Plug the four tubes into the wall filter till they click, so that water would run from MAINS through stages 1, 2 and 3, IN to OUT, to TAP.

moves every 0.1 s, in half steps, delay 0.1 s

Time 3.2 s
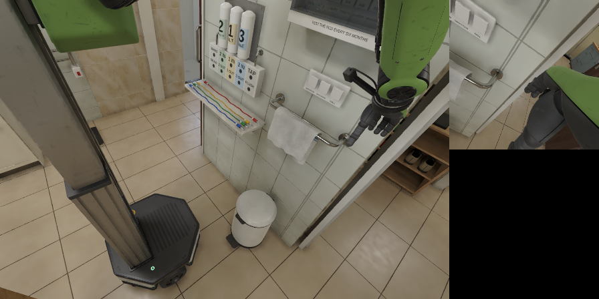C546 R602585350500600500583500556096t515488623i521606624m504606625r487607622e535485315

hold
R496502502499498498500
R491504504497496495500
R483506506496492491500
R477506508494488487500
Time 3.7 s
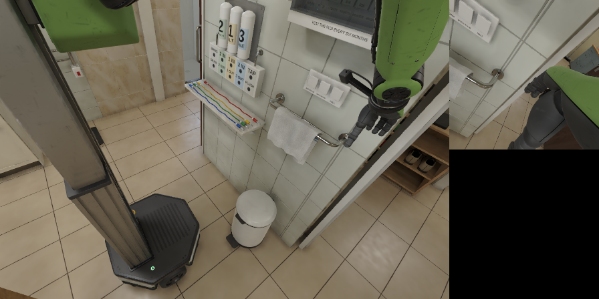C546 R600586350504600498581498558096t515488623i521606624m504606625r487607622e534485313

R470508512491484485500
R462508513489480481500
R458506515489480481500
R456504514489482481500
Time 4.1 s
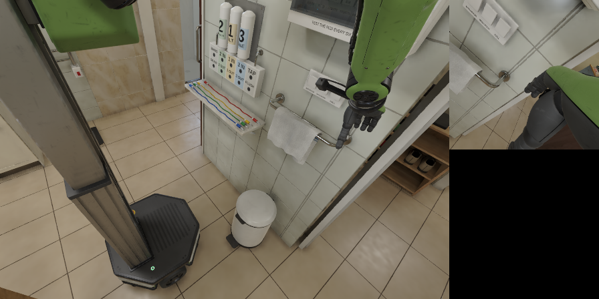C546 R593587353518598492572493569096t515488623i521606624m504606625r487607622e532486308

R459502512489484481500
R465500510489486485500
R471500509490488489500
R477500508494490492500
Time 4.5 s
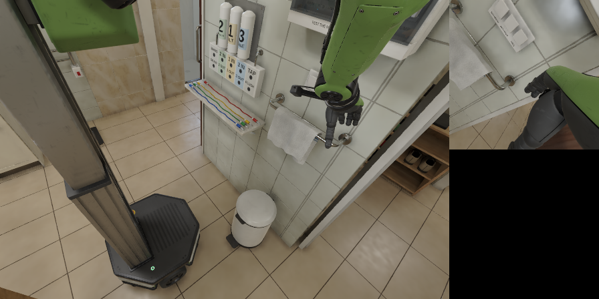C546 R586587355530595487564491577096t515488623i521606624m504606625r487607622e529488303

R486498504496494495500
hold
R500500500500500500500
hold
hold
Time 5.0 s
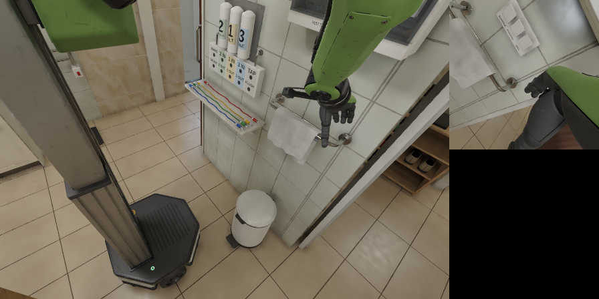C546 R584587355533593486561490579096t515488623i521606624m504606625r487607622e528489301

B498500497
B493500488
B487500476
B480501465
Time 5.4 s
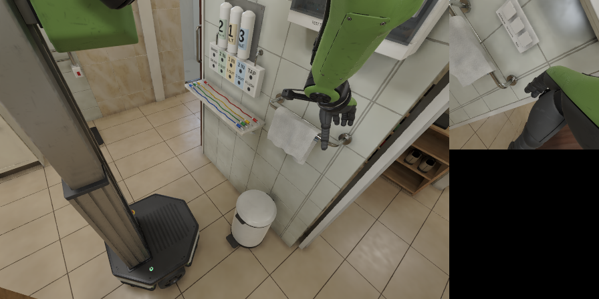C546 R582588349532593485563491577096t515488623i521606624m504606625r487607622e523489296

B474501454
R493498495 B469502446
R495498496 B464502438
B461502433
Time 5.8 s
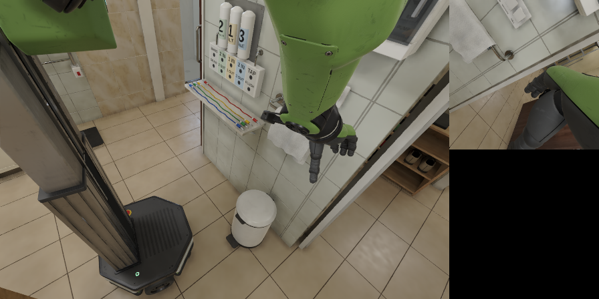C546 R563588316530593480575490566096t515488623i521606624m504606625r487607622e497490274

B458503428
B456503423
B456503423
B456503424
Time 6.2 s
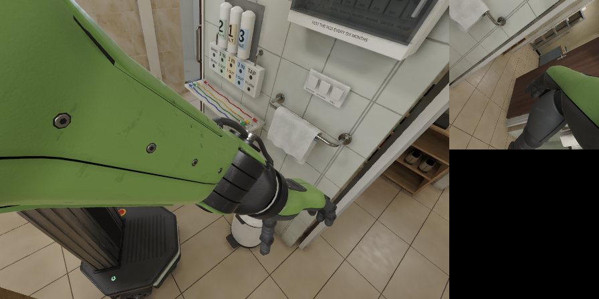C546 R529588276524593474588490547096t515488623i521606624m504606625r487607622e455490250

B458503427
B460503431
B464503437
B467502445
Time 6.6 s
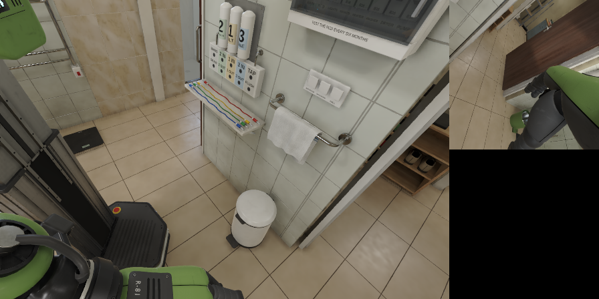C546 R489587247518593469596490527096t515488623i521606624m504606625r487607622e412490238

B473502455
B479501464
B485501474
R507502503 B491501486
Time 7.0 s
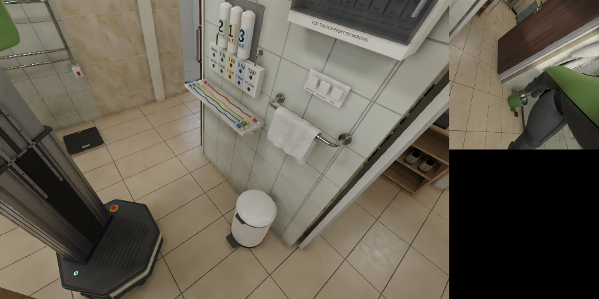C546 R465587236515593467598490515096t515488623i521606624m504606625r487607622e387490235

R507500503
B501501504
B501501510
B501501516
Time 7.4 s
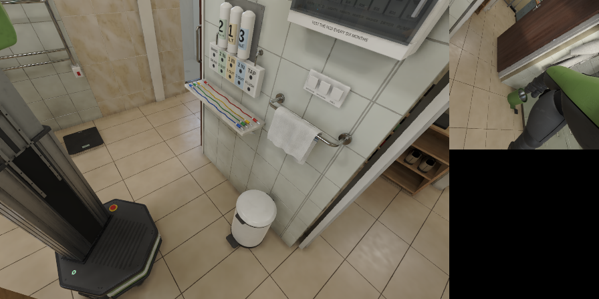C546 R467587237515593467598490516096t515488623i521606624m504606625r487607622e388489236

B501501522
R498498504 B502501528
R501500503 B502501534
B503501540
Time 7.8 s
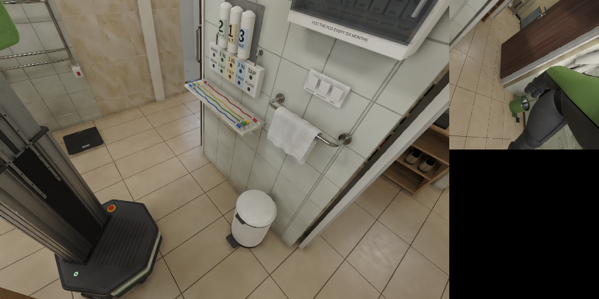C546 R477587246517593469597490524096t515488623i521606624m504606625r487607622e400489238

R504500502 B503501546
B503501551
B503501555
B504501560
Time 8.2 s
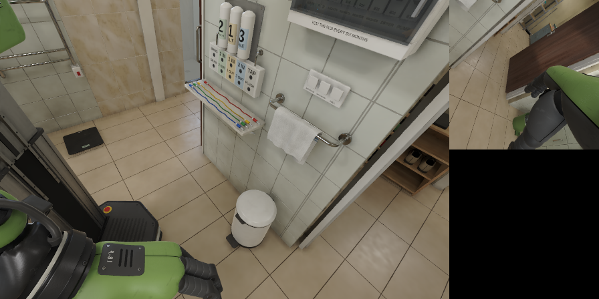C546 R495587266522593472592490539096t515488623i521606624m504606625r487607622e420489246

B504501564
B504501568
B504501571
B504501575
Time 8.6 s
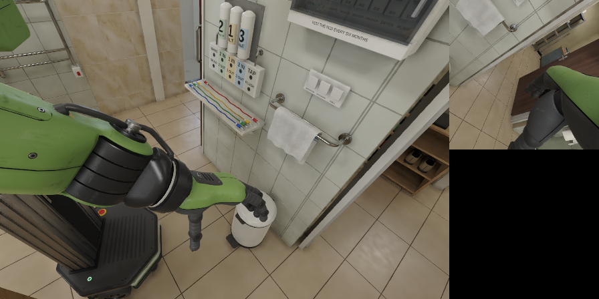C546 R515587295527593477582490557096t515488623i521606624m504606625r487607622e445489260

B504501577
R500498503 B505501580
B505501581
B505501582
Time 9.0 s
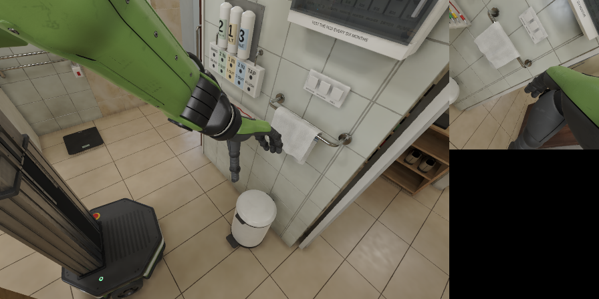C546 R527587329532593483568490573096t515488623i521606624m504606625r487607622e464489277

R498500501 B504501583
B504502584
B504502584
B505502583
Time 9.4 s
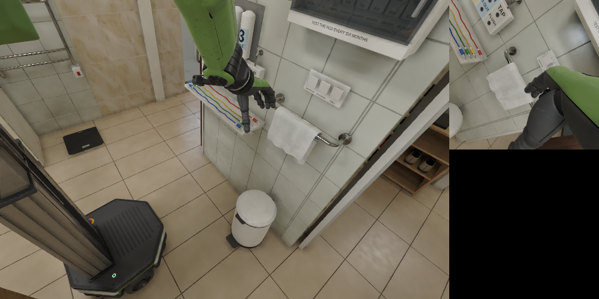C546 R532587372535593492547490588096t515488623i521606624m504606625r487607622e484489306

B505502582
B504502580
B504502578
B504502577
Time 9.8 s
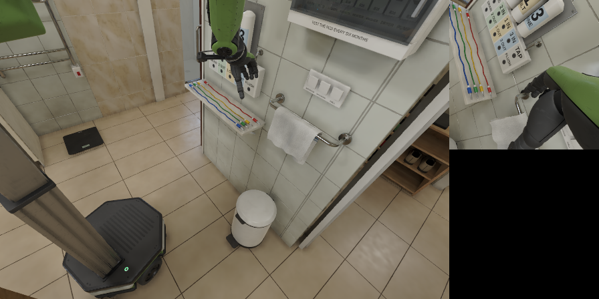C546 R526587420536593502521491597096t515488623i521606624m504606625r487607622e499489347

B504502574
B503502571
R500500500 B503502568
B503502565
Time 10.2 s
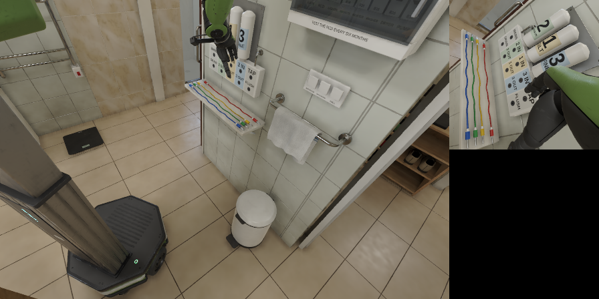C546 R511587454535593509499491600096t515488623i521606624m504606625r487607622e501489377

B503502559
B503502554
B503502549
B502502544
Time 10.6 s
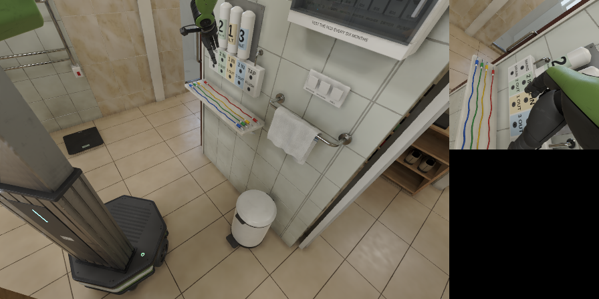C546 R495587478533593515482491598096t515488623i521606624m504606625r487607622e498489400

R501500498 B502502539
B502502535
B501502528
R500500500 B501502521
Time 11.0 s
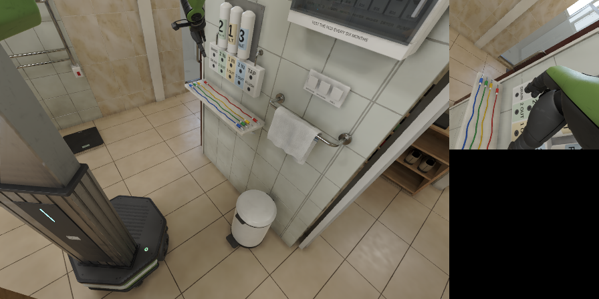C546 R484587490531593518472490596096t515488623i521606624m504606625r487607622e495489411

B500502516
R501500498 B500502510
hold
hold
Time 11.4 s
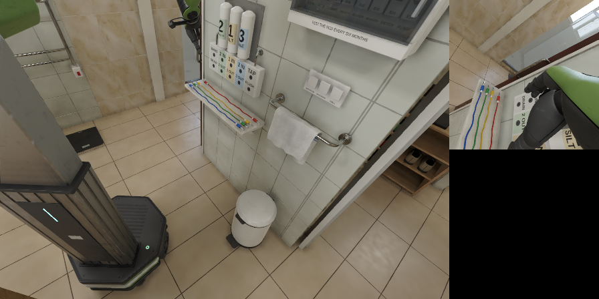C546 R479587495530593520469490594096t515488623i521606624m504606625r487607622e493489418

B500500500
R500502500
R499508502
R500516500e500514500
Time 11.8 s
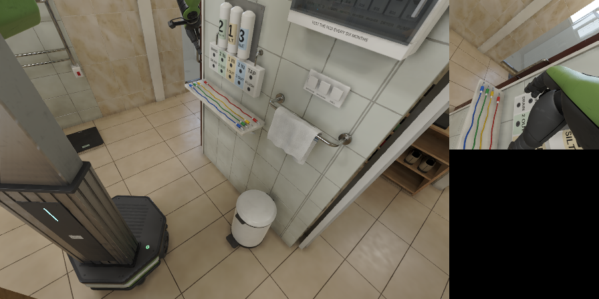C546 R479588495530593520469490594096t515488623i521606624m504606625r487607622e493490418

R498522499e500522500
R498530499e500530500
R499536502e499536502
R499544502e498538503
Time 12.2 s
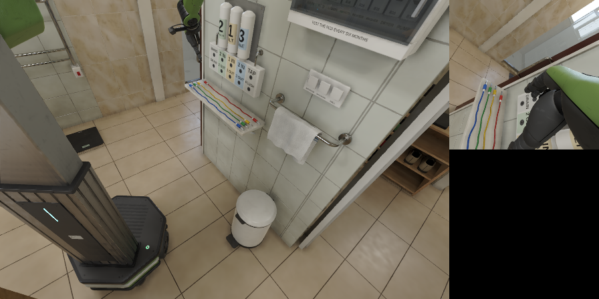C546 R479593494530593520469490594096t515488623i521606624m504606625r487607622e493494418

R499550502e496542507
R500556500e496542511
R500552500e496542507
R499548502e498542503
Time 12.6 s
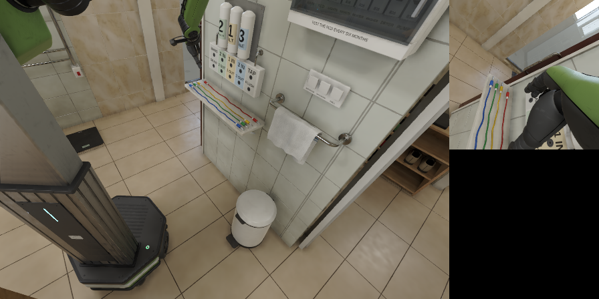C546 R479604494530594518469492595096t515488623i521606624m504606625r487607622e492504419

R498548503e498542503
R499548502e499542502
R499548502e500544500
R498546503e500544500
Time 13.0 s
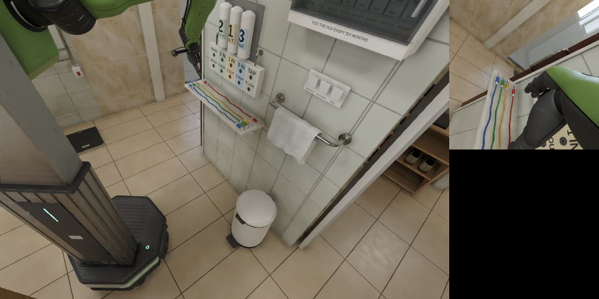C546 R479614494530594518469492595096t515488623i521606624m504606625r487607622e492513419

R498546503e499542502
R499548502e499542502
R499550502e500544500
R499550502e499544502
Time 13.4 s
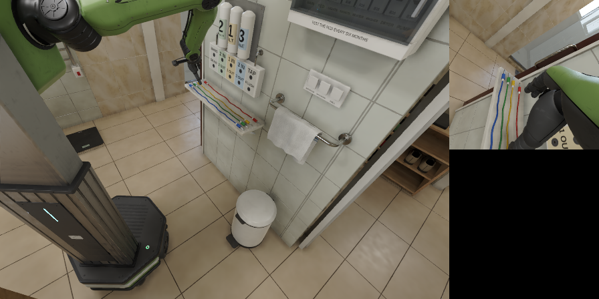C546 R479626494530594518469492595096t515488623i521606624m504606625r487607622e492526419

R499548502e499542502
R498548503e499542502
R498548503e499542502
R499550502e499544502
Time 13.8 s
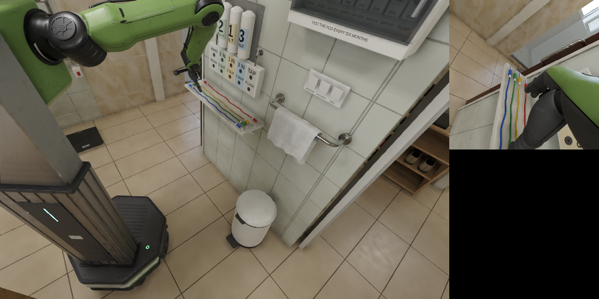C546 R479636494530594518469492595096t515488623i521606624m504606625r487607622e492536420

R499548502e500544500
R499546502e500544500
R498546503e501544498
R499548502e500544500
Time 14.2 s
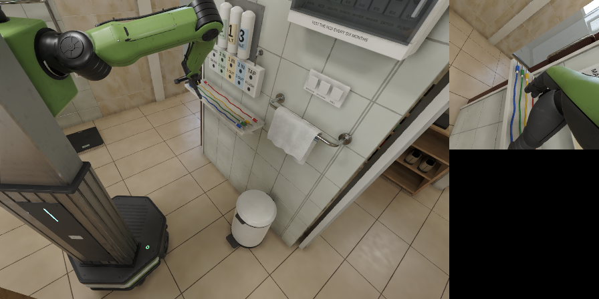C546 R479644494530594518469492595096t515488623i521606624m504606625r487607622e492543419

R499548502e499544502
R499548502e499542502
R499548502e499542502
R499548502e499542502
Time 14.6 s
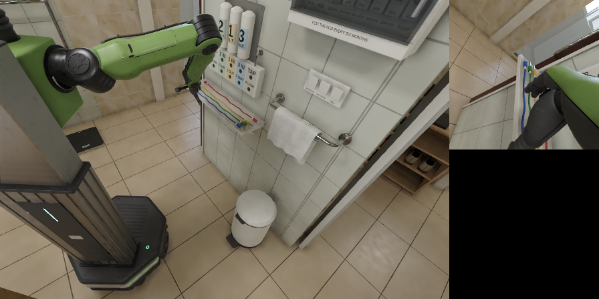C546 R479654494530594518469492595096t515488623i521606624m504606625r487607622e492554419

R499548502e499542502
R498548503e500544500
R498544503e501544498
R499536502e504546493
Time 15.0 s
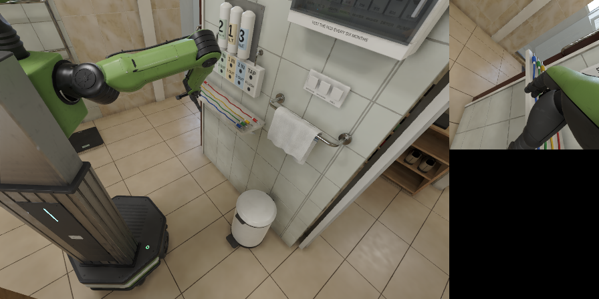C546 R479665494530594518469492595096t515488623i521606624m504606625r487607622e492566419

R499528502e505538491
R500520500e502524497
R500512500e500512500
hold
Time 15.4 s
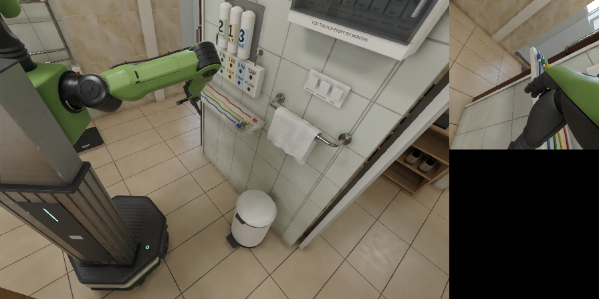C546 R479670495530593520469490594096t515488623i521606624m504606625r487607622e493571418

hold
hold
E492498
E471494
E441487
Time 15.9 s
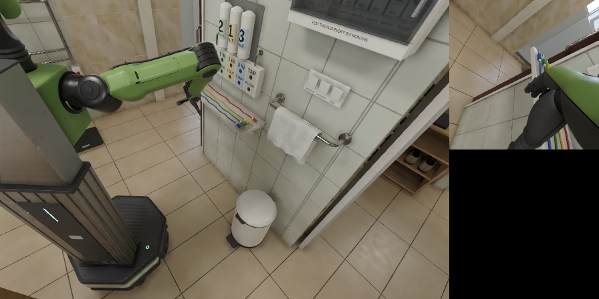C546 R479670495530593520468490594096t515488623i521606624m504606625r487607622e493572418

E409480
E381474
E360469
E349467
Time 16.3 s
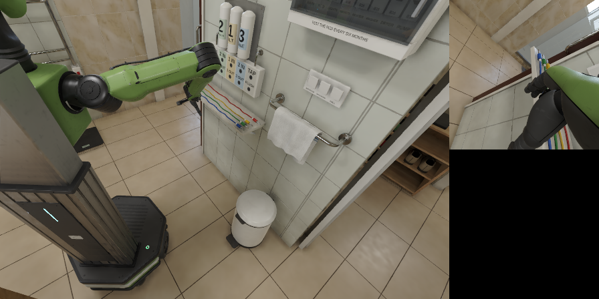C546 R479670495530593520468490594096t515488623i521606624m504606625r487607622e493572418

E348466
E358469
E377473
E405479
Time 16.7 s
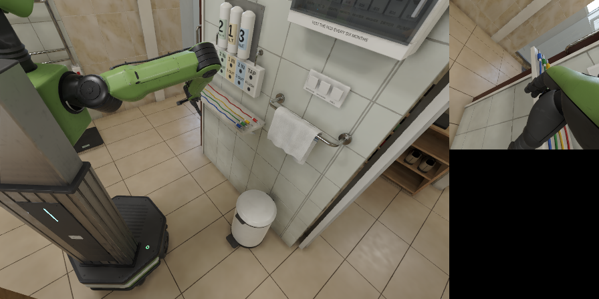C546 R479670495530593520468490594096t515488623i521606624m504606625r487607622e493572418

E440487
hold
hold
hold
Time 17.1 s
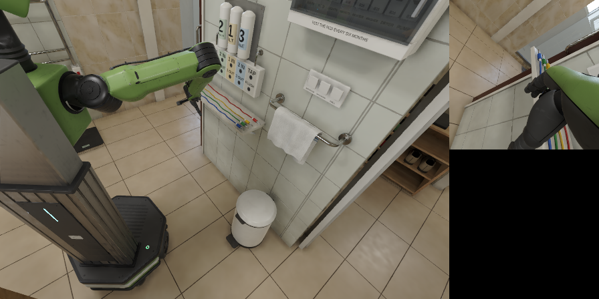C546 R479670495530593520468490594096t515488623i521606624m504606625r487607622e493572418

hold
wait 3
Rm500497500
Ri498500500m500480498r500487501
Ri496500500m500453483r500460494
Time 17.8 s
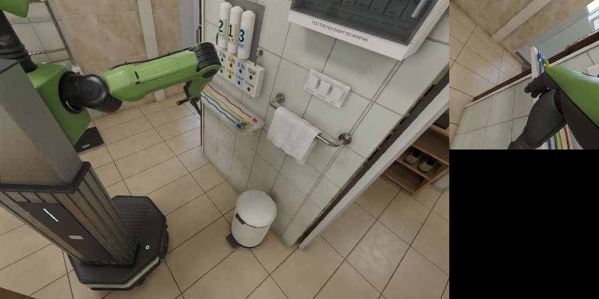C546 R479670495530593520468490594096t515488623i521606624m504604625r487606622e493572418

Ri495500500m502444459r502439468
Rm503461454r503449451
Ri498500500m502485467r503476453
hold
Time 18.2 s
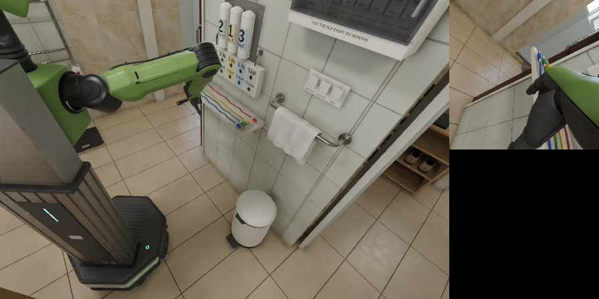C546 R479670495530593520468490594071t515488623i516604624m506544578r490540576e493572418

Rm500499496
Rt500501500i500498500r500500497
R500498500t500510501i500490501
R500494500501500499500t500513501i500488501
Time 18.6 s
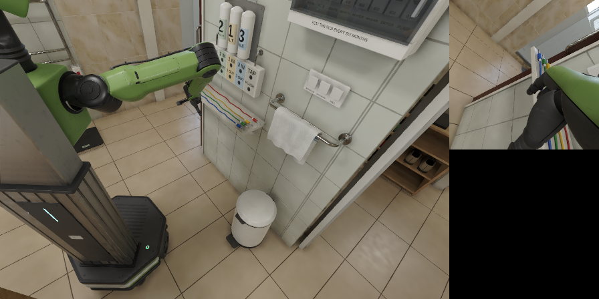C546 R479670495530593520468490594067t515491624i516601625m506543574r490540566e493572418

R494492500504502496500t500515501i500485501
R486488495507502496500t500513500i500486500
R462484479508502494500t500513500i500488500
R433476460510502493500t500512500i500489500m500500499r500500499
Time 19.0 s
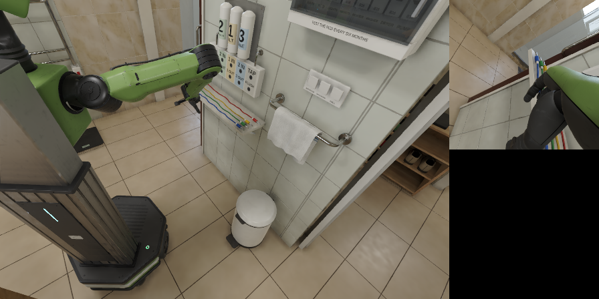C546 R475668493534591524469487594040t515508624i516583625m506543574r490540566e494573415

R421468446511504491500t500501500i500499500m500501500r499500500
R430462440511506491500t500507500i500492500m500500499r499500500
R457462453511506491500t500499500i500502500m500500501r500500501
R488464475511508491500
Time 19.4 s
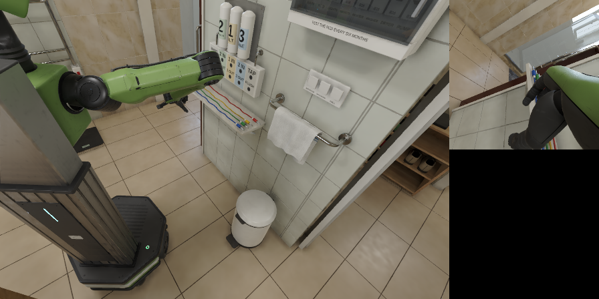C546 R461660482540586530472481594029t515515624i516576625m506544574r489540566e497577409

R525466502514514488500t500498500
R557464522517520486500
R570454526518524481500
R570442520520526480500
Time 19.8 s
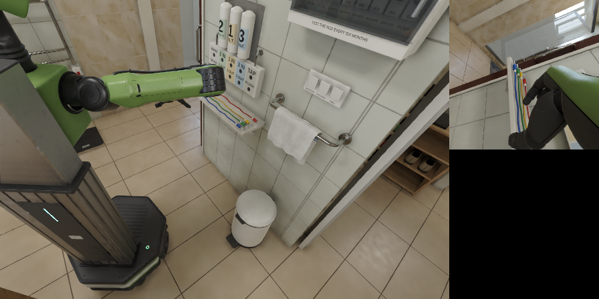C546 R472651485554578533482472594033t515513624i516580625m506544575r490540566e499583402

R570428517521528478500
R575414517521530478500
R578408517521532478500e504558470
R578410514517530480500e501556479
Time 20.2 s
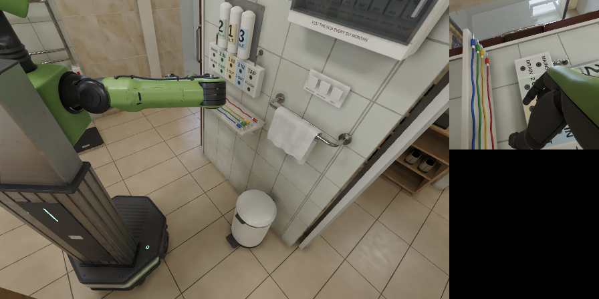C546 R488633488572563530498459591033t515513624i516580625m506544575r490540566e500593396

R577410513514528483500e500528494
R577404510515528484500e500502503
R567412503514526486500e500490506
R549434495510520490500
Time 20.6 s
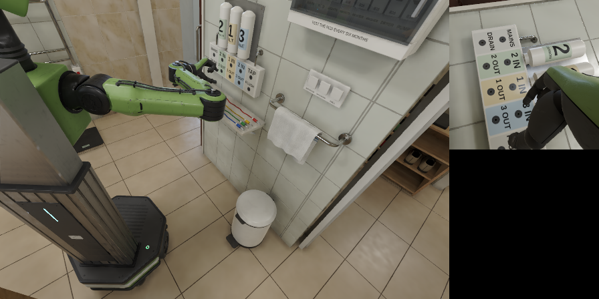C546 R505614490583551520511449585033t515513624i516580625m506544575r490540566e500599395

R532454492507514493500
R517474491504510496500
R504486493
hold
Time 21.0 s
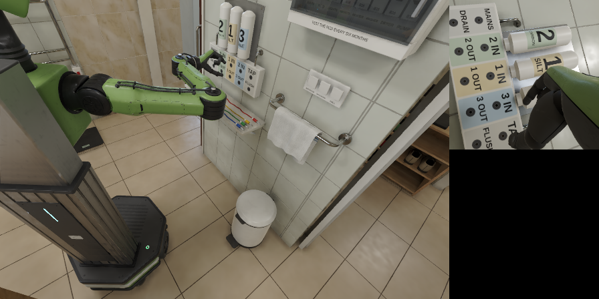C546 R509608488586548514516446583033t515513624i516580625m506544575r490540566e500598396

hold
hold
R507504496499504501500t500509500i500492500
R515512493497508503500t500513500i500488500
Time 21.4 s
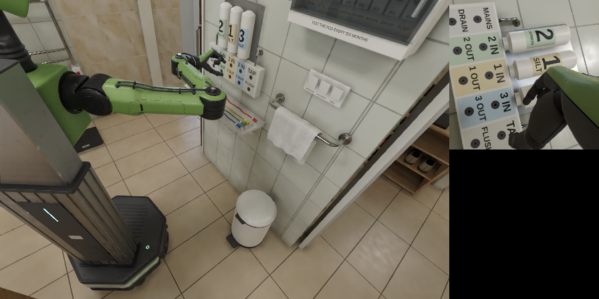C546 R510608488587548514517446583033t515514624i516580625m506544575r490540566e500598396

R521526487496512507500t500512500i500488500
R524538481493518510500t500506499i500494499m500500499r500500499
R528548474490522513500t502524492i503476492m500500497r500500497
R528556468489526514500t500504499i500495499m500500499r500500499
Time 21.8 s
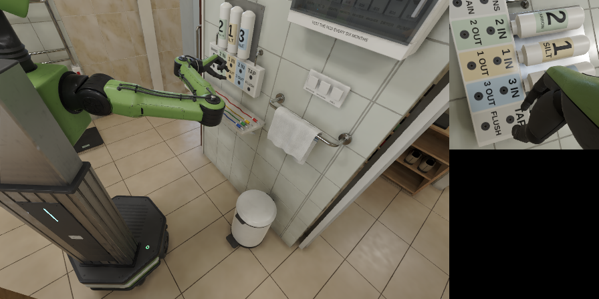C546 R514614484584554502529451582013t515527624i516567625m506544574r490540566e499605396

R526560467487528516500t502519493i503481493m500500498r500500499
R526560467486528517500t499490504i498510504m500500502r500500502
R525560469486528517500t499490503i498511503
R525560469487526516500i497513504
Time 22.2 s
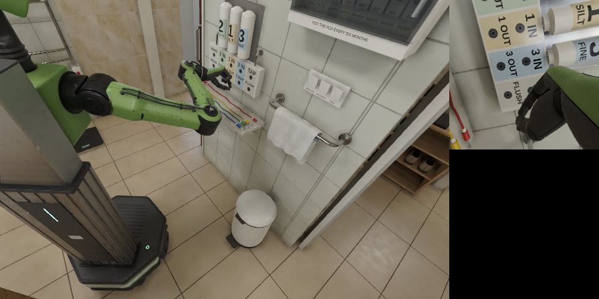C546 R521630475573564477554466577004t516533623i516561624m506544574r490540566e495620398

R525560469487526516500
R525558469486528517500
R525560469486528517500
R524560470486526517500
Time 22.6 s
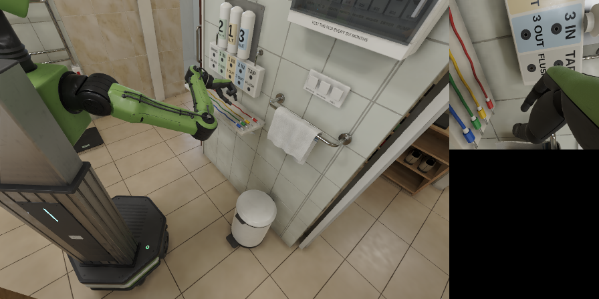C546 R526643468558569456572481567012t515528624i515566625m506544575r490540566e492628401

R524560470487526516500
R522558471487524516500
R521554478490518513500
R517546486494512509500
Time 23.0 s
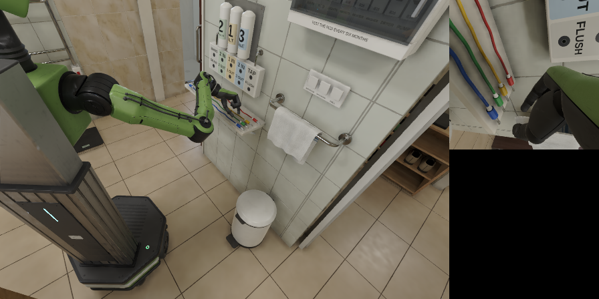C546 R530656461541570441584496554012t515528624i515566625m506544575r490540566e488633404

R513536493497506506500
R508526500500502503500
R504514501501500501500
hold
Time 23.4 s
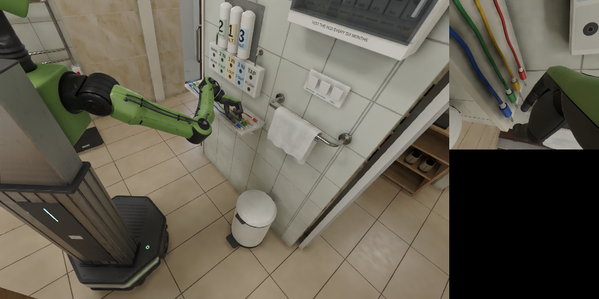C546 R532662460537571439586499551012t515528624i515566625m506544575r490540566e487635404

hold
hold
hold
R499504501499494499500
R497508503497486497500
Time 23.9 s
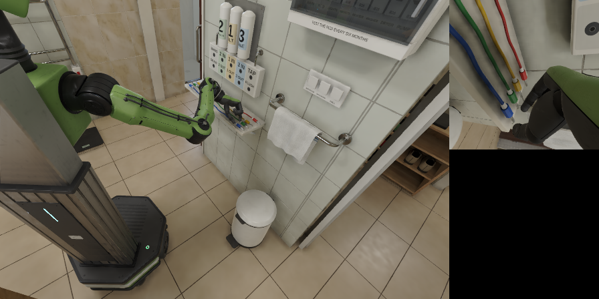C546 R532663461538570440585499553012t515528624i515566625m506544575r490540566e487635403

R497510503494484497500
R497510503494484497500
R501512504499490499500
R504518504501496501500
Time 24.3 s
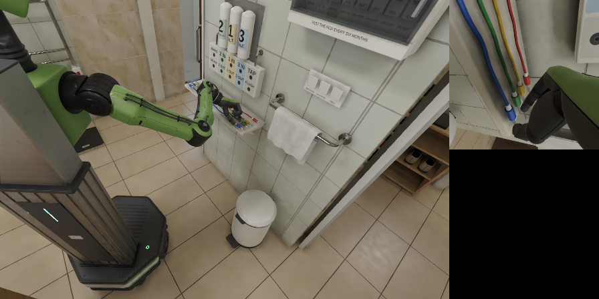C546 R532665461546568442579499562012t515528624i515566625m506544575r490540566e487635400

R504522504
R501522501500500503500
R500518500501500501500
R500512500
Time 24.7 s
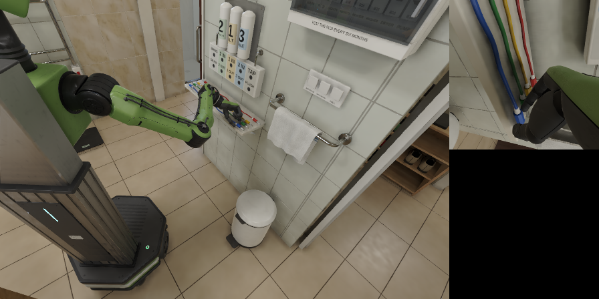C546 R533669462545569443579500562012t515528624i515566625m506544575r490540566e487637400

hold
R499500501500500500500
Rt500504500i500496500
Rt500505500i500495500
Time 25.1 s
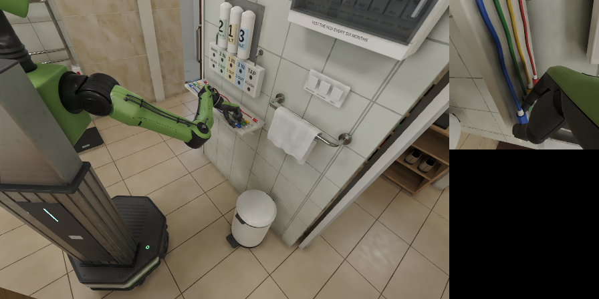C546 R533670462545569444578500562012t515528624i515566625m506544575r490540566e486637400

R500500500i501495500
Rt500504500i501495500
Rt500504500i501495500
Rt500499500i500499500
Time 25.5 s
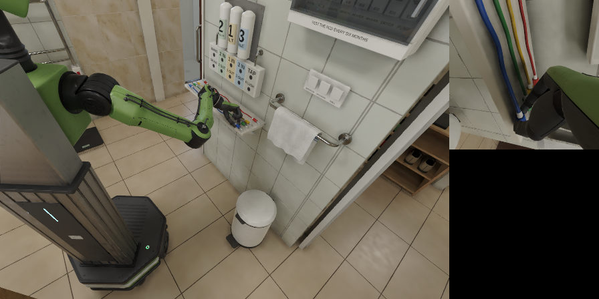C546 R533670462545569444578500562005t515533624i516561626m506544575r490540566e486637400

Rt501509497i502489496m500500498r500500498
Rt502520492i503479491m500500497r500500497
Rt503528488i505474487m500500497
Ri505475488m500500497r500500497
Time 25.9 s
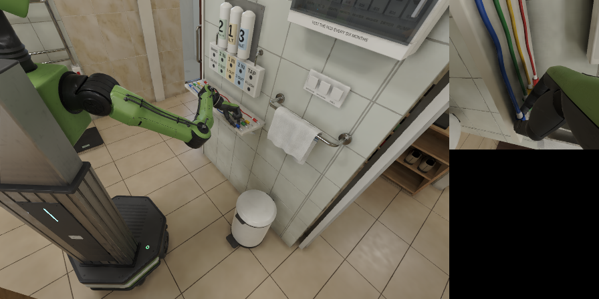C546 R533670462545569444578500562002t515534624i516558625m506544572r490540564e486637400

Rm500500497r500500497
Ri505475488m500500497
Rm500500497r500500497
R499498501
R499484504m500500497r500501497
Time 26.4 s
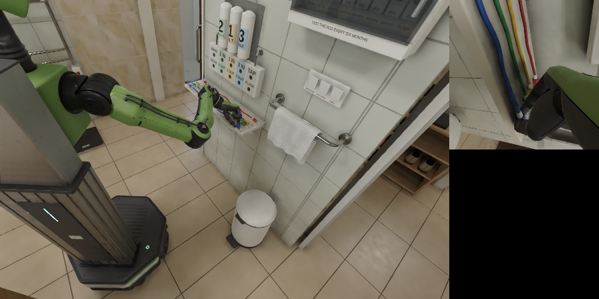C546 R533670462545569444578500562002t515534624i516558625m507544569r490540560e486637400

R496468507499498499500
R495448514500498497500m500500497r500501498
R493428524500496497500
R491406533500492497500m500500497r500501499
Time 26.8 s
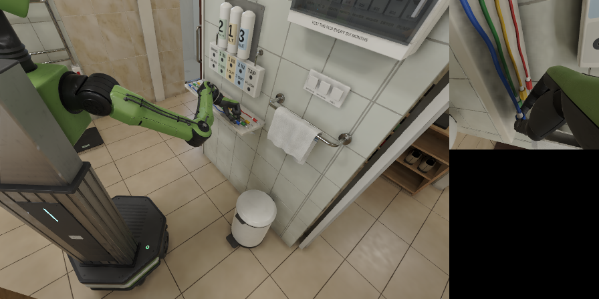C546 R532662464546569444578499563002t515534624i516558625m507544565r490541557e487634403

R491390535503490497500
R489380534504488496500
R488378530504486496500
R486376526504484496500
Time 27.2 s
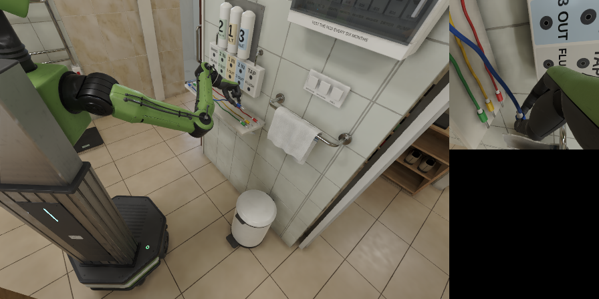C546 R530638472553569450572496569002t515534624i516558625m507544563r490542556e489628412

R486378520503482497500
R483378517504480496500
R479378516506478494500
R473380519506472494500
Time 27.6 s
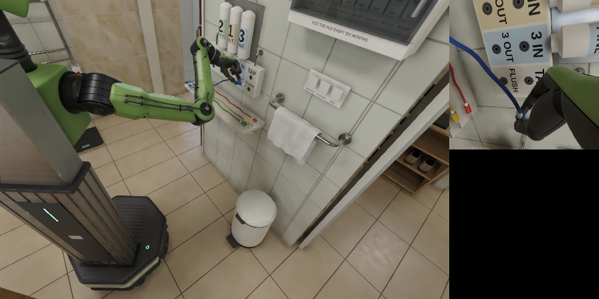C546 R527610477561569460561491579002t515534624i516558625m507544563r490542556e489620421

R466382523504468493500
R458388532504464493500
R451394539504460490500
R443398545505458489500
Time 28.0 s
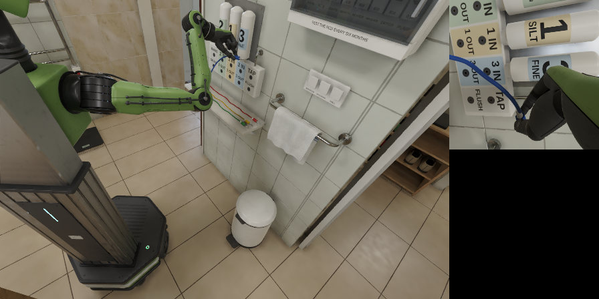C546 R519585484572567480539486591002t515534624i516558625m507544563r490542556e484613435

R440400545505460489500
R443410542504464487500
R450424537503468489500
R457438530500474489500
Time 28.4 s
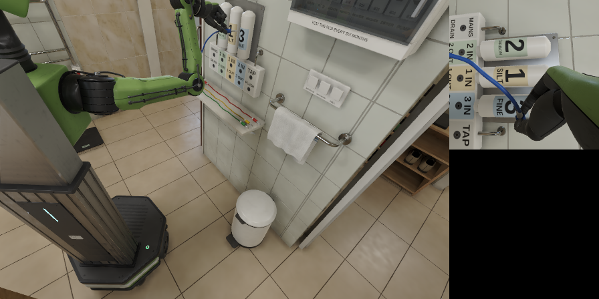C546 R507564494580560505509480598002t515534624i516558625m507544563r490542556e473604449

R462448525498478490500
R468458516496480490500
R469468512493482490500
R469484515489484492500
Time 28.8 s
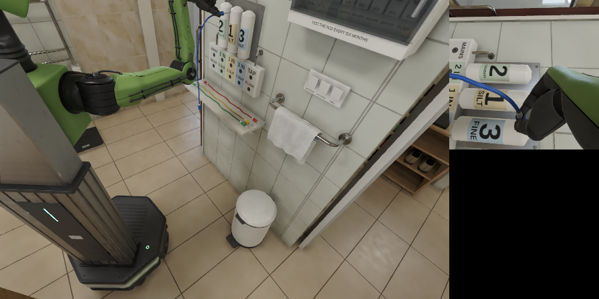C546 R499553500582554517491483598002t515534624i516558625m507544563r490542556e467598456

R468500522484482493500
R464518534482482493500
R461534549482482496500
R458546566480480497500
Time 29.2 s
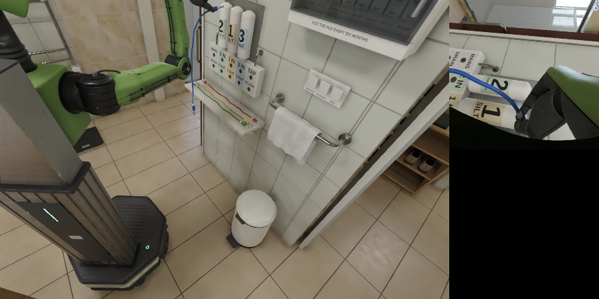C546 R492554506583552521477496597002t515534624i516558625m507544563r490542556e460598461

R459556577477480500500
R462574585475480500500
R467588588470478499500
R480600581466480498500
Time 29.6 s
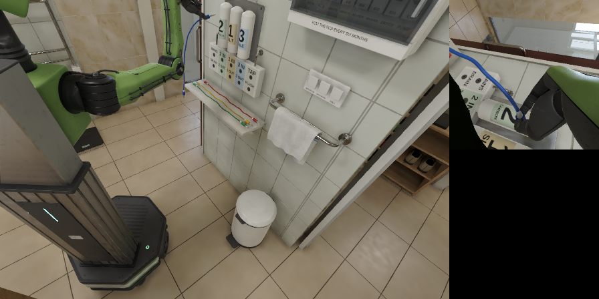C546 R485566520580555524465511593002t515534624i516558625m507544563r490542556e454601464

R494606564465482496500
R505610541463484495500
R512608522462484493500
R512608514463484495500
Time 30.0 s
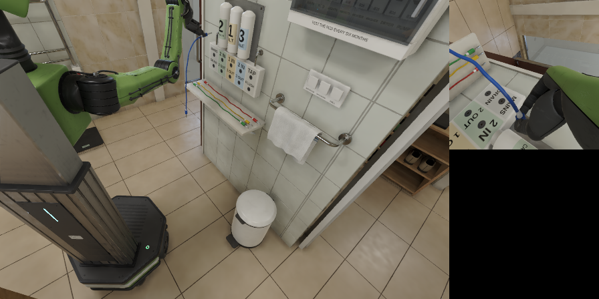C546 R483590534579559519453536581002t515534624i516558625m507544563r490542556e449607465

R509606514466484495500
R503592525473484499500
R501574540480486503500
R502544547490488504500
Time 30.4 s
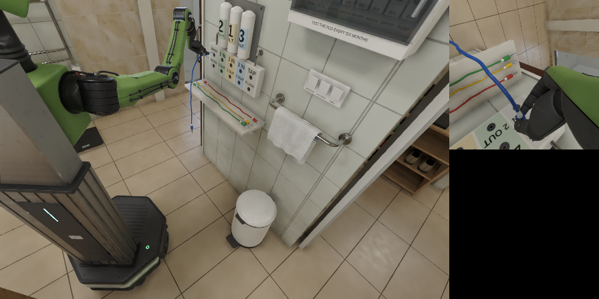C546 R485613538579560513446556563002t515534624i516559625m507544563r490542556e448612465

R501522545496492504500
R501506537501494504500
R502500527
R502498516501498501500
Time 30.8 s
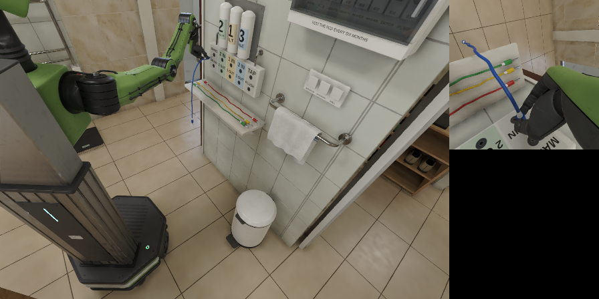C546 R486620547576563515441558556002t515534624i516559625m507544563r490542556e446604467

hold
R499498501
hold
hold
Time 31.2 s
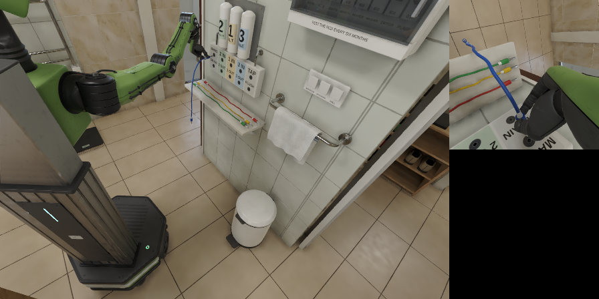C546 R486620549575564516440557556002t515534624i516559625m507544563r490542556e445601468

hold
hold
hold
hold
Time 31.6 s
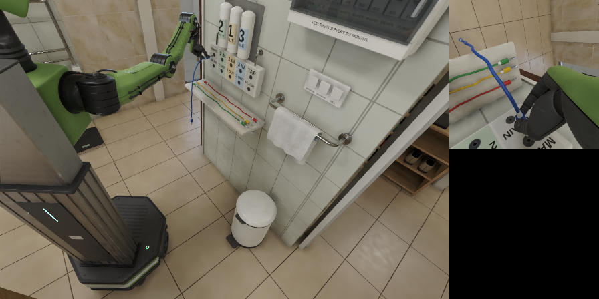C546 R486620549575564516440557556002t515534624i516559625m507544563r490542556e445601468

hold
hold
hold
Rt505526489m500501500r500501499
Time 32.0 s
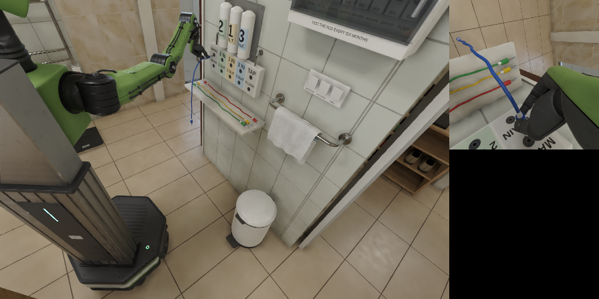C546 R486620549575564516440557556002t515534624i516559625m507544563r490542556e445601468

hold
hold
hold
hold
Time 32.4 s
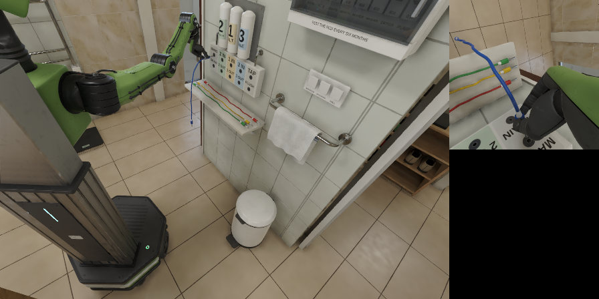C546 R486620549575564516440557556003t518534624i516558625m507545563r490543556e445601468

Rt500523491i504478491
Rt499515495i503486495
Rt498512496i502489496
hold
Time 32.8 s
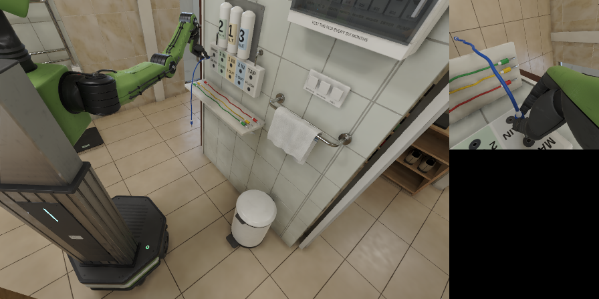C546 R486620549575564516440557556003t517534624i517559625m507545563r490543556e445601468

hold
Rt499511497
hold
hold
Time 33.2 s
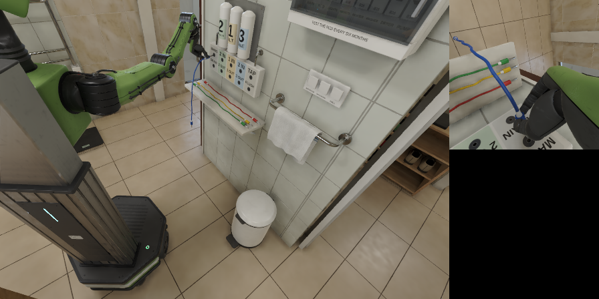C546 R486620549575564516440557556003t516534624i516559625m507545563r490543556e445601468

hold
hold
hold
hold
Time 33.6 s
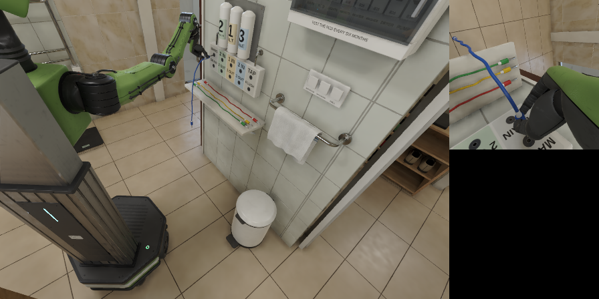C546 R486620549575564516440557556003t516534624i516559625m507545563r490543556e445601468

hold
hold
hold
hold
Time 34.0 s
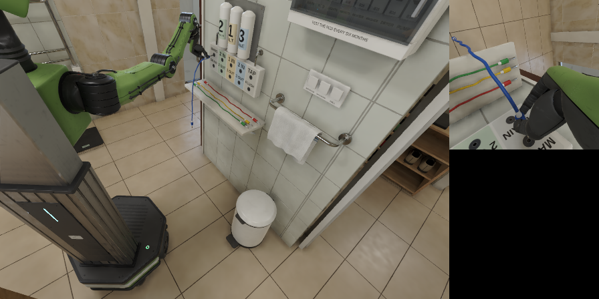C546 R486620549575564516440557556003t516534624i516559625m507545563r490543556e445601468

R500496503500508508500
R503492506500514514500
R501490504500516517500
R499492504502516516500
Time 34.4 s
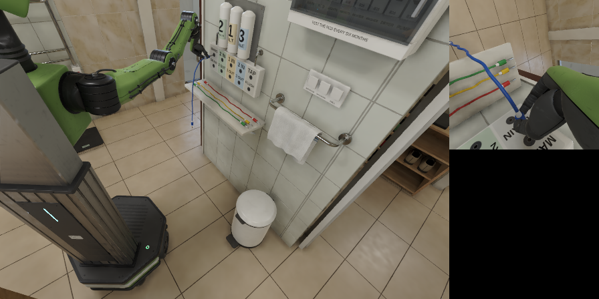C546 R486620549572569511440553560003t516534624i516559625m507545563r490543556e446593468

R501494504503510511500t500513495i502486495
R506498506503504506500
R510498507504500504500
R509498506504500504500t500513496
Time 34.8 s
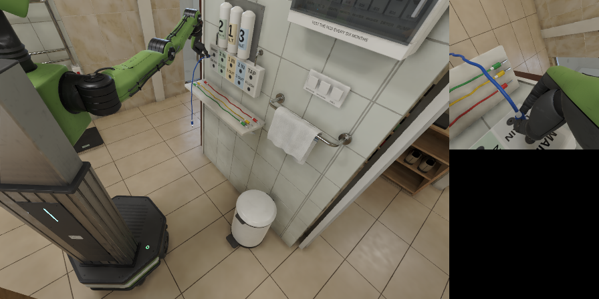C546 R487619550567574508440547565003t516534624i516559625m507545563r490543556e446583467

Rt500514496i503485495
R500500503
hold
hold
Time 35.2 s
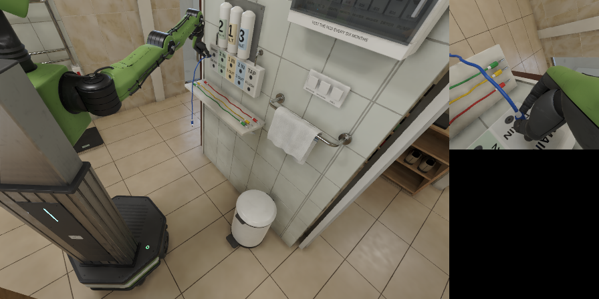C546 R488619551566574509440545566003t516534624i517559625m507545563r490543556e447580467

hold
hold
hold
hold
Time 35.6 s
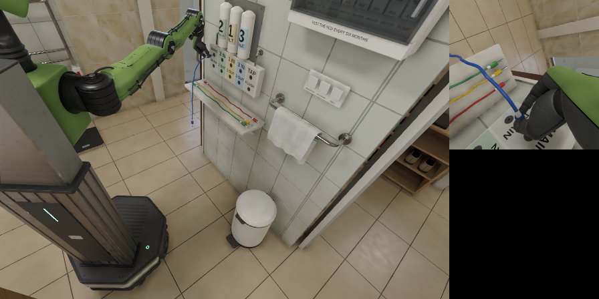C546 R488619551566574509440545566003t516534624i517559625m507545563r490543556e447580467

R501500501500496492500
R501500501501492484500
R500504503503490483500t500516495i502483494
R501502501503492486500t500518493i502481492
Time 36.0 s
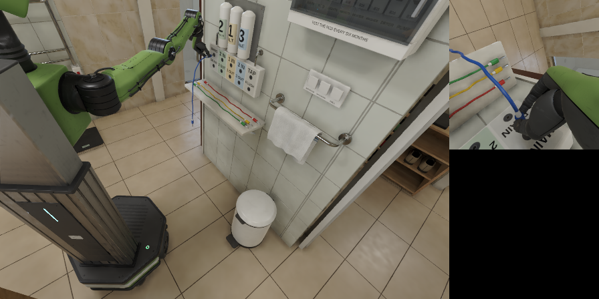C546 R488619551570570511441549564003t516534624i517559625m507545563r490543556e446589468

R506500503504496493500t500521492i503478491
R513500507t500523490i504476489
R514498508503500500500t500526489i505473487
R517500508t499525489
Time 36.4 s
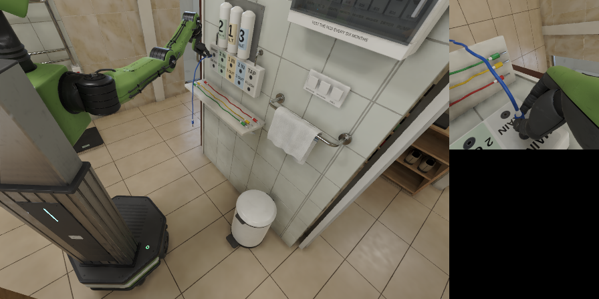C546 R489619552574565516441551563002t518535624i518559626m507545563r490543556e446594468

R520504511504498499500
R517502511504496496500
R520504511504496496500
R523506511504498496500
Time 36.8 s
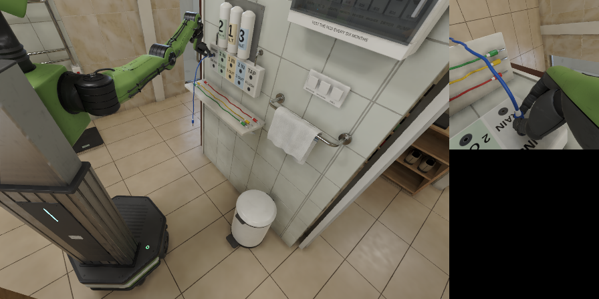C546 R491618554575564518441551563002t518535624i517559625m507545563r490543556e447592468

Rt499525489
R520506508
hold
hold
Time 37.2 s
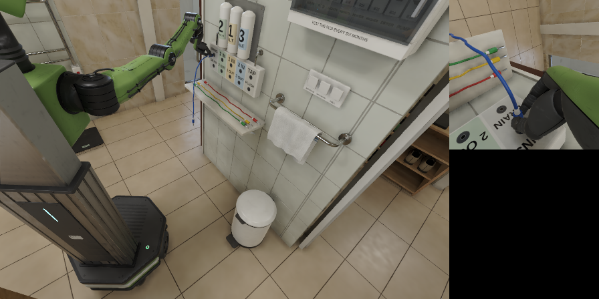C546 R491618554575563520441551563001t522536623i517558625m507545563r490543556e447592468

hold
hold
hold
hold
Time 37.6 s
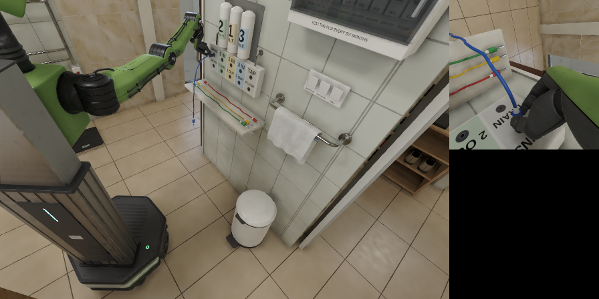C546 R492618554575563520441551563001t523536623i517558625m507545563r490543556e447592468

hold
hold
hold
hold
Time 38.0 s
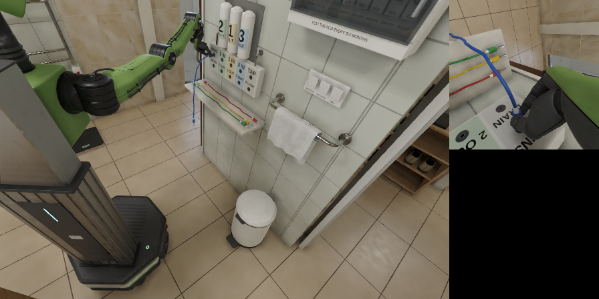C546 R492618554575563520441551563001t523536623i517558625m507545563r490543556e447592468

R510508501t497519493i503479491
R506510497499502499500t499508498i501492497
R506508497t500499500i500501500
R504508496500502500500t500498500i499502500
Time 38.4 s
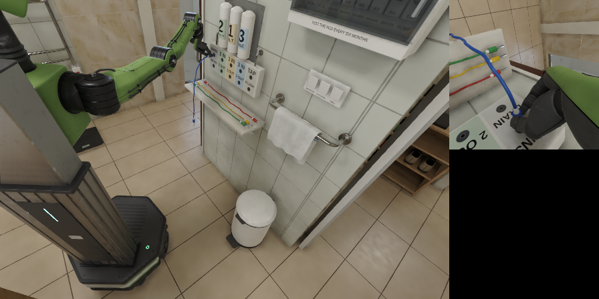C546 R491618554576562520442551563003t522535624i517560625m507545563r490543556e447595468

R490510487503510503500i500501500
R477510478507518504500
R479504482506512503500
R490500490501504501500t499500500i500501500m500500502r500499502
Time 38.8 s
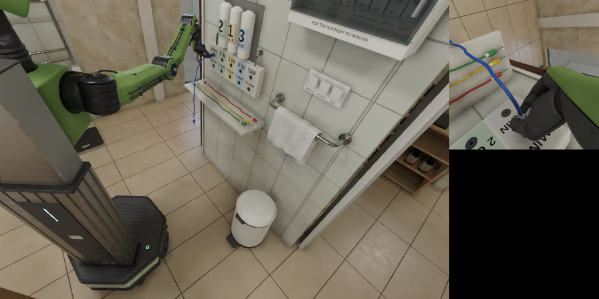C546 R488620551576563515447548570005t522533623i517561625m507545563r490543556e446605467

Rt496498501i499501500m500499505r500499505
Rt493501501i499497500m499499511r500497510
R501500501t494502501i499496500
Rt496504500i500495500
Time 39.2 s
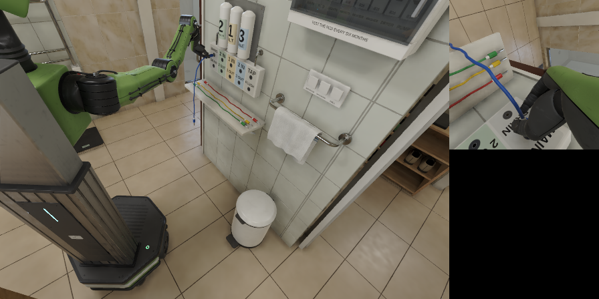C546 R488620550576563515447548570003t516533624i516560626m506544572r490540564e446606467

Rt499505500i501495500m500500502
Rt500505500i501495500
Rt500504500i500497500
Rt500505498i500494498
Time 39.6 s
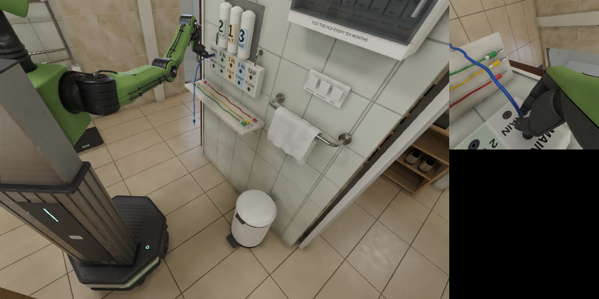C546 R488620550576563515447548570000t515537625i516557626m506544574r490540566e446605467

Rt501515495i502484494m500500497r500500498
Rt503524490i505475489r500500497
Rt503527488i505473487m500500497
Ri505473487m500500497r500500497
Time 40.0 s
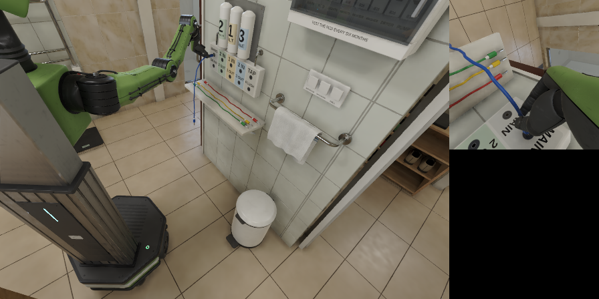C546 R488620551576563515447548570000t515538624i516555626m506544571r490540563e446605467

R506500503t503527488m500500497r500500497
R510500507i505472486m500500497
R516500510501500501500t503528487m500500497r500500497
R521500512m500500497
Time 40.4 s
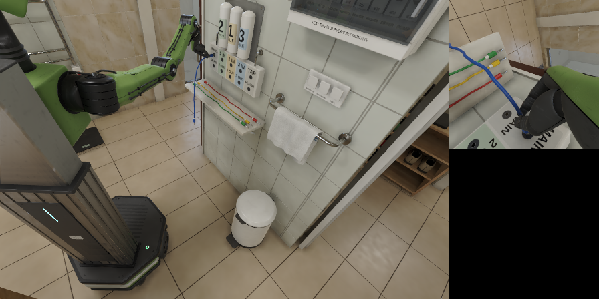C546 R488620551576564515446548570000t516538624i517554626m506544568r490540560e446603467

R526500514503500500500m500500497r500501497
R529502517m500500497
R527504518504500501500
R523502514m500501498r500501499
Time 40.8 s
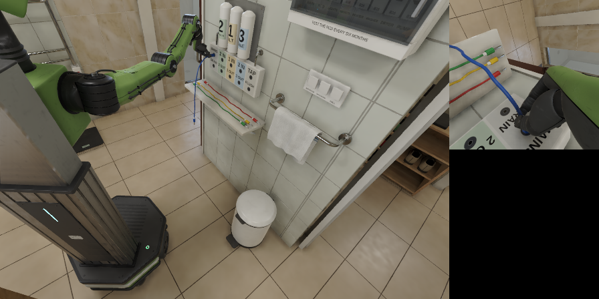C546 R491619553575564515446546570000t517538624i517554626m506544564r490541557e447599467

R523502514
R521502512r500501499
R510502504501500499500t499519492i502481491m500500502r500500502
R494496494500500497500t496501498i500501498m500499507r500499505
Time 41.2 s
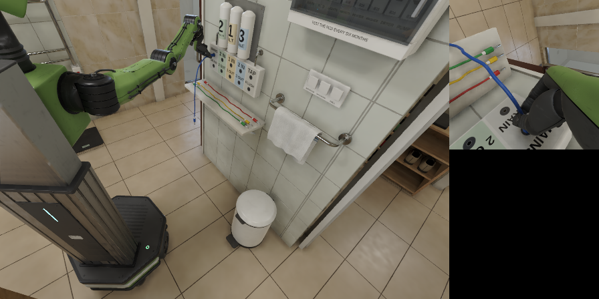C546 R491620553575565515446546570000t520539624i518551625m506545563r490542556e447597467

R493496493t495489500i498514500m500500508r500497507
Rt495486501i495517501m500500506r500498507
Rt496485502i496517502m500500505r500500505
R494500500t499494501i498506501
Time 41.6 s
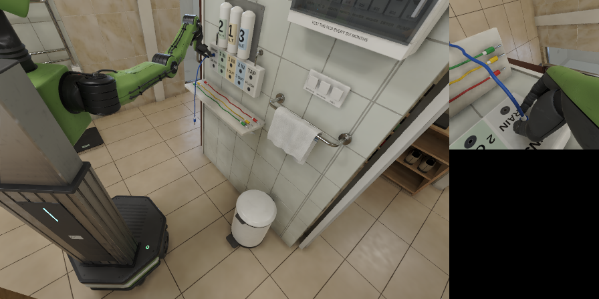C546 R491619552576564515446547570013t515528624i516567625m506544572r490540565e447601467

Rt500499500i499500500
R501502499
R500498497i500498500
R493490499
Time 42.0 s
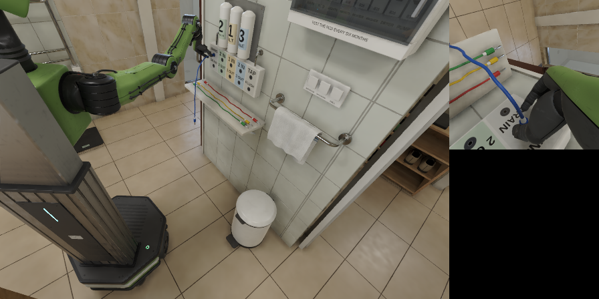C546 R490620552576564515446547570014t515527624i515567625m506544574r490540566e447601467

R486484497501500501500
R480478492503502500500
R480476483504504501500
R491480469506512503500
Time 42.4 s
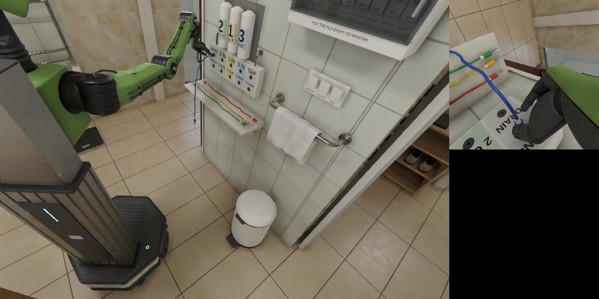C546 R487615551575564516447545572013t515527624i515567626m506544574r490540566e446604467

R505488452506518503500
R522502426509530503500
R535516403513540501500
R545528390513546501500
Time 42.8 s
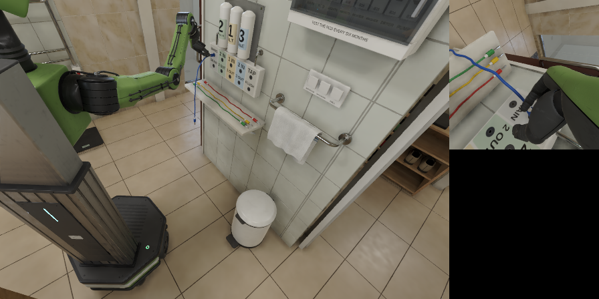C546 R489615538576565506460539582013t515527624i515567626m506544574r490540566e449613464

R549536389513548501500
R552544392511550500500
R555548395513550498500
R558548400514550497500
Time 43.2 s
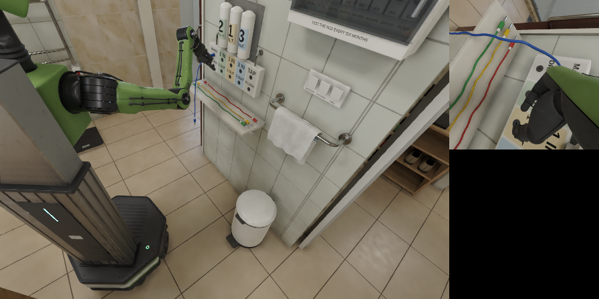C546 R501624511574565483496529596013t515527624i515567626m506544574r490540566e465632445

R559550404513550496500
R560552410511550497500
R560552416513550496500
R560554419514550494500
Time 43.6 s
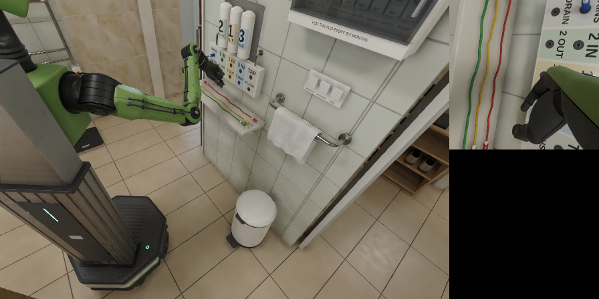C546 R512634493567565465529520594013t515527624i515567626m506544574r490540566e475636430

R561558420513550493500
R564560423514548491500
R565562427514548491500
R564564434514546491500
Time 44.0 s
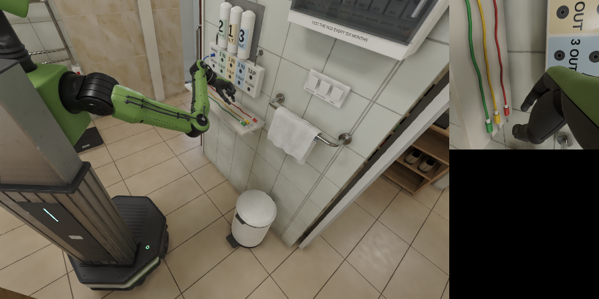C546 R527649473554566448565507575013t515527624i515567626m506544574r490540566e486634410

R560562444513538493500
R545550463510526496500
R527538481507514498500
R514526494
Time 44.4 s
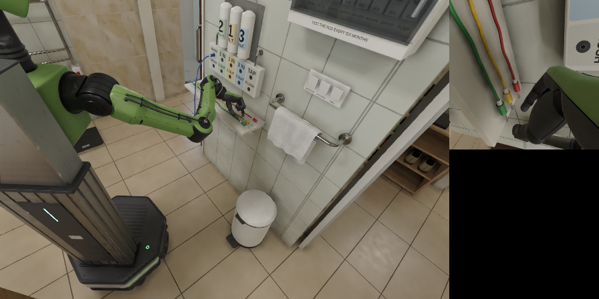C546 R537660464544569442580499560013t515527624i515567626m506544574r490540566e488634404

R506516500501502501500
R501508501
hold
hold
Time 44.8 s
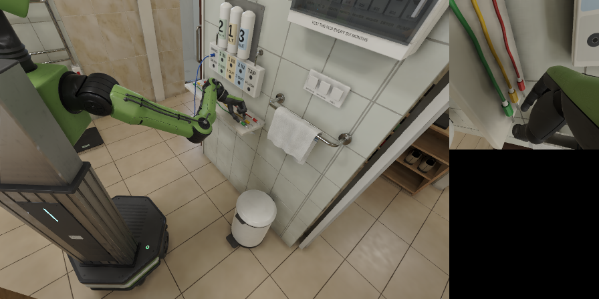C546 R538663464543570443580499559013t515527624i515567626m506544574r490540566e487634404

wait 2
R504516507501496501500
R509530511503494503500
R506532508503496503500
R503526506503498503500
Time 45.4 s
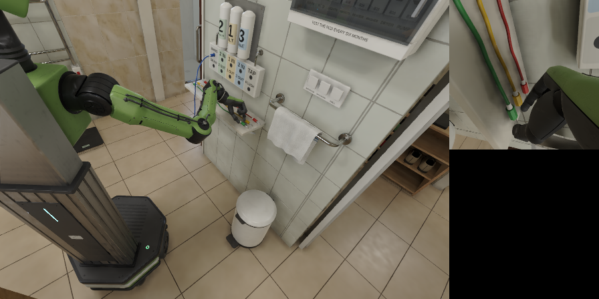C546 R539667466544571445579500561013t515527624i515567626m506544574r490540566e486636404

R501518501
R500510500
hold
R499502501
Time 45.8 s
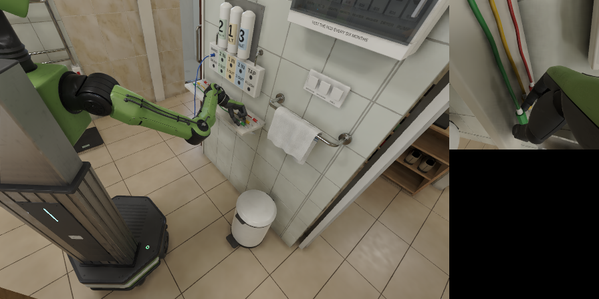C546 R539670466543572446579500562013t515527624i515567626m506544574r490540566e486637404

Rt500504500i500495500
Ri500494500
Rt500504500i500494500
R500500500t500504500i501493500
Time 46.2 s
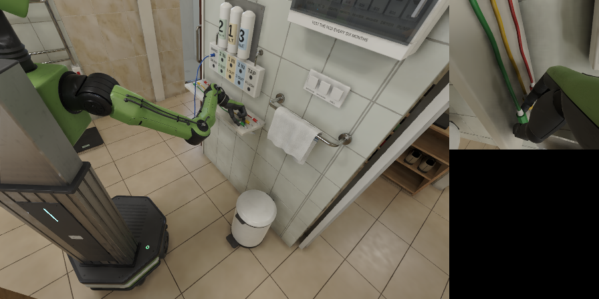C546 R539670466543572446578500562008t515530624i515562626m506544574r490540566e486637404

Rt500504500i501493500
Rt500504500
Rt501509497i502488496m500500499r500500499
Rt502519493i504479491m500500497r500500497
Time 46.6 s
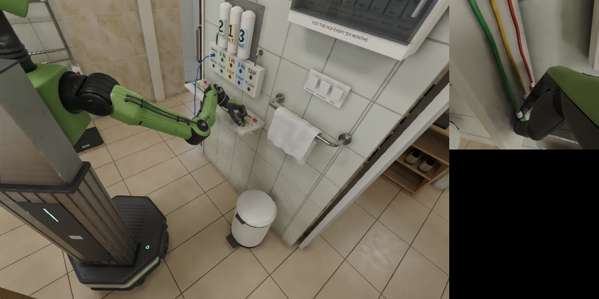C546 R539670466543572446578500562005t515532625i515559627m506544574r490540566e486637404

Rt503524490i505475488
Rt503521492i504479490m500500497r500500497
Rt503523491i504477489m500500497r500500497
Rt502516495i503485494m500500497
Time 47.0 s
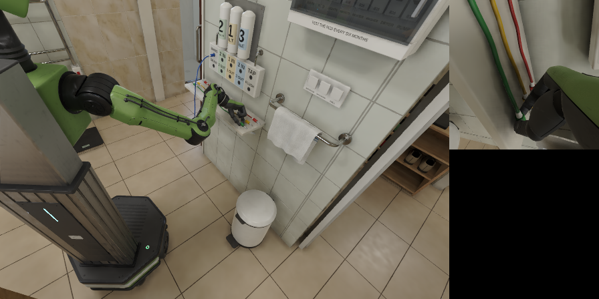C546 R539670466543572446578500562003t515533624i516557625m506544570r490540562e486637404

Rt502512497i502488496m500500497r500500497
R499498501t502512496m500500497
R497486503m500500497r500501497
R496468507499498499500m500500497r500501497
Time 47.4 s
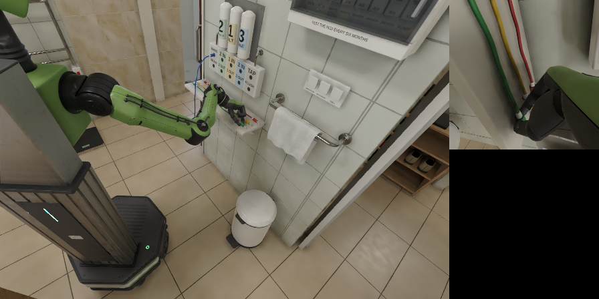C546 R539670466543572446579500562004t515532624i516558626m506544567r490541559e486637405

R492446511497496497500
R487426516499496496500m500500497r500501498
R482404521499494496500
R479388524499490496500
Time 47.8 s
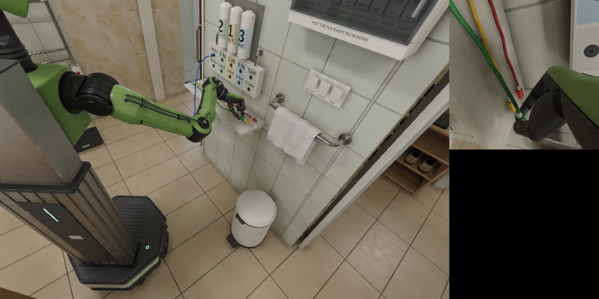C546 R537657469546570446577499564004t515532624i516558626m506545563r490542556e487633408

R476378522498486493500
R475376517500484492500
R470376513500482492500
R470378510500480492500t502515495i503485494m500501500r500501500
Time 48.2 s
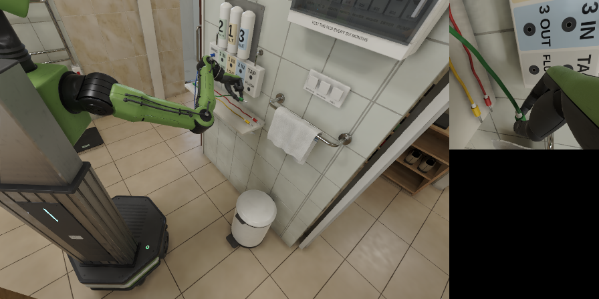C546 R532630474556568452569495572004t515532624i516558626m506545563r490542556e490625413

R470378507498478490500t502518494i503482493
R469378506500476489500t503521492i504479491
R465378508501472487500t503523491i504477490
R462380508500468486500t504526490i505475488
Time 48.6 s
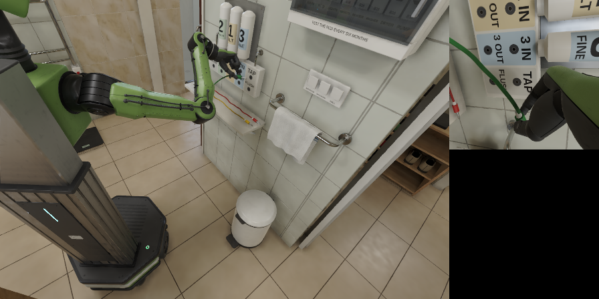C546 R526603476568563463554490583004t515533624i516558625m507545563r490543556e490619420

R459382513498466484500t503527489i505474487
R458384518501464484500
R454388522503464483500
R451394525503464483500
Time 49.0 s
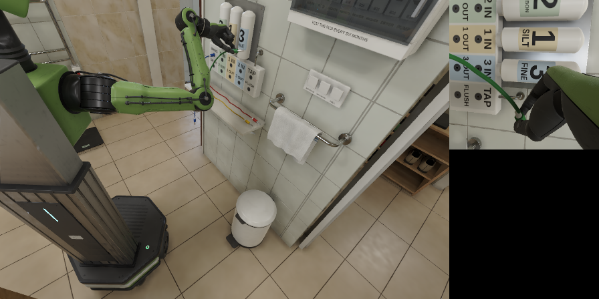C546 R517577480582554483529485594003t515533624i516557625m507545563r490543556e485612433

R454408528501466484500
R459424530498470484500
R466438529497474486500
R471450527494478489500
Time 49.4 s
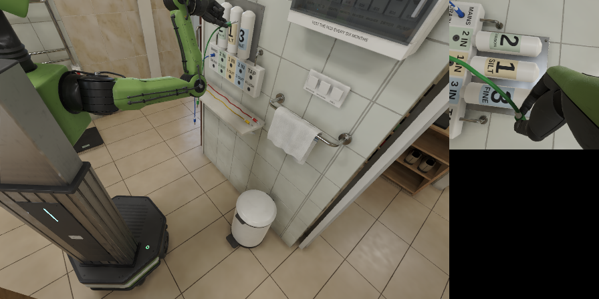C546 R508559487589545503506483598003t515533624i516557625m507545563r490543556e479606444

R476468524489482489500
R485488521483486492500t505527489
R490510519480490495500
R495530520476492496500
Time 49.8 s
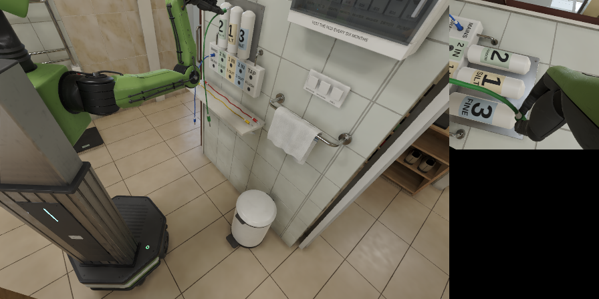C546 R503552493591539513489493599003t514533624i517557625m507545563r490543556e472601452

R492546528475492500500t506524491i504478490
R488560541472490503500t505516495i502486495
R482578561469486506500t504512496i502489496
R480594578466484509500t502513496
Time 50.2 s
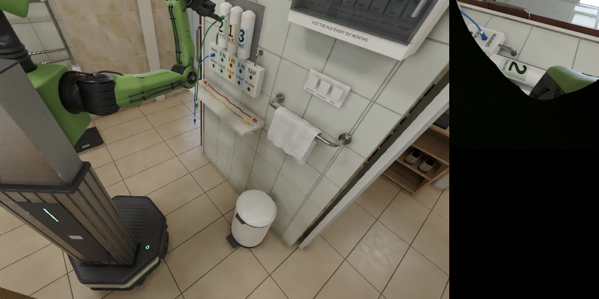C546 R502561499591541511483511598004t516533624i516557625m507545563r490543556e469604454

R479608588463482509500t500512496
R477612589463480509500t499513496i502486495
R481616577462482510500t500516495i503483494
R488616561462484510500t500519493i503481492
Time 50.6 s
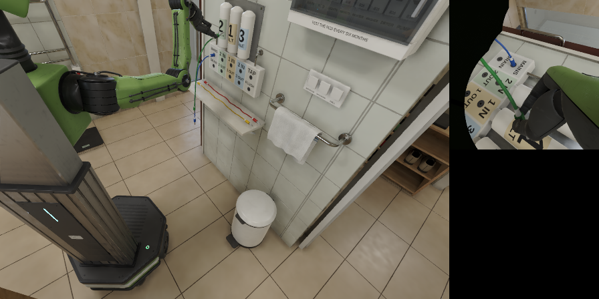C546 R497588519585551510467538587004t517533624i516558626m507545563r490543556e459613459

R498616542462488510500t501522492i504478491
R503616523461490509500t501524491i505476489
R503614508461490509500t501526489i505473487
R501610501463490509500
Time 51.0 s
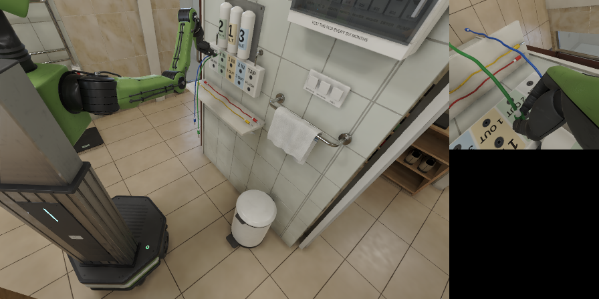C546 R497614526581559500457559569003t517533624i516558625m507545563r490543556e456616459

R499596507469488509500
R496576518477488509500t501522491i504476489
R498546528489492509500t501524490i504474488
R499522533497494509500t501525489i505473487
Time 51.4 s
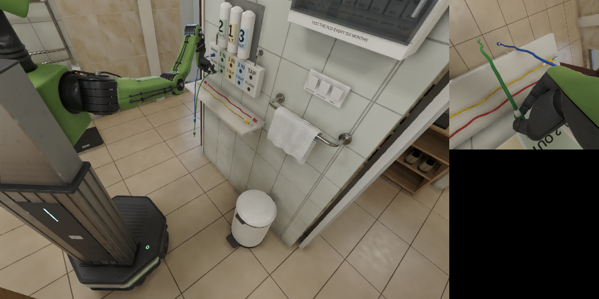C546 R497634528577563494448569551003t517534624i516558626m507545563r490543556e453615461

R502506530
R500502523503498503500i505473487
R500500514501498501500t501523491i505474488
Rt499515495i503482493
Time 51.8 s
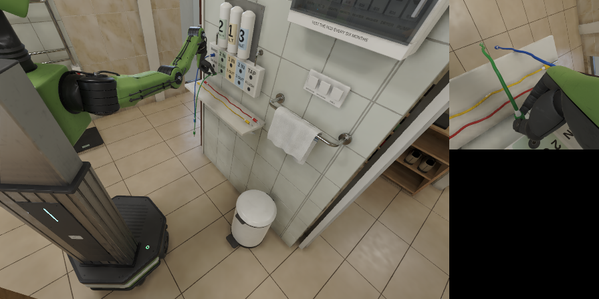C546 R497636533575566496445567550003t517534624i516558626m507545563r490543556e452610463

Rt499512497i502485495
hold
hold
hold
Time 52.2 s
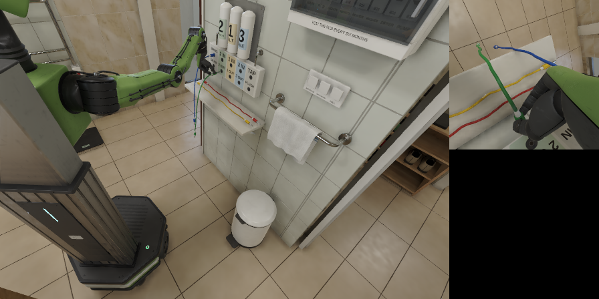C546 R497636534575566496444566550004t516533624i516558626m507545563r490543556e452610463

hold
hold
hold
hold
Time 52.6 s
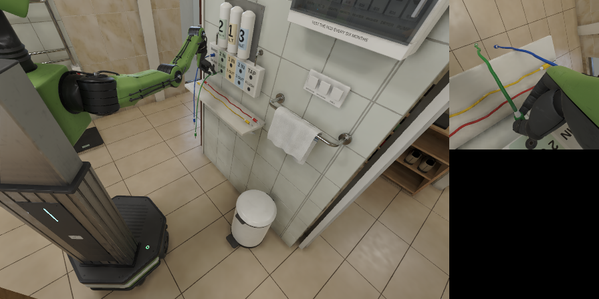C546 R497636534575566496444566550004t516533624i516558626m507545563r490543556e452610463

hold
hold
hold
hold
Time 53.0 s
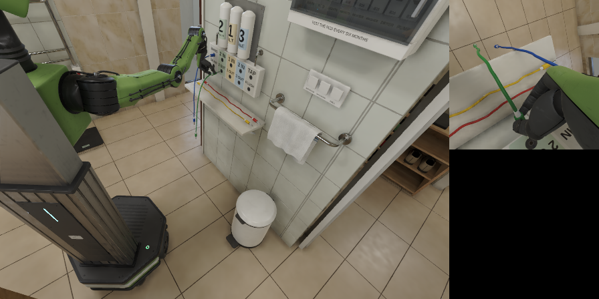C546 R497636534575566496444566550004t516533624i516558626m507545563r490543556e452610463

hold
hold
hold
hold
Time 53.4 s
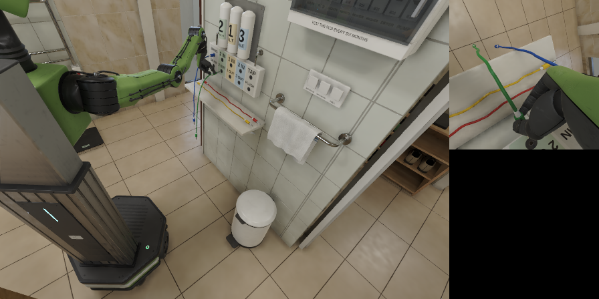C546 R497636534575566496444566550004t516533624i516558626m507545563r490543556e452610463

hold
hold
R504496504500506506500
R510494507503512508500
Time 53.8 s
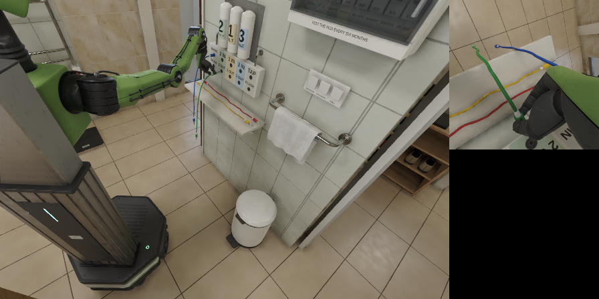C546 R497636534575566496444566550004t516533624i516558626m507545563r490543556e452610463

R510494507t500515495i503483494
R509498506501502504500t501518494i504480493
R507498507t501521493i504478491
R506498506501502501500t501524491i503475489
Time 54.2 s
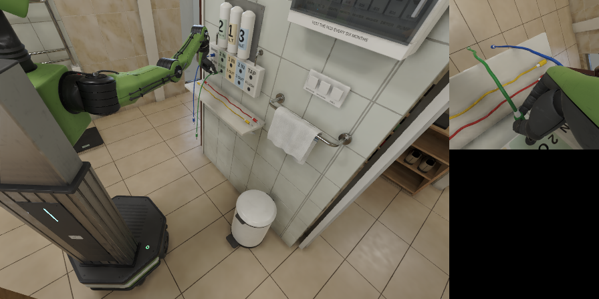C546 R499635535572569494444563554004t516533624i517558626m507545563r490543556e453603464

R506500503501502501500t502526490i502472487
Rt502529488i503470485
hold
hold
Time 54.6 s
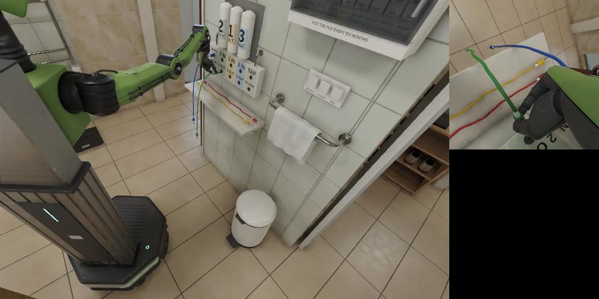C546 R499635536571570494443562554003t516533624i517557626m506545563r490543556e453601465

Ri505470485
hold
hold
hold
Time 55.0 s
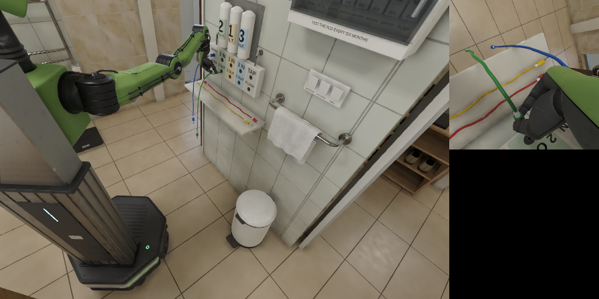C546 R499635536571570494443562554003t516533624i516557626m507545563r490543556e453600465

R501502499
R496502493497500497500
R493502490
R490502490
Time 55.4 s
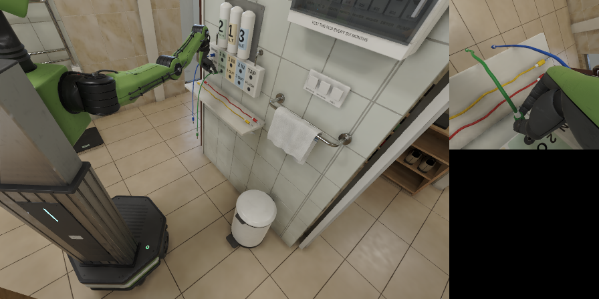C546 R499635535572569493444563553003t515533624i516557626m507545563r490543556e452603464

hold
R494500497499500499500
hold
hold
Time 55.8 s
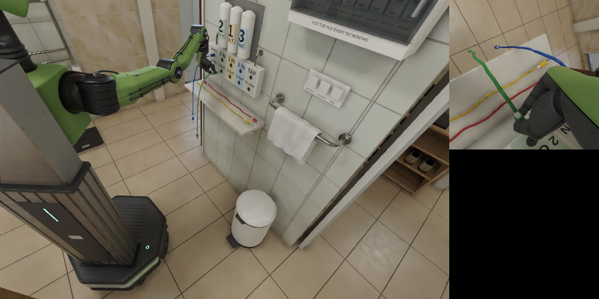C546 R498635534572569493444564553003t515533624i516557626m507545563r490543556e452605464

hold
hold
R499500499
hold
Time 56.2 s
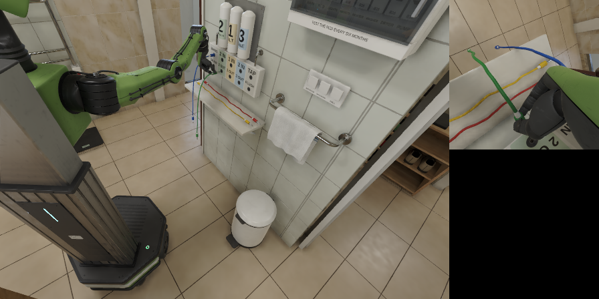C546 R497635534572569493444564553003t515533624i516557626m507545563r490543556e452605464

hold
R500498500506506497500
R501498501511510494500
R503498503t502526489i505473487
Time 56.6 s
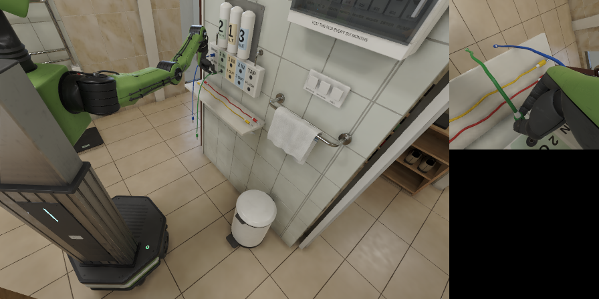C546 R497635534573568493447563556003t515533624i516557626m507545563r490543556e452607464

R507498504504502499500t501518494i503480492
R509498506503502500500t501516495i503483494
R509500506t501515496i503484495
Rt501516495i503482494
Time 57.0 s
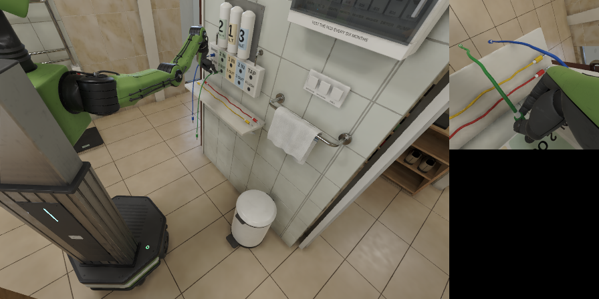C546 R499635535574567494449562560004t515533625i516558626m507545563r490543556e453608463

Rt502520494i504479492
Rt502523492i504475490
R500500500t502525490i503473487
Rt502527489i498471486
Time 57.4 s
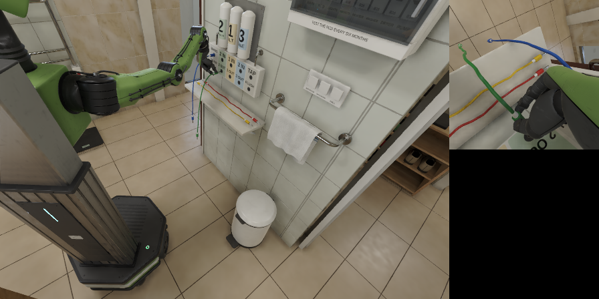C546 R499635535574567494449562560002t513534624i519557627m506545563r490543556e453608463

Rt505529488i503468484
Rt506531487
R504502501500500500500
hold
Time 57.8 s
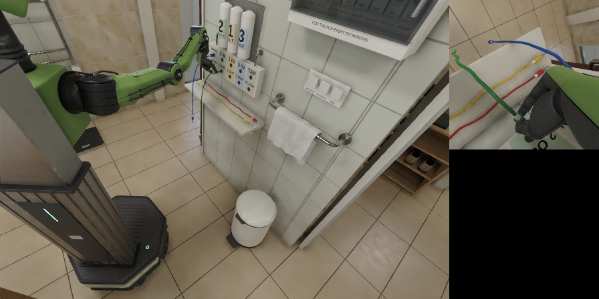C546 R499635535573568493448561560003t512533625i517556626m506545563r490543556e453607464

R499500499499500499500
R493500493
R489502492497500497500
R489502492
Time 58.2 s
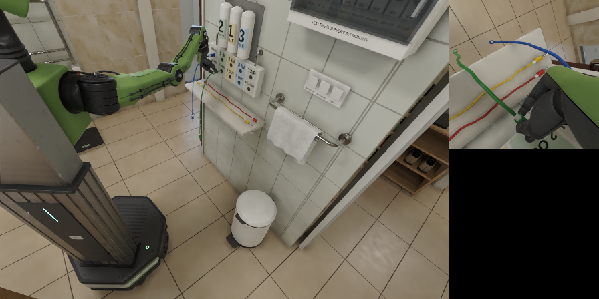C546 R498635534573568493449562560003t511533625i516556626m506545563r490543556e452608463

R491500494
hold
hold
hold
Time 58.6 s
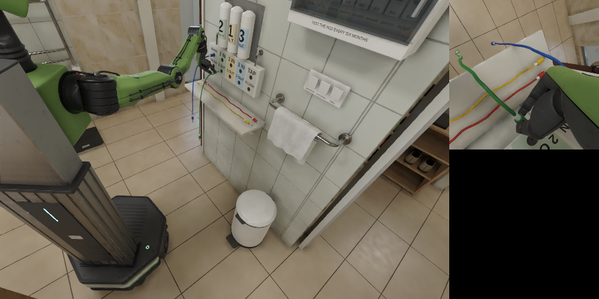C546 R497635534574567493449562559003t511533625i516556626m507545563r490543556e452611463

hold
hold
R501500499504504499500
R503500500507508498500
R503500500508510497500t507528489i506472487
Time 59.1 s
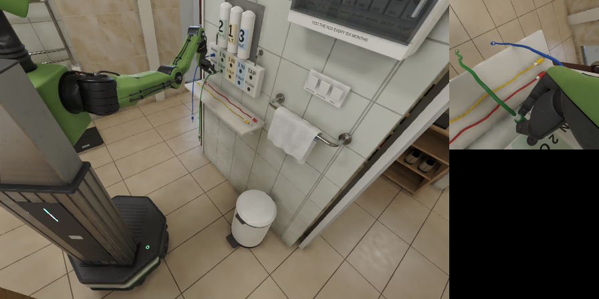C546 R497635534574567492451562561003t511533625i516556626m506545563r490543556e452612462

R503502500510510498500t506520494i504480492
R501502499510512498500t505516495i503483494
R501500499510512498500
R501502499510510498500
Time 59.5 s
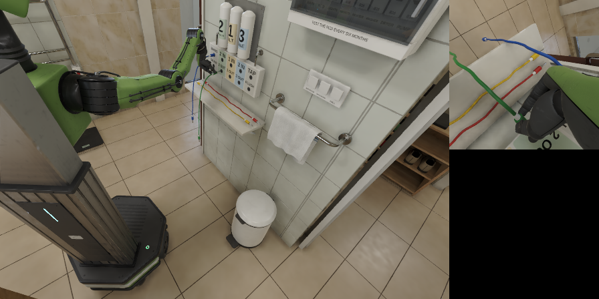C546 R497635534574566492456558568004t512532625i516557626m507545563r490543556e453615461

R500500500508508500500
R500500500506506500500
hold
hold
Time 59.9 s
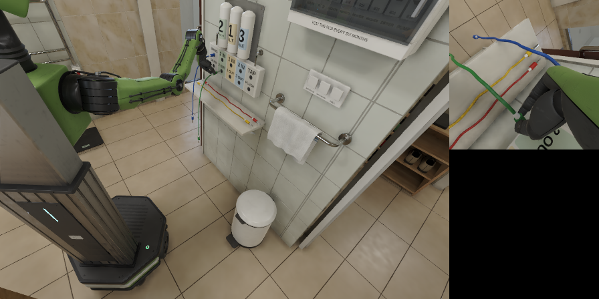C546 R497636534574566492461554575004t513533625i516557627m506545563r490543556e453619460

hold
hold
R501500499
hold
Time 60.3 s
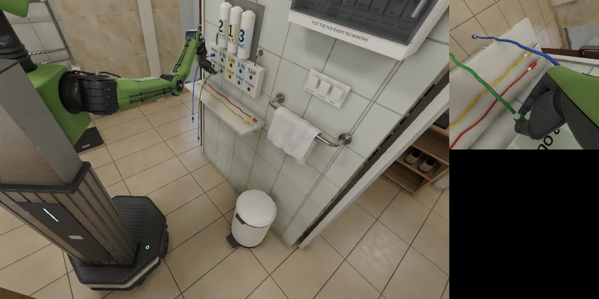C546 R497636534574566492461554575004t513533625i516557627m506545563r490543556e453619460

hold
hold
R500500500
hold
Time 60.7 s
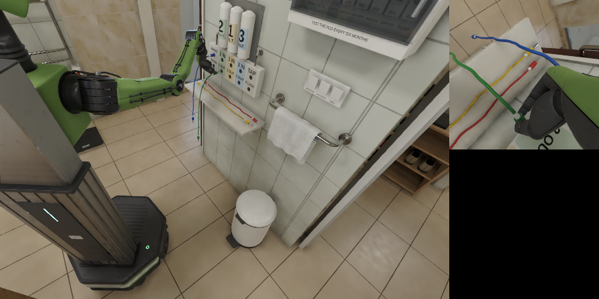C546 R498636534574566492461554575004t513533625i516557627m506545563r490543556e453619460

hold
hold
hold
hold
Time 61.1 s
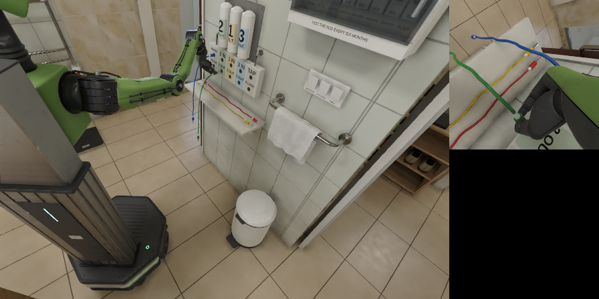C546 R498636534574566492461554575004t513533625i516557627m506545563r490543556e453619460

hold
hold
hold
hold
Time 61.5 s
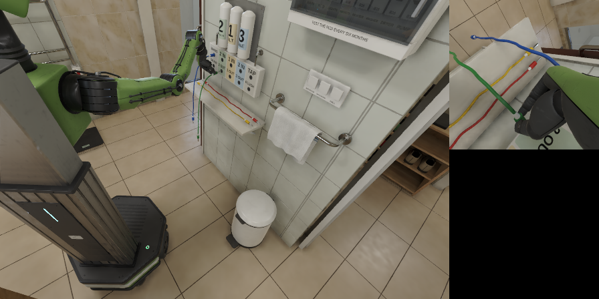C546 R498636534574566492461554575004t513533625i516557627m506545563r490543556e453619460

hold
hold
hold
hold
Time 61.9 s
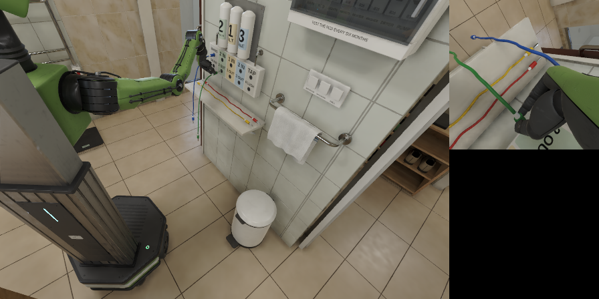C546 R498636534574566492461554575004t513533625i516557627m506545563r490543556e453619460

hold
R500502503
R501504504
R500504506
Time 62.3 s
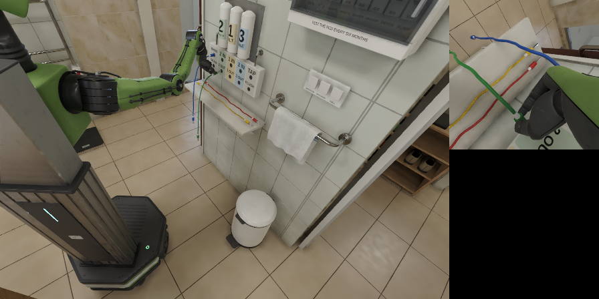C546 R498636534574566492461554575004t513533625i516557627m506545563r490543556e453618460

R500504506
R500502503499500501500
hold
hold
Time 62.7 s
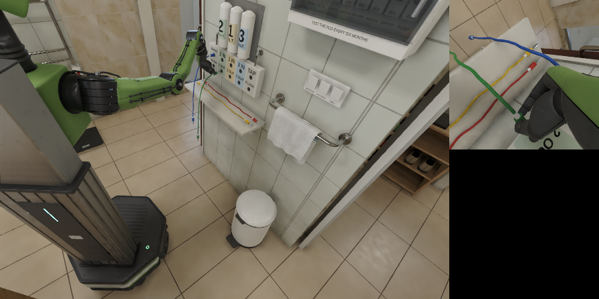C546 R498637535574567492460553574004t513533625i516557627m506545563r490543556e453618460

Rt503519494i503479492
Rt503516495i503482493
hold
Rt504519494i504479492
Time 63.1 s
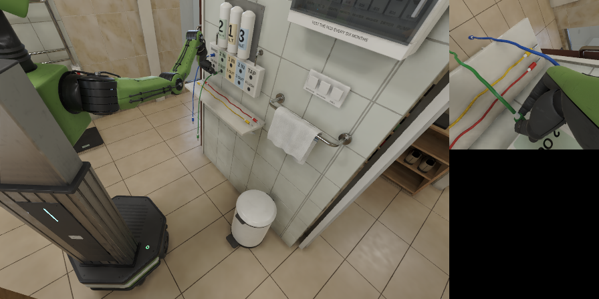C546 R498637535574567492460553574004t513533625i516557627m506545563r490543556e453618460

Rt503517495i503482494
hold
hold
hold
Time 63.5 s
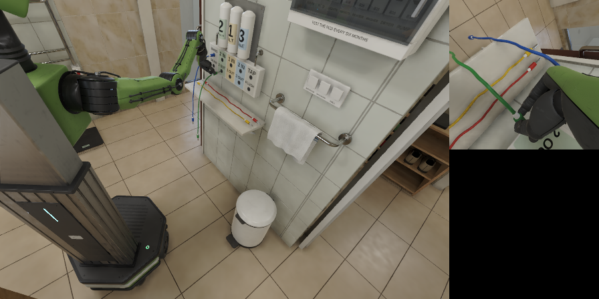C546 R498637535574567492460553574004t514533625i516557627m506545563r490543556e453618460

hold
hold
hold
hold
hold
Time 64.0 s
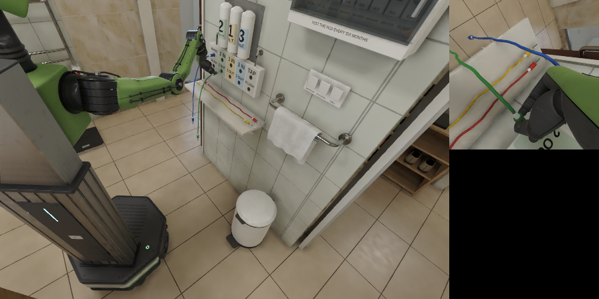C546 R498637535574567492460553574004t514533625i516557627m506545563r490543556e453618460

hold
R504500499
R506500500
R507500501t503519494i504480492
R507500504t503521493i504478491
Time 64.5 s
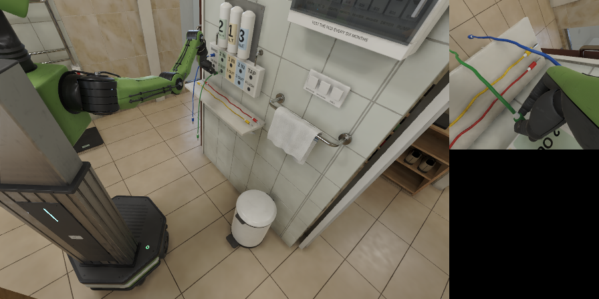C546 R498637535574567492460553574004t514533625i517557627m506545563r490543556e453617461

R507500504t503519494i502480492
hold
R503502500500502500500t503517495i502482493
Rt504520494i504480492
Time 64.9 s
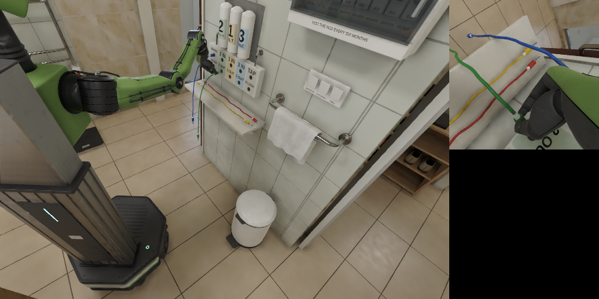C546 R499637536574567492460553574004t513532625i516557627m506545563r490543556e453616461

Rt504523492i504477490
Rt503526491i501474489
Rt503521491i500481490
Rt505522490i503479488
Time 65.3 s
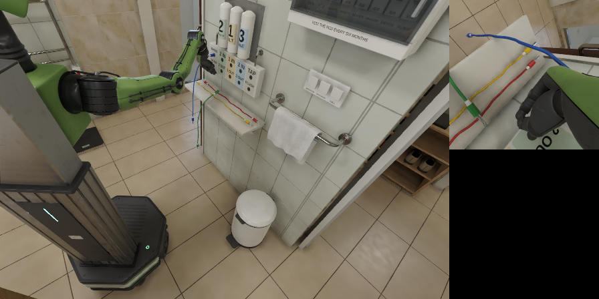C546 R499637536574567493460553575000t512541623i518547624m506545563r490543556e453616461

Rt506524489i504477487
hold
hold
hold
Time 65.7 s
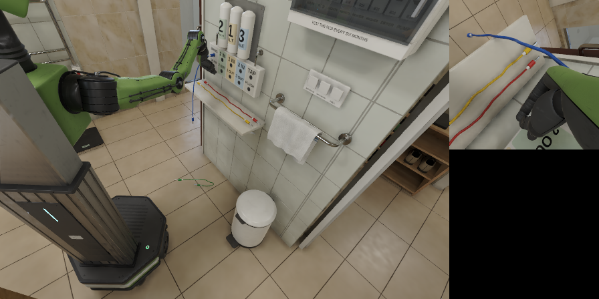C546 R499637536574567493460553575000t509542622i518546623m506545563r490543556e453616461

hold
hold
hold
hold
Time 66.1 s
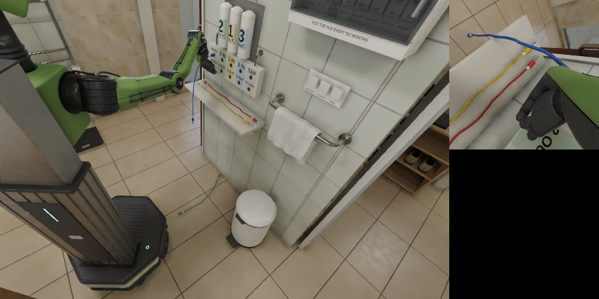C546 R499637536574567493460553575000t509542622i518546623m506545563r490543556e453616461

hold
hold
hold
hold
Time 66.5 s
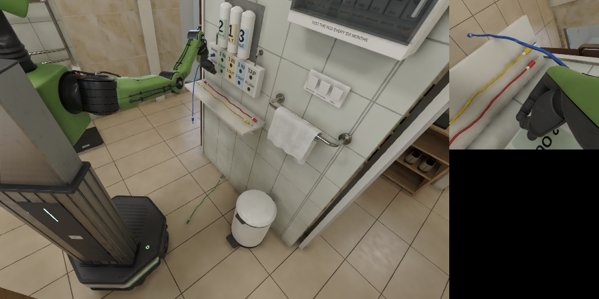C546 R499637536574567493460553575000t509542622i518546623m506545563r490543556e453616461

hold
hold
R496502493t508520491i504482490m500499501r500500501
R490502487t507506497i501497497m500499504r500498504
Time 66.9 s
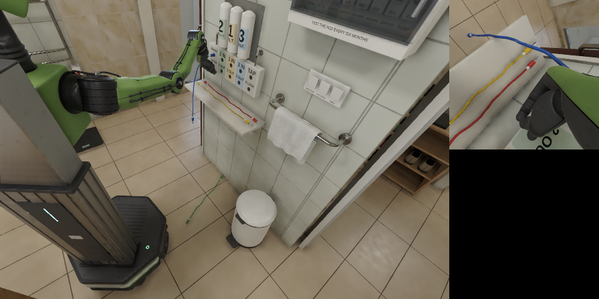C546 R499637536574567492460553575000t509542622i518546623m507545563r490543556e453617461

R487510479499504499500t506487502i498518502m500499508r500497507
R488518466499506496500t505480502i497525502m500499510r500499506
R494538444500512494500r500499507
R500556425501520493500
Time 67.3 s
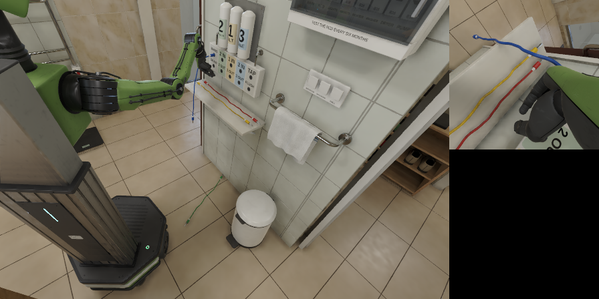C546 R496641528575565488466554577016t515525624i515569626m507544573r490541563e454627456

R495556428503520494500i500504500
R481546439504518499500
R454534455507516504500
R429526467510514510500
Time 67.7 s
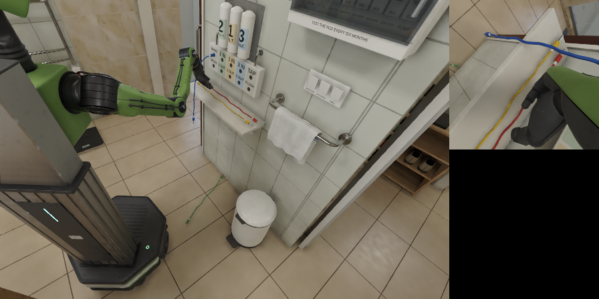C546 R491651515574564480477551583022t515521624i515572626m507544574r490540566e456642444

R406526470512516517500
R395528468513518521500
R393534460516518521500
R396538452519520524500
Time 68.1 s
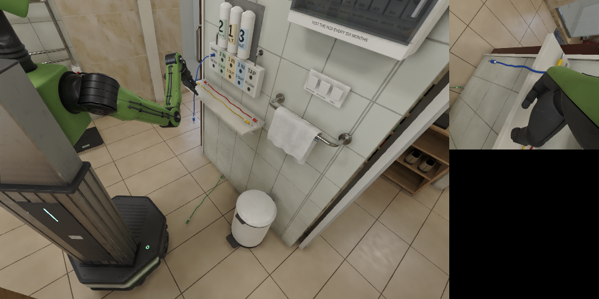C546 R472657508564574479481541589022t515521624i515572626m507544574r490540566e451649440

R396538449520520525500
R396536449519518527500
R397534448519518529500
R399534443519518532500
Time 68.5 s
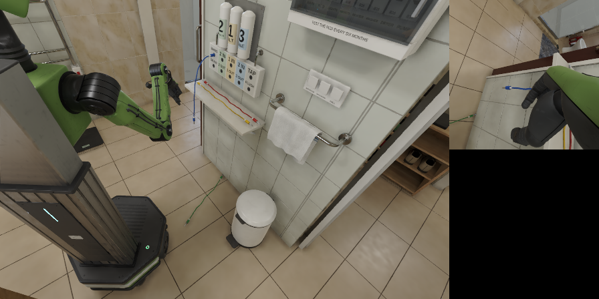C546 R449666497545588484488524596022t515521624i515572626m507544574r490540566e441662429

R407532440519516532500
R417530442517516531500
R434520450513514527500
R456510460509510520500
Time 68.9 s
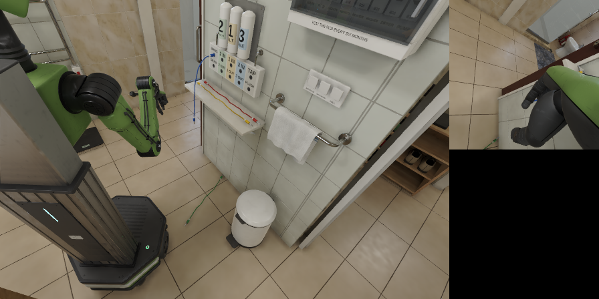C546 R428673483520598494498507600022t515521624i515572626m507544574r490540566e429673410

R471506469504508513500
R483502478500506508500
R491500489
hold
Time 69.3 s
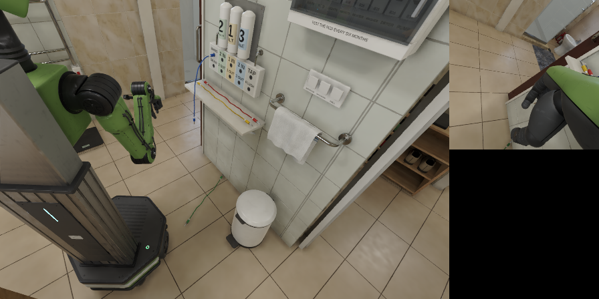C546 R423673478513599495502505600022t515521624i515572626m507544574r490540566e426675405

R499500501500500500500
R500500500
B500500501
R500500500 B500500510
B500500526
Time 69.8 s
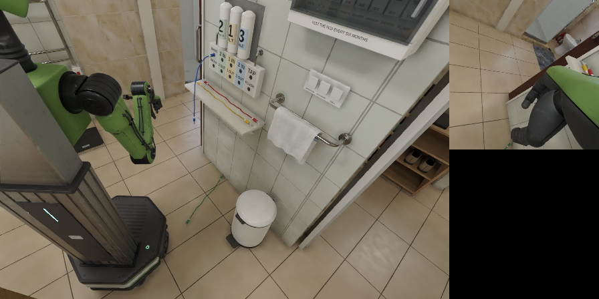C546 R422674479513599495501505600022t515521624i515572626m507544574r490540566e425675405

R499500501 B500500544
B500500557
R499500501 B500500562
B500500561
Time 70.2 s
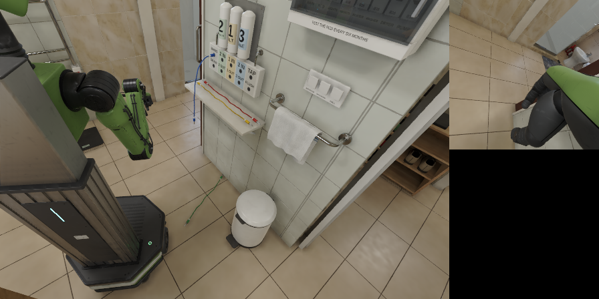C546 R405674485513599497485505599022t515521624i515572626m507544574r490540566e419675413

B500500554
B500500542
B500500526
B502500509
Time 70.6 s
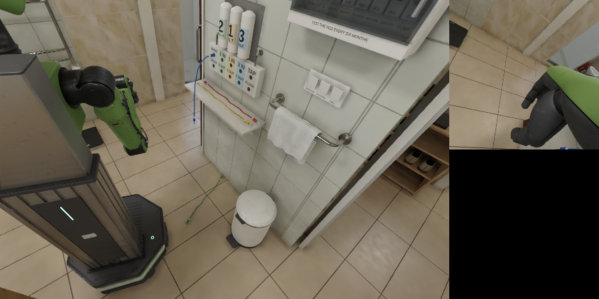C546 R389674489514599499472505596022t515521624i515572626m507544574r490540566e413675419

R502500499 B512500499
B526500498
B540500499
B550500500
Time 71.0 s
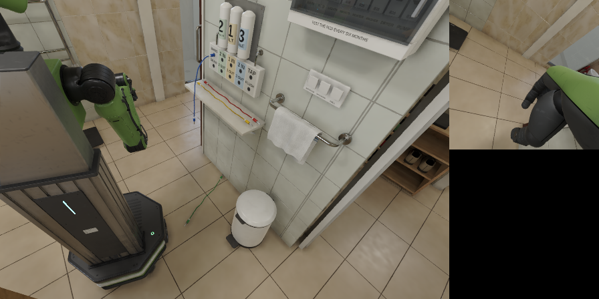C546 R387673495513599500472504596022t515521624i515572626m507544574r490540566e412675424

B557500500
B558500500
B554500500
B546500501
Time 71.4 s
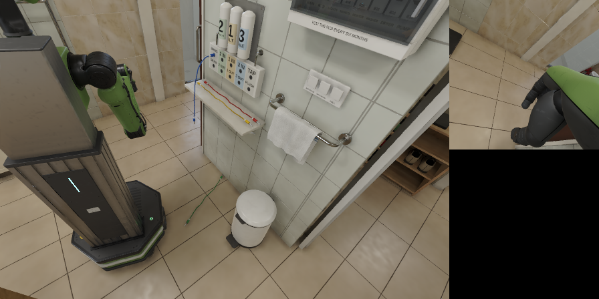C546 R379674522514599499472505596022t515521624i515572626m507544574r490540566e403675452

B535500501
B520500500
hold
hold
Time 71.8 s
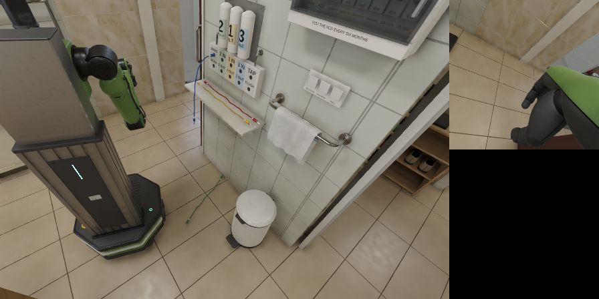C546 R376674532514599499472505596022t515521624i515572626m507544574r490540566e400675462

hold
hold
hold
hold
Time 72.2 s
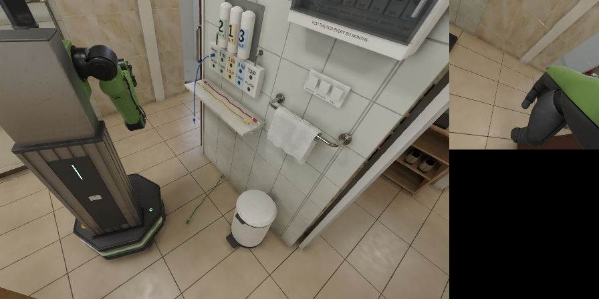C546 R376674531514599499472505596022t515521624i515572626m507544574r490540566e400675462

hold
hold
R500506500e500506500
R500516500e500516500
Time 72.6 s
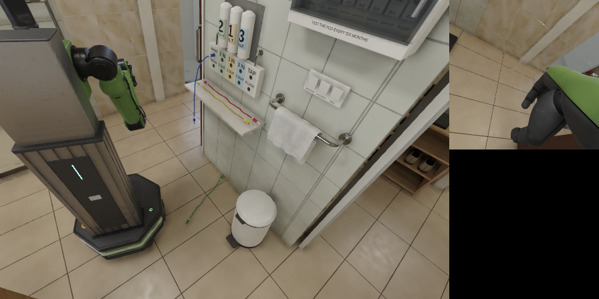C546 R376674531514599499472505596022t515521624i515572626m507544574r490540566e401675462

R500524500e500524500
R500530500e498532501
R500538500e500538500
R500546500e500542496
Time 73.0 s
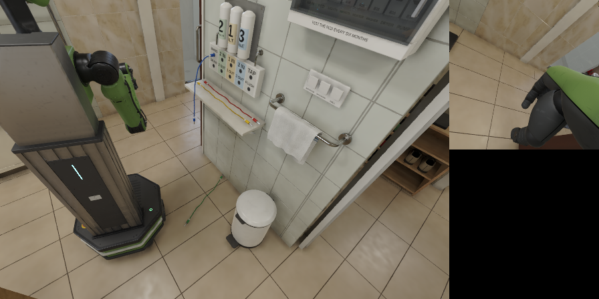C546 R376681531514599499472505596022t515521624i515572626m507544574r490540566e401682462

R500552500e502544492
R500550500e502544495
R500542500e500542500
R500538500e498540501
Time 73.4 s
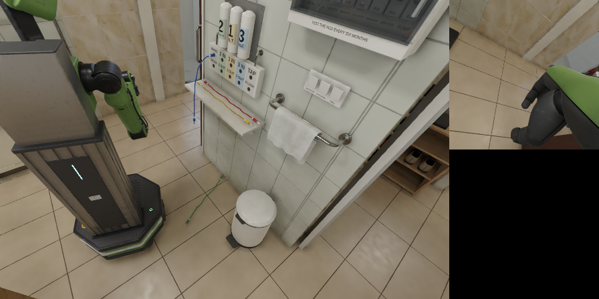C546 R377692531514599499472505596022t515521624i515572626m507544574r490540566e401691460

R498540501e500540500
R498542501e499540498
R499540498e500540500
R499540498e500540500
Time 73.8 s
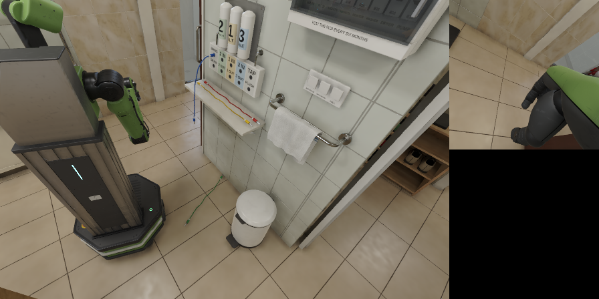C546 R376701531513599499472505596022t515521624i515572626m507544574r490540566e401700460

R500538500e500540500
R500538500e499540503
R500540500e500542500
R500540500e500542500
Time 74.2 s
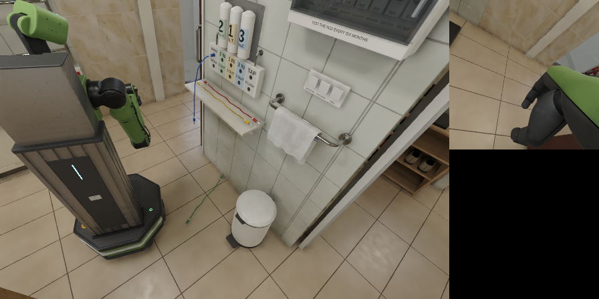C546 R376710531513599499472505596022t515521624i515572626m507544574r490540566e401709460

R500542500e500540500
R500540500e498540501
R500540500e500542500
R500538500e499540503
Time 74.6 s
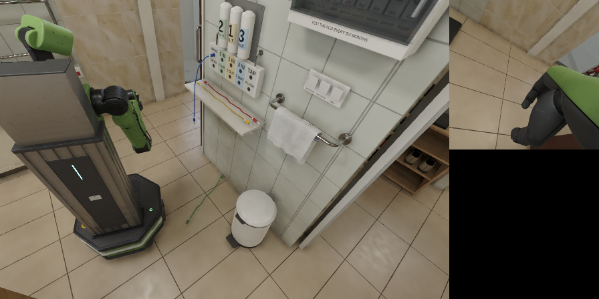C546 R377719531514599499472505596022t515521624i515572626m507544574r490540566e401718460

R500540500e498540501
R500540500e500540500
R500540500e500540500
R500540500e500540500
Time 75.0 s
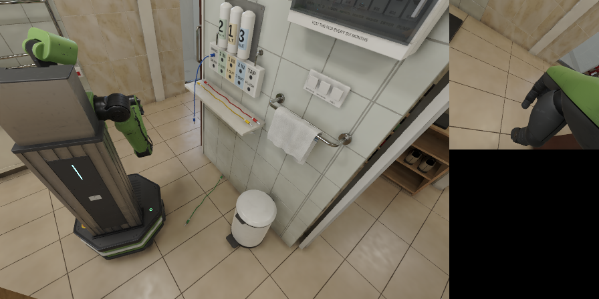C546 R377727531514599499472505596022t515521624i515572626m507544574r490540566e401725461

R500540500e500540500
R500540500e498540501
R499540498e498540501
R498540501e498542501
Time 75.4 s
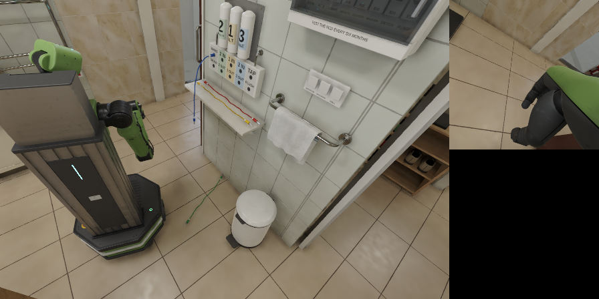C546 R377735531514599499472505596022t515521624i515572626m507544574r490540566e401734460

R498538501e499540503
R500532500e498538505
R500524500e498534508
R500514500e498522505
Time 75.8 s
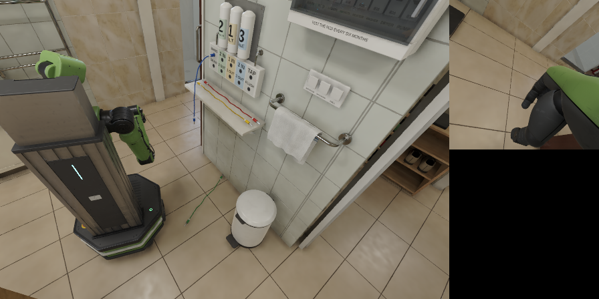C546 R376744531514599499472505596022t515521624i515572626m507544574r490540566e401744462

R500506500
hold
hold
hold
hold
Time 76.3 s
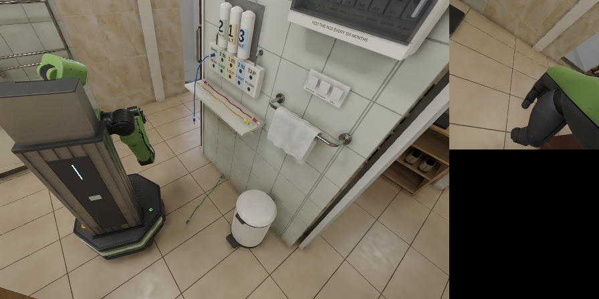C546 R376744531514599499472505596022t515521624i515572626m507544574r490540566e401745462

R499502498
R500510500e500510500
R500522500e500522500
R500532500e501534502
R500542500e499540498
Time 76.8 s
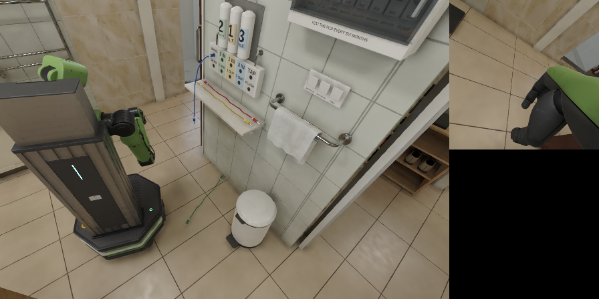C546 R376747531514599499472505596022t515521624i515572626m507544574r490540566e401748462

R500550500e501544493
R500552500e502544492
R500546500e500542496
R500540500e500540500
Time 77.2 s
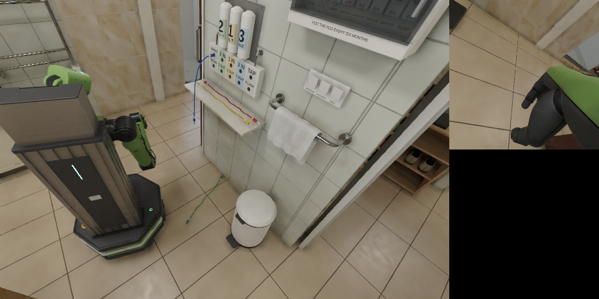C546 R376759531514599499472505596022t515521624i515572626m507544574r490540566e401759460

R500540500e500540500
R500538500e498540501
R500540500e500540500
R500540500e500540500
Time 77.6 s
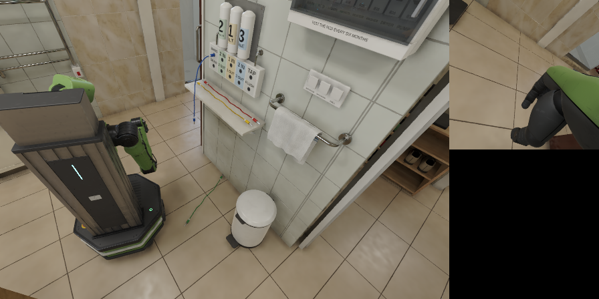C546 R377766531514599499472505596022t515521624i515572626m507544574r490540566e401766460

R499542498e499542498
R499540498e500542500
R500540500e498540501
R498538501e499540503
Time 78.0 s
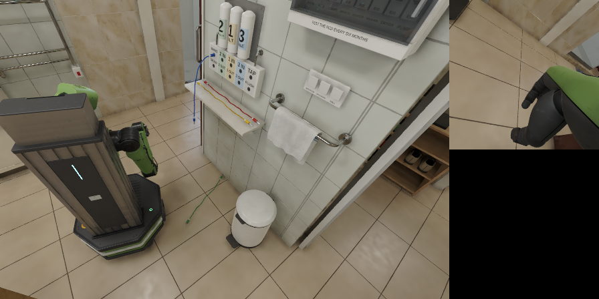C546 R376776531513599499472505596022t515521624i515572626m507544574r490540566e401777460

R498540501e500540500
R500540500e500540500
R500540500e500540500
R500536500e499540503
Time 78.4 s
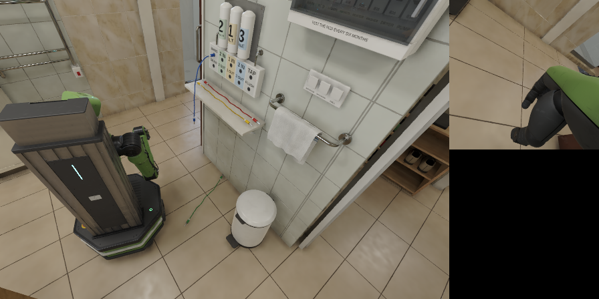C546 R376785531513599499472505596022t515521624i515572626m507544574r490540566e401786460

R500530500e498538508
R500520500e498530508
hold
hold
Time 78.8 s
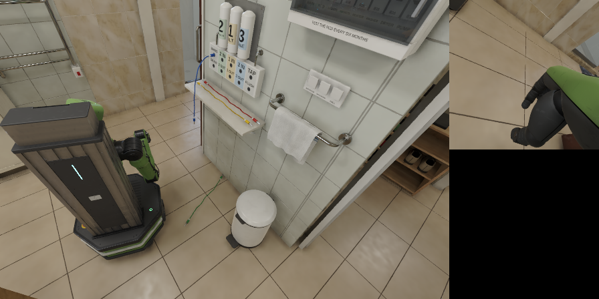C546 R376791531514599499472505596022t515521624i515572626m507544574r490540566e400792462

hold
hold
hold
R507508501498506501500
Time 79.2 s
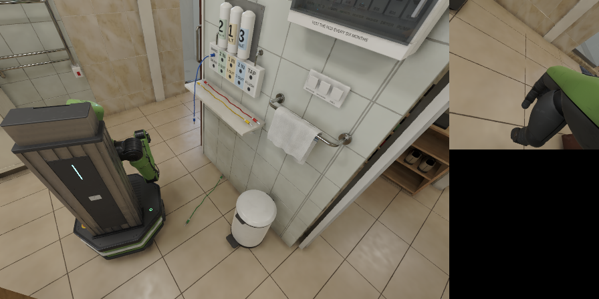C546 R376791531514599499472505596022t515521624i515572626m507544574r490540566e400792462

R514516501496512502500
R527524503499520503500
R543530504502530504500
R564530504505540504500
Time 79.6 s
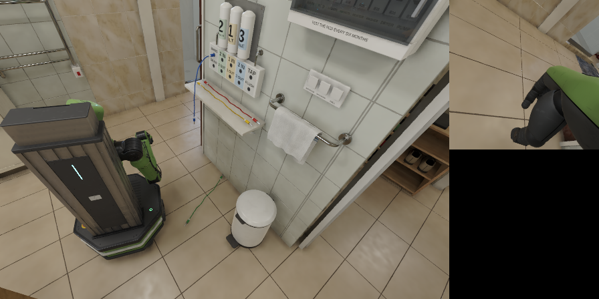C546 R382796532511599496487505599022t515521624i515572626m507544574r490540566e408791459

R582530503509546504500
R595528503514548504500
R601524502516548505500
R604524503516548505500
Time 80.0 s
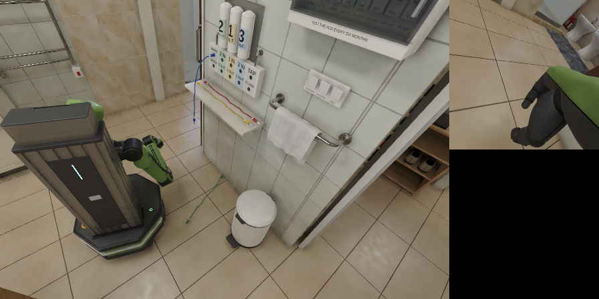C546 R402802532507600502522497597022t515521624i515572626m507544574r490540566e433785452

R606524502515548506500
R610524501515550506500
R610522501515550506500
R609522500517548507500
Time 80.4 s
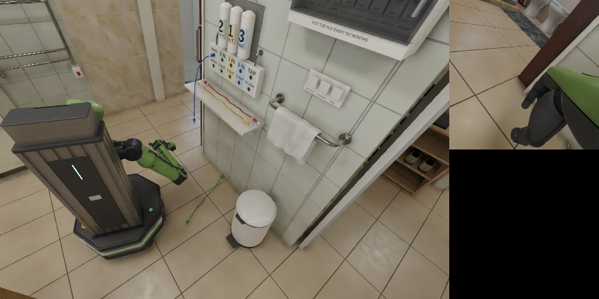C546 R422807533505599510552489585022t515521624i515572626m507544574r490540566e451773449

R609522500517548507500
R608520498519548506500
R607522496519548506500
R608522493521548505500
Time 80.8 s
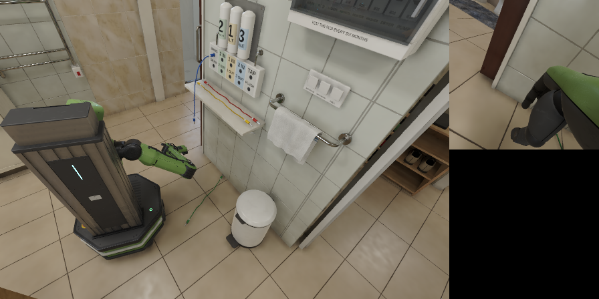C546 R449813533506597523582482555022t515521624i515572626m507544574r490540566e468753449

R607522492520548503500
R606522490522546502500
R608524484523546504500
R607522483524546503500
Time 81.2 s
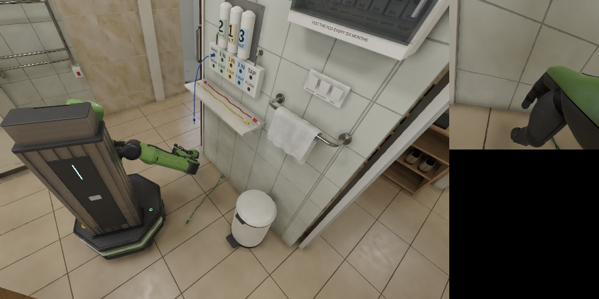C546 R473818531514593535596479520022t515521624i515572626m507544574r490540566e471746450

R605520484526544502500
R606520481526544502500
R603518480525544500500
R599514480525542500500
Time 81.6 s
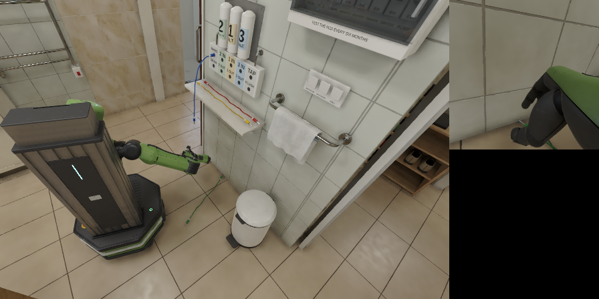C546 R493822528524586545597480488022t515521624i515572626m507544574r490540566e472746449

R591508482525538500500
R575498487521528497500
R557488492519520497500
R540486494514512497500
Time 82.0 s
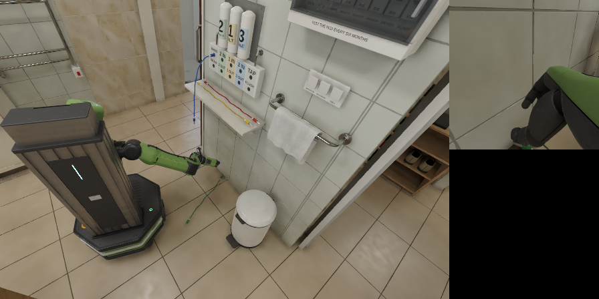C546 R512823525536578552590484461022t515521624i515572626m507544574r490540566e470749450

R525488496510506497500
R512492498504504498500
hold
hold
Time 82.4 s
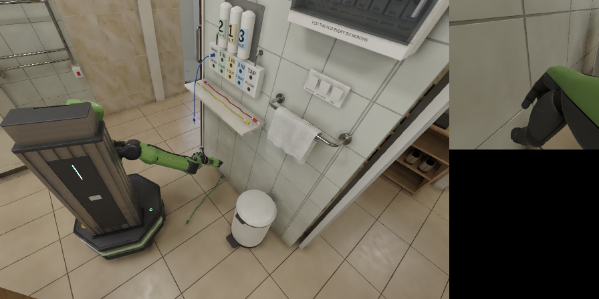C546 R517821524540574554588485455022t515521624i515572626m507544574r490540566e471748451

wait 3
R500508500e502508499
R500522500e502522499
R498538501e500536500
R498550501e497548499
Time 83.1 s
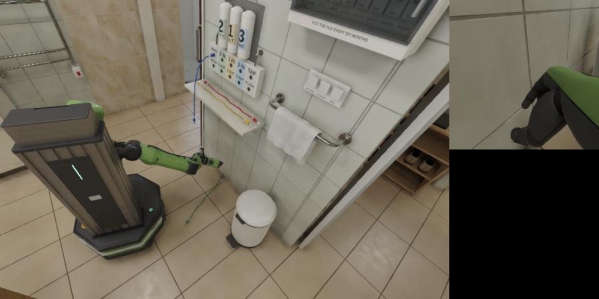C546 R517824524540574554588485455022t515521624i515572626m507544574r490540566e471752451

R500554500e497552499
R500550500e497546499
R498546501e500544500
R498544501e500544500
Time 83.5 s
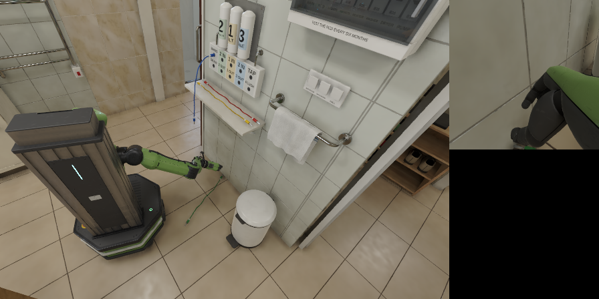C546 R517835524540574554588485455022t515521624i515572626m507544574r490540566e470763451

R500546500e500544500
R501540502e502540499
R500528500e504530500
R500512500e504512500
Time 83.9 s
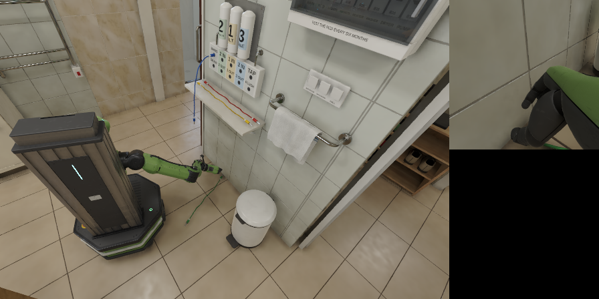C546 R517844524540574554588485455022t515521624i515572626m507544574r490540566e470770451

hold
R500498500
hold
hold
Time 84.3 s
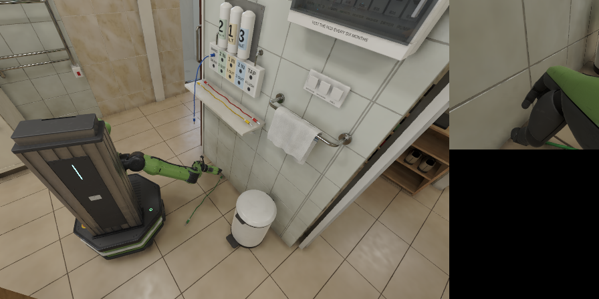C546 R517845524540574554588485455022t515521624i515572626m507544574r490540566e471772451

R505514493502500504500t500504499i500496499r500500499
R511532487501500506500t501509499i501491498m500500498r500500498
R515548481500502509500t500504500i500496500m499500500r500500499
R517556477500502512500t501508499i501493499m500500498r500500498
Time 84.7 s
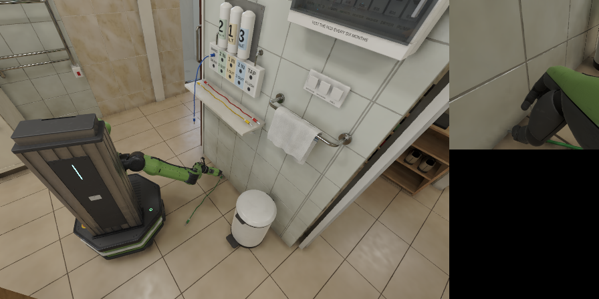C546 R519851522537575554588489455012t516527624i516566624m506544573r490540565e469775450

R512558480500502512500t499496501i499504501m500500502r500500501
R507552485500502512500
R504540491m500500502
R500526496498500505500
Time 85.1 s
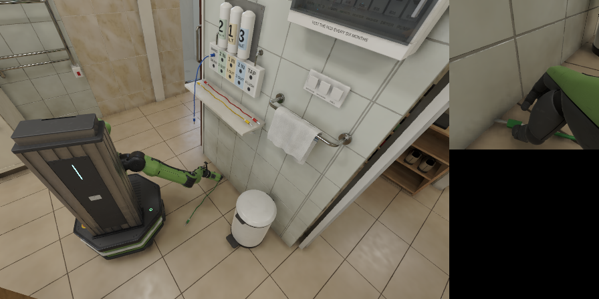C546 R521863518531578553588496454017t515524624i515570625m506543575r490540566e465782449

R499514498t500499500
hold
hold
hold
R507508505501500502500
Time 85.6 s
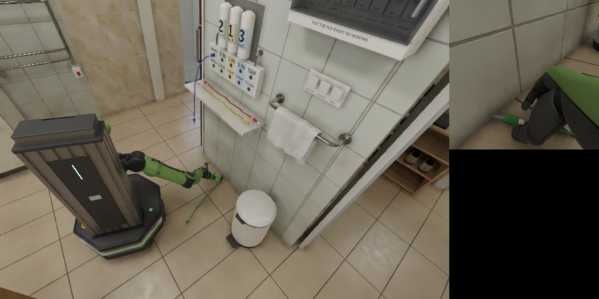C546 R521865518530579553589497454018t515524624i515570625m506543575r490540566e464784450

R515518510500498504500
R516522512
R511518512497500504500
R505514509
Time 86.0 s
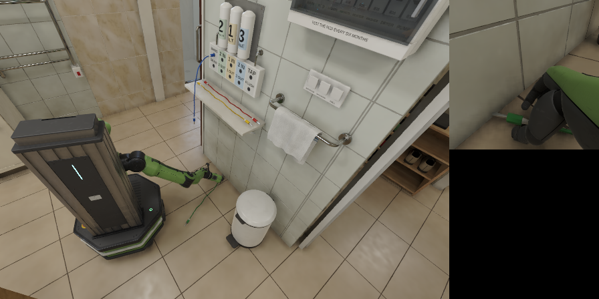C546 R523868520528580553589499454018t515524624i515570625m506543575r490540566e461786453

R503510505
R502502504500500500500
R500500500
hold
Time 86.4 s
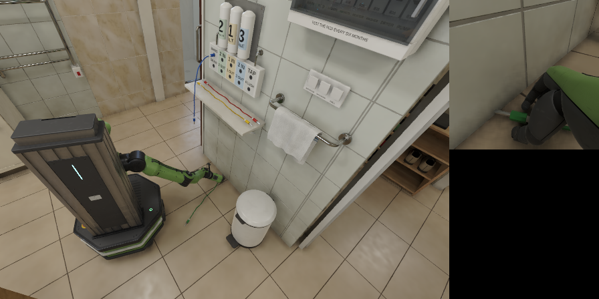C546 R524870521527581552589500454018t515524624i515570625m506543575r490540566e459788456

hold
R501502502500500500500
hold
R500504500t500499500
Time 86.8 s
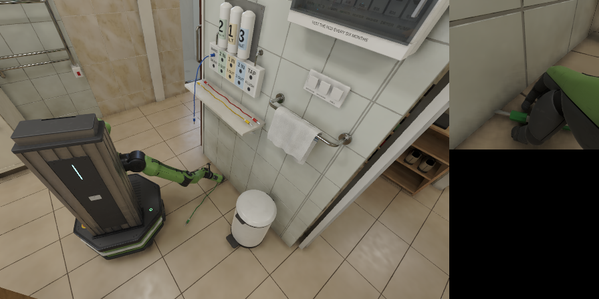C546 R524870521527581553589500454018t515524624i515570625m506543575r490540566e459789457

hold
Ri500501500
hold
Rt500503500i500496500
Rt500504500
Ri500495500
Rt500505500i500494500
Rt499505500i500494500
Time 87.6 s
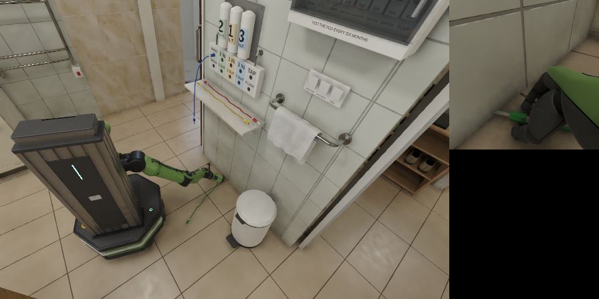C546 R524870521527581552589500454015t516526624i515568626m506543574r490540566e459789457

Rt499504500i500493499
Rt499504500i500491499
Rt500504500
Ri501495500
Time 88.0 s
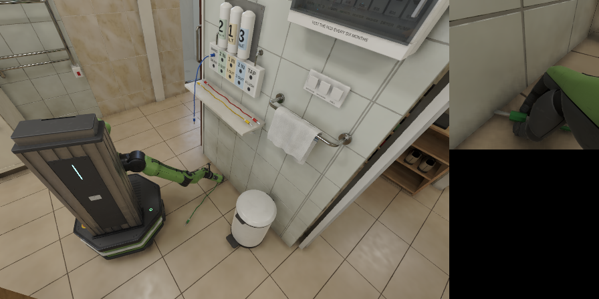C546 R524870521527581552589500454006t515531624i516560626m506543574r490540566e459789457

Rt500504500i500500499
Rt500509498i501490497m500500499r500500499
Rt501519493i503480492m500500497r500500497
Rt502527489i505473488
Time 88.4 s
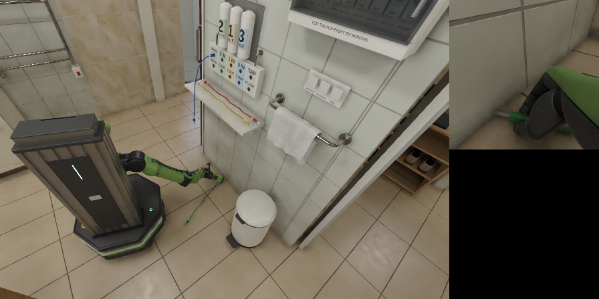C546 R523870521526581553589501455003t516532624i516558625m506544573r490540565e458789457

Rm500500497r500500497
Ri505475488m500500497r500500497
Rm500500497
Rm500500497r500500497
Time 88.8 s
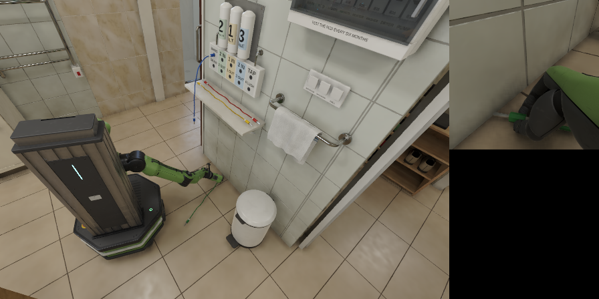C546 R523870521526581553589501455003t516533624i516557625m507544570r490540561e458789457

R502500499
R503492496t503527489m500500497r500501497
R501482497502502495500
R495468498503500494500t502524491i504478490m500500497r500501498
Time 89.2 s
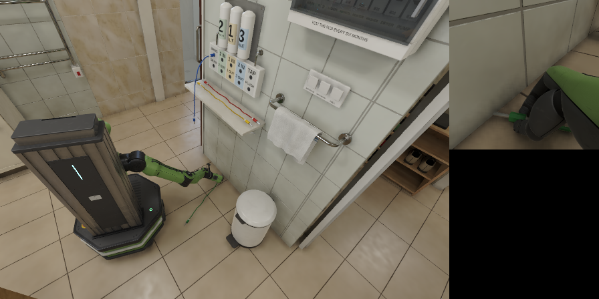C546 R524869521528580553589500454003t516533624i516557625m507544566r490541558e460788455

R485462501503500494500t501515495i502485495m500500497r500501498
R466462509506500494500t501512496i502489496
R444460522508500498500m500501498r500501499
R422464536510500501500
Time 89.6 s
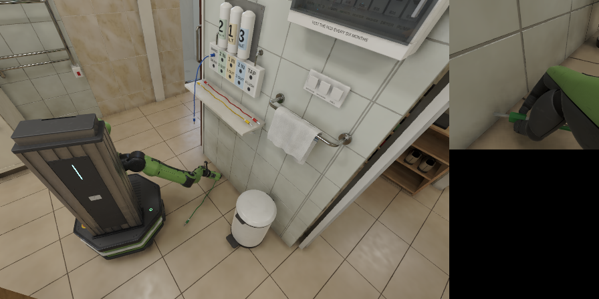C546 R516860523530577556589499454003t515533624i516558625m507544563r490542556e465782450

R406468549513500507500t502515495i502485494
R396470552515500510500t502517494i502482493
R391468550513500511500t502520493i503480491
R391466546514498513500t503523492i504477490
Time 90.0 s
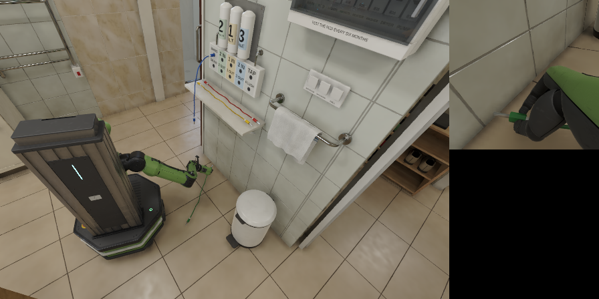C546 R494853534526573563588509454003t515533624i516558625m507545563r490543556e464783451

R393464542514498513500t503525490i505475488
R394464540513498516500t504526489i505474488
R393460538513496516500i504474487
R392456536514496517500
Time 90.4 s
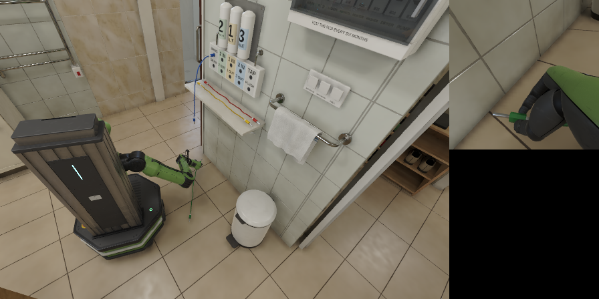C546 R473845542518569570588521457003t515534624i516558625m507545563r490543556e461787452

R393454533515498519500
R393450529513498520500
R394446526513496520500t503518493i503480492r500501500
R396444523514496522500t503515495i503484494
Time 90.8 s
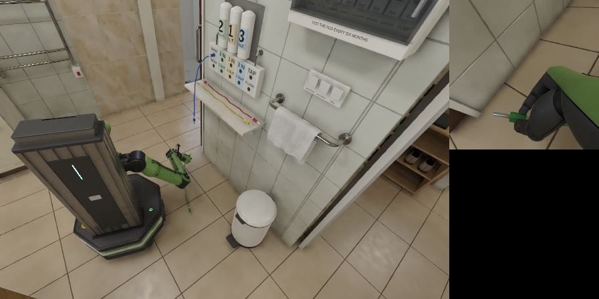C546 R449834549507563577584538461003t515534624i516558625m507545563r490543556e454794456

R396442518514496522500t503518494i503481493
R398438514514494522500t503515495i503484494
R399434512515494524500t502513496i502486495
R401432511514496526500t503516495i503484494
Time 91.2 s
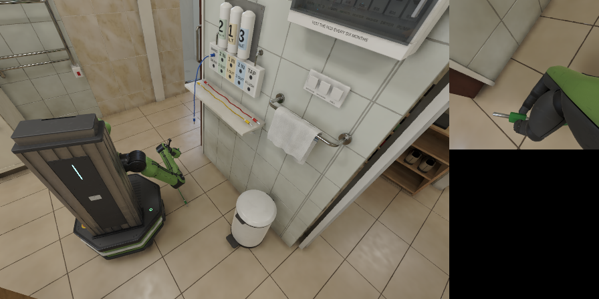C546 R426820553495554584577555469003t515533624i516558625m507545563r490544556e444801460

R403430510514496526500t502512497i502488496
R410432506513494525500
R417434502512494523500
R439448497510496518500
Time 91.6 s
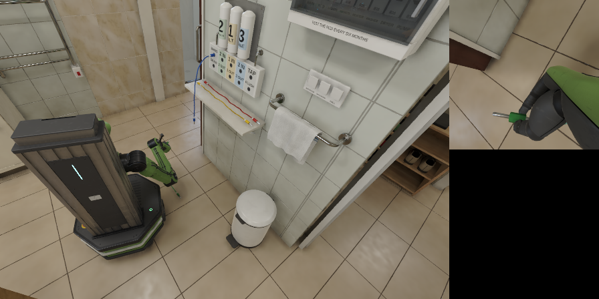C546 R403803555481542589564574479004t515533624i516558626m507545563r490544556e425808469

R470474496505498509500
Rt503512496
R498500501
hold
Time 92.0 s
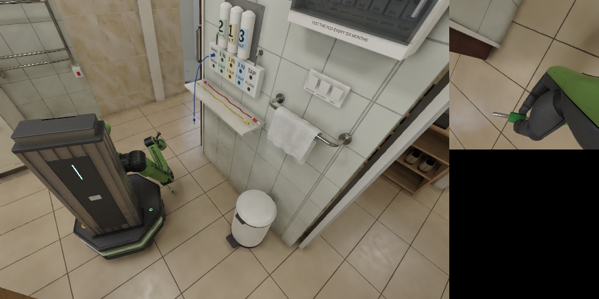C546 R399799555478539589562577482004t516533624i516558626m507545563r490544556e422809471

hold
hold
hold
hold
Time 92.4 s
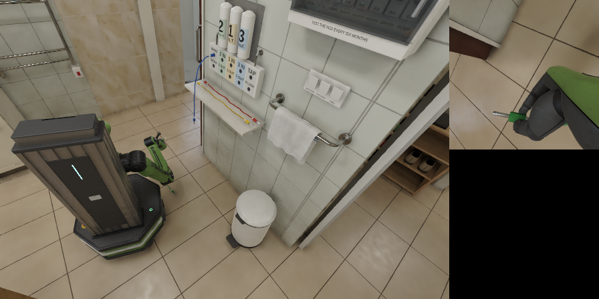C546 R399799555478539589562577482004t516533624i516558626m507545563r490544556e422809471

hold
R500496500
R500488500e498490501
R500478500e500478500
R500470500e501468497
R500464500e499462498
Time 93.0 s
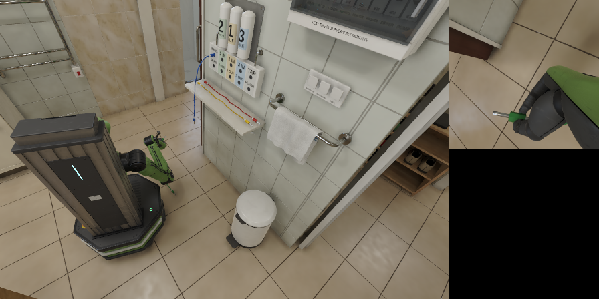C546 R399796555478539589562577482004t516533624i516558626m507545563r490544556e422805471

R500456500e499458503
R500450500e497458506
R500450500e498458505
R500454500e499458503
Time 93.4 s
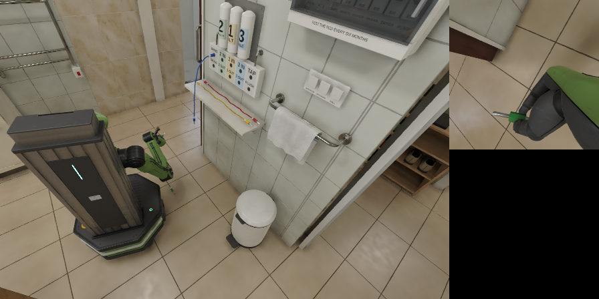C546 R399786555478539589562576482004t516533624i516558626m507545563r490544556e422796472

R500458500e500458500
R500460500e499458498
R500460500e499458498
R500458500e500458500
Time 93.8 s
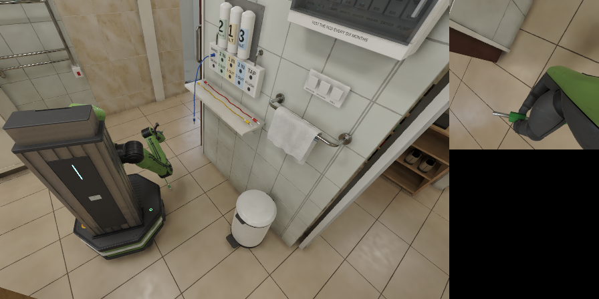C546 R399776555478539589562576481004t516533624i516558626m507545563r490544556e422786472

R500456500e498458501
R500458500e500458500
R500458500e500458500
R500456500e498458501
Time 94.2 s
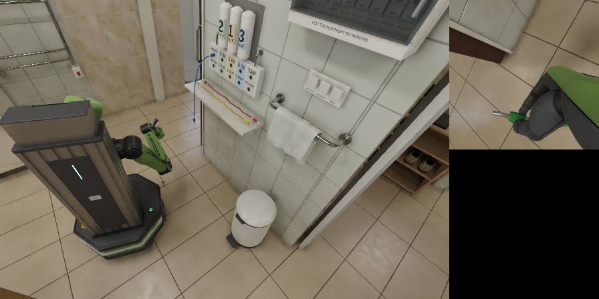C546 R399767555478539589562576481004t516533624i516558626m507545563r490544556e422777472

R499458498t501511497i502487495e500458500
R499458498e500460500
R500460500e500460500
R500458500e500460500
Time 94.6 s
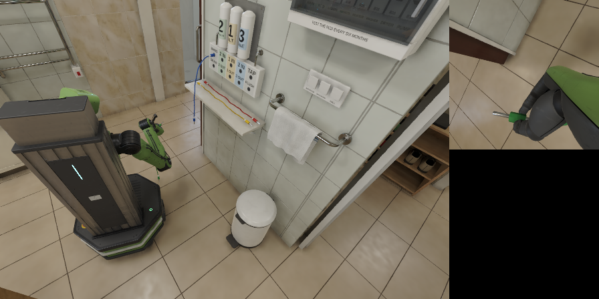C546 R399759554478539589562576481004t516532624i516558625m507545563r490544556e422770472

R500458500e500458500
R500458500e500458500
R500460500e500460500
R500460500e500460500
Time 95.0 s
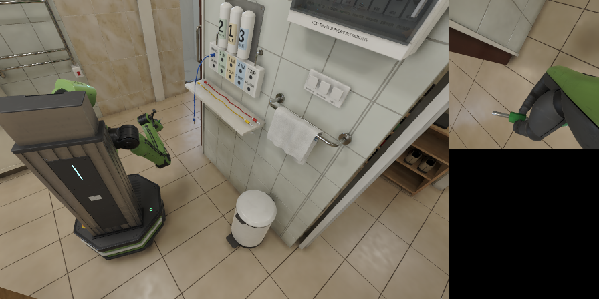C546 R399748555478539589562576482004t515532624i516558625m507545563r490544556e422759472

R500458500e500460500
R500458500e500460500
R500458500e500460500
R500460500e499460498
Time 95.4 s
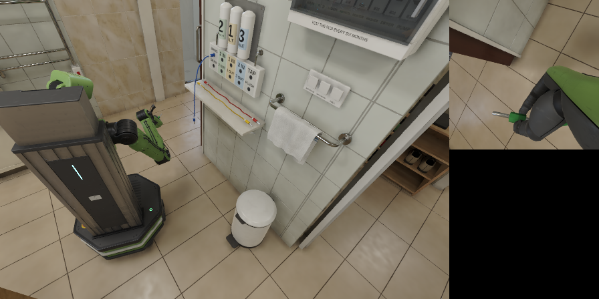C546 R399739555478539589562576482004t515532624i516558625m507545563r490544556e422750472

R500462500e499460498
R500466500e500462496
R500470500e502462492
R500478500e501472493
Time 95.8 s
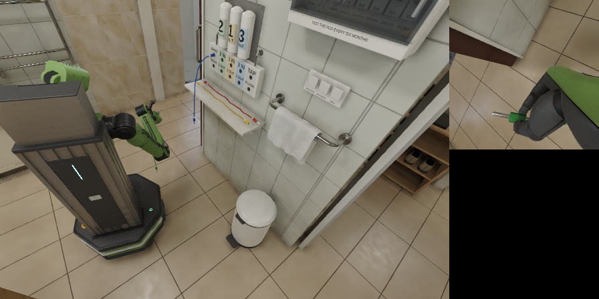C546 R399731555478539589562576482004t515532624i516558625m507545563r490544556e422741471

R498488501t503512496i502488496e500486496
hold
hold
R499498498
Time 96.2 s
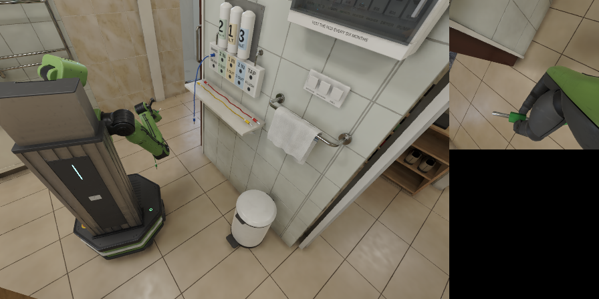C546 R399729555478539589562577482004t516533624i516558626m507545563r490544556e422739471

hold
R500494500
R500488500e498490501
R498480501e499480498
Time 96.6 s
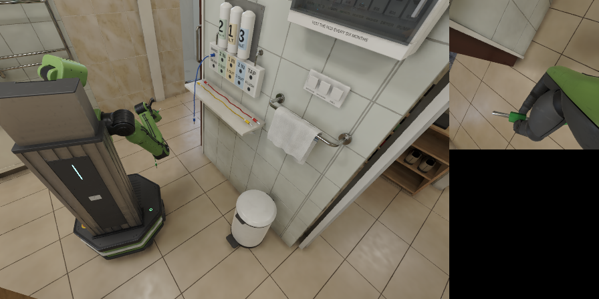C546 R399728555478539589562576482004t516533624i516558626m507545563r490544556e422738471

R498472501e499470498
R499464498e499464498
R499456498e498460501
R500450500e498458505
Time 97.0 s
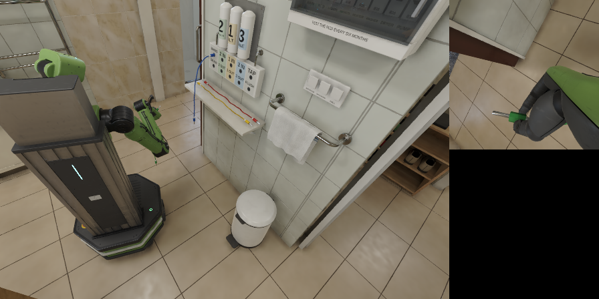C546 R399721555478539589562577482004t516533624i516558626m507545563r490544556e422731471

R500450500e498456508
R500452500e498458505
R500458500e498460501
R500462500e501460497
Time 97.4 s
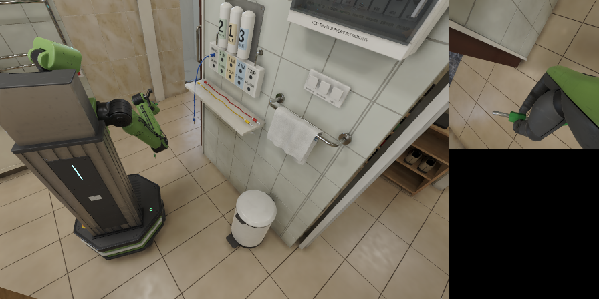C546 R399711555478539589562576482004t516533624i516558626m507545563r490544556e422721472

R500462500e501460497
R500458500e500460500
R500456500e499458503
R500458500e500458500
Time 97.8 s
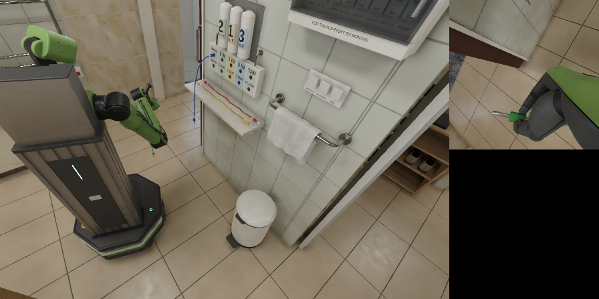C546 R399703555478539589562576481004t516533624i516558626m507545563r490544556e422715472

R500458500e500458500
R500460500e499460498
R500458500e498460501
R499460498e500460500
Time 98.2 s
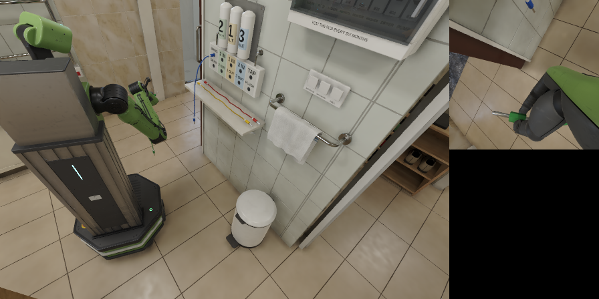C546 R399694555478539589562576482004t516533624i516558626m507545563r490544556e422705472

R499458498e498460501
R500460500e498460501
R498458501e498460501
R498460501e499460498
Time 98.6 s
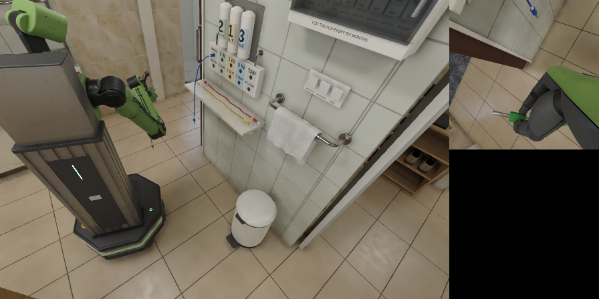C546 R399684555478539589562576481004t516533624i516558626m507545563r490544556e422694472

R500458500e500460500
R500458500e500460500
R500460500e500460500
R500460500e500460500
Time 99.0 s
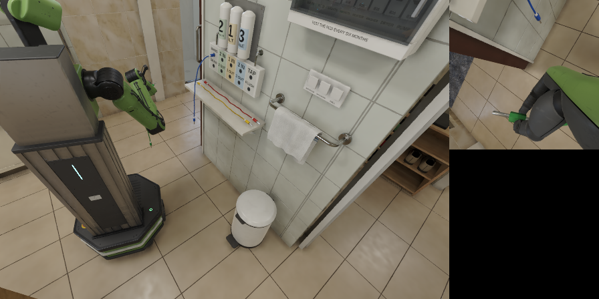C546 R399676555478539589562576482004t516533624i516558626m507545563r490544556e422687472

R500460500e499460498
R500458500e500458500
R499460498e499460498
R499460498e499460498
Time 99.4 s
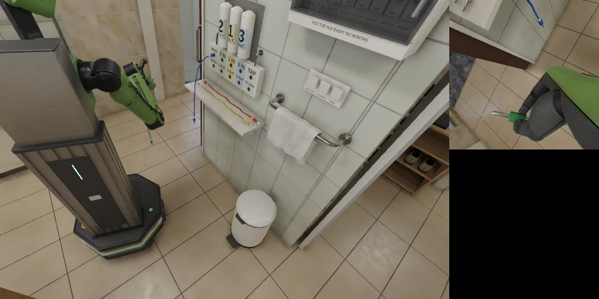C546 R399667555478539589562576481004t516533624i516558626m507545563r490544556e422678472

R500466500e502462495
R500474500e502466492
R500484500e502478495
hold
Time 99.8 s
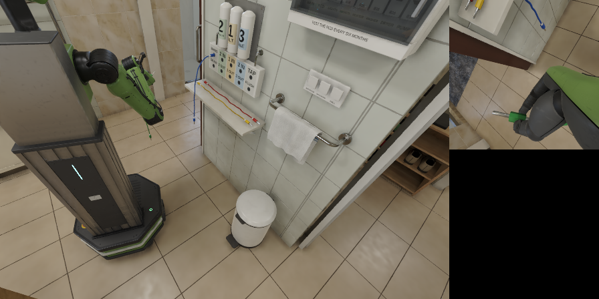C546 R399659555478539589562577482004t516533624i516558626m507545563r490544556e422669471

hold
hold
hold
hold
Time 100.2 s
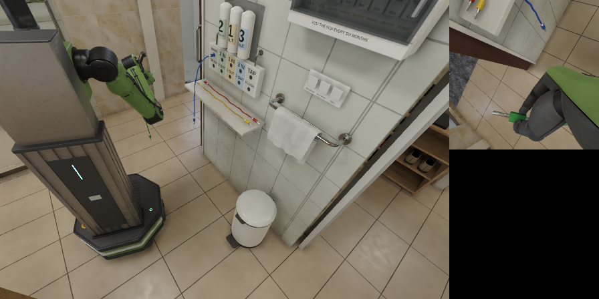C546 R400659555478539589562576482004t516533624i516558626m507545563r490544556e422669471

hold
hold
B494500500
B481500500
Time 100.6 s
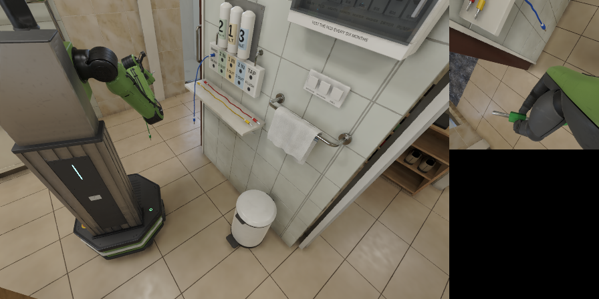C546 R400659555478539589562576482004t516533624i516558626m507545563r490544556e422669470

B466500500
B454500500
B447500500
B443500500
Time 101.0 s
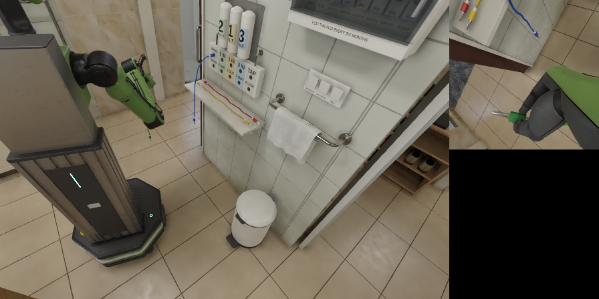C546 R404659539478539589562576482004t516533624i516558626m507545563r490544556e428669453

B443500500
B449500500
B458500500
B471500500
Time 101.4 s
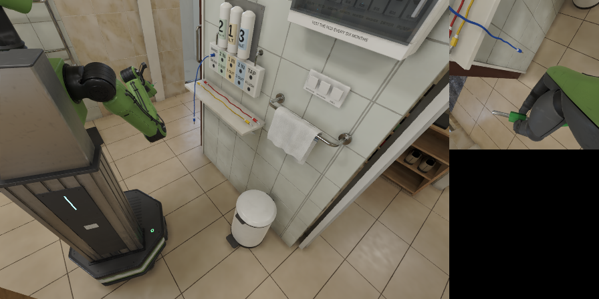C546 R411659516478539589562577482004t516533624i516558626m507545563r490544556e434669431

B486500500
B497500494
B501500480
B501500462
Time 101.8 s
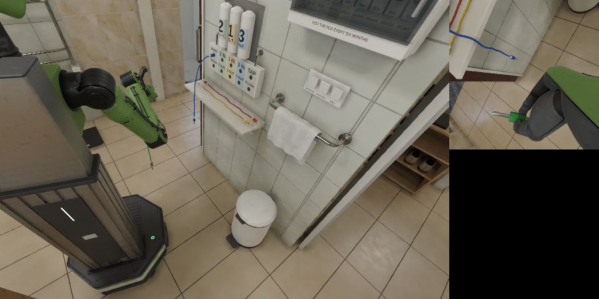C546 R414659511479539590562576481004t516533624i516558626m507545563r490544556e437669426

R502498496 B500500447
B500500439
B500500438
B500500443
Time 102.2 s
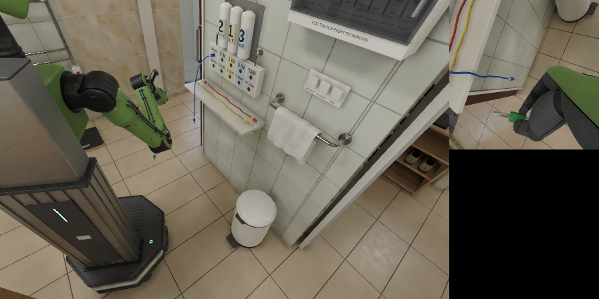C546 R434659504492539592558576472004t516533624i516558626m507545563r490544556e443669418

B500500453
Rt502511497i502487495 B500500468
B500500486
R497500503
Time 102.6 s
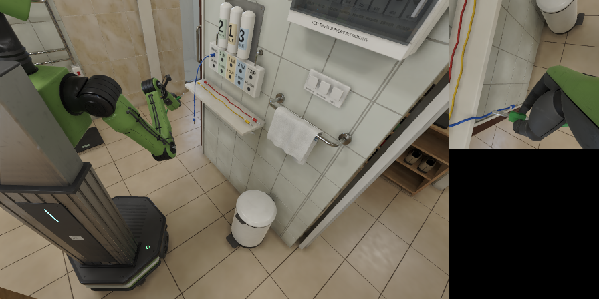C546 R453659493506539592553577464004t516532624i516558625m507545563r490544556e450669406

hold
hold
hold
hold
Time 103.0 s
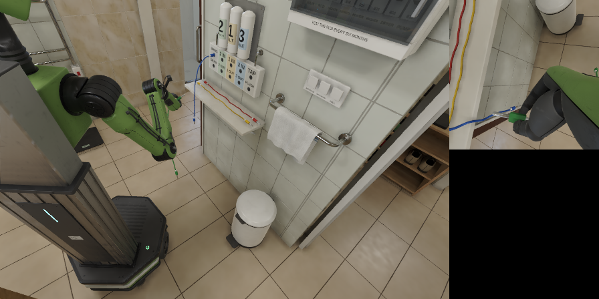C546 R452659494505539592553577464004t516532624i516557625m507545563r490544556e449669407

hold
hold
hold
hold
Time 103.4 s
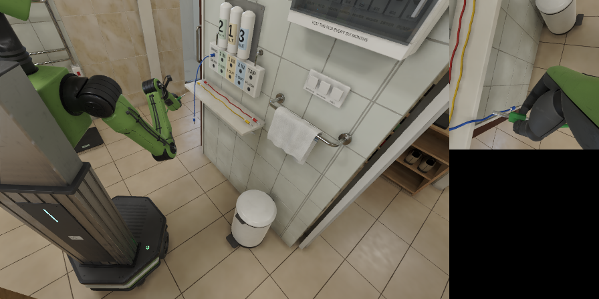C546 R452659494505539592554577464004t516532624i516557625m507545563r490544556e449669407

hold
hold
hold
hold
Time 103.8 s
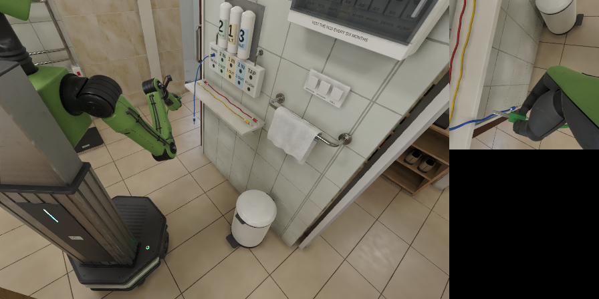C546 R452659494505539592554577464004t516532624i516557625m507545563r490544556e449669407

hold
hold
hold
hold
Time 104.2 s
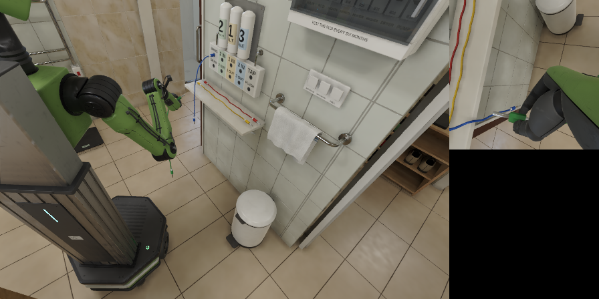C546 R452659494505539592554577464004t516532624i516557625m507545563r490544556e449669407

hold
hold
hold
hold
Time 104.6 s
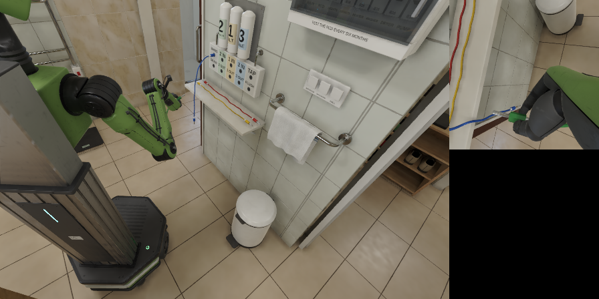C546 R452659494505539592554577464004t516532624i516557625m507545563r490544556e449669407

hold
hold
hold
hold
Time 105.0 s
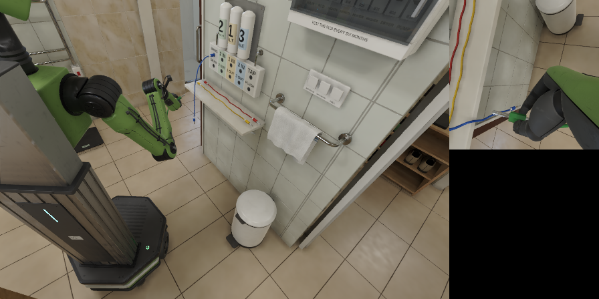C546 R452659494505539592553577464004t516532624i516557625m507545563r490544556e449669407

hold
hold
hold
hold
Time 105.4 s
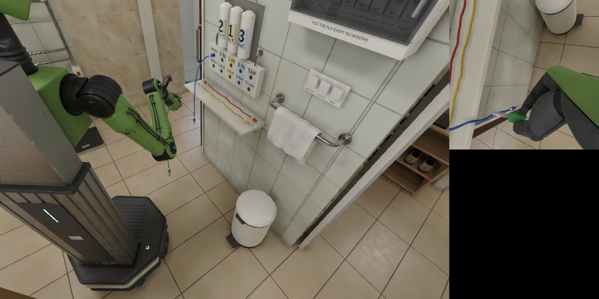C546 R452659494505539592554577464004t516532624i516557625m507545563r490544556e449669407

hold
hold
hold
hold
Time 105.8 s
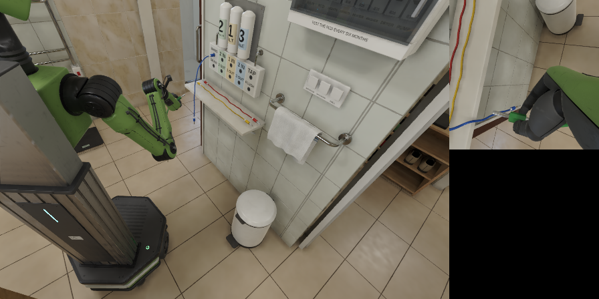C546 R452659494505539592554577464004t516532624i516557625m507545563r490544556e449669407

hold
hold
hold
hold
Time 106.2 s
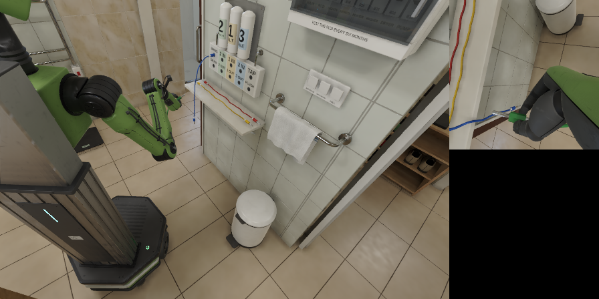C546 R452659494505539592553577464004t516532624i516557625m507545563r490544556e449669407

hold
hold
hold
hold
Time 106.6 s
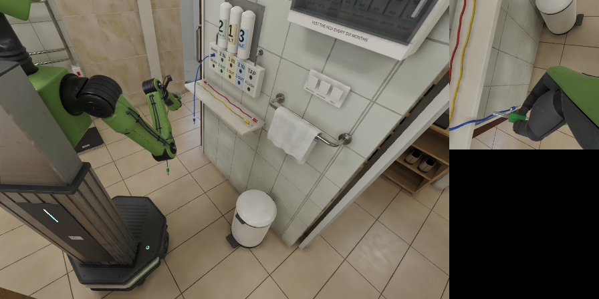C546 R452659494505539592554577464004t516532624i516557625m507545563r490544556e449669407

hold
hold
hold
hold
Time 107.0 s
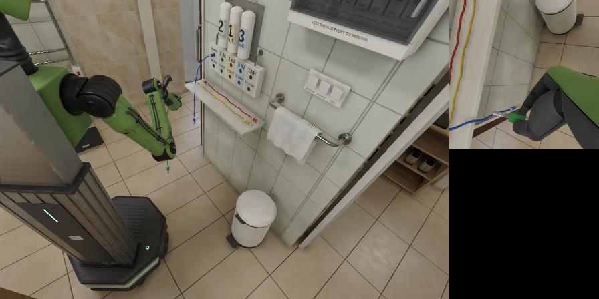C546 R452659494505539592554577464004t516532624i516557625m507545563r490544556e449669407

hold
hold
hold
hold
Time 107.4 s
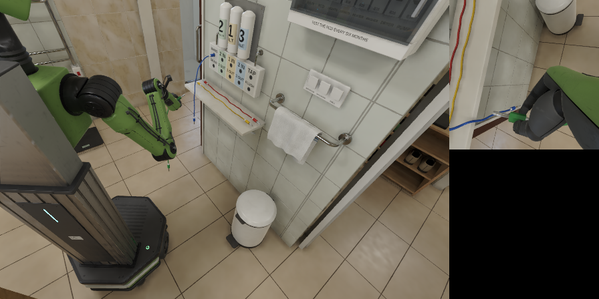C546 R452659494505539592554577464004t516532624i516557625m507545563r490544556e449669407

R507498513499500499500
R517496528494502497500
R530492543493504496500
R540486556490504496500
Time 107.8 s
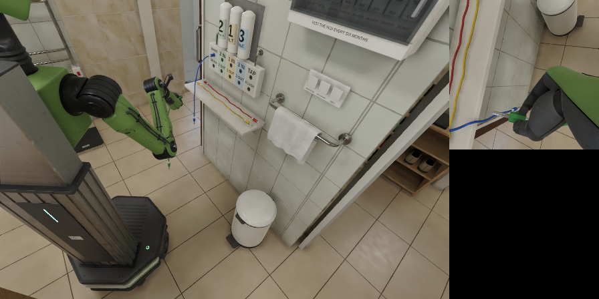C546 R454659496506541591554575463004t516532624i516557625m507545563r490544556e449668410

R552476564487506496500
R562468571486508495500t501513496i502486495
R569464570484508496500
R573458565484506499500t502516495i503484493
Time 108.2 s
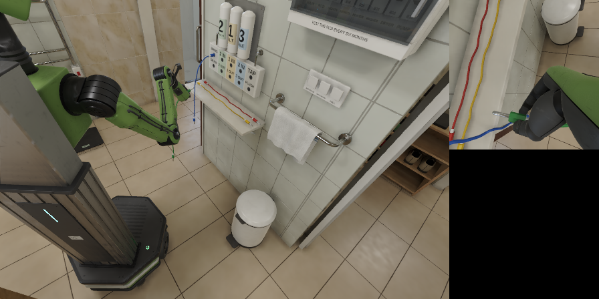C546 R467653512513550586555569452004t515532624i516557625m507545563r490544556e452657430

R577452558484506499500t503519494i504481492
R580448550484506502500t503521492i504478490
R577446541483506506500t504524491i503476489
R573448534485506507500t505526489i501474486
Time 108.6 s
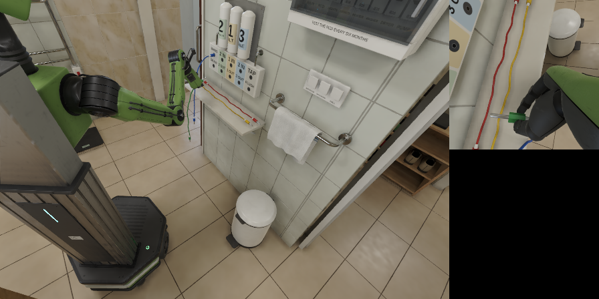C546 R484644524516560578552562441003t514533624i519557625m507545563r490544556e456640446

R561460526489504509500
R547474521492502509500t507526489i504474487
R534486517493500507500
R521494512496500507500
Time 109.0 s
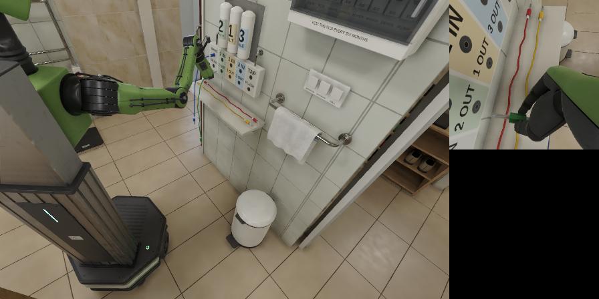C546 R496636530513568572546560435003t515533624i517557625m507545563r490544556e459626454

R510496507t505519493i503482492
Rt503511497i502489496
Rt502512497
Rt501512497
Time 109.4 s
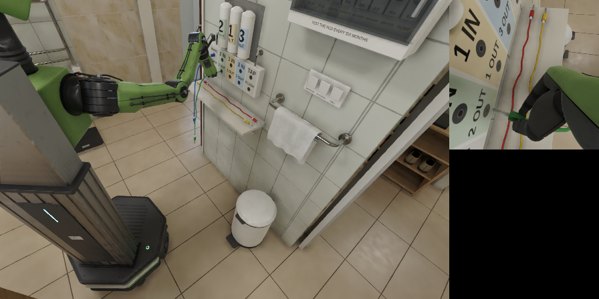C546 R498636531511569571545560434004t517532624i516557625m507545563r490544556e459624455

hold
R500500500500500500500
hold
hold
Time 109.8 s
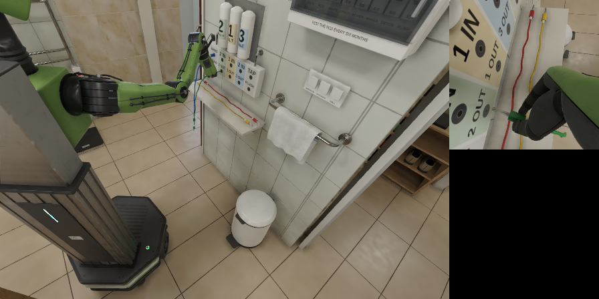C546 R499636531512569571545560434004t517532625i516557625m507545563r490544556e459624455

hold
hold
hold
hold
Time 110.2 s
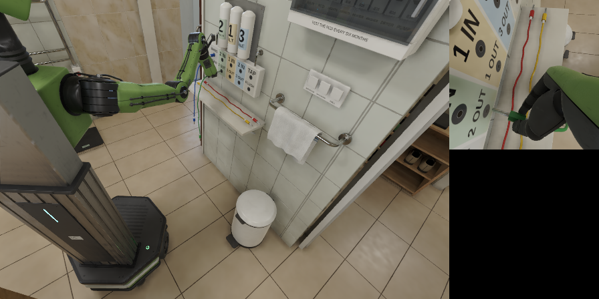C546 R499636531512569571545560434004t517532625i516557625m507545563r490544556e459624455

hold
hold
hold
hold
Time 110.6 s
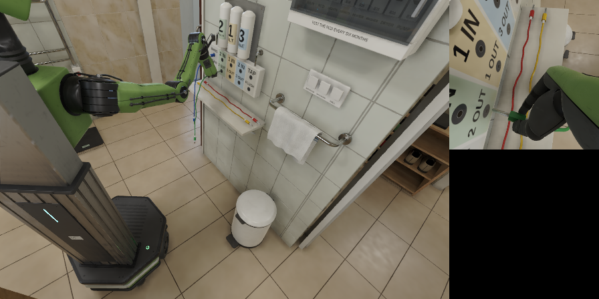C546 R499636531512569571545560434004t517532625i516557625m507545563r490544556e459624455

hold
hold
hold
hold
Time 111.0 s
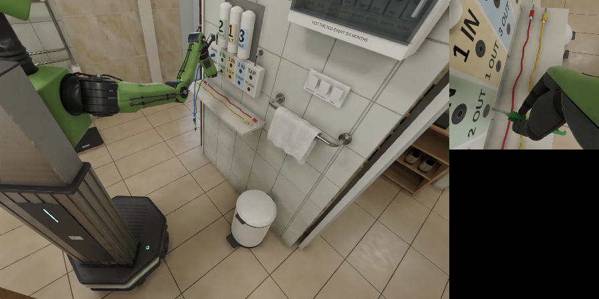C546 R499636531512569571545560434004t517532625i516557625m507545563r490544556e459624455

hold
hold
hold
hold
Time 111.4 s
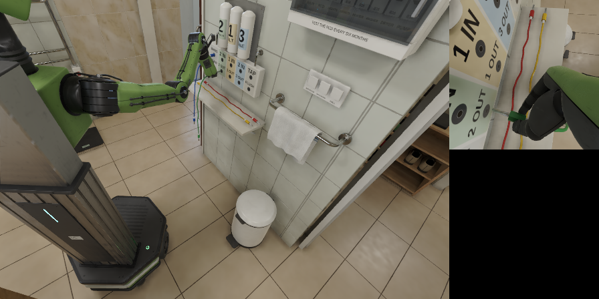C546 R498636531512569571545560434004t517532625i516557625m507545563r490544556e459624455

hold
hold
hold
hold
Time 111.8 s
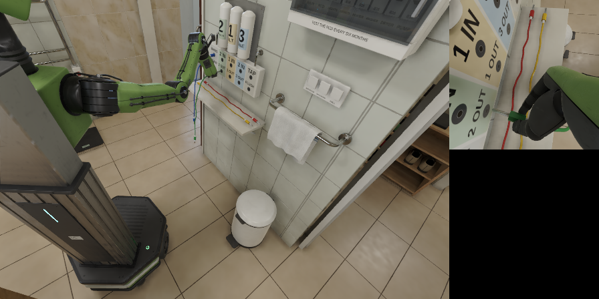C546 R498636531512569571545560434004t517532625i516557625m507545563r490544556e459624455

hold
hold
hold
hold
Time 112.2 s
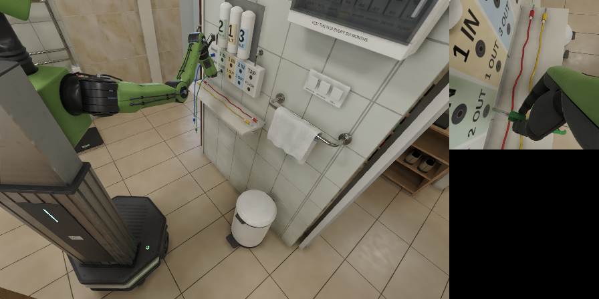C546 R498636531512569571545560434004t517532625i516557625m507545563r490544556e459624455

hold
hold
hold
hold
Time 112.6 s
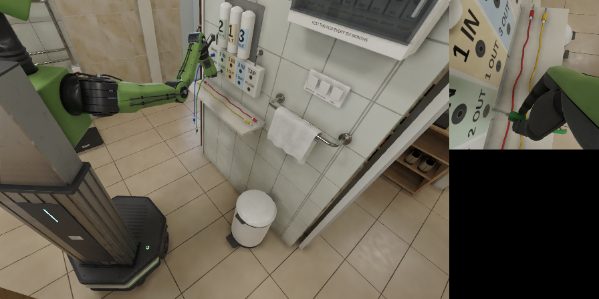C546 R498636531512569571545560434004t517532625i516557625m507545563r490544556e459624455

hold
hold
Rt500513496i501489496
hold
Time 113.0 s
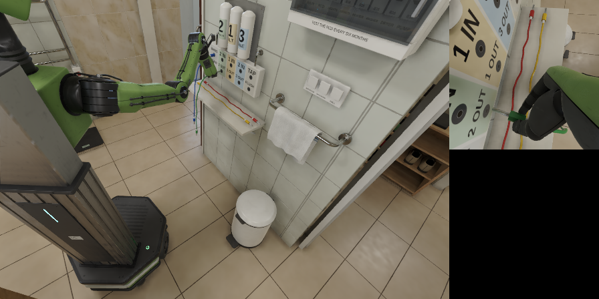C546 R499636531512569571545560434004t517532625i516557625m507545563r490544556e459624455

hold
hold
hold
hold
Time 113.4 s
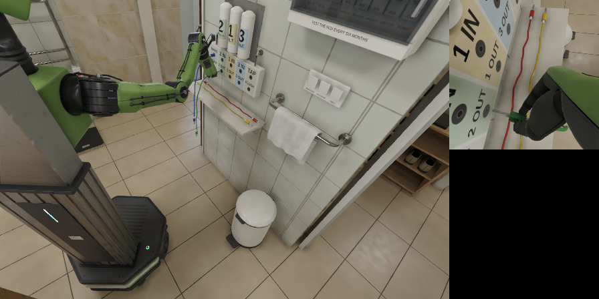C546 R499636531512569571545560434004t515532624i516557625m507545563r490544556e459624455

hold
hold
Rt503513496
hold
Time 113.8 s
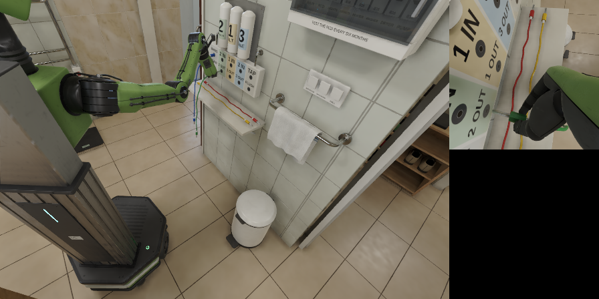C546 R499636531512569571545560434004t515532624i516557625m507545563r490544556e459624455

hold
hold
hold
hold
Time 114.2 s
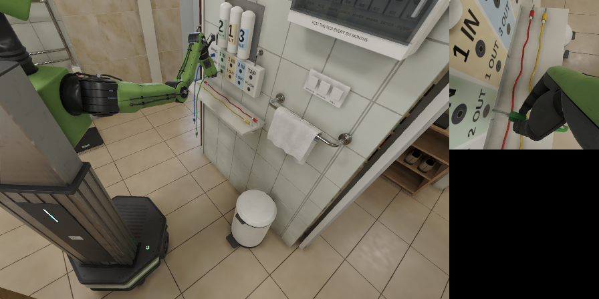C546 R498636531512569571545560434004t516532624i516557625m507545563r490544556e459624455

hold
hold
hold
hold
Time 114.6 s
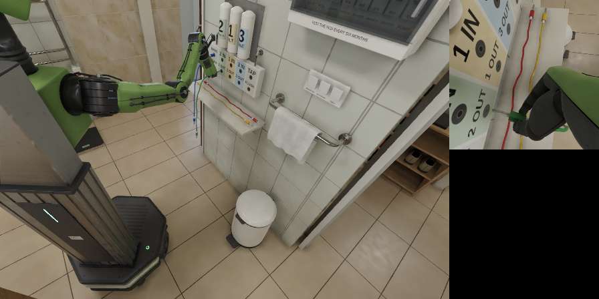C546 R498636531512569571545560434004t516532624i516557625m507545563r490544556e459624455

hold
hold
hold
hold
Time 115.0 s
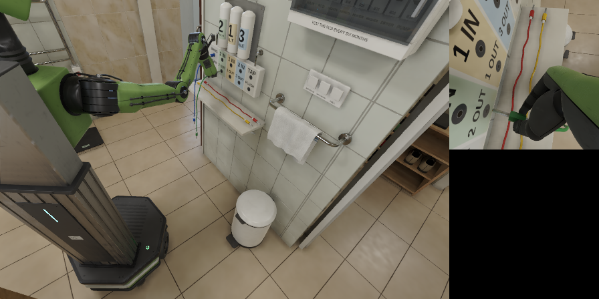C546 R498636531512569571545560434004t516532624i516557625m507545563r490544556e459624455

hold
hold
hold
hold
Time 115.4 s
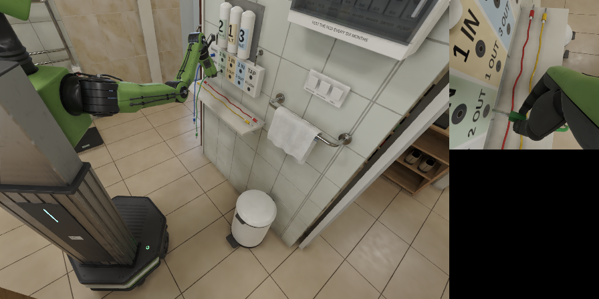C546 R498636531512569571545560434004t516532624i516557625m507545563r490544556e459624455

hold
hold
R500502503
R502506507
R502506510501500501500
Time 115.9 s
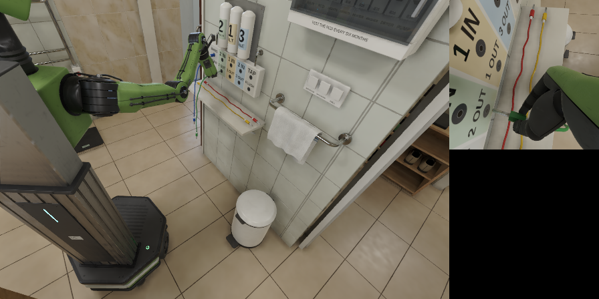C546 R499637532511569571545560434004t516532624i516557625m507545563r490544556e459624455

R502506510
hold
R501500501
hold
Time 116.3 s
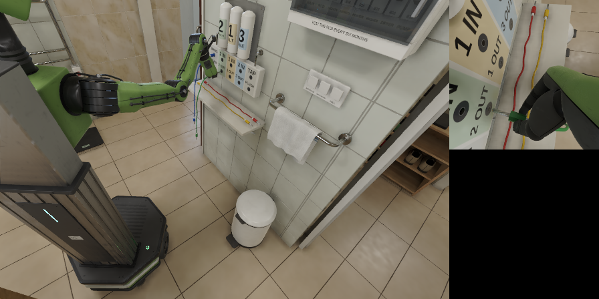C546 R499637533511569572544561434004t516532624i516558625m507545563r490544556e458623455

hold
hold
R501498501
R503496503
R504496504
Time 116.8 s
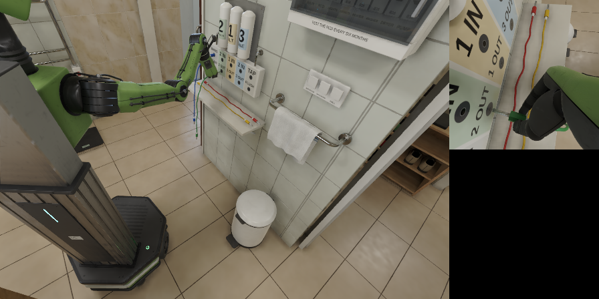C546 R499637533511569572544561434004t516532624i516558625m507545563r490544556e458623455

R506498503500500500500
R506500503
R504500504
R503500503500498500500
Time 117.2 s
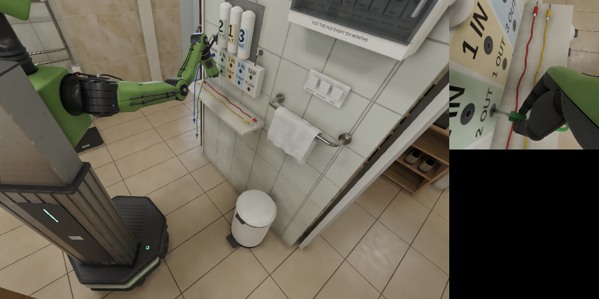C546 R501637534511569572544562435004t516532624i516558625m507545563r490544556e459621456

hold
hold
hold
hold
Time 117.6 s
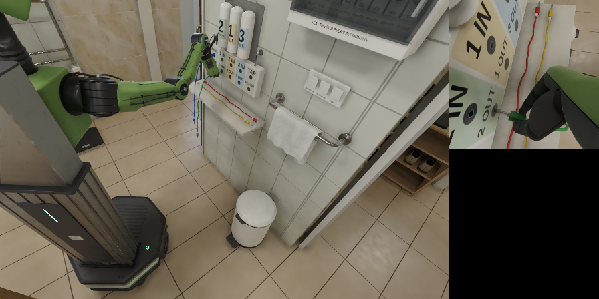C546 R501637534510569572545561435004t516532624i516557625m507545563r490544556e459621456

hold
hold
hold
hold
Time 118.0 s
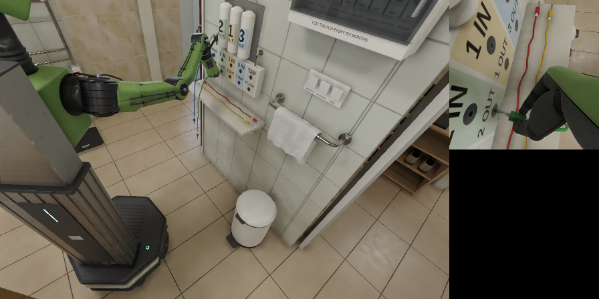C546 R501637534510569572545561435004t516532624i516557625m507545563r490544556e459621456

hold
hold
R501496499506506500500
R503494497510512498500
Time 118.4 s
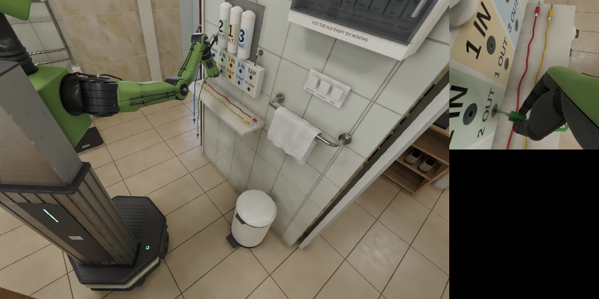C546 R501637534512568573544562435004t516532624i516558625m507545563r490544556e459622456

R504494496511514497500
R504494496513512496500
R501496499514512494500
R500498500514510497500
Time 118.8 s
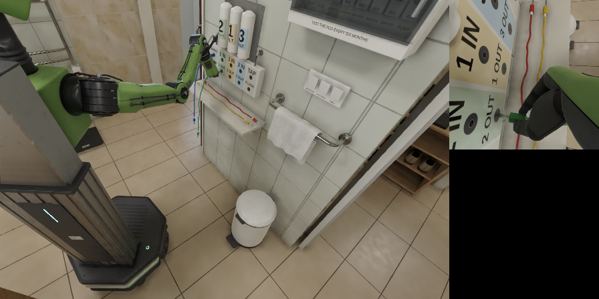C546 R502636534520561577540566437004t515532624i516558625m507545563r490544556e459624454

R506500503508506497500
R513500507504502499500
R514500508t502514495i502487495
R514498508501500501500t504516494i503484494
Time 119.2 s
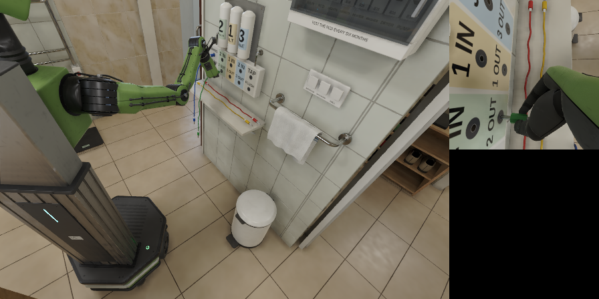C546 R503636535524556579539569439003t514533624i516558625m507545563r490544556e460627453

Rt506518494i504481493
R507502504t506519493i504479491
R501506504t503515495i502484493
Rt500513495i500485493m500500501r500499501
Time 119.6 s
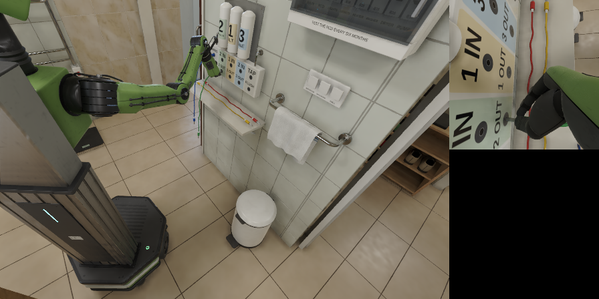C546 R505635535524556579538570439000t516539622i518553624m507545563r490544556e460625453

Rt501514494i501484492
Rt502515494i503483492
Rt502516493i503482491
Rt501512495i499487494
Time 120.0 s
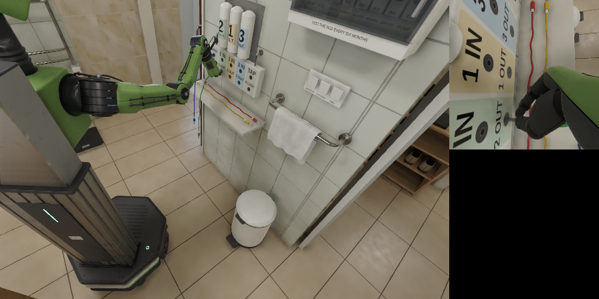C546 R506634535524556579538570439000t515539622i517551623m507545564r490543557e460625453

Rt501507498i501493497m500500501r500500501
Rt500501499i500498499m500499502r500499502
Rt499498501i498501500m500499504r500499503
Ri499500500m500499504r500499503
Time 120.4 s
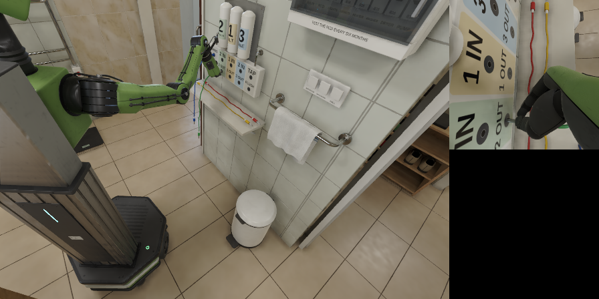C546 R506635535524556579538570439000t516538622i518552623m507544566r490542559e460625453

Rm500500503r500499503
Rt499501500i500497499
R497506503t499502499i500496498
R499502501t499503499i501495498
Rt499501499i500497498m500500501
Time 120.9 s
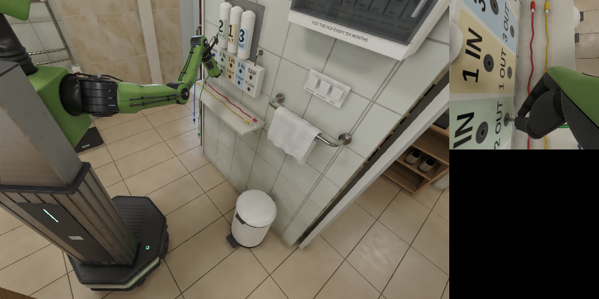C546 R506635535524556579538570439000t517538623i517553624m507544569r490541561e460625453

R499502501t499495501i500505501m500500502r500500502
R499502501500500500500t498489502i498513502r500500504
Rt498487502i498515502m499500502r500500504
Rt499490501m499500502
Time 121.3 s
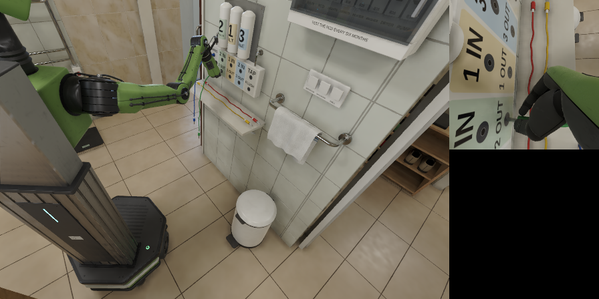C546 R505635536524556579538570439009t515530624i515564625m507544571r490541565e460625453

R501500499m500500502
Rt500498500m500500502
Rm500500502
hold
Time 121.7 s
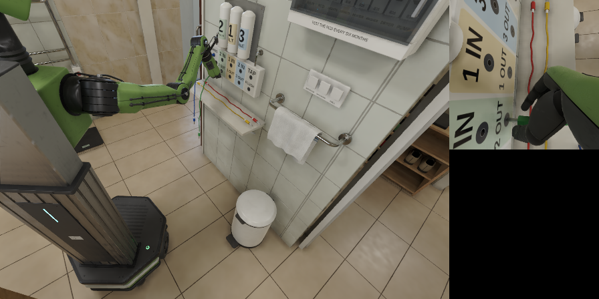C546 R506635535524556579538569439016t515525624i515568625m506544573r490541566e460625453

hold
R499500501
hold
R490502496501498499500
R479506490503498494500
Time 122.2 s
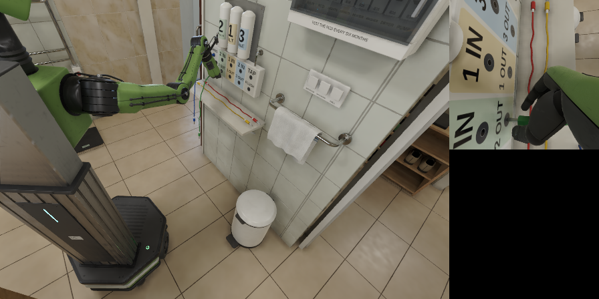C546 R505635535524556579539570439017t515525624i515569626m506544574r490541566e460626453

R472512486504498493500
R470510488504498493500
R479508490504498496500
R490504496
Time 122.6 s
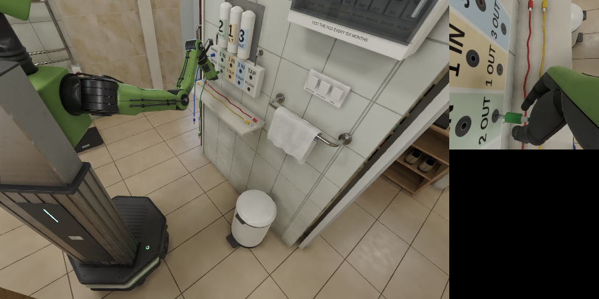C546 R500637533525552581543569442017t515525624i515569626m506544574r490541566e460633449

hold
Rt500501500i500499500
Rt500505500i500494500
hold
Rt500504500i500494500
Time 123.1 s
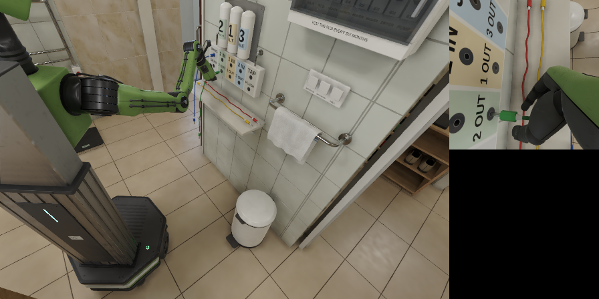C546 R499637533525552582543570443015t515526624i515567626m506544574r490541566e459634449

Rt500504500i501494500
Rt500504500i501494500
Rt500504500i501494500
Rt500504500i500494500
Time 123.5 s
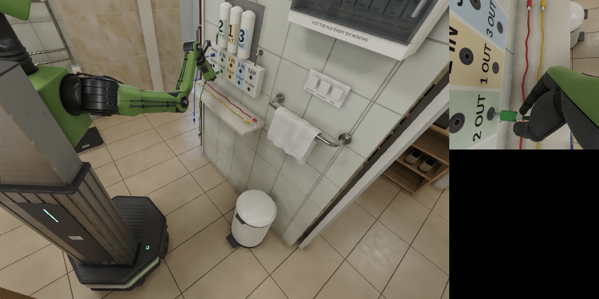C546 R499637533525552582543570443005t515532624i516559626m506544574r490541566e459634449

Rt500504500i500494500
Rt500504500i500499499
Rt500501500i501496499
Rt501512496i503484494m500500498r500500499
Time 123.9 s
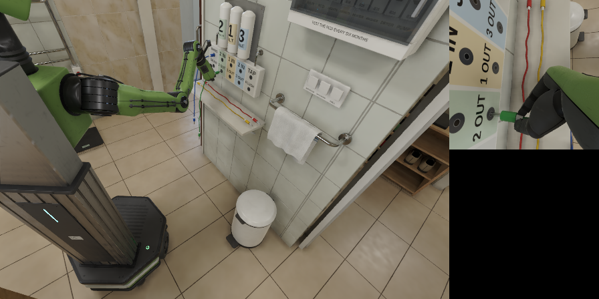C546 R499637532525552582543570443000t515535625i516556626m506544574r490541566e459634449

Rt503522491i505474489m500500497r500500497
Rt503528487i506469484m500500497
Ri506470485m500500497r500500497
R500496500m500500497r500500497
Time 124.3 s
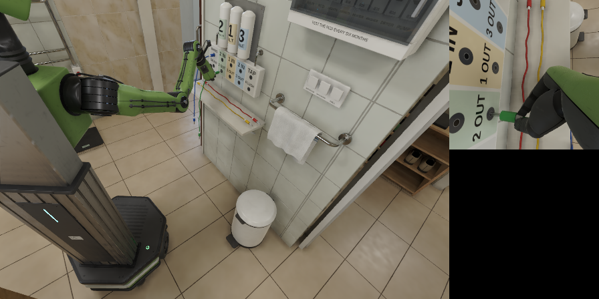C546 R499637532525552582543570443000t515536624i516553626m506544571r490541563e459634449

R501492501m500500497
R504490504t503528488i506470485m500500497r500500497
R509494506m500500497
R511498508m500500497r500501497
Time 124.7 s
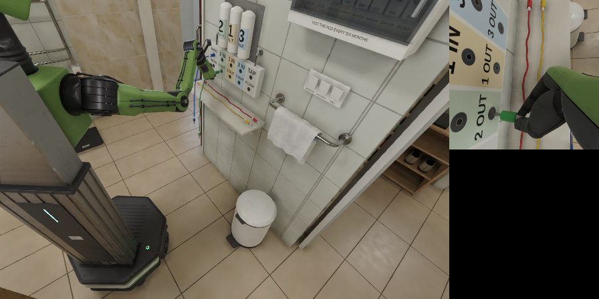C546 R499636533525552582543570443000t515536624i516553626m506544568r490541560e459633449

R516500510
R517500511t503529487i506469484m500500497r500501498
R514500511
R516498513503500500500m500501498r500501499
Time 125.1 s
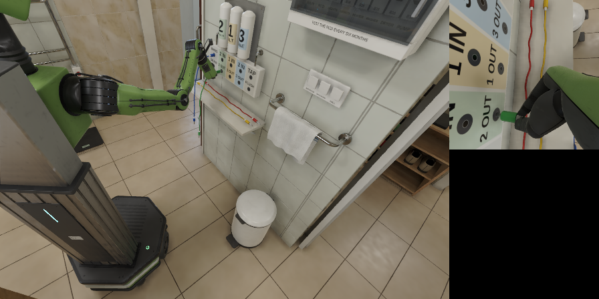C546 R501636534525552582543570442000t514536624i516553626m506544565r490542557e460631450

R521500515
R524500518
R526500519
R524502518
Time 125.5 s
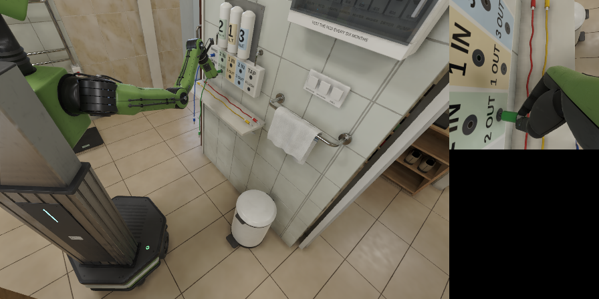C546 R503636535524552582542570443000t514537624i516554626m506545563r490543556e460629451

R521500515504500499500
R523502517504500499500
Rt505528488
R514502511t505524490i506472487m500500501
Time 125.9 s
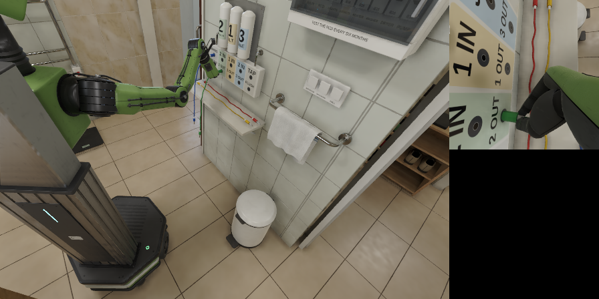C546 R504636536524552582542570443000t513537624i516554626m506545563r490543556e460628452

R503502503t503510496i502489495m500499505r500499504
R499502501t502495500i500506499m500498508r500498508
R499502501501498499500t502490501i499512499m500500506r500499507
R500500500t501489501i499513499m500500503r500499506
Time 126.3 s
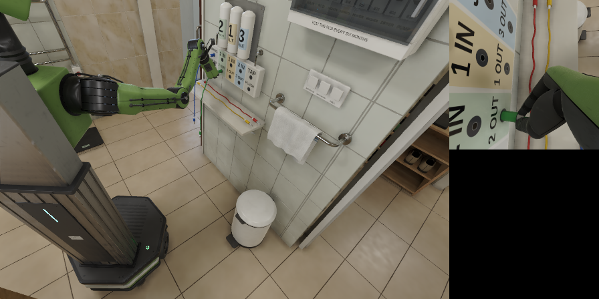C546 R503636536525551582542571443000t514536624i516556626m506544567r490541560e460630451

Rt500493500m500500502
R501500499500500500500t500498500i500503500m500500502
R500500500i500499500m500500502
Rm500500502
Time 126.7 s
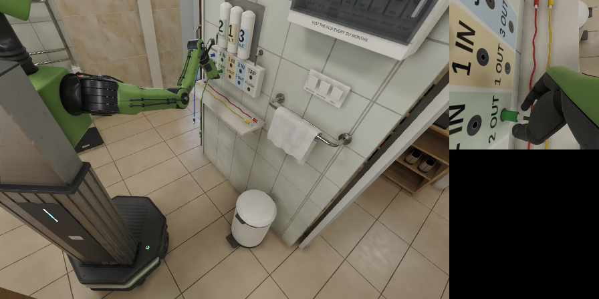C546 R504636536525551582543570443014t515527624i515568625m506544572r490540566e460630451

R498494493499500499500m500500502
R496488482m500500502
R497482469493500496500
R499480460489496494500
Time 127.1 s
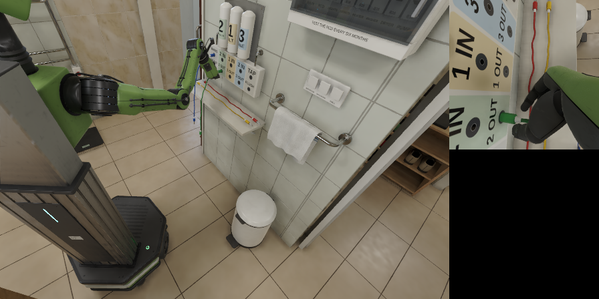C546 R503634532526553581544568442013t515527624i515567625m506544574r490540566e461631449

R508486457480488492500
R516496457472480489500
R525504460467474488500
R529510464466470489500
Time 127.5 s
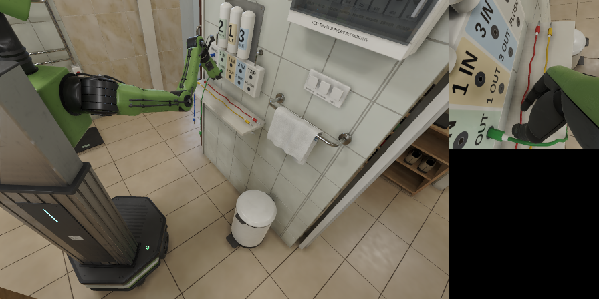C546 R506633523519565573557553437013t515527624i515566625m506544574r490540566e465631446

R532514464463468489500
R531516463465468491500
R529518461465468491500
R531516460465468491500
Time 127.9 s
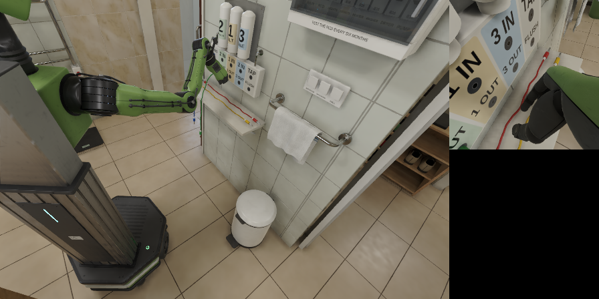C546 R512636515510580559573534441013t515527624i515566625m506544574r490540566e469630443

R528516460465466491500
R526516459465466491500
R526516459466468492500
R526516459465468493500
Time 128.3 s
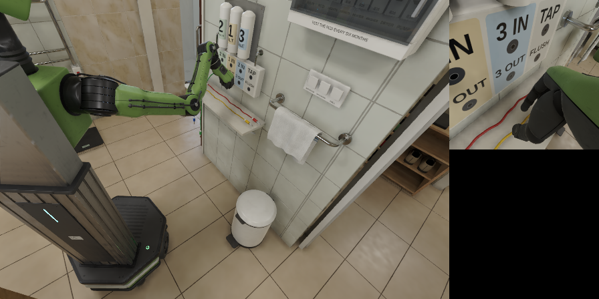C546 R518641504503594534590512458013t515527624i515566625m506544574r490540566e475630437

R526516459465466493500
R523516459466466492500
R523516459466466492500
R523516459465468493500
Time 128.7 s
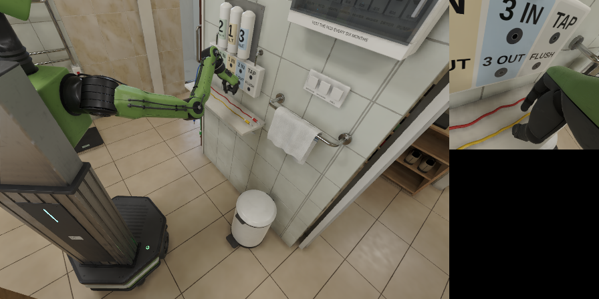C546 R523644495503599512597500477013t515527624i515566625m506544574r490540566e478630433

R526516459465468493500
R526518461463466492500
R525520463465466491500
R526522464466468492500
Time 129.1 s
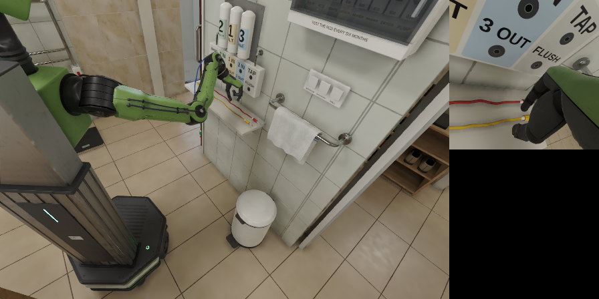C546 R530649485511598483599491508013t515527624i515566625m506544574r490540566e482632424

R528522466465468493500
R526522467465468493500
R528522469465468493500
R528522469463468492500
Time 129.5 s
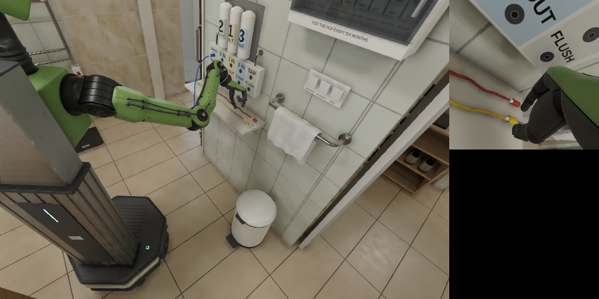C546 R537653476522589461594491534013t515527624i515566625m506544574r490540566e485633418

R526524470466470492500
R527526473467470493500
R524528481474476495500
R520526488483482497500
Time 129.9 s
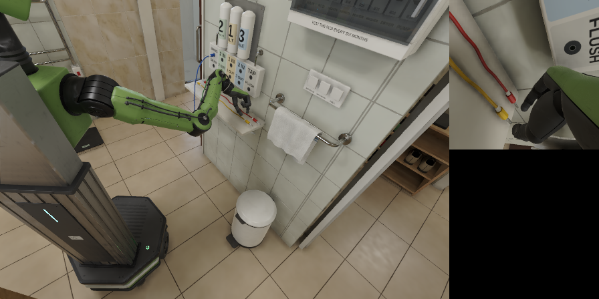C546 R543659470537577447584497555013t515527624i515566625m506544574r490540566e487634412

R513522496490490499500
R507518498497494500500
R503512503
hold
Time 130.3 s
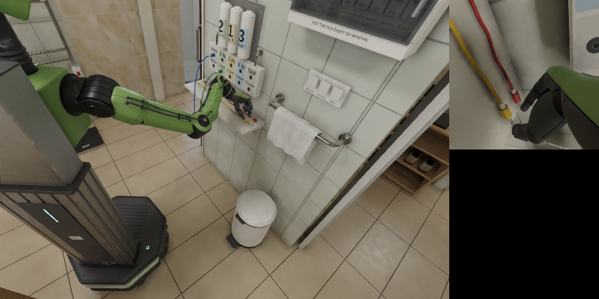C546 R545663470540574446580500559013t515527624i515566625m506544574r490540566e487635410

hold
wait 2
R504516504501498501500
R507532507503496503500
R504534507
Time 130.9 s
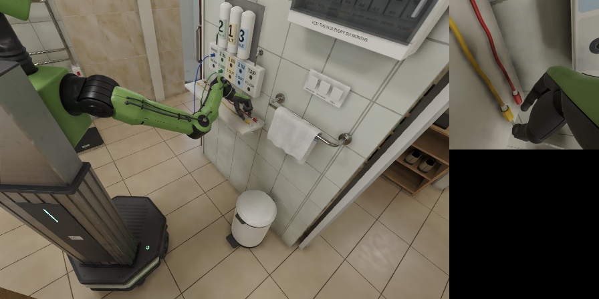C546 R546665470540575447580500560013t515527624i515566625m506544574r490540566e486636411

R501526504501498501500
R501516501501500501500
R500510500
hold
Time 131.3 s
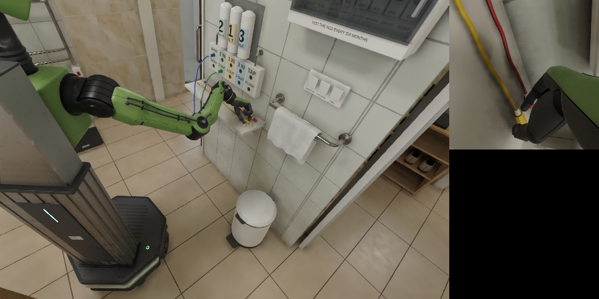C546 R547670471539576448579500561013t515527624i515566625m506544574r490540566e485637411

R500502500
Rt500504500i499498500
Rt501505500i500497500
Ri500496500
Rt501505500i501496500
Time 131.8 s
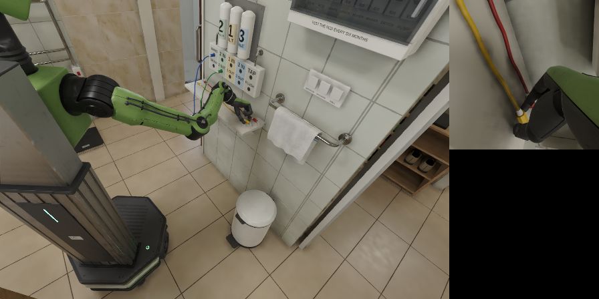C546 R546671471539576448579500561010t514529625i515565625m506544574r490540566e485637411

Rt501505500i501496500
Rt500505500i500495500
Rt500505500i500495500
Rt501505499i501495499
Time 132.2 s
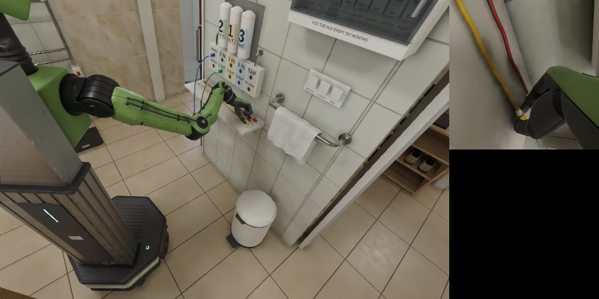C546 R547670471540576449579500561004t515534625i515563626m506544574r490540566e485637411

Rt502515494i502485494m500500498r500500498
Rt503525489i504476489m500500497r500500497
Rt503527487i505473487m500500497
Rm500500497r500500497
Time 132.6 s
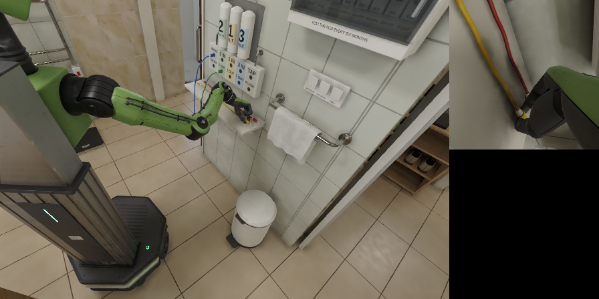C546 R547670471540576449579500561001t515536624i515561625m506544572r490540564e485637411

Rt503524490i504476490m500500497r500500497
R499502501t504526489i505474488m500500497
Rm500500497r500500497
Rt508524489i499474487m500500497
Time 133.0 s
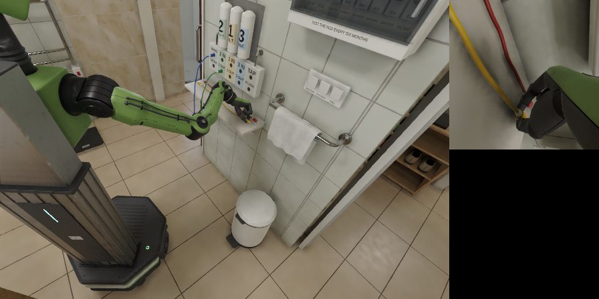C546 R546670471540576449579499561000t511538623i519561625m506544569r490541561e485637411

Rt509522492i504478491m500500497r500501497
Rt508520493i503481493m500500497
Rt507523491i503478491m500500497r500501498
Rt506526489i503475489r500501499
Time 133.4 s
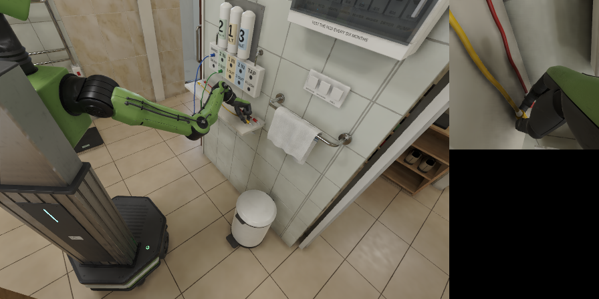C546 R546670471540576449579500561001t514536624i516561625m507544565r490541557e485637411

Rt505524490i504478491m500501498r499501499
Rt505526489i505476490r499501499
Rt505527488i505474489
hold
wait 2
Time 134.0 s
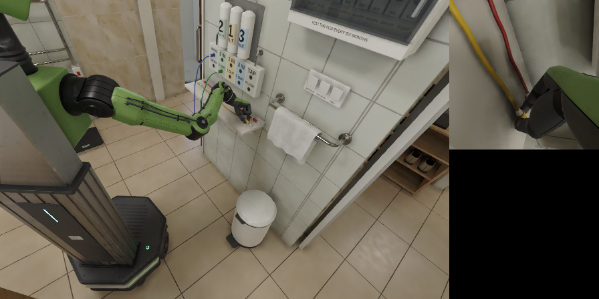C546 R546670471539576449579500561002t515536624i516560625m507545562r489543556e485637411

hold
R499486504
R496468504499498499500
R490446507499496496500t503520492i503481492
R486426509497494494500t502512496i502488496
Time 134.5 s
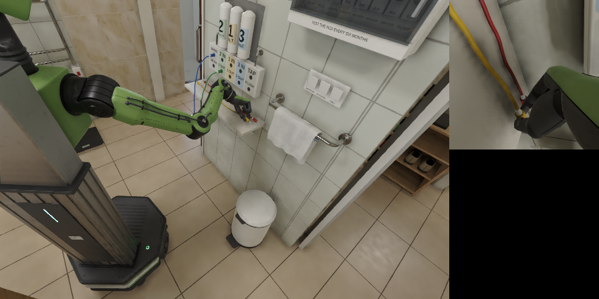C546 R546666472541575448579500561002t516536624i515561625m507545562r489543556e485636411

R479404510496492493500
R473388510494488492500
R470380507493484490500
R469378503493482487500t501515495i502485495
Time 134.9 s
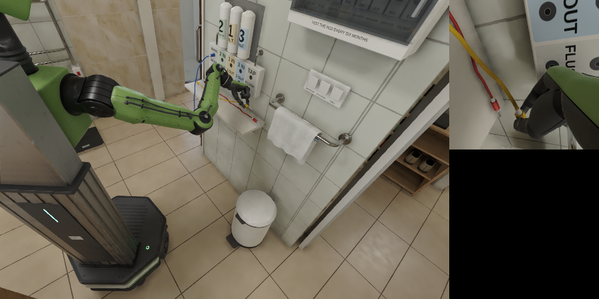C546 R541641475551570450572497569003t516535624i515561625m507545562r489543556e489629413

R466378498494482486500t502518493i503482493
R463380495493480485500t502521492i504480492
R463380492493478485500t502523490i504477490
R465382491494478483500t502526489i504475489
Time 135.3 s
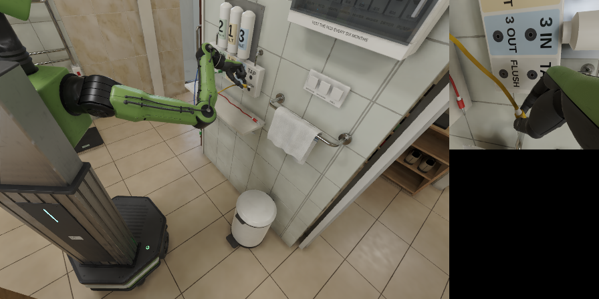C546 R533614474566561456560493580002t516536624i516561625m507545562r489543556e492622414

R463382489493478482500t502527488i504474488
R464382488493476482500
R466380489494474480500
R465382491494472480500
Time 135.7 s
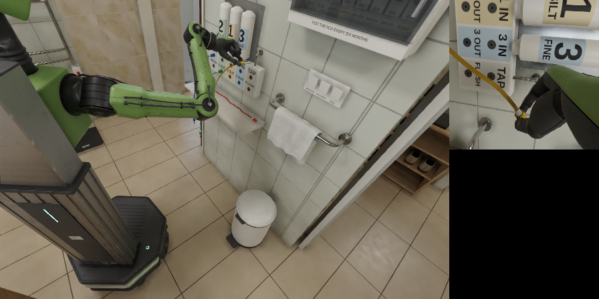C546 R526587472581549467543489590001t514536624i517561625m507545562r489543556e492615418

R465384493494470480500
R466388498494470480500t505526489
R470402505496472482500
R475418509494476483500
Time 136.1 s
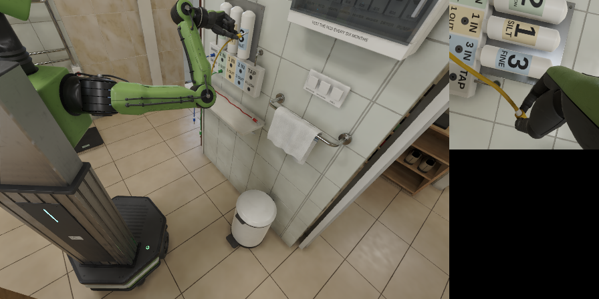C546 R519562473592536485520488597002t515536624i517561625m507545562r489543556e488609429

R479436513491478483500
R483450517488480486500
R489472523484484490500
R496496524480488495500
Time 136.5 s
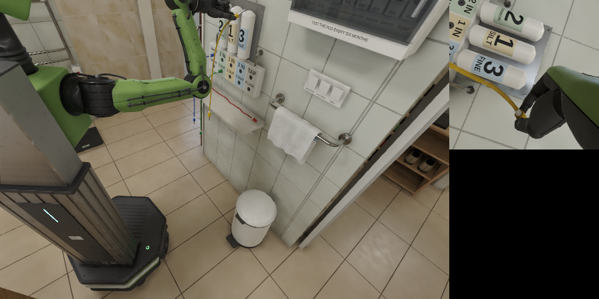C546 R516551477597526497504496600002t515536624i517561625m507545562r489543556e483604439

R502520521476494499500
R506536520475496503500
R505550521475498506500
R500562528473498507500t504523491i503477490
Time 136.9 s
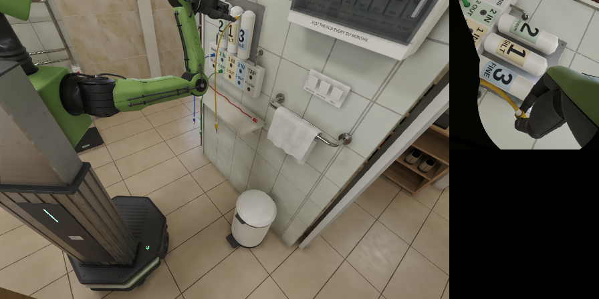C546 R516558482596526496500515599002t515536624i517561625m507545562r489543556e481606441

R492580545470492510500t504515495i502484494
R485594564468488513500t503512496i500488496
R478604579465484516500
R473608585465482519500i501488496
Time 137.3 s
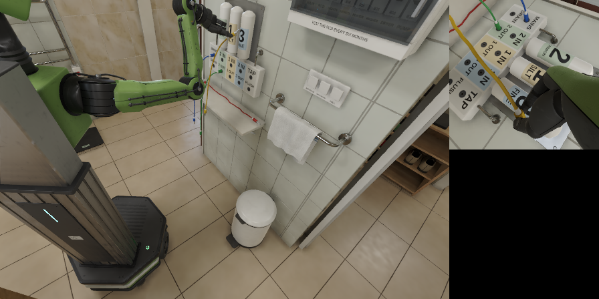C546 R514578495594534496490538592002t518536624i515561625m507545562r489543556e475613445

R473608585466482520500t500514495i502486495
R476610580465482522500t500516494i503484494
R482612564462486522500t500519493i503481493
R488614547461488520500t500522491i504478491
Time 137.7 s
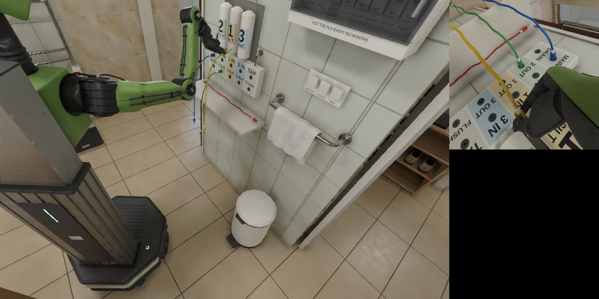C546 R509604511588548496471558576002t518536624i515561625m507545562r489543556e466618452

R493614527459490519500t501524490i505476489
R497612511459490519500t501526489i505473488
R501596504463492517500
R507570504471492516500i505474488
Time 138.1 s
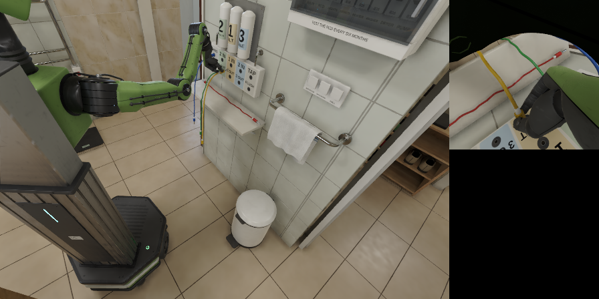C546 R508626514582556487459572556002t517536624i516560625m507545562r489543556e462620454

R510542510482492513500
R507520515492494509500
R504508518499496507500t500523491i504476490
R504502515t498515495i502484494
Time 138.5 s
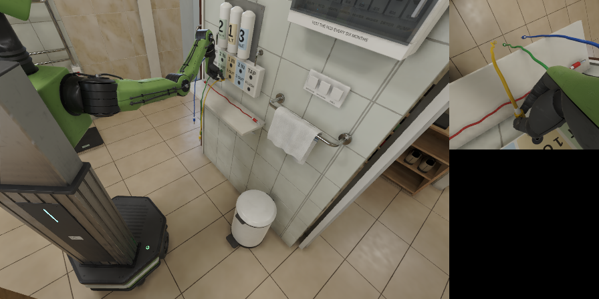C546 R510635516577562484450574544002t517536624i516561625m507545562r489543556e461615457

R502498510501498501500t498511496i502488496
hold
hold
hold
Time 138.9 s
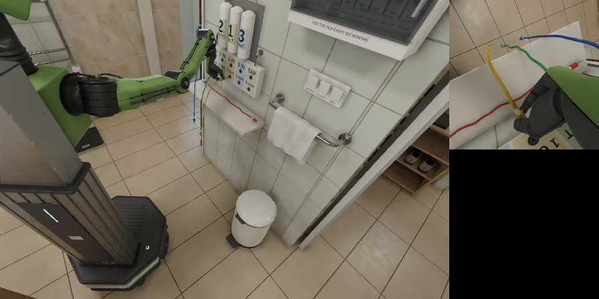C546 R510635518577562485449574544003t516535624i516561625m507545562r489543556e460613458

hold
hold
hold
hold
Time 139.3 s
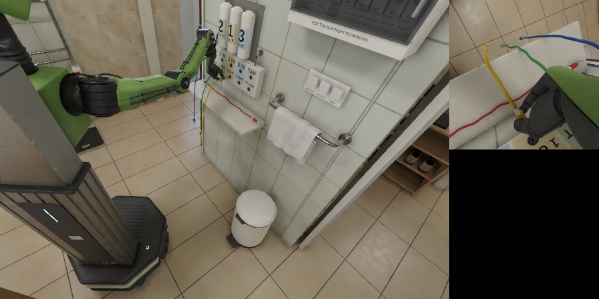C546 R510635518577562485449574544003t516535624i516561625m507545562r489543556e460613458

hold
hold
hold
hold
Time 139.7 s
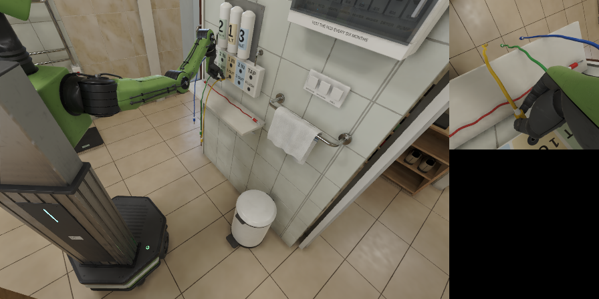C546 R510635518577562485449574544003t516535624i516561625m507545562r489543556e460613458

hold
hold
hold
hold
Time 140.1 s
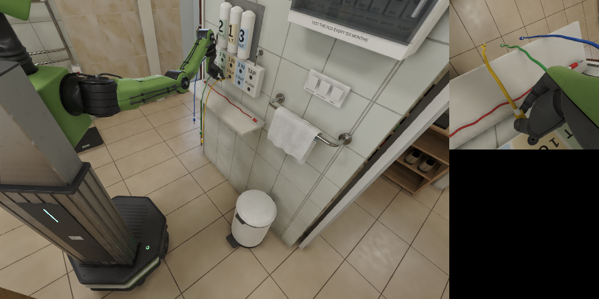C546 R510635518577562485449574544003t516535624i516561625m507545562r489543556e460613458

hold
hold
hold
hold
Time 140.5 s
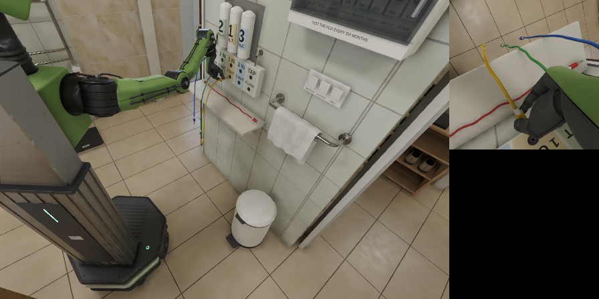C546 R510635518577562485449574544003t516535624i516561625m507545562r489543556e460613458

hold
hold
hold
hold
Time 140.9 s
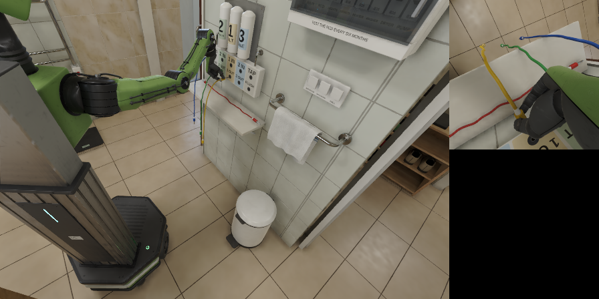C546 R510635518577562485449574544003t516535624i516561625m507545562r489543556e460613458

hold
hold
hold
hold
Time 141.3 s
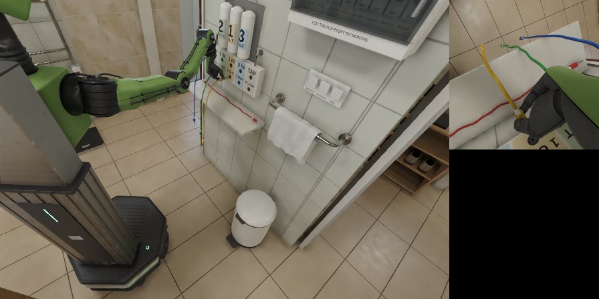C546 R510635518577562485449574544003t516535624i516561625m507545562r489543556e460613458

hold
hold
hold
hold
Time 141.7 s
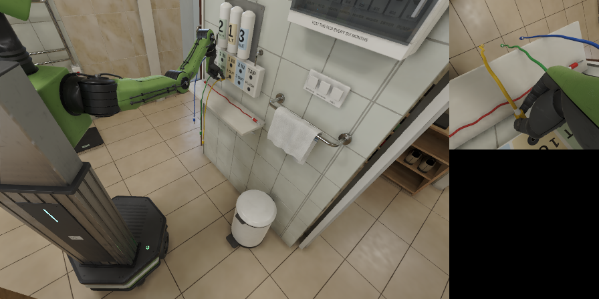C546 R510635518577562485449574544003t516535624i516561625m507545562r489543556e460613458

hold
hold
R503496503504508501500
R506494506510514501500
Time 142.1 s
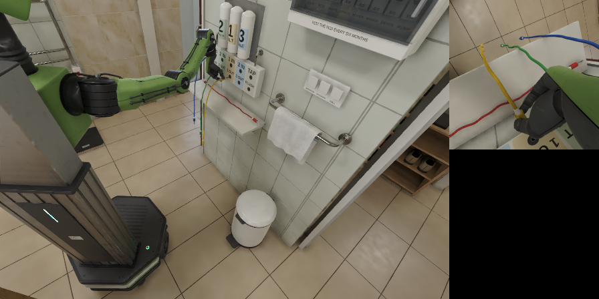C546 R510635518576563484450573547003t516535624i516561625m507545562r489543556e460613458

R507496507508512500500
R507500507
R509500506501500501500
R509498506
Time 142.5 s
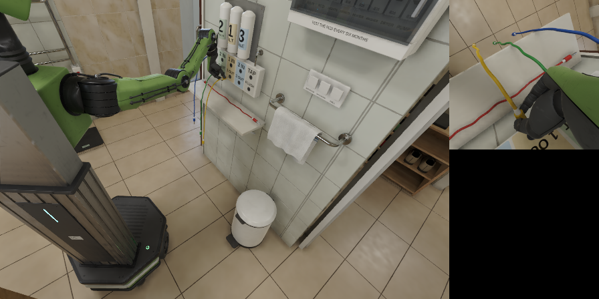C546 R512635519575564483452570552003t516535624i516561625m507545562r489543556e461611458

hold
R501498501500500500500
R499500501
hold
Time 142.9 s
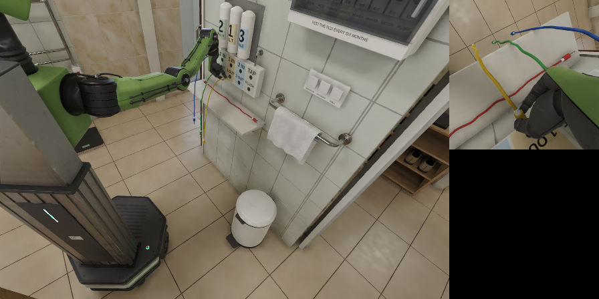C546 R513634520575564483451570552003t515536624i516561625m507545562r489543556e461610458

hold
hold
hold
hold
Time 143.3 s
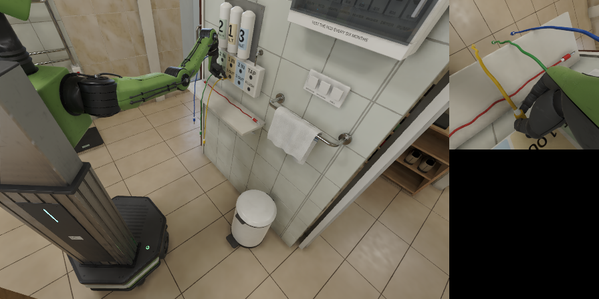C546 R513635520575564483451570552003t515535624i516561625m507545562r489543556e461610458

hold
hold
R501500499501492490500
R501502499503484480500
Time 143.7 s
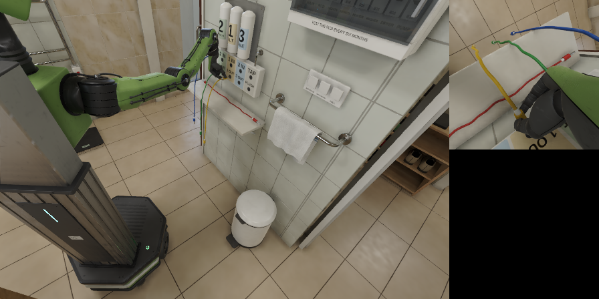C546 R513634520577562486452571552003t515535624i517561625m507545562r489543556e461612457

R500504497501480479500t500513496i502485495
R500502500503480480500t500516495i502483494
R506500506503488489500t500514495i502485494
R511500508t500511496i501487495
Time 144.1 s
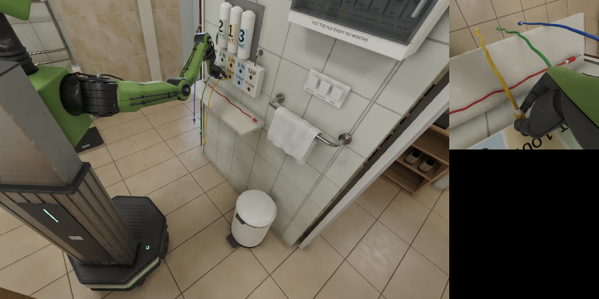C546 R514635520586552497456576547002t516536624i516561625m507545562r489543556e462621454

R513498510t499513496i501485495
R516500510501500501500t498515495i502483494
Rt498518493i503480492
Rt499520492i504478491
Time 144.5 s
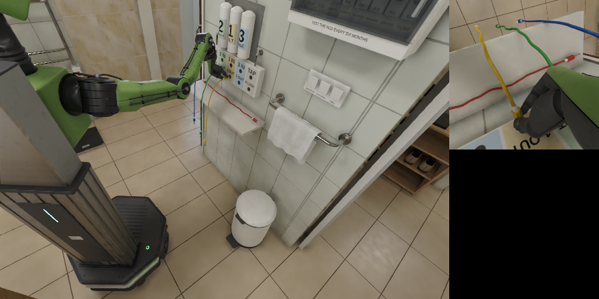C546 R515635522585552498455576547000t516537624i516560625m507545562r489543556e462619455

Rt501521491i505476489
Rt501524490i505474488
hold
hold
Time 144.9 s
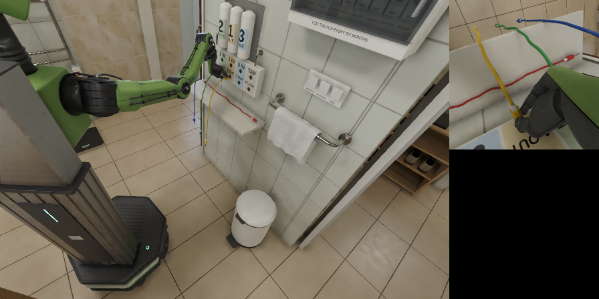C546 R515634522585552498455576547000t516538624i516559625m507545562r489543556e462619455

hold
hold
hold
hold
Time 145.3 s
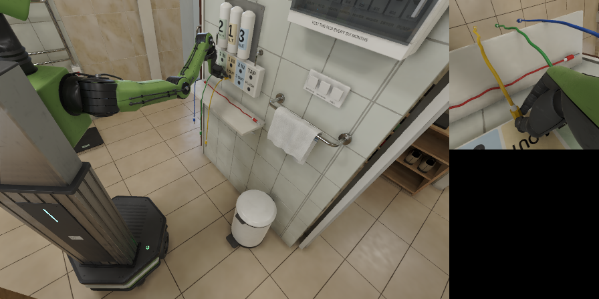C546 R515634522585552498455576547000t516538624i516559625m507545562r489543556e462619455

hold
hold
hold
hold
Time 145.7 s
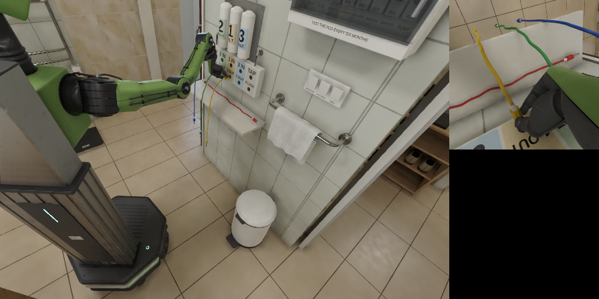C546 R515634522585552498455576547000t516538624i516559625m507545562r489543556e462619455

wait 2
R504502499t500520491i504478490
Rt500508497i502490497
R503502497t500499500i500501500
Rt500498500i500502500
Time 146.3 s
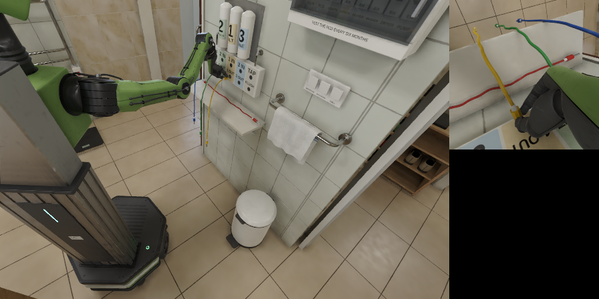C546 R515634522585552498455576547000t515538624i516559625m507545562r489543556e462619455

R504502499t500497500i499503500
Rt501496500i500503500
Rt501490500i500507500m500499504r500499504
Rt500491500i500508500r501498506
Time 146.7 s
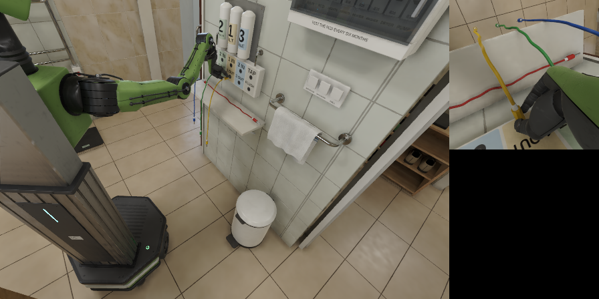C546 R516635522585552498455576547006t516534624i516564625m507545562r489543556e462619455

Ri499506500m500500506r501498508
Ri499501500m500500506
Ri500498500m500500506r500499504
Rt499499501m500500502r500500502
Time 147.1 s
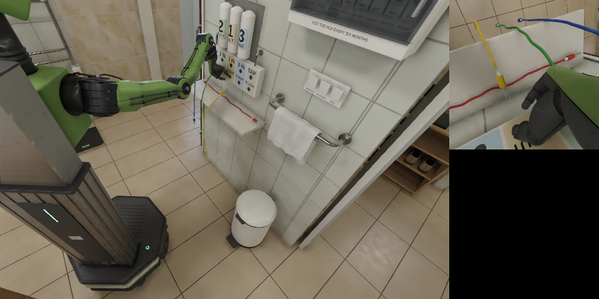C546 R516635522585552498455576547017t516526624i515571625m507544570r490540564e462619455

Rm500500502
Rm500500502r500500501
hold
hold
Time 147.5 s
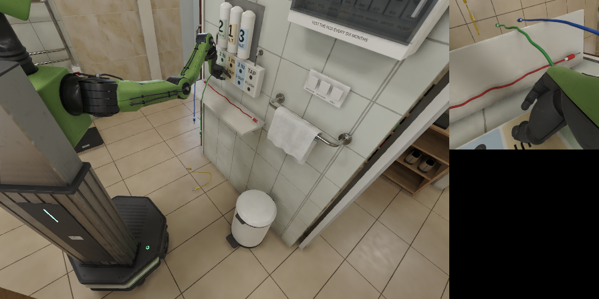C546 R516635522585552498455576547017t515525625i515569625m507544573r490540566e462619455

Rm499500501
hold
Rm500500501
hold
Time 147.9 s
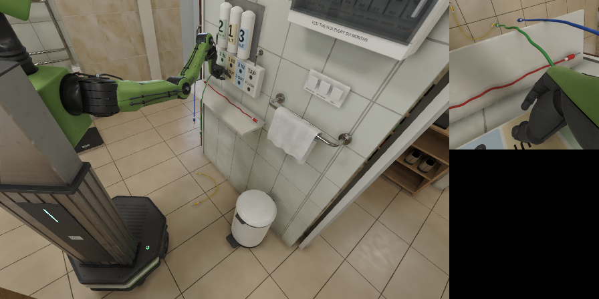C546 R516635522585552498455576547017t515525625i515569625m506544574r490540566e462619455

hold
hold
hold
hold
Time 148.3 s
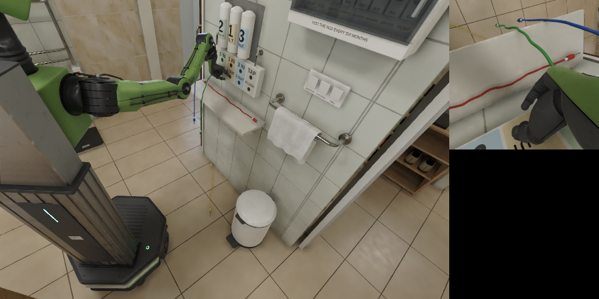C546 R516635522585552498455576547017t515525625i515569625m507544574r490540566e462619455

R493500493500502497500t500498500i499502501
R486502486t500497500
R480506478500508497500i500502500
R480512466503514497500
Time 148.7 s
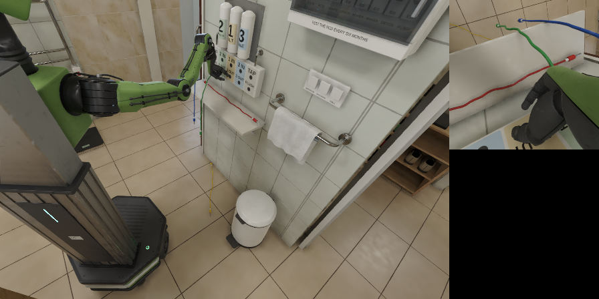C546 R514635520586551496457576548020t515523625i515571626m507544574r490540566e462623453

R484522451508526494500
R488534435515536493500
R495540428520542491500
R499542429521542493500
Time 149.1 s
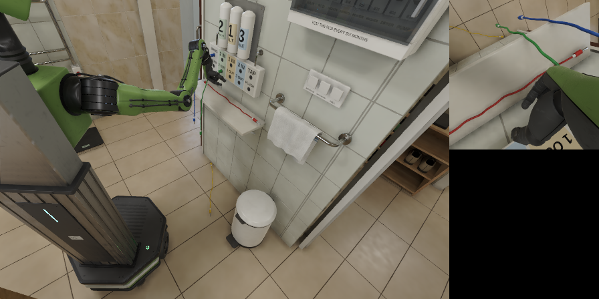C546 R510641508586548482472573562021t515522625i515571625m507544574r490540566e466636442

R502544429520544494500
R502544429520544494500
R503544431523544494500
R505544429523544494500
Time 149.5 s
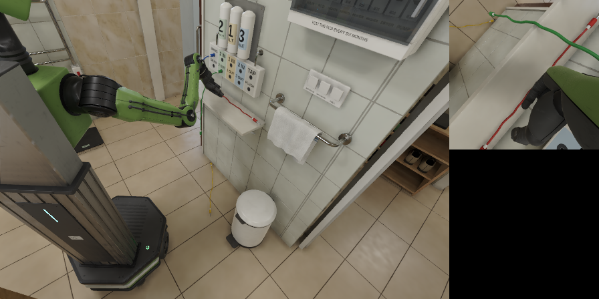C546 R510650491579548463499562578021t515522625i515571625m507544574r490540566e472644427

R506546431520544494500
R508546432520544494500
R508546435521544493500
R508548435523544491500
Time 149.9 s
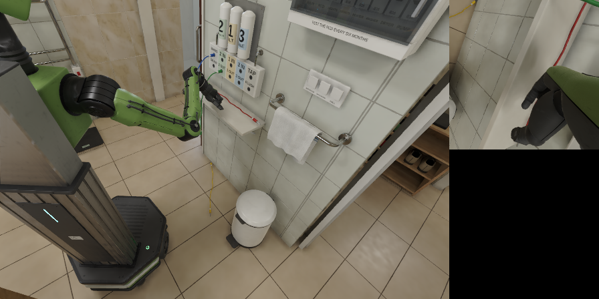C546 R511659477569551448525550583021t515522625i515571625m507544574r490540566e476646416

R508548435523544491500
R509550436523544491500
R509550439523544491500
R509552439521544490500
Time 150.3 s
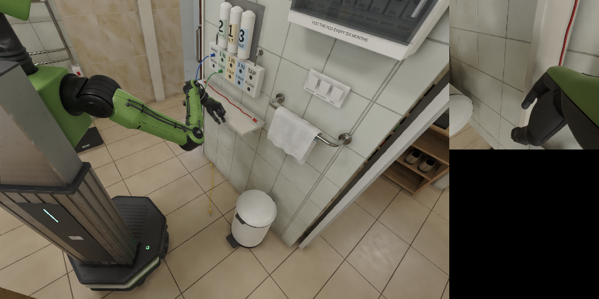C546 R512672461551558436558532575021t515522625i515571625m507544574r490540566e481646401

R508552438521542490500
R508554438521542487500
R508552438521542487500
R506554439521544487500
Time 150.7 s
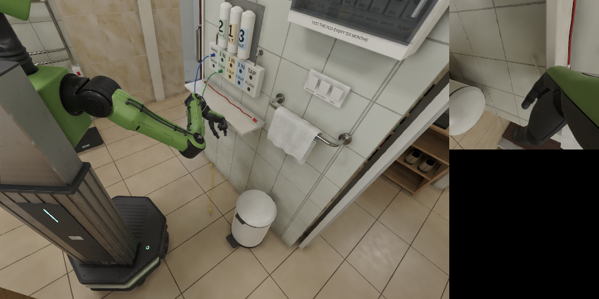C546 R514684447535565432582515556021t515522625i515571625m507544574r490540566e482646391

R505556441522542486500
R505556441521540484500
R503550442520540486500
R501546448518536484500
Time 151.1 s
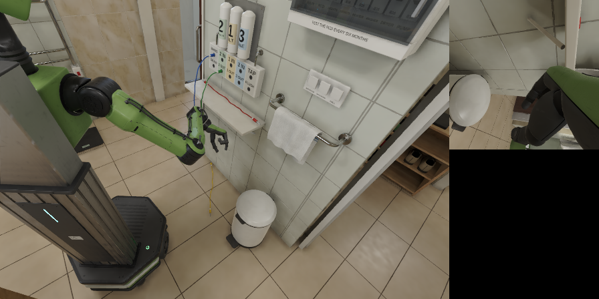C546 R514696434521572434596498529021t515522625i515571625m507544574r490540566e481648385

R501536456517528486500
R501524462514522486500
R500512472510516487500
R500504480506510491500
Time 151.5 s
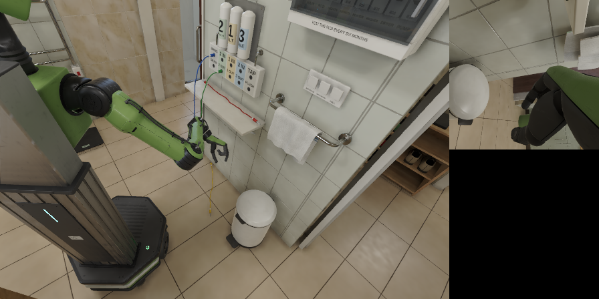C546 R515704424517578439599485507021t515522625i515571625m507544574r490540566e480648380

R500500492504504496500
R500500497
hold
hold
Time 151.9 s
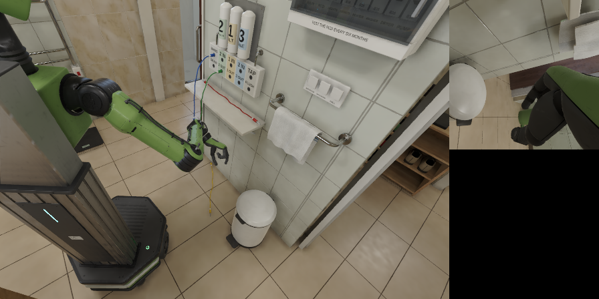C546 R515704423517579441598482504021t515522625i515571625m507544574r490540566e480648379

B498500504
B492500518
B484499536
R500498500 B478499552
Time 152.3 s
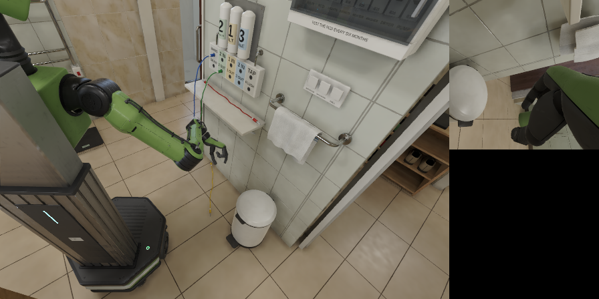C546 R512704427520579442598482510021t515522625i515571625m507544574r490540566e480648382

R499498501 B474499559
B473499561
B476499556
B482499544
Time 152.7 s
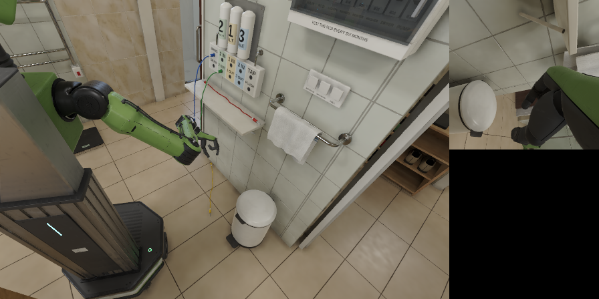C546 R500704440530579446595482527021t515522625i515571625m507544574r490540566e477648389

R500500500 B489499526
hold
R502500499
hold
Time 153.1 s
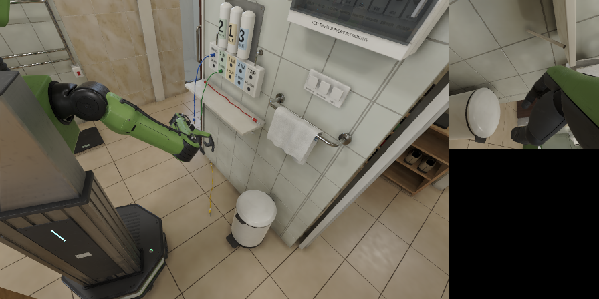C546 R497704443533579448593482531021t515522625i515571625m507544574r490540566e476648391

R500500500500500500500
hold
hold
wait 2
R500506500e500506500
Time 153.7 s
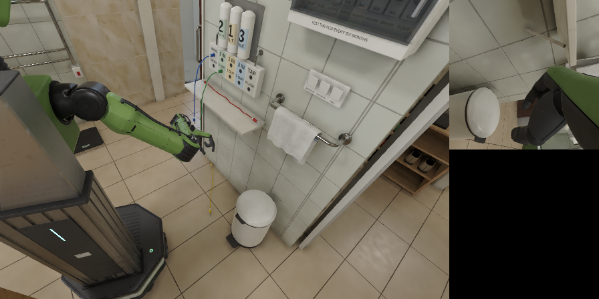C546 R497704442533579448593482531021t515522625i515571625m507544574r490540566e476648391

R500514500e500516500
R500524500e500524500
R500532500e500532500
R498538501e500538500
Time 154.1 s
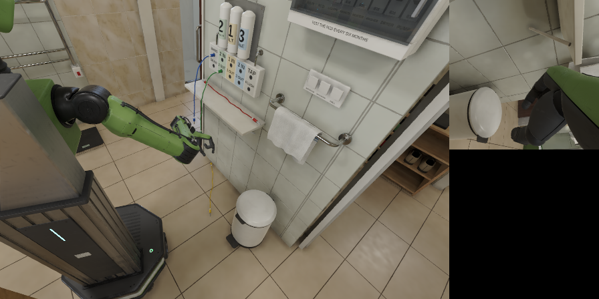C546 R497708442533579448593482531021t515522625i515571625m507544574r490540566e476651391

R498546501e498544501
R498552501e497548499
R500552500e497546499
R498550501e497546499
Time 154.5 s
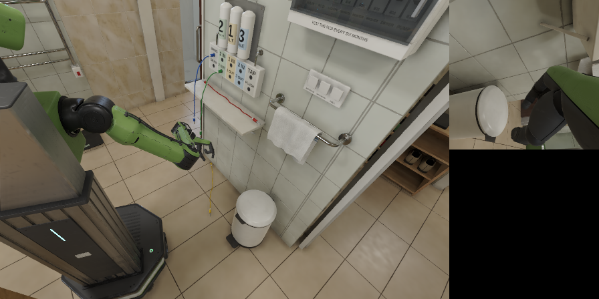C546 R497720442532579448593482531021t515522625i515571625m507544574r490540566e476663391

R498544501e500544500
R498544501e500544500
R500546500e500544500
R500546500e500544500
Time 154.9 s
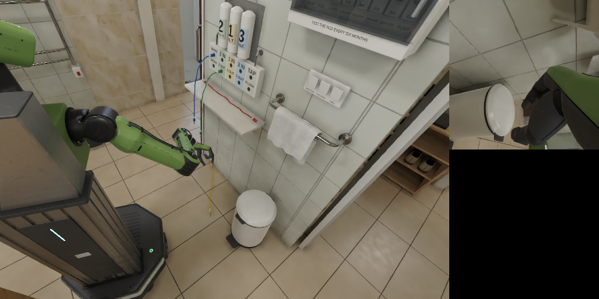C546 R497730442532579448593482531021t515522625i515571625m507544574r490540566e476673391

R498544501e500544500
R498544501e500544500
R498544501e500544500
R498544501e500544500
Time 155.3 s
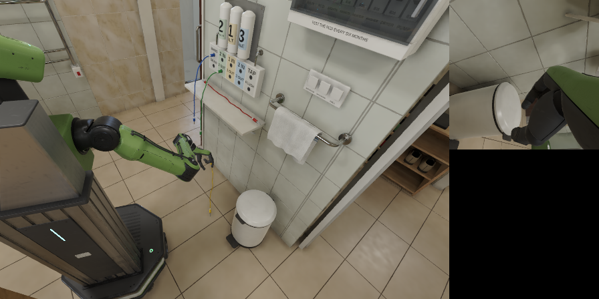C546 R497740442532579448593482531021t515522625i515571625m507544574r490540566e476683391

R498546501e500544500
R500546500e500544500
R500548500e500544500
R498546501e500544500
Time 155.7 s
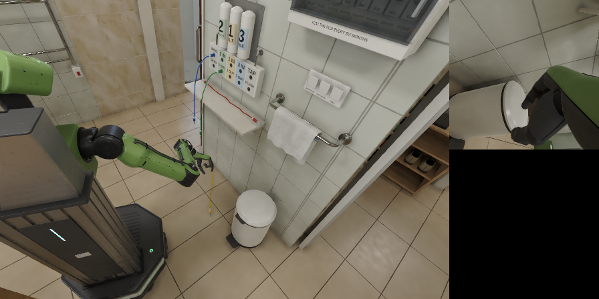C546 R497750442532579448593482531021t515522625i515571625m507544574r490540566e476693391

R498544501e500544500
R498544501e500544500
R500546500e500544500
R498546501e500544500
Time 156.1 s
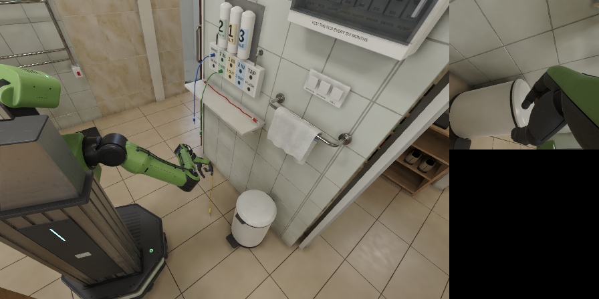C546 R497760442532579448593482531021t515522625i515571625m507544574r490540566e476703391

R498544501e500544500
R498544501e500544500
R500542500e500542500
R500536500e503540501
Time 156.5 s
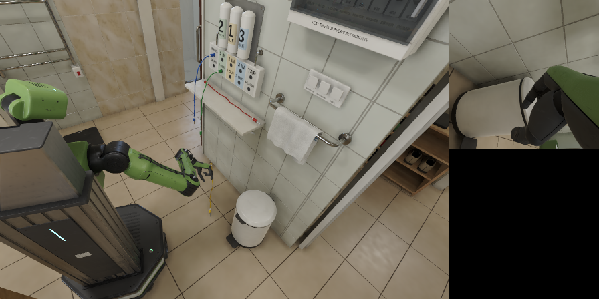C546 R497770442532579448593482531021t515522625i515571625m507544574r490540566e476713391

R499526503e503532501
R498518501e501522502
R500510500
hold
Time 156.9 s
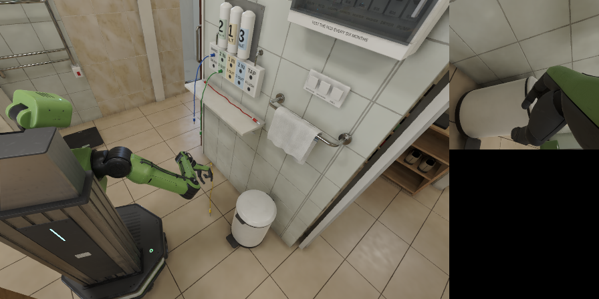C546 R497774442533579448593482531021t515522625i515571625m507544574r490540566e476718391

hold
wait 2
R500504500e500506500
R500512500e500514500
R500522500e500522500
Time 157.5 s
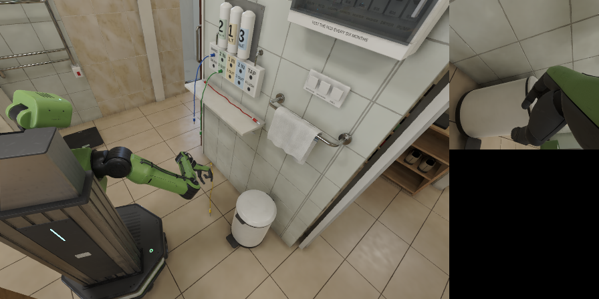C546 R497775442533579448593482531021t515522625i515571625m507544574r490540566e476719391

R500530500e500530500
R500536500e500538500
R500544500e500542500
R500550500e497546499
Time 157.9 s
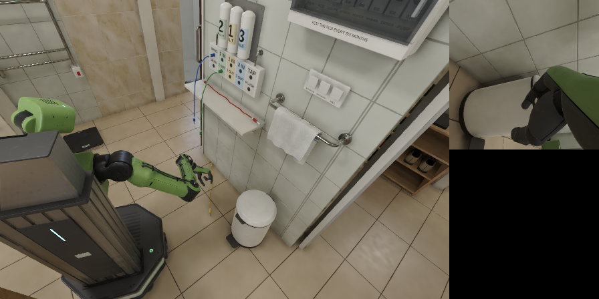C546 R497781442533579448593482531021t515522625i515571625m507544574r490540566e476725391

R498554501e497548499
R498552501e497546499
R498548501e499544498
R500546500e500544500
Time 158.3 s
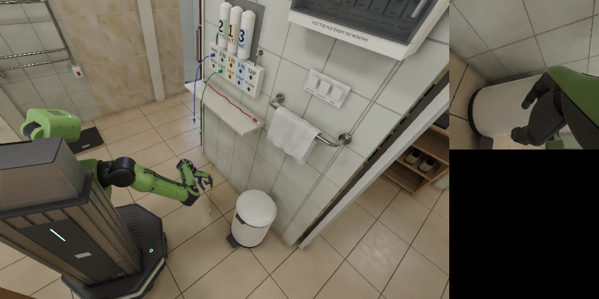C546 R497793442532579448593482531021t515522625i515571625m507544574r490540566e476738391

R500544500e500544500
R500542500e500542500
R498546501e500544500
R498548501e497546499
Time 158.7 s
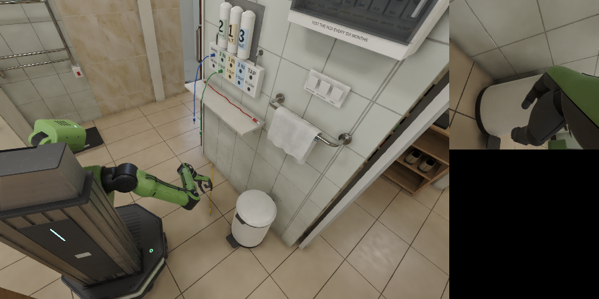C546 R497802442532579448593482531021t515522625i515571625m507544574r490540566e476745391

R498548501e500544500
R498546501e500544500
R500546500e500544500
R500544500e500544500
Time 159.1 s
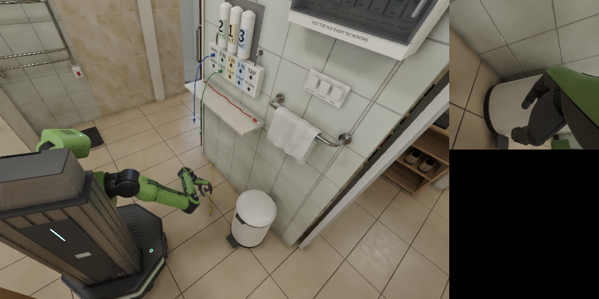C546 R497813442532579448593482531021t515522625i515571625m507544574r490540566e475758391

R500544500e500544500
R498542501e500544500
R498544501e500544500
R498546501e500544500
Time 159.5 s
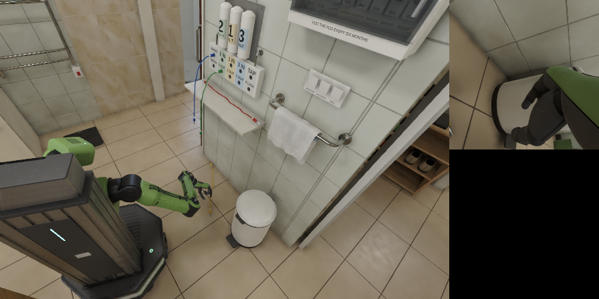C546 R497822442532579448593482531021t515522625i515571625m507544574r490540566e476765391

R500546500e500544500
R500546500e500544500
R498544501e500544500
R498546501e498544501
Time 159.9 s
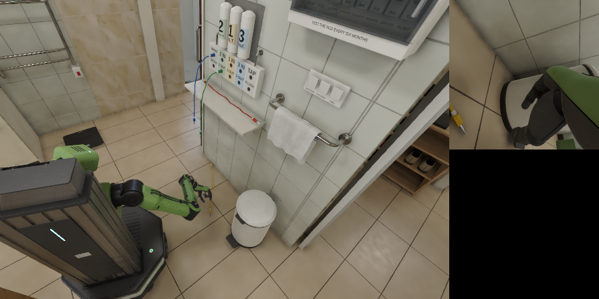C546 R497832442532579448593482531021t515522625i515571625m507544574r490540566e476775391

R499544503e500544500
R501538502e501542502
R500530500e503536501
R500520500e502524499
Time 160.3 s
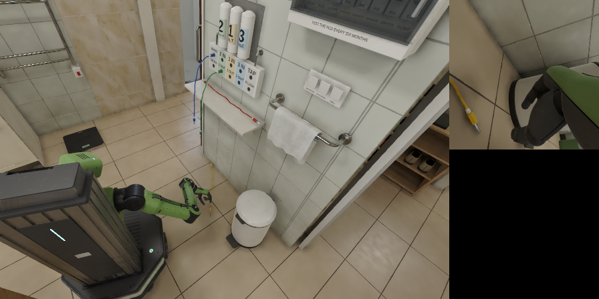C546 R497842442533579448593482531021t515522625i515571625m507544574r490540566e476787391

R500510500e500512500
hold
hold
R508512502498506501500t501502500i500498500
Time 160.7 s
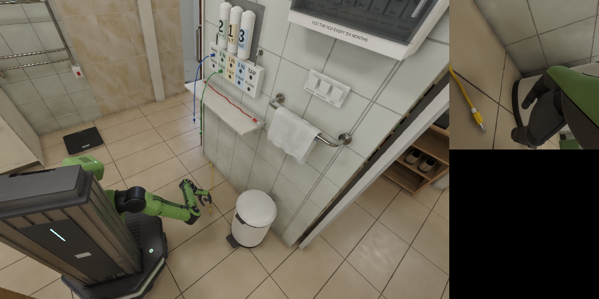C546 R497844442533579448593482531021t515522625i515571625m507544574r490540566e476788391

R518526503495514503500t501507499i500495499m500500499
R524538505491520505500t501502500i500498500m499500500
R522546506491524508500
R515550503490522510500t500498500
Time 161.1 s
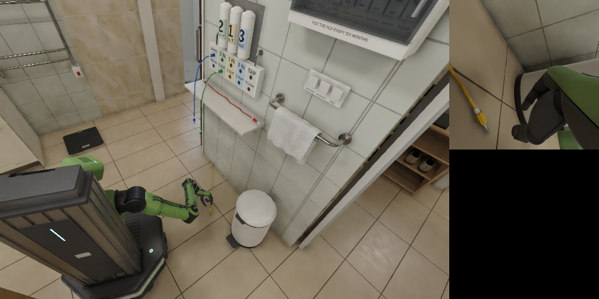C546 R500849443526577442596485523015t515526624i515568625m506544574r490540566e472791395

R507552500493518511500
R502548499496512509500
R499540498498508508500
R499522498
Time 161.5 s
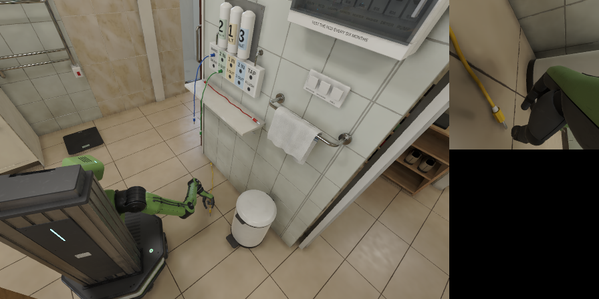C546 R502860443510575435599494509017t515524624i515569625m506544574r490540566e465796404

R500506500
hold
hold
R507516500503500501500
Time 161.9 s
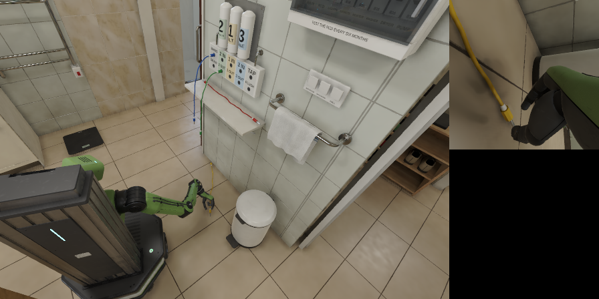C546 R501863443508575434600496508017t515524624i515569625m506544574r490540566e464796405

R513532502505502504500
R509534504503502505500
R505526501502500503500
R503518501504500502500
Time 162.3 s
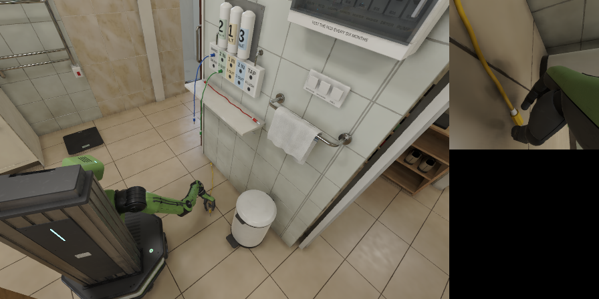C546 R503869443505577436600499507017t515524624i515569625m506544574r490540566e461797408

R500510500
R500504500
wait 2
Rt500504500i500496500
Rt500505500
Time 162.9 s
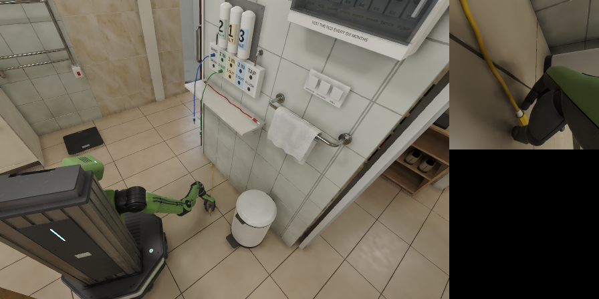C546 R503870443504578437600500506017t515524624i515569625m506544574r490540566e461797408

Ri500495500
Rt500504500i500494500
Rt500504500i500494500
Rt500504500i500493499
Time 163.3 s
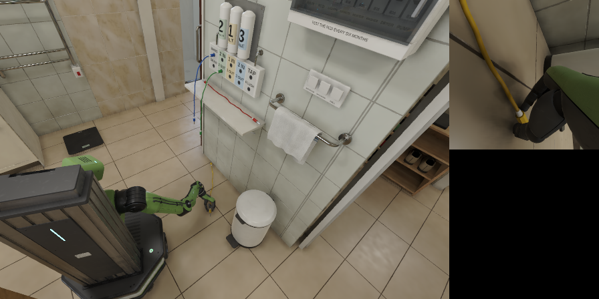C546 R504870443504578437600500507011t515529624i515566626m506544574r490540566e461797408

Rt500504500i501492499
Rt500504500i501493499
Rt501504500i501494500
Rt501505498i501493498
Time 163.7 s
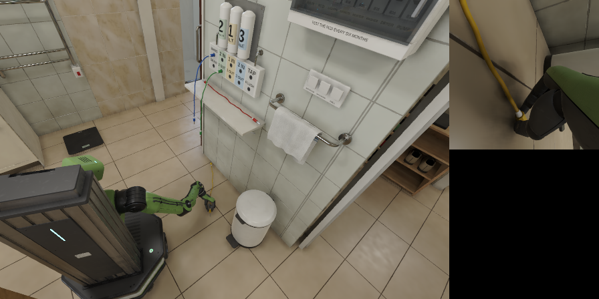C546 R504870443504578437600500506005t515533625i515561626m506544574r490540566e461797408

Rt502515494i503483493m501500497r500500498
Rt503525490i505474488r500500497
Ri505476489m500500497
Rt501516494i503483493m500500497r500500497
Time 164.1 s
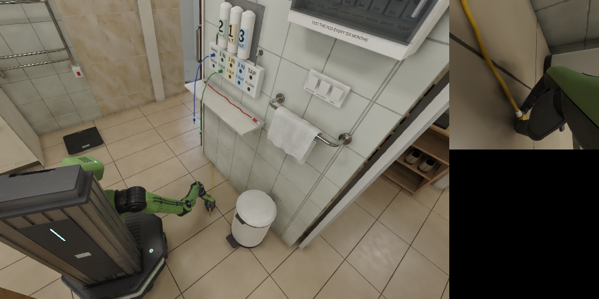C546 R504870443504578437600500506002t515534624i516559625m506544571r490540564e461797408

Rt501513496i502486495m500500497r500500497
Rt501511497i502488496m500500497
Rt501514495i502486494m500500497r500500497
R500500500t502519493i503482492m500500497
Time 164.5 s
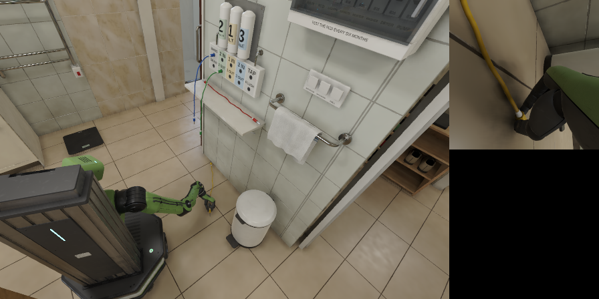C546 R503870443504578437600500506003t515533624i516559625m506544568r490540560e461797408

R501488502499500498500t502522492i504479491m500500497r500501497
R501474502498498497500t501513495i502486495m500500497
R504456502496496493500t501511496i502488496m500500497r500501498
R505442501497494490500r500501498
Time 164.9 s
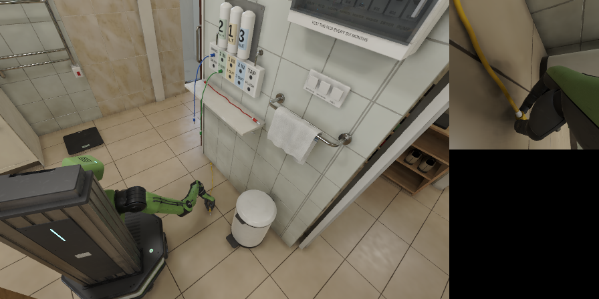C546 R504865444508576436600497508003t515534624i516559625m506544564r490541557e463796406

R505430501499488487500m500501498
R500422500498484485500t502513496i502487496r500501499
R495430499499482487500r499501500
R492444498501482490500t502516495i503484494
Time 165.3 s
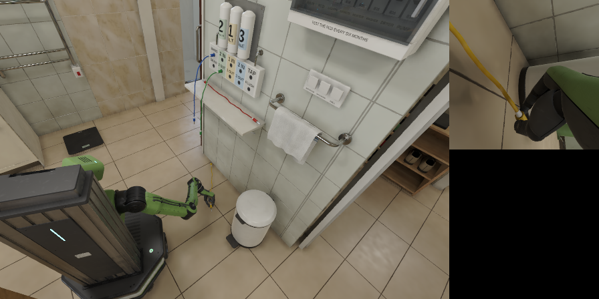C546 R505851444520575437598488517004t515534624i516559625m507545562r490542556e469793401

R491462496500486493500t502519494i503481493
R494474497500490496500t503521492i504479491
R496486498t501514496i502486495r500501499
Rt501511497i501488496
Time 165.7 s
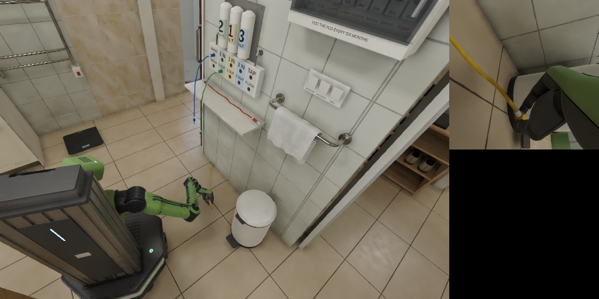C546 R503843443531574440595483527003t515534624i519559626m506545562r489543556e475788395

Rt502511497
hold
Rr500500501
hold
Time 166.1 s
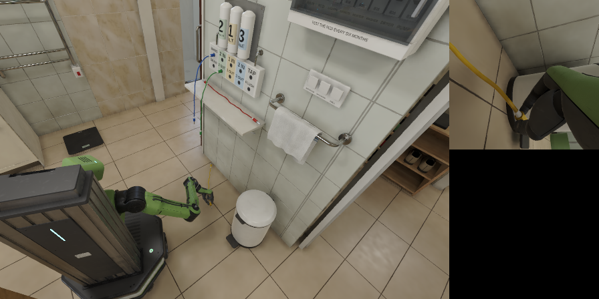C546 R503843443530574440595483527004t515533624i516559625m507545562r489544555e475788396

R500494500
R500486500e500488500
R500478500e500476500
R500470500e500468500
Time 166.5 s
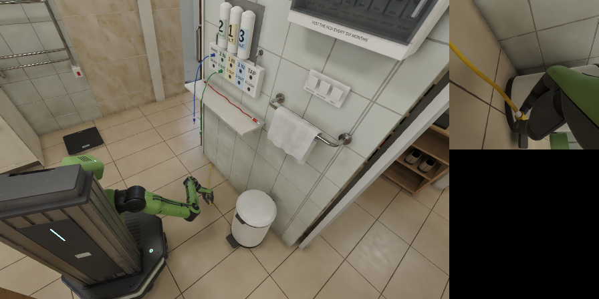C546 R503840443530574440595483527004t515533624i516559625m507545562r489544556e475785396

R502462499e500462500
R502454499e502456499
R500448500e503452501
R500442500e504452500
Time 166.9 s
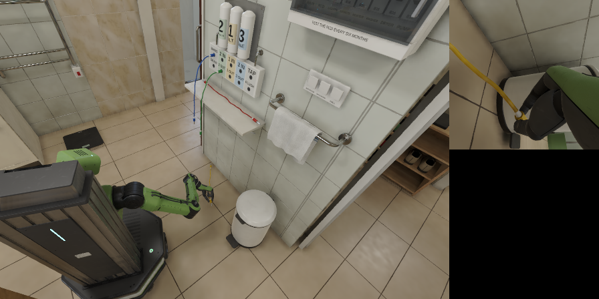C546 R503831443530574440595483527004t515533624i516559625m507545562r489544556e475776396

R500444500e503452501
R501454497e502456499
R501454497e502456499
R502454499e500456500
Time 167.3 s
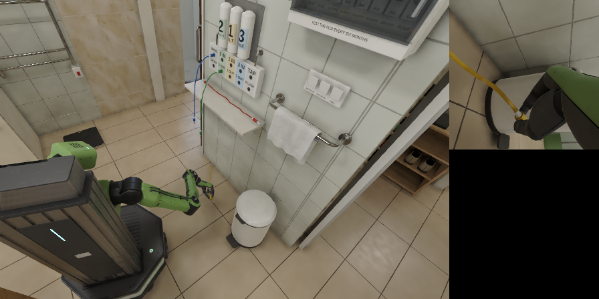C546 R503819443531573439595482527004t515533624i516559625m507545562r489544556e475766396

R500454500e500456500
R499454498e500456500
R499454498e502456499
R502454499e500456500
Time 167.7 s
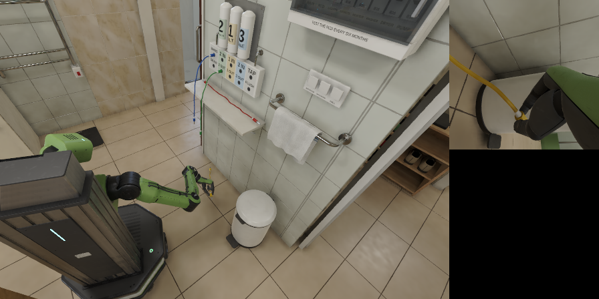C546 R503809443531573440595482527004t515533624i516559625m507545562r489544556e475756396

R502454499e500456500
R500454500e500456500
R500454500e500456500
R502454499e500456500
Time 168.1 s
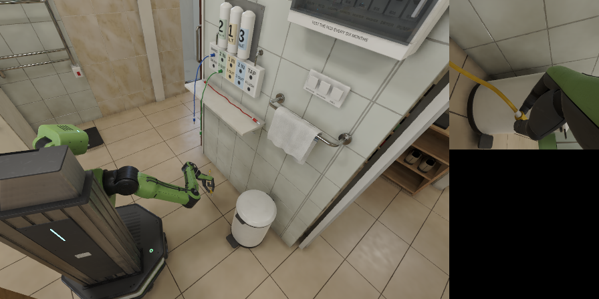C546 R503800444531573440595482527004t515533624i516559625m507545562r489544556e475746396

R501452497e502456499
R499454498e502456499
R500456500e500456500
R502454499e500456500
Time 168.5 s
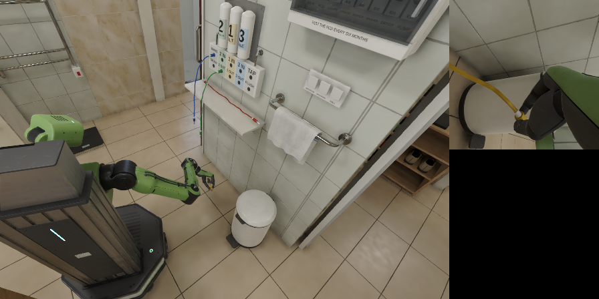C546 R503791443531573440595482527004t515533624i516559625m507545562r489544556e475738396

R502454499e500456500
R500454500e502456499
R499454498e500456500
R499456498e500456500
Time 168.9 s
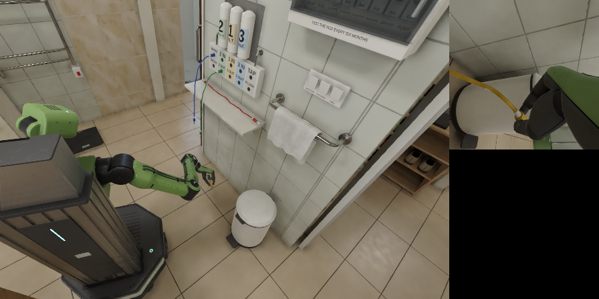C546 R503781444531573440595482527004t515533624i516559625m507545562r489544556e475728396

R502462499e499458498
R500470500e497466499
R500480500e499480498
R500490500
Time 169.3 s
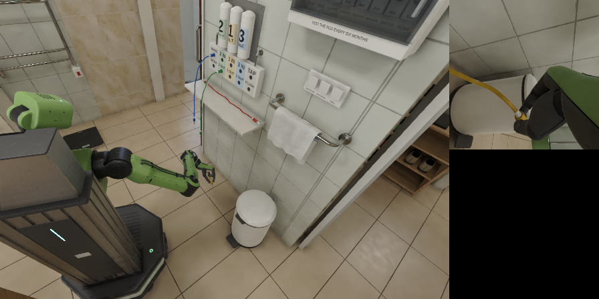C546 R503773443530574440595483527004t515533624i516559625m507545562r489544556e475718396

hold
hold
hold
hold
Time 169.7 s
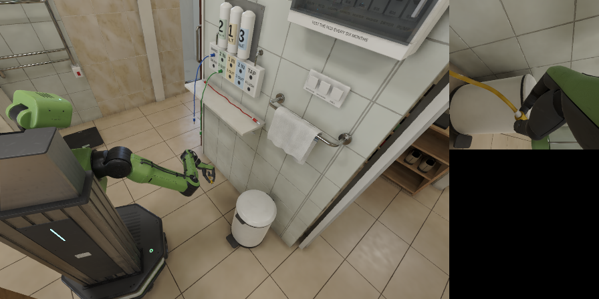C546 R503773443530574440595483527004t515533624i516559625m507545562r489544556e475718396

hold
R500494500
R500486500e500486500
R500478500e500476500
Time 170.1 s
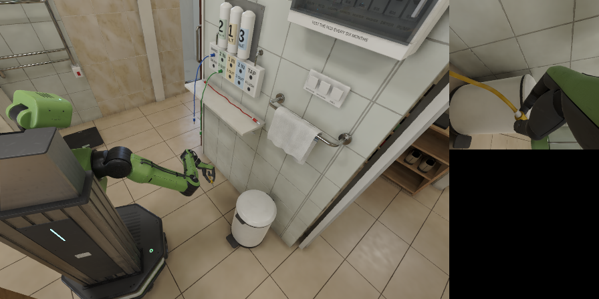C546 R503772443530574440595483527004t515533624i516559625m507545562r489544556e475717396

R500470500e500470500
R499464498e500464500
R500454500e502456499
R500446500e503452501
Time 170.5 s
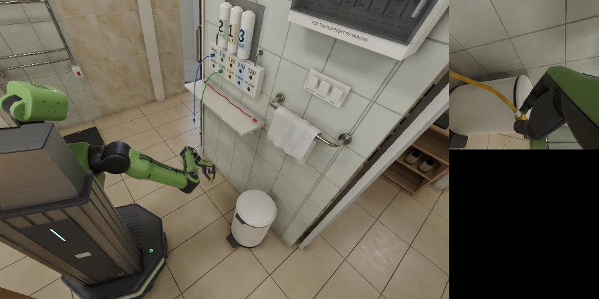C546 R503764443530574440595483527004t515533624i516559625m507545562r489544556e475709396

R500442500e504452500
R499446498e503454501
R499450498e502454499
R500454500e500456500
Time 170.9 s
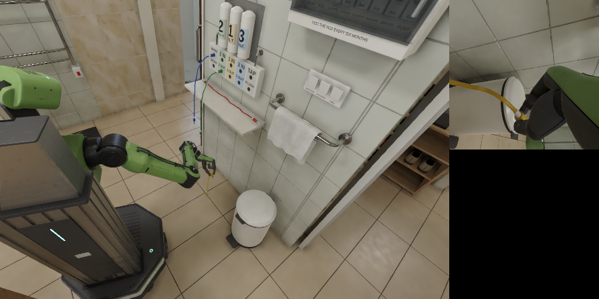C546 R503752443531573440595482527004t515533624i516559625m507545562r489544556e475698396

R502456499e500456500
R502456499e500456500
R499454498e500456500
R499454498e500456500
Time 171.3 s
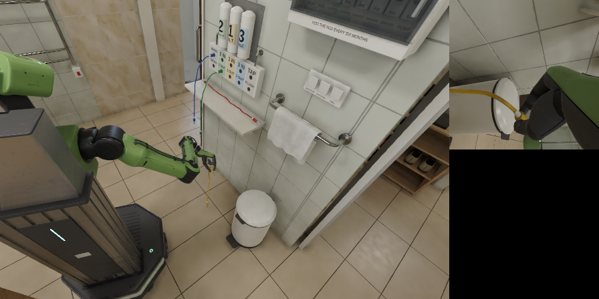C546 R503743443531573439595482527004t515533624i516559625m507545562r489544556e475691396

R500454500e500456500
R500454500e500456500
R500454500e502456499
R499454498e502456499
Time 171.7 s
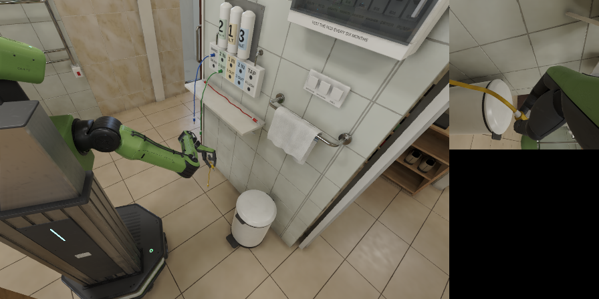C546 R503732444531574440595483527004t515533624i516559625m507545562r489544556e475678396

R501450497e502454499
R502452499e502456499
R500452500e500456500
R500452500e500456500
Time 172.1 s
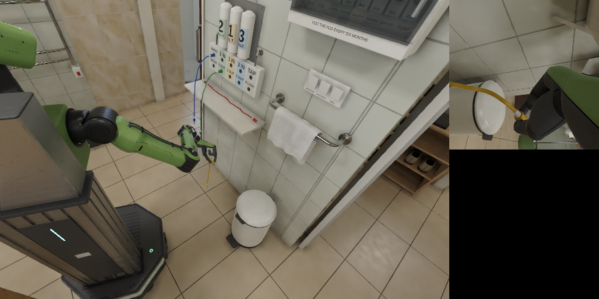C546 R503722443531573439595482527004t515533624i516559625m507545562r489544556e475668396

R500454500e500456500
R502454499e500456500
R499456498e500456500
R499454498e502456499
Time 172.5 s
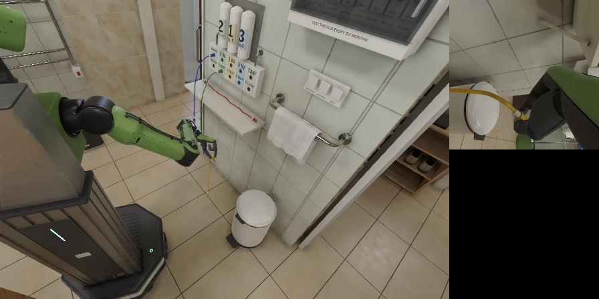C546 R503712443531573440595482527004t515533624i516559625m507545562r489544556e475658396

R500456500e500456500
R502462499e499458498
R500470500e497464499
R499478498e499478498
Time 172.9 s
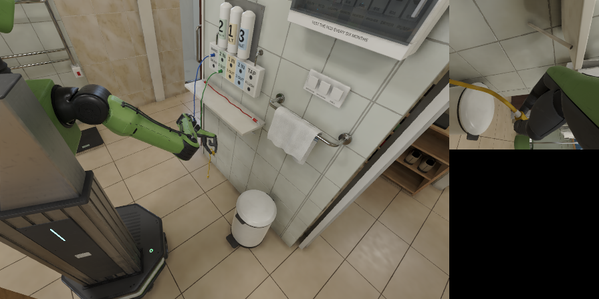C546 R503705443530574440595483527004t515533624i516559625m507545562r489544556e475651396

R500488500
hold
hold
hold
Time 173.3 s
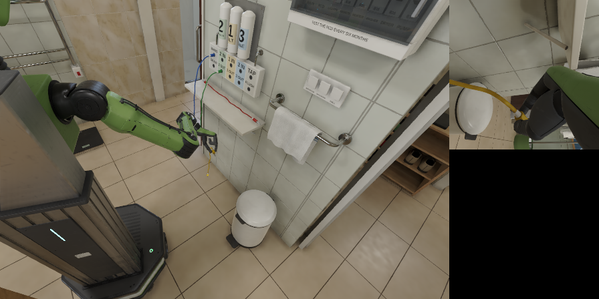C546 R503703443530574440595483527004t515533624i516559625m507545562r489544556e475648396

hold
hold
B501500497
B506500485
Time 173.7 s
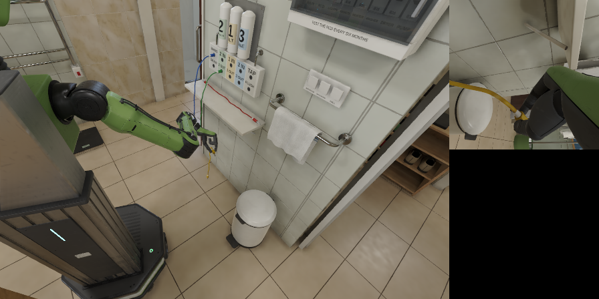C546 R503703443530574440595483527004t515533624i516559625m507545562r489544556e475648396

B514500468
R500502500500500500500 B521499455
R500502500 B525499449
B526499449
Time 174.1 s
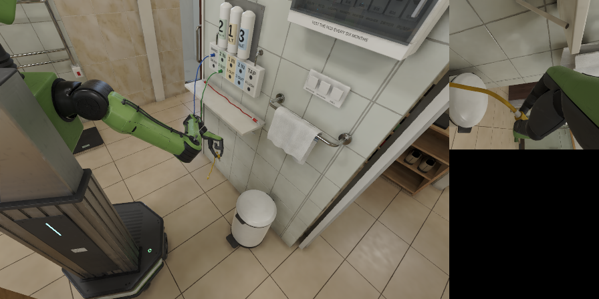C546 R514703431521574436598483512004t515533624i516559625m507545562r489544556e479648388

B524500452
B520500459
B513500473
B505500488
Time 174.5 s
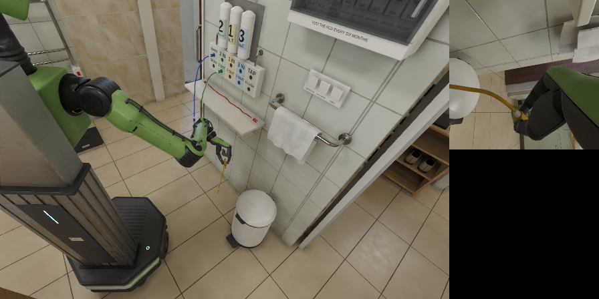C546 R521703422513574434599483500004t515533624i516559625m507545562r489544556e481648384

R499498501
hold
hold
hold
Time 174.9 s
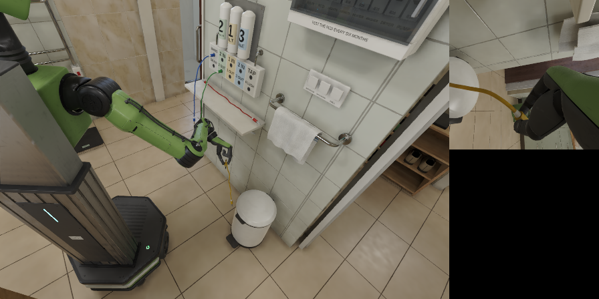C546 R521703422513574434599483500004t515533624i516559625m507545562r489544556e480648384

hold
hold
hold
hold
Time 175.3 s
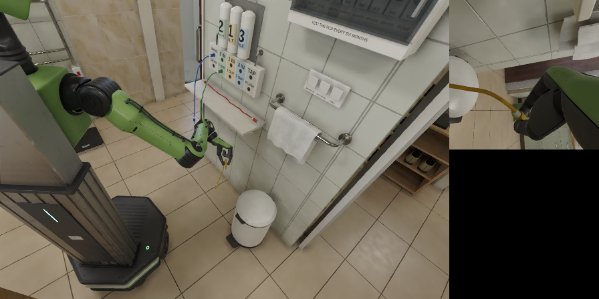C546 R521703422512574434599483500004t515533624i516559625m507545562r489544556e481648384

hold
hold
hold
hold
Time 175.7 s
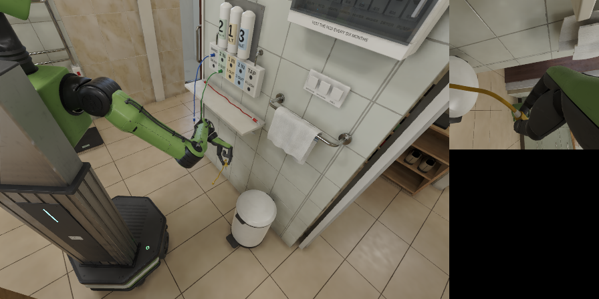C546 R521703422512574434599483500004t515533624i516559625m507545562r489544556e481648383

hold
hold
hold
hold
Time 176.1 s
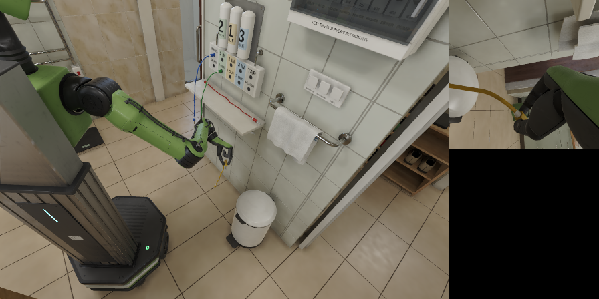C546 R521703422512574434599483500004t515533624i516559625m507545562r489544556e481648384

hold
hold
hold
hold
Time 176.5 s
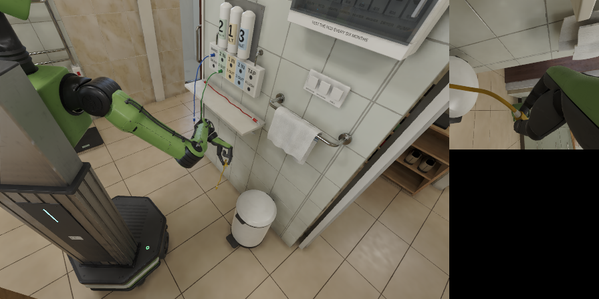C546 R521703422512574434599483500004t515533624i516559625m507545562r489544556e481648384

hold
hold
hold
hold
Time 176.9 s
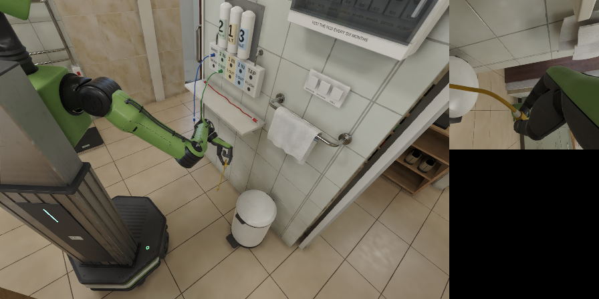C546 R521703422512574434599483500004t515533624i516559625m507545562r489544556e481648384

hold
hold
hold
hold
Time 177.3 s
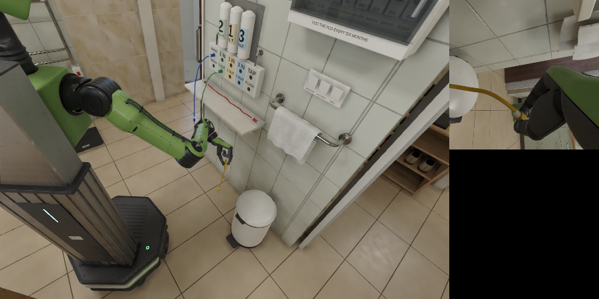C546 R521703422512574434599483500004t515533624i516559625m507545562r489544556e481648384

hold
hold
hold
hold
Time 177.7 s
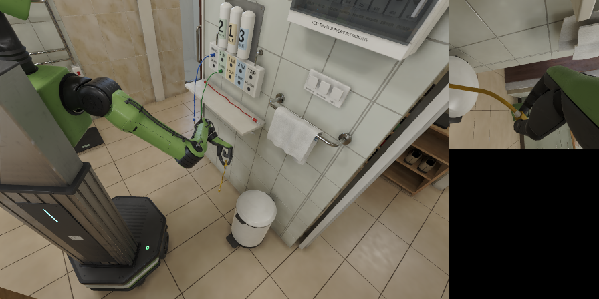C546 R521703422512574434599483500004t515533624i516559625m507545562r489544556e481648384

hold
R499498507499498504500
R497496514496494507500
R496492521495490511500
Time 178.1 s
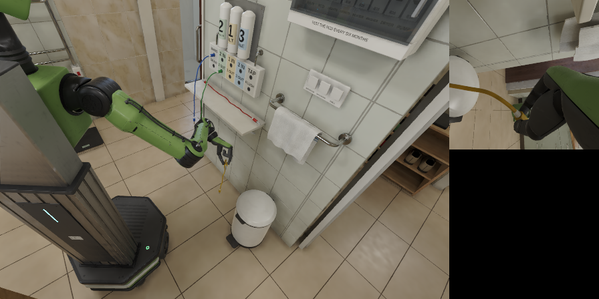C546 R521702423512573433599486502004t515533624i516559625m507545562r489544556e480648385

R495486528493486513500
R493476535490478516500
R494468541488472516500
R491464544488470516500
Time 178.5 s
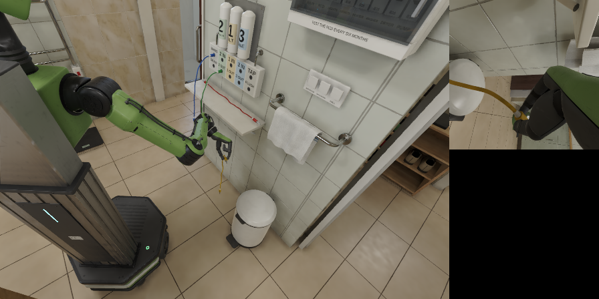C546 R520697430515569429598497518004t515533624i516559625m507545562r489544556e481647388

R489464543489470514500
R489462543489470514500
R488462544487470513500
R488462544487470513500
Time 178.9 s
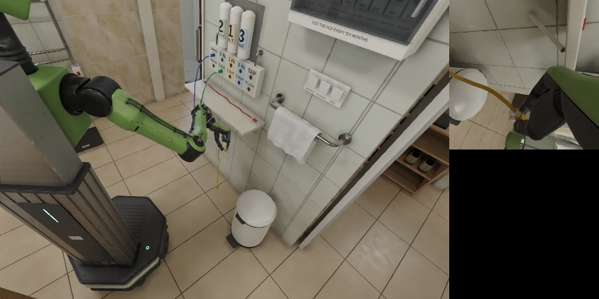C546 R518690438523565428592509537004t515533624i516559625m507545562r489544556e482647390

R488462547487470513500
R488462547487470513500
R488462547487470513500
R488462547487470513500
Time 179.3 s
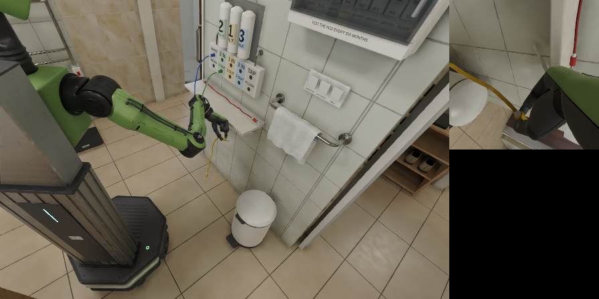C546 R516680450535560428578524558004t515533624i516559625m507545562r489544556e481646397

R485462547486470512500
R485462547486470512500t500512496i502489496
R487462548486468512500
R487464548486468512500
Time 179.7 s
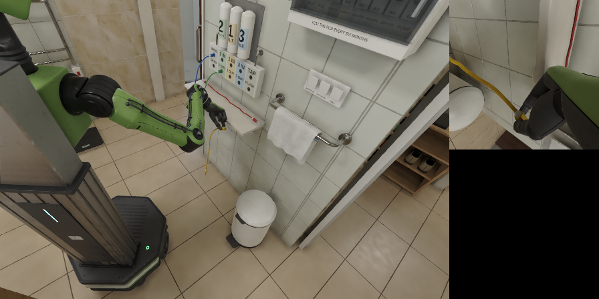C546 R513672460546557432560537571004t515534624i516559625m507545562r489544556e480647405

R487464548486470512500
R488464547486470512500
R488464550486468512500
R488464550486468512500
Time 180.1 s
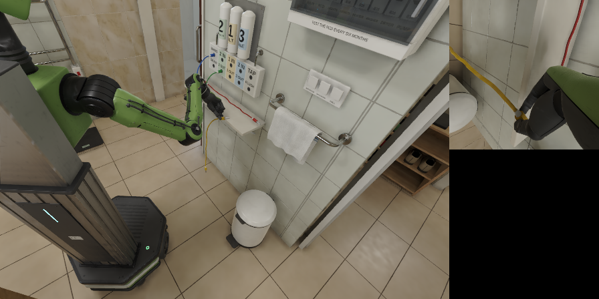C546 R511664471557554438539549578003t515534624i516560625m507545562r489544556e476646415

R488462550487468510500
R488464550487468510500
R488464550487468510500
R488464553487468510500
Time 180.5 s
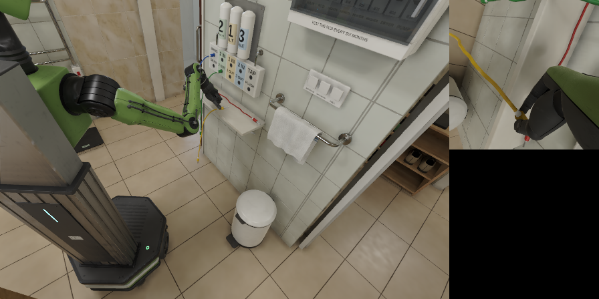C546 R509656483566553447515559579003t515534624i516560625m507545562r489544556e472644425

R490464551487468510500
R490464551487468510500
R491466550487468510500
R492464551487468510500
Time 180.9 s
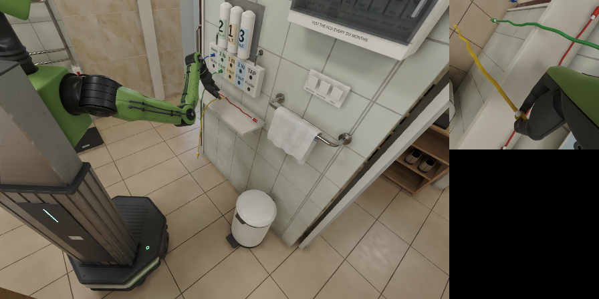C546 R507648494574553459492567573003t515534624i516560625m507545562r489544556e467639437

R494464552486468512500
R495464551486468512500
R495466551487470513500
R498468551489472511500i502488496
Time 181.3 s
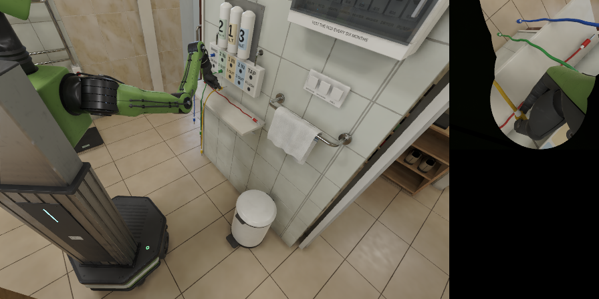C546 R507641506577557471470573561003t515534624i516560625m507545562r489544556e463630448

R504472548492474511500
R511478541494480509500
R513486529497486506500
R513492521500492503500
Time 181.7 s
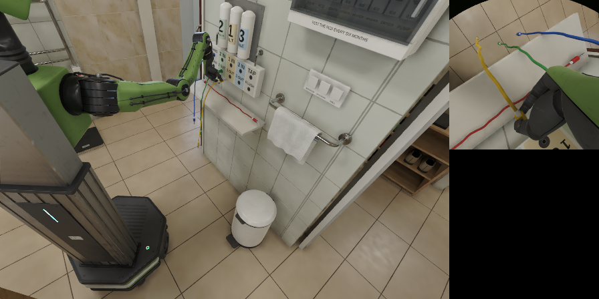C546 R508637514577561479456573553003t515534624i516560625m507545562r489544556e461621454

R512496514501496501500
hold
hold
hold
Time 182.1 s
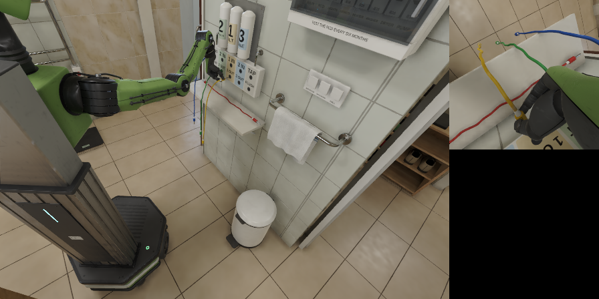C546 R510636517577562482454572552003t515534624i516560625m507545562r489544556e461616456

hold
hold
hold
hold
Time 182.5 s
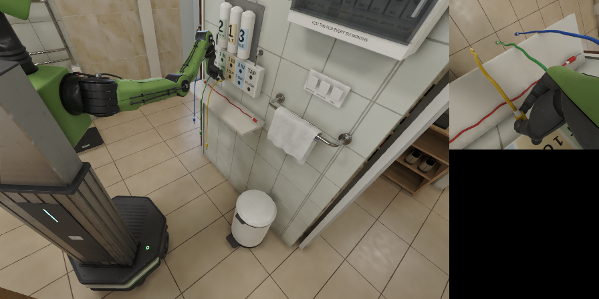C546 R510636517577562482454572552003t515534624i516560625m507545562r489544556e461617456

hold
hold
hold
hold
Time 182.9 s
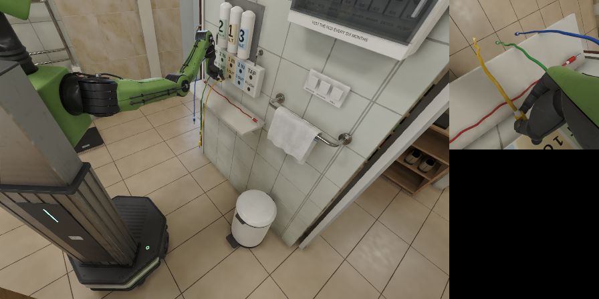C546 R510636517577562482454572552003t515534624i516560625m507545562r489544556e461617456

hold
hold
hold
hold
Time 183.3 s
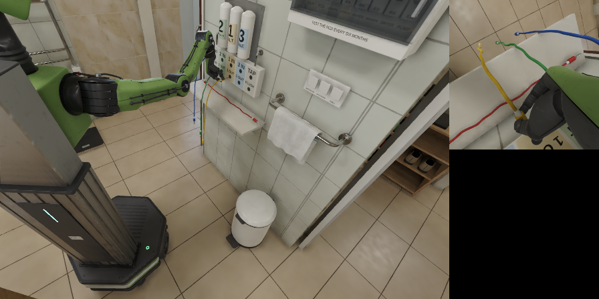C546 R510636517577562482454572552003t515534624i516560625m507545562r489544556e461617456

hold
hold
hold
hold
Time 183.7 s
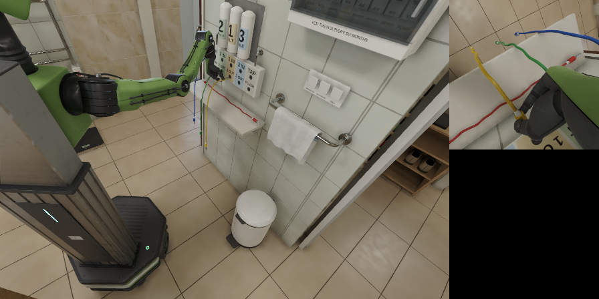C546 R510636517577562482454572552003t515534624i516560625m507545562r489544556e461617456

hold
hold
hold
hold
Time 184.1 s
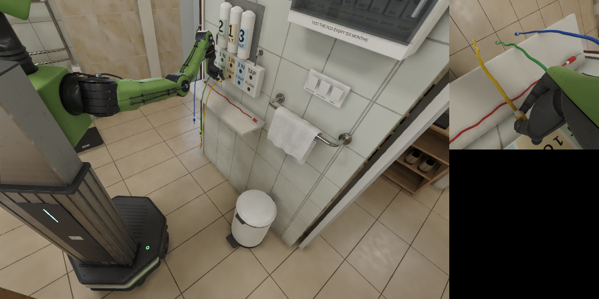C546 R510636517577562482454572552003t515534624i516560625m507545562r489544556e461617456

hold
hold
hold
hold
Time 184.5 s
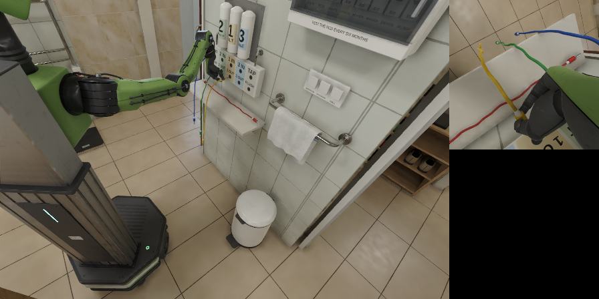C546 R510636517577562482454572552003t515534624i516560625m507545562r489544556e461617456

hold
hold
hold
hold
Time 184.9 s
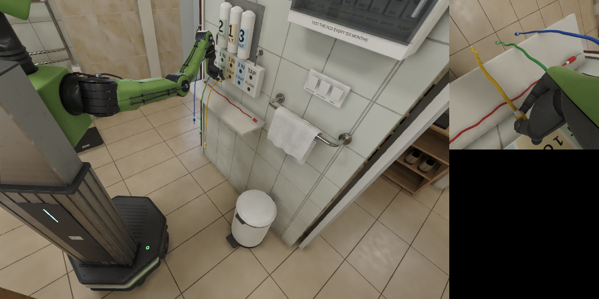C546 R510636517577562482454572552003t515534624i516560625m507545562r489544556e461617456

hold
hold
hold
hold
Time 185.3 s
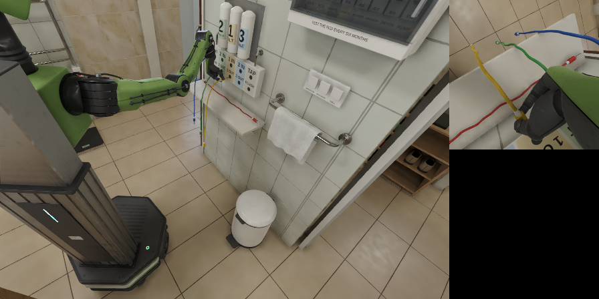C546 R510636517577562482454572552003t515534624i516560625m507545562r489544556e461617456

hold
hold
hold
hold
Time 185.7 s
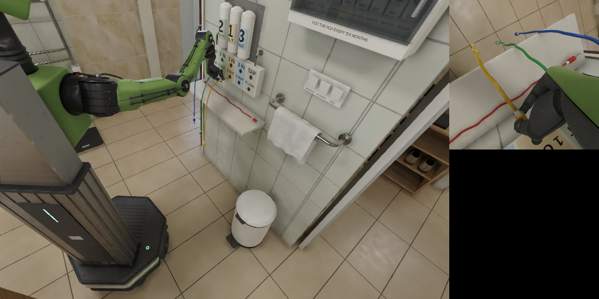C546 R510636517577562482454572552003t515534624i516560625m507545562r489544556e461617456

hold
hold
Rt502511497i502487496
hold
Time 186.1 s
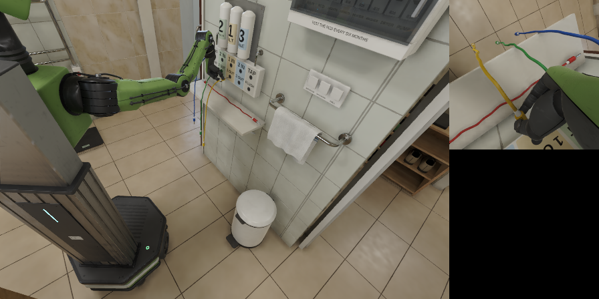C546 R510636517577562482454572552003t515534624i516560625m507545562r489544556e461617456

hold
hold
hold
hold
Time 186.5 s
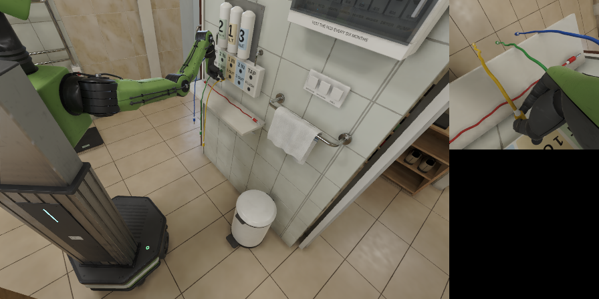C546 R510636517577562482454572552004t517534624i516560626m507545562r489544556e461617456

hold
Rt499511496
hold
hold
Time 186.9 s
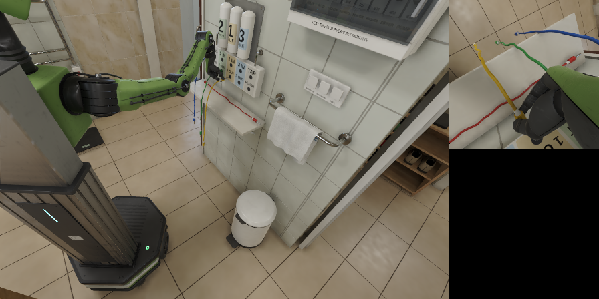C546 R510636517577562482454572552003t516534624i516560626m507545562r489544556e461617456

hold
hold
hold
hold
R503496506500498503500
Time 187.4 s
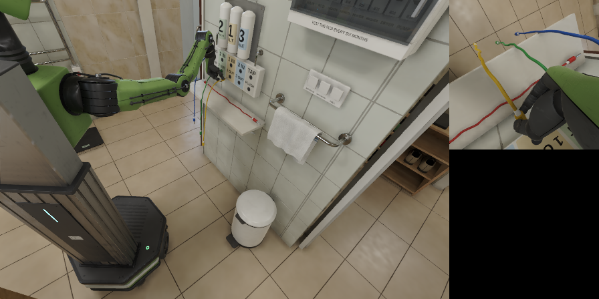C546 R510636517577562482454572552003t516534624i516560626m507545562r489544556e461617456

R507492510499498504500
R507494510500498503500
R507496507501498501500
R507498507501500501500
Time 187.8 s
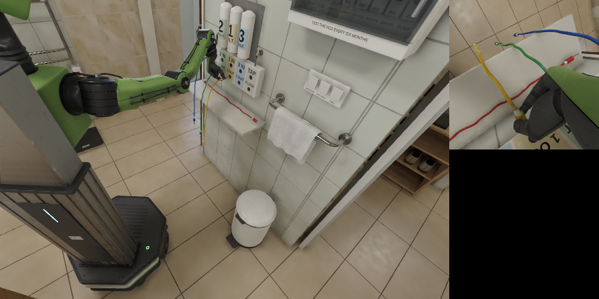C546 R511635519576563483452571551003t516534624i516560626m507545562r489544556e461612458

R509500506501500501500
hold
R501498501
hold
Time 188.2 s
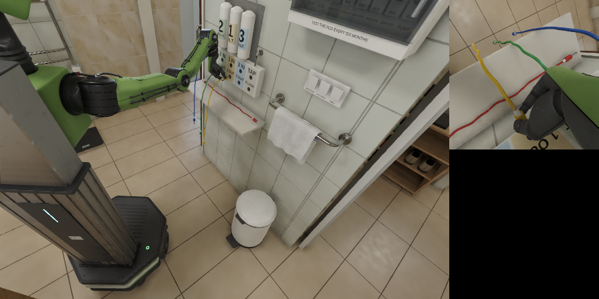C546 R513635519575564484451571551003t516534624i516560626m507545562r489544556e461611458

hold
hold
hold
hold
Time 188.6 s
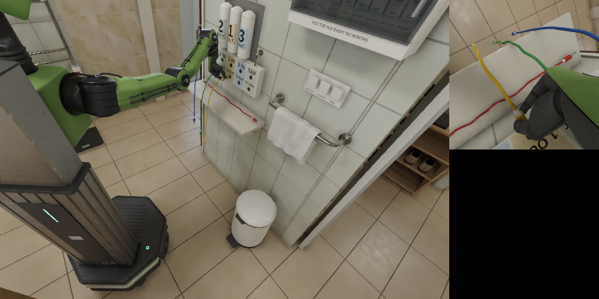C546 R513635520575564484451570552003t516534624i516560626m507545562r489544556e461610458

hold
hold
hold
hold
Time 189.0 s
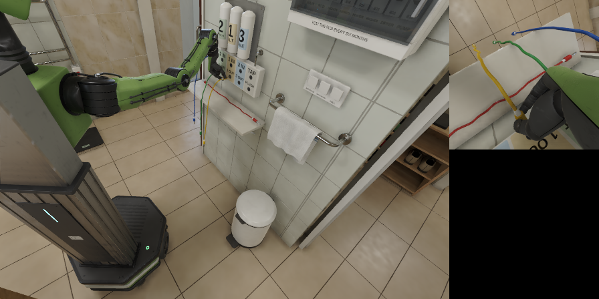C546 R513635520575564484451570551003t516534624i516560626m507545562r489544556e461611458

hold
hold
R499502499501494493500
R500504497501486484500t499510497i502486495
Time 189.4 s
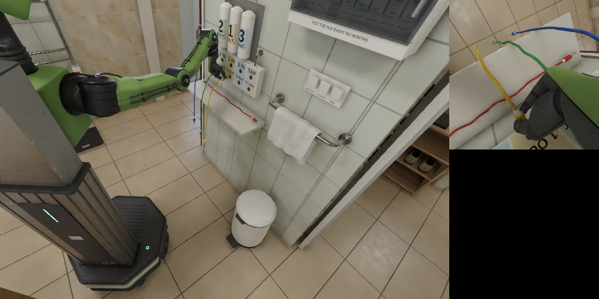C546 R513635520577562485452571551003t516534624i516560626m507545562r489544556e461612457

R499504496501482482500
R500502497503482480500t499512496i502485494
R499500499503482483500t500515495i503483493
R497500500503482483500t499513496i502485494
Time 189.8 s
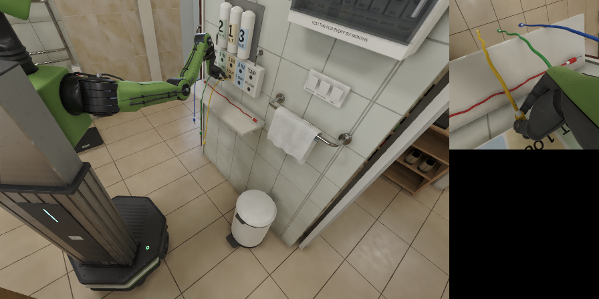C546 R513635520586551497456577546003t516534624i516559625m507545562r489544556e461622453

R497500500501482482500t499511497i502488496
R499502499500482483500
R503500500500488489500
R504500501
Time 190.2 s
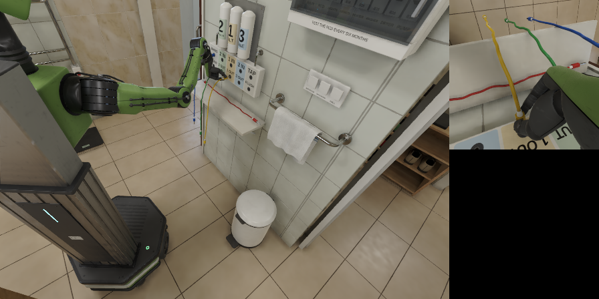C546 R513636520591542508459581541004t515533624i516559625m507545562r489544556e462628450

R503500503500500500500
Rt500514495i503484494
Rt500517494i503482493
Rt500519493i503479491
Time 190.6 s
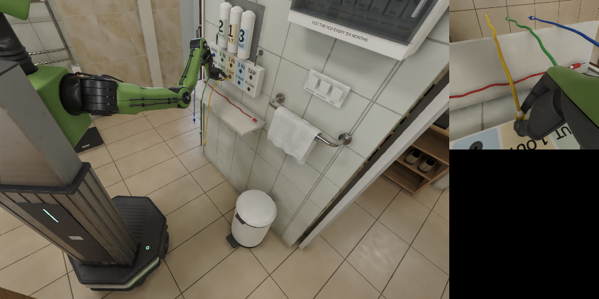C546 R513635520591541509459582541003t516534624i517559625m507545562r489544556e462628450

Rt501522492i504477490
Rt501524490i505474488
Rt501525489i505473487
hold
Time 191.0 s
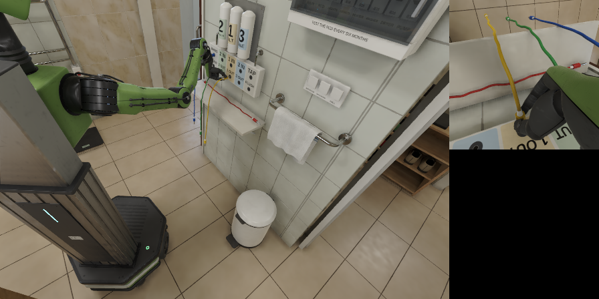C546 R513635520591541509459582541003t515535624i516559625m507545562r489544556e462628450

Rt501525490
hold
hold
hold
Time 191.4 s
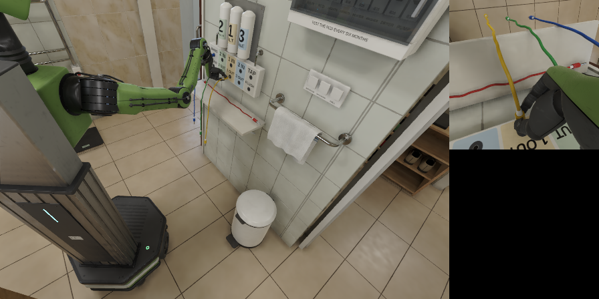C546 R513635520591541509459581541002t515535624i517559625m507545562r489544556e462628450

R504500504t502526489i504471486
R509500508t502528488i504470485
R513500510501500501500i505470484
R514500511t502528487
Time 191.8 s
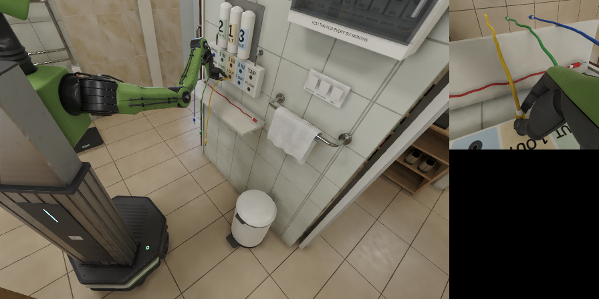C546 R514635521591541509459581541002t516535624i517559625m507545562r489544556e462627450

hold
hold
hold
hold
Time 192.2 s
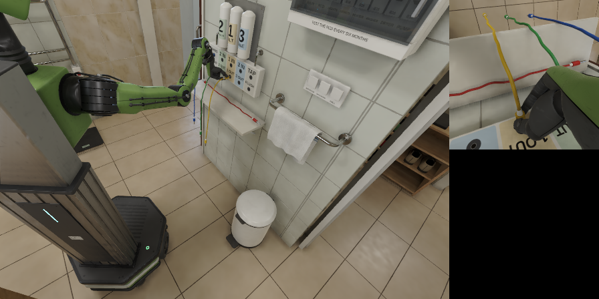C546 R515635522590542509459581542002t516535624i516559625m507545562r489544556e462626451

hold
hold
hold
hold
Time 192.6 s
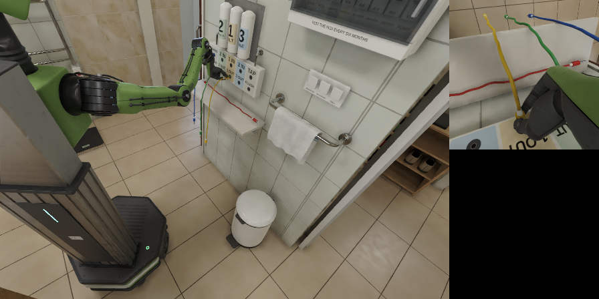C546 R515635522590542509459581542002t516535624i516559625m507545562r489544556e462626451

hold
hold
Rt501527488i506471485
R504500501t500513496i503485495
R500500500t500499500i500501500
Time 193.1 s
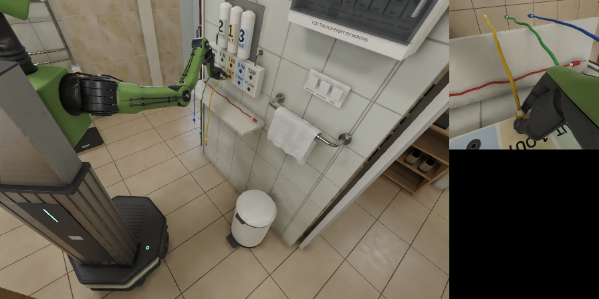C546 R515635522590542509459581542002t516535624i516559625m507545562r489544556e462626451

Rt500498500i499502500
R500500497501502501500t500498500i499502500
R490500490507512501500
R481502482513520504500
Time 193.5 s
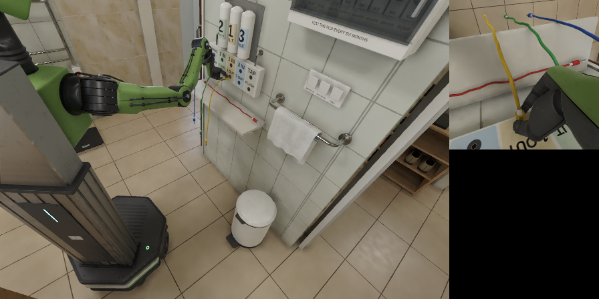C546 R514635521591542506460580545007t516532624i515562626m507545562r489544556e462628450

R484502485509514503500i500499499
Rm500500501
Rt499499500i500501500m500500502r500498504
Rt499502501i500498501m500498512r501497510
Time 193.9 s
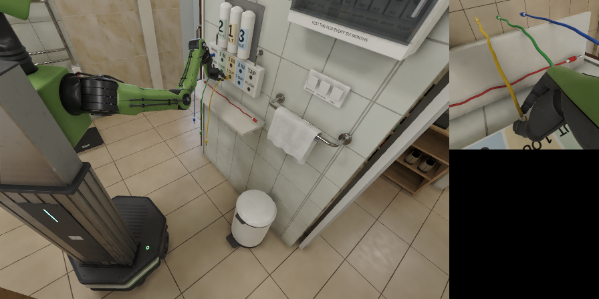C546 R512636519590543503462577551007t516532624i516562625m507545563r489543557e462630449

Rt499503501r501497509
Rt499504500i500495500
Rt500506500i501494500
Rt500505500i501494500
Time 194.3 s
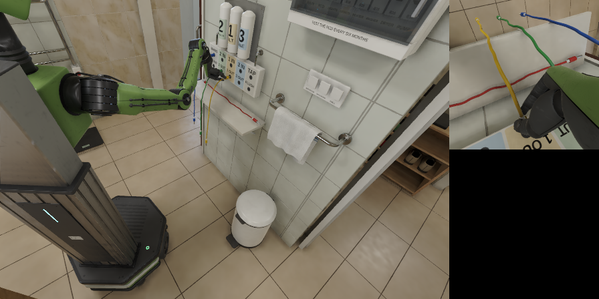C546 R512636519590543503462577550000t515536624i516558626m507543574r490540566e462630449

Rt500505500i500499500
Rt500506498i501492497
Rt501517494i503480493m500500497r500500498
Rt503526488i506470487r500500497
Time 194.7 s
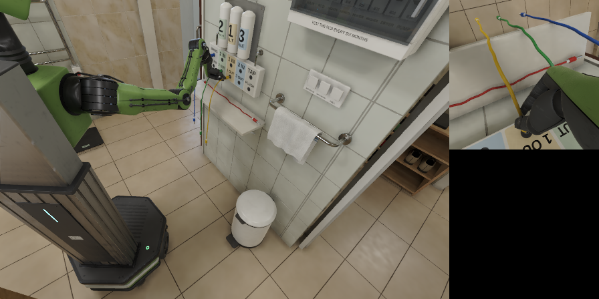C546 R512636519590543503462577550000t515538625i516557626m507543574r490540566e462630449

Rt503529487i506468485m500500497
R501498501t503529486m500500497r500500497
R506498506501502501500m500500497r500500497
R511500508m500500497
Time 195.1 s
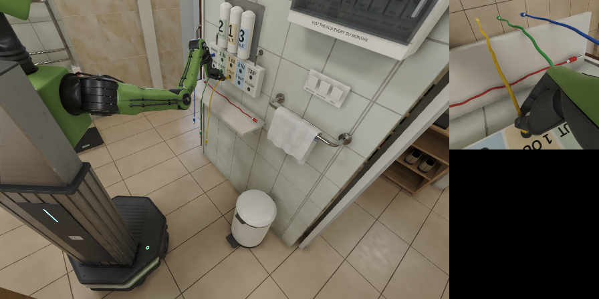C546 R512636519590543502462577550000t516538625i517555626m507543570r490540562e462630449

R517500511m500500497r500500497
R520500514
R524500515503498500500m500500497r500501497
R529500519
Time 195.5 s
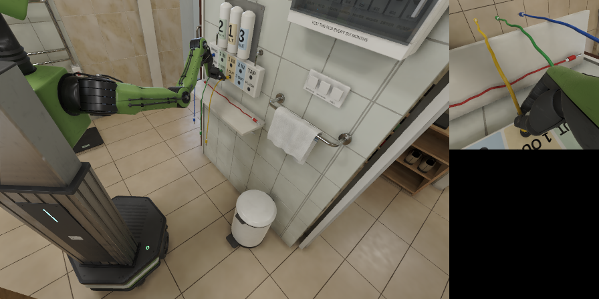C546 R513636520590544502461577551000t518539624i517556627m507543566r490540558e462628450

R533502521
R534504519503500500500i505469484m500501498r500501499
R521502512
Rt500528487i504471485
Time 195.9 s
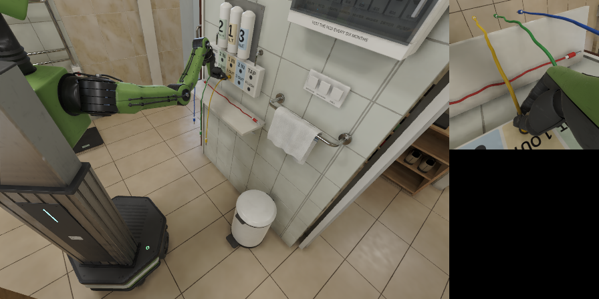C546 R515636521589545502460576551000t518539624i517554626m507544564r490542557e462625451

R510500504t499520492i503480490m500500502r500500502
R499500496501498496500t498503498i500498497m500499507r500499505
R499500496t497490500i498510499m500499509r500497507
Rt498489500i499512500m500500507r500498507
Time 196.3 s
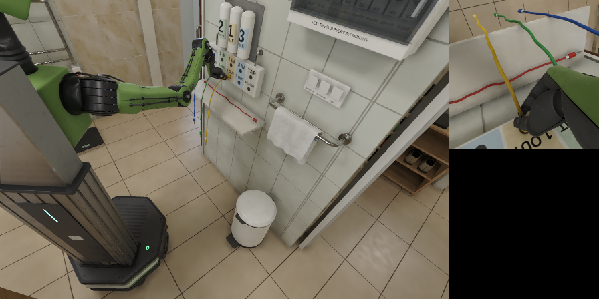C546 R515636521590544503461577551000t517536624i516557625m507543570r490540561e463627450

Rt498488500i498512500m500500505r500500505
Rt499495500i499506500
Ri500501500
R499500499t500501500
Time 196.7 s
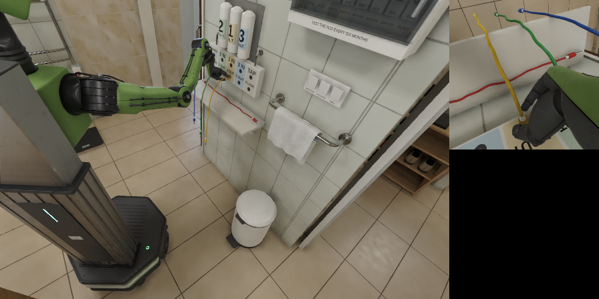C546 R515636521590544503461577551014t515526624i515568625m507543574r490540566e463627450

Ri500499500
R497498500
R489492500501500501500
R477486500503500503500
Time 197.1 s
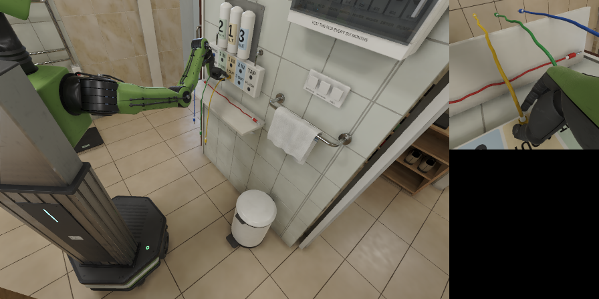C546 R514635521590544503461576551013t515527624i515567625m507543575r490540566e462627450

R470482496503502503500
R470480491506506503500
R474482478511514503500
R482486464516522501500
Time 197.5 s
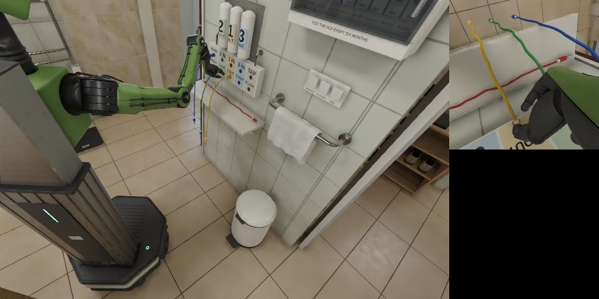C546 R508631518589546501462573558013t515527624i515567625m507543575r490540566e462629450

R498494448518532501500
R507500438521540501500
R513506438524544501500
R516512440524546501500
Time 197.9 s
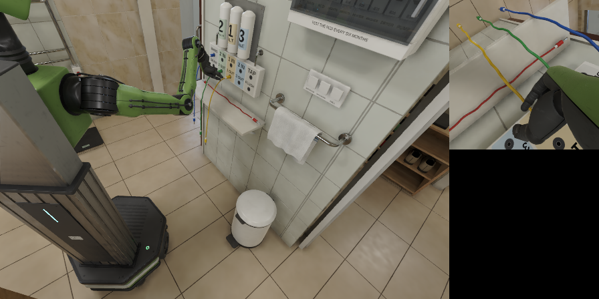C546 R508631507587547486478563574013t515527624i515567625m507543575r490540566e465634444

R522518443524546501500
R526524447524544501500
R530528449525544500500
R533532451527544498500
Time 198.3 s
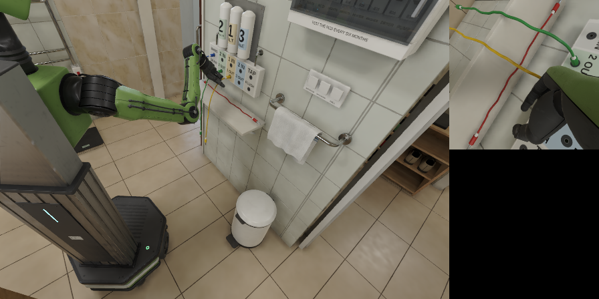C546 R512635494579552467505548588013t515527624i515567625m507543575r490540566e472637433

R537534456527544498500
R543538458527544498500
R549542464525542497500
R555546467527542495500
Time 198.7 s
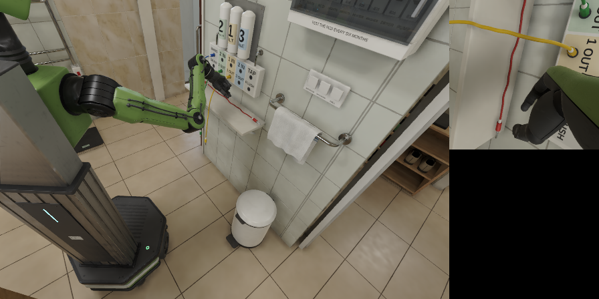C546 R521644484566559454536529589013t515527624i515567625m507543575r490540566e479638422

R560550466530542495500
R565554468530540495500
R566556469528538497500
R565552474525534497500
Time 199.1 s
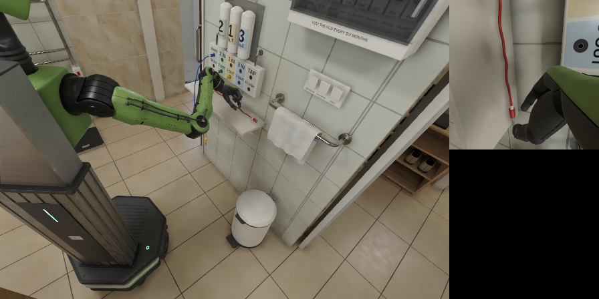C546 R536657476551569448565508575013t515527624i515567625m507543575r490540566e485636412

R556540485521524498500
R545528494514512500500
R533518501507504501500
R521512504
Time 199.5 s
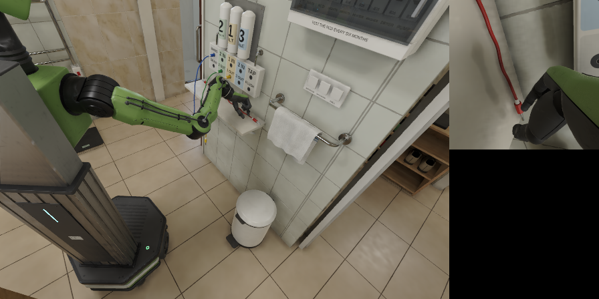C546 R546664474545574450574500567013t515527624i515567625m507543575r490540566e486635411

R510506504
hold
R500498500501500499500
hold
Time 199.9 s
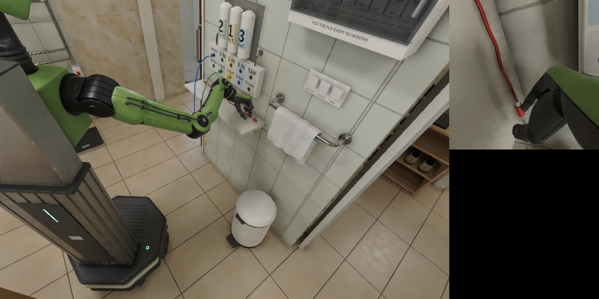C546 R548665474545575451574499567013t515527624i515567625m507543575r490540566e486635412

R499500501500500500500
R503502503
R517508508501496501500
R533516515503494503500
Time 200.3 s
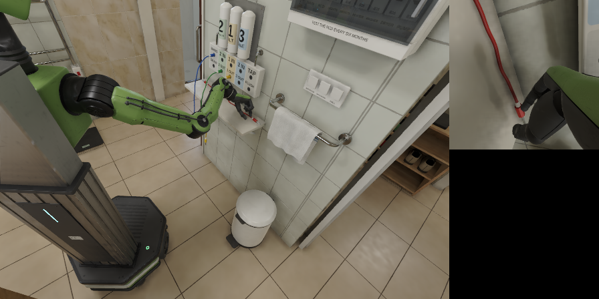C546 R548665475545575451574499568013t515527624i515567625m507543575r490540566e485635412

R537518511
R533518504501498501500
R523514497500498500500
R513510493
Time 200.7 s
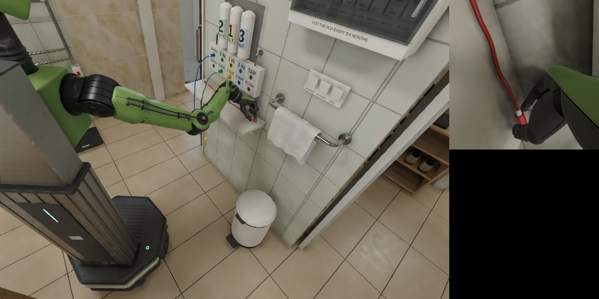C546 R556670476545576454572500570013t515527624i515567625m507543575r490540566e485634416

R506506494
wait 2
Rt500503500i500497500
Rt500504500i500496500
hold
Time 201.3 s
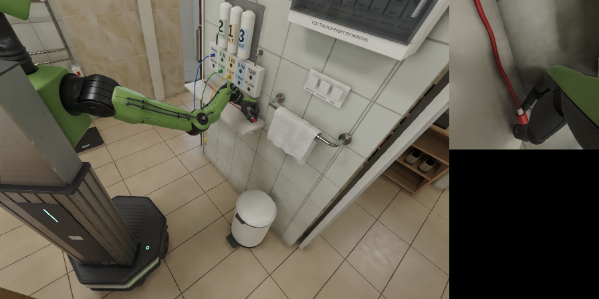C546 R557670476546576453572500570012t515528624i515566625m507543575r490540566e485634415

Rt500504500i500496500
Ri500496500
Rt500503500i500496500
Rt500503500i500495500
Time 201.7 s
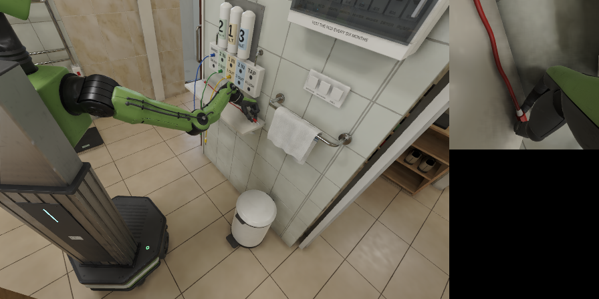C546 R557670476546576454572500570005t515532624i515562626m507543575r490540566e485634415

Rt501503499i501496499
Rt501512496i502487495m500500497r500500498
Rt503521492i504479491r500500497
Rm500500497
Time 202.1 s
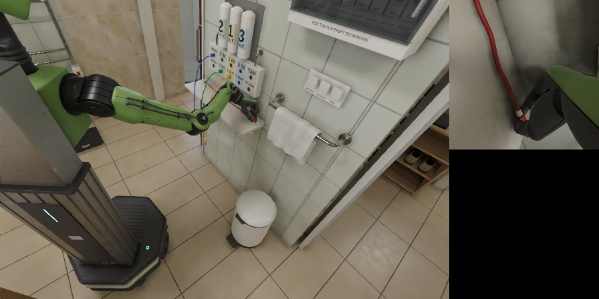C546 R557670476546576453572500570003t515534624i516559625m507543573r490540565e485634415

R500500500t502511497i502490497m500500497r500500497
Rt501511497m500500497r500500497
Rm500500497
Rm500500497r500500497
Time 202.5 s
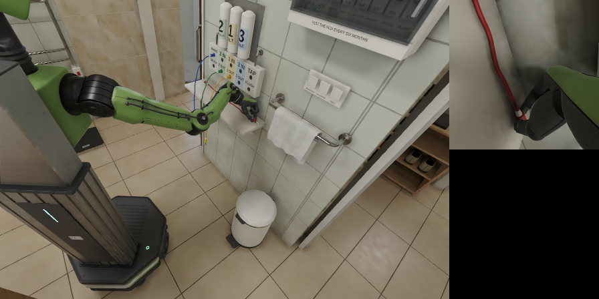C546 R557670476546576453572500570003t515534624i516559625m507544570r490540562e485634415

R499500499
R489496492499502499500m500500497r500501497
R477488483496502496500
R463478472491502492500t502511496i501489496m500500497r500501498
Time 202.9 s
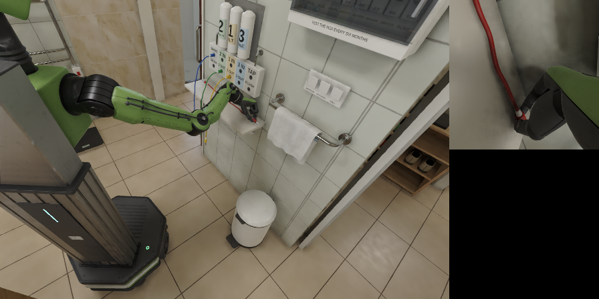C546 R555670474546575452572500569003t515534624i516560625m507544566r490541558e485635412

R453468463486500489500t502512496i501488496r500501498
R451456464480494486500t502515494i502485494m500501498
R456440468476490485500t502518493i503483493r499501499
R463416481476486485500t503521492i504480492
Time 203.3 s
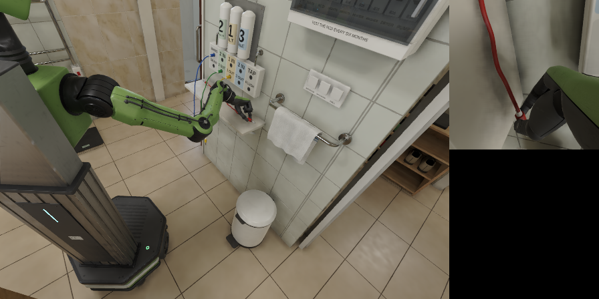C546 R546661467554564446570501571003t515534624i516559625m507544563r490542556e489633403

R469394492478484482500t503523491i504478491
R473382499483486483500t503526489i504475488
R476380502484486485500i502475488
R477378503487488485500t504525489
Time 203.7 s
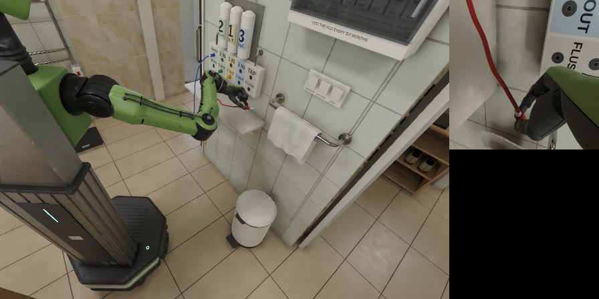C546 R540641465566550444563503578002t515535623i518559625m507545563r489543556e493626401

R480378500488488486500t505522491i503479490
R480376497490488487500t505519493i503481492
R479380493490488487500t504516495i501484494r500501500
R477380489490488487500t503513496i500487495m500501499
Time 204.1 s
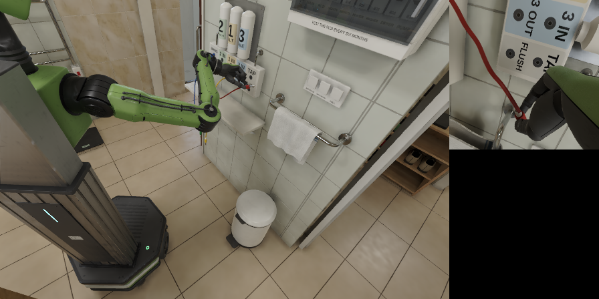C546 R535610466577536448554504584002t515535623i518559625m507545563r489543556e496615405

R479380488491486489500t504516495i501484494
R479380485491484489500t503520493i503482493
R480380483490482487500t503522491i504480491
R481382482490480487500t503525490i504477490
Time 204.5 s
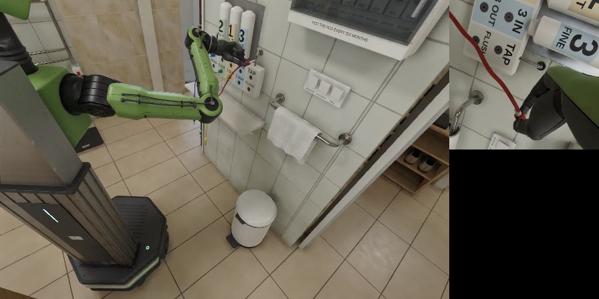C546 R532587464585528454546506589003t516534624i516559625m507546562r489544555e496611408

R481388482490478487500t503526489i504476489
R484402485488478486500i502475489
R487418493488480486500
R492432500487480487500
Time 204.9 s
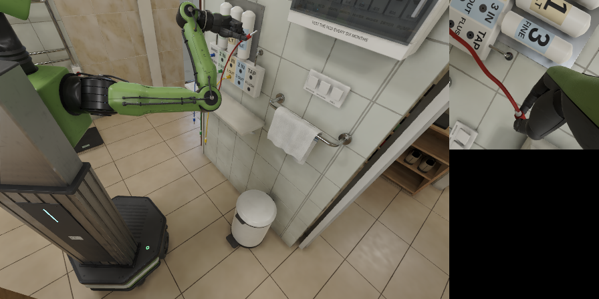C546 R528560461594515469530510595003t516535624i517559625m507546562r489544555e494605418

R493448507486482489500
R497472514483486492500
R502498521479490496500
R506522523477494500500
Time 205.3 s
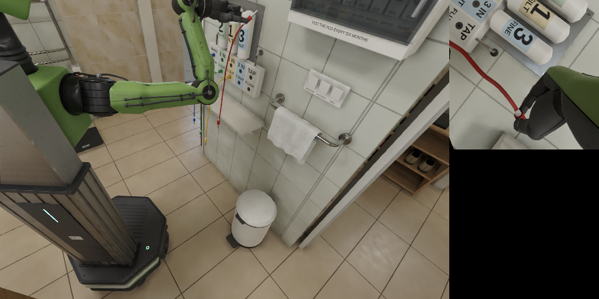C546 R527550463598506480519519596003t516535624i517559625m507546562r489544555e491604426

R510542521476500505500
R510556518476502507500
R506566520476504510500t503522491i502479491
R501584531473500510500t503514495i501486495
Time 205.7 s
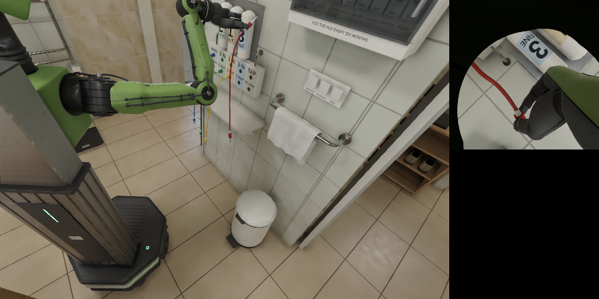C546 R529558467598506480517535592003t516535624i517559625m507546562r489544555e491607426

R492598545471496513500t502510497i501490497
R483608561472490517500
R476612571472486520500
R469612578473484522500t500511496i502489496
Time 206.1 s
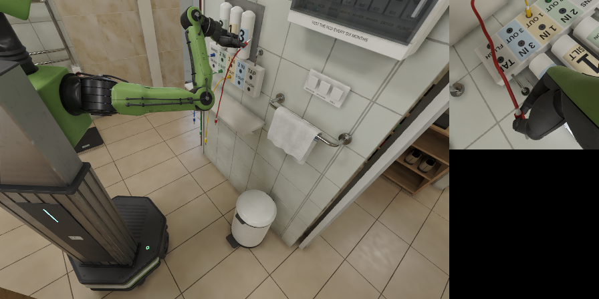C546 R527583479597513481508557581004t518534624i516560625m507546562r489544555e485618430

R466612581476482524500t499514495i502486495
R467612574475484526500t499512496i502488495
R470612560472486526500t500515495i503485494
R477612544469490526500t500517494i503482493
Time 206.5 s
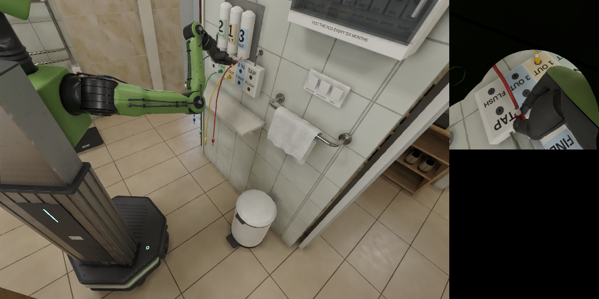C546 R520609495596527489487572568003t517534624i516560625m507546562r489544555e475628438

R488608530466494526500t501520492i504480492
R504590515465498525500t501522491i504477490
R514566505468500525500t501525489i504475488
R517538505474500524500t501524490i502474488
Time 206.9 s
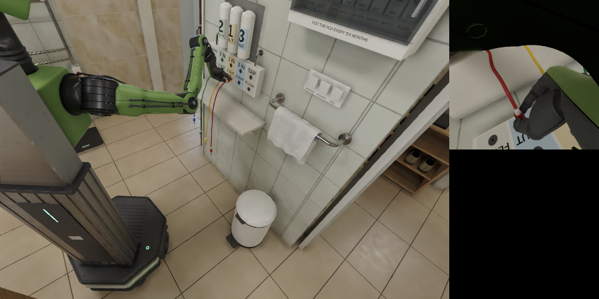C546 R519631500589541483470583547002t517535623i519560625m507546562r489544555e470628443

R516518510482498522500
R511506511489498517500
R507502510493498513500t502517494i501481493
R504498507t502509497i500489496
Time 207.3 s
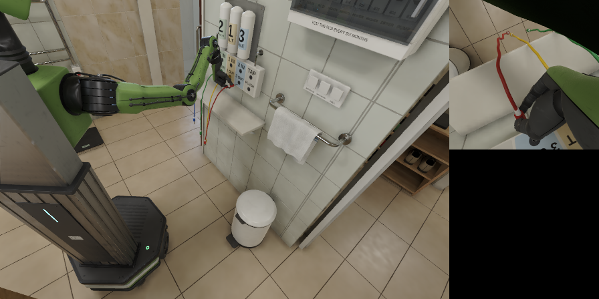C546 R522636501582552478457583536002t515535623i517560625m507546562r489544555e468620449

hold
hold
R499500501500500500500t500510497
hold
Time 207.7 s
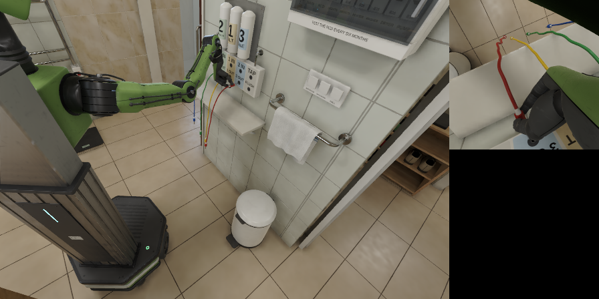C546 R522636502582553478456582536003t517535624i516560625m507546562r489544555e468620449

hold
hold
hold
hold
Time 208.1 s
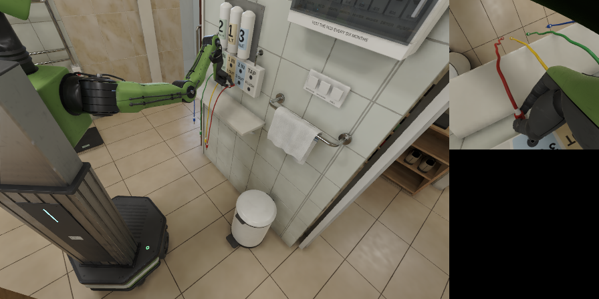C546 R522636502582553478456582536004t517534624i516560625m507546562r489544555e468620449

Rt498510497
hold
hold
hold
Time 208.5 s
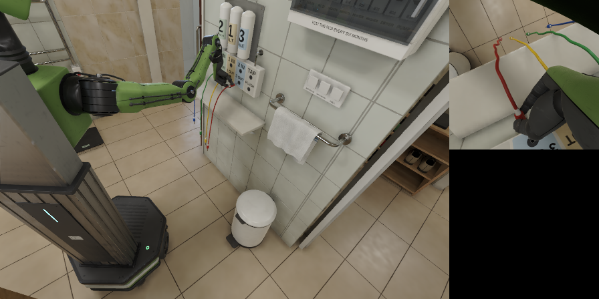C546 R522636502582553478456582536004t516534624i516560625m507546562r489544555e468620449

hold
hold
hold
hold
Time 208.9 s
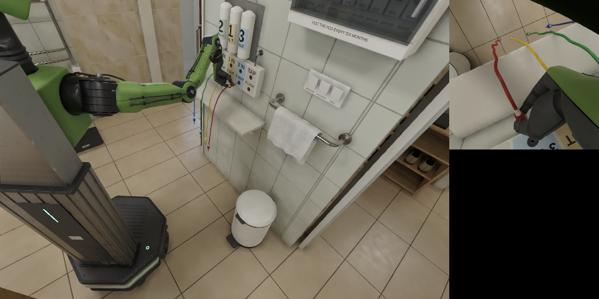C546 R522636502582553478456582536004t516534624i516560625m507546562r489544556e468620449

hold
hold
hold
hold
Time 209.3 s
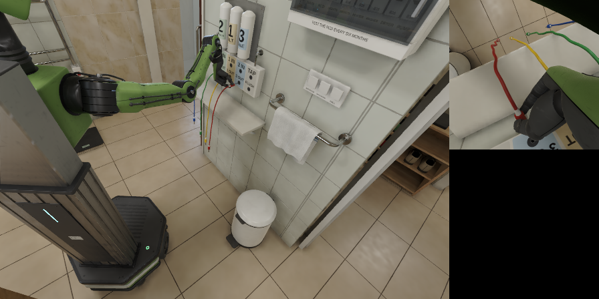C546 R522636502582553478456582536004t516534624i516560625m507546562r489544555e468620449

hold
hold
hold
hold
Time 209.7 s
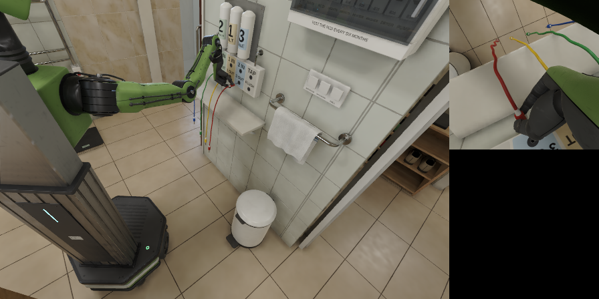C546 R522636502582553478456582536004t516534624i516560625m507546562r489544555e468620449

hold
hold
hold
hold
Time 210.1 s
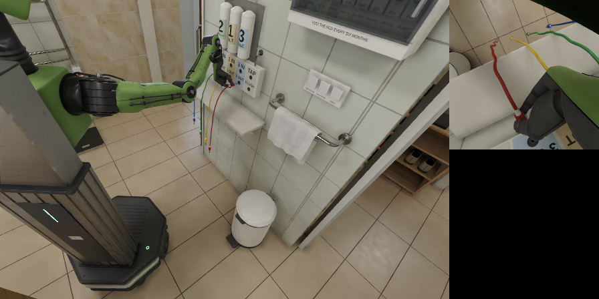C546 R522636502582553478456582536004t516534624i516560625m507546562r489544555e468620449

hold
hold
hold
hold
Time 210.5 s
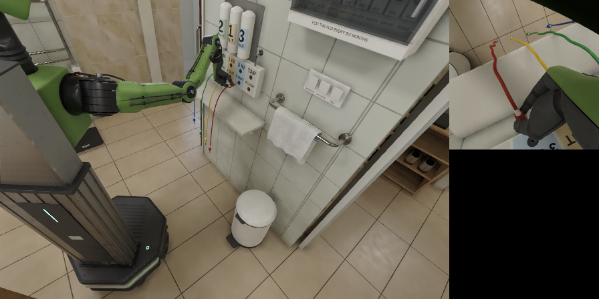C546 R522636502582553478456582536004t516534624i516560625m507546562r489544555e468620449

hold
hold
hold
hold
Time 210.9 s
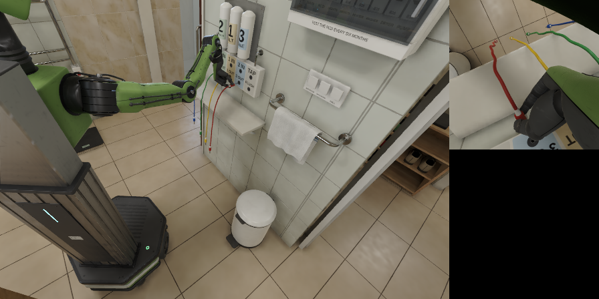C546 R522636502582553478456582536004t516534624i516560625m507546562r489544555e468620449

hold
R500498500
R501494501499502507500
R504492504497504511500
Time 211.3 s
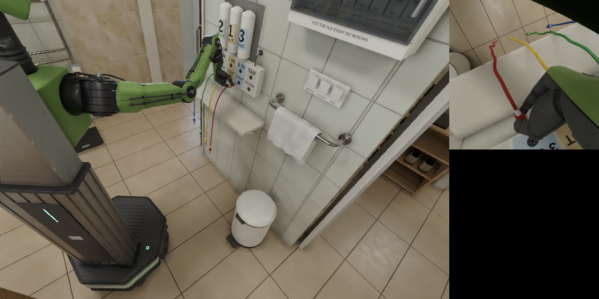C546 R522636502581555477454582536004t516534624i516560625m507546562r489544556e468618450

R506494506500504508500t498510496
R506498506
R507498504501500501500
R509498506501500501500
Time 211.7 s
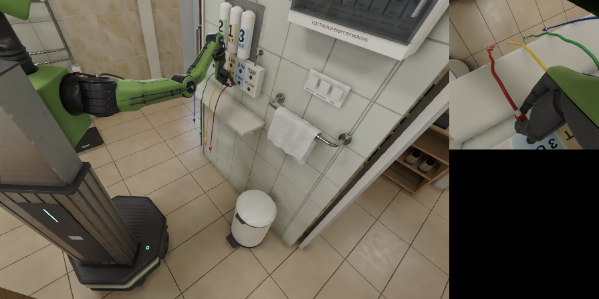C546 R524635503578558476452579537004t514534623i516560625m507546562r489544555e468614452

hold
hold
Rt500511497i502487496
Rt501514496i503484494
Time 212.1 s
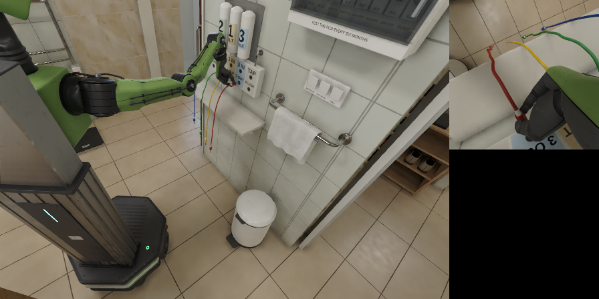C546 R524635504578559477451579537004t514534623i516560625m507546562r489544555e468613452

Rt501517495i503481493
Rt501520493i504479491
R499500501t501522491i504477490
Rt502525490i505474488
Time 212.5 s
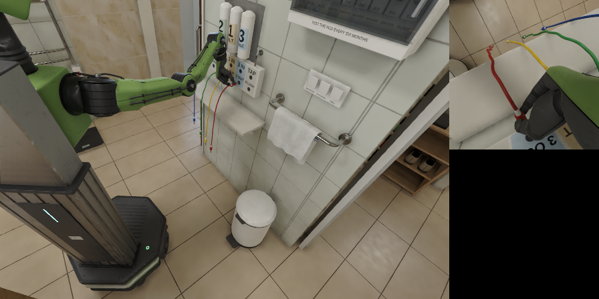C546 R524635504578559477451579537003t515535624i518560625m507546562r489544555e468613452

hold
hold
Rt501524490
hold
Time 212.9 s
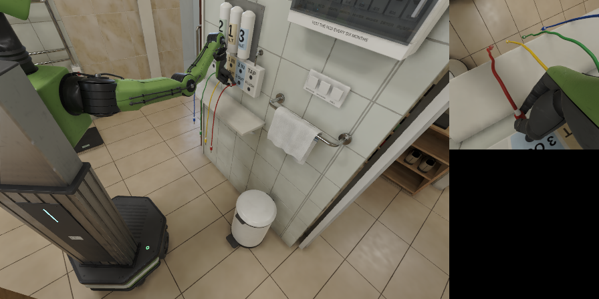C546 R524635504578559477451579537002t515535624i516560625m507546562r489544555e468613452

hold
R499498501500500500500
hold
hold
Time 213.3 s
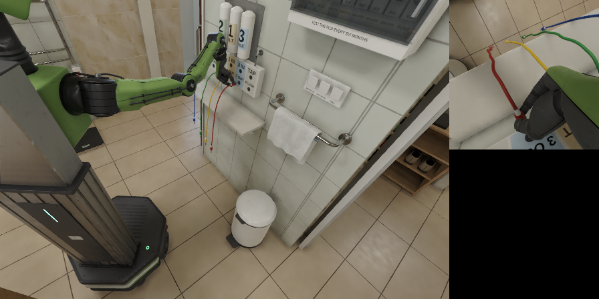C546 R524635504578559477451579537002t515535624i516560625m507546562r489544556e468613452

R500500500
R500500500499498499500t501521491i504477490
R501502499498490493500t500514495i503484494
R501504496498484484500t500516494i502481493
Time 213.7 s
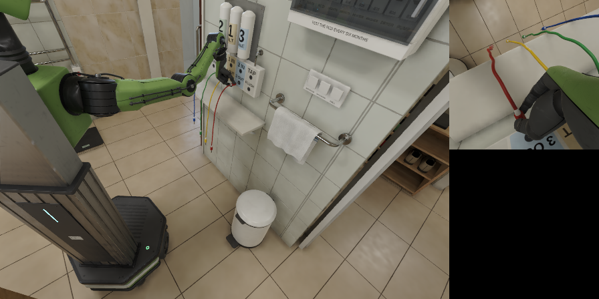C546 R524635504579558478452580537003t516535624i518560625m507546562r489544555e468613452

R499506496498480482500t500520492i501478490
R499504499497478483500t501523491i504475489
R499500499497478483500t501525489i505473487
R499500499497478483500t502526488i506472486
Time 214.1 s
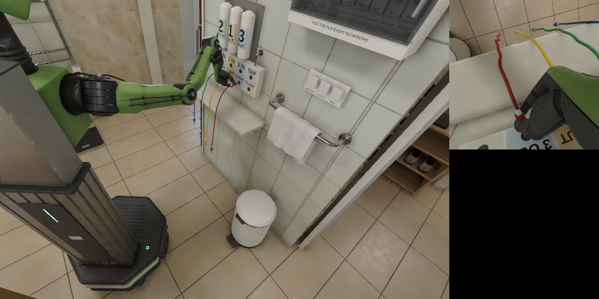C546 R525635504588547490458586528002t516535623i516560625m507546562r489544555e469622448

R499500499497478483500
R500500500496480485500t501523490i505474488
R501500501497486492500t501526488i505472486
R503500503
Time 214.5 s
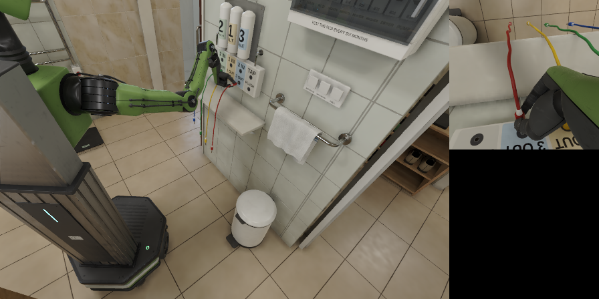C546 R525635504593536503464591519002t516536623i516559625m507546562r489544555e470629443

R506500506i505472486
R507500507501500501500
R510502510
R511502511
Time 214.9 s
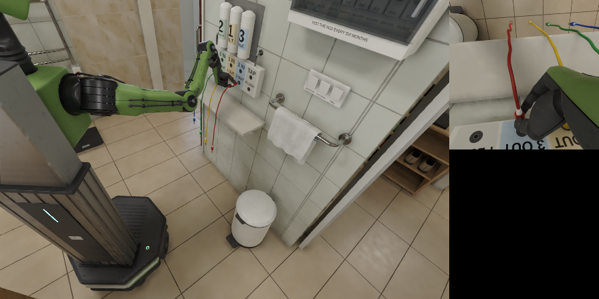C546 R526635505593536503464591520002t516536623i516560625m507546562r489544555e470628443

hold
hold
hold
hold
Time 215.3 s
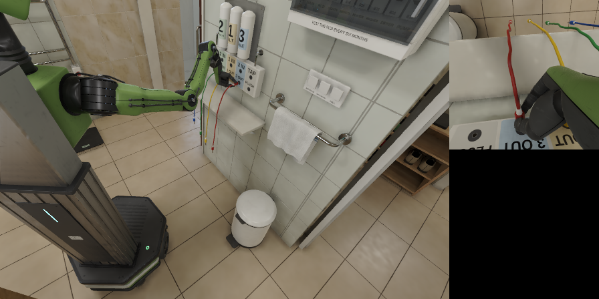C546 R527635506593536504464591520002t516536623i516560625m507546562r489544555e470627444

hold
hold
hold
hold
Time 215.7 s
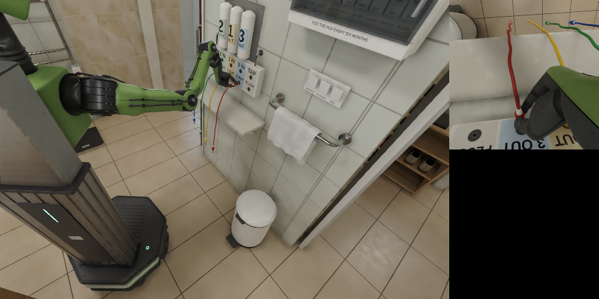C546 R527635506593536504464591520002t516536623i516560625m507546562r489544556e470627444

hold
hold
hold
hold
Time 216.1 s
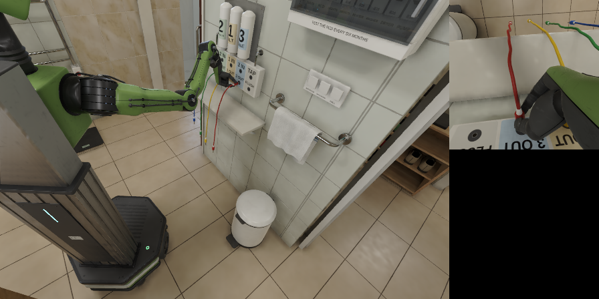C546 R527635506593536504464591520002t516536623i516560625m507546562r489544556e470627444

R500500503t500518493i503479491
R497500500t500505498i501494498
Rt500499500i500501500
R497500500501502499500t500498500i500502500
R493500496508504494500t500499500
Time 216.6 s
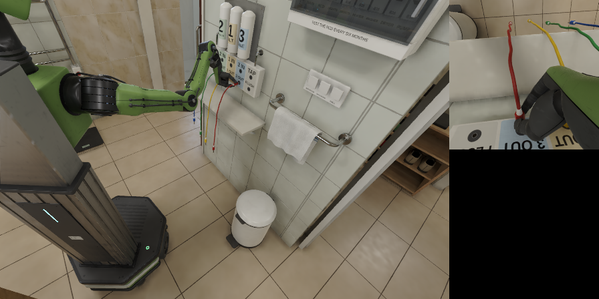C546 R527635506593536504464591520005t516534623i515562625m507546562r489544556e470628443

R491502492514508491500
R489504489517508488500
R487504487517508488500
R491502492511504494500
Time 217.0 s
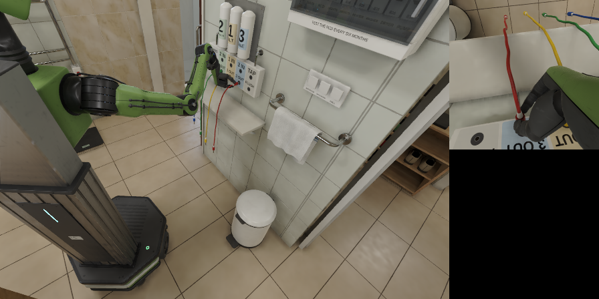C546 R525636504595530502471591530006t516533623i515562625m507546562r489544555e471632439

Rt500499500m500499504r500498504
R499500501500500500500t500498501m500500505r500499505
Rt499500501i500497500m499498512r501497510
Rt499502501i500496500m499499509
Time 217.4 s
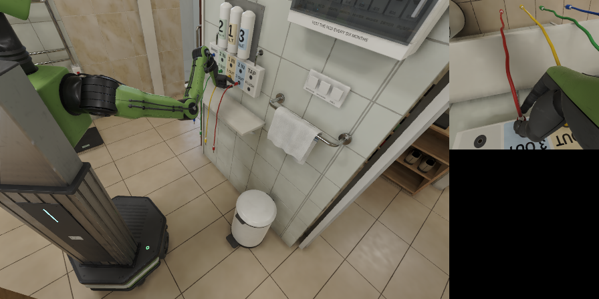C546 R524636503596527502474590535006t516532624i516562625m507545566r489542560e471635437

Rt499504500
Rt500504500i501496500
Rt500504500i500496500
Rt500504500i500499500
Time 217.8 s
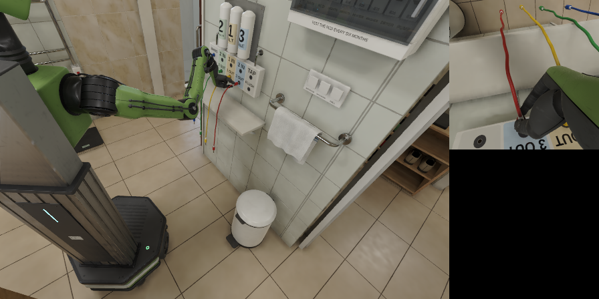C546 R524636503596527502474590535001t515535624i516558625m506544574r490540566e471635437

Rt500504500i500501500
Rt500506498i501493498
Rt502516494i503482493m500500497r500500497
Rt503525489i505472488
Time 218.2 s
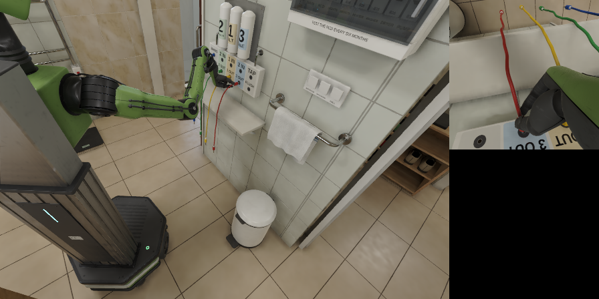C546 R524636503596527502474590535000t515538625i516558626m506544574r490540566e471634437

Rt503527487i505472486m500500497r500500497
R506498503m500500497r500500497
R511500505501500501500i505473486m500500497r500500497
R516500510m500500497r500500497
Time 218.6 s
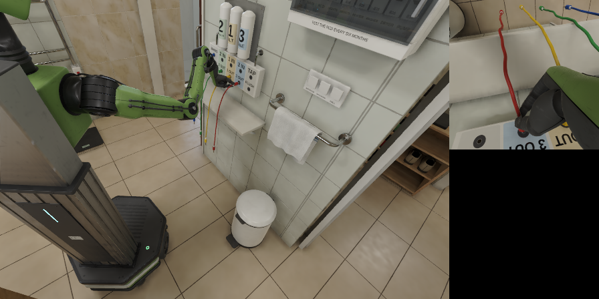C546 R524636503596527502474590535000t516539624i517555625m506544570r490540562e471634437

R520500514m500500497r500500497
R524500515503500500500
R527502518503500500500m500500497r500501497
R530502518
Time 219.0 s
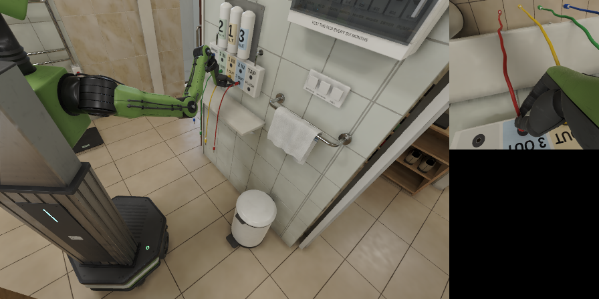C546 R525635505596528502473589536000t516539624i517555625m506544567r490540558e471632439

R527502515501500501500m500500497
Rm500501498r499501499
R521502510501498499500i504474487
R511502503500498497500t501518493i502482492m500500502r500500502
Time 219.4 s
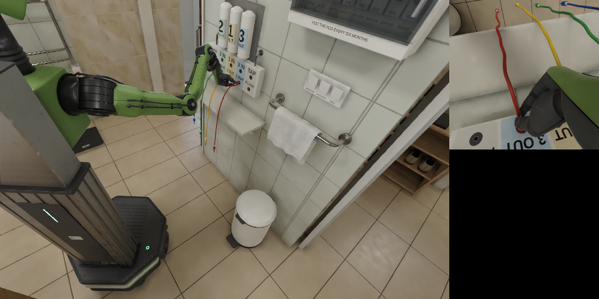C546 R526635506596530501472589536000t516539624i517555625m506544564r490541557e471631440

R503502494499498496500t500502498i500498498m500499505r500499505
R500502494t500490500i499510500m500500507r501497507
Rt500489500i499511500m500500504r500498507
Rt500488501i499512501m500500502r500500505
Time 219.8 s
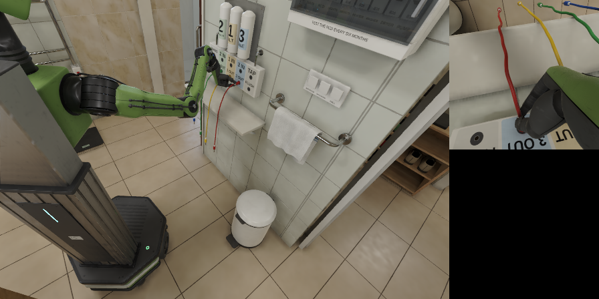C546 R526636505596528502473590535003t515534623i516559625m506544569r490540562e471633438

Rt500495501i499505501m500500502
R500500500
Rt500501500i500499500m500500502
R497498500t500499500i500501500m500500502
R487494502501500501500
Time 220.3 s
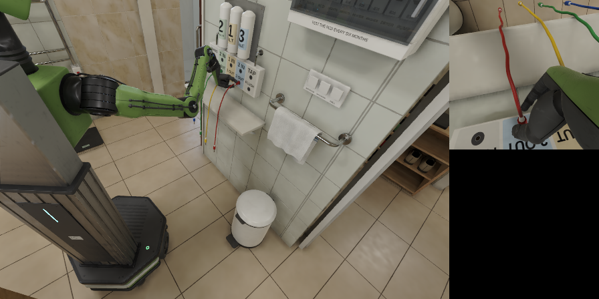C546 R527636505596528502473590535015t515526624i515568626m506544572r490540566e471633438

R477492503503500503500m500500502
R467488499506504503500t500499500
R459488491511508503500m500499501
R454496478518518504500
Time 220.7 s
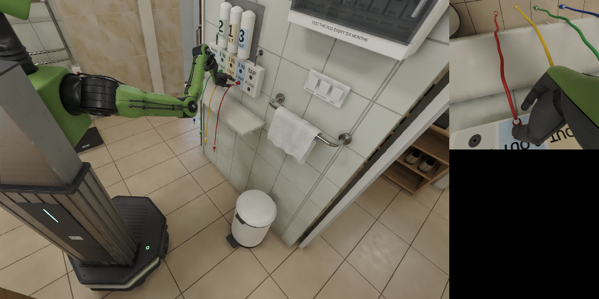C546 R522634505596529502472588538016t515525624i515569626m506544574r490540566e470633439

R454504467526528505500
R461516462530534504500
R464528462533536507500
R466542469534536508500
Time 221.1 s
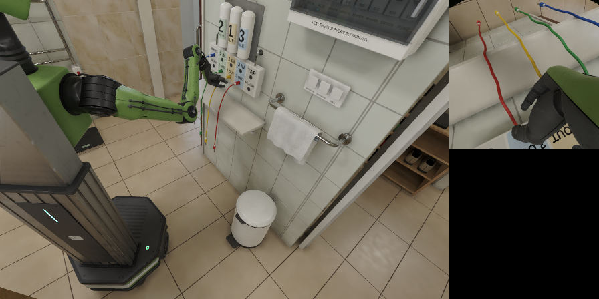C546 R512635498594533490479579558016t515525624i515569626m506543574r490540566e470639434

R467552476534536511500
R467562482534534514500
R467570488536534515500
R469574492534534516500
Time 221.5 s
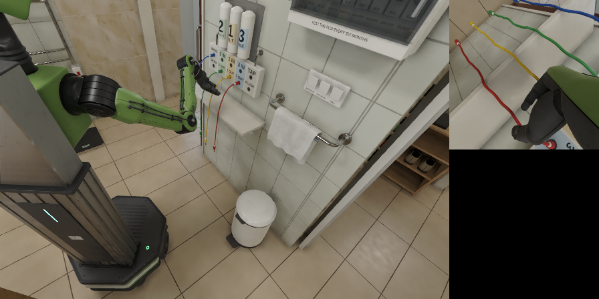C546 R504649492585546474494557582016t515525624i515569626m506543574r490540566e470648424

R472576492536532518500
R476576490536532518500
R480574486536532518500
R484572485537532516500
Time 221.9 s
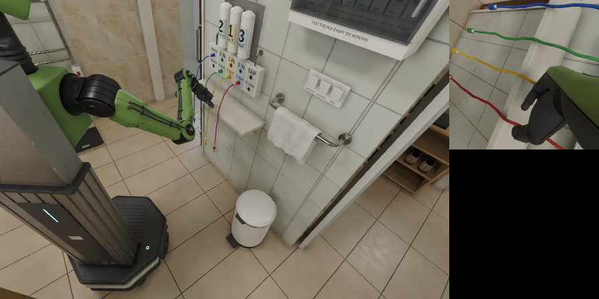C546 R498666489571564469510534594016t515525624i515569626m506543574r490540566e469654414

R487570485537532516500
R490568485536530518500
R493570485537530519500
R496570485536530521500
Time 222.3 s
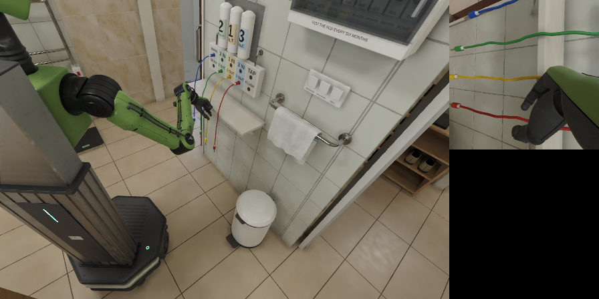C546 R495680486557578473527513595016t515525624i515569626m506543574r490540566e470656406

R498570484534530522500
R501570484536528523500
R504570482536528523500
R507568482534528525500
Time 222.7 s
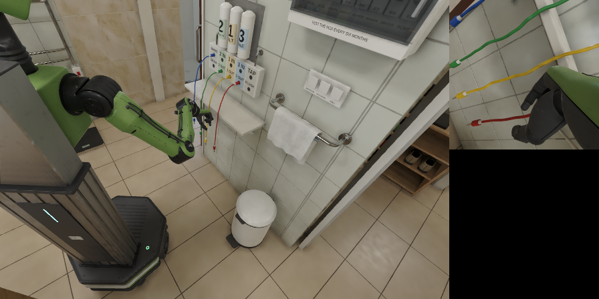C546 R494696483538591486548494588016t515525624i515569626m506543574r490540566e471657395

R510566481533528526500
R512562481534526528500
R515560481534526528500
R518558481533526529500
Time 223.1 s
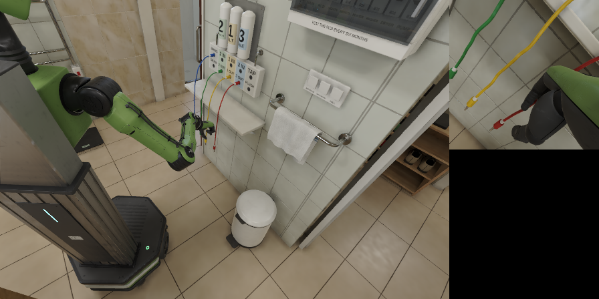C546 R496713479515599507569484571016t515525624i515569626m506543574r490540566e472656384

R522558483532526531500
R525554483532524531500
R527552481532524531500
R528550483530524532500
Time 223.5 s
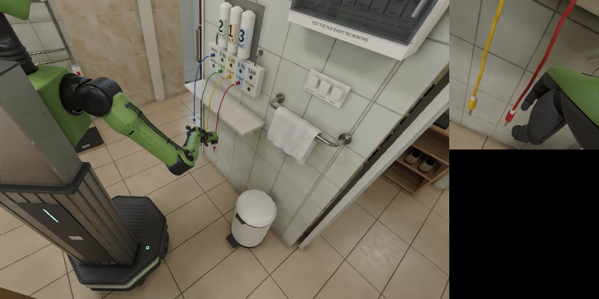C546 R500725476496595530584487553016t515525624i515569626m506543574r490540566e472656380

R528548485530524532500
R528544491529524531500
R527536498526520525500
R520526508519514518500
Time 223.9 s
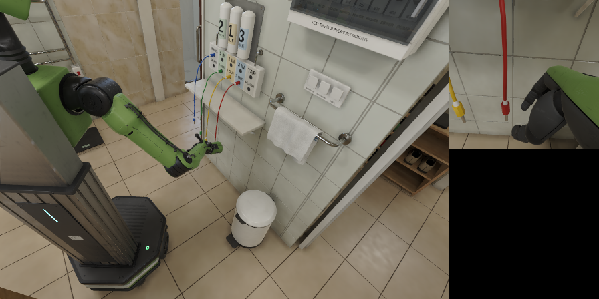C546 R505735474482584552594499535016t515525624i515569626m506543574r490540566e469659381

R514514514513510510500
R509506517
R503502514503502500500
R503500508
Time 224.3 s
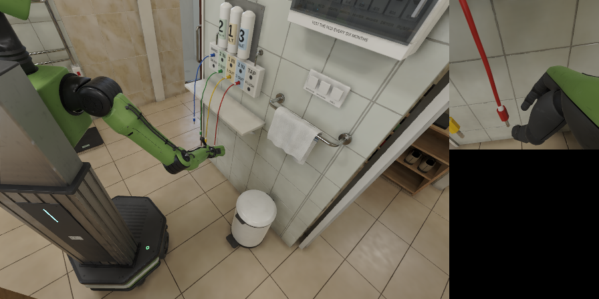C546 R508738477480578560596502529016t515525624i515569626m506543574r490540566e467661386

hold
R500500500
hold
R499500501
R496500513499502499500
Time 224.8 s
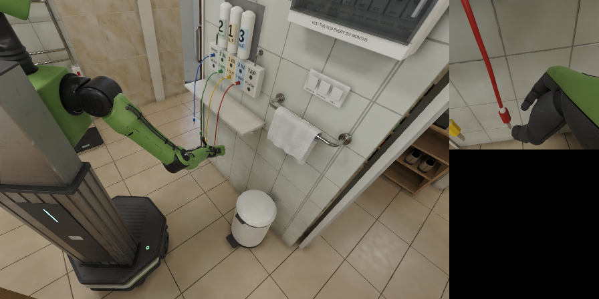C546 R508738478480578560596502529016t515525624i515569626m506543574r490540566e467661387

R493500524497502497500
R491500530
R492500528
R495500520
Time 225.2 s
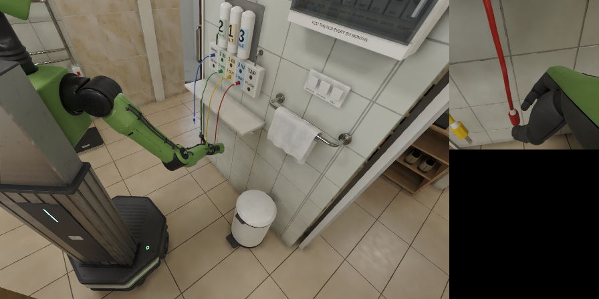C546 R506738484481578559596501528016t515525624i515569626m506543574r490540566e465662392

R497500511
R497500506
R499500501
hold
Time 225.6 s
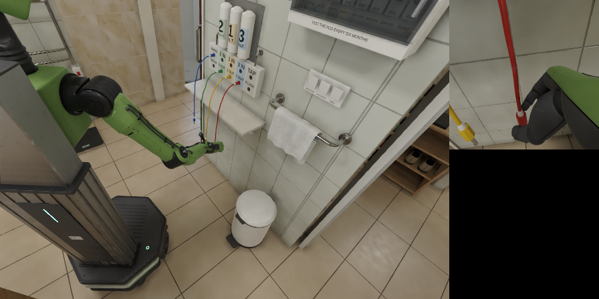C546 R506738485482579559596501528016t515525624i515569626m506543574r490540566e464663393

Rt500504500i500494500
Rt500505500
Rt500505500i500493500
Rt500505500i501493500
Rt500504500i501493500
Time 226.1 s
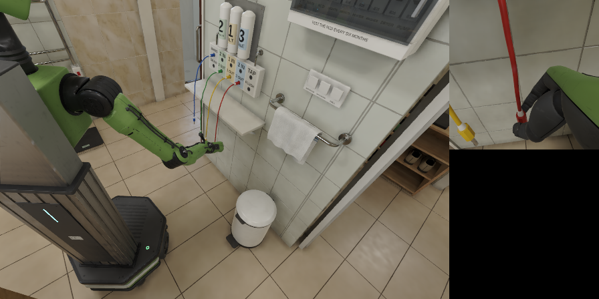C546 R506738485482578559596501528007t515530624i515561626m506543574r490540566e464663393

Rt500504500i501493500
Rt500505499i501493498
Rt502516495i503483493m500500498r500500498
Rt503526489i505475487m500500497r500500497
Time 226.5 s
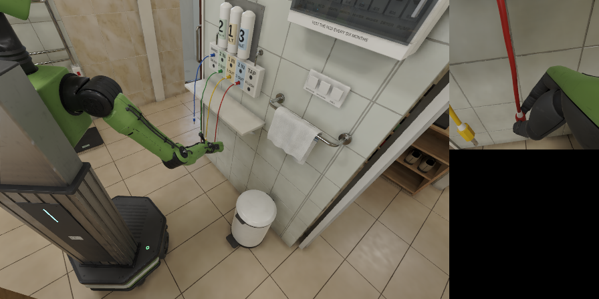C546 R506738485482578559596501528004t515531625i516558626m506543574r490540566e464663393

Rt503529488i505473487m500500497
Rt503529488i505473487m500500497r500500497
Rm500500497r500500497
Rm500500497
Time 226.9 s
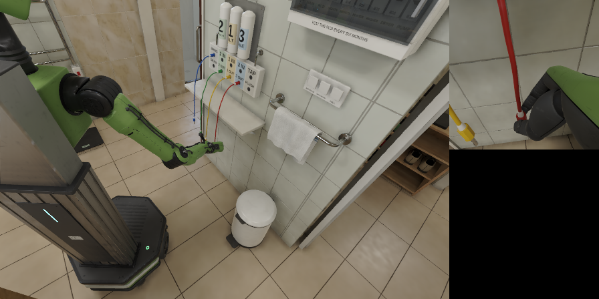C546 R506738485482579559596501528002t515533624i516557626m506543569r490540561e464663393

Rm500500497r500501497
hold
R499498499m500500497r500501497
R493492496499498499500
R486484492496498499500t504528488m500500497r500501498
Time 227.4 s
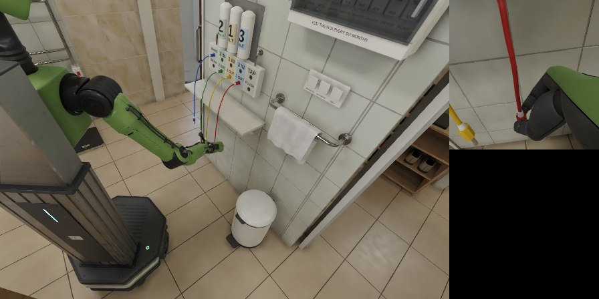C546 R505738485481579559596501529002t515533624i516557626m507544566r490541557e464663392

R479474490490494493500
R472464492483488486500
R469458498474484478500m500501499r500501499
R472456503468482472500
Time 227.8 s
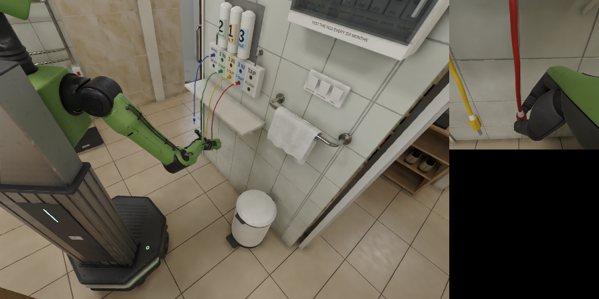C546 R500731483486587547593496536002t515533624i516557626m507544564r490543556e467661386

R476454507467480471500
R478454509464478471500
R480454509464476471500
R482452507464476474500
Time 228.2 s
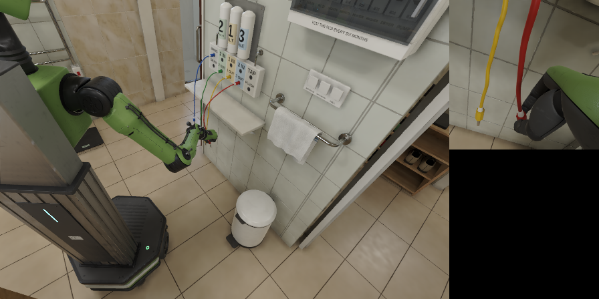C546 R497722483499597524585488551003t515533624i516557626m507545563r490543556e468660387

R485450507463476475500
R485446507461474477500
R486444506461474477500
R490444504461474479500
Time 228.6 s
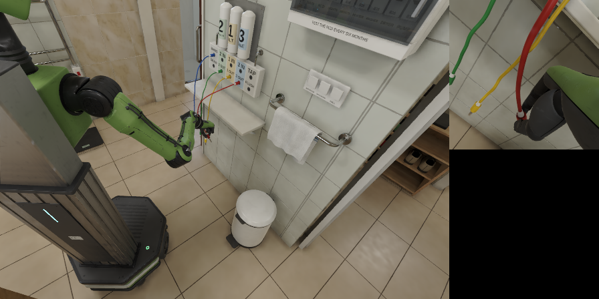C546 R494711484516599498572490569003t515533624i516557626m507545563r490543556e468660392

R494442503460472481500
R497440503462472482500
R500436500462472482500
R504434499460470484500
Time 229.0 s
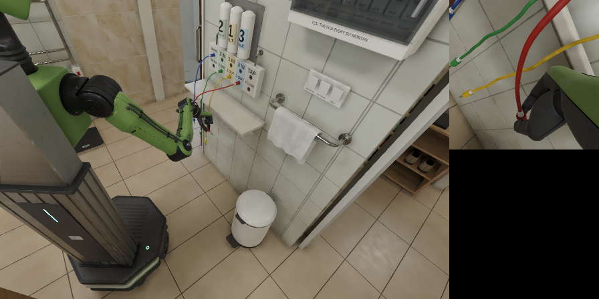C546 R494695483535590472553505585003t515533624i516557626m507545563r490543556e467659402

R510432498460470484500
R513428498462470485500
R515426496460470486500
R518424495460470486500
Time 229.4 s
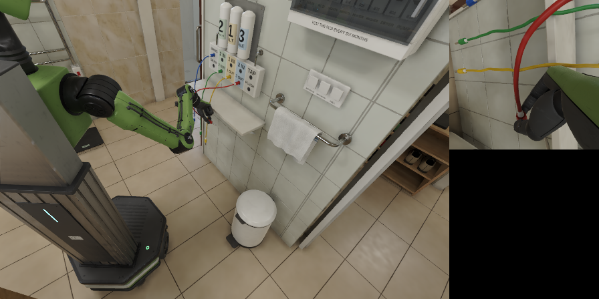C546 R497681482550576460536524590003t515533624i516557626m507545563r490543556e468656409

R524424495462468488500
R527424495462468488500
R532424495462468488500
R537426497462468488500
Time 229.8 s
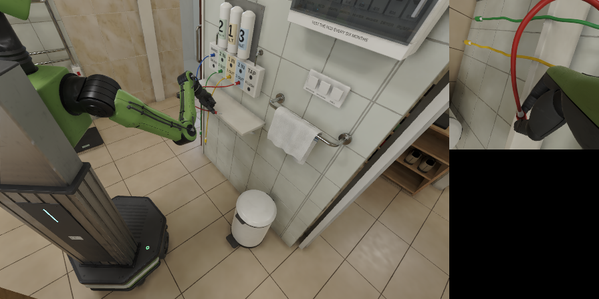C546 R502664481567558454518547586003t515533624i516557626m507545563r490543556e471651416

R542432499463466489500
R547436501464466488500
R551438499464466488500
R551442499464466488500
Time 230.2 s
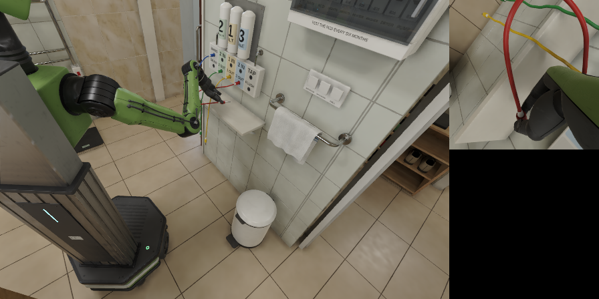C546 R514647482584537461502571570003t515533624i516557626m507545563r490543556e476643422

R550442501464464488500
R547440501464464488500i505471486
R541438501463466489500
R537438499463466489500
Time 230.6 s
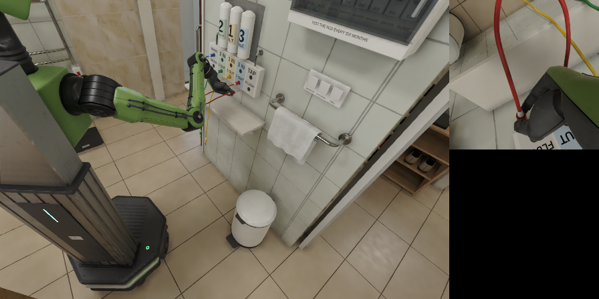C546 R524635483594522475494586551003t515533624i517557626m507545563r490543556e479638424

R533440501465468493500
R531444502466474498500
R528460505475482503500
R521476507485490507500
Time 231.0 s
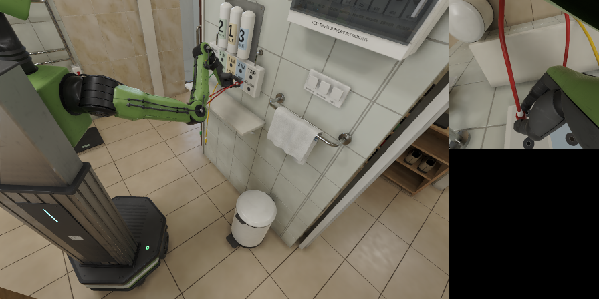C546 R532621484599515492487596524003t515534624i517557626m507545563r490543556e481630428

R513490507492494506500
R507496507496498504500
hold
R500500503499500501500
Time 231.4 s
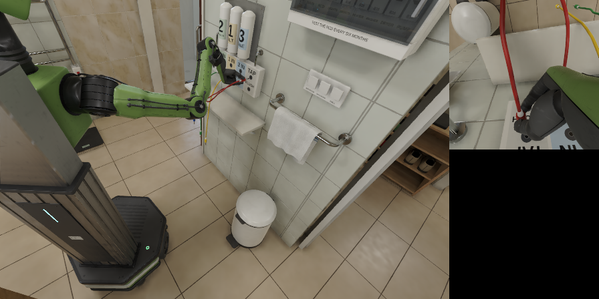C546 R534620485598519494483597519003t515534624i517557626m507545563r490543556e481627431

hold
hold
R503498503500500500500
R509498506
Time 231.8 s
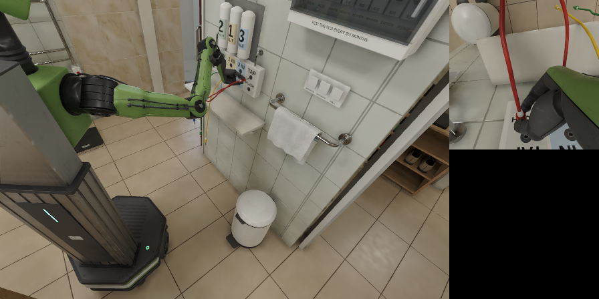C546 R534620486598519494482597519003t515534624i517557626m507545563r490543556e481627431

R509498508501500501500
R507498507
R506500506501500501500
R506500506
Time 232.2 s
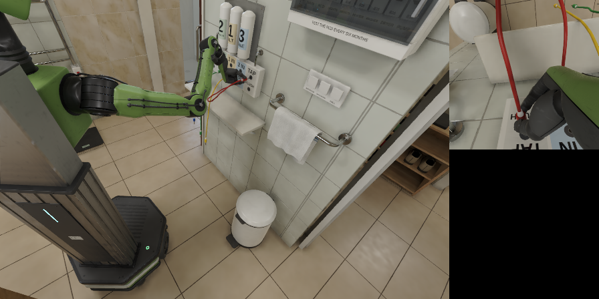C546 R536620487598520495481596519003t515534624i517557626m507545563r490543556e480626432

R504500504
R503500503
hold
R501500501500500500500
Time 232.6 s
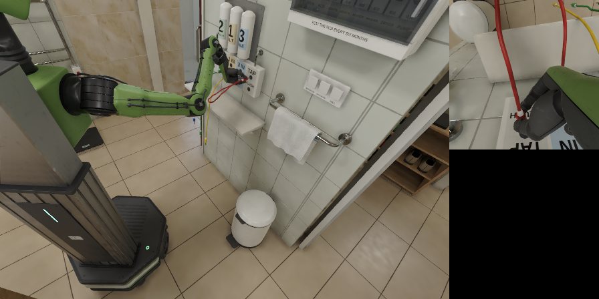C546 R537620488598520495481596520002t516534624i517558626m507545563r490543556e480626433

Rt503529488i505469484
R503500503499496496500
R507500504497492494500
R507500504497494497500
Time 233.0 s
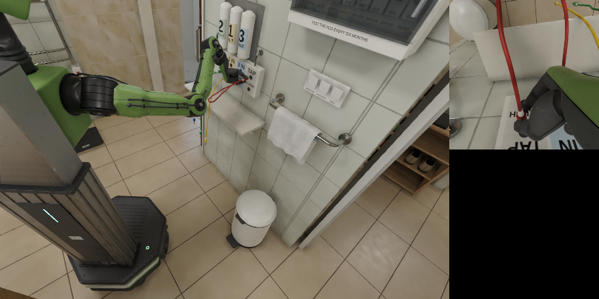C546 R538620488598518497483597519003t515534624i516557626m507545563r490543556e481626432

R506500506t503530487i506468484
R506500508
R510500510501498501500
R513500510
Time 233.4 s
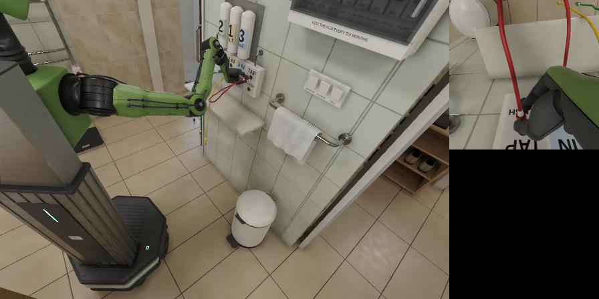C546 R538620489598518498482597518002t516534624i517557626m507545563r490543556e480626432

R514500511503500500500
R509500508503500500500
R506500506
hold
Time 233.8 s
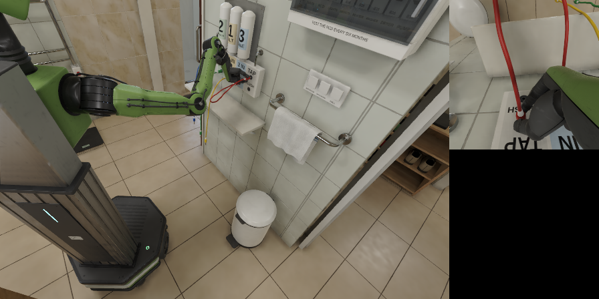C546 R540620490598519499482596519002t516534624i517557626m507545563r490543556e480625433

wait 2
R503502503500500500500t501516495i502483493
R500502500t500499500i500499500
Rt500499500i500501500
R499500499t500498500i500503500
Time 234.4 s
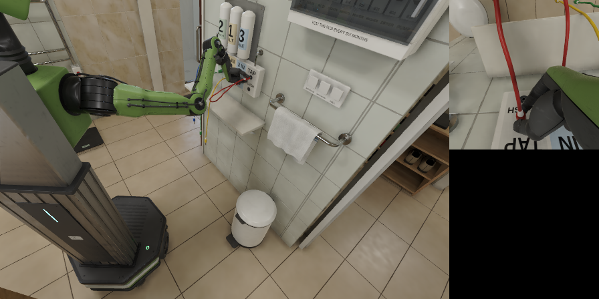C546 R539620490598519499482596519005t516532624i516558626m507545563r490543556e480625433

R486498489499500496500t500497500i500504500
R476500479498500490500
R481500485
R493500493t500501500i499502499m500500502r500498504
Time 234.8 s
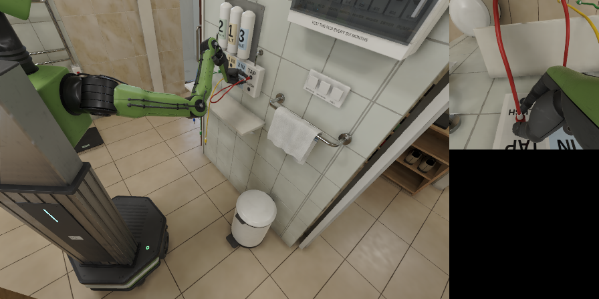C546 R536620487599514499486597518010t516529624i517562626m507545563r490543556e481628429

Rm500499507r500499505
R500500500t500505500i500493499m500499511r500498510
Rt499505500i500495500
Rt499505500i500495500
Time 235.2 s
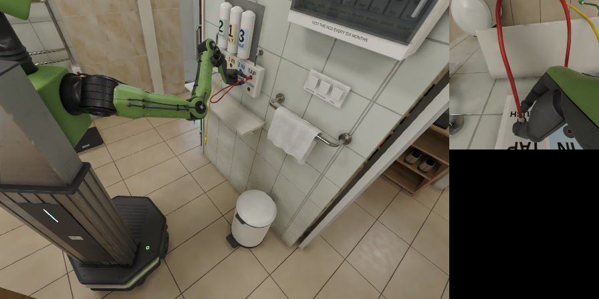C546 R536620487599514498486597518008t516530624i516562626m507543570r490541561e481628429

Rt499504500i500495500
Rt500504500
Rt500504500i500499500
Rt500505499i501494498
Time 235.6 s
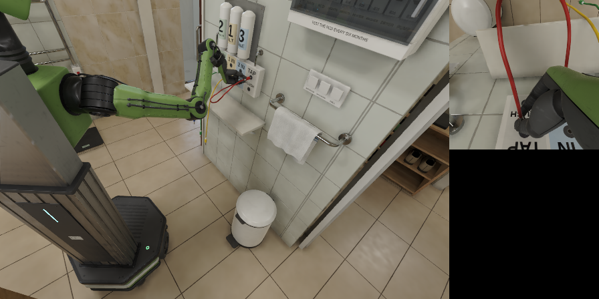C546 R536620487599514498486597518000t515536625i516557626m507544574r490541566e481628429

Rt502516494i503482493m500500497r500500498
Rt503525489i505472488r500500497
Rt503528487i506470485m500500497
Rm500500497r500500497
R504500504501500501500t503528487m500500497r500500497
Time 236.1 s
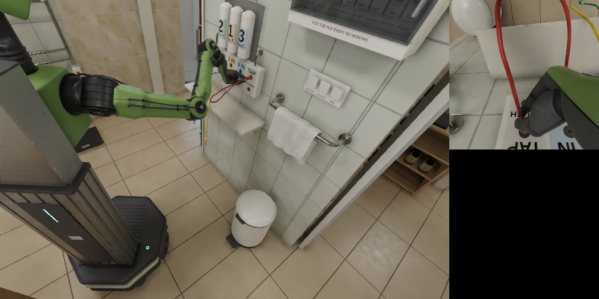C546 R536620487599514498486597518000t515537624i516554626m507544572r490541564e481628429

R511500508i506471485m500500497
R516498512504500501500m500500497r500500497
R519500515
R524502518503498503500m500500497r500501497
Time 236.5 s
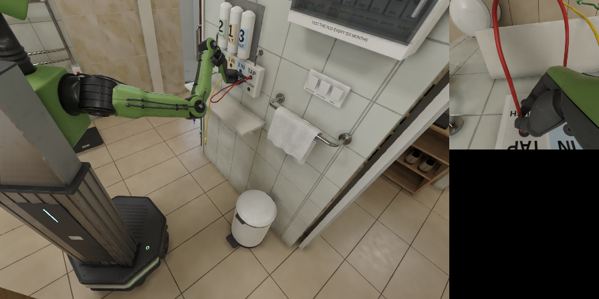C546 R536619488599516498485597520000t516538624i516554626m507544567r490541560e481627431

R529502519503498503500
R533502521504498501500m500500497r500501498
R534502519
hold
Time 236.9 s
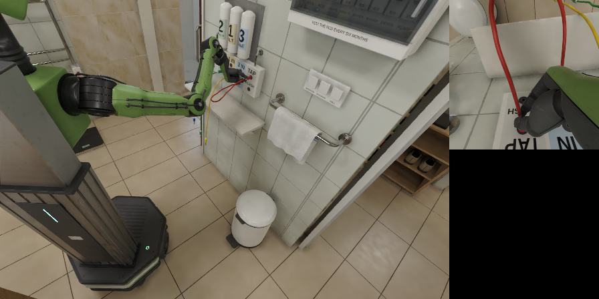C546 R539620490598518498483596521000t517538624i516554626m507544565r490542557e480626432

R520500511m500501499r500501499
R511500503500498497500t500519492i503480491m500500502r500500501
R503500494497498494500t498503498i500498497m500499505r500499505
R500500494t498491500i498510499m499500508r500497507
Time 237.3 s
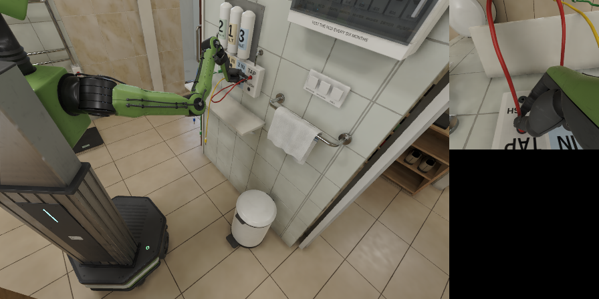C546 R539620490598518498483596521000t517538624i517555626m507544564r490542557e480626432

Rt498489500i498512499m499501507r500498507
Rt499489501i498512501m500500505r500500505
Rt500495501i499505501m500499503
Rt500499500m500500502
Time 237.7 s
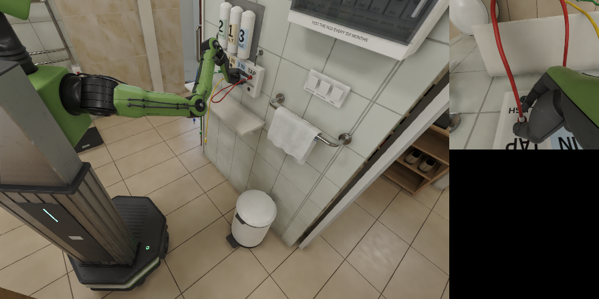C546 R539620489599516498485597520014t515527624i515567625m506544573r490540565e481626431

Rt500501500i500499500m500500501
R497500500t500498500i500501500
R486496503503498500500t500498500
R469494509
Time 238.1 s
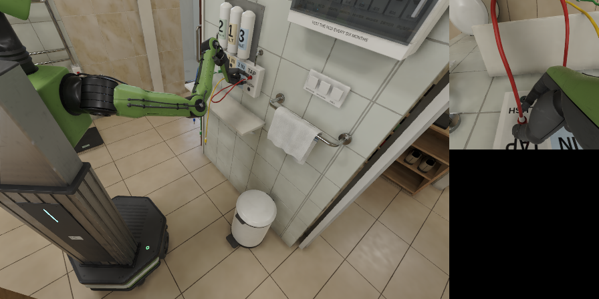C546 R538620489599516498485597521015t515526624i515568626m506544574r490541566e481627431

R448494514507496501500
R428494520514494500500
R404500524523492500500
R387510522531490499500
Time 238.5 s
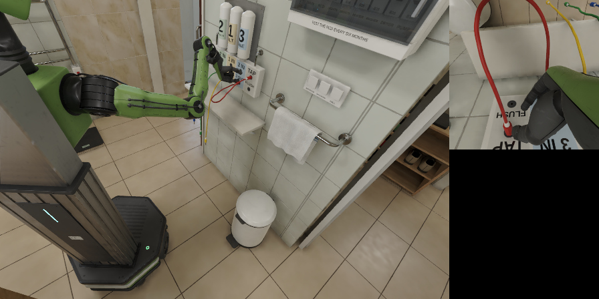C546 R525618493599516504483595528016t515525624i515568626m506544574r490541566e477632433

R384522510535490501500
R390534496535492504500
R403550479534496508500
R417564465533500509500
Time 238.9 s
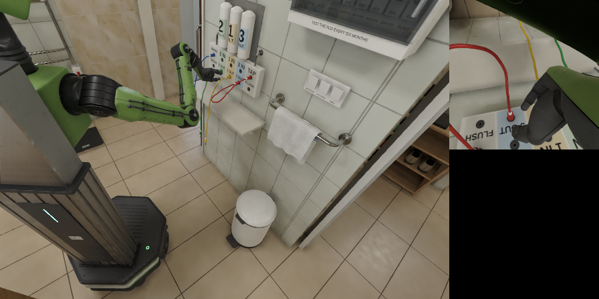C546 R501624494598515515480584550016t515525624i515568626m506544574r490541566e471645426

R430578452530502512500
R440588442527504515500
R444594440524506521500
R450596446523506525500
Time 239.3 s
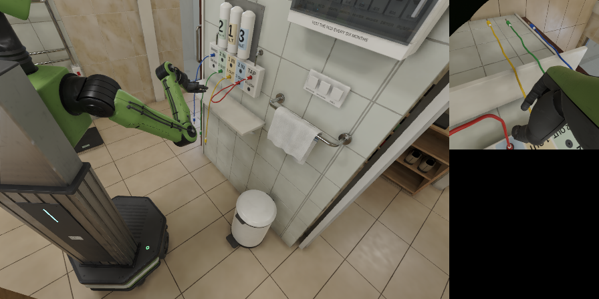C546 R486642483596521517473569568016t515525624i515568626m506544574r490541566e472654406

R457600461522506529500
R467604476522504532500
R482610496519504532500
R493620510516504532500
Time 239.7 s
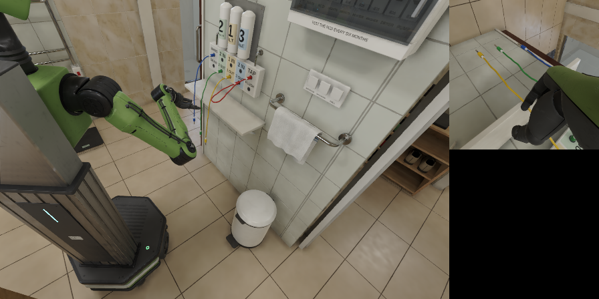C546 R478665476590539518463549579016t515525624i515568626m506544574r490541566e473656387

R500624520516504532500
R505622524515504531500
R505622527516504529500
R505622530517504528500
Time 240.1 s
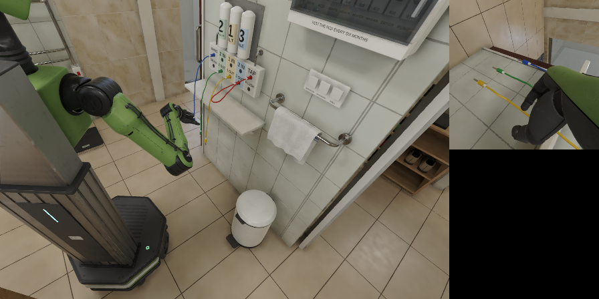C546 R478692480580557521457530585016t515525624i515568626m506544574r490541566e467660380

R506622531516504527500
R506620534517504525500
R509610537516506521500
R512596537514506517500
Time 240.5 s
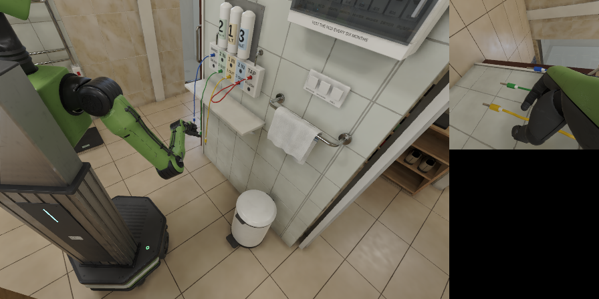C546 R479715486570567525456513589016t515525624i515568626m506544574r490541566e460665382

R515570534510504510500
R516544527507502504500
R514524520504502501500
R512512514
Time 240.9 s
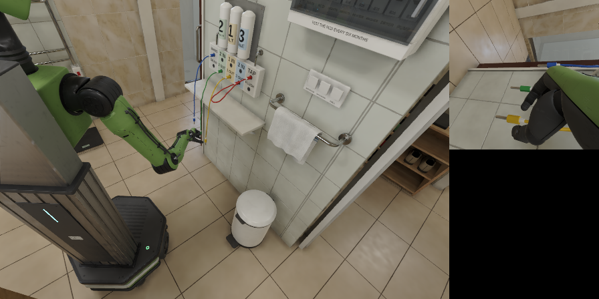C546 R483732494565571528459502591016t515525624i515568626m506544574r490541566e453669392

R507504510
hold
hold
hold
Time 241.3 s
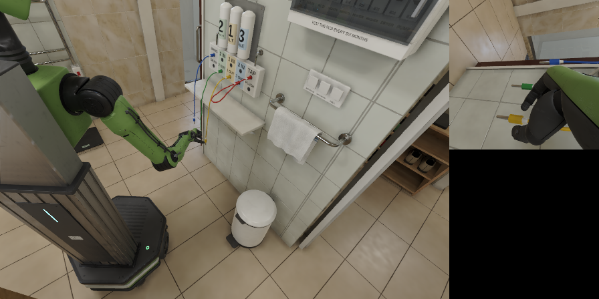C546 R484733495565570528459501591016t515525624i515568626m506544574r490541566e453669394

R506512511500498497500
R515524522501498496500
R519522527501500496500
R520516519
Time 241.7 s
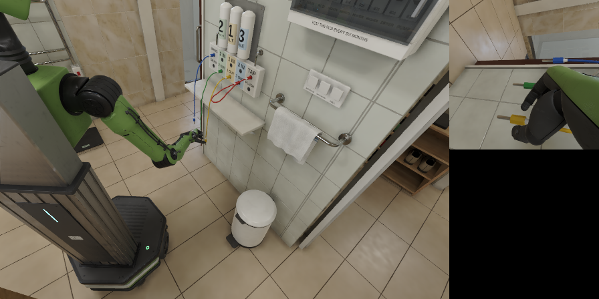C546 R487737499567569529459502591016t515525624i515568626m506544574r490541566e451669400

R516508512501500499500
R510502507501500499500
hold
R503498500
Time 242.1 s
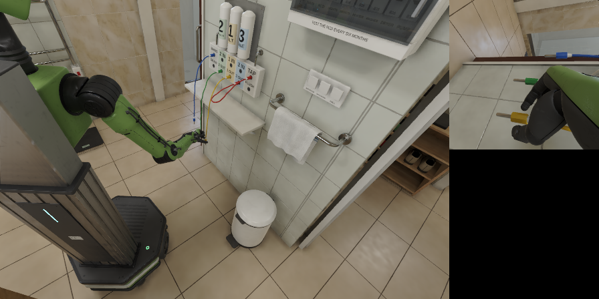C546 R489738501568568529459502591016t515525624i515568626m506544574r490541566e451669404

Rt500504500i500495500
Rt500505500i500494500
Rt500505500i500494500
Rt500504500i501493500
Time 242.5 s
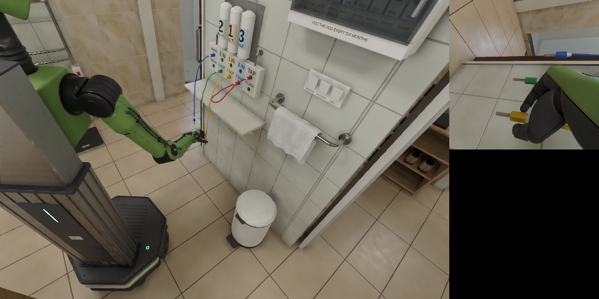C546 R490738501568568529459502591009t515529624i515563626m506544574r490541566e451669403

Rt500504500i501494500
Rt500504500i501493500
Rt500504499i500494498
Rt501514495i502484493m500500498r500500498
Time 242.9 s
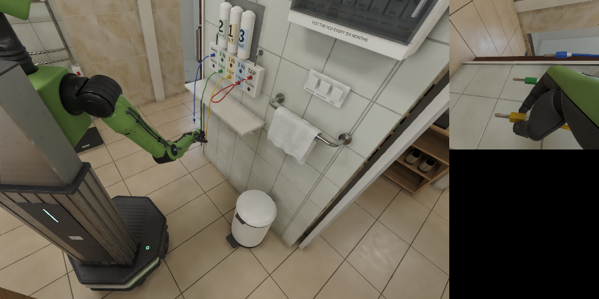C546 R490738501568568529459502591005t515531625i516558626m506544574r490541566e451669403

Rt503525490i505476488m500500497r500500497
Rt503528488i505474487m500500497
Rt503528489m500500497r500500497
Rm500500497r500500497
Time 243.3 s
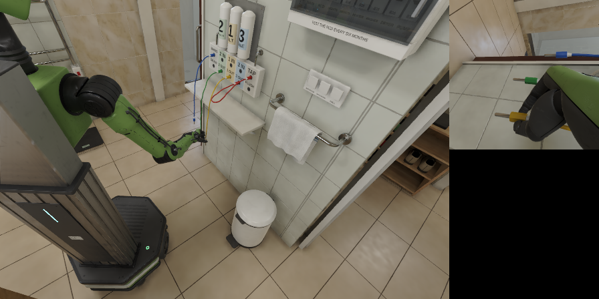C546 R490738501568568529459502591003t515533624i516557625m506544571r490541563e451669403

Rm500500497
Rt502520493i503481492m500500497r500500497
Rt502512496i502489496m500500497
R499498499m500500497r500501497
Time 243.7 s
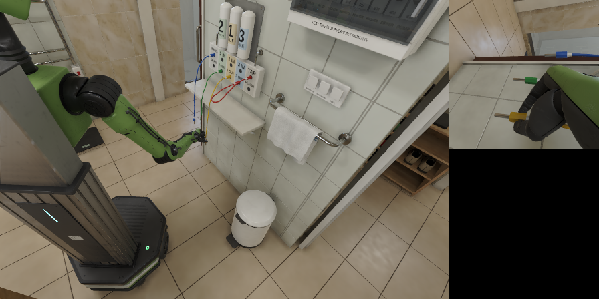C546 R490738501568568529459502591003t515532624i516557625m506544568r490541560e451669403

R493494496m500500497
R487486490500502503500i501488496m500500497r500501498
R483472486502506510500
R481458488505512518500
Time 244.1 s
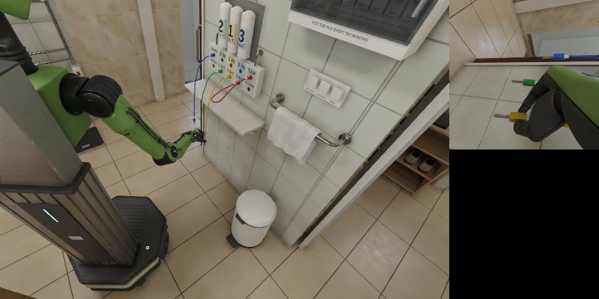C546 R488736499566569528460501592004t515532624i517558626m507544564r490542557e452669401

R483448492508520527500m500501499r500501499
R489440497509528531500
R490438502512532534500
R493440504512534534500
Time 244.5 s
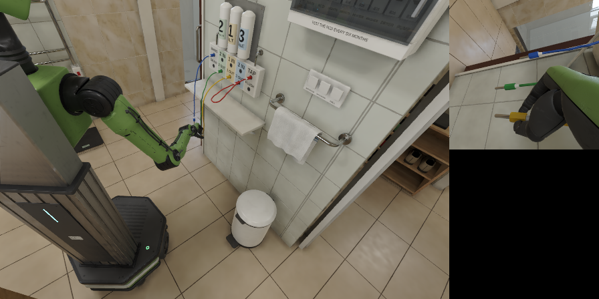C546 R484724498555580522477489597004t515532624i516558626m507545563r490543556e456668394

R493444504512534534500t502514496i502486495
R493444504512534534500t502516495i502483493
R492446503513536532500t502519494i503480492
R492446503513536532500t503521493i504479491
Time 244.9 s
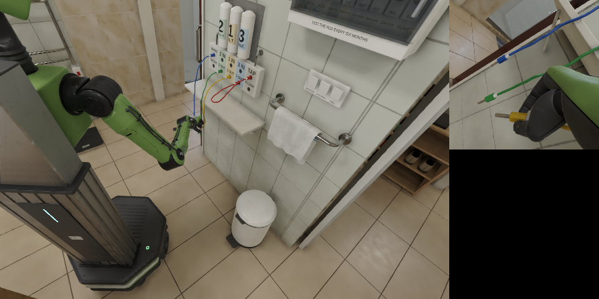C546 R481711498536591518512476596004t515532624i516557625m507545563r490543556e461665393

R492448503513536532500
R492448503515536531500t501513496i502487495
R493450504515536531500t501512496i502488496
R493452504515536531500
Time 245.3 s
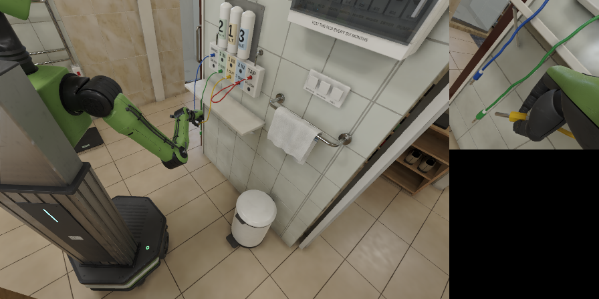C546 R479700499519596521543473586004t516532624i516557625m507545563r490543556e464663394

R493452504515538528500
R494450506515538528500
R496450510517538528500
R497450511517538528500
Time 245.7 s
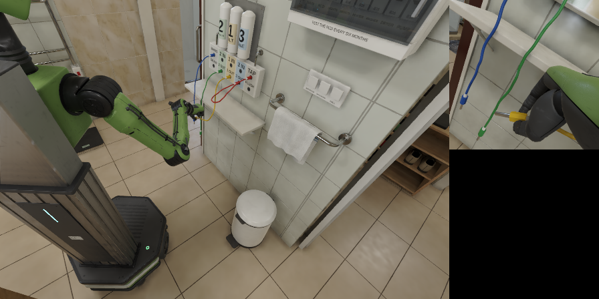C546 R477689501505596529571476566004t516532624i516558626m507545563r490543556e466661397

R499448513517538525500
R503444514517538525500
R506442517517538525500
R507438521517538525500
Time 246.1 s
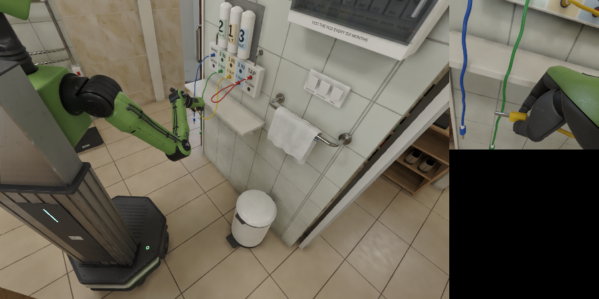C546 R477677504497591542591485539004t516532624i516558626m507545563r490543556e466660404

R509436522517538525500t501515495i503485494
R512434522517540525500
R512436522517540525500t501518494i503482493
R513436524517538525500t502521493i503480492
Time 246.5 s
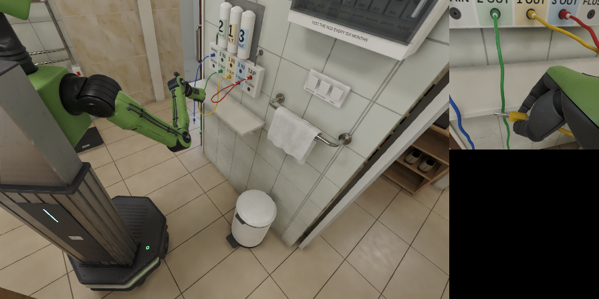C546 R479662510495583555600500509004t516532624i517557625m507545563r490543556e465657415

R516436524517538522500t502524491i503477490
R517436522516538524500t502526490i503475488
R517438522517538525500t504527489i501474487
R517440522517538525500t506527489
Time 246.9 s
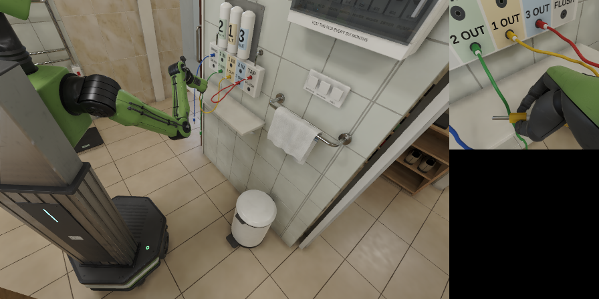C546 R483648516498574567596520481003t513533624i517557625m507545563r490543556e463651428

R517442522517538525500
R519444524517538525500
R520446525517538525500
R522448524519538527500
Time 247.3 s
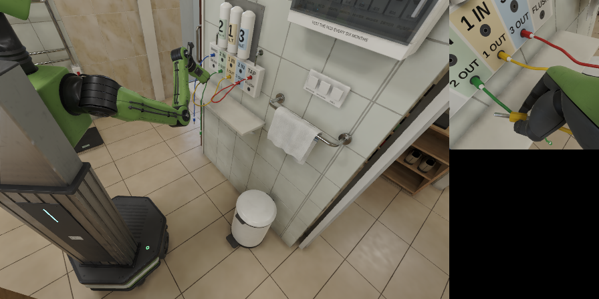C546 R487637521504566575584539462003t515532624i516557625m507545563r490543556e462645437

R522450524519538524500
R524452524519538524500
R527458524516536524500
R527462524512532522500
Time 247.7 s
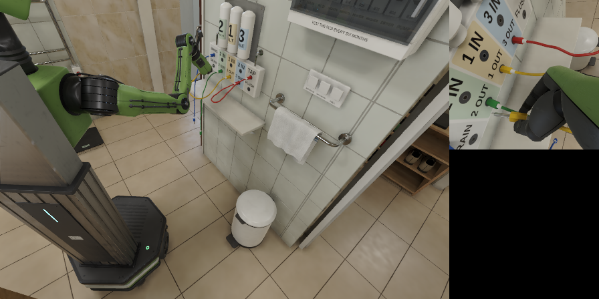C546 R493625527516556581557562446003t515532624i516557625m507545563r490543556e460632449

R526470522507526521500
R523480519503518517500
R517488514499510513500
R511494508496504507500
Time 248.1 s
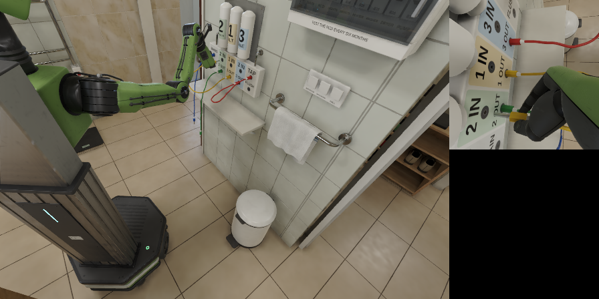C546 R498620531520557580540570441003t515532624i516557625m507545563r490543556e460622455

R506498503
R501500501
R500500500500500500500
hold
R500498500
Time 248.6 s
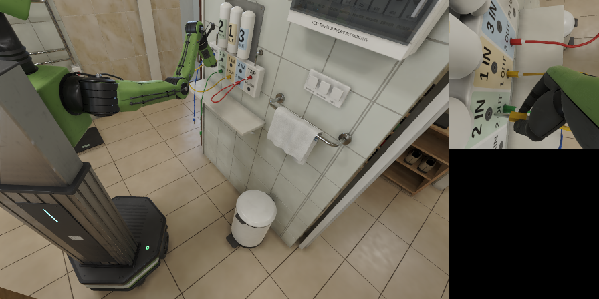C546 R499620532520558579539570440003t515532624i516557625m507545563r490543556e460620456

R504498504499500501500
R507498507497498503500
R507498507
R509498506
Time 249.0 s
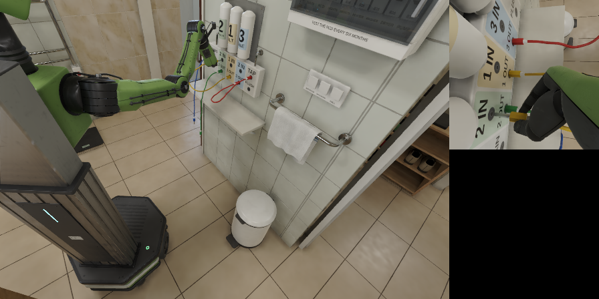C546 R500620533518559579538569439003t515532624i516557625m507545563r490543556e460618457

R509498506
R509500506501500501500
hold
hold
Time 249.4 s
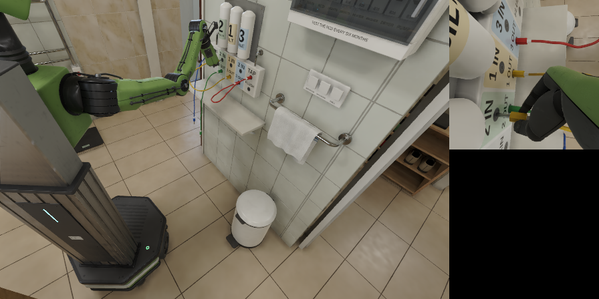C546 R502620534518559579538570439003t515532624i516557625m507545563r490543556e460616457

hold
hold
R499502501508506497500t505529488
R500502503515512496500t506530487i506473486
R500502503517514497500
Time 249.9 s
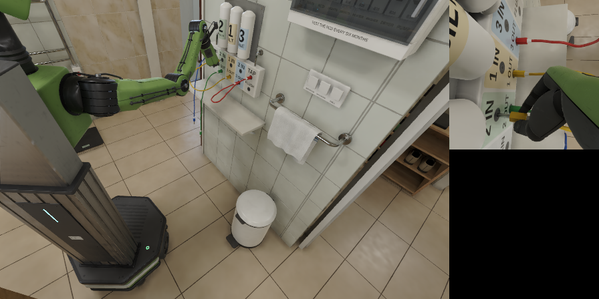C546 R502620534521555581537572441003t515533624i516557625m507545563r490543556e460619456

R500500500517514497500t505523491i504479491
R500502500518514498500t503515495i502487495m500500499r500501499
R501502501517514500500t503514496i502488496
R504500501511508500500
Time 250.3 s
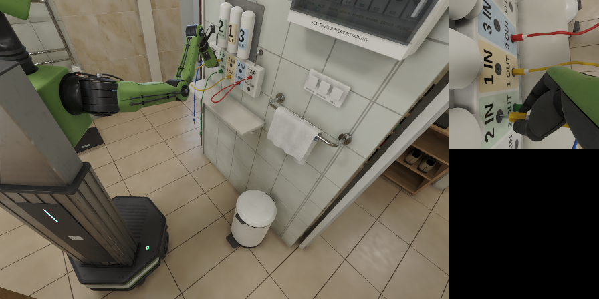C546 R502620535530545584533578446004t515532624i516557625m507545562r490543556e460623454

R506500503t504515495i503485494r500500501
R509500506t504518494i503482493m500500501
R511500505t504521492i504479491
R514500508t505524491i505476489
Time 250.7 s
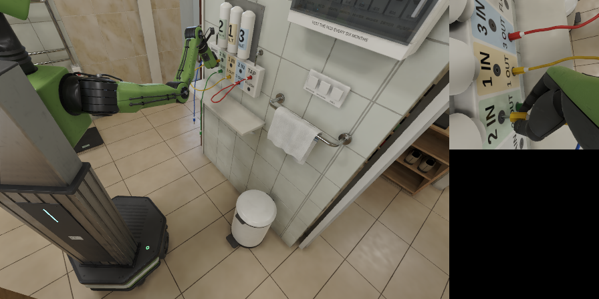C546 R503620536533541585531580449004t515533624i516558626m507545562r490544556e460624454

R517500508t506526489i505473487
Rt504528488i505469484
hold
R504500501t505529488
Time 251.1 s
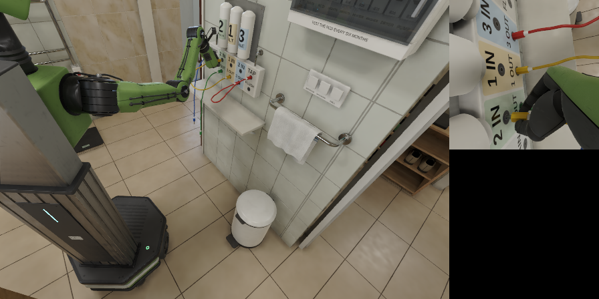C546 R504620537533541585531580449003t514534623i516558626m507545563r490544556e460623454

Ri506469484
hold
hold
R503500500t504522492i504477490m500500502r500498502
Rt503508498i501492497m500499505r500499505
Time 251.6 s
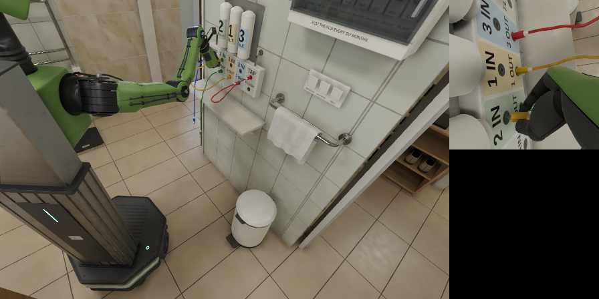C546 R504620537533541585531580449002t513534623i516558626m507545563r490544556e460623454

R503500500500500500500t502498501i499504500m500497508r500497507
R499500499t503497501i499505500m500499508r500498507
R487498490501496496500t503497501i499505500r500498507
R474498481501494490500t502498500m499501504
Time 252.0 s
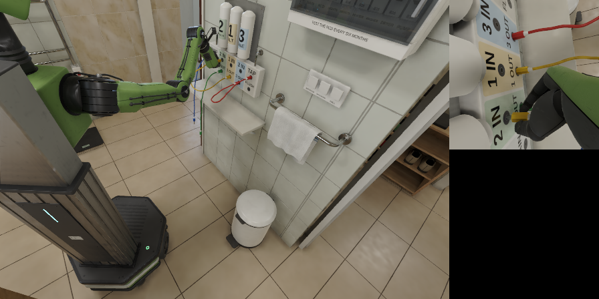C546 R504620536533541585531580449006t515531624i515562626m507543571r490540564e460624453

R479498485501494493500t500499500i500501500
R491498494i500499500r500501500
hold
R500502500500500500500t500505500i501495500r500500499
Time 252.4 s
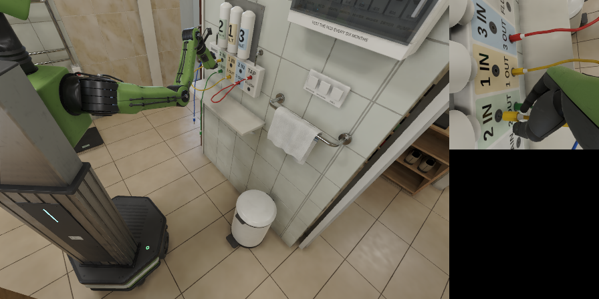C546 R501619534532539586536579451009t515530625i515564626m506543574r490540567e461627452

R500500500t500506500i501494500
Ri501494500
Rt499505500i500494500
Rt500505500i500499500
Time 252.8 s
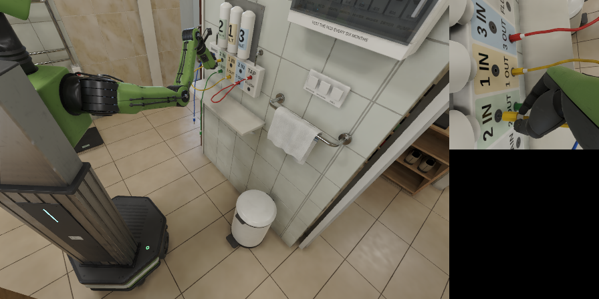C546 R501619534532539586536579451001t515535625i516558626m506544574r490540566e461627452

Rt500502500i500497499
Rt501507497i502490496m500500499r500500499
Rm500500497r500500498
Rt501509497i502488497r500500497
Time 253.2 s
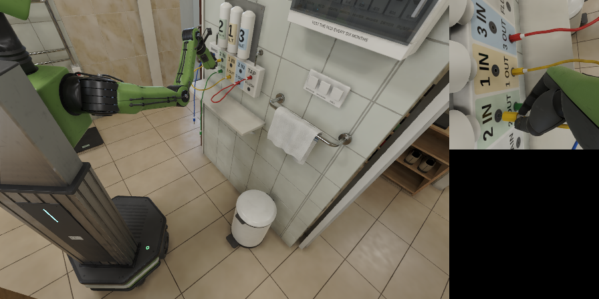C546 R501619534532539586536579451000t515537625i516557626m506544574r490540566e461627452

R504500504t501510497i502488497m501500497r500500497
R511500508t501512497i502487496m501500497r500500497
R516498512t501513496i502486495m500500497r500500497
R521500515t501514495i502485494m500500497r500500497
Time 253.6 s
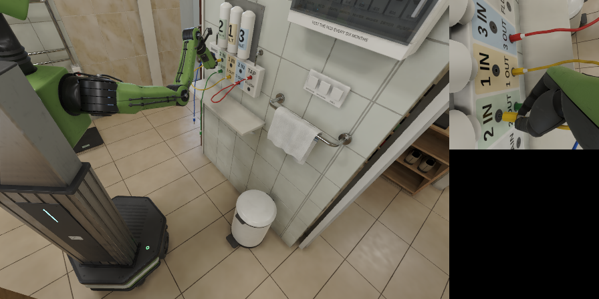C546 R501619534532539586536579451000t515537624i516556626m507544570r490540562e460627452

R524502518503500500500t502515495i503483494m500500497r500501498
R529502522t502511496i502486495
R533504524t502507498i502489497m500500499
R531506522m500500502r500500501
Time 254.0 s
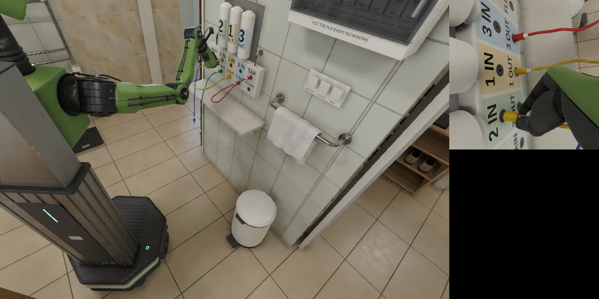C546 R503619536532539586536579451000t514538624i516557627m507544567r490541559e461625453

R520502517r500500502
R519504515i502489496
R510504510t502503499i501493497m500500502r500500502
R500504503t501495500i500502499m500499503r500499503
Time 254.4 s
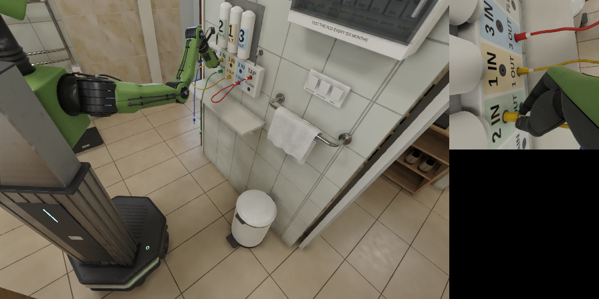C546 R504619536532539586536579451000t514538624i516558626m507544569r490541561e461624453

R499504501t501490500i499508499m500499504r500499504
R499502501t500489500i499509499m500499503r500500504
Rt500492500i499509499m500500502r500500502
Rt500497500i500504500m500501502
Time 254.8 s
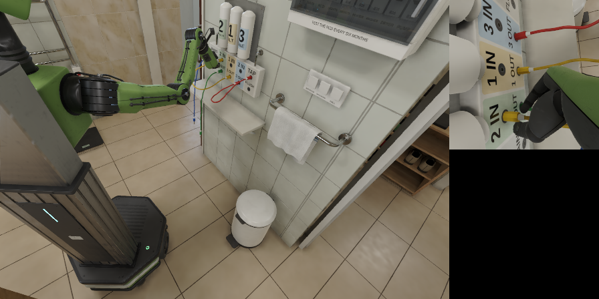C546 R504619536532538587536580451012t514527624i515566625m507543573r490540566e461625453

Ri500501500
R500500500
R500498497t501498500i500501500
R498494487499500499500t500498500
R495488476499502496500
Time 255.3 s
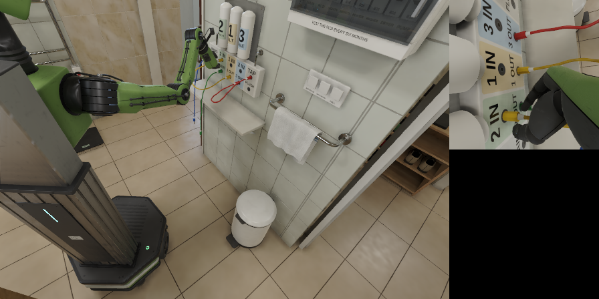C546 R503619536532538587536579451014t515527624i515567625m507544575r490540566e461625452

R491488463498500493500
R486492451497498489500
R478506434494494480500
R466522417494488472500
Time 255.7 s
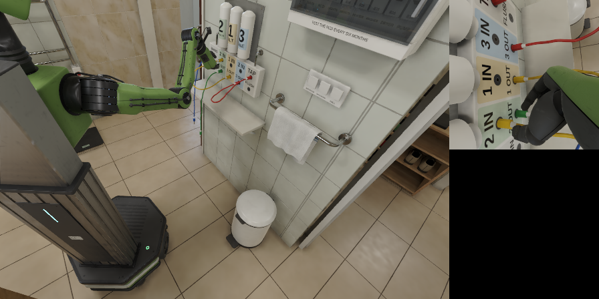C546 R501617526534538586542575450016t515525624i515568625m507544575r490540566e465633445

R455538409494484466500
R446548403492480465500
R440552403491478469500
R439556408491476472500
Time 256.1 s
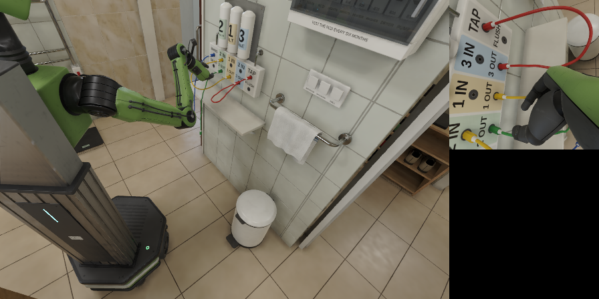C546 R491626506532534589566559454016t515525624i515568625m507544575r490540566e472647422

R444560417488472475500
R449566432484470479500
R461572454483470483500
R474580478481470488500
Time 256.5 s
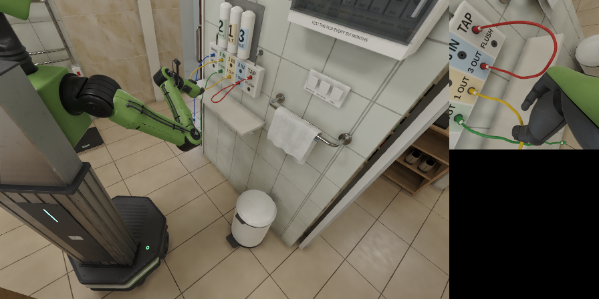C546 R479639489519537591583542465016t515525624i515568625m507544575r490540566e479649399

R487596502479468488500
R499610518477464489500
R509618528479464490500
R515618531481466490500
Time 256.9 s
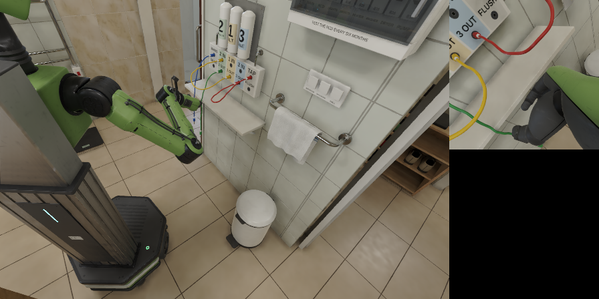C546 R477661490501551586594530482016t515525624i515568625m507544575r490540566e478651387

R519620532483468492500
R520620534484470490500
R520620534486470489500
R517618531487470487500
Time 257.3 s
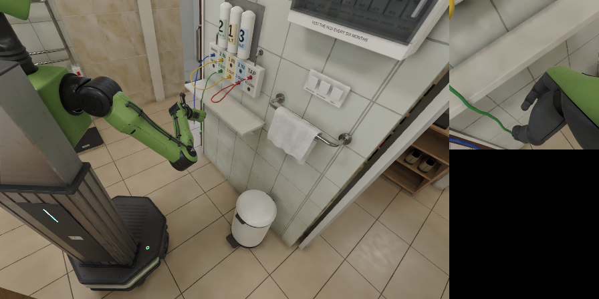C546 R480684496486560579597523499016t515525624i515568625m507544575r490540566e473656385

R516618529488470486500
R515620531490472485500
R512620531491472483500
R510618530491474483500
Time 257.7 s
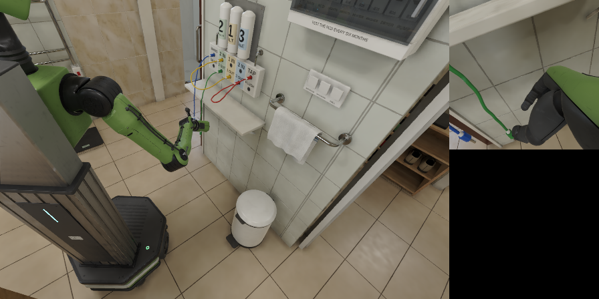C546 R483714502476570567597512522016t515525624i515568625m507544575r490540566e460665394

R506602528493478485500
R503582531494484486500
R503552528496490490500
R502526524497494494500
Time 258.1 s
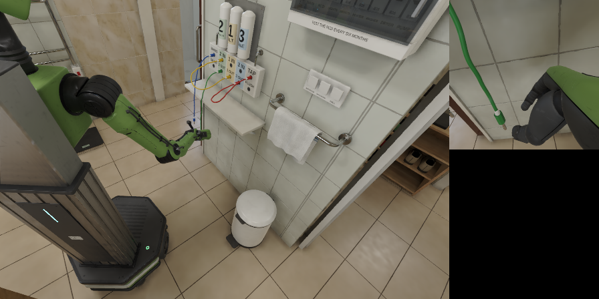C546 R484735508474576560593503536016t515525624i515568625m507544575r490540566e452667408

R503508520
R502502516
R500500508500500500500
hold
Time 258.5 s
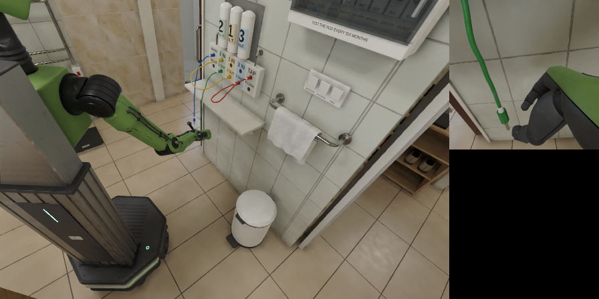C546 R484738511475577559593502538016t515525624i515568625m507544575r490540566e451666413

hold
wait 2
R503498500
hold
hold
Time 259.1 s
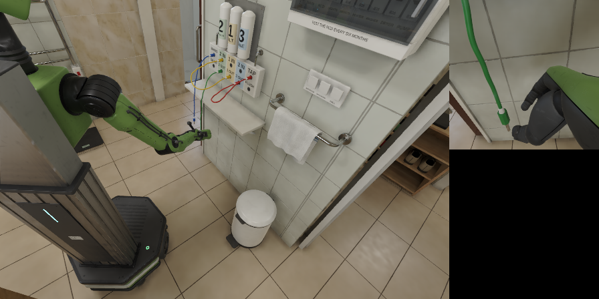C546 R485737512475576559593501538016t515525624i515568625m507544575r490540566e451666414

hold
R493500513497504503500
R488502524493506504500
R488502530494504503500
R489500526
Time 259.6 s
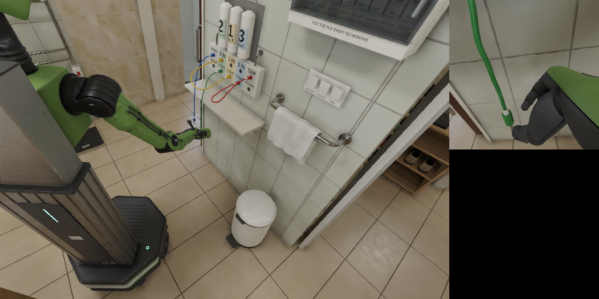C546 R483738515474578558593505535016t515525624i515568625m507544575r490540566e449665419

R492500520499500501500
R495500511
R499500504
hold
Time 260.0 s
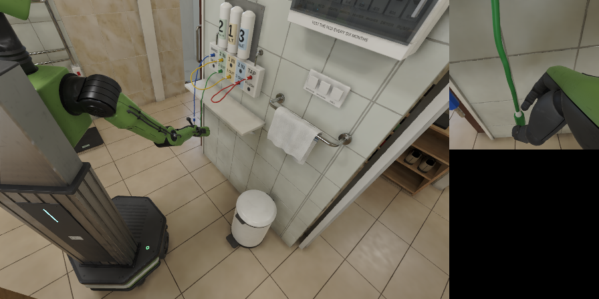C546 R481738519474578557593506535016t515525624i515568625m507544575r490540566e448663423

hold
Rt500504500i500497500
Ri500496500
Rt500504500
Rt500504500i500496500
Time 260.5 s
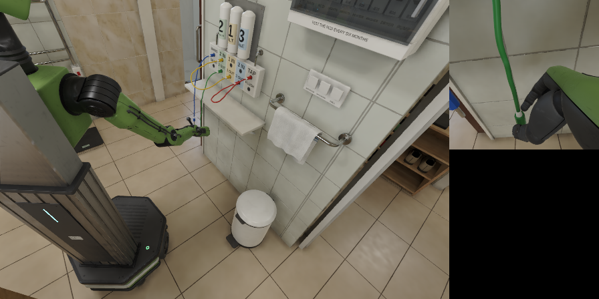C546 R482738519474578557593506535012t515528624i515566625m507544575r490540566e448663423

Ri500496500
Rt500503500i500496500
Rt500503500i500496500
Rt500504500i500496500
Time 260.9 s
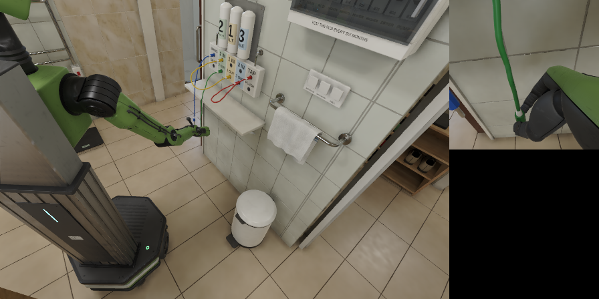C546 R482738519474578557593506535006t515532624i515561625m507544575r490540566e448663423

Rt500499500i500499500
Rt501509497i502490497m500500498r500500499
Rt502520493i503481492m500500497r500500497
Rt503528489i505475488m500500497
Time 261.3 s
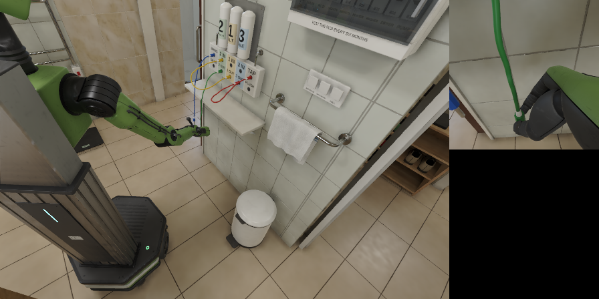C546 R482738519474578557593506535004t515533624i516559625m507544574r490540565e448663423

Rt503526489m500500497r500500497
Rt503527489i505475489m500500497r500500497
Rm500500497
Rt503526489i505475488m500500497r500500497
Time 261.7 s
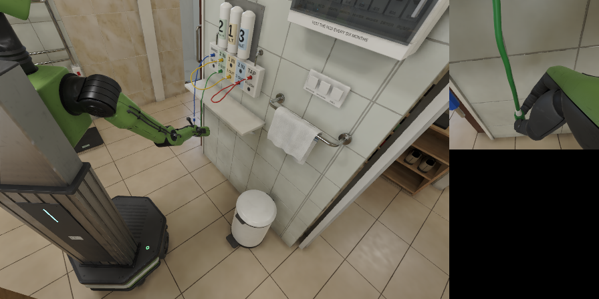C546 R482738519474578557593506535002t515534624i516559625m507544569r490540561e448663423

hold
R497498500m500500497r500501497
R493492496500498500500
R487484490499496499500m500500497r500501498
R483468480494492492500
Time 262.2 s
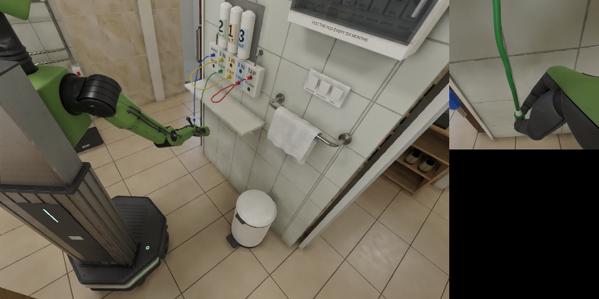C546 R481737518474578557593506536002t515535624i516558625m507544566r490541558e448665419

R480450475488486486500m500500497r500501499
R477434469483480478500
R477424466478474471500
R481418465475470465500
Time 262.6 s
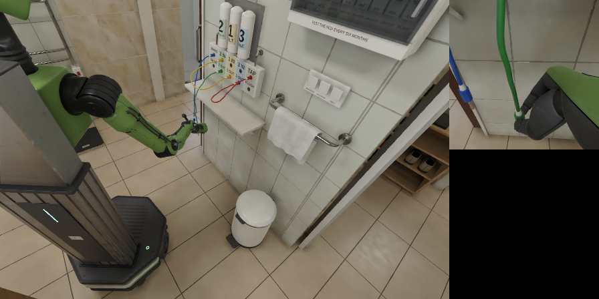C546 R477725512479587545589497546002t515534624i516558625m507544563r490542556e452667406

R481418465475470465500
R481418465475470465500
R481418465475470465500
R482416464474470466500
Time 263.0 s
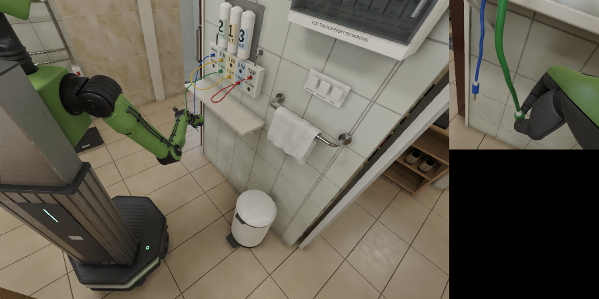C546 R474710504493596527576487564002t515534624i516558625m507544563r490542556e457666400

R484416465473470465500
R485416466474470466500
R487412468475470465500
R490412468475470465500
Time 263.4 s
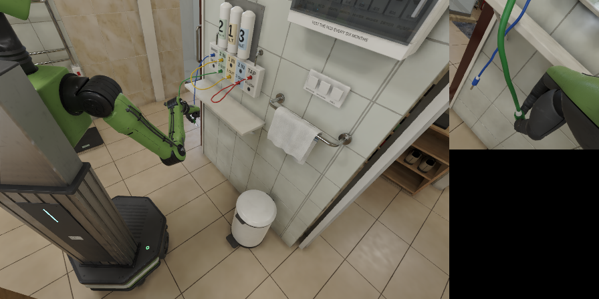C546 R472691495515598509556484582002t515534624i516558625m507544563r490542556e461664398

R491414469475470465500
R494414472474470466500
R498414473474470464500
R504416476475470465500
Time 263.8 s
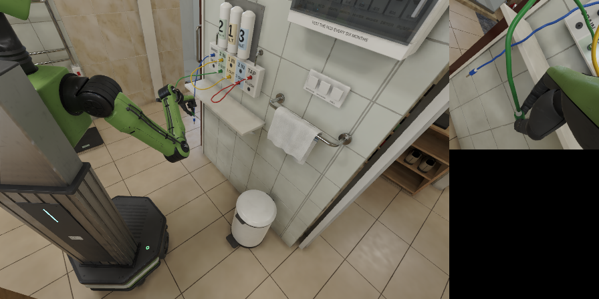C546 R471670486543590497529490595002t515534624i516558625m507544563r490542556e466660403

R507418479477470464500
R512422484477472464500
R518426490475472462500
R524432498474474464500
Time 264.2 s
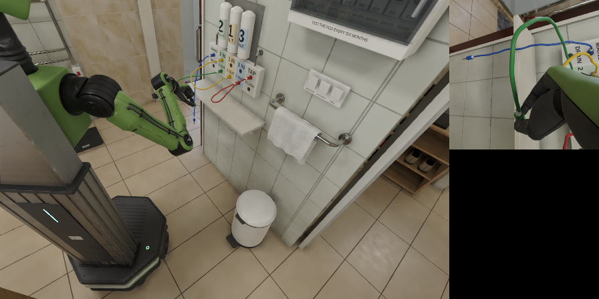C546 R473654482564577495508500600002t515534624i516558625m507544563r490542556e468657408

R531434505473474465500
R540440516468476467500
R550448526464478468500
R560456533461480471500
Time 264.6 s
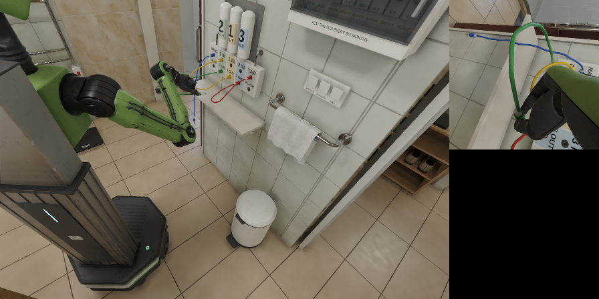C546 R482637484585553495490525596002t515535624i516558625m507544563r490542556e470650419

R567460537459482474500
R571464538456482479500
R573466537454482484500
R573468534453480488500
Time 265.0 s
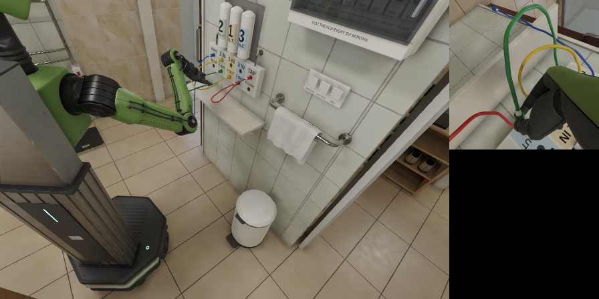C546 R497628492593536493485557581002t515535624i516558625m507544563r490542556e471642430

R573470529453480491500
R568474524457480495500
R564476520460480501500
R553480518468484505500
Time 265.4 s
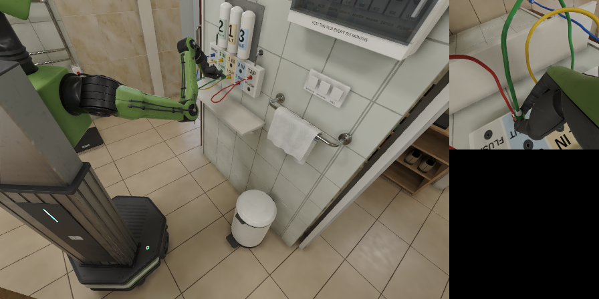C546 R513622499596529496478581554002t515535624i516558625m507544563r490542556e472632439

R543486516477486506500
R529492514486490506500
R517496508492496506500
hold
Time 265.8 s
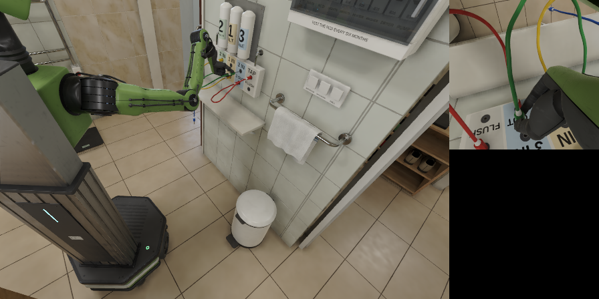C546 R522619502594533499470587538002t515535624i516558625m507544563r490542556e472625444

hold
R499500501
hold
hold
R503498503503498497500
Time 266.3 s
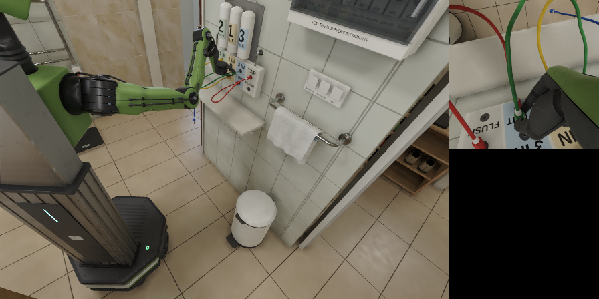C546 R522619502594534499469587538002t515535624i516558625m507544563r490542556e471625444

R506498506
R506500506503498497500
R506500506
R507500507501500501500
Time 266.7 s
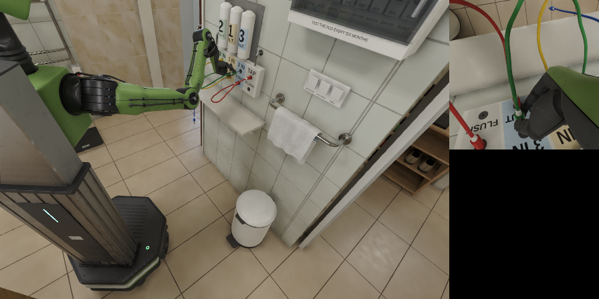C546 R523619503595532501470587539002t515535624i516558625m507544563r490542556e472625443

R507498507
hold
hold
R500500500
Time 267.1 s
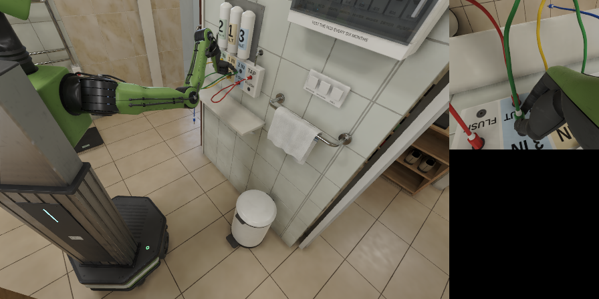C546 R525619504594533501470587539002t515535624i516558625m507544563r490542556e472624444

hold
Rt504527488i505474487m500501500r500501499
R503500503500498497500t504528488i505473487
R507500504499494496500
R507500504500496497500
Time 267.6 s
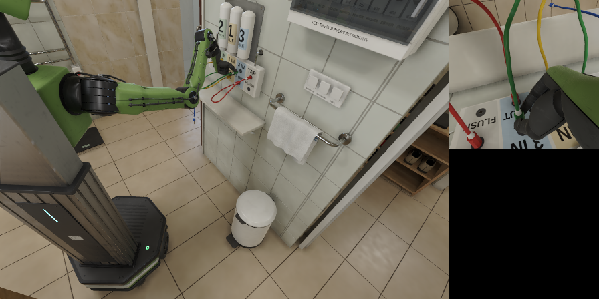C546 R526619505595531502470587539002t516535624i517558625m507545563r490543555e472624444

R506500506
R507500507
R511500508
R513500510501500501500
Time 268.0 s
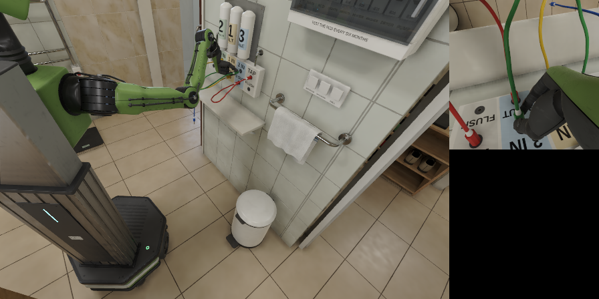C546 R526619506595531503470587539002t517535624i517558625m507545563r490543555e472624444

R516500510
R510500507
hold
hold
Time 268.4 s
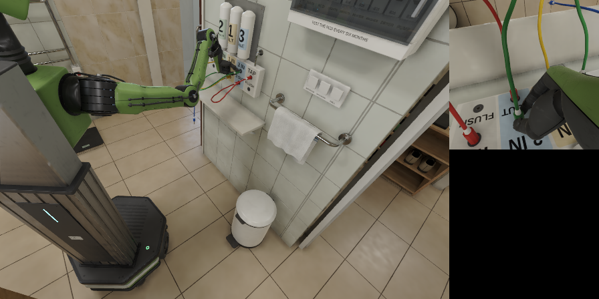C546 R527619507595532503469587539002t517535624i517558625m507545563r490543555e472623445

R506500503t502522491i503479490
R503500500t501508498i501492498
Rt500499500i500501500
R501500499t500498500i500502500
R490502487499500496500t500498500i500502500
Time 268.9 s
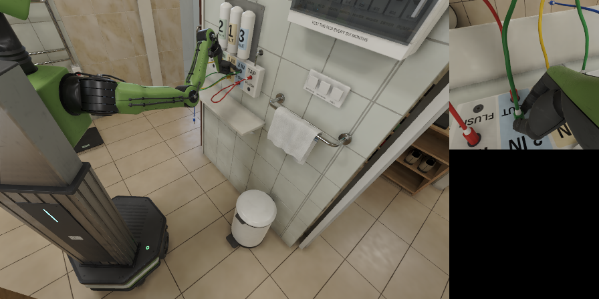C546 R527619506595532503470587539004t517534624i517560626m507545563r490543555e472623445

R478504476497500494500t500498500
R480502481
hold
Rt499499500i499500500m500499505r500498504
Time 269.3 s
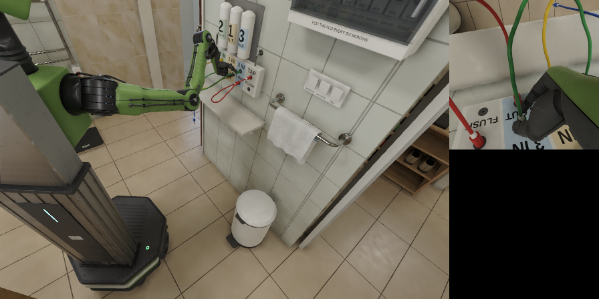C546 R524619503596529503472588538007t517531624i517562626m507545563r490543555e472626442

Rt498503500i499496500m499498512r500497511
Rt498504500i499495500
R499498499500500500500i500495500
Rt500504500i501494500
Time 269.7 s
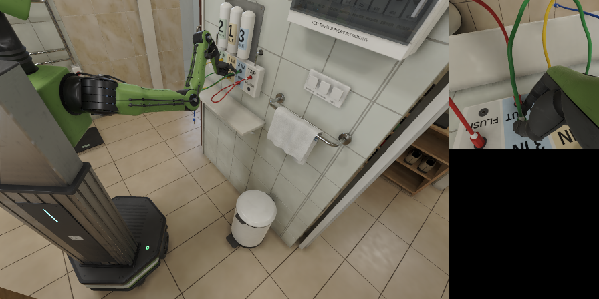C546 R524620503596529502472588538002t515534624i516558626m506543574r490540565e472626442

R500500500t500504500i500499499
Ri500500499
Rt500503499i501493498
Rt501513495i503482494m500500497r500500498
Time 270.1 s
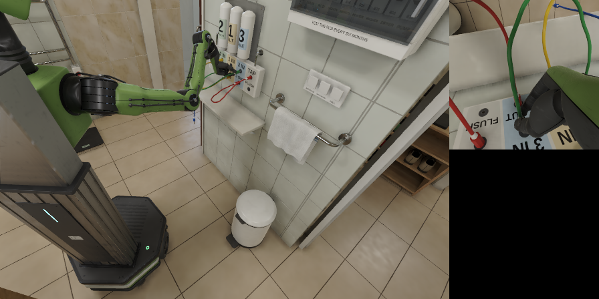C546 R524620503596529502472588538000t515537624i516558625m506543575r490540566e472626442

Rt502523490i505473488r500500497
Rt503527488i506471486m500500497
Rt503526488m500500497r500500497
R506498503t503526488m500500497r500500497
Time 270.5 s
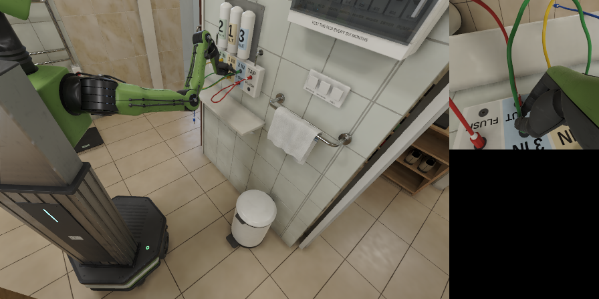C546 R524620503596529502472588538000t516537624i516554625m506543571r490540563e472626442

R513498507501500501500t503527488i506472486m500500497
R517498511m500500497r500500497
R520500514
R526502517503498500500m500500497r500501497
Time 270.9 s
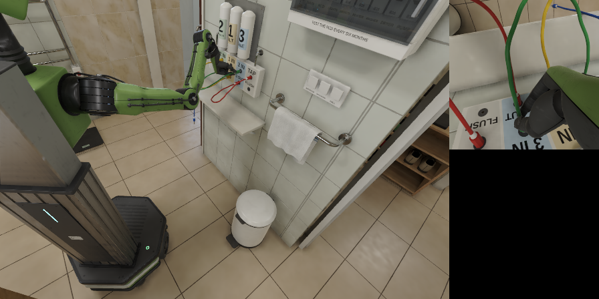C546 R524619504595530502471588538000t516537624i516554626m506543568r490540560e472625443

R531502519
R536502521503498500500m500500497r500501498
R533502518504500501500
R524498512
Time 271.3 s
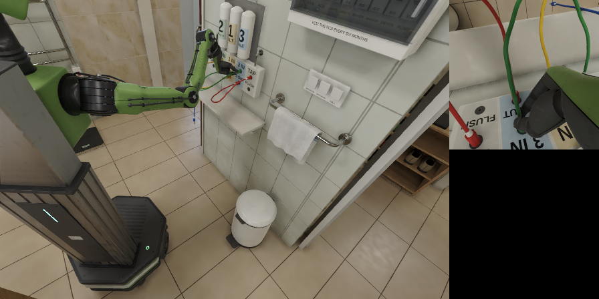C546 R527620506595532502470587539000t517537624i516554626m506544564r490541557e472623444

R523500511m500501499r500501499
R514500503501498496500t500519492i503481491m500500501r500500501
R504500496500498494500t498503498i500498498m500500507r500499505
R503500494t498492500i498511499m500500506r500499507
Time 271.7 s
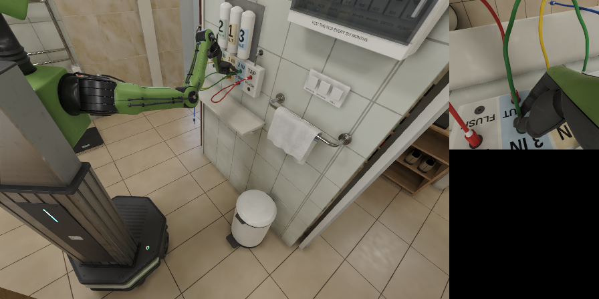C546 R527619506595530503471587539000t517537624i519555626m506544566r490541558e472624444

Rt497489501i497512500m500500506r500500507
Rt498489501i497512500m500500502r500499505
Rt500495500i499505500m500500502
Rt500499500m500500502
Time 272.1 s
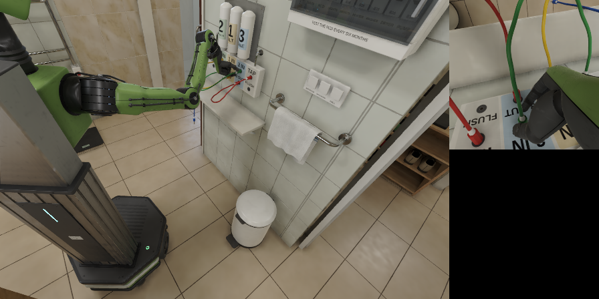C546 R527619505595530503471588539014t515527624i515567625m506544571r490540565e472624443

Ri500499500m500500502
Rt500501500m500500502
hold
R497500500
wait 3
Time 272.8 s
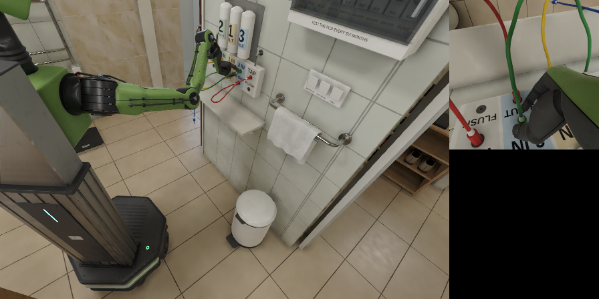C546 R527620505595530503471588539013t515527624i515567625m506544574r490540566e472624443

R487494502501500501500t500498500i500502500
R472484503504498501500
R455468506511500503500
R445454505521506504500
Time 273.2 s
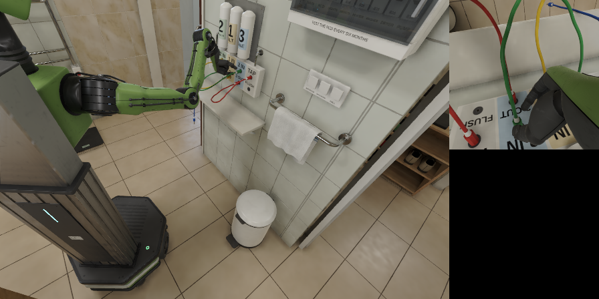C546 R521616506595531504470585543016t515525624i515568625m506544574r490540566e471625445

R441444501533512504500
R439444497543516505500
R439456491547520506500
R439476488547522509500
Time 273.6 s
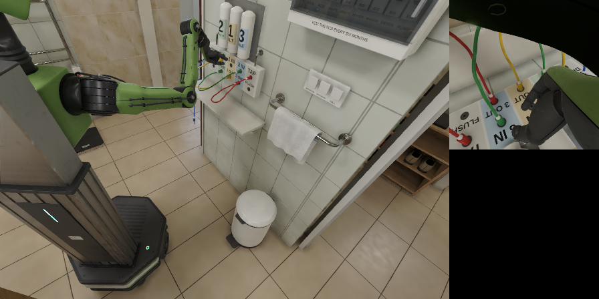C546 R509606506594533504473571565016t515525624i515569625m506544574r490540566e469625446

R435506487544520512500
R428534483544520515500
R422558477544520521500
R417574470541518526500
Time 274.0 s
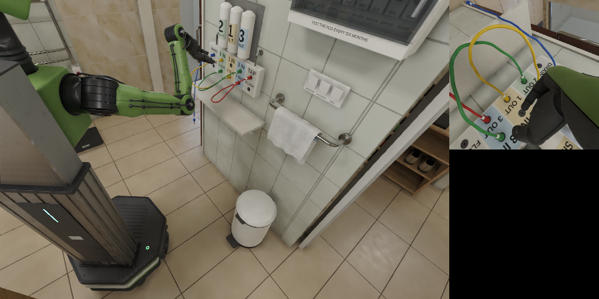C546 R492611501590543502480537591016t515525624i515569625m506544574r490540566e466637440

R417578465537518531500
R420576462536518535500
R427568460533518538500
R434560461530520538500
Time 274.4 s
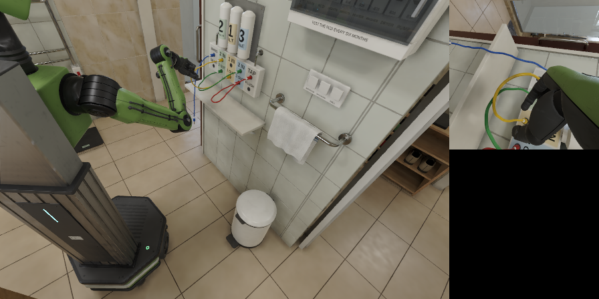C546 R474628493577563506487506599016t515525624i515569625m506544574r490540566e464650428

R443556470528520541500
R454556481526522542500
R465564496525524541500
R473572508523522542500
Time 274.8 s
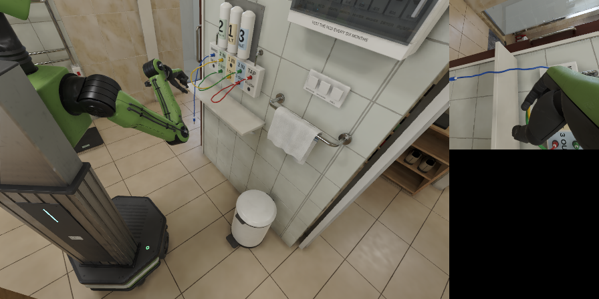C546 R464640488559580509503487599016t515525624i515569625m506544574r490540566e462656421

R482584522520524542500
R492594531520524542500
R499604538520526542500
R506608540520526542500
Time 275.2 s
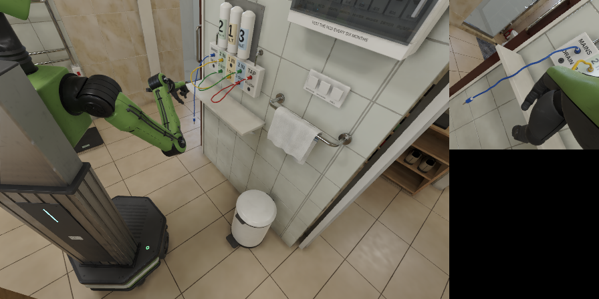C546 R460663495531594515530475592016t515525624i515569625m506544574r490540566e459664407

R512610542519526541500
R515608545519526541500
R519602549522526541500
R523596551523528539500
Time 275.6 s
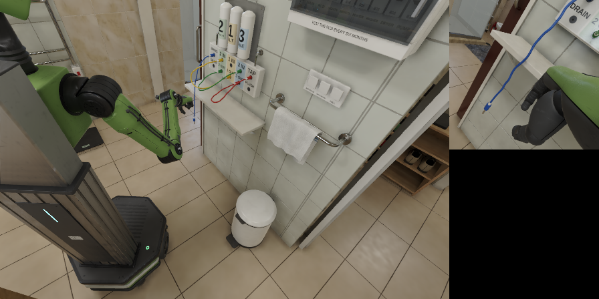C546 R462687505505596526555476580016t515525624i515569625m506544574r490540566e456667402

R528592549522528538500
R529588550522528538500
R531588552523528539500
R532584550523528539500
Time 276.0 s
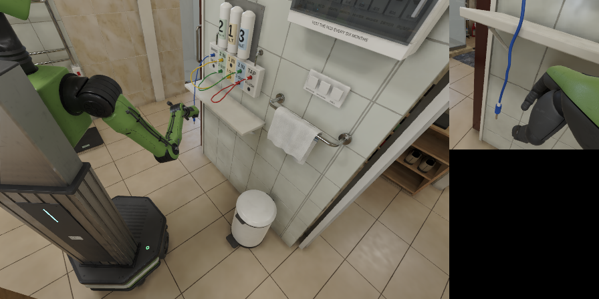C546 R467707517484589542576484562016t515525624i515569625m506544574r490540566e451668406

R529578545520526536500
R526568542517524531500
R519548538513518524500
R513524532509510514500
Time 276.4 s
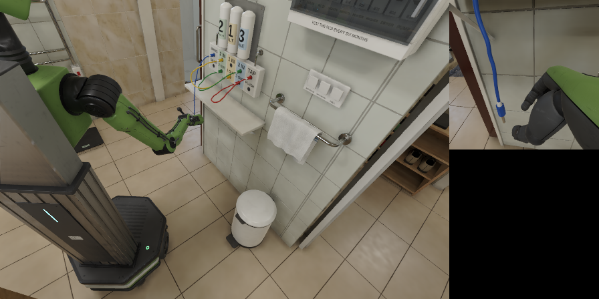C546 R471722526473577557588497547016t515525624i515569625m506544574r490540566e447666417

R509510522
R506502517501502501500
hold
R503498503
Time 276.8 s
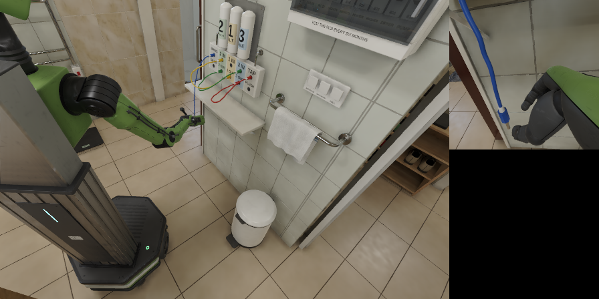C546 R472723530472575559589498545016t515525624i515569625m506544574r490540566e446665422

hold
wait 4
R501498501
hold
R500500500
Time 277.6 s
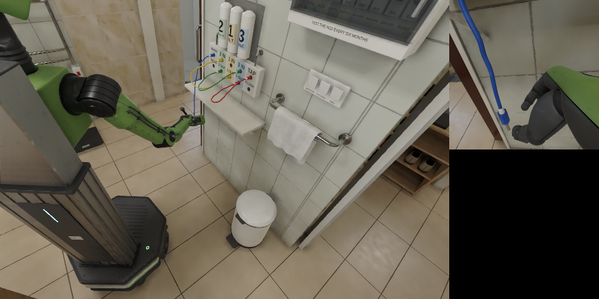C546 R472723530472576559589498545016t515525624i515569625m506544574r490540566e446664423

hold
hold
R493502513499500501500
R485504524497500503500
R483502529
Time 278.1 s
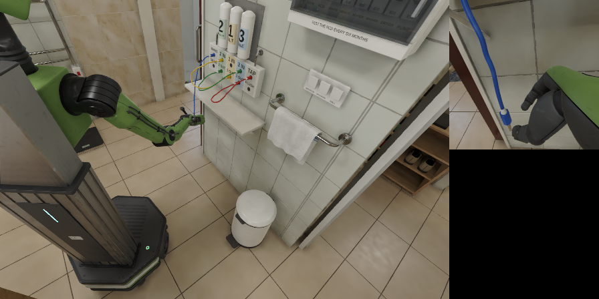C546 R471723533471576559589499545016t515525624i515569625m506544574r490540566e445663426

R486502526499498501500
R490500519
R496500510
R499500504
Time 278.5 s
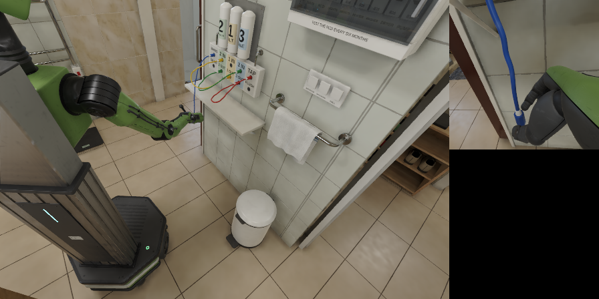C546 R469723537470576558589500545016t515525624i515569625m506544574r490540566e443661431

hold
hold
Rt500504500i500497500
Rt500505500i500496500
Ri500496500
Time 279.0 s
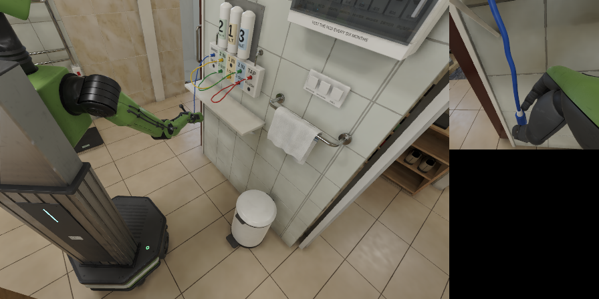C546 R469723537470576558589500546014t515527624i515567625m506544574r490540566e443661432

Rt500504500i500496500
Rt500503500i500496500
Rt500503500i500495500
Rt500504500i500495500
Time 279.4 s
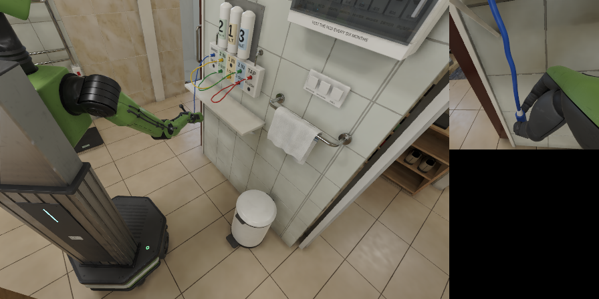C546 R469724537470576558589500546006t515532624i515562625m506544574r490540566e443661432

Rt500504500i501495500
Rt501505498i501494498
Rt502515495i503484494m500500497r500501498
Rt503525489i505476488r500500497
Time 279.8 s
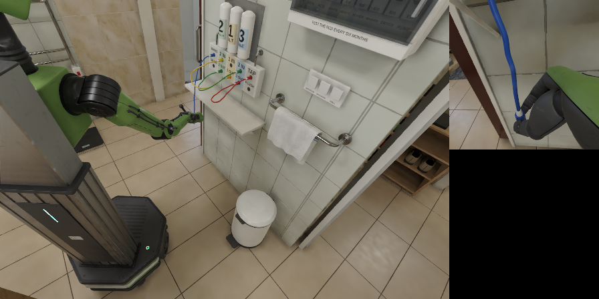C546 R469724537470576558589500546004t515533624i516560626m506544574r490540566e443661432

Rt503527489i505475488m500500497r500500497
Rt503527488i505475488m500500497r500500497
Rt503527489m500500497r500500497
Rm500500497r500500497
Rm500500497r500500497
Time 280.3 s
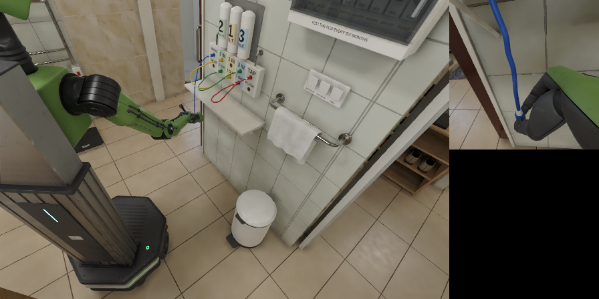C546 R469724537470576558589500546002t515534624i516558625m506544569r490540561e443661432

hold
R499498499m500500497r500501497
R491492494
R484482490499496499500m500500497
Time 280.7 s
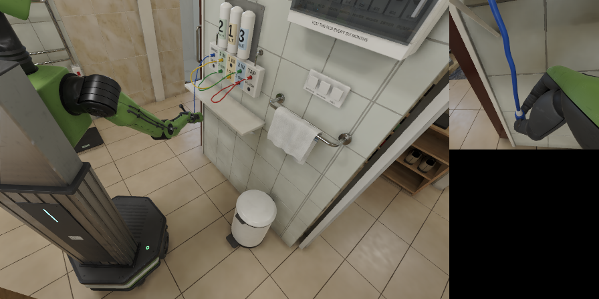C546 R468723536470576558589501546002t515534624i516558625m507544565r490541557e443662430

R476466485494492492500m500501498r500501499
R470448479493486485500
R466430475488478475500
R464420474484472468500m500500499r500501499
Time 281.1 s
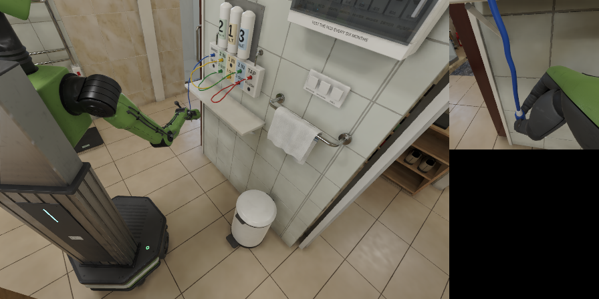C546 R462712532474583550583493555003t515534624i516558625m507545563r490542556e444666421

R466414475484470465500
R467416474484468465500
R468414475482468464500
R468414475482468464500
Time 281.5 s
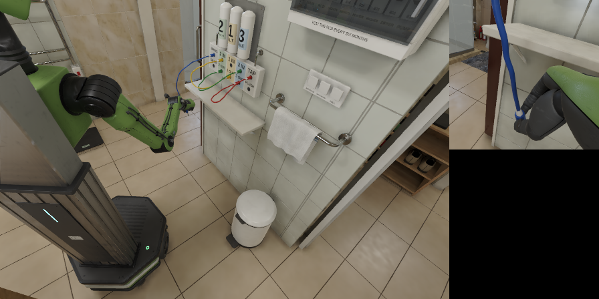C546 R456694525488593534565481574003t515534624i516558625m507545562r490543555e445667417

R470412479484468465500
R471412481482468464500
R477412483481468465500
R481410485481468465500
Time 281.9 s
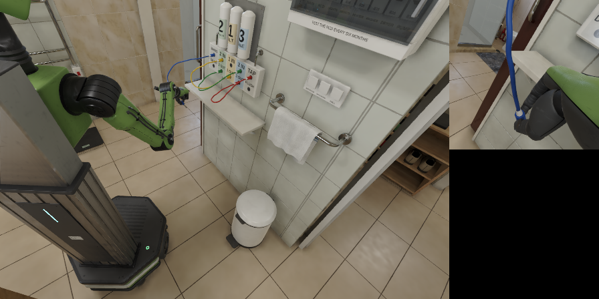C546 R452675520508597521539477589003t515534624i516558625m507545562r490543555e444666421

R487408490481468465500
R491408494482468466500
R497408500482468466500
R501406504481466465500
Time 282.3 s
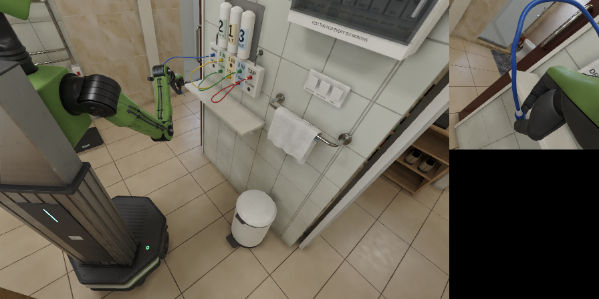C546 R451655518530595513511483598003t515534624i516558625m507545562r490543555e442660433

R506404511481466465500
R512404514482468466500
R523404517481468465500
R534406516478468465500
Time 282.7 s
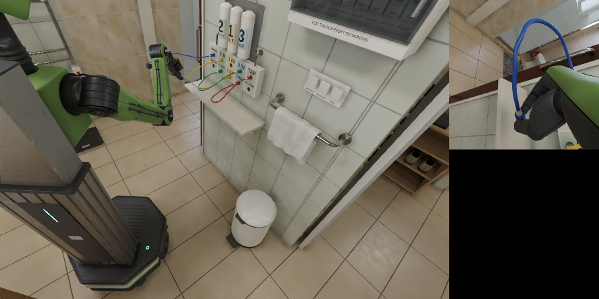C546 R455633521551586510483498599003t515534624i516558625m507545562r490543555e441647448

R550410512478472465500
R565416507477474464500
R582430499474476464500
R596444493471478464500
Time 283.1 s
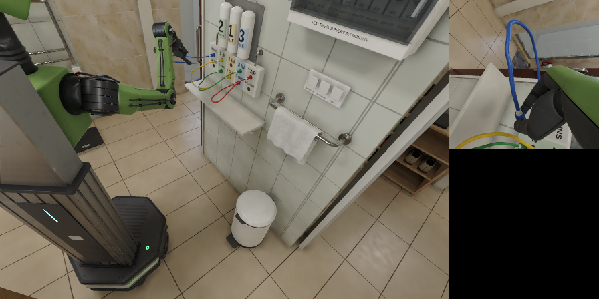C546 R466616522568573509467519593003t515534624i516558625m507545562r490543555e445635456

R603464486468480467500
R604482481466480469500
R599506481463478472500
R589526483463478475500
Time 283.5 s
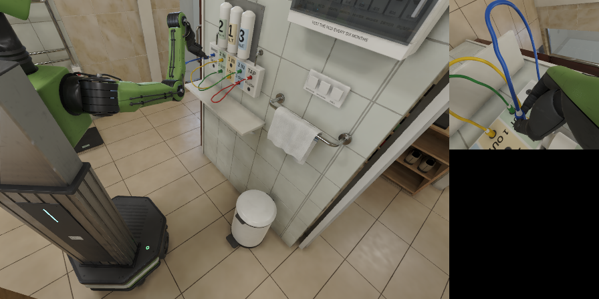C546 R492610519584555504462554575003t515534624i516558625m507545562r490543555e457623456

R578540486464478479500
R568544490467480482500
R551536499477484489500
R535524504486490495500
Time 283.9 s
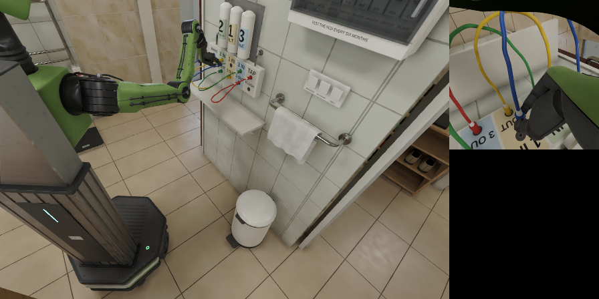C546 R506617517589545505460573556003t515534624i516558625m507545562r490543555e461623453

R520510505494496497500
R511502505
hold
hold
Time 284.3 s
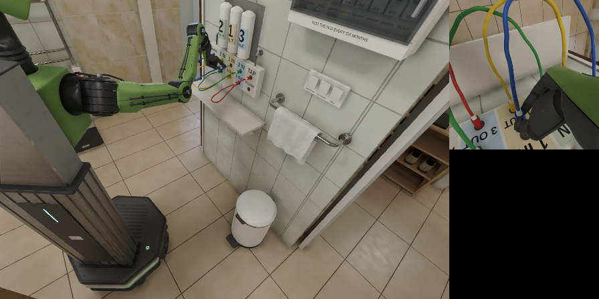C546 R510619518590544505460576552003t515534624i516558625m507545562r490543555e463622452

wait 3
R497500500
hold
hold
R500500500
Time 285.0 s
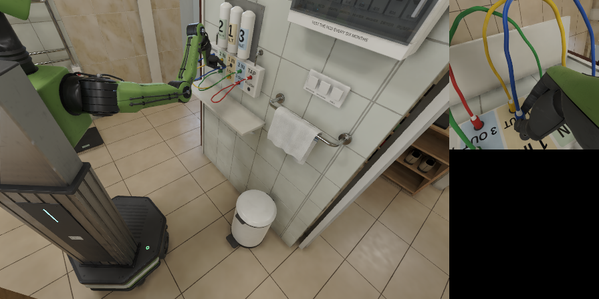C546 R510619518590544506460576552003t515534624i516558625m507545562r490543555e463622452

Rt504527488i505476489
hold
R503500503
R506498506501502501500
R507498507
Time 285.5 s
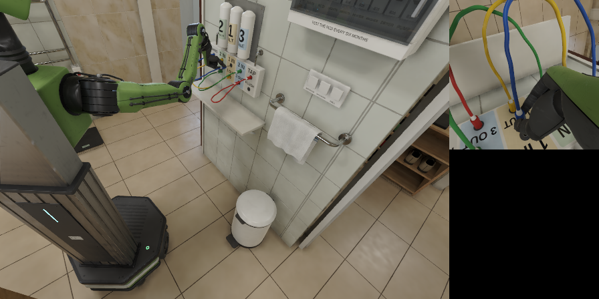C546 R511619518590544506460575552002t515535624i516559625m507545562r490543555e463622452

R507500507
R507498507501500501500
R509498506
hold
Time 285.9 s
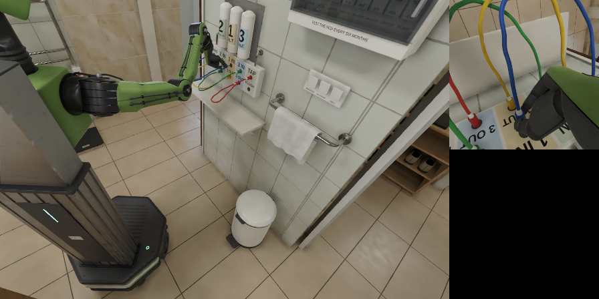C546 R513619520589545505459574553002t515535624i516559625m507545562r490543555e463620453

hold
hold
R503500503501496496500t504528487i505473487
R507500504500492492500
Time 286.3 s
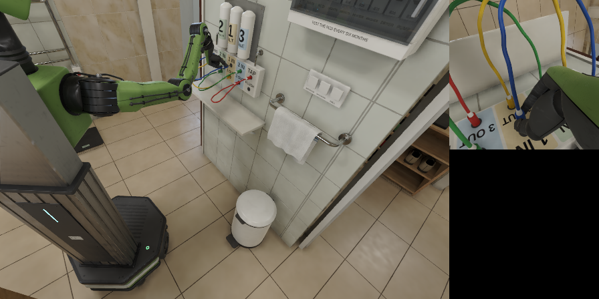C546 R513619520590544506460575553002t516535624i516559625m507545562r490543555e463620453

R507500504500494494500
R504500504
R506500506
R510500507
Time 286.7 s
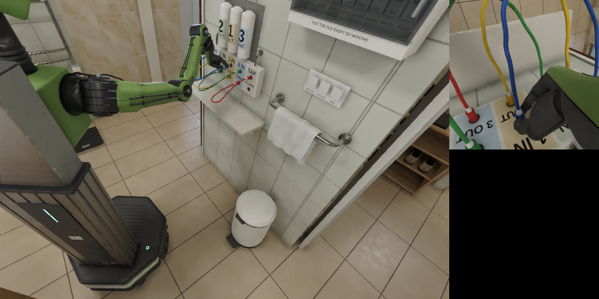C546 R514619521591541509460576552002t516535623i517559625m507545562r490543555e463621453

R513500510
R514500511503500500500
hold
hold
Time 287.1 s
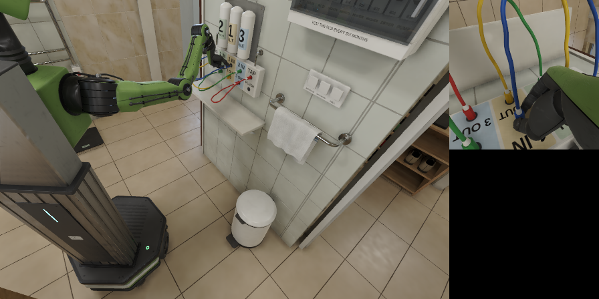C546 R516619522590542509460575552002t517535623i517559625m507545562r490543555e463619453

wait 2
R503502500500500500500t501522492i503478491
R501502499t500508498i500492498
R501500499t501499500i501501500
R500500497t500498500i501502500
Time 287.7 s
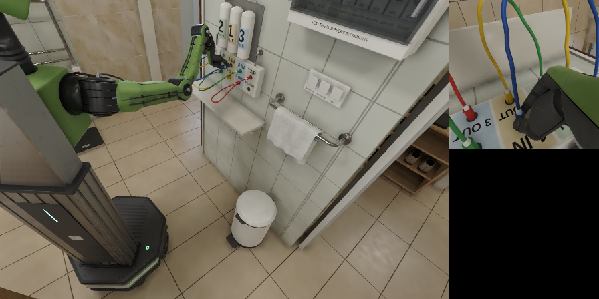C546 R515619522591541509460576552003t517534624i516560625m507545562r490543555e463620453

R487502487499500499500t501498500
R477502478497500497500
R480502483
hold
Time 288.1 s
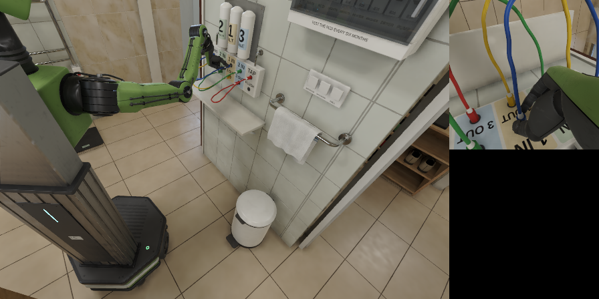C546 R513619519591540509461577551006t517532624i517562625m507545562r490543555e463623451

R499500499t499499500i500501500m500499505r500498505
Rt497503500i499497500m499499512r500497511
Ri499496500r500498510
Rm500500507
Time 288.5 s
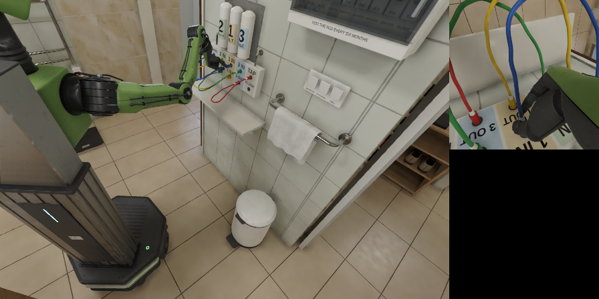C546 R512620519591540508461577551004t516533624i516561626m506543570r490540563e463623451

Rt500503500i500495500
Rt500503500i500495500
Rt500503501i500499500
Rt500499500i500498499
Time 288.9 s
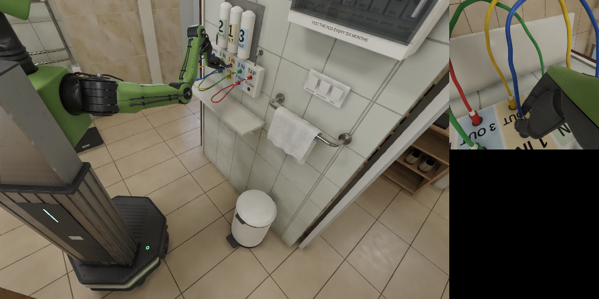C546 R512620519591540508461577551000t515536624i516557626m506544574r490540566e463623451

Rt501511496i502487495m500500498r500500499
Rt502521491i504476490m500500497r500500497
Rt504528488i506471486m500500497
R500498500t503527488m500500497r500500497
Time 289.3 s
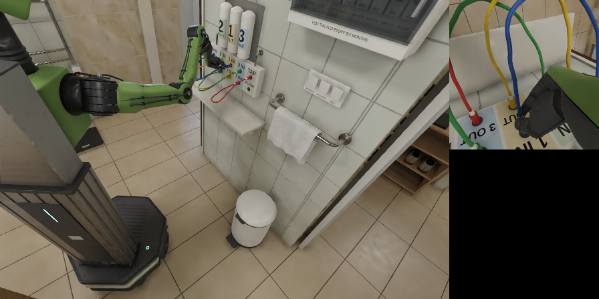C546 R512620519591540508461577551000t516537624i517554625m507544572r490540564e463623451

R506498503m500500497r500500497
R511500508501500501500m500500497
R517500511m500500497r500500497
R521502512m500500497r500500497
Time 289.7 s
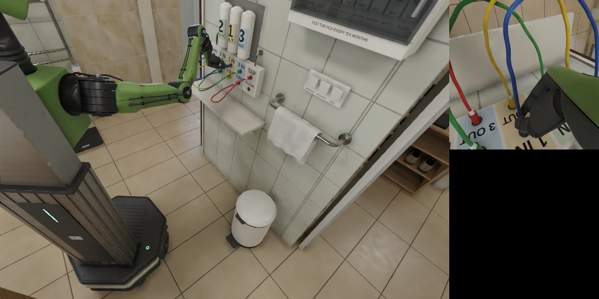C546 R512619519591541508461576551000t515537624i516554625m507544568r490540561e463622452

R526502517503500500500
R530504518m500500497r500501497
R533504521
R534502519503500500500
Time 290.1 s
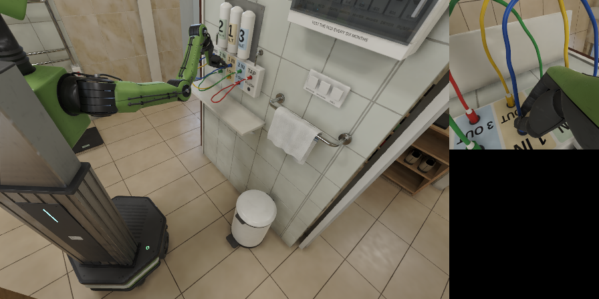C546 R515620521590542508460576552000t516537624i516554625m507544565r490541557e463620453

R524500512m500501498r500501499
R523502511
R513502504t500518492i503481491m500500501r500500502
R503502497500498497500t499503498i500499498m500500504r500499505
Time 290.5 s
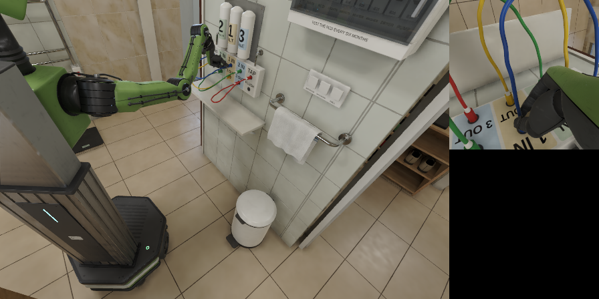C546 R515619521591542508461575553000t517537624i517554625m507545563r490542556e463620453

R501502496t498492500i498511500m500498508r500498508
Rt498490501i497512500m500499508r500499508
Rt499489501i498512500m500500506
Rt500495501i499505500m500500502
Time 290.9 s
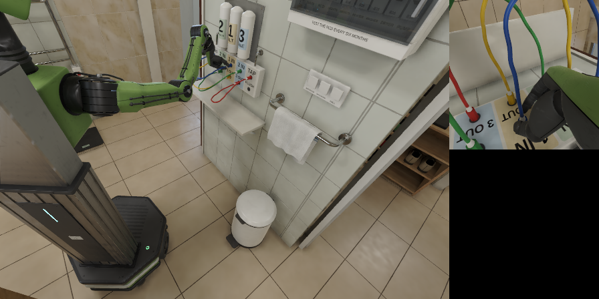C546 R515620521591541508461576552011t515528624i515566625m507543572r490540566e464621452

Rt500499500i500501500m499500502
hold
R496498499
R487490502i500499500
R476480502501498501500
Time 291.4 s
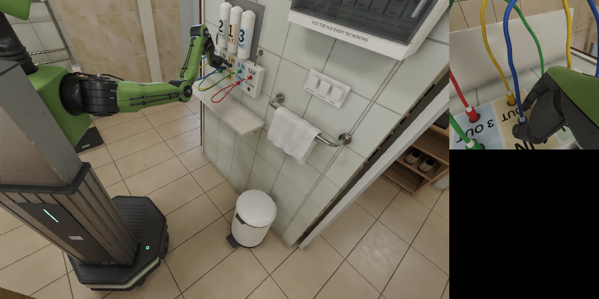C546 R514619521591541509461576552013t515527624i515567625m506543574r490540566e463621453

R468466502504496501500
R460450501506496503500
R459432499507496504500
R460420495511494503500t500497500i499503500
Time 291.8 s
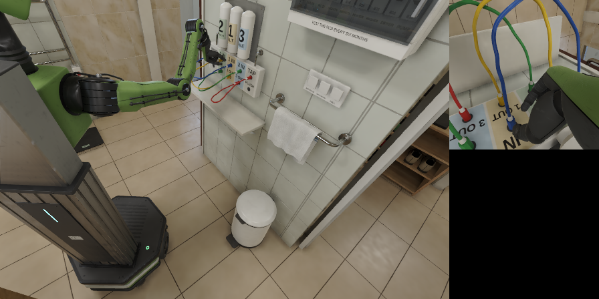C546 R508612521590542512458574553013t515527624i515567625m506543574r490540566e461619455

R463416489511494500500
R469424486513496498500t500495500i500505500
R472452489513496496500t500495500i500505500
R473484491513496493500
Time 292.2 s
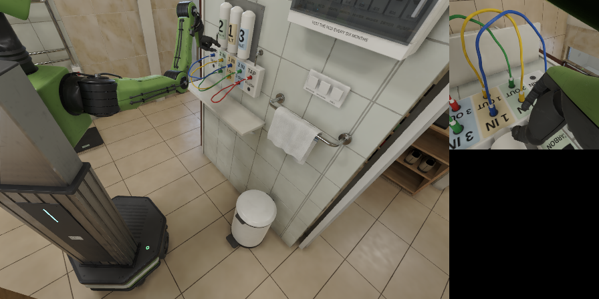C546 R500595520589541520456568558018t515524624i515570625m506543574r490540566e459613458

R469504489514496488500t500494500i499506500
R463508484517496488500t500496500i500504500
R453502471520494486500t500493500i500507500
R446496458524492484500t500497500i500503500
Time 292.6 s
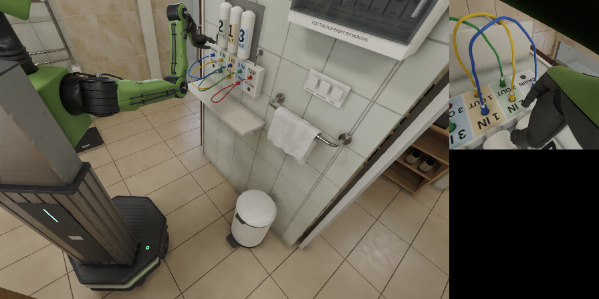C546 R493593518591532527459565564027t515518624i515576625m506543574r490540566e458621456

R444496451527492484500t500492500i500507500
R448498450525492485500t500497500i500503500
R455498454520492488500t500492500i500508500
R463498461515492490500
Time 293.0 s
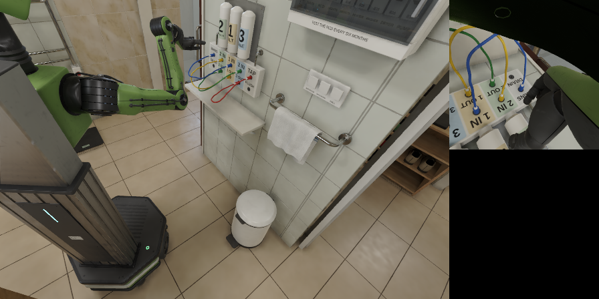C546 R479592507592513538462556574037t514511624i515583625m506543574r490540566e459635448

R471496469513494493500
R480496478508496497500
R489498489
hold
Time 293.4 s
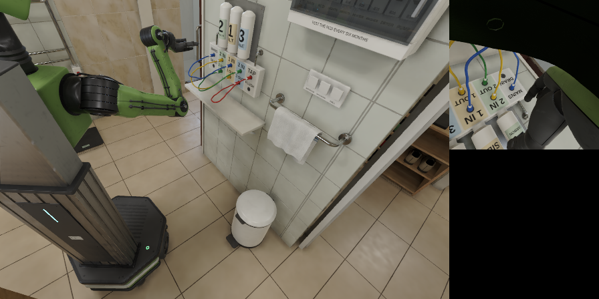C546 R474591501590505542461551577045t514506624i515588625m506543574r490540566e459638446

R500500500500500500500
hold
hold
hold
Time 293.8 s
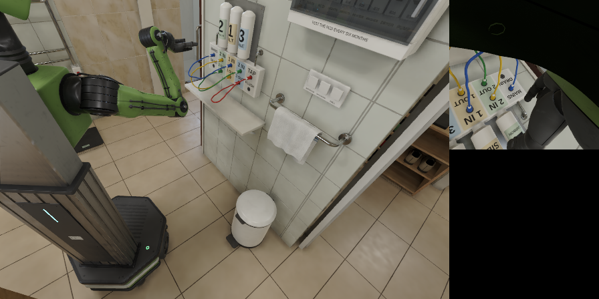C546 R473591501590505543461551577045t514506624i515588625m506543574r490540566e459638446

hold
hold
hold
hold
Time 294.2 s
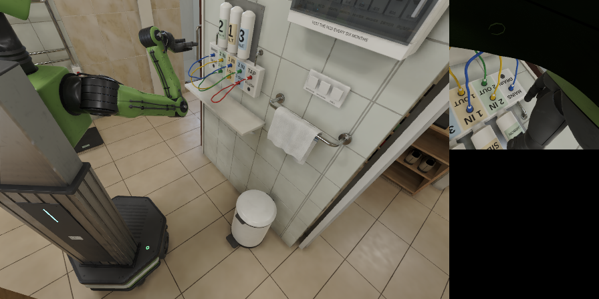C546 R473591501590505542461551577045t514506624i515588625m506543574r490540566e459638446

hold
hold
hold
hold
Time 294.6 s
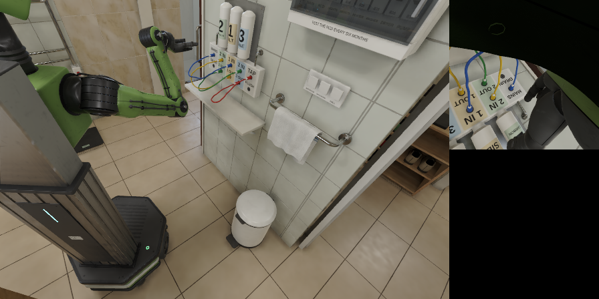C546 R473591501590505542461551577045t514506624i515588625m506543574r490540566e459638446

done
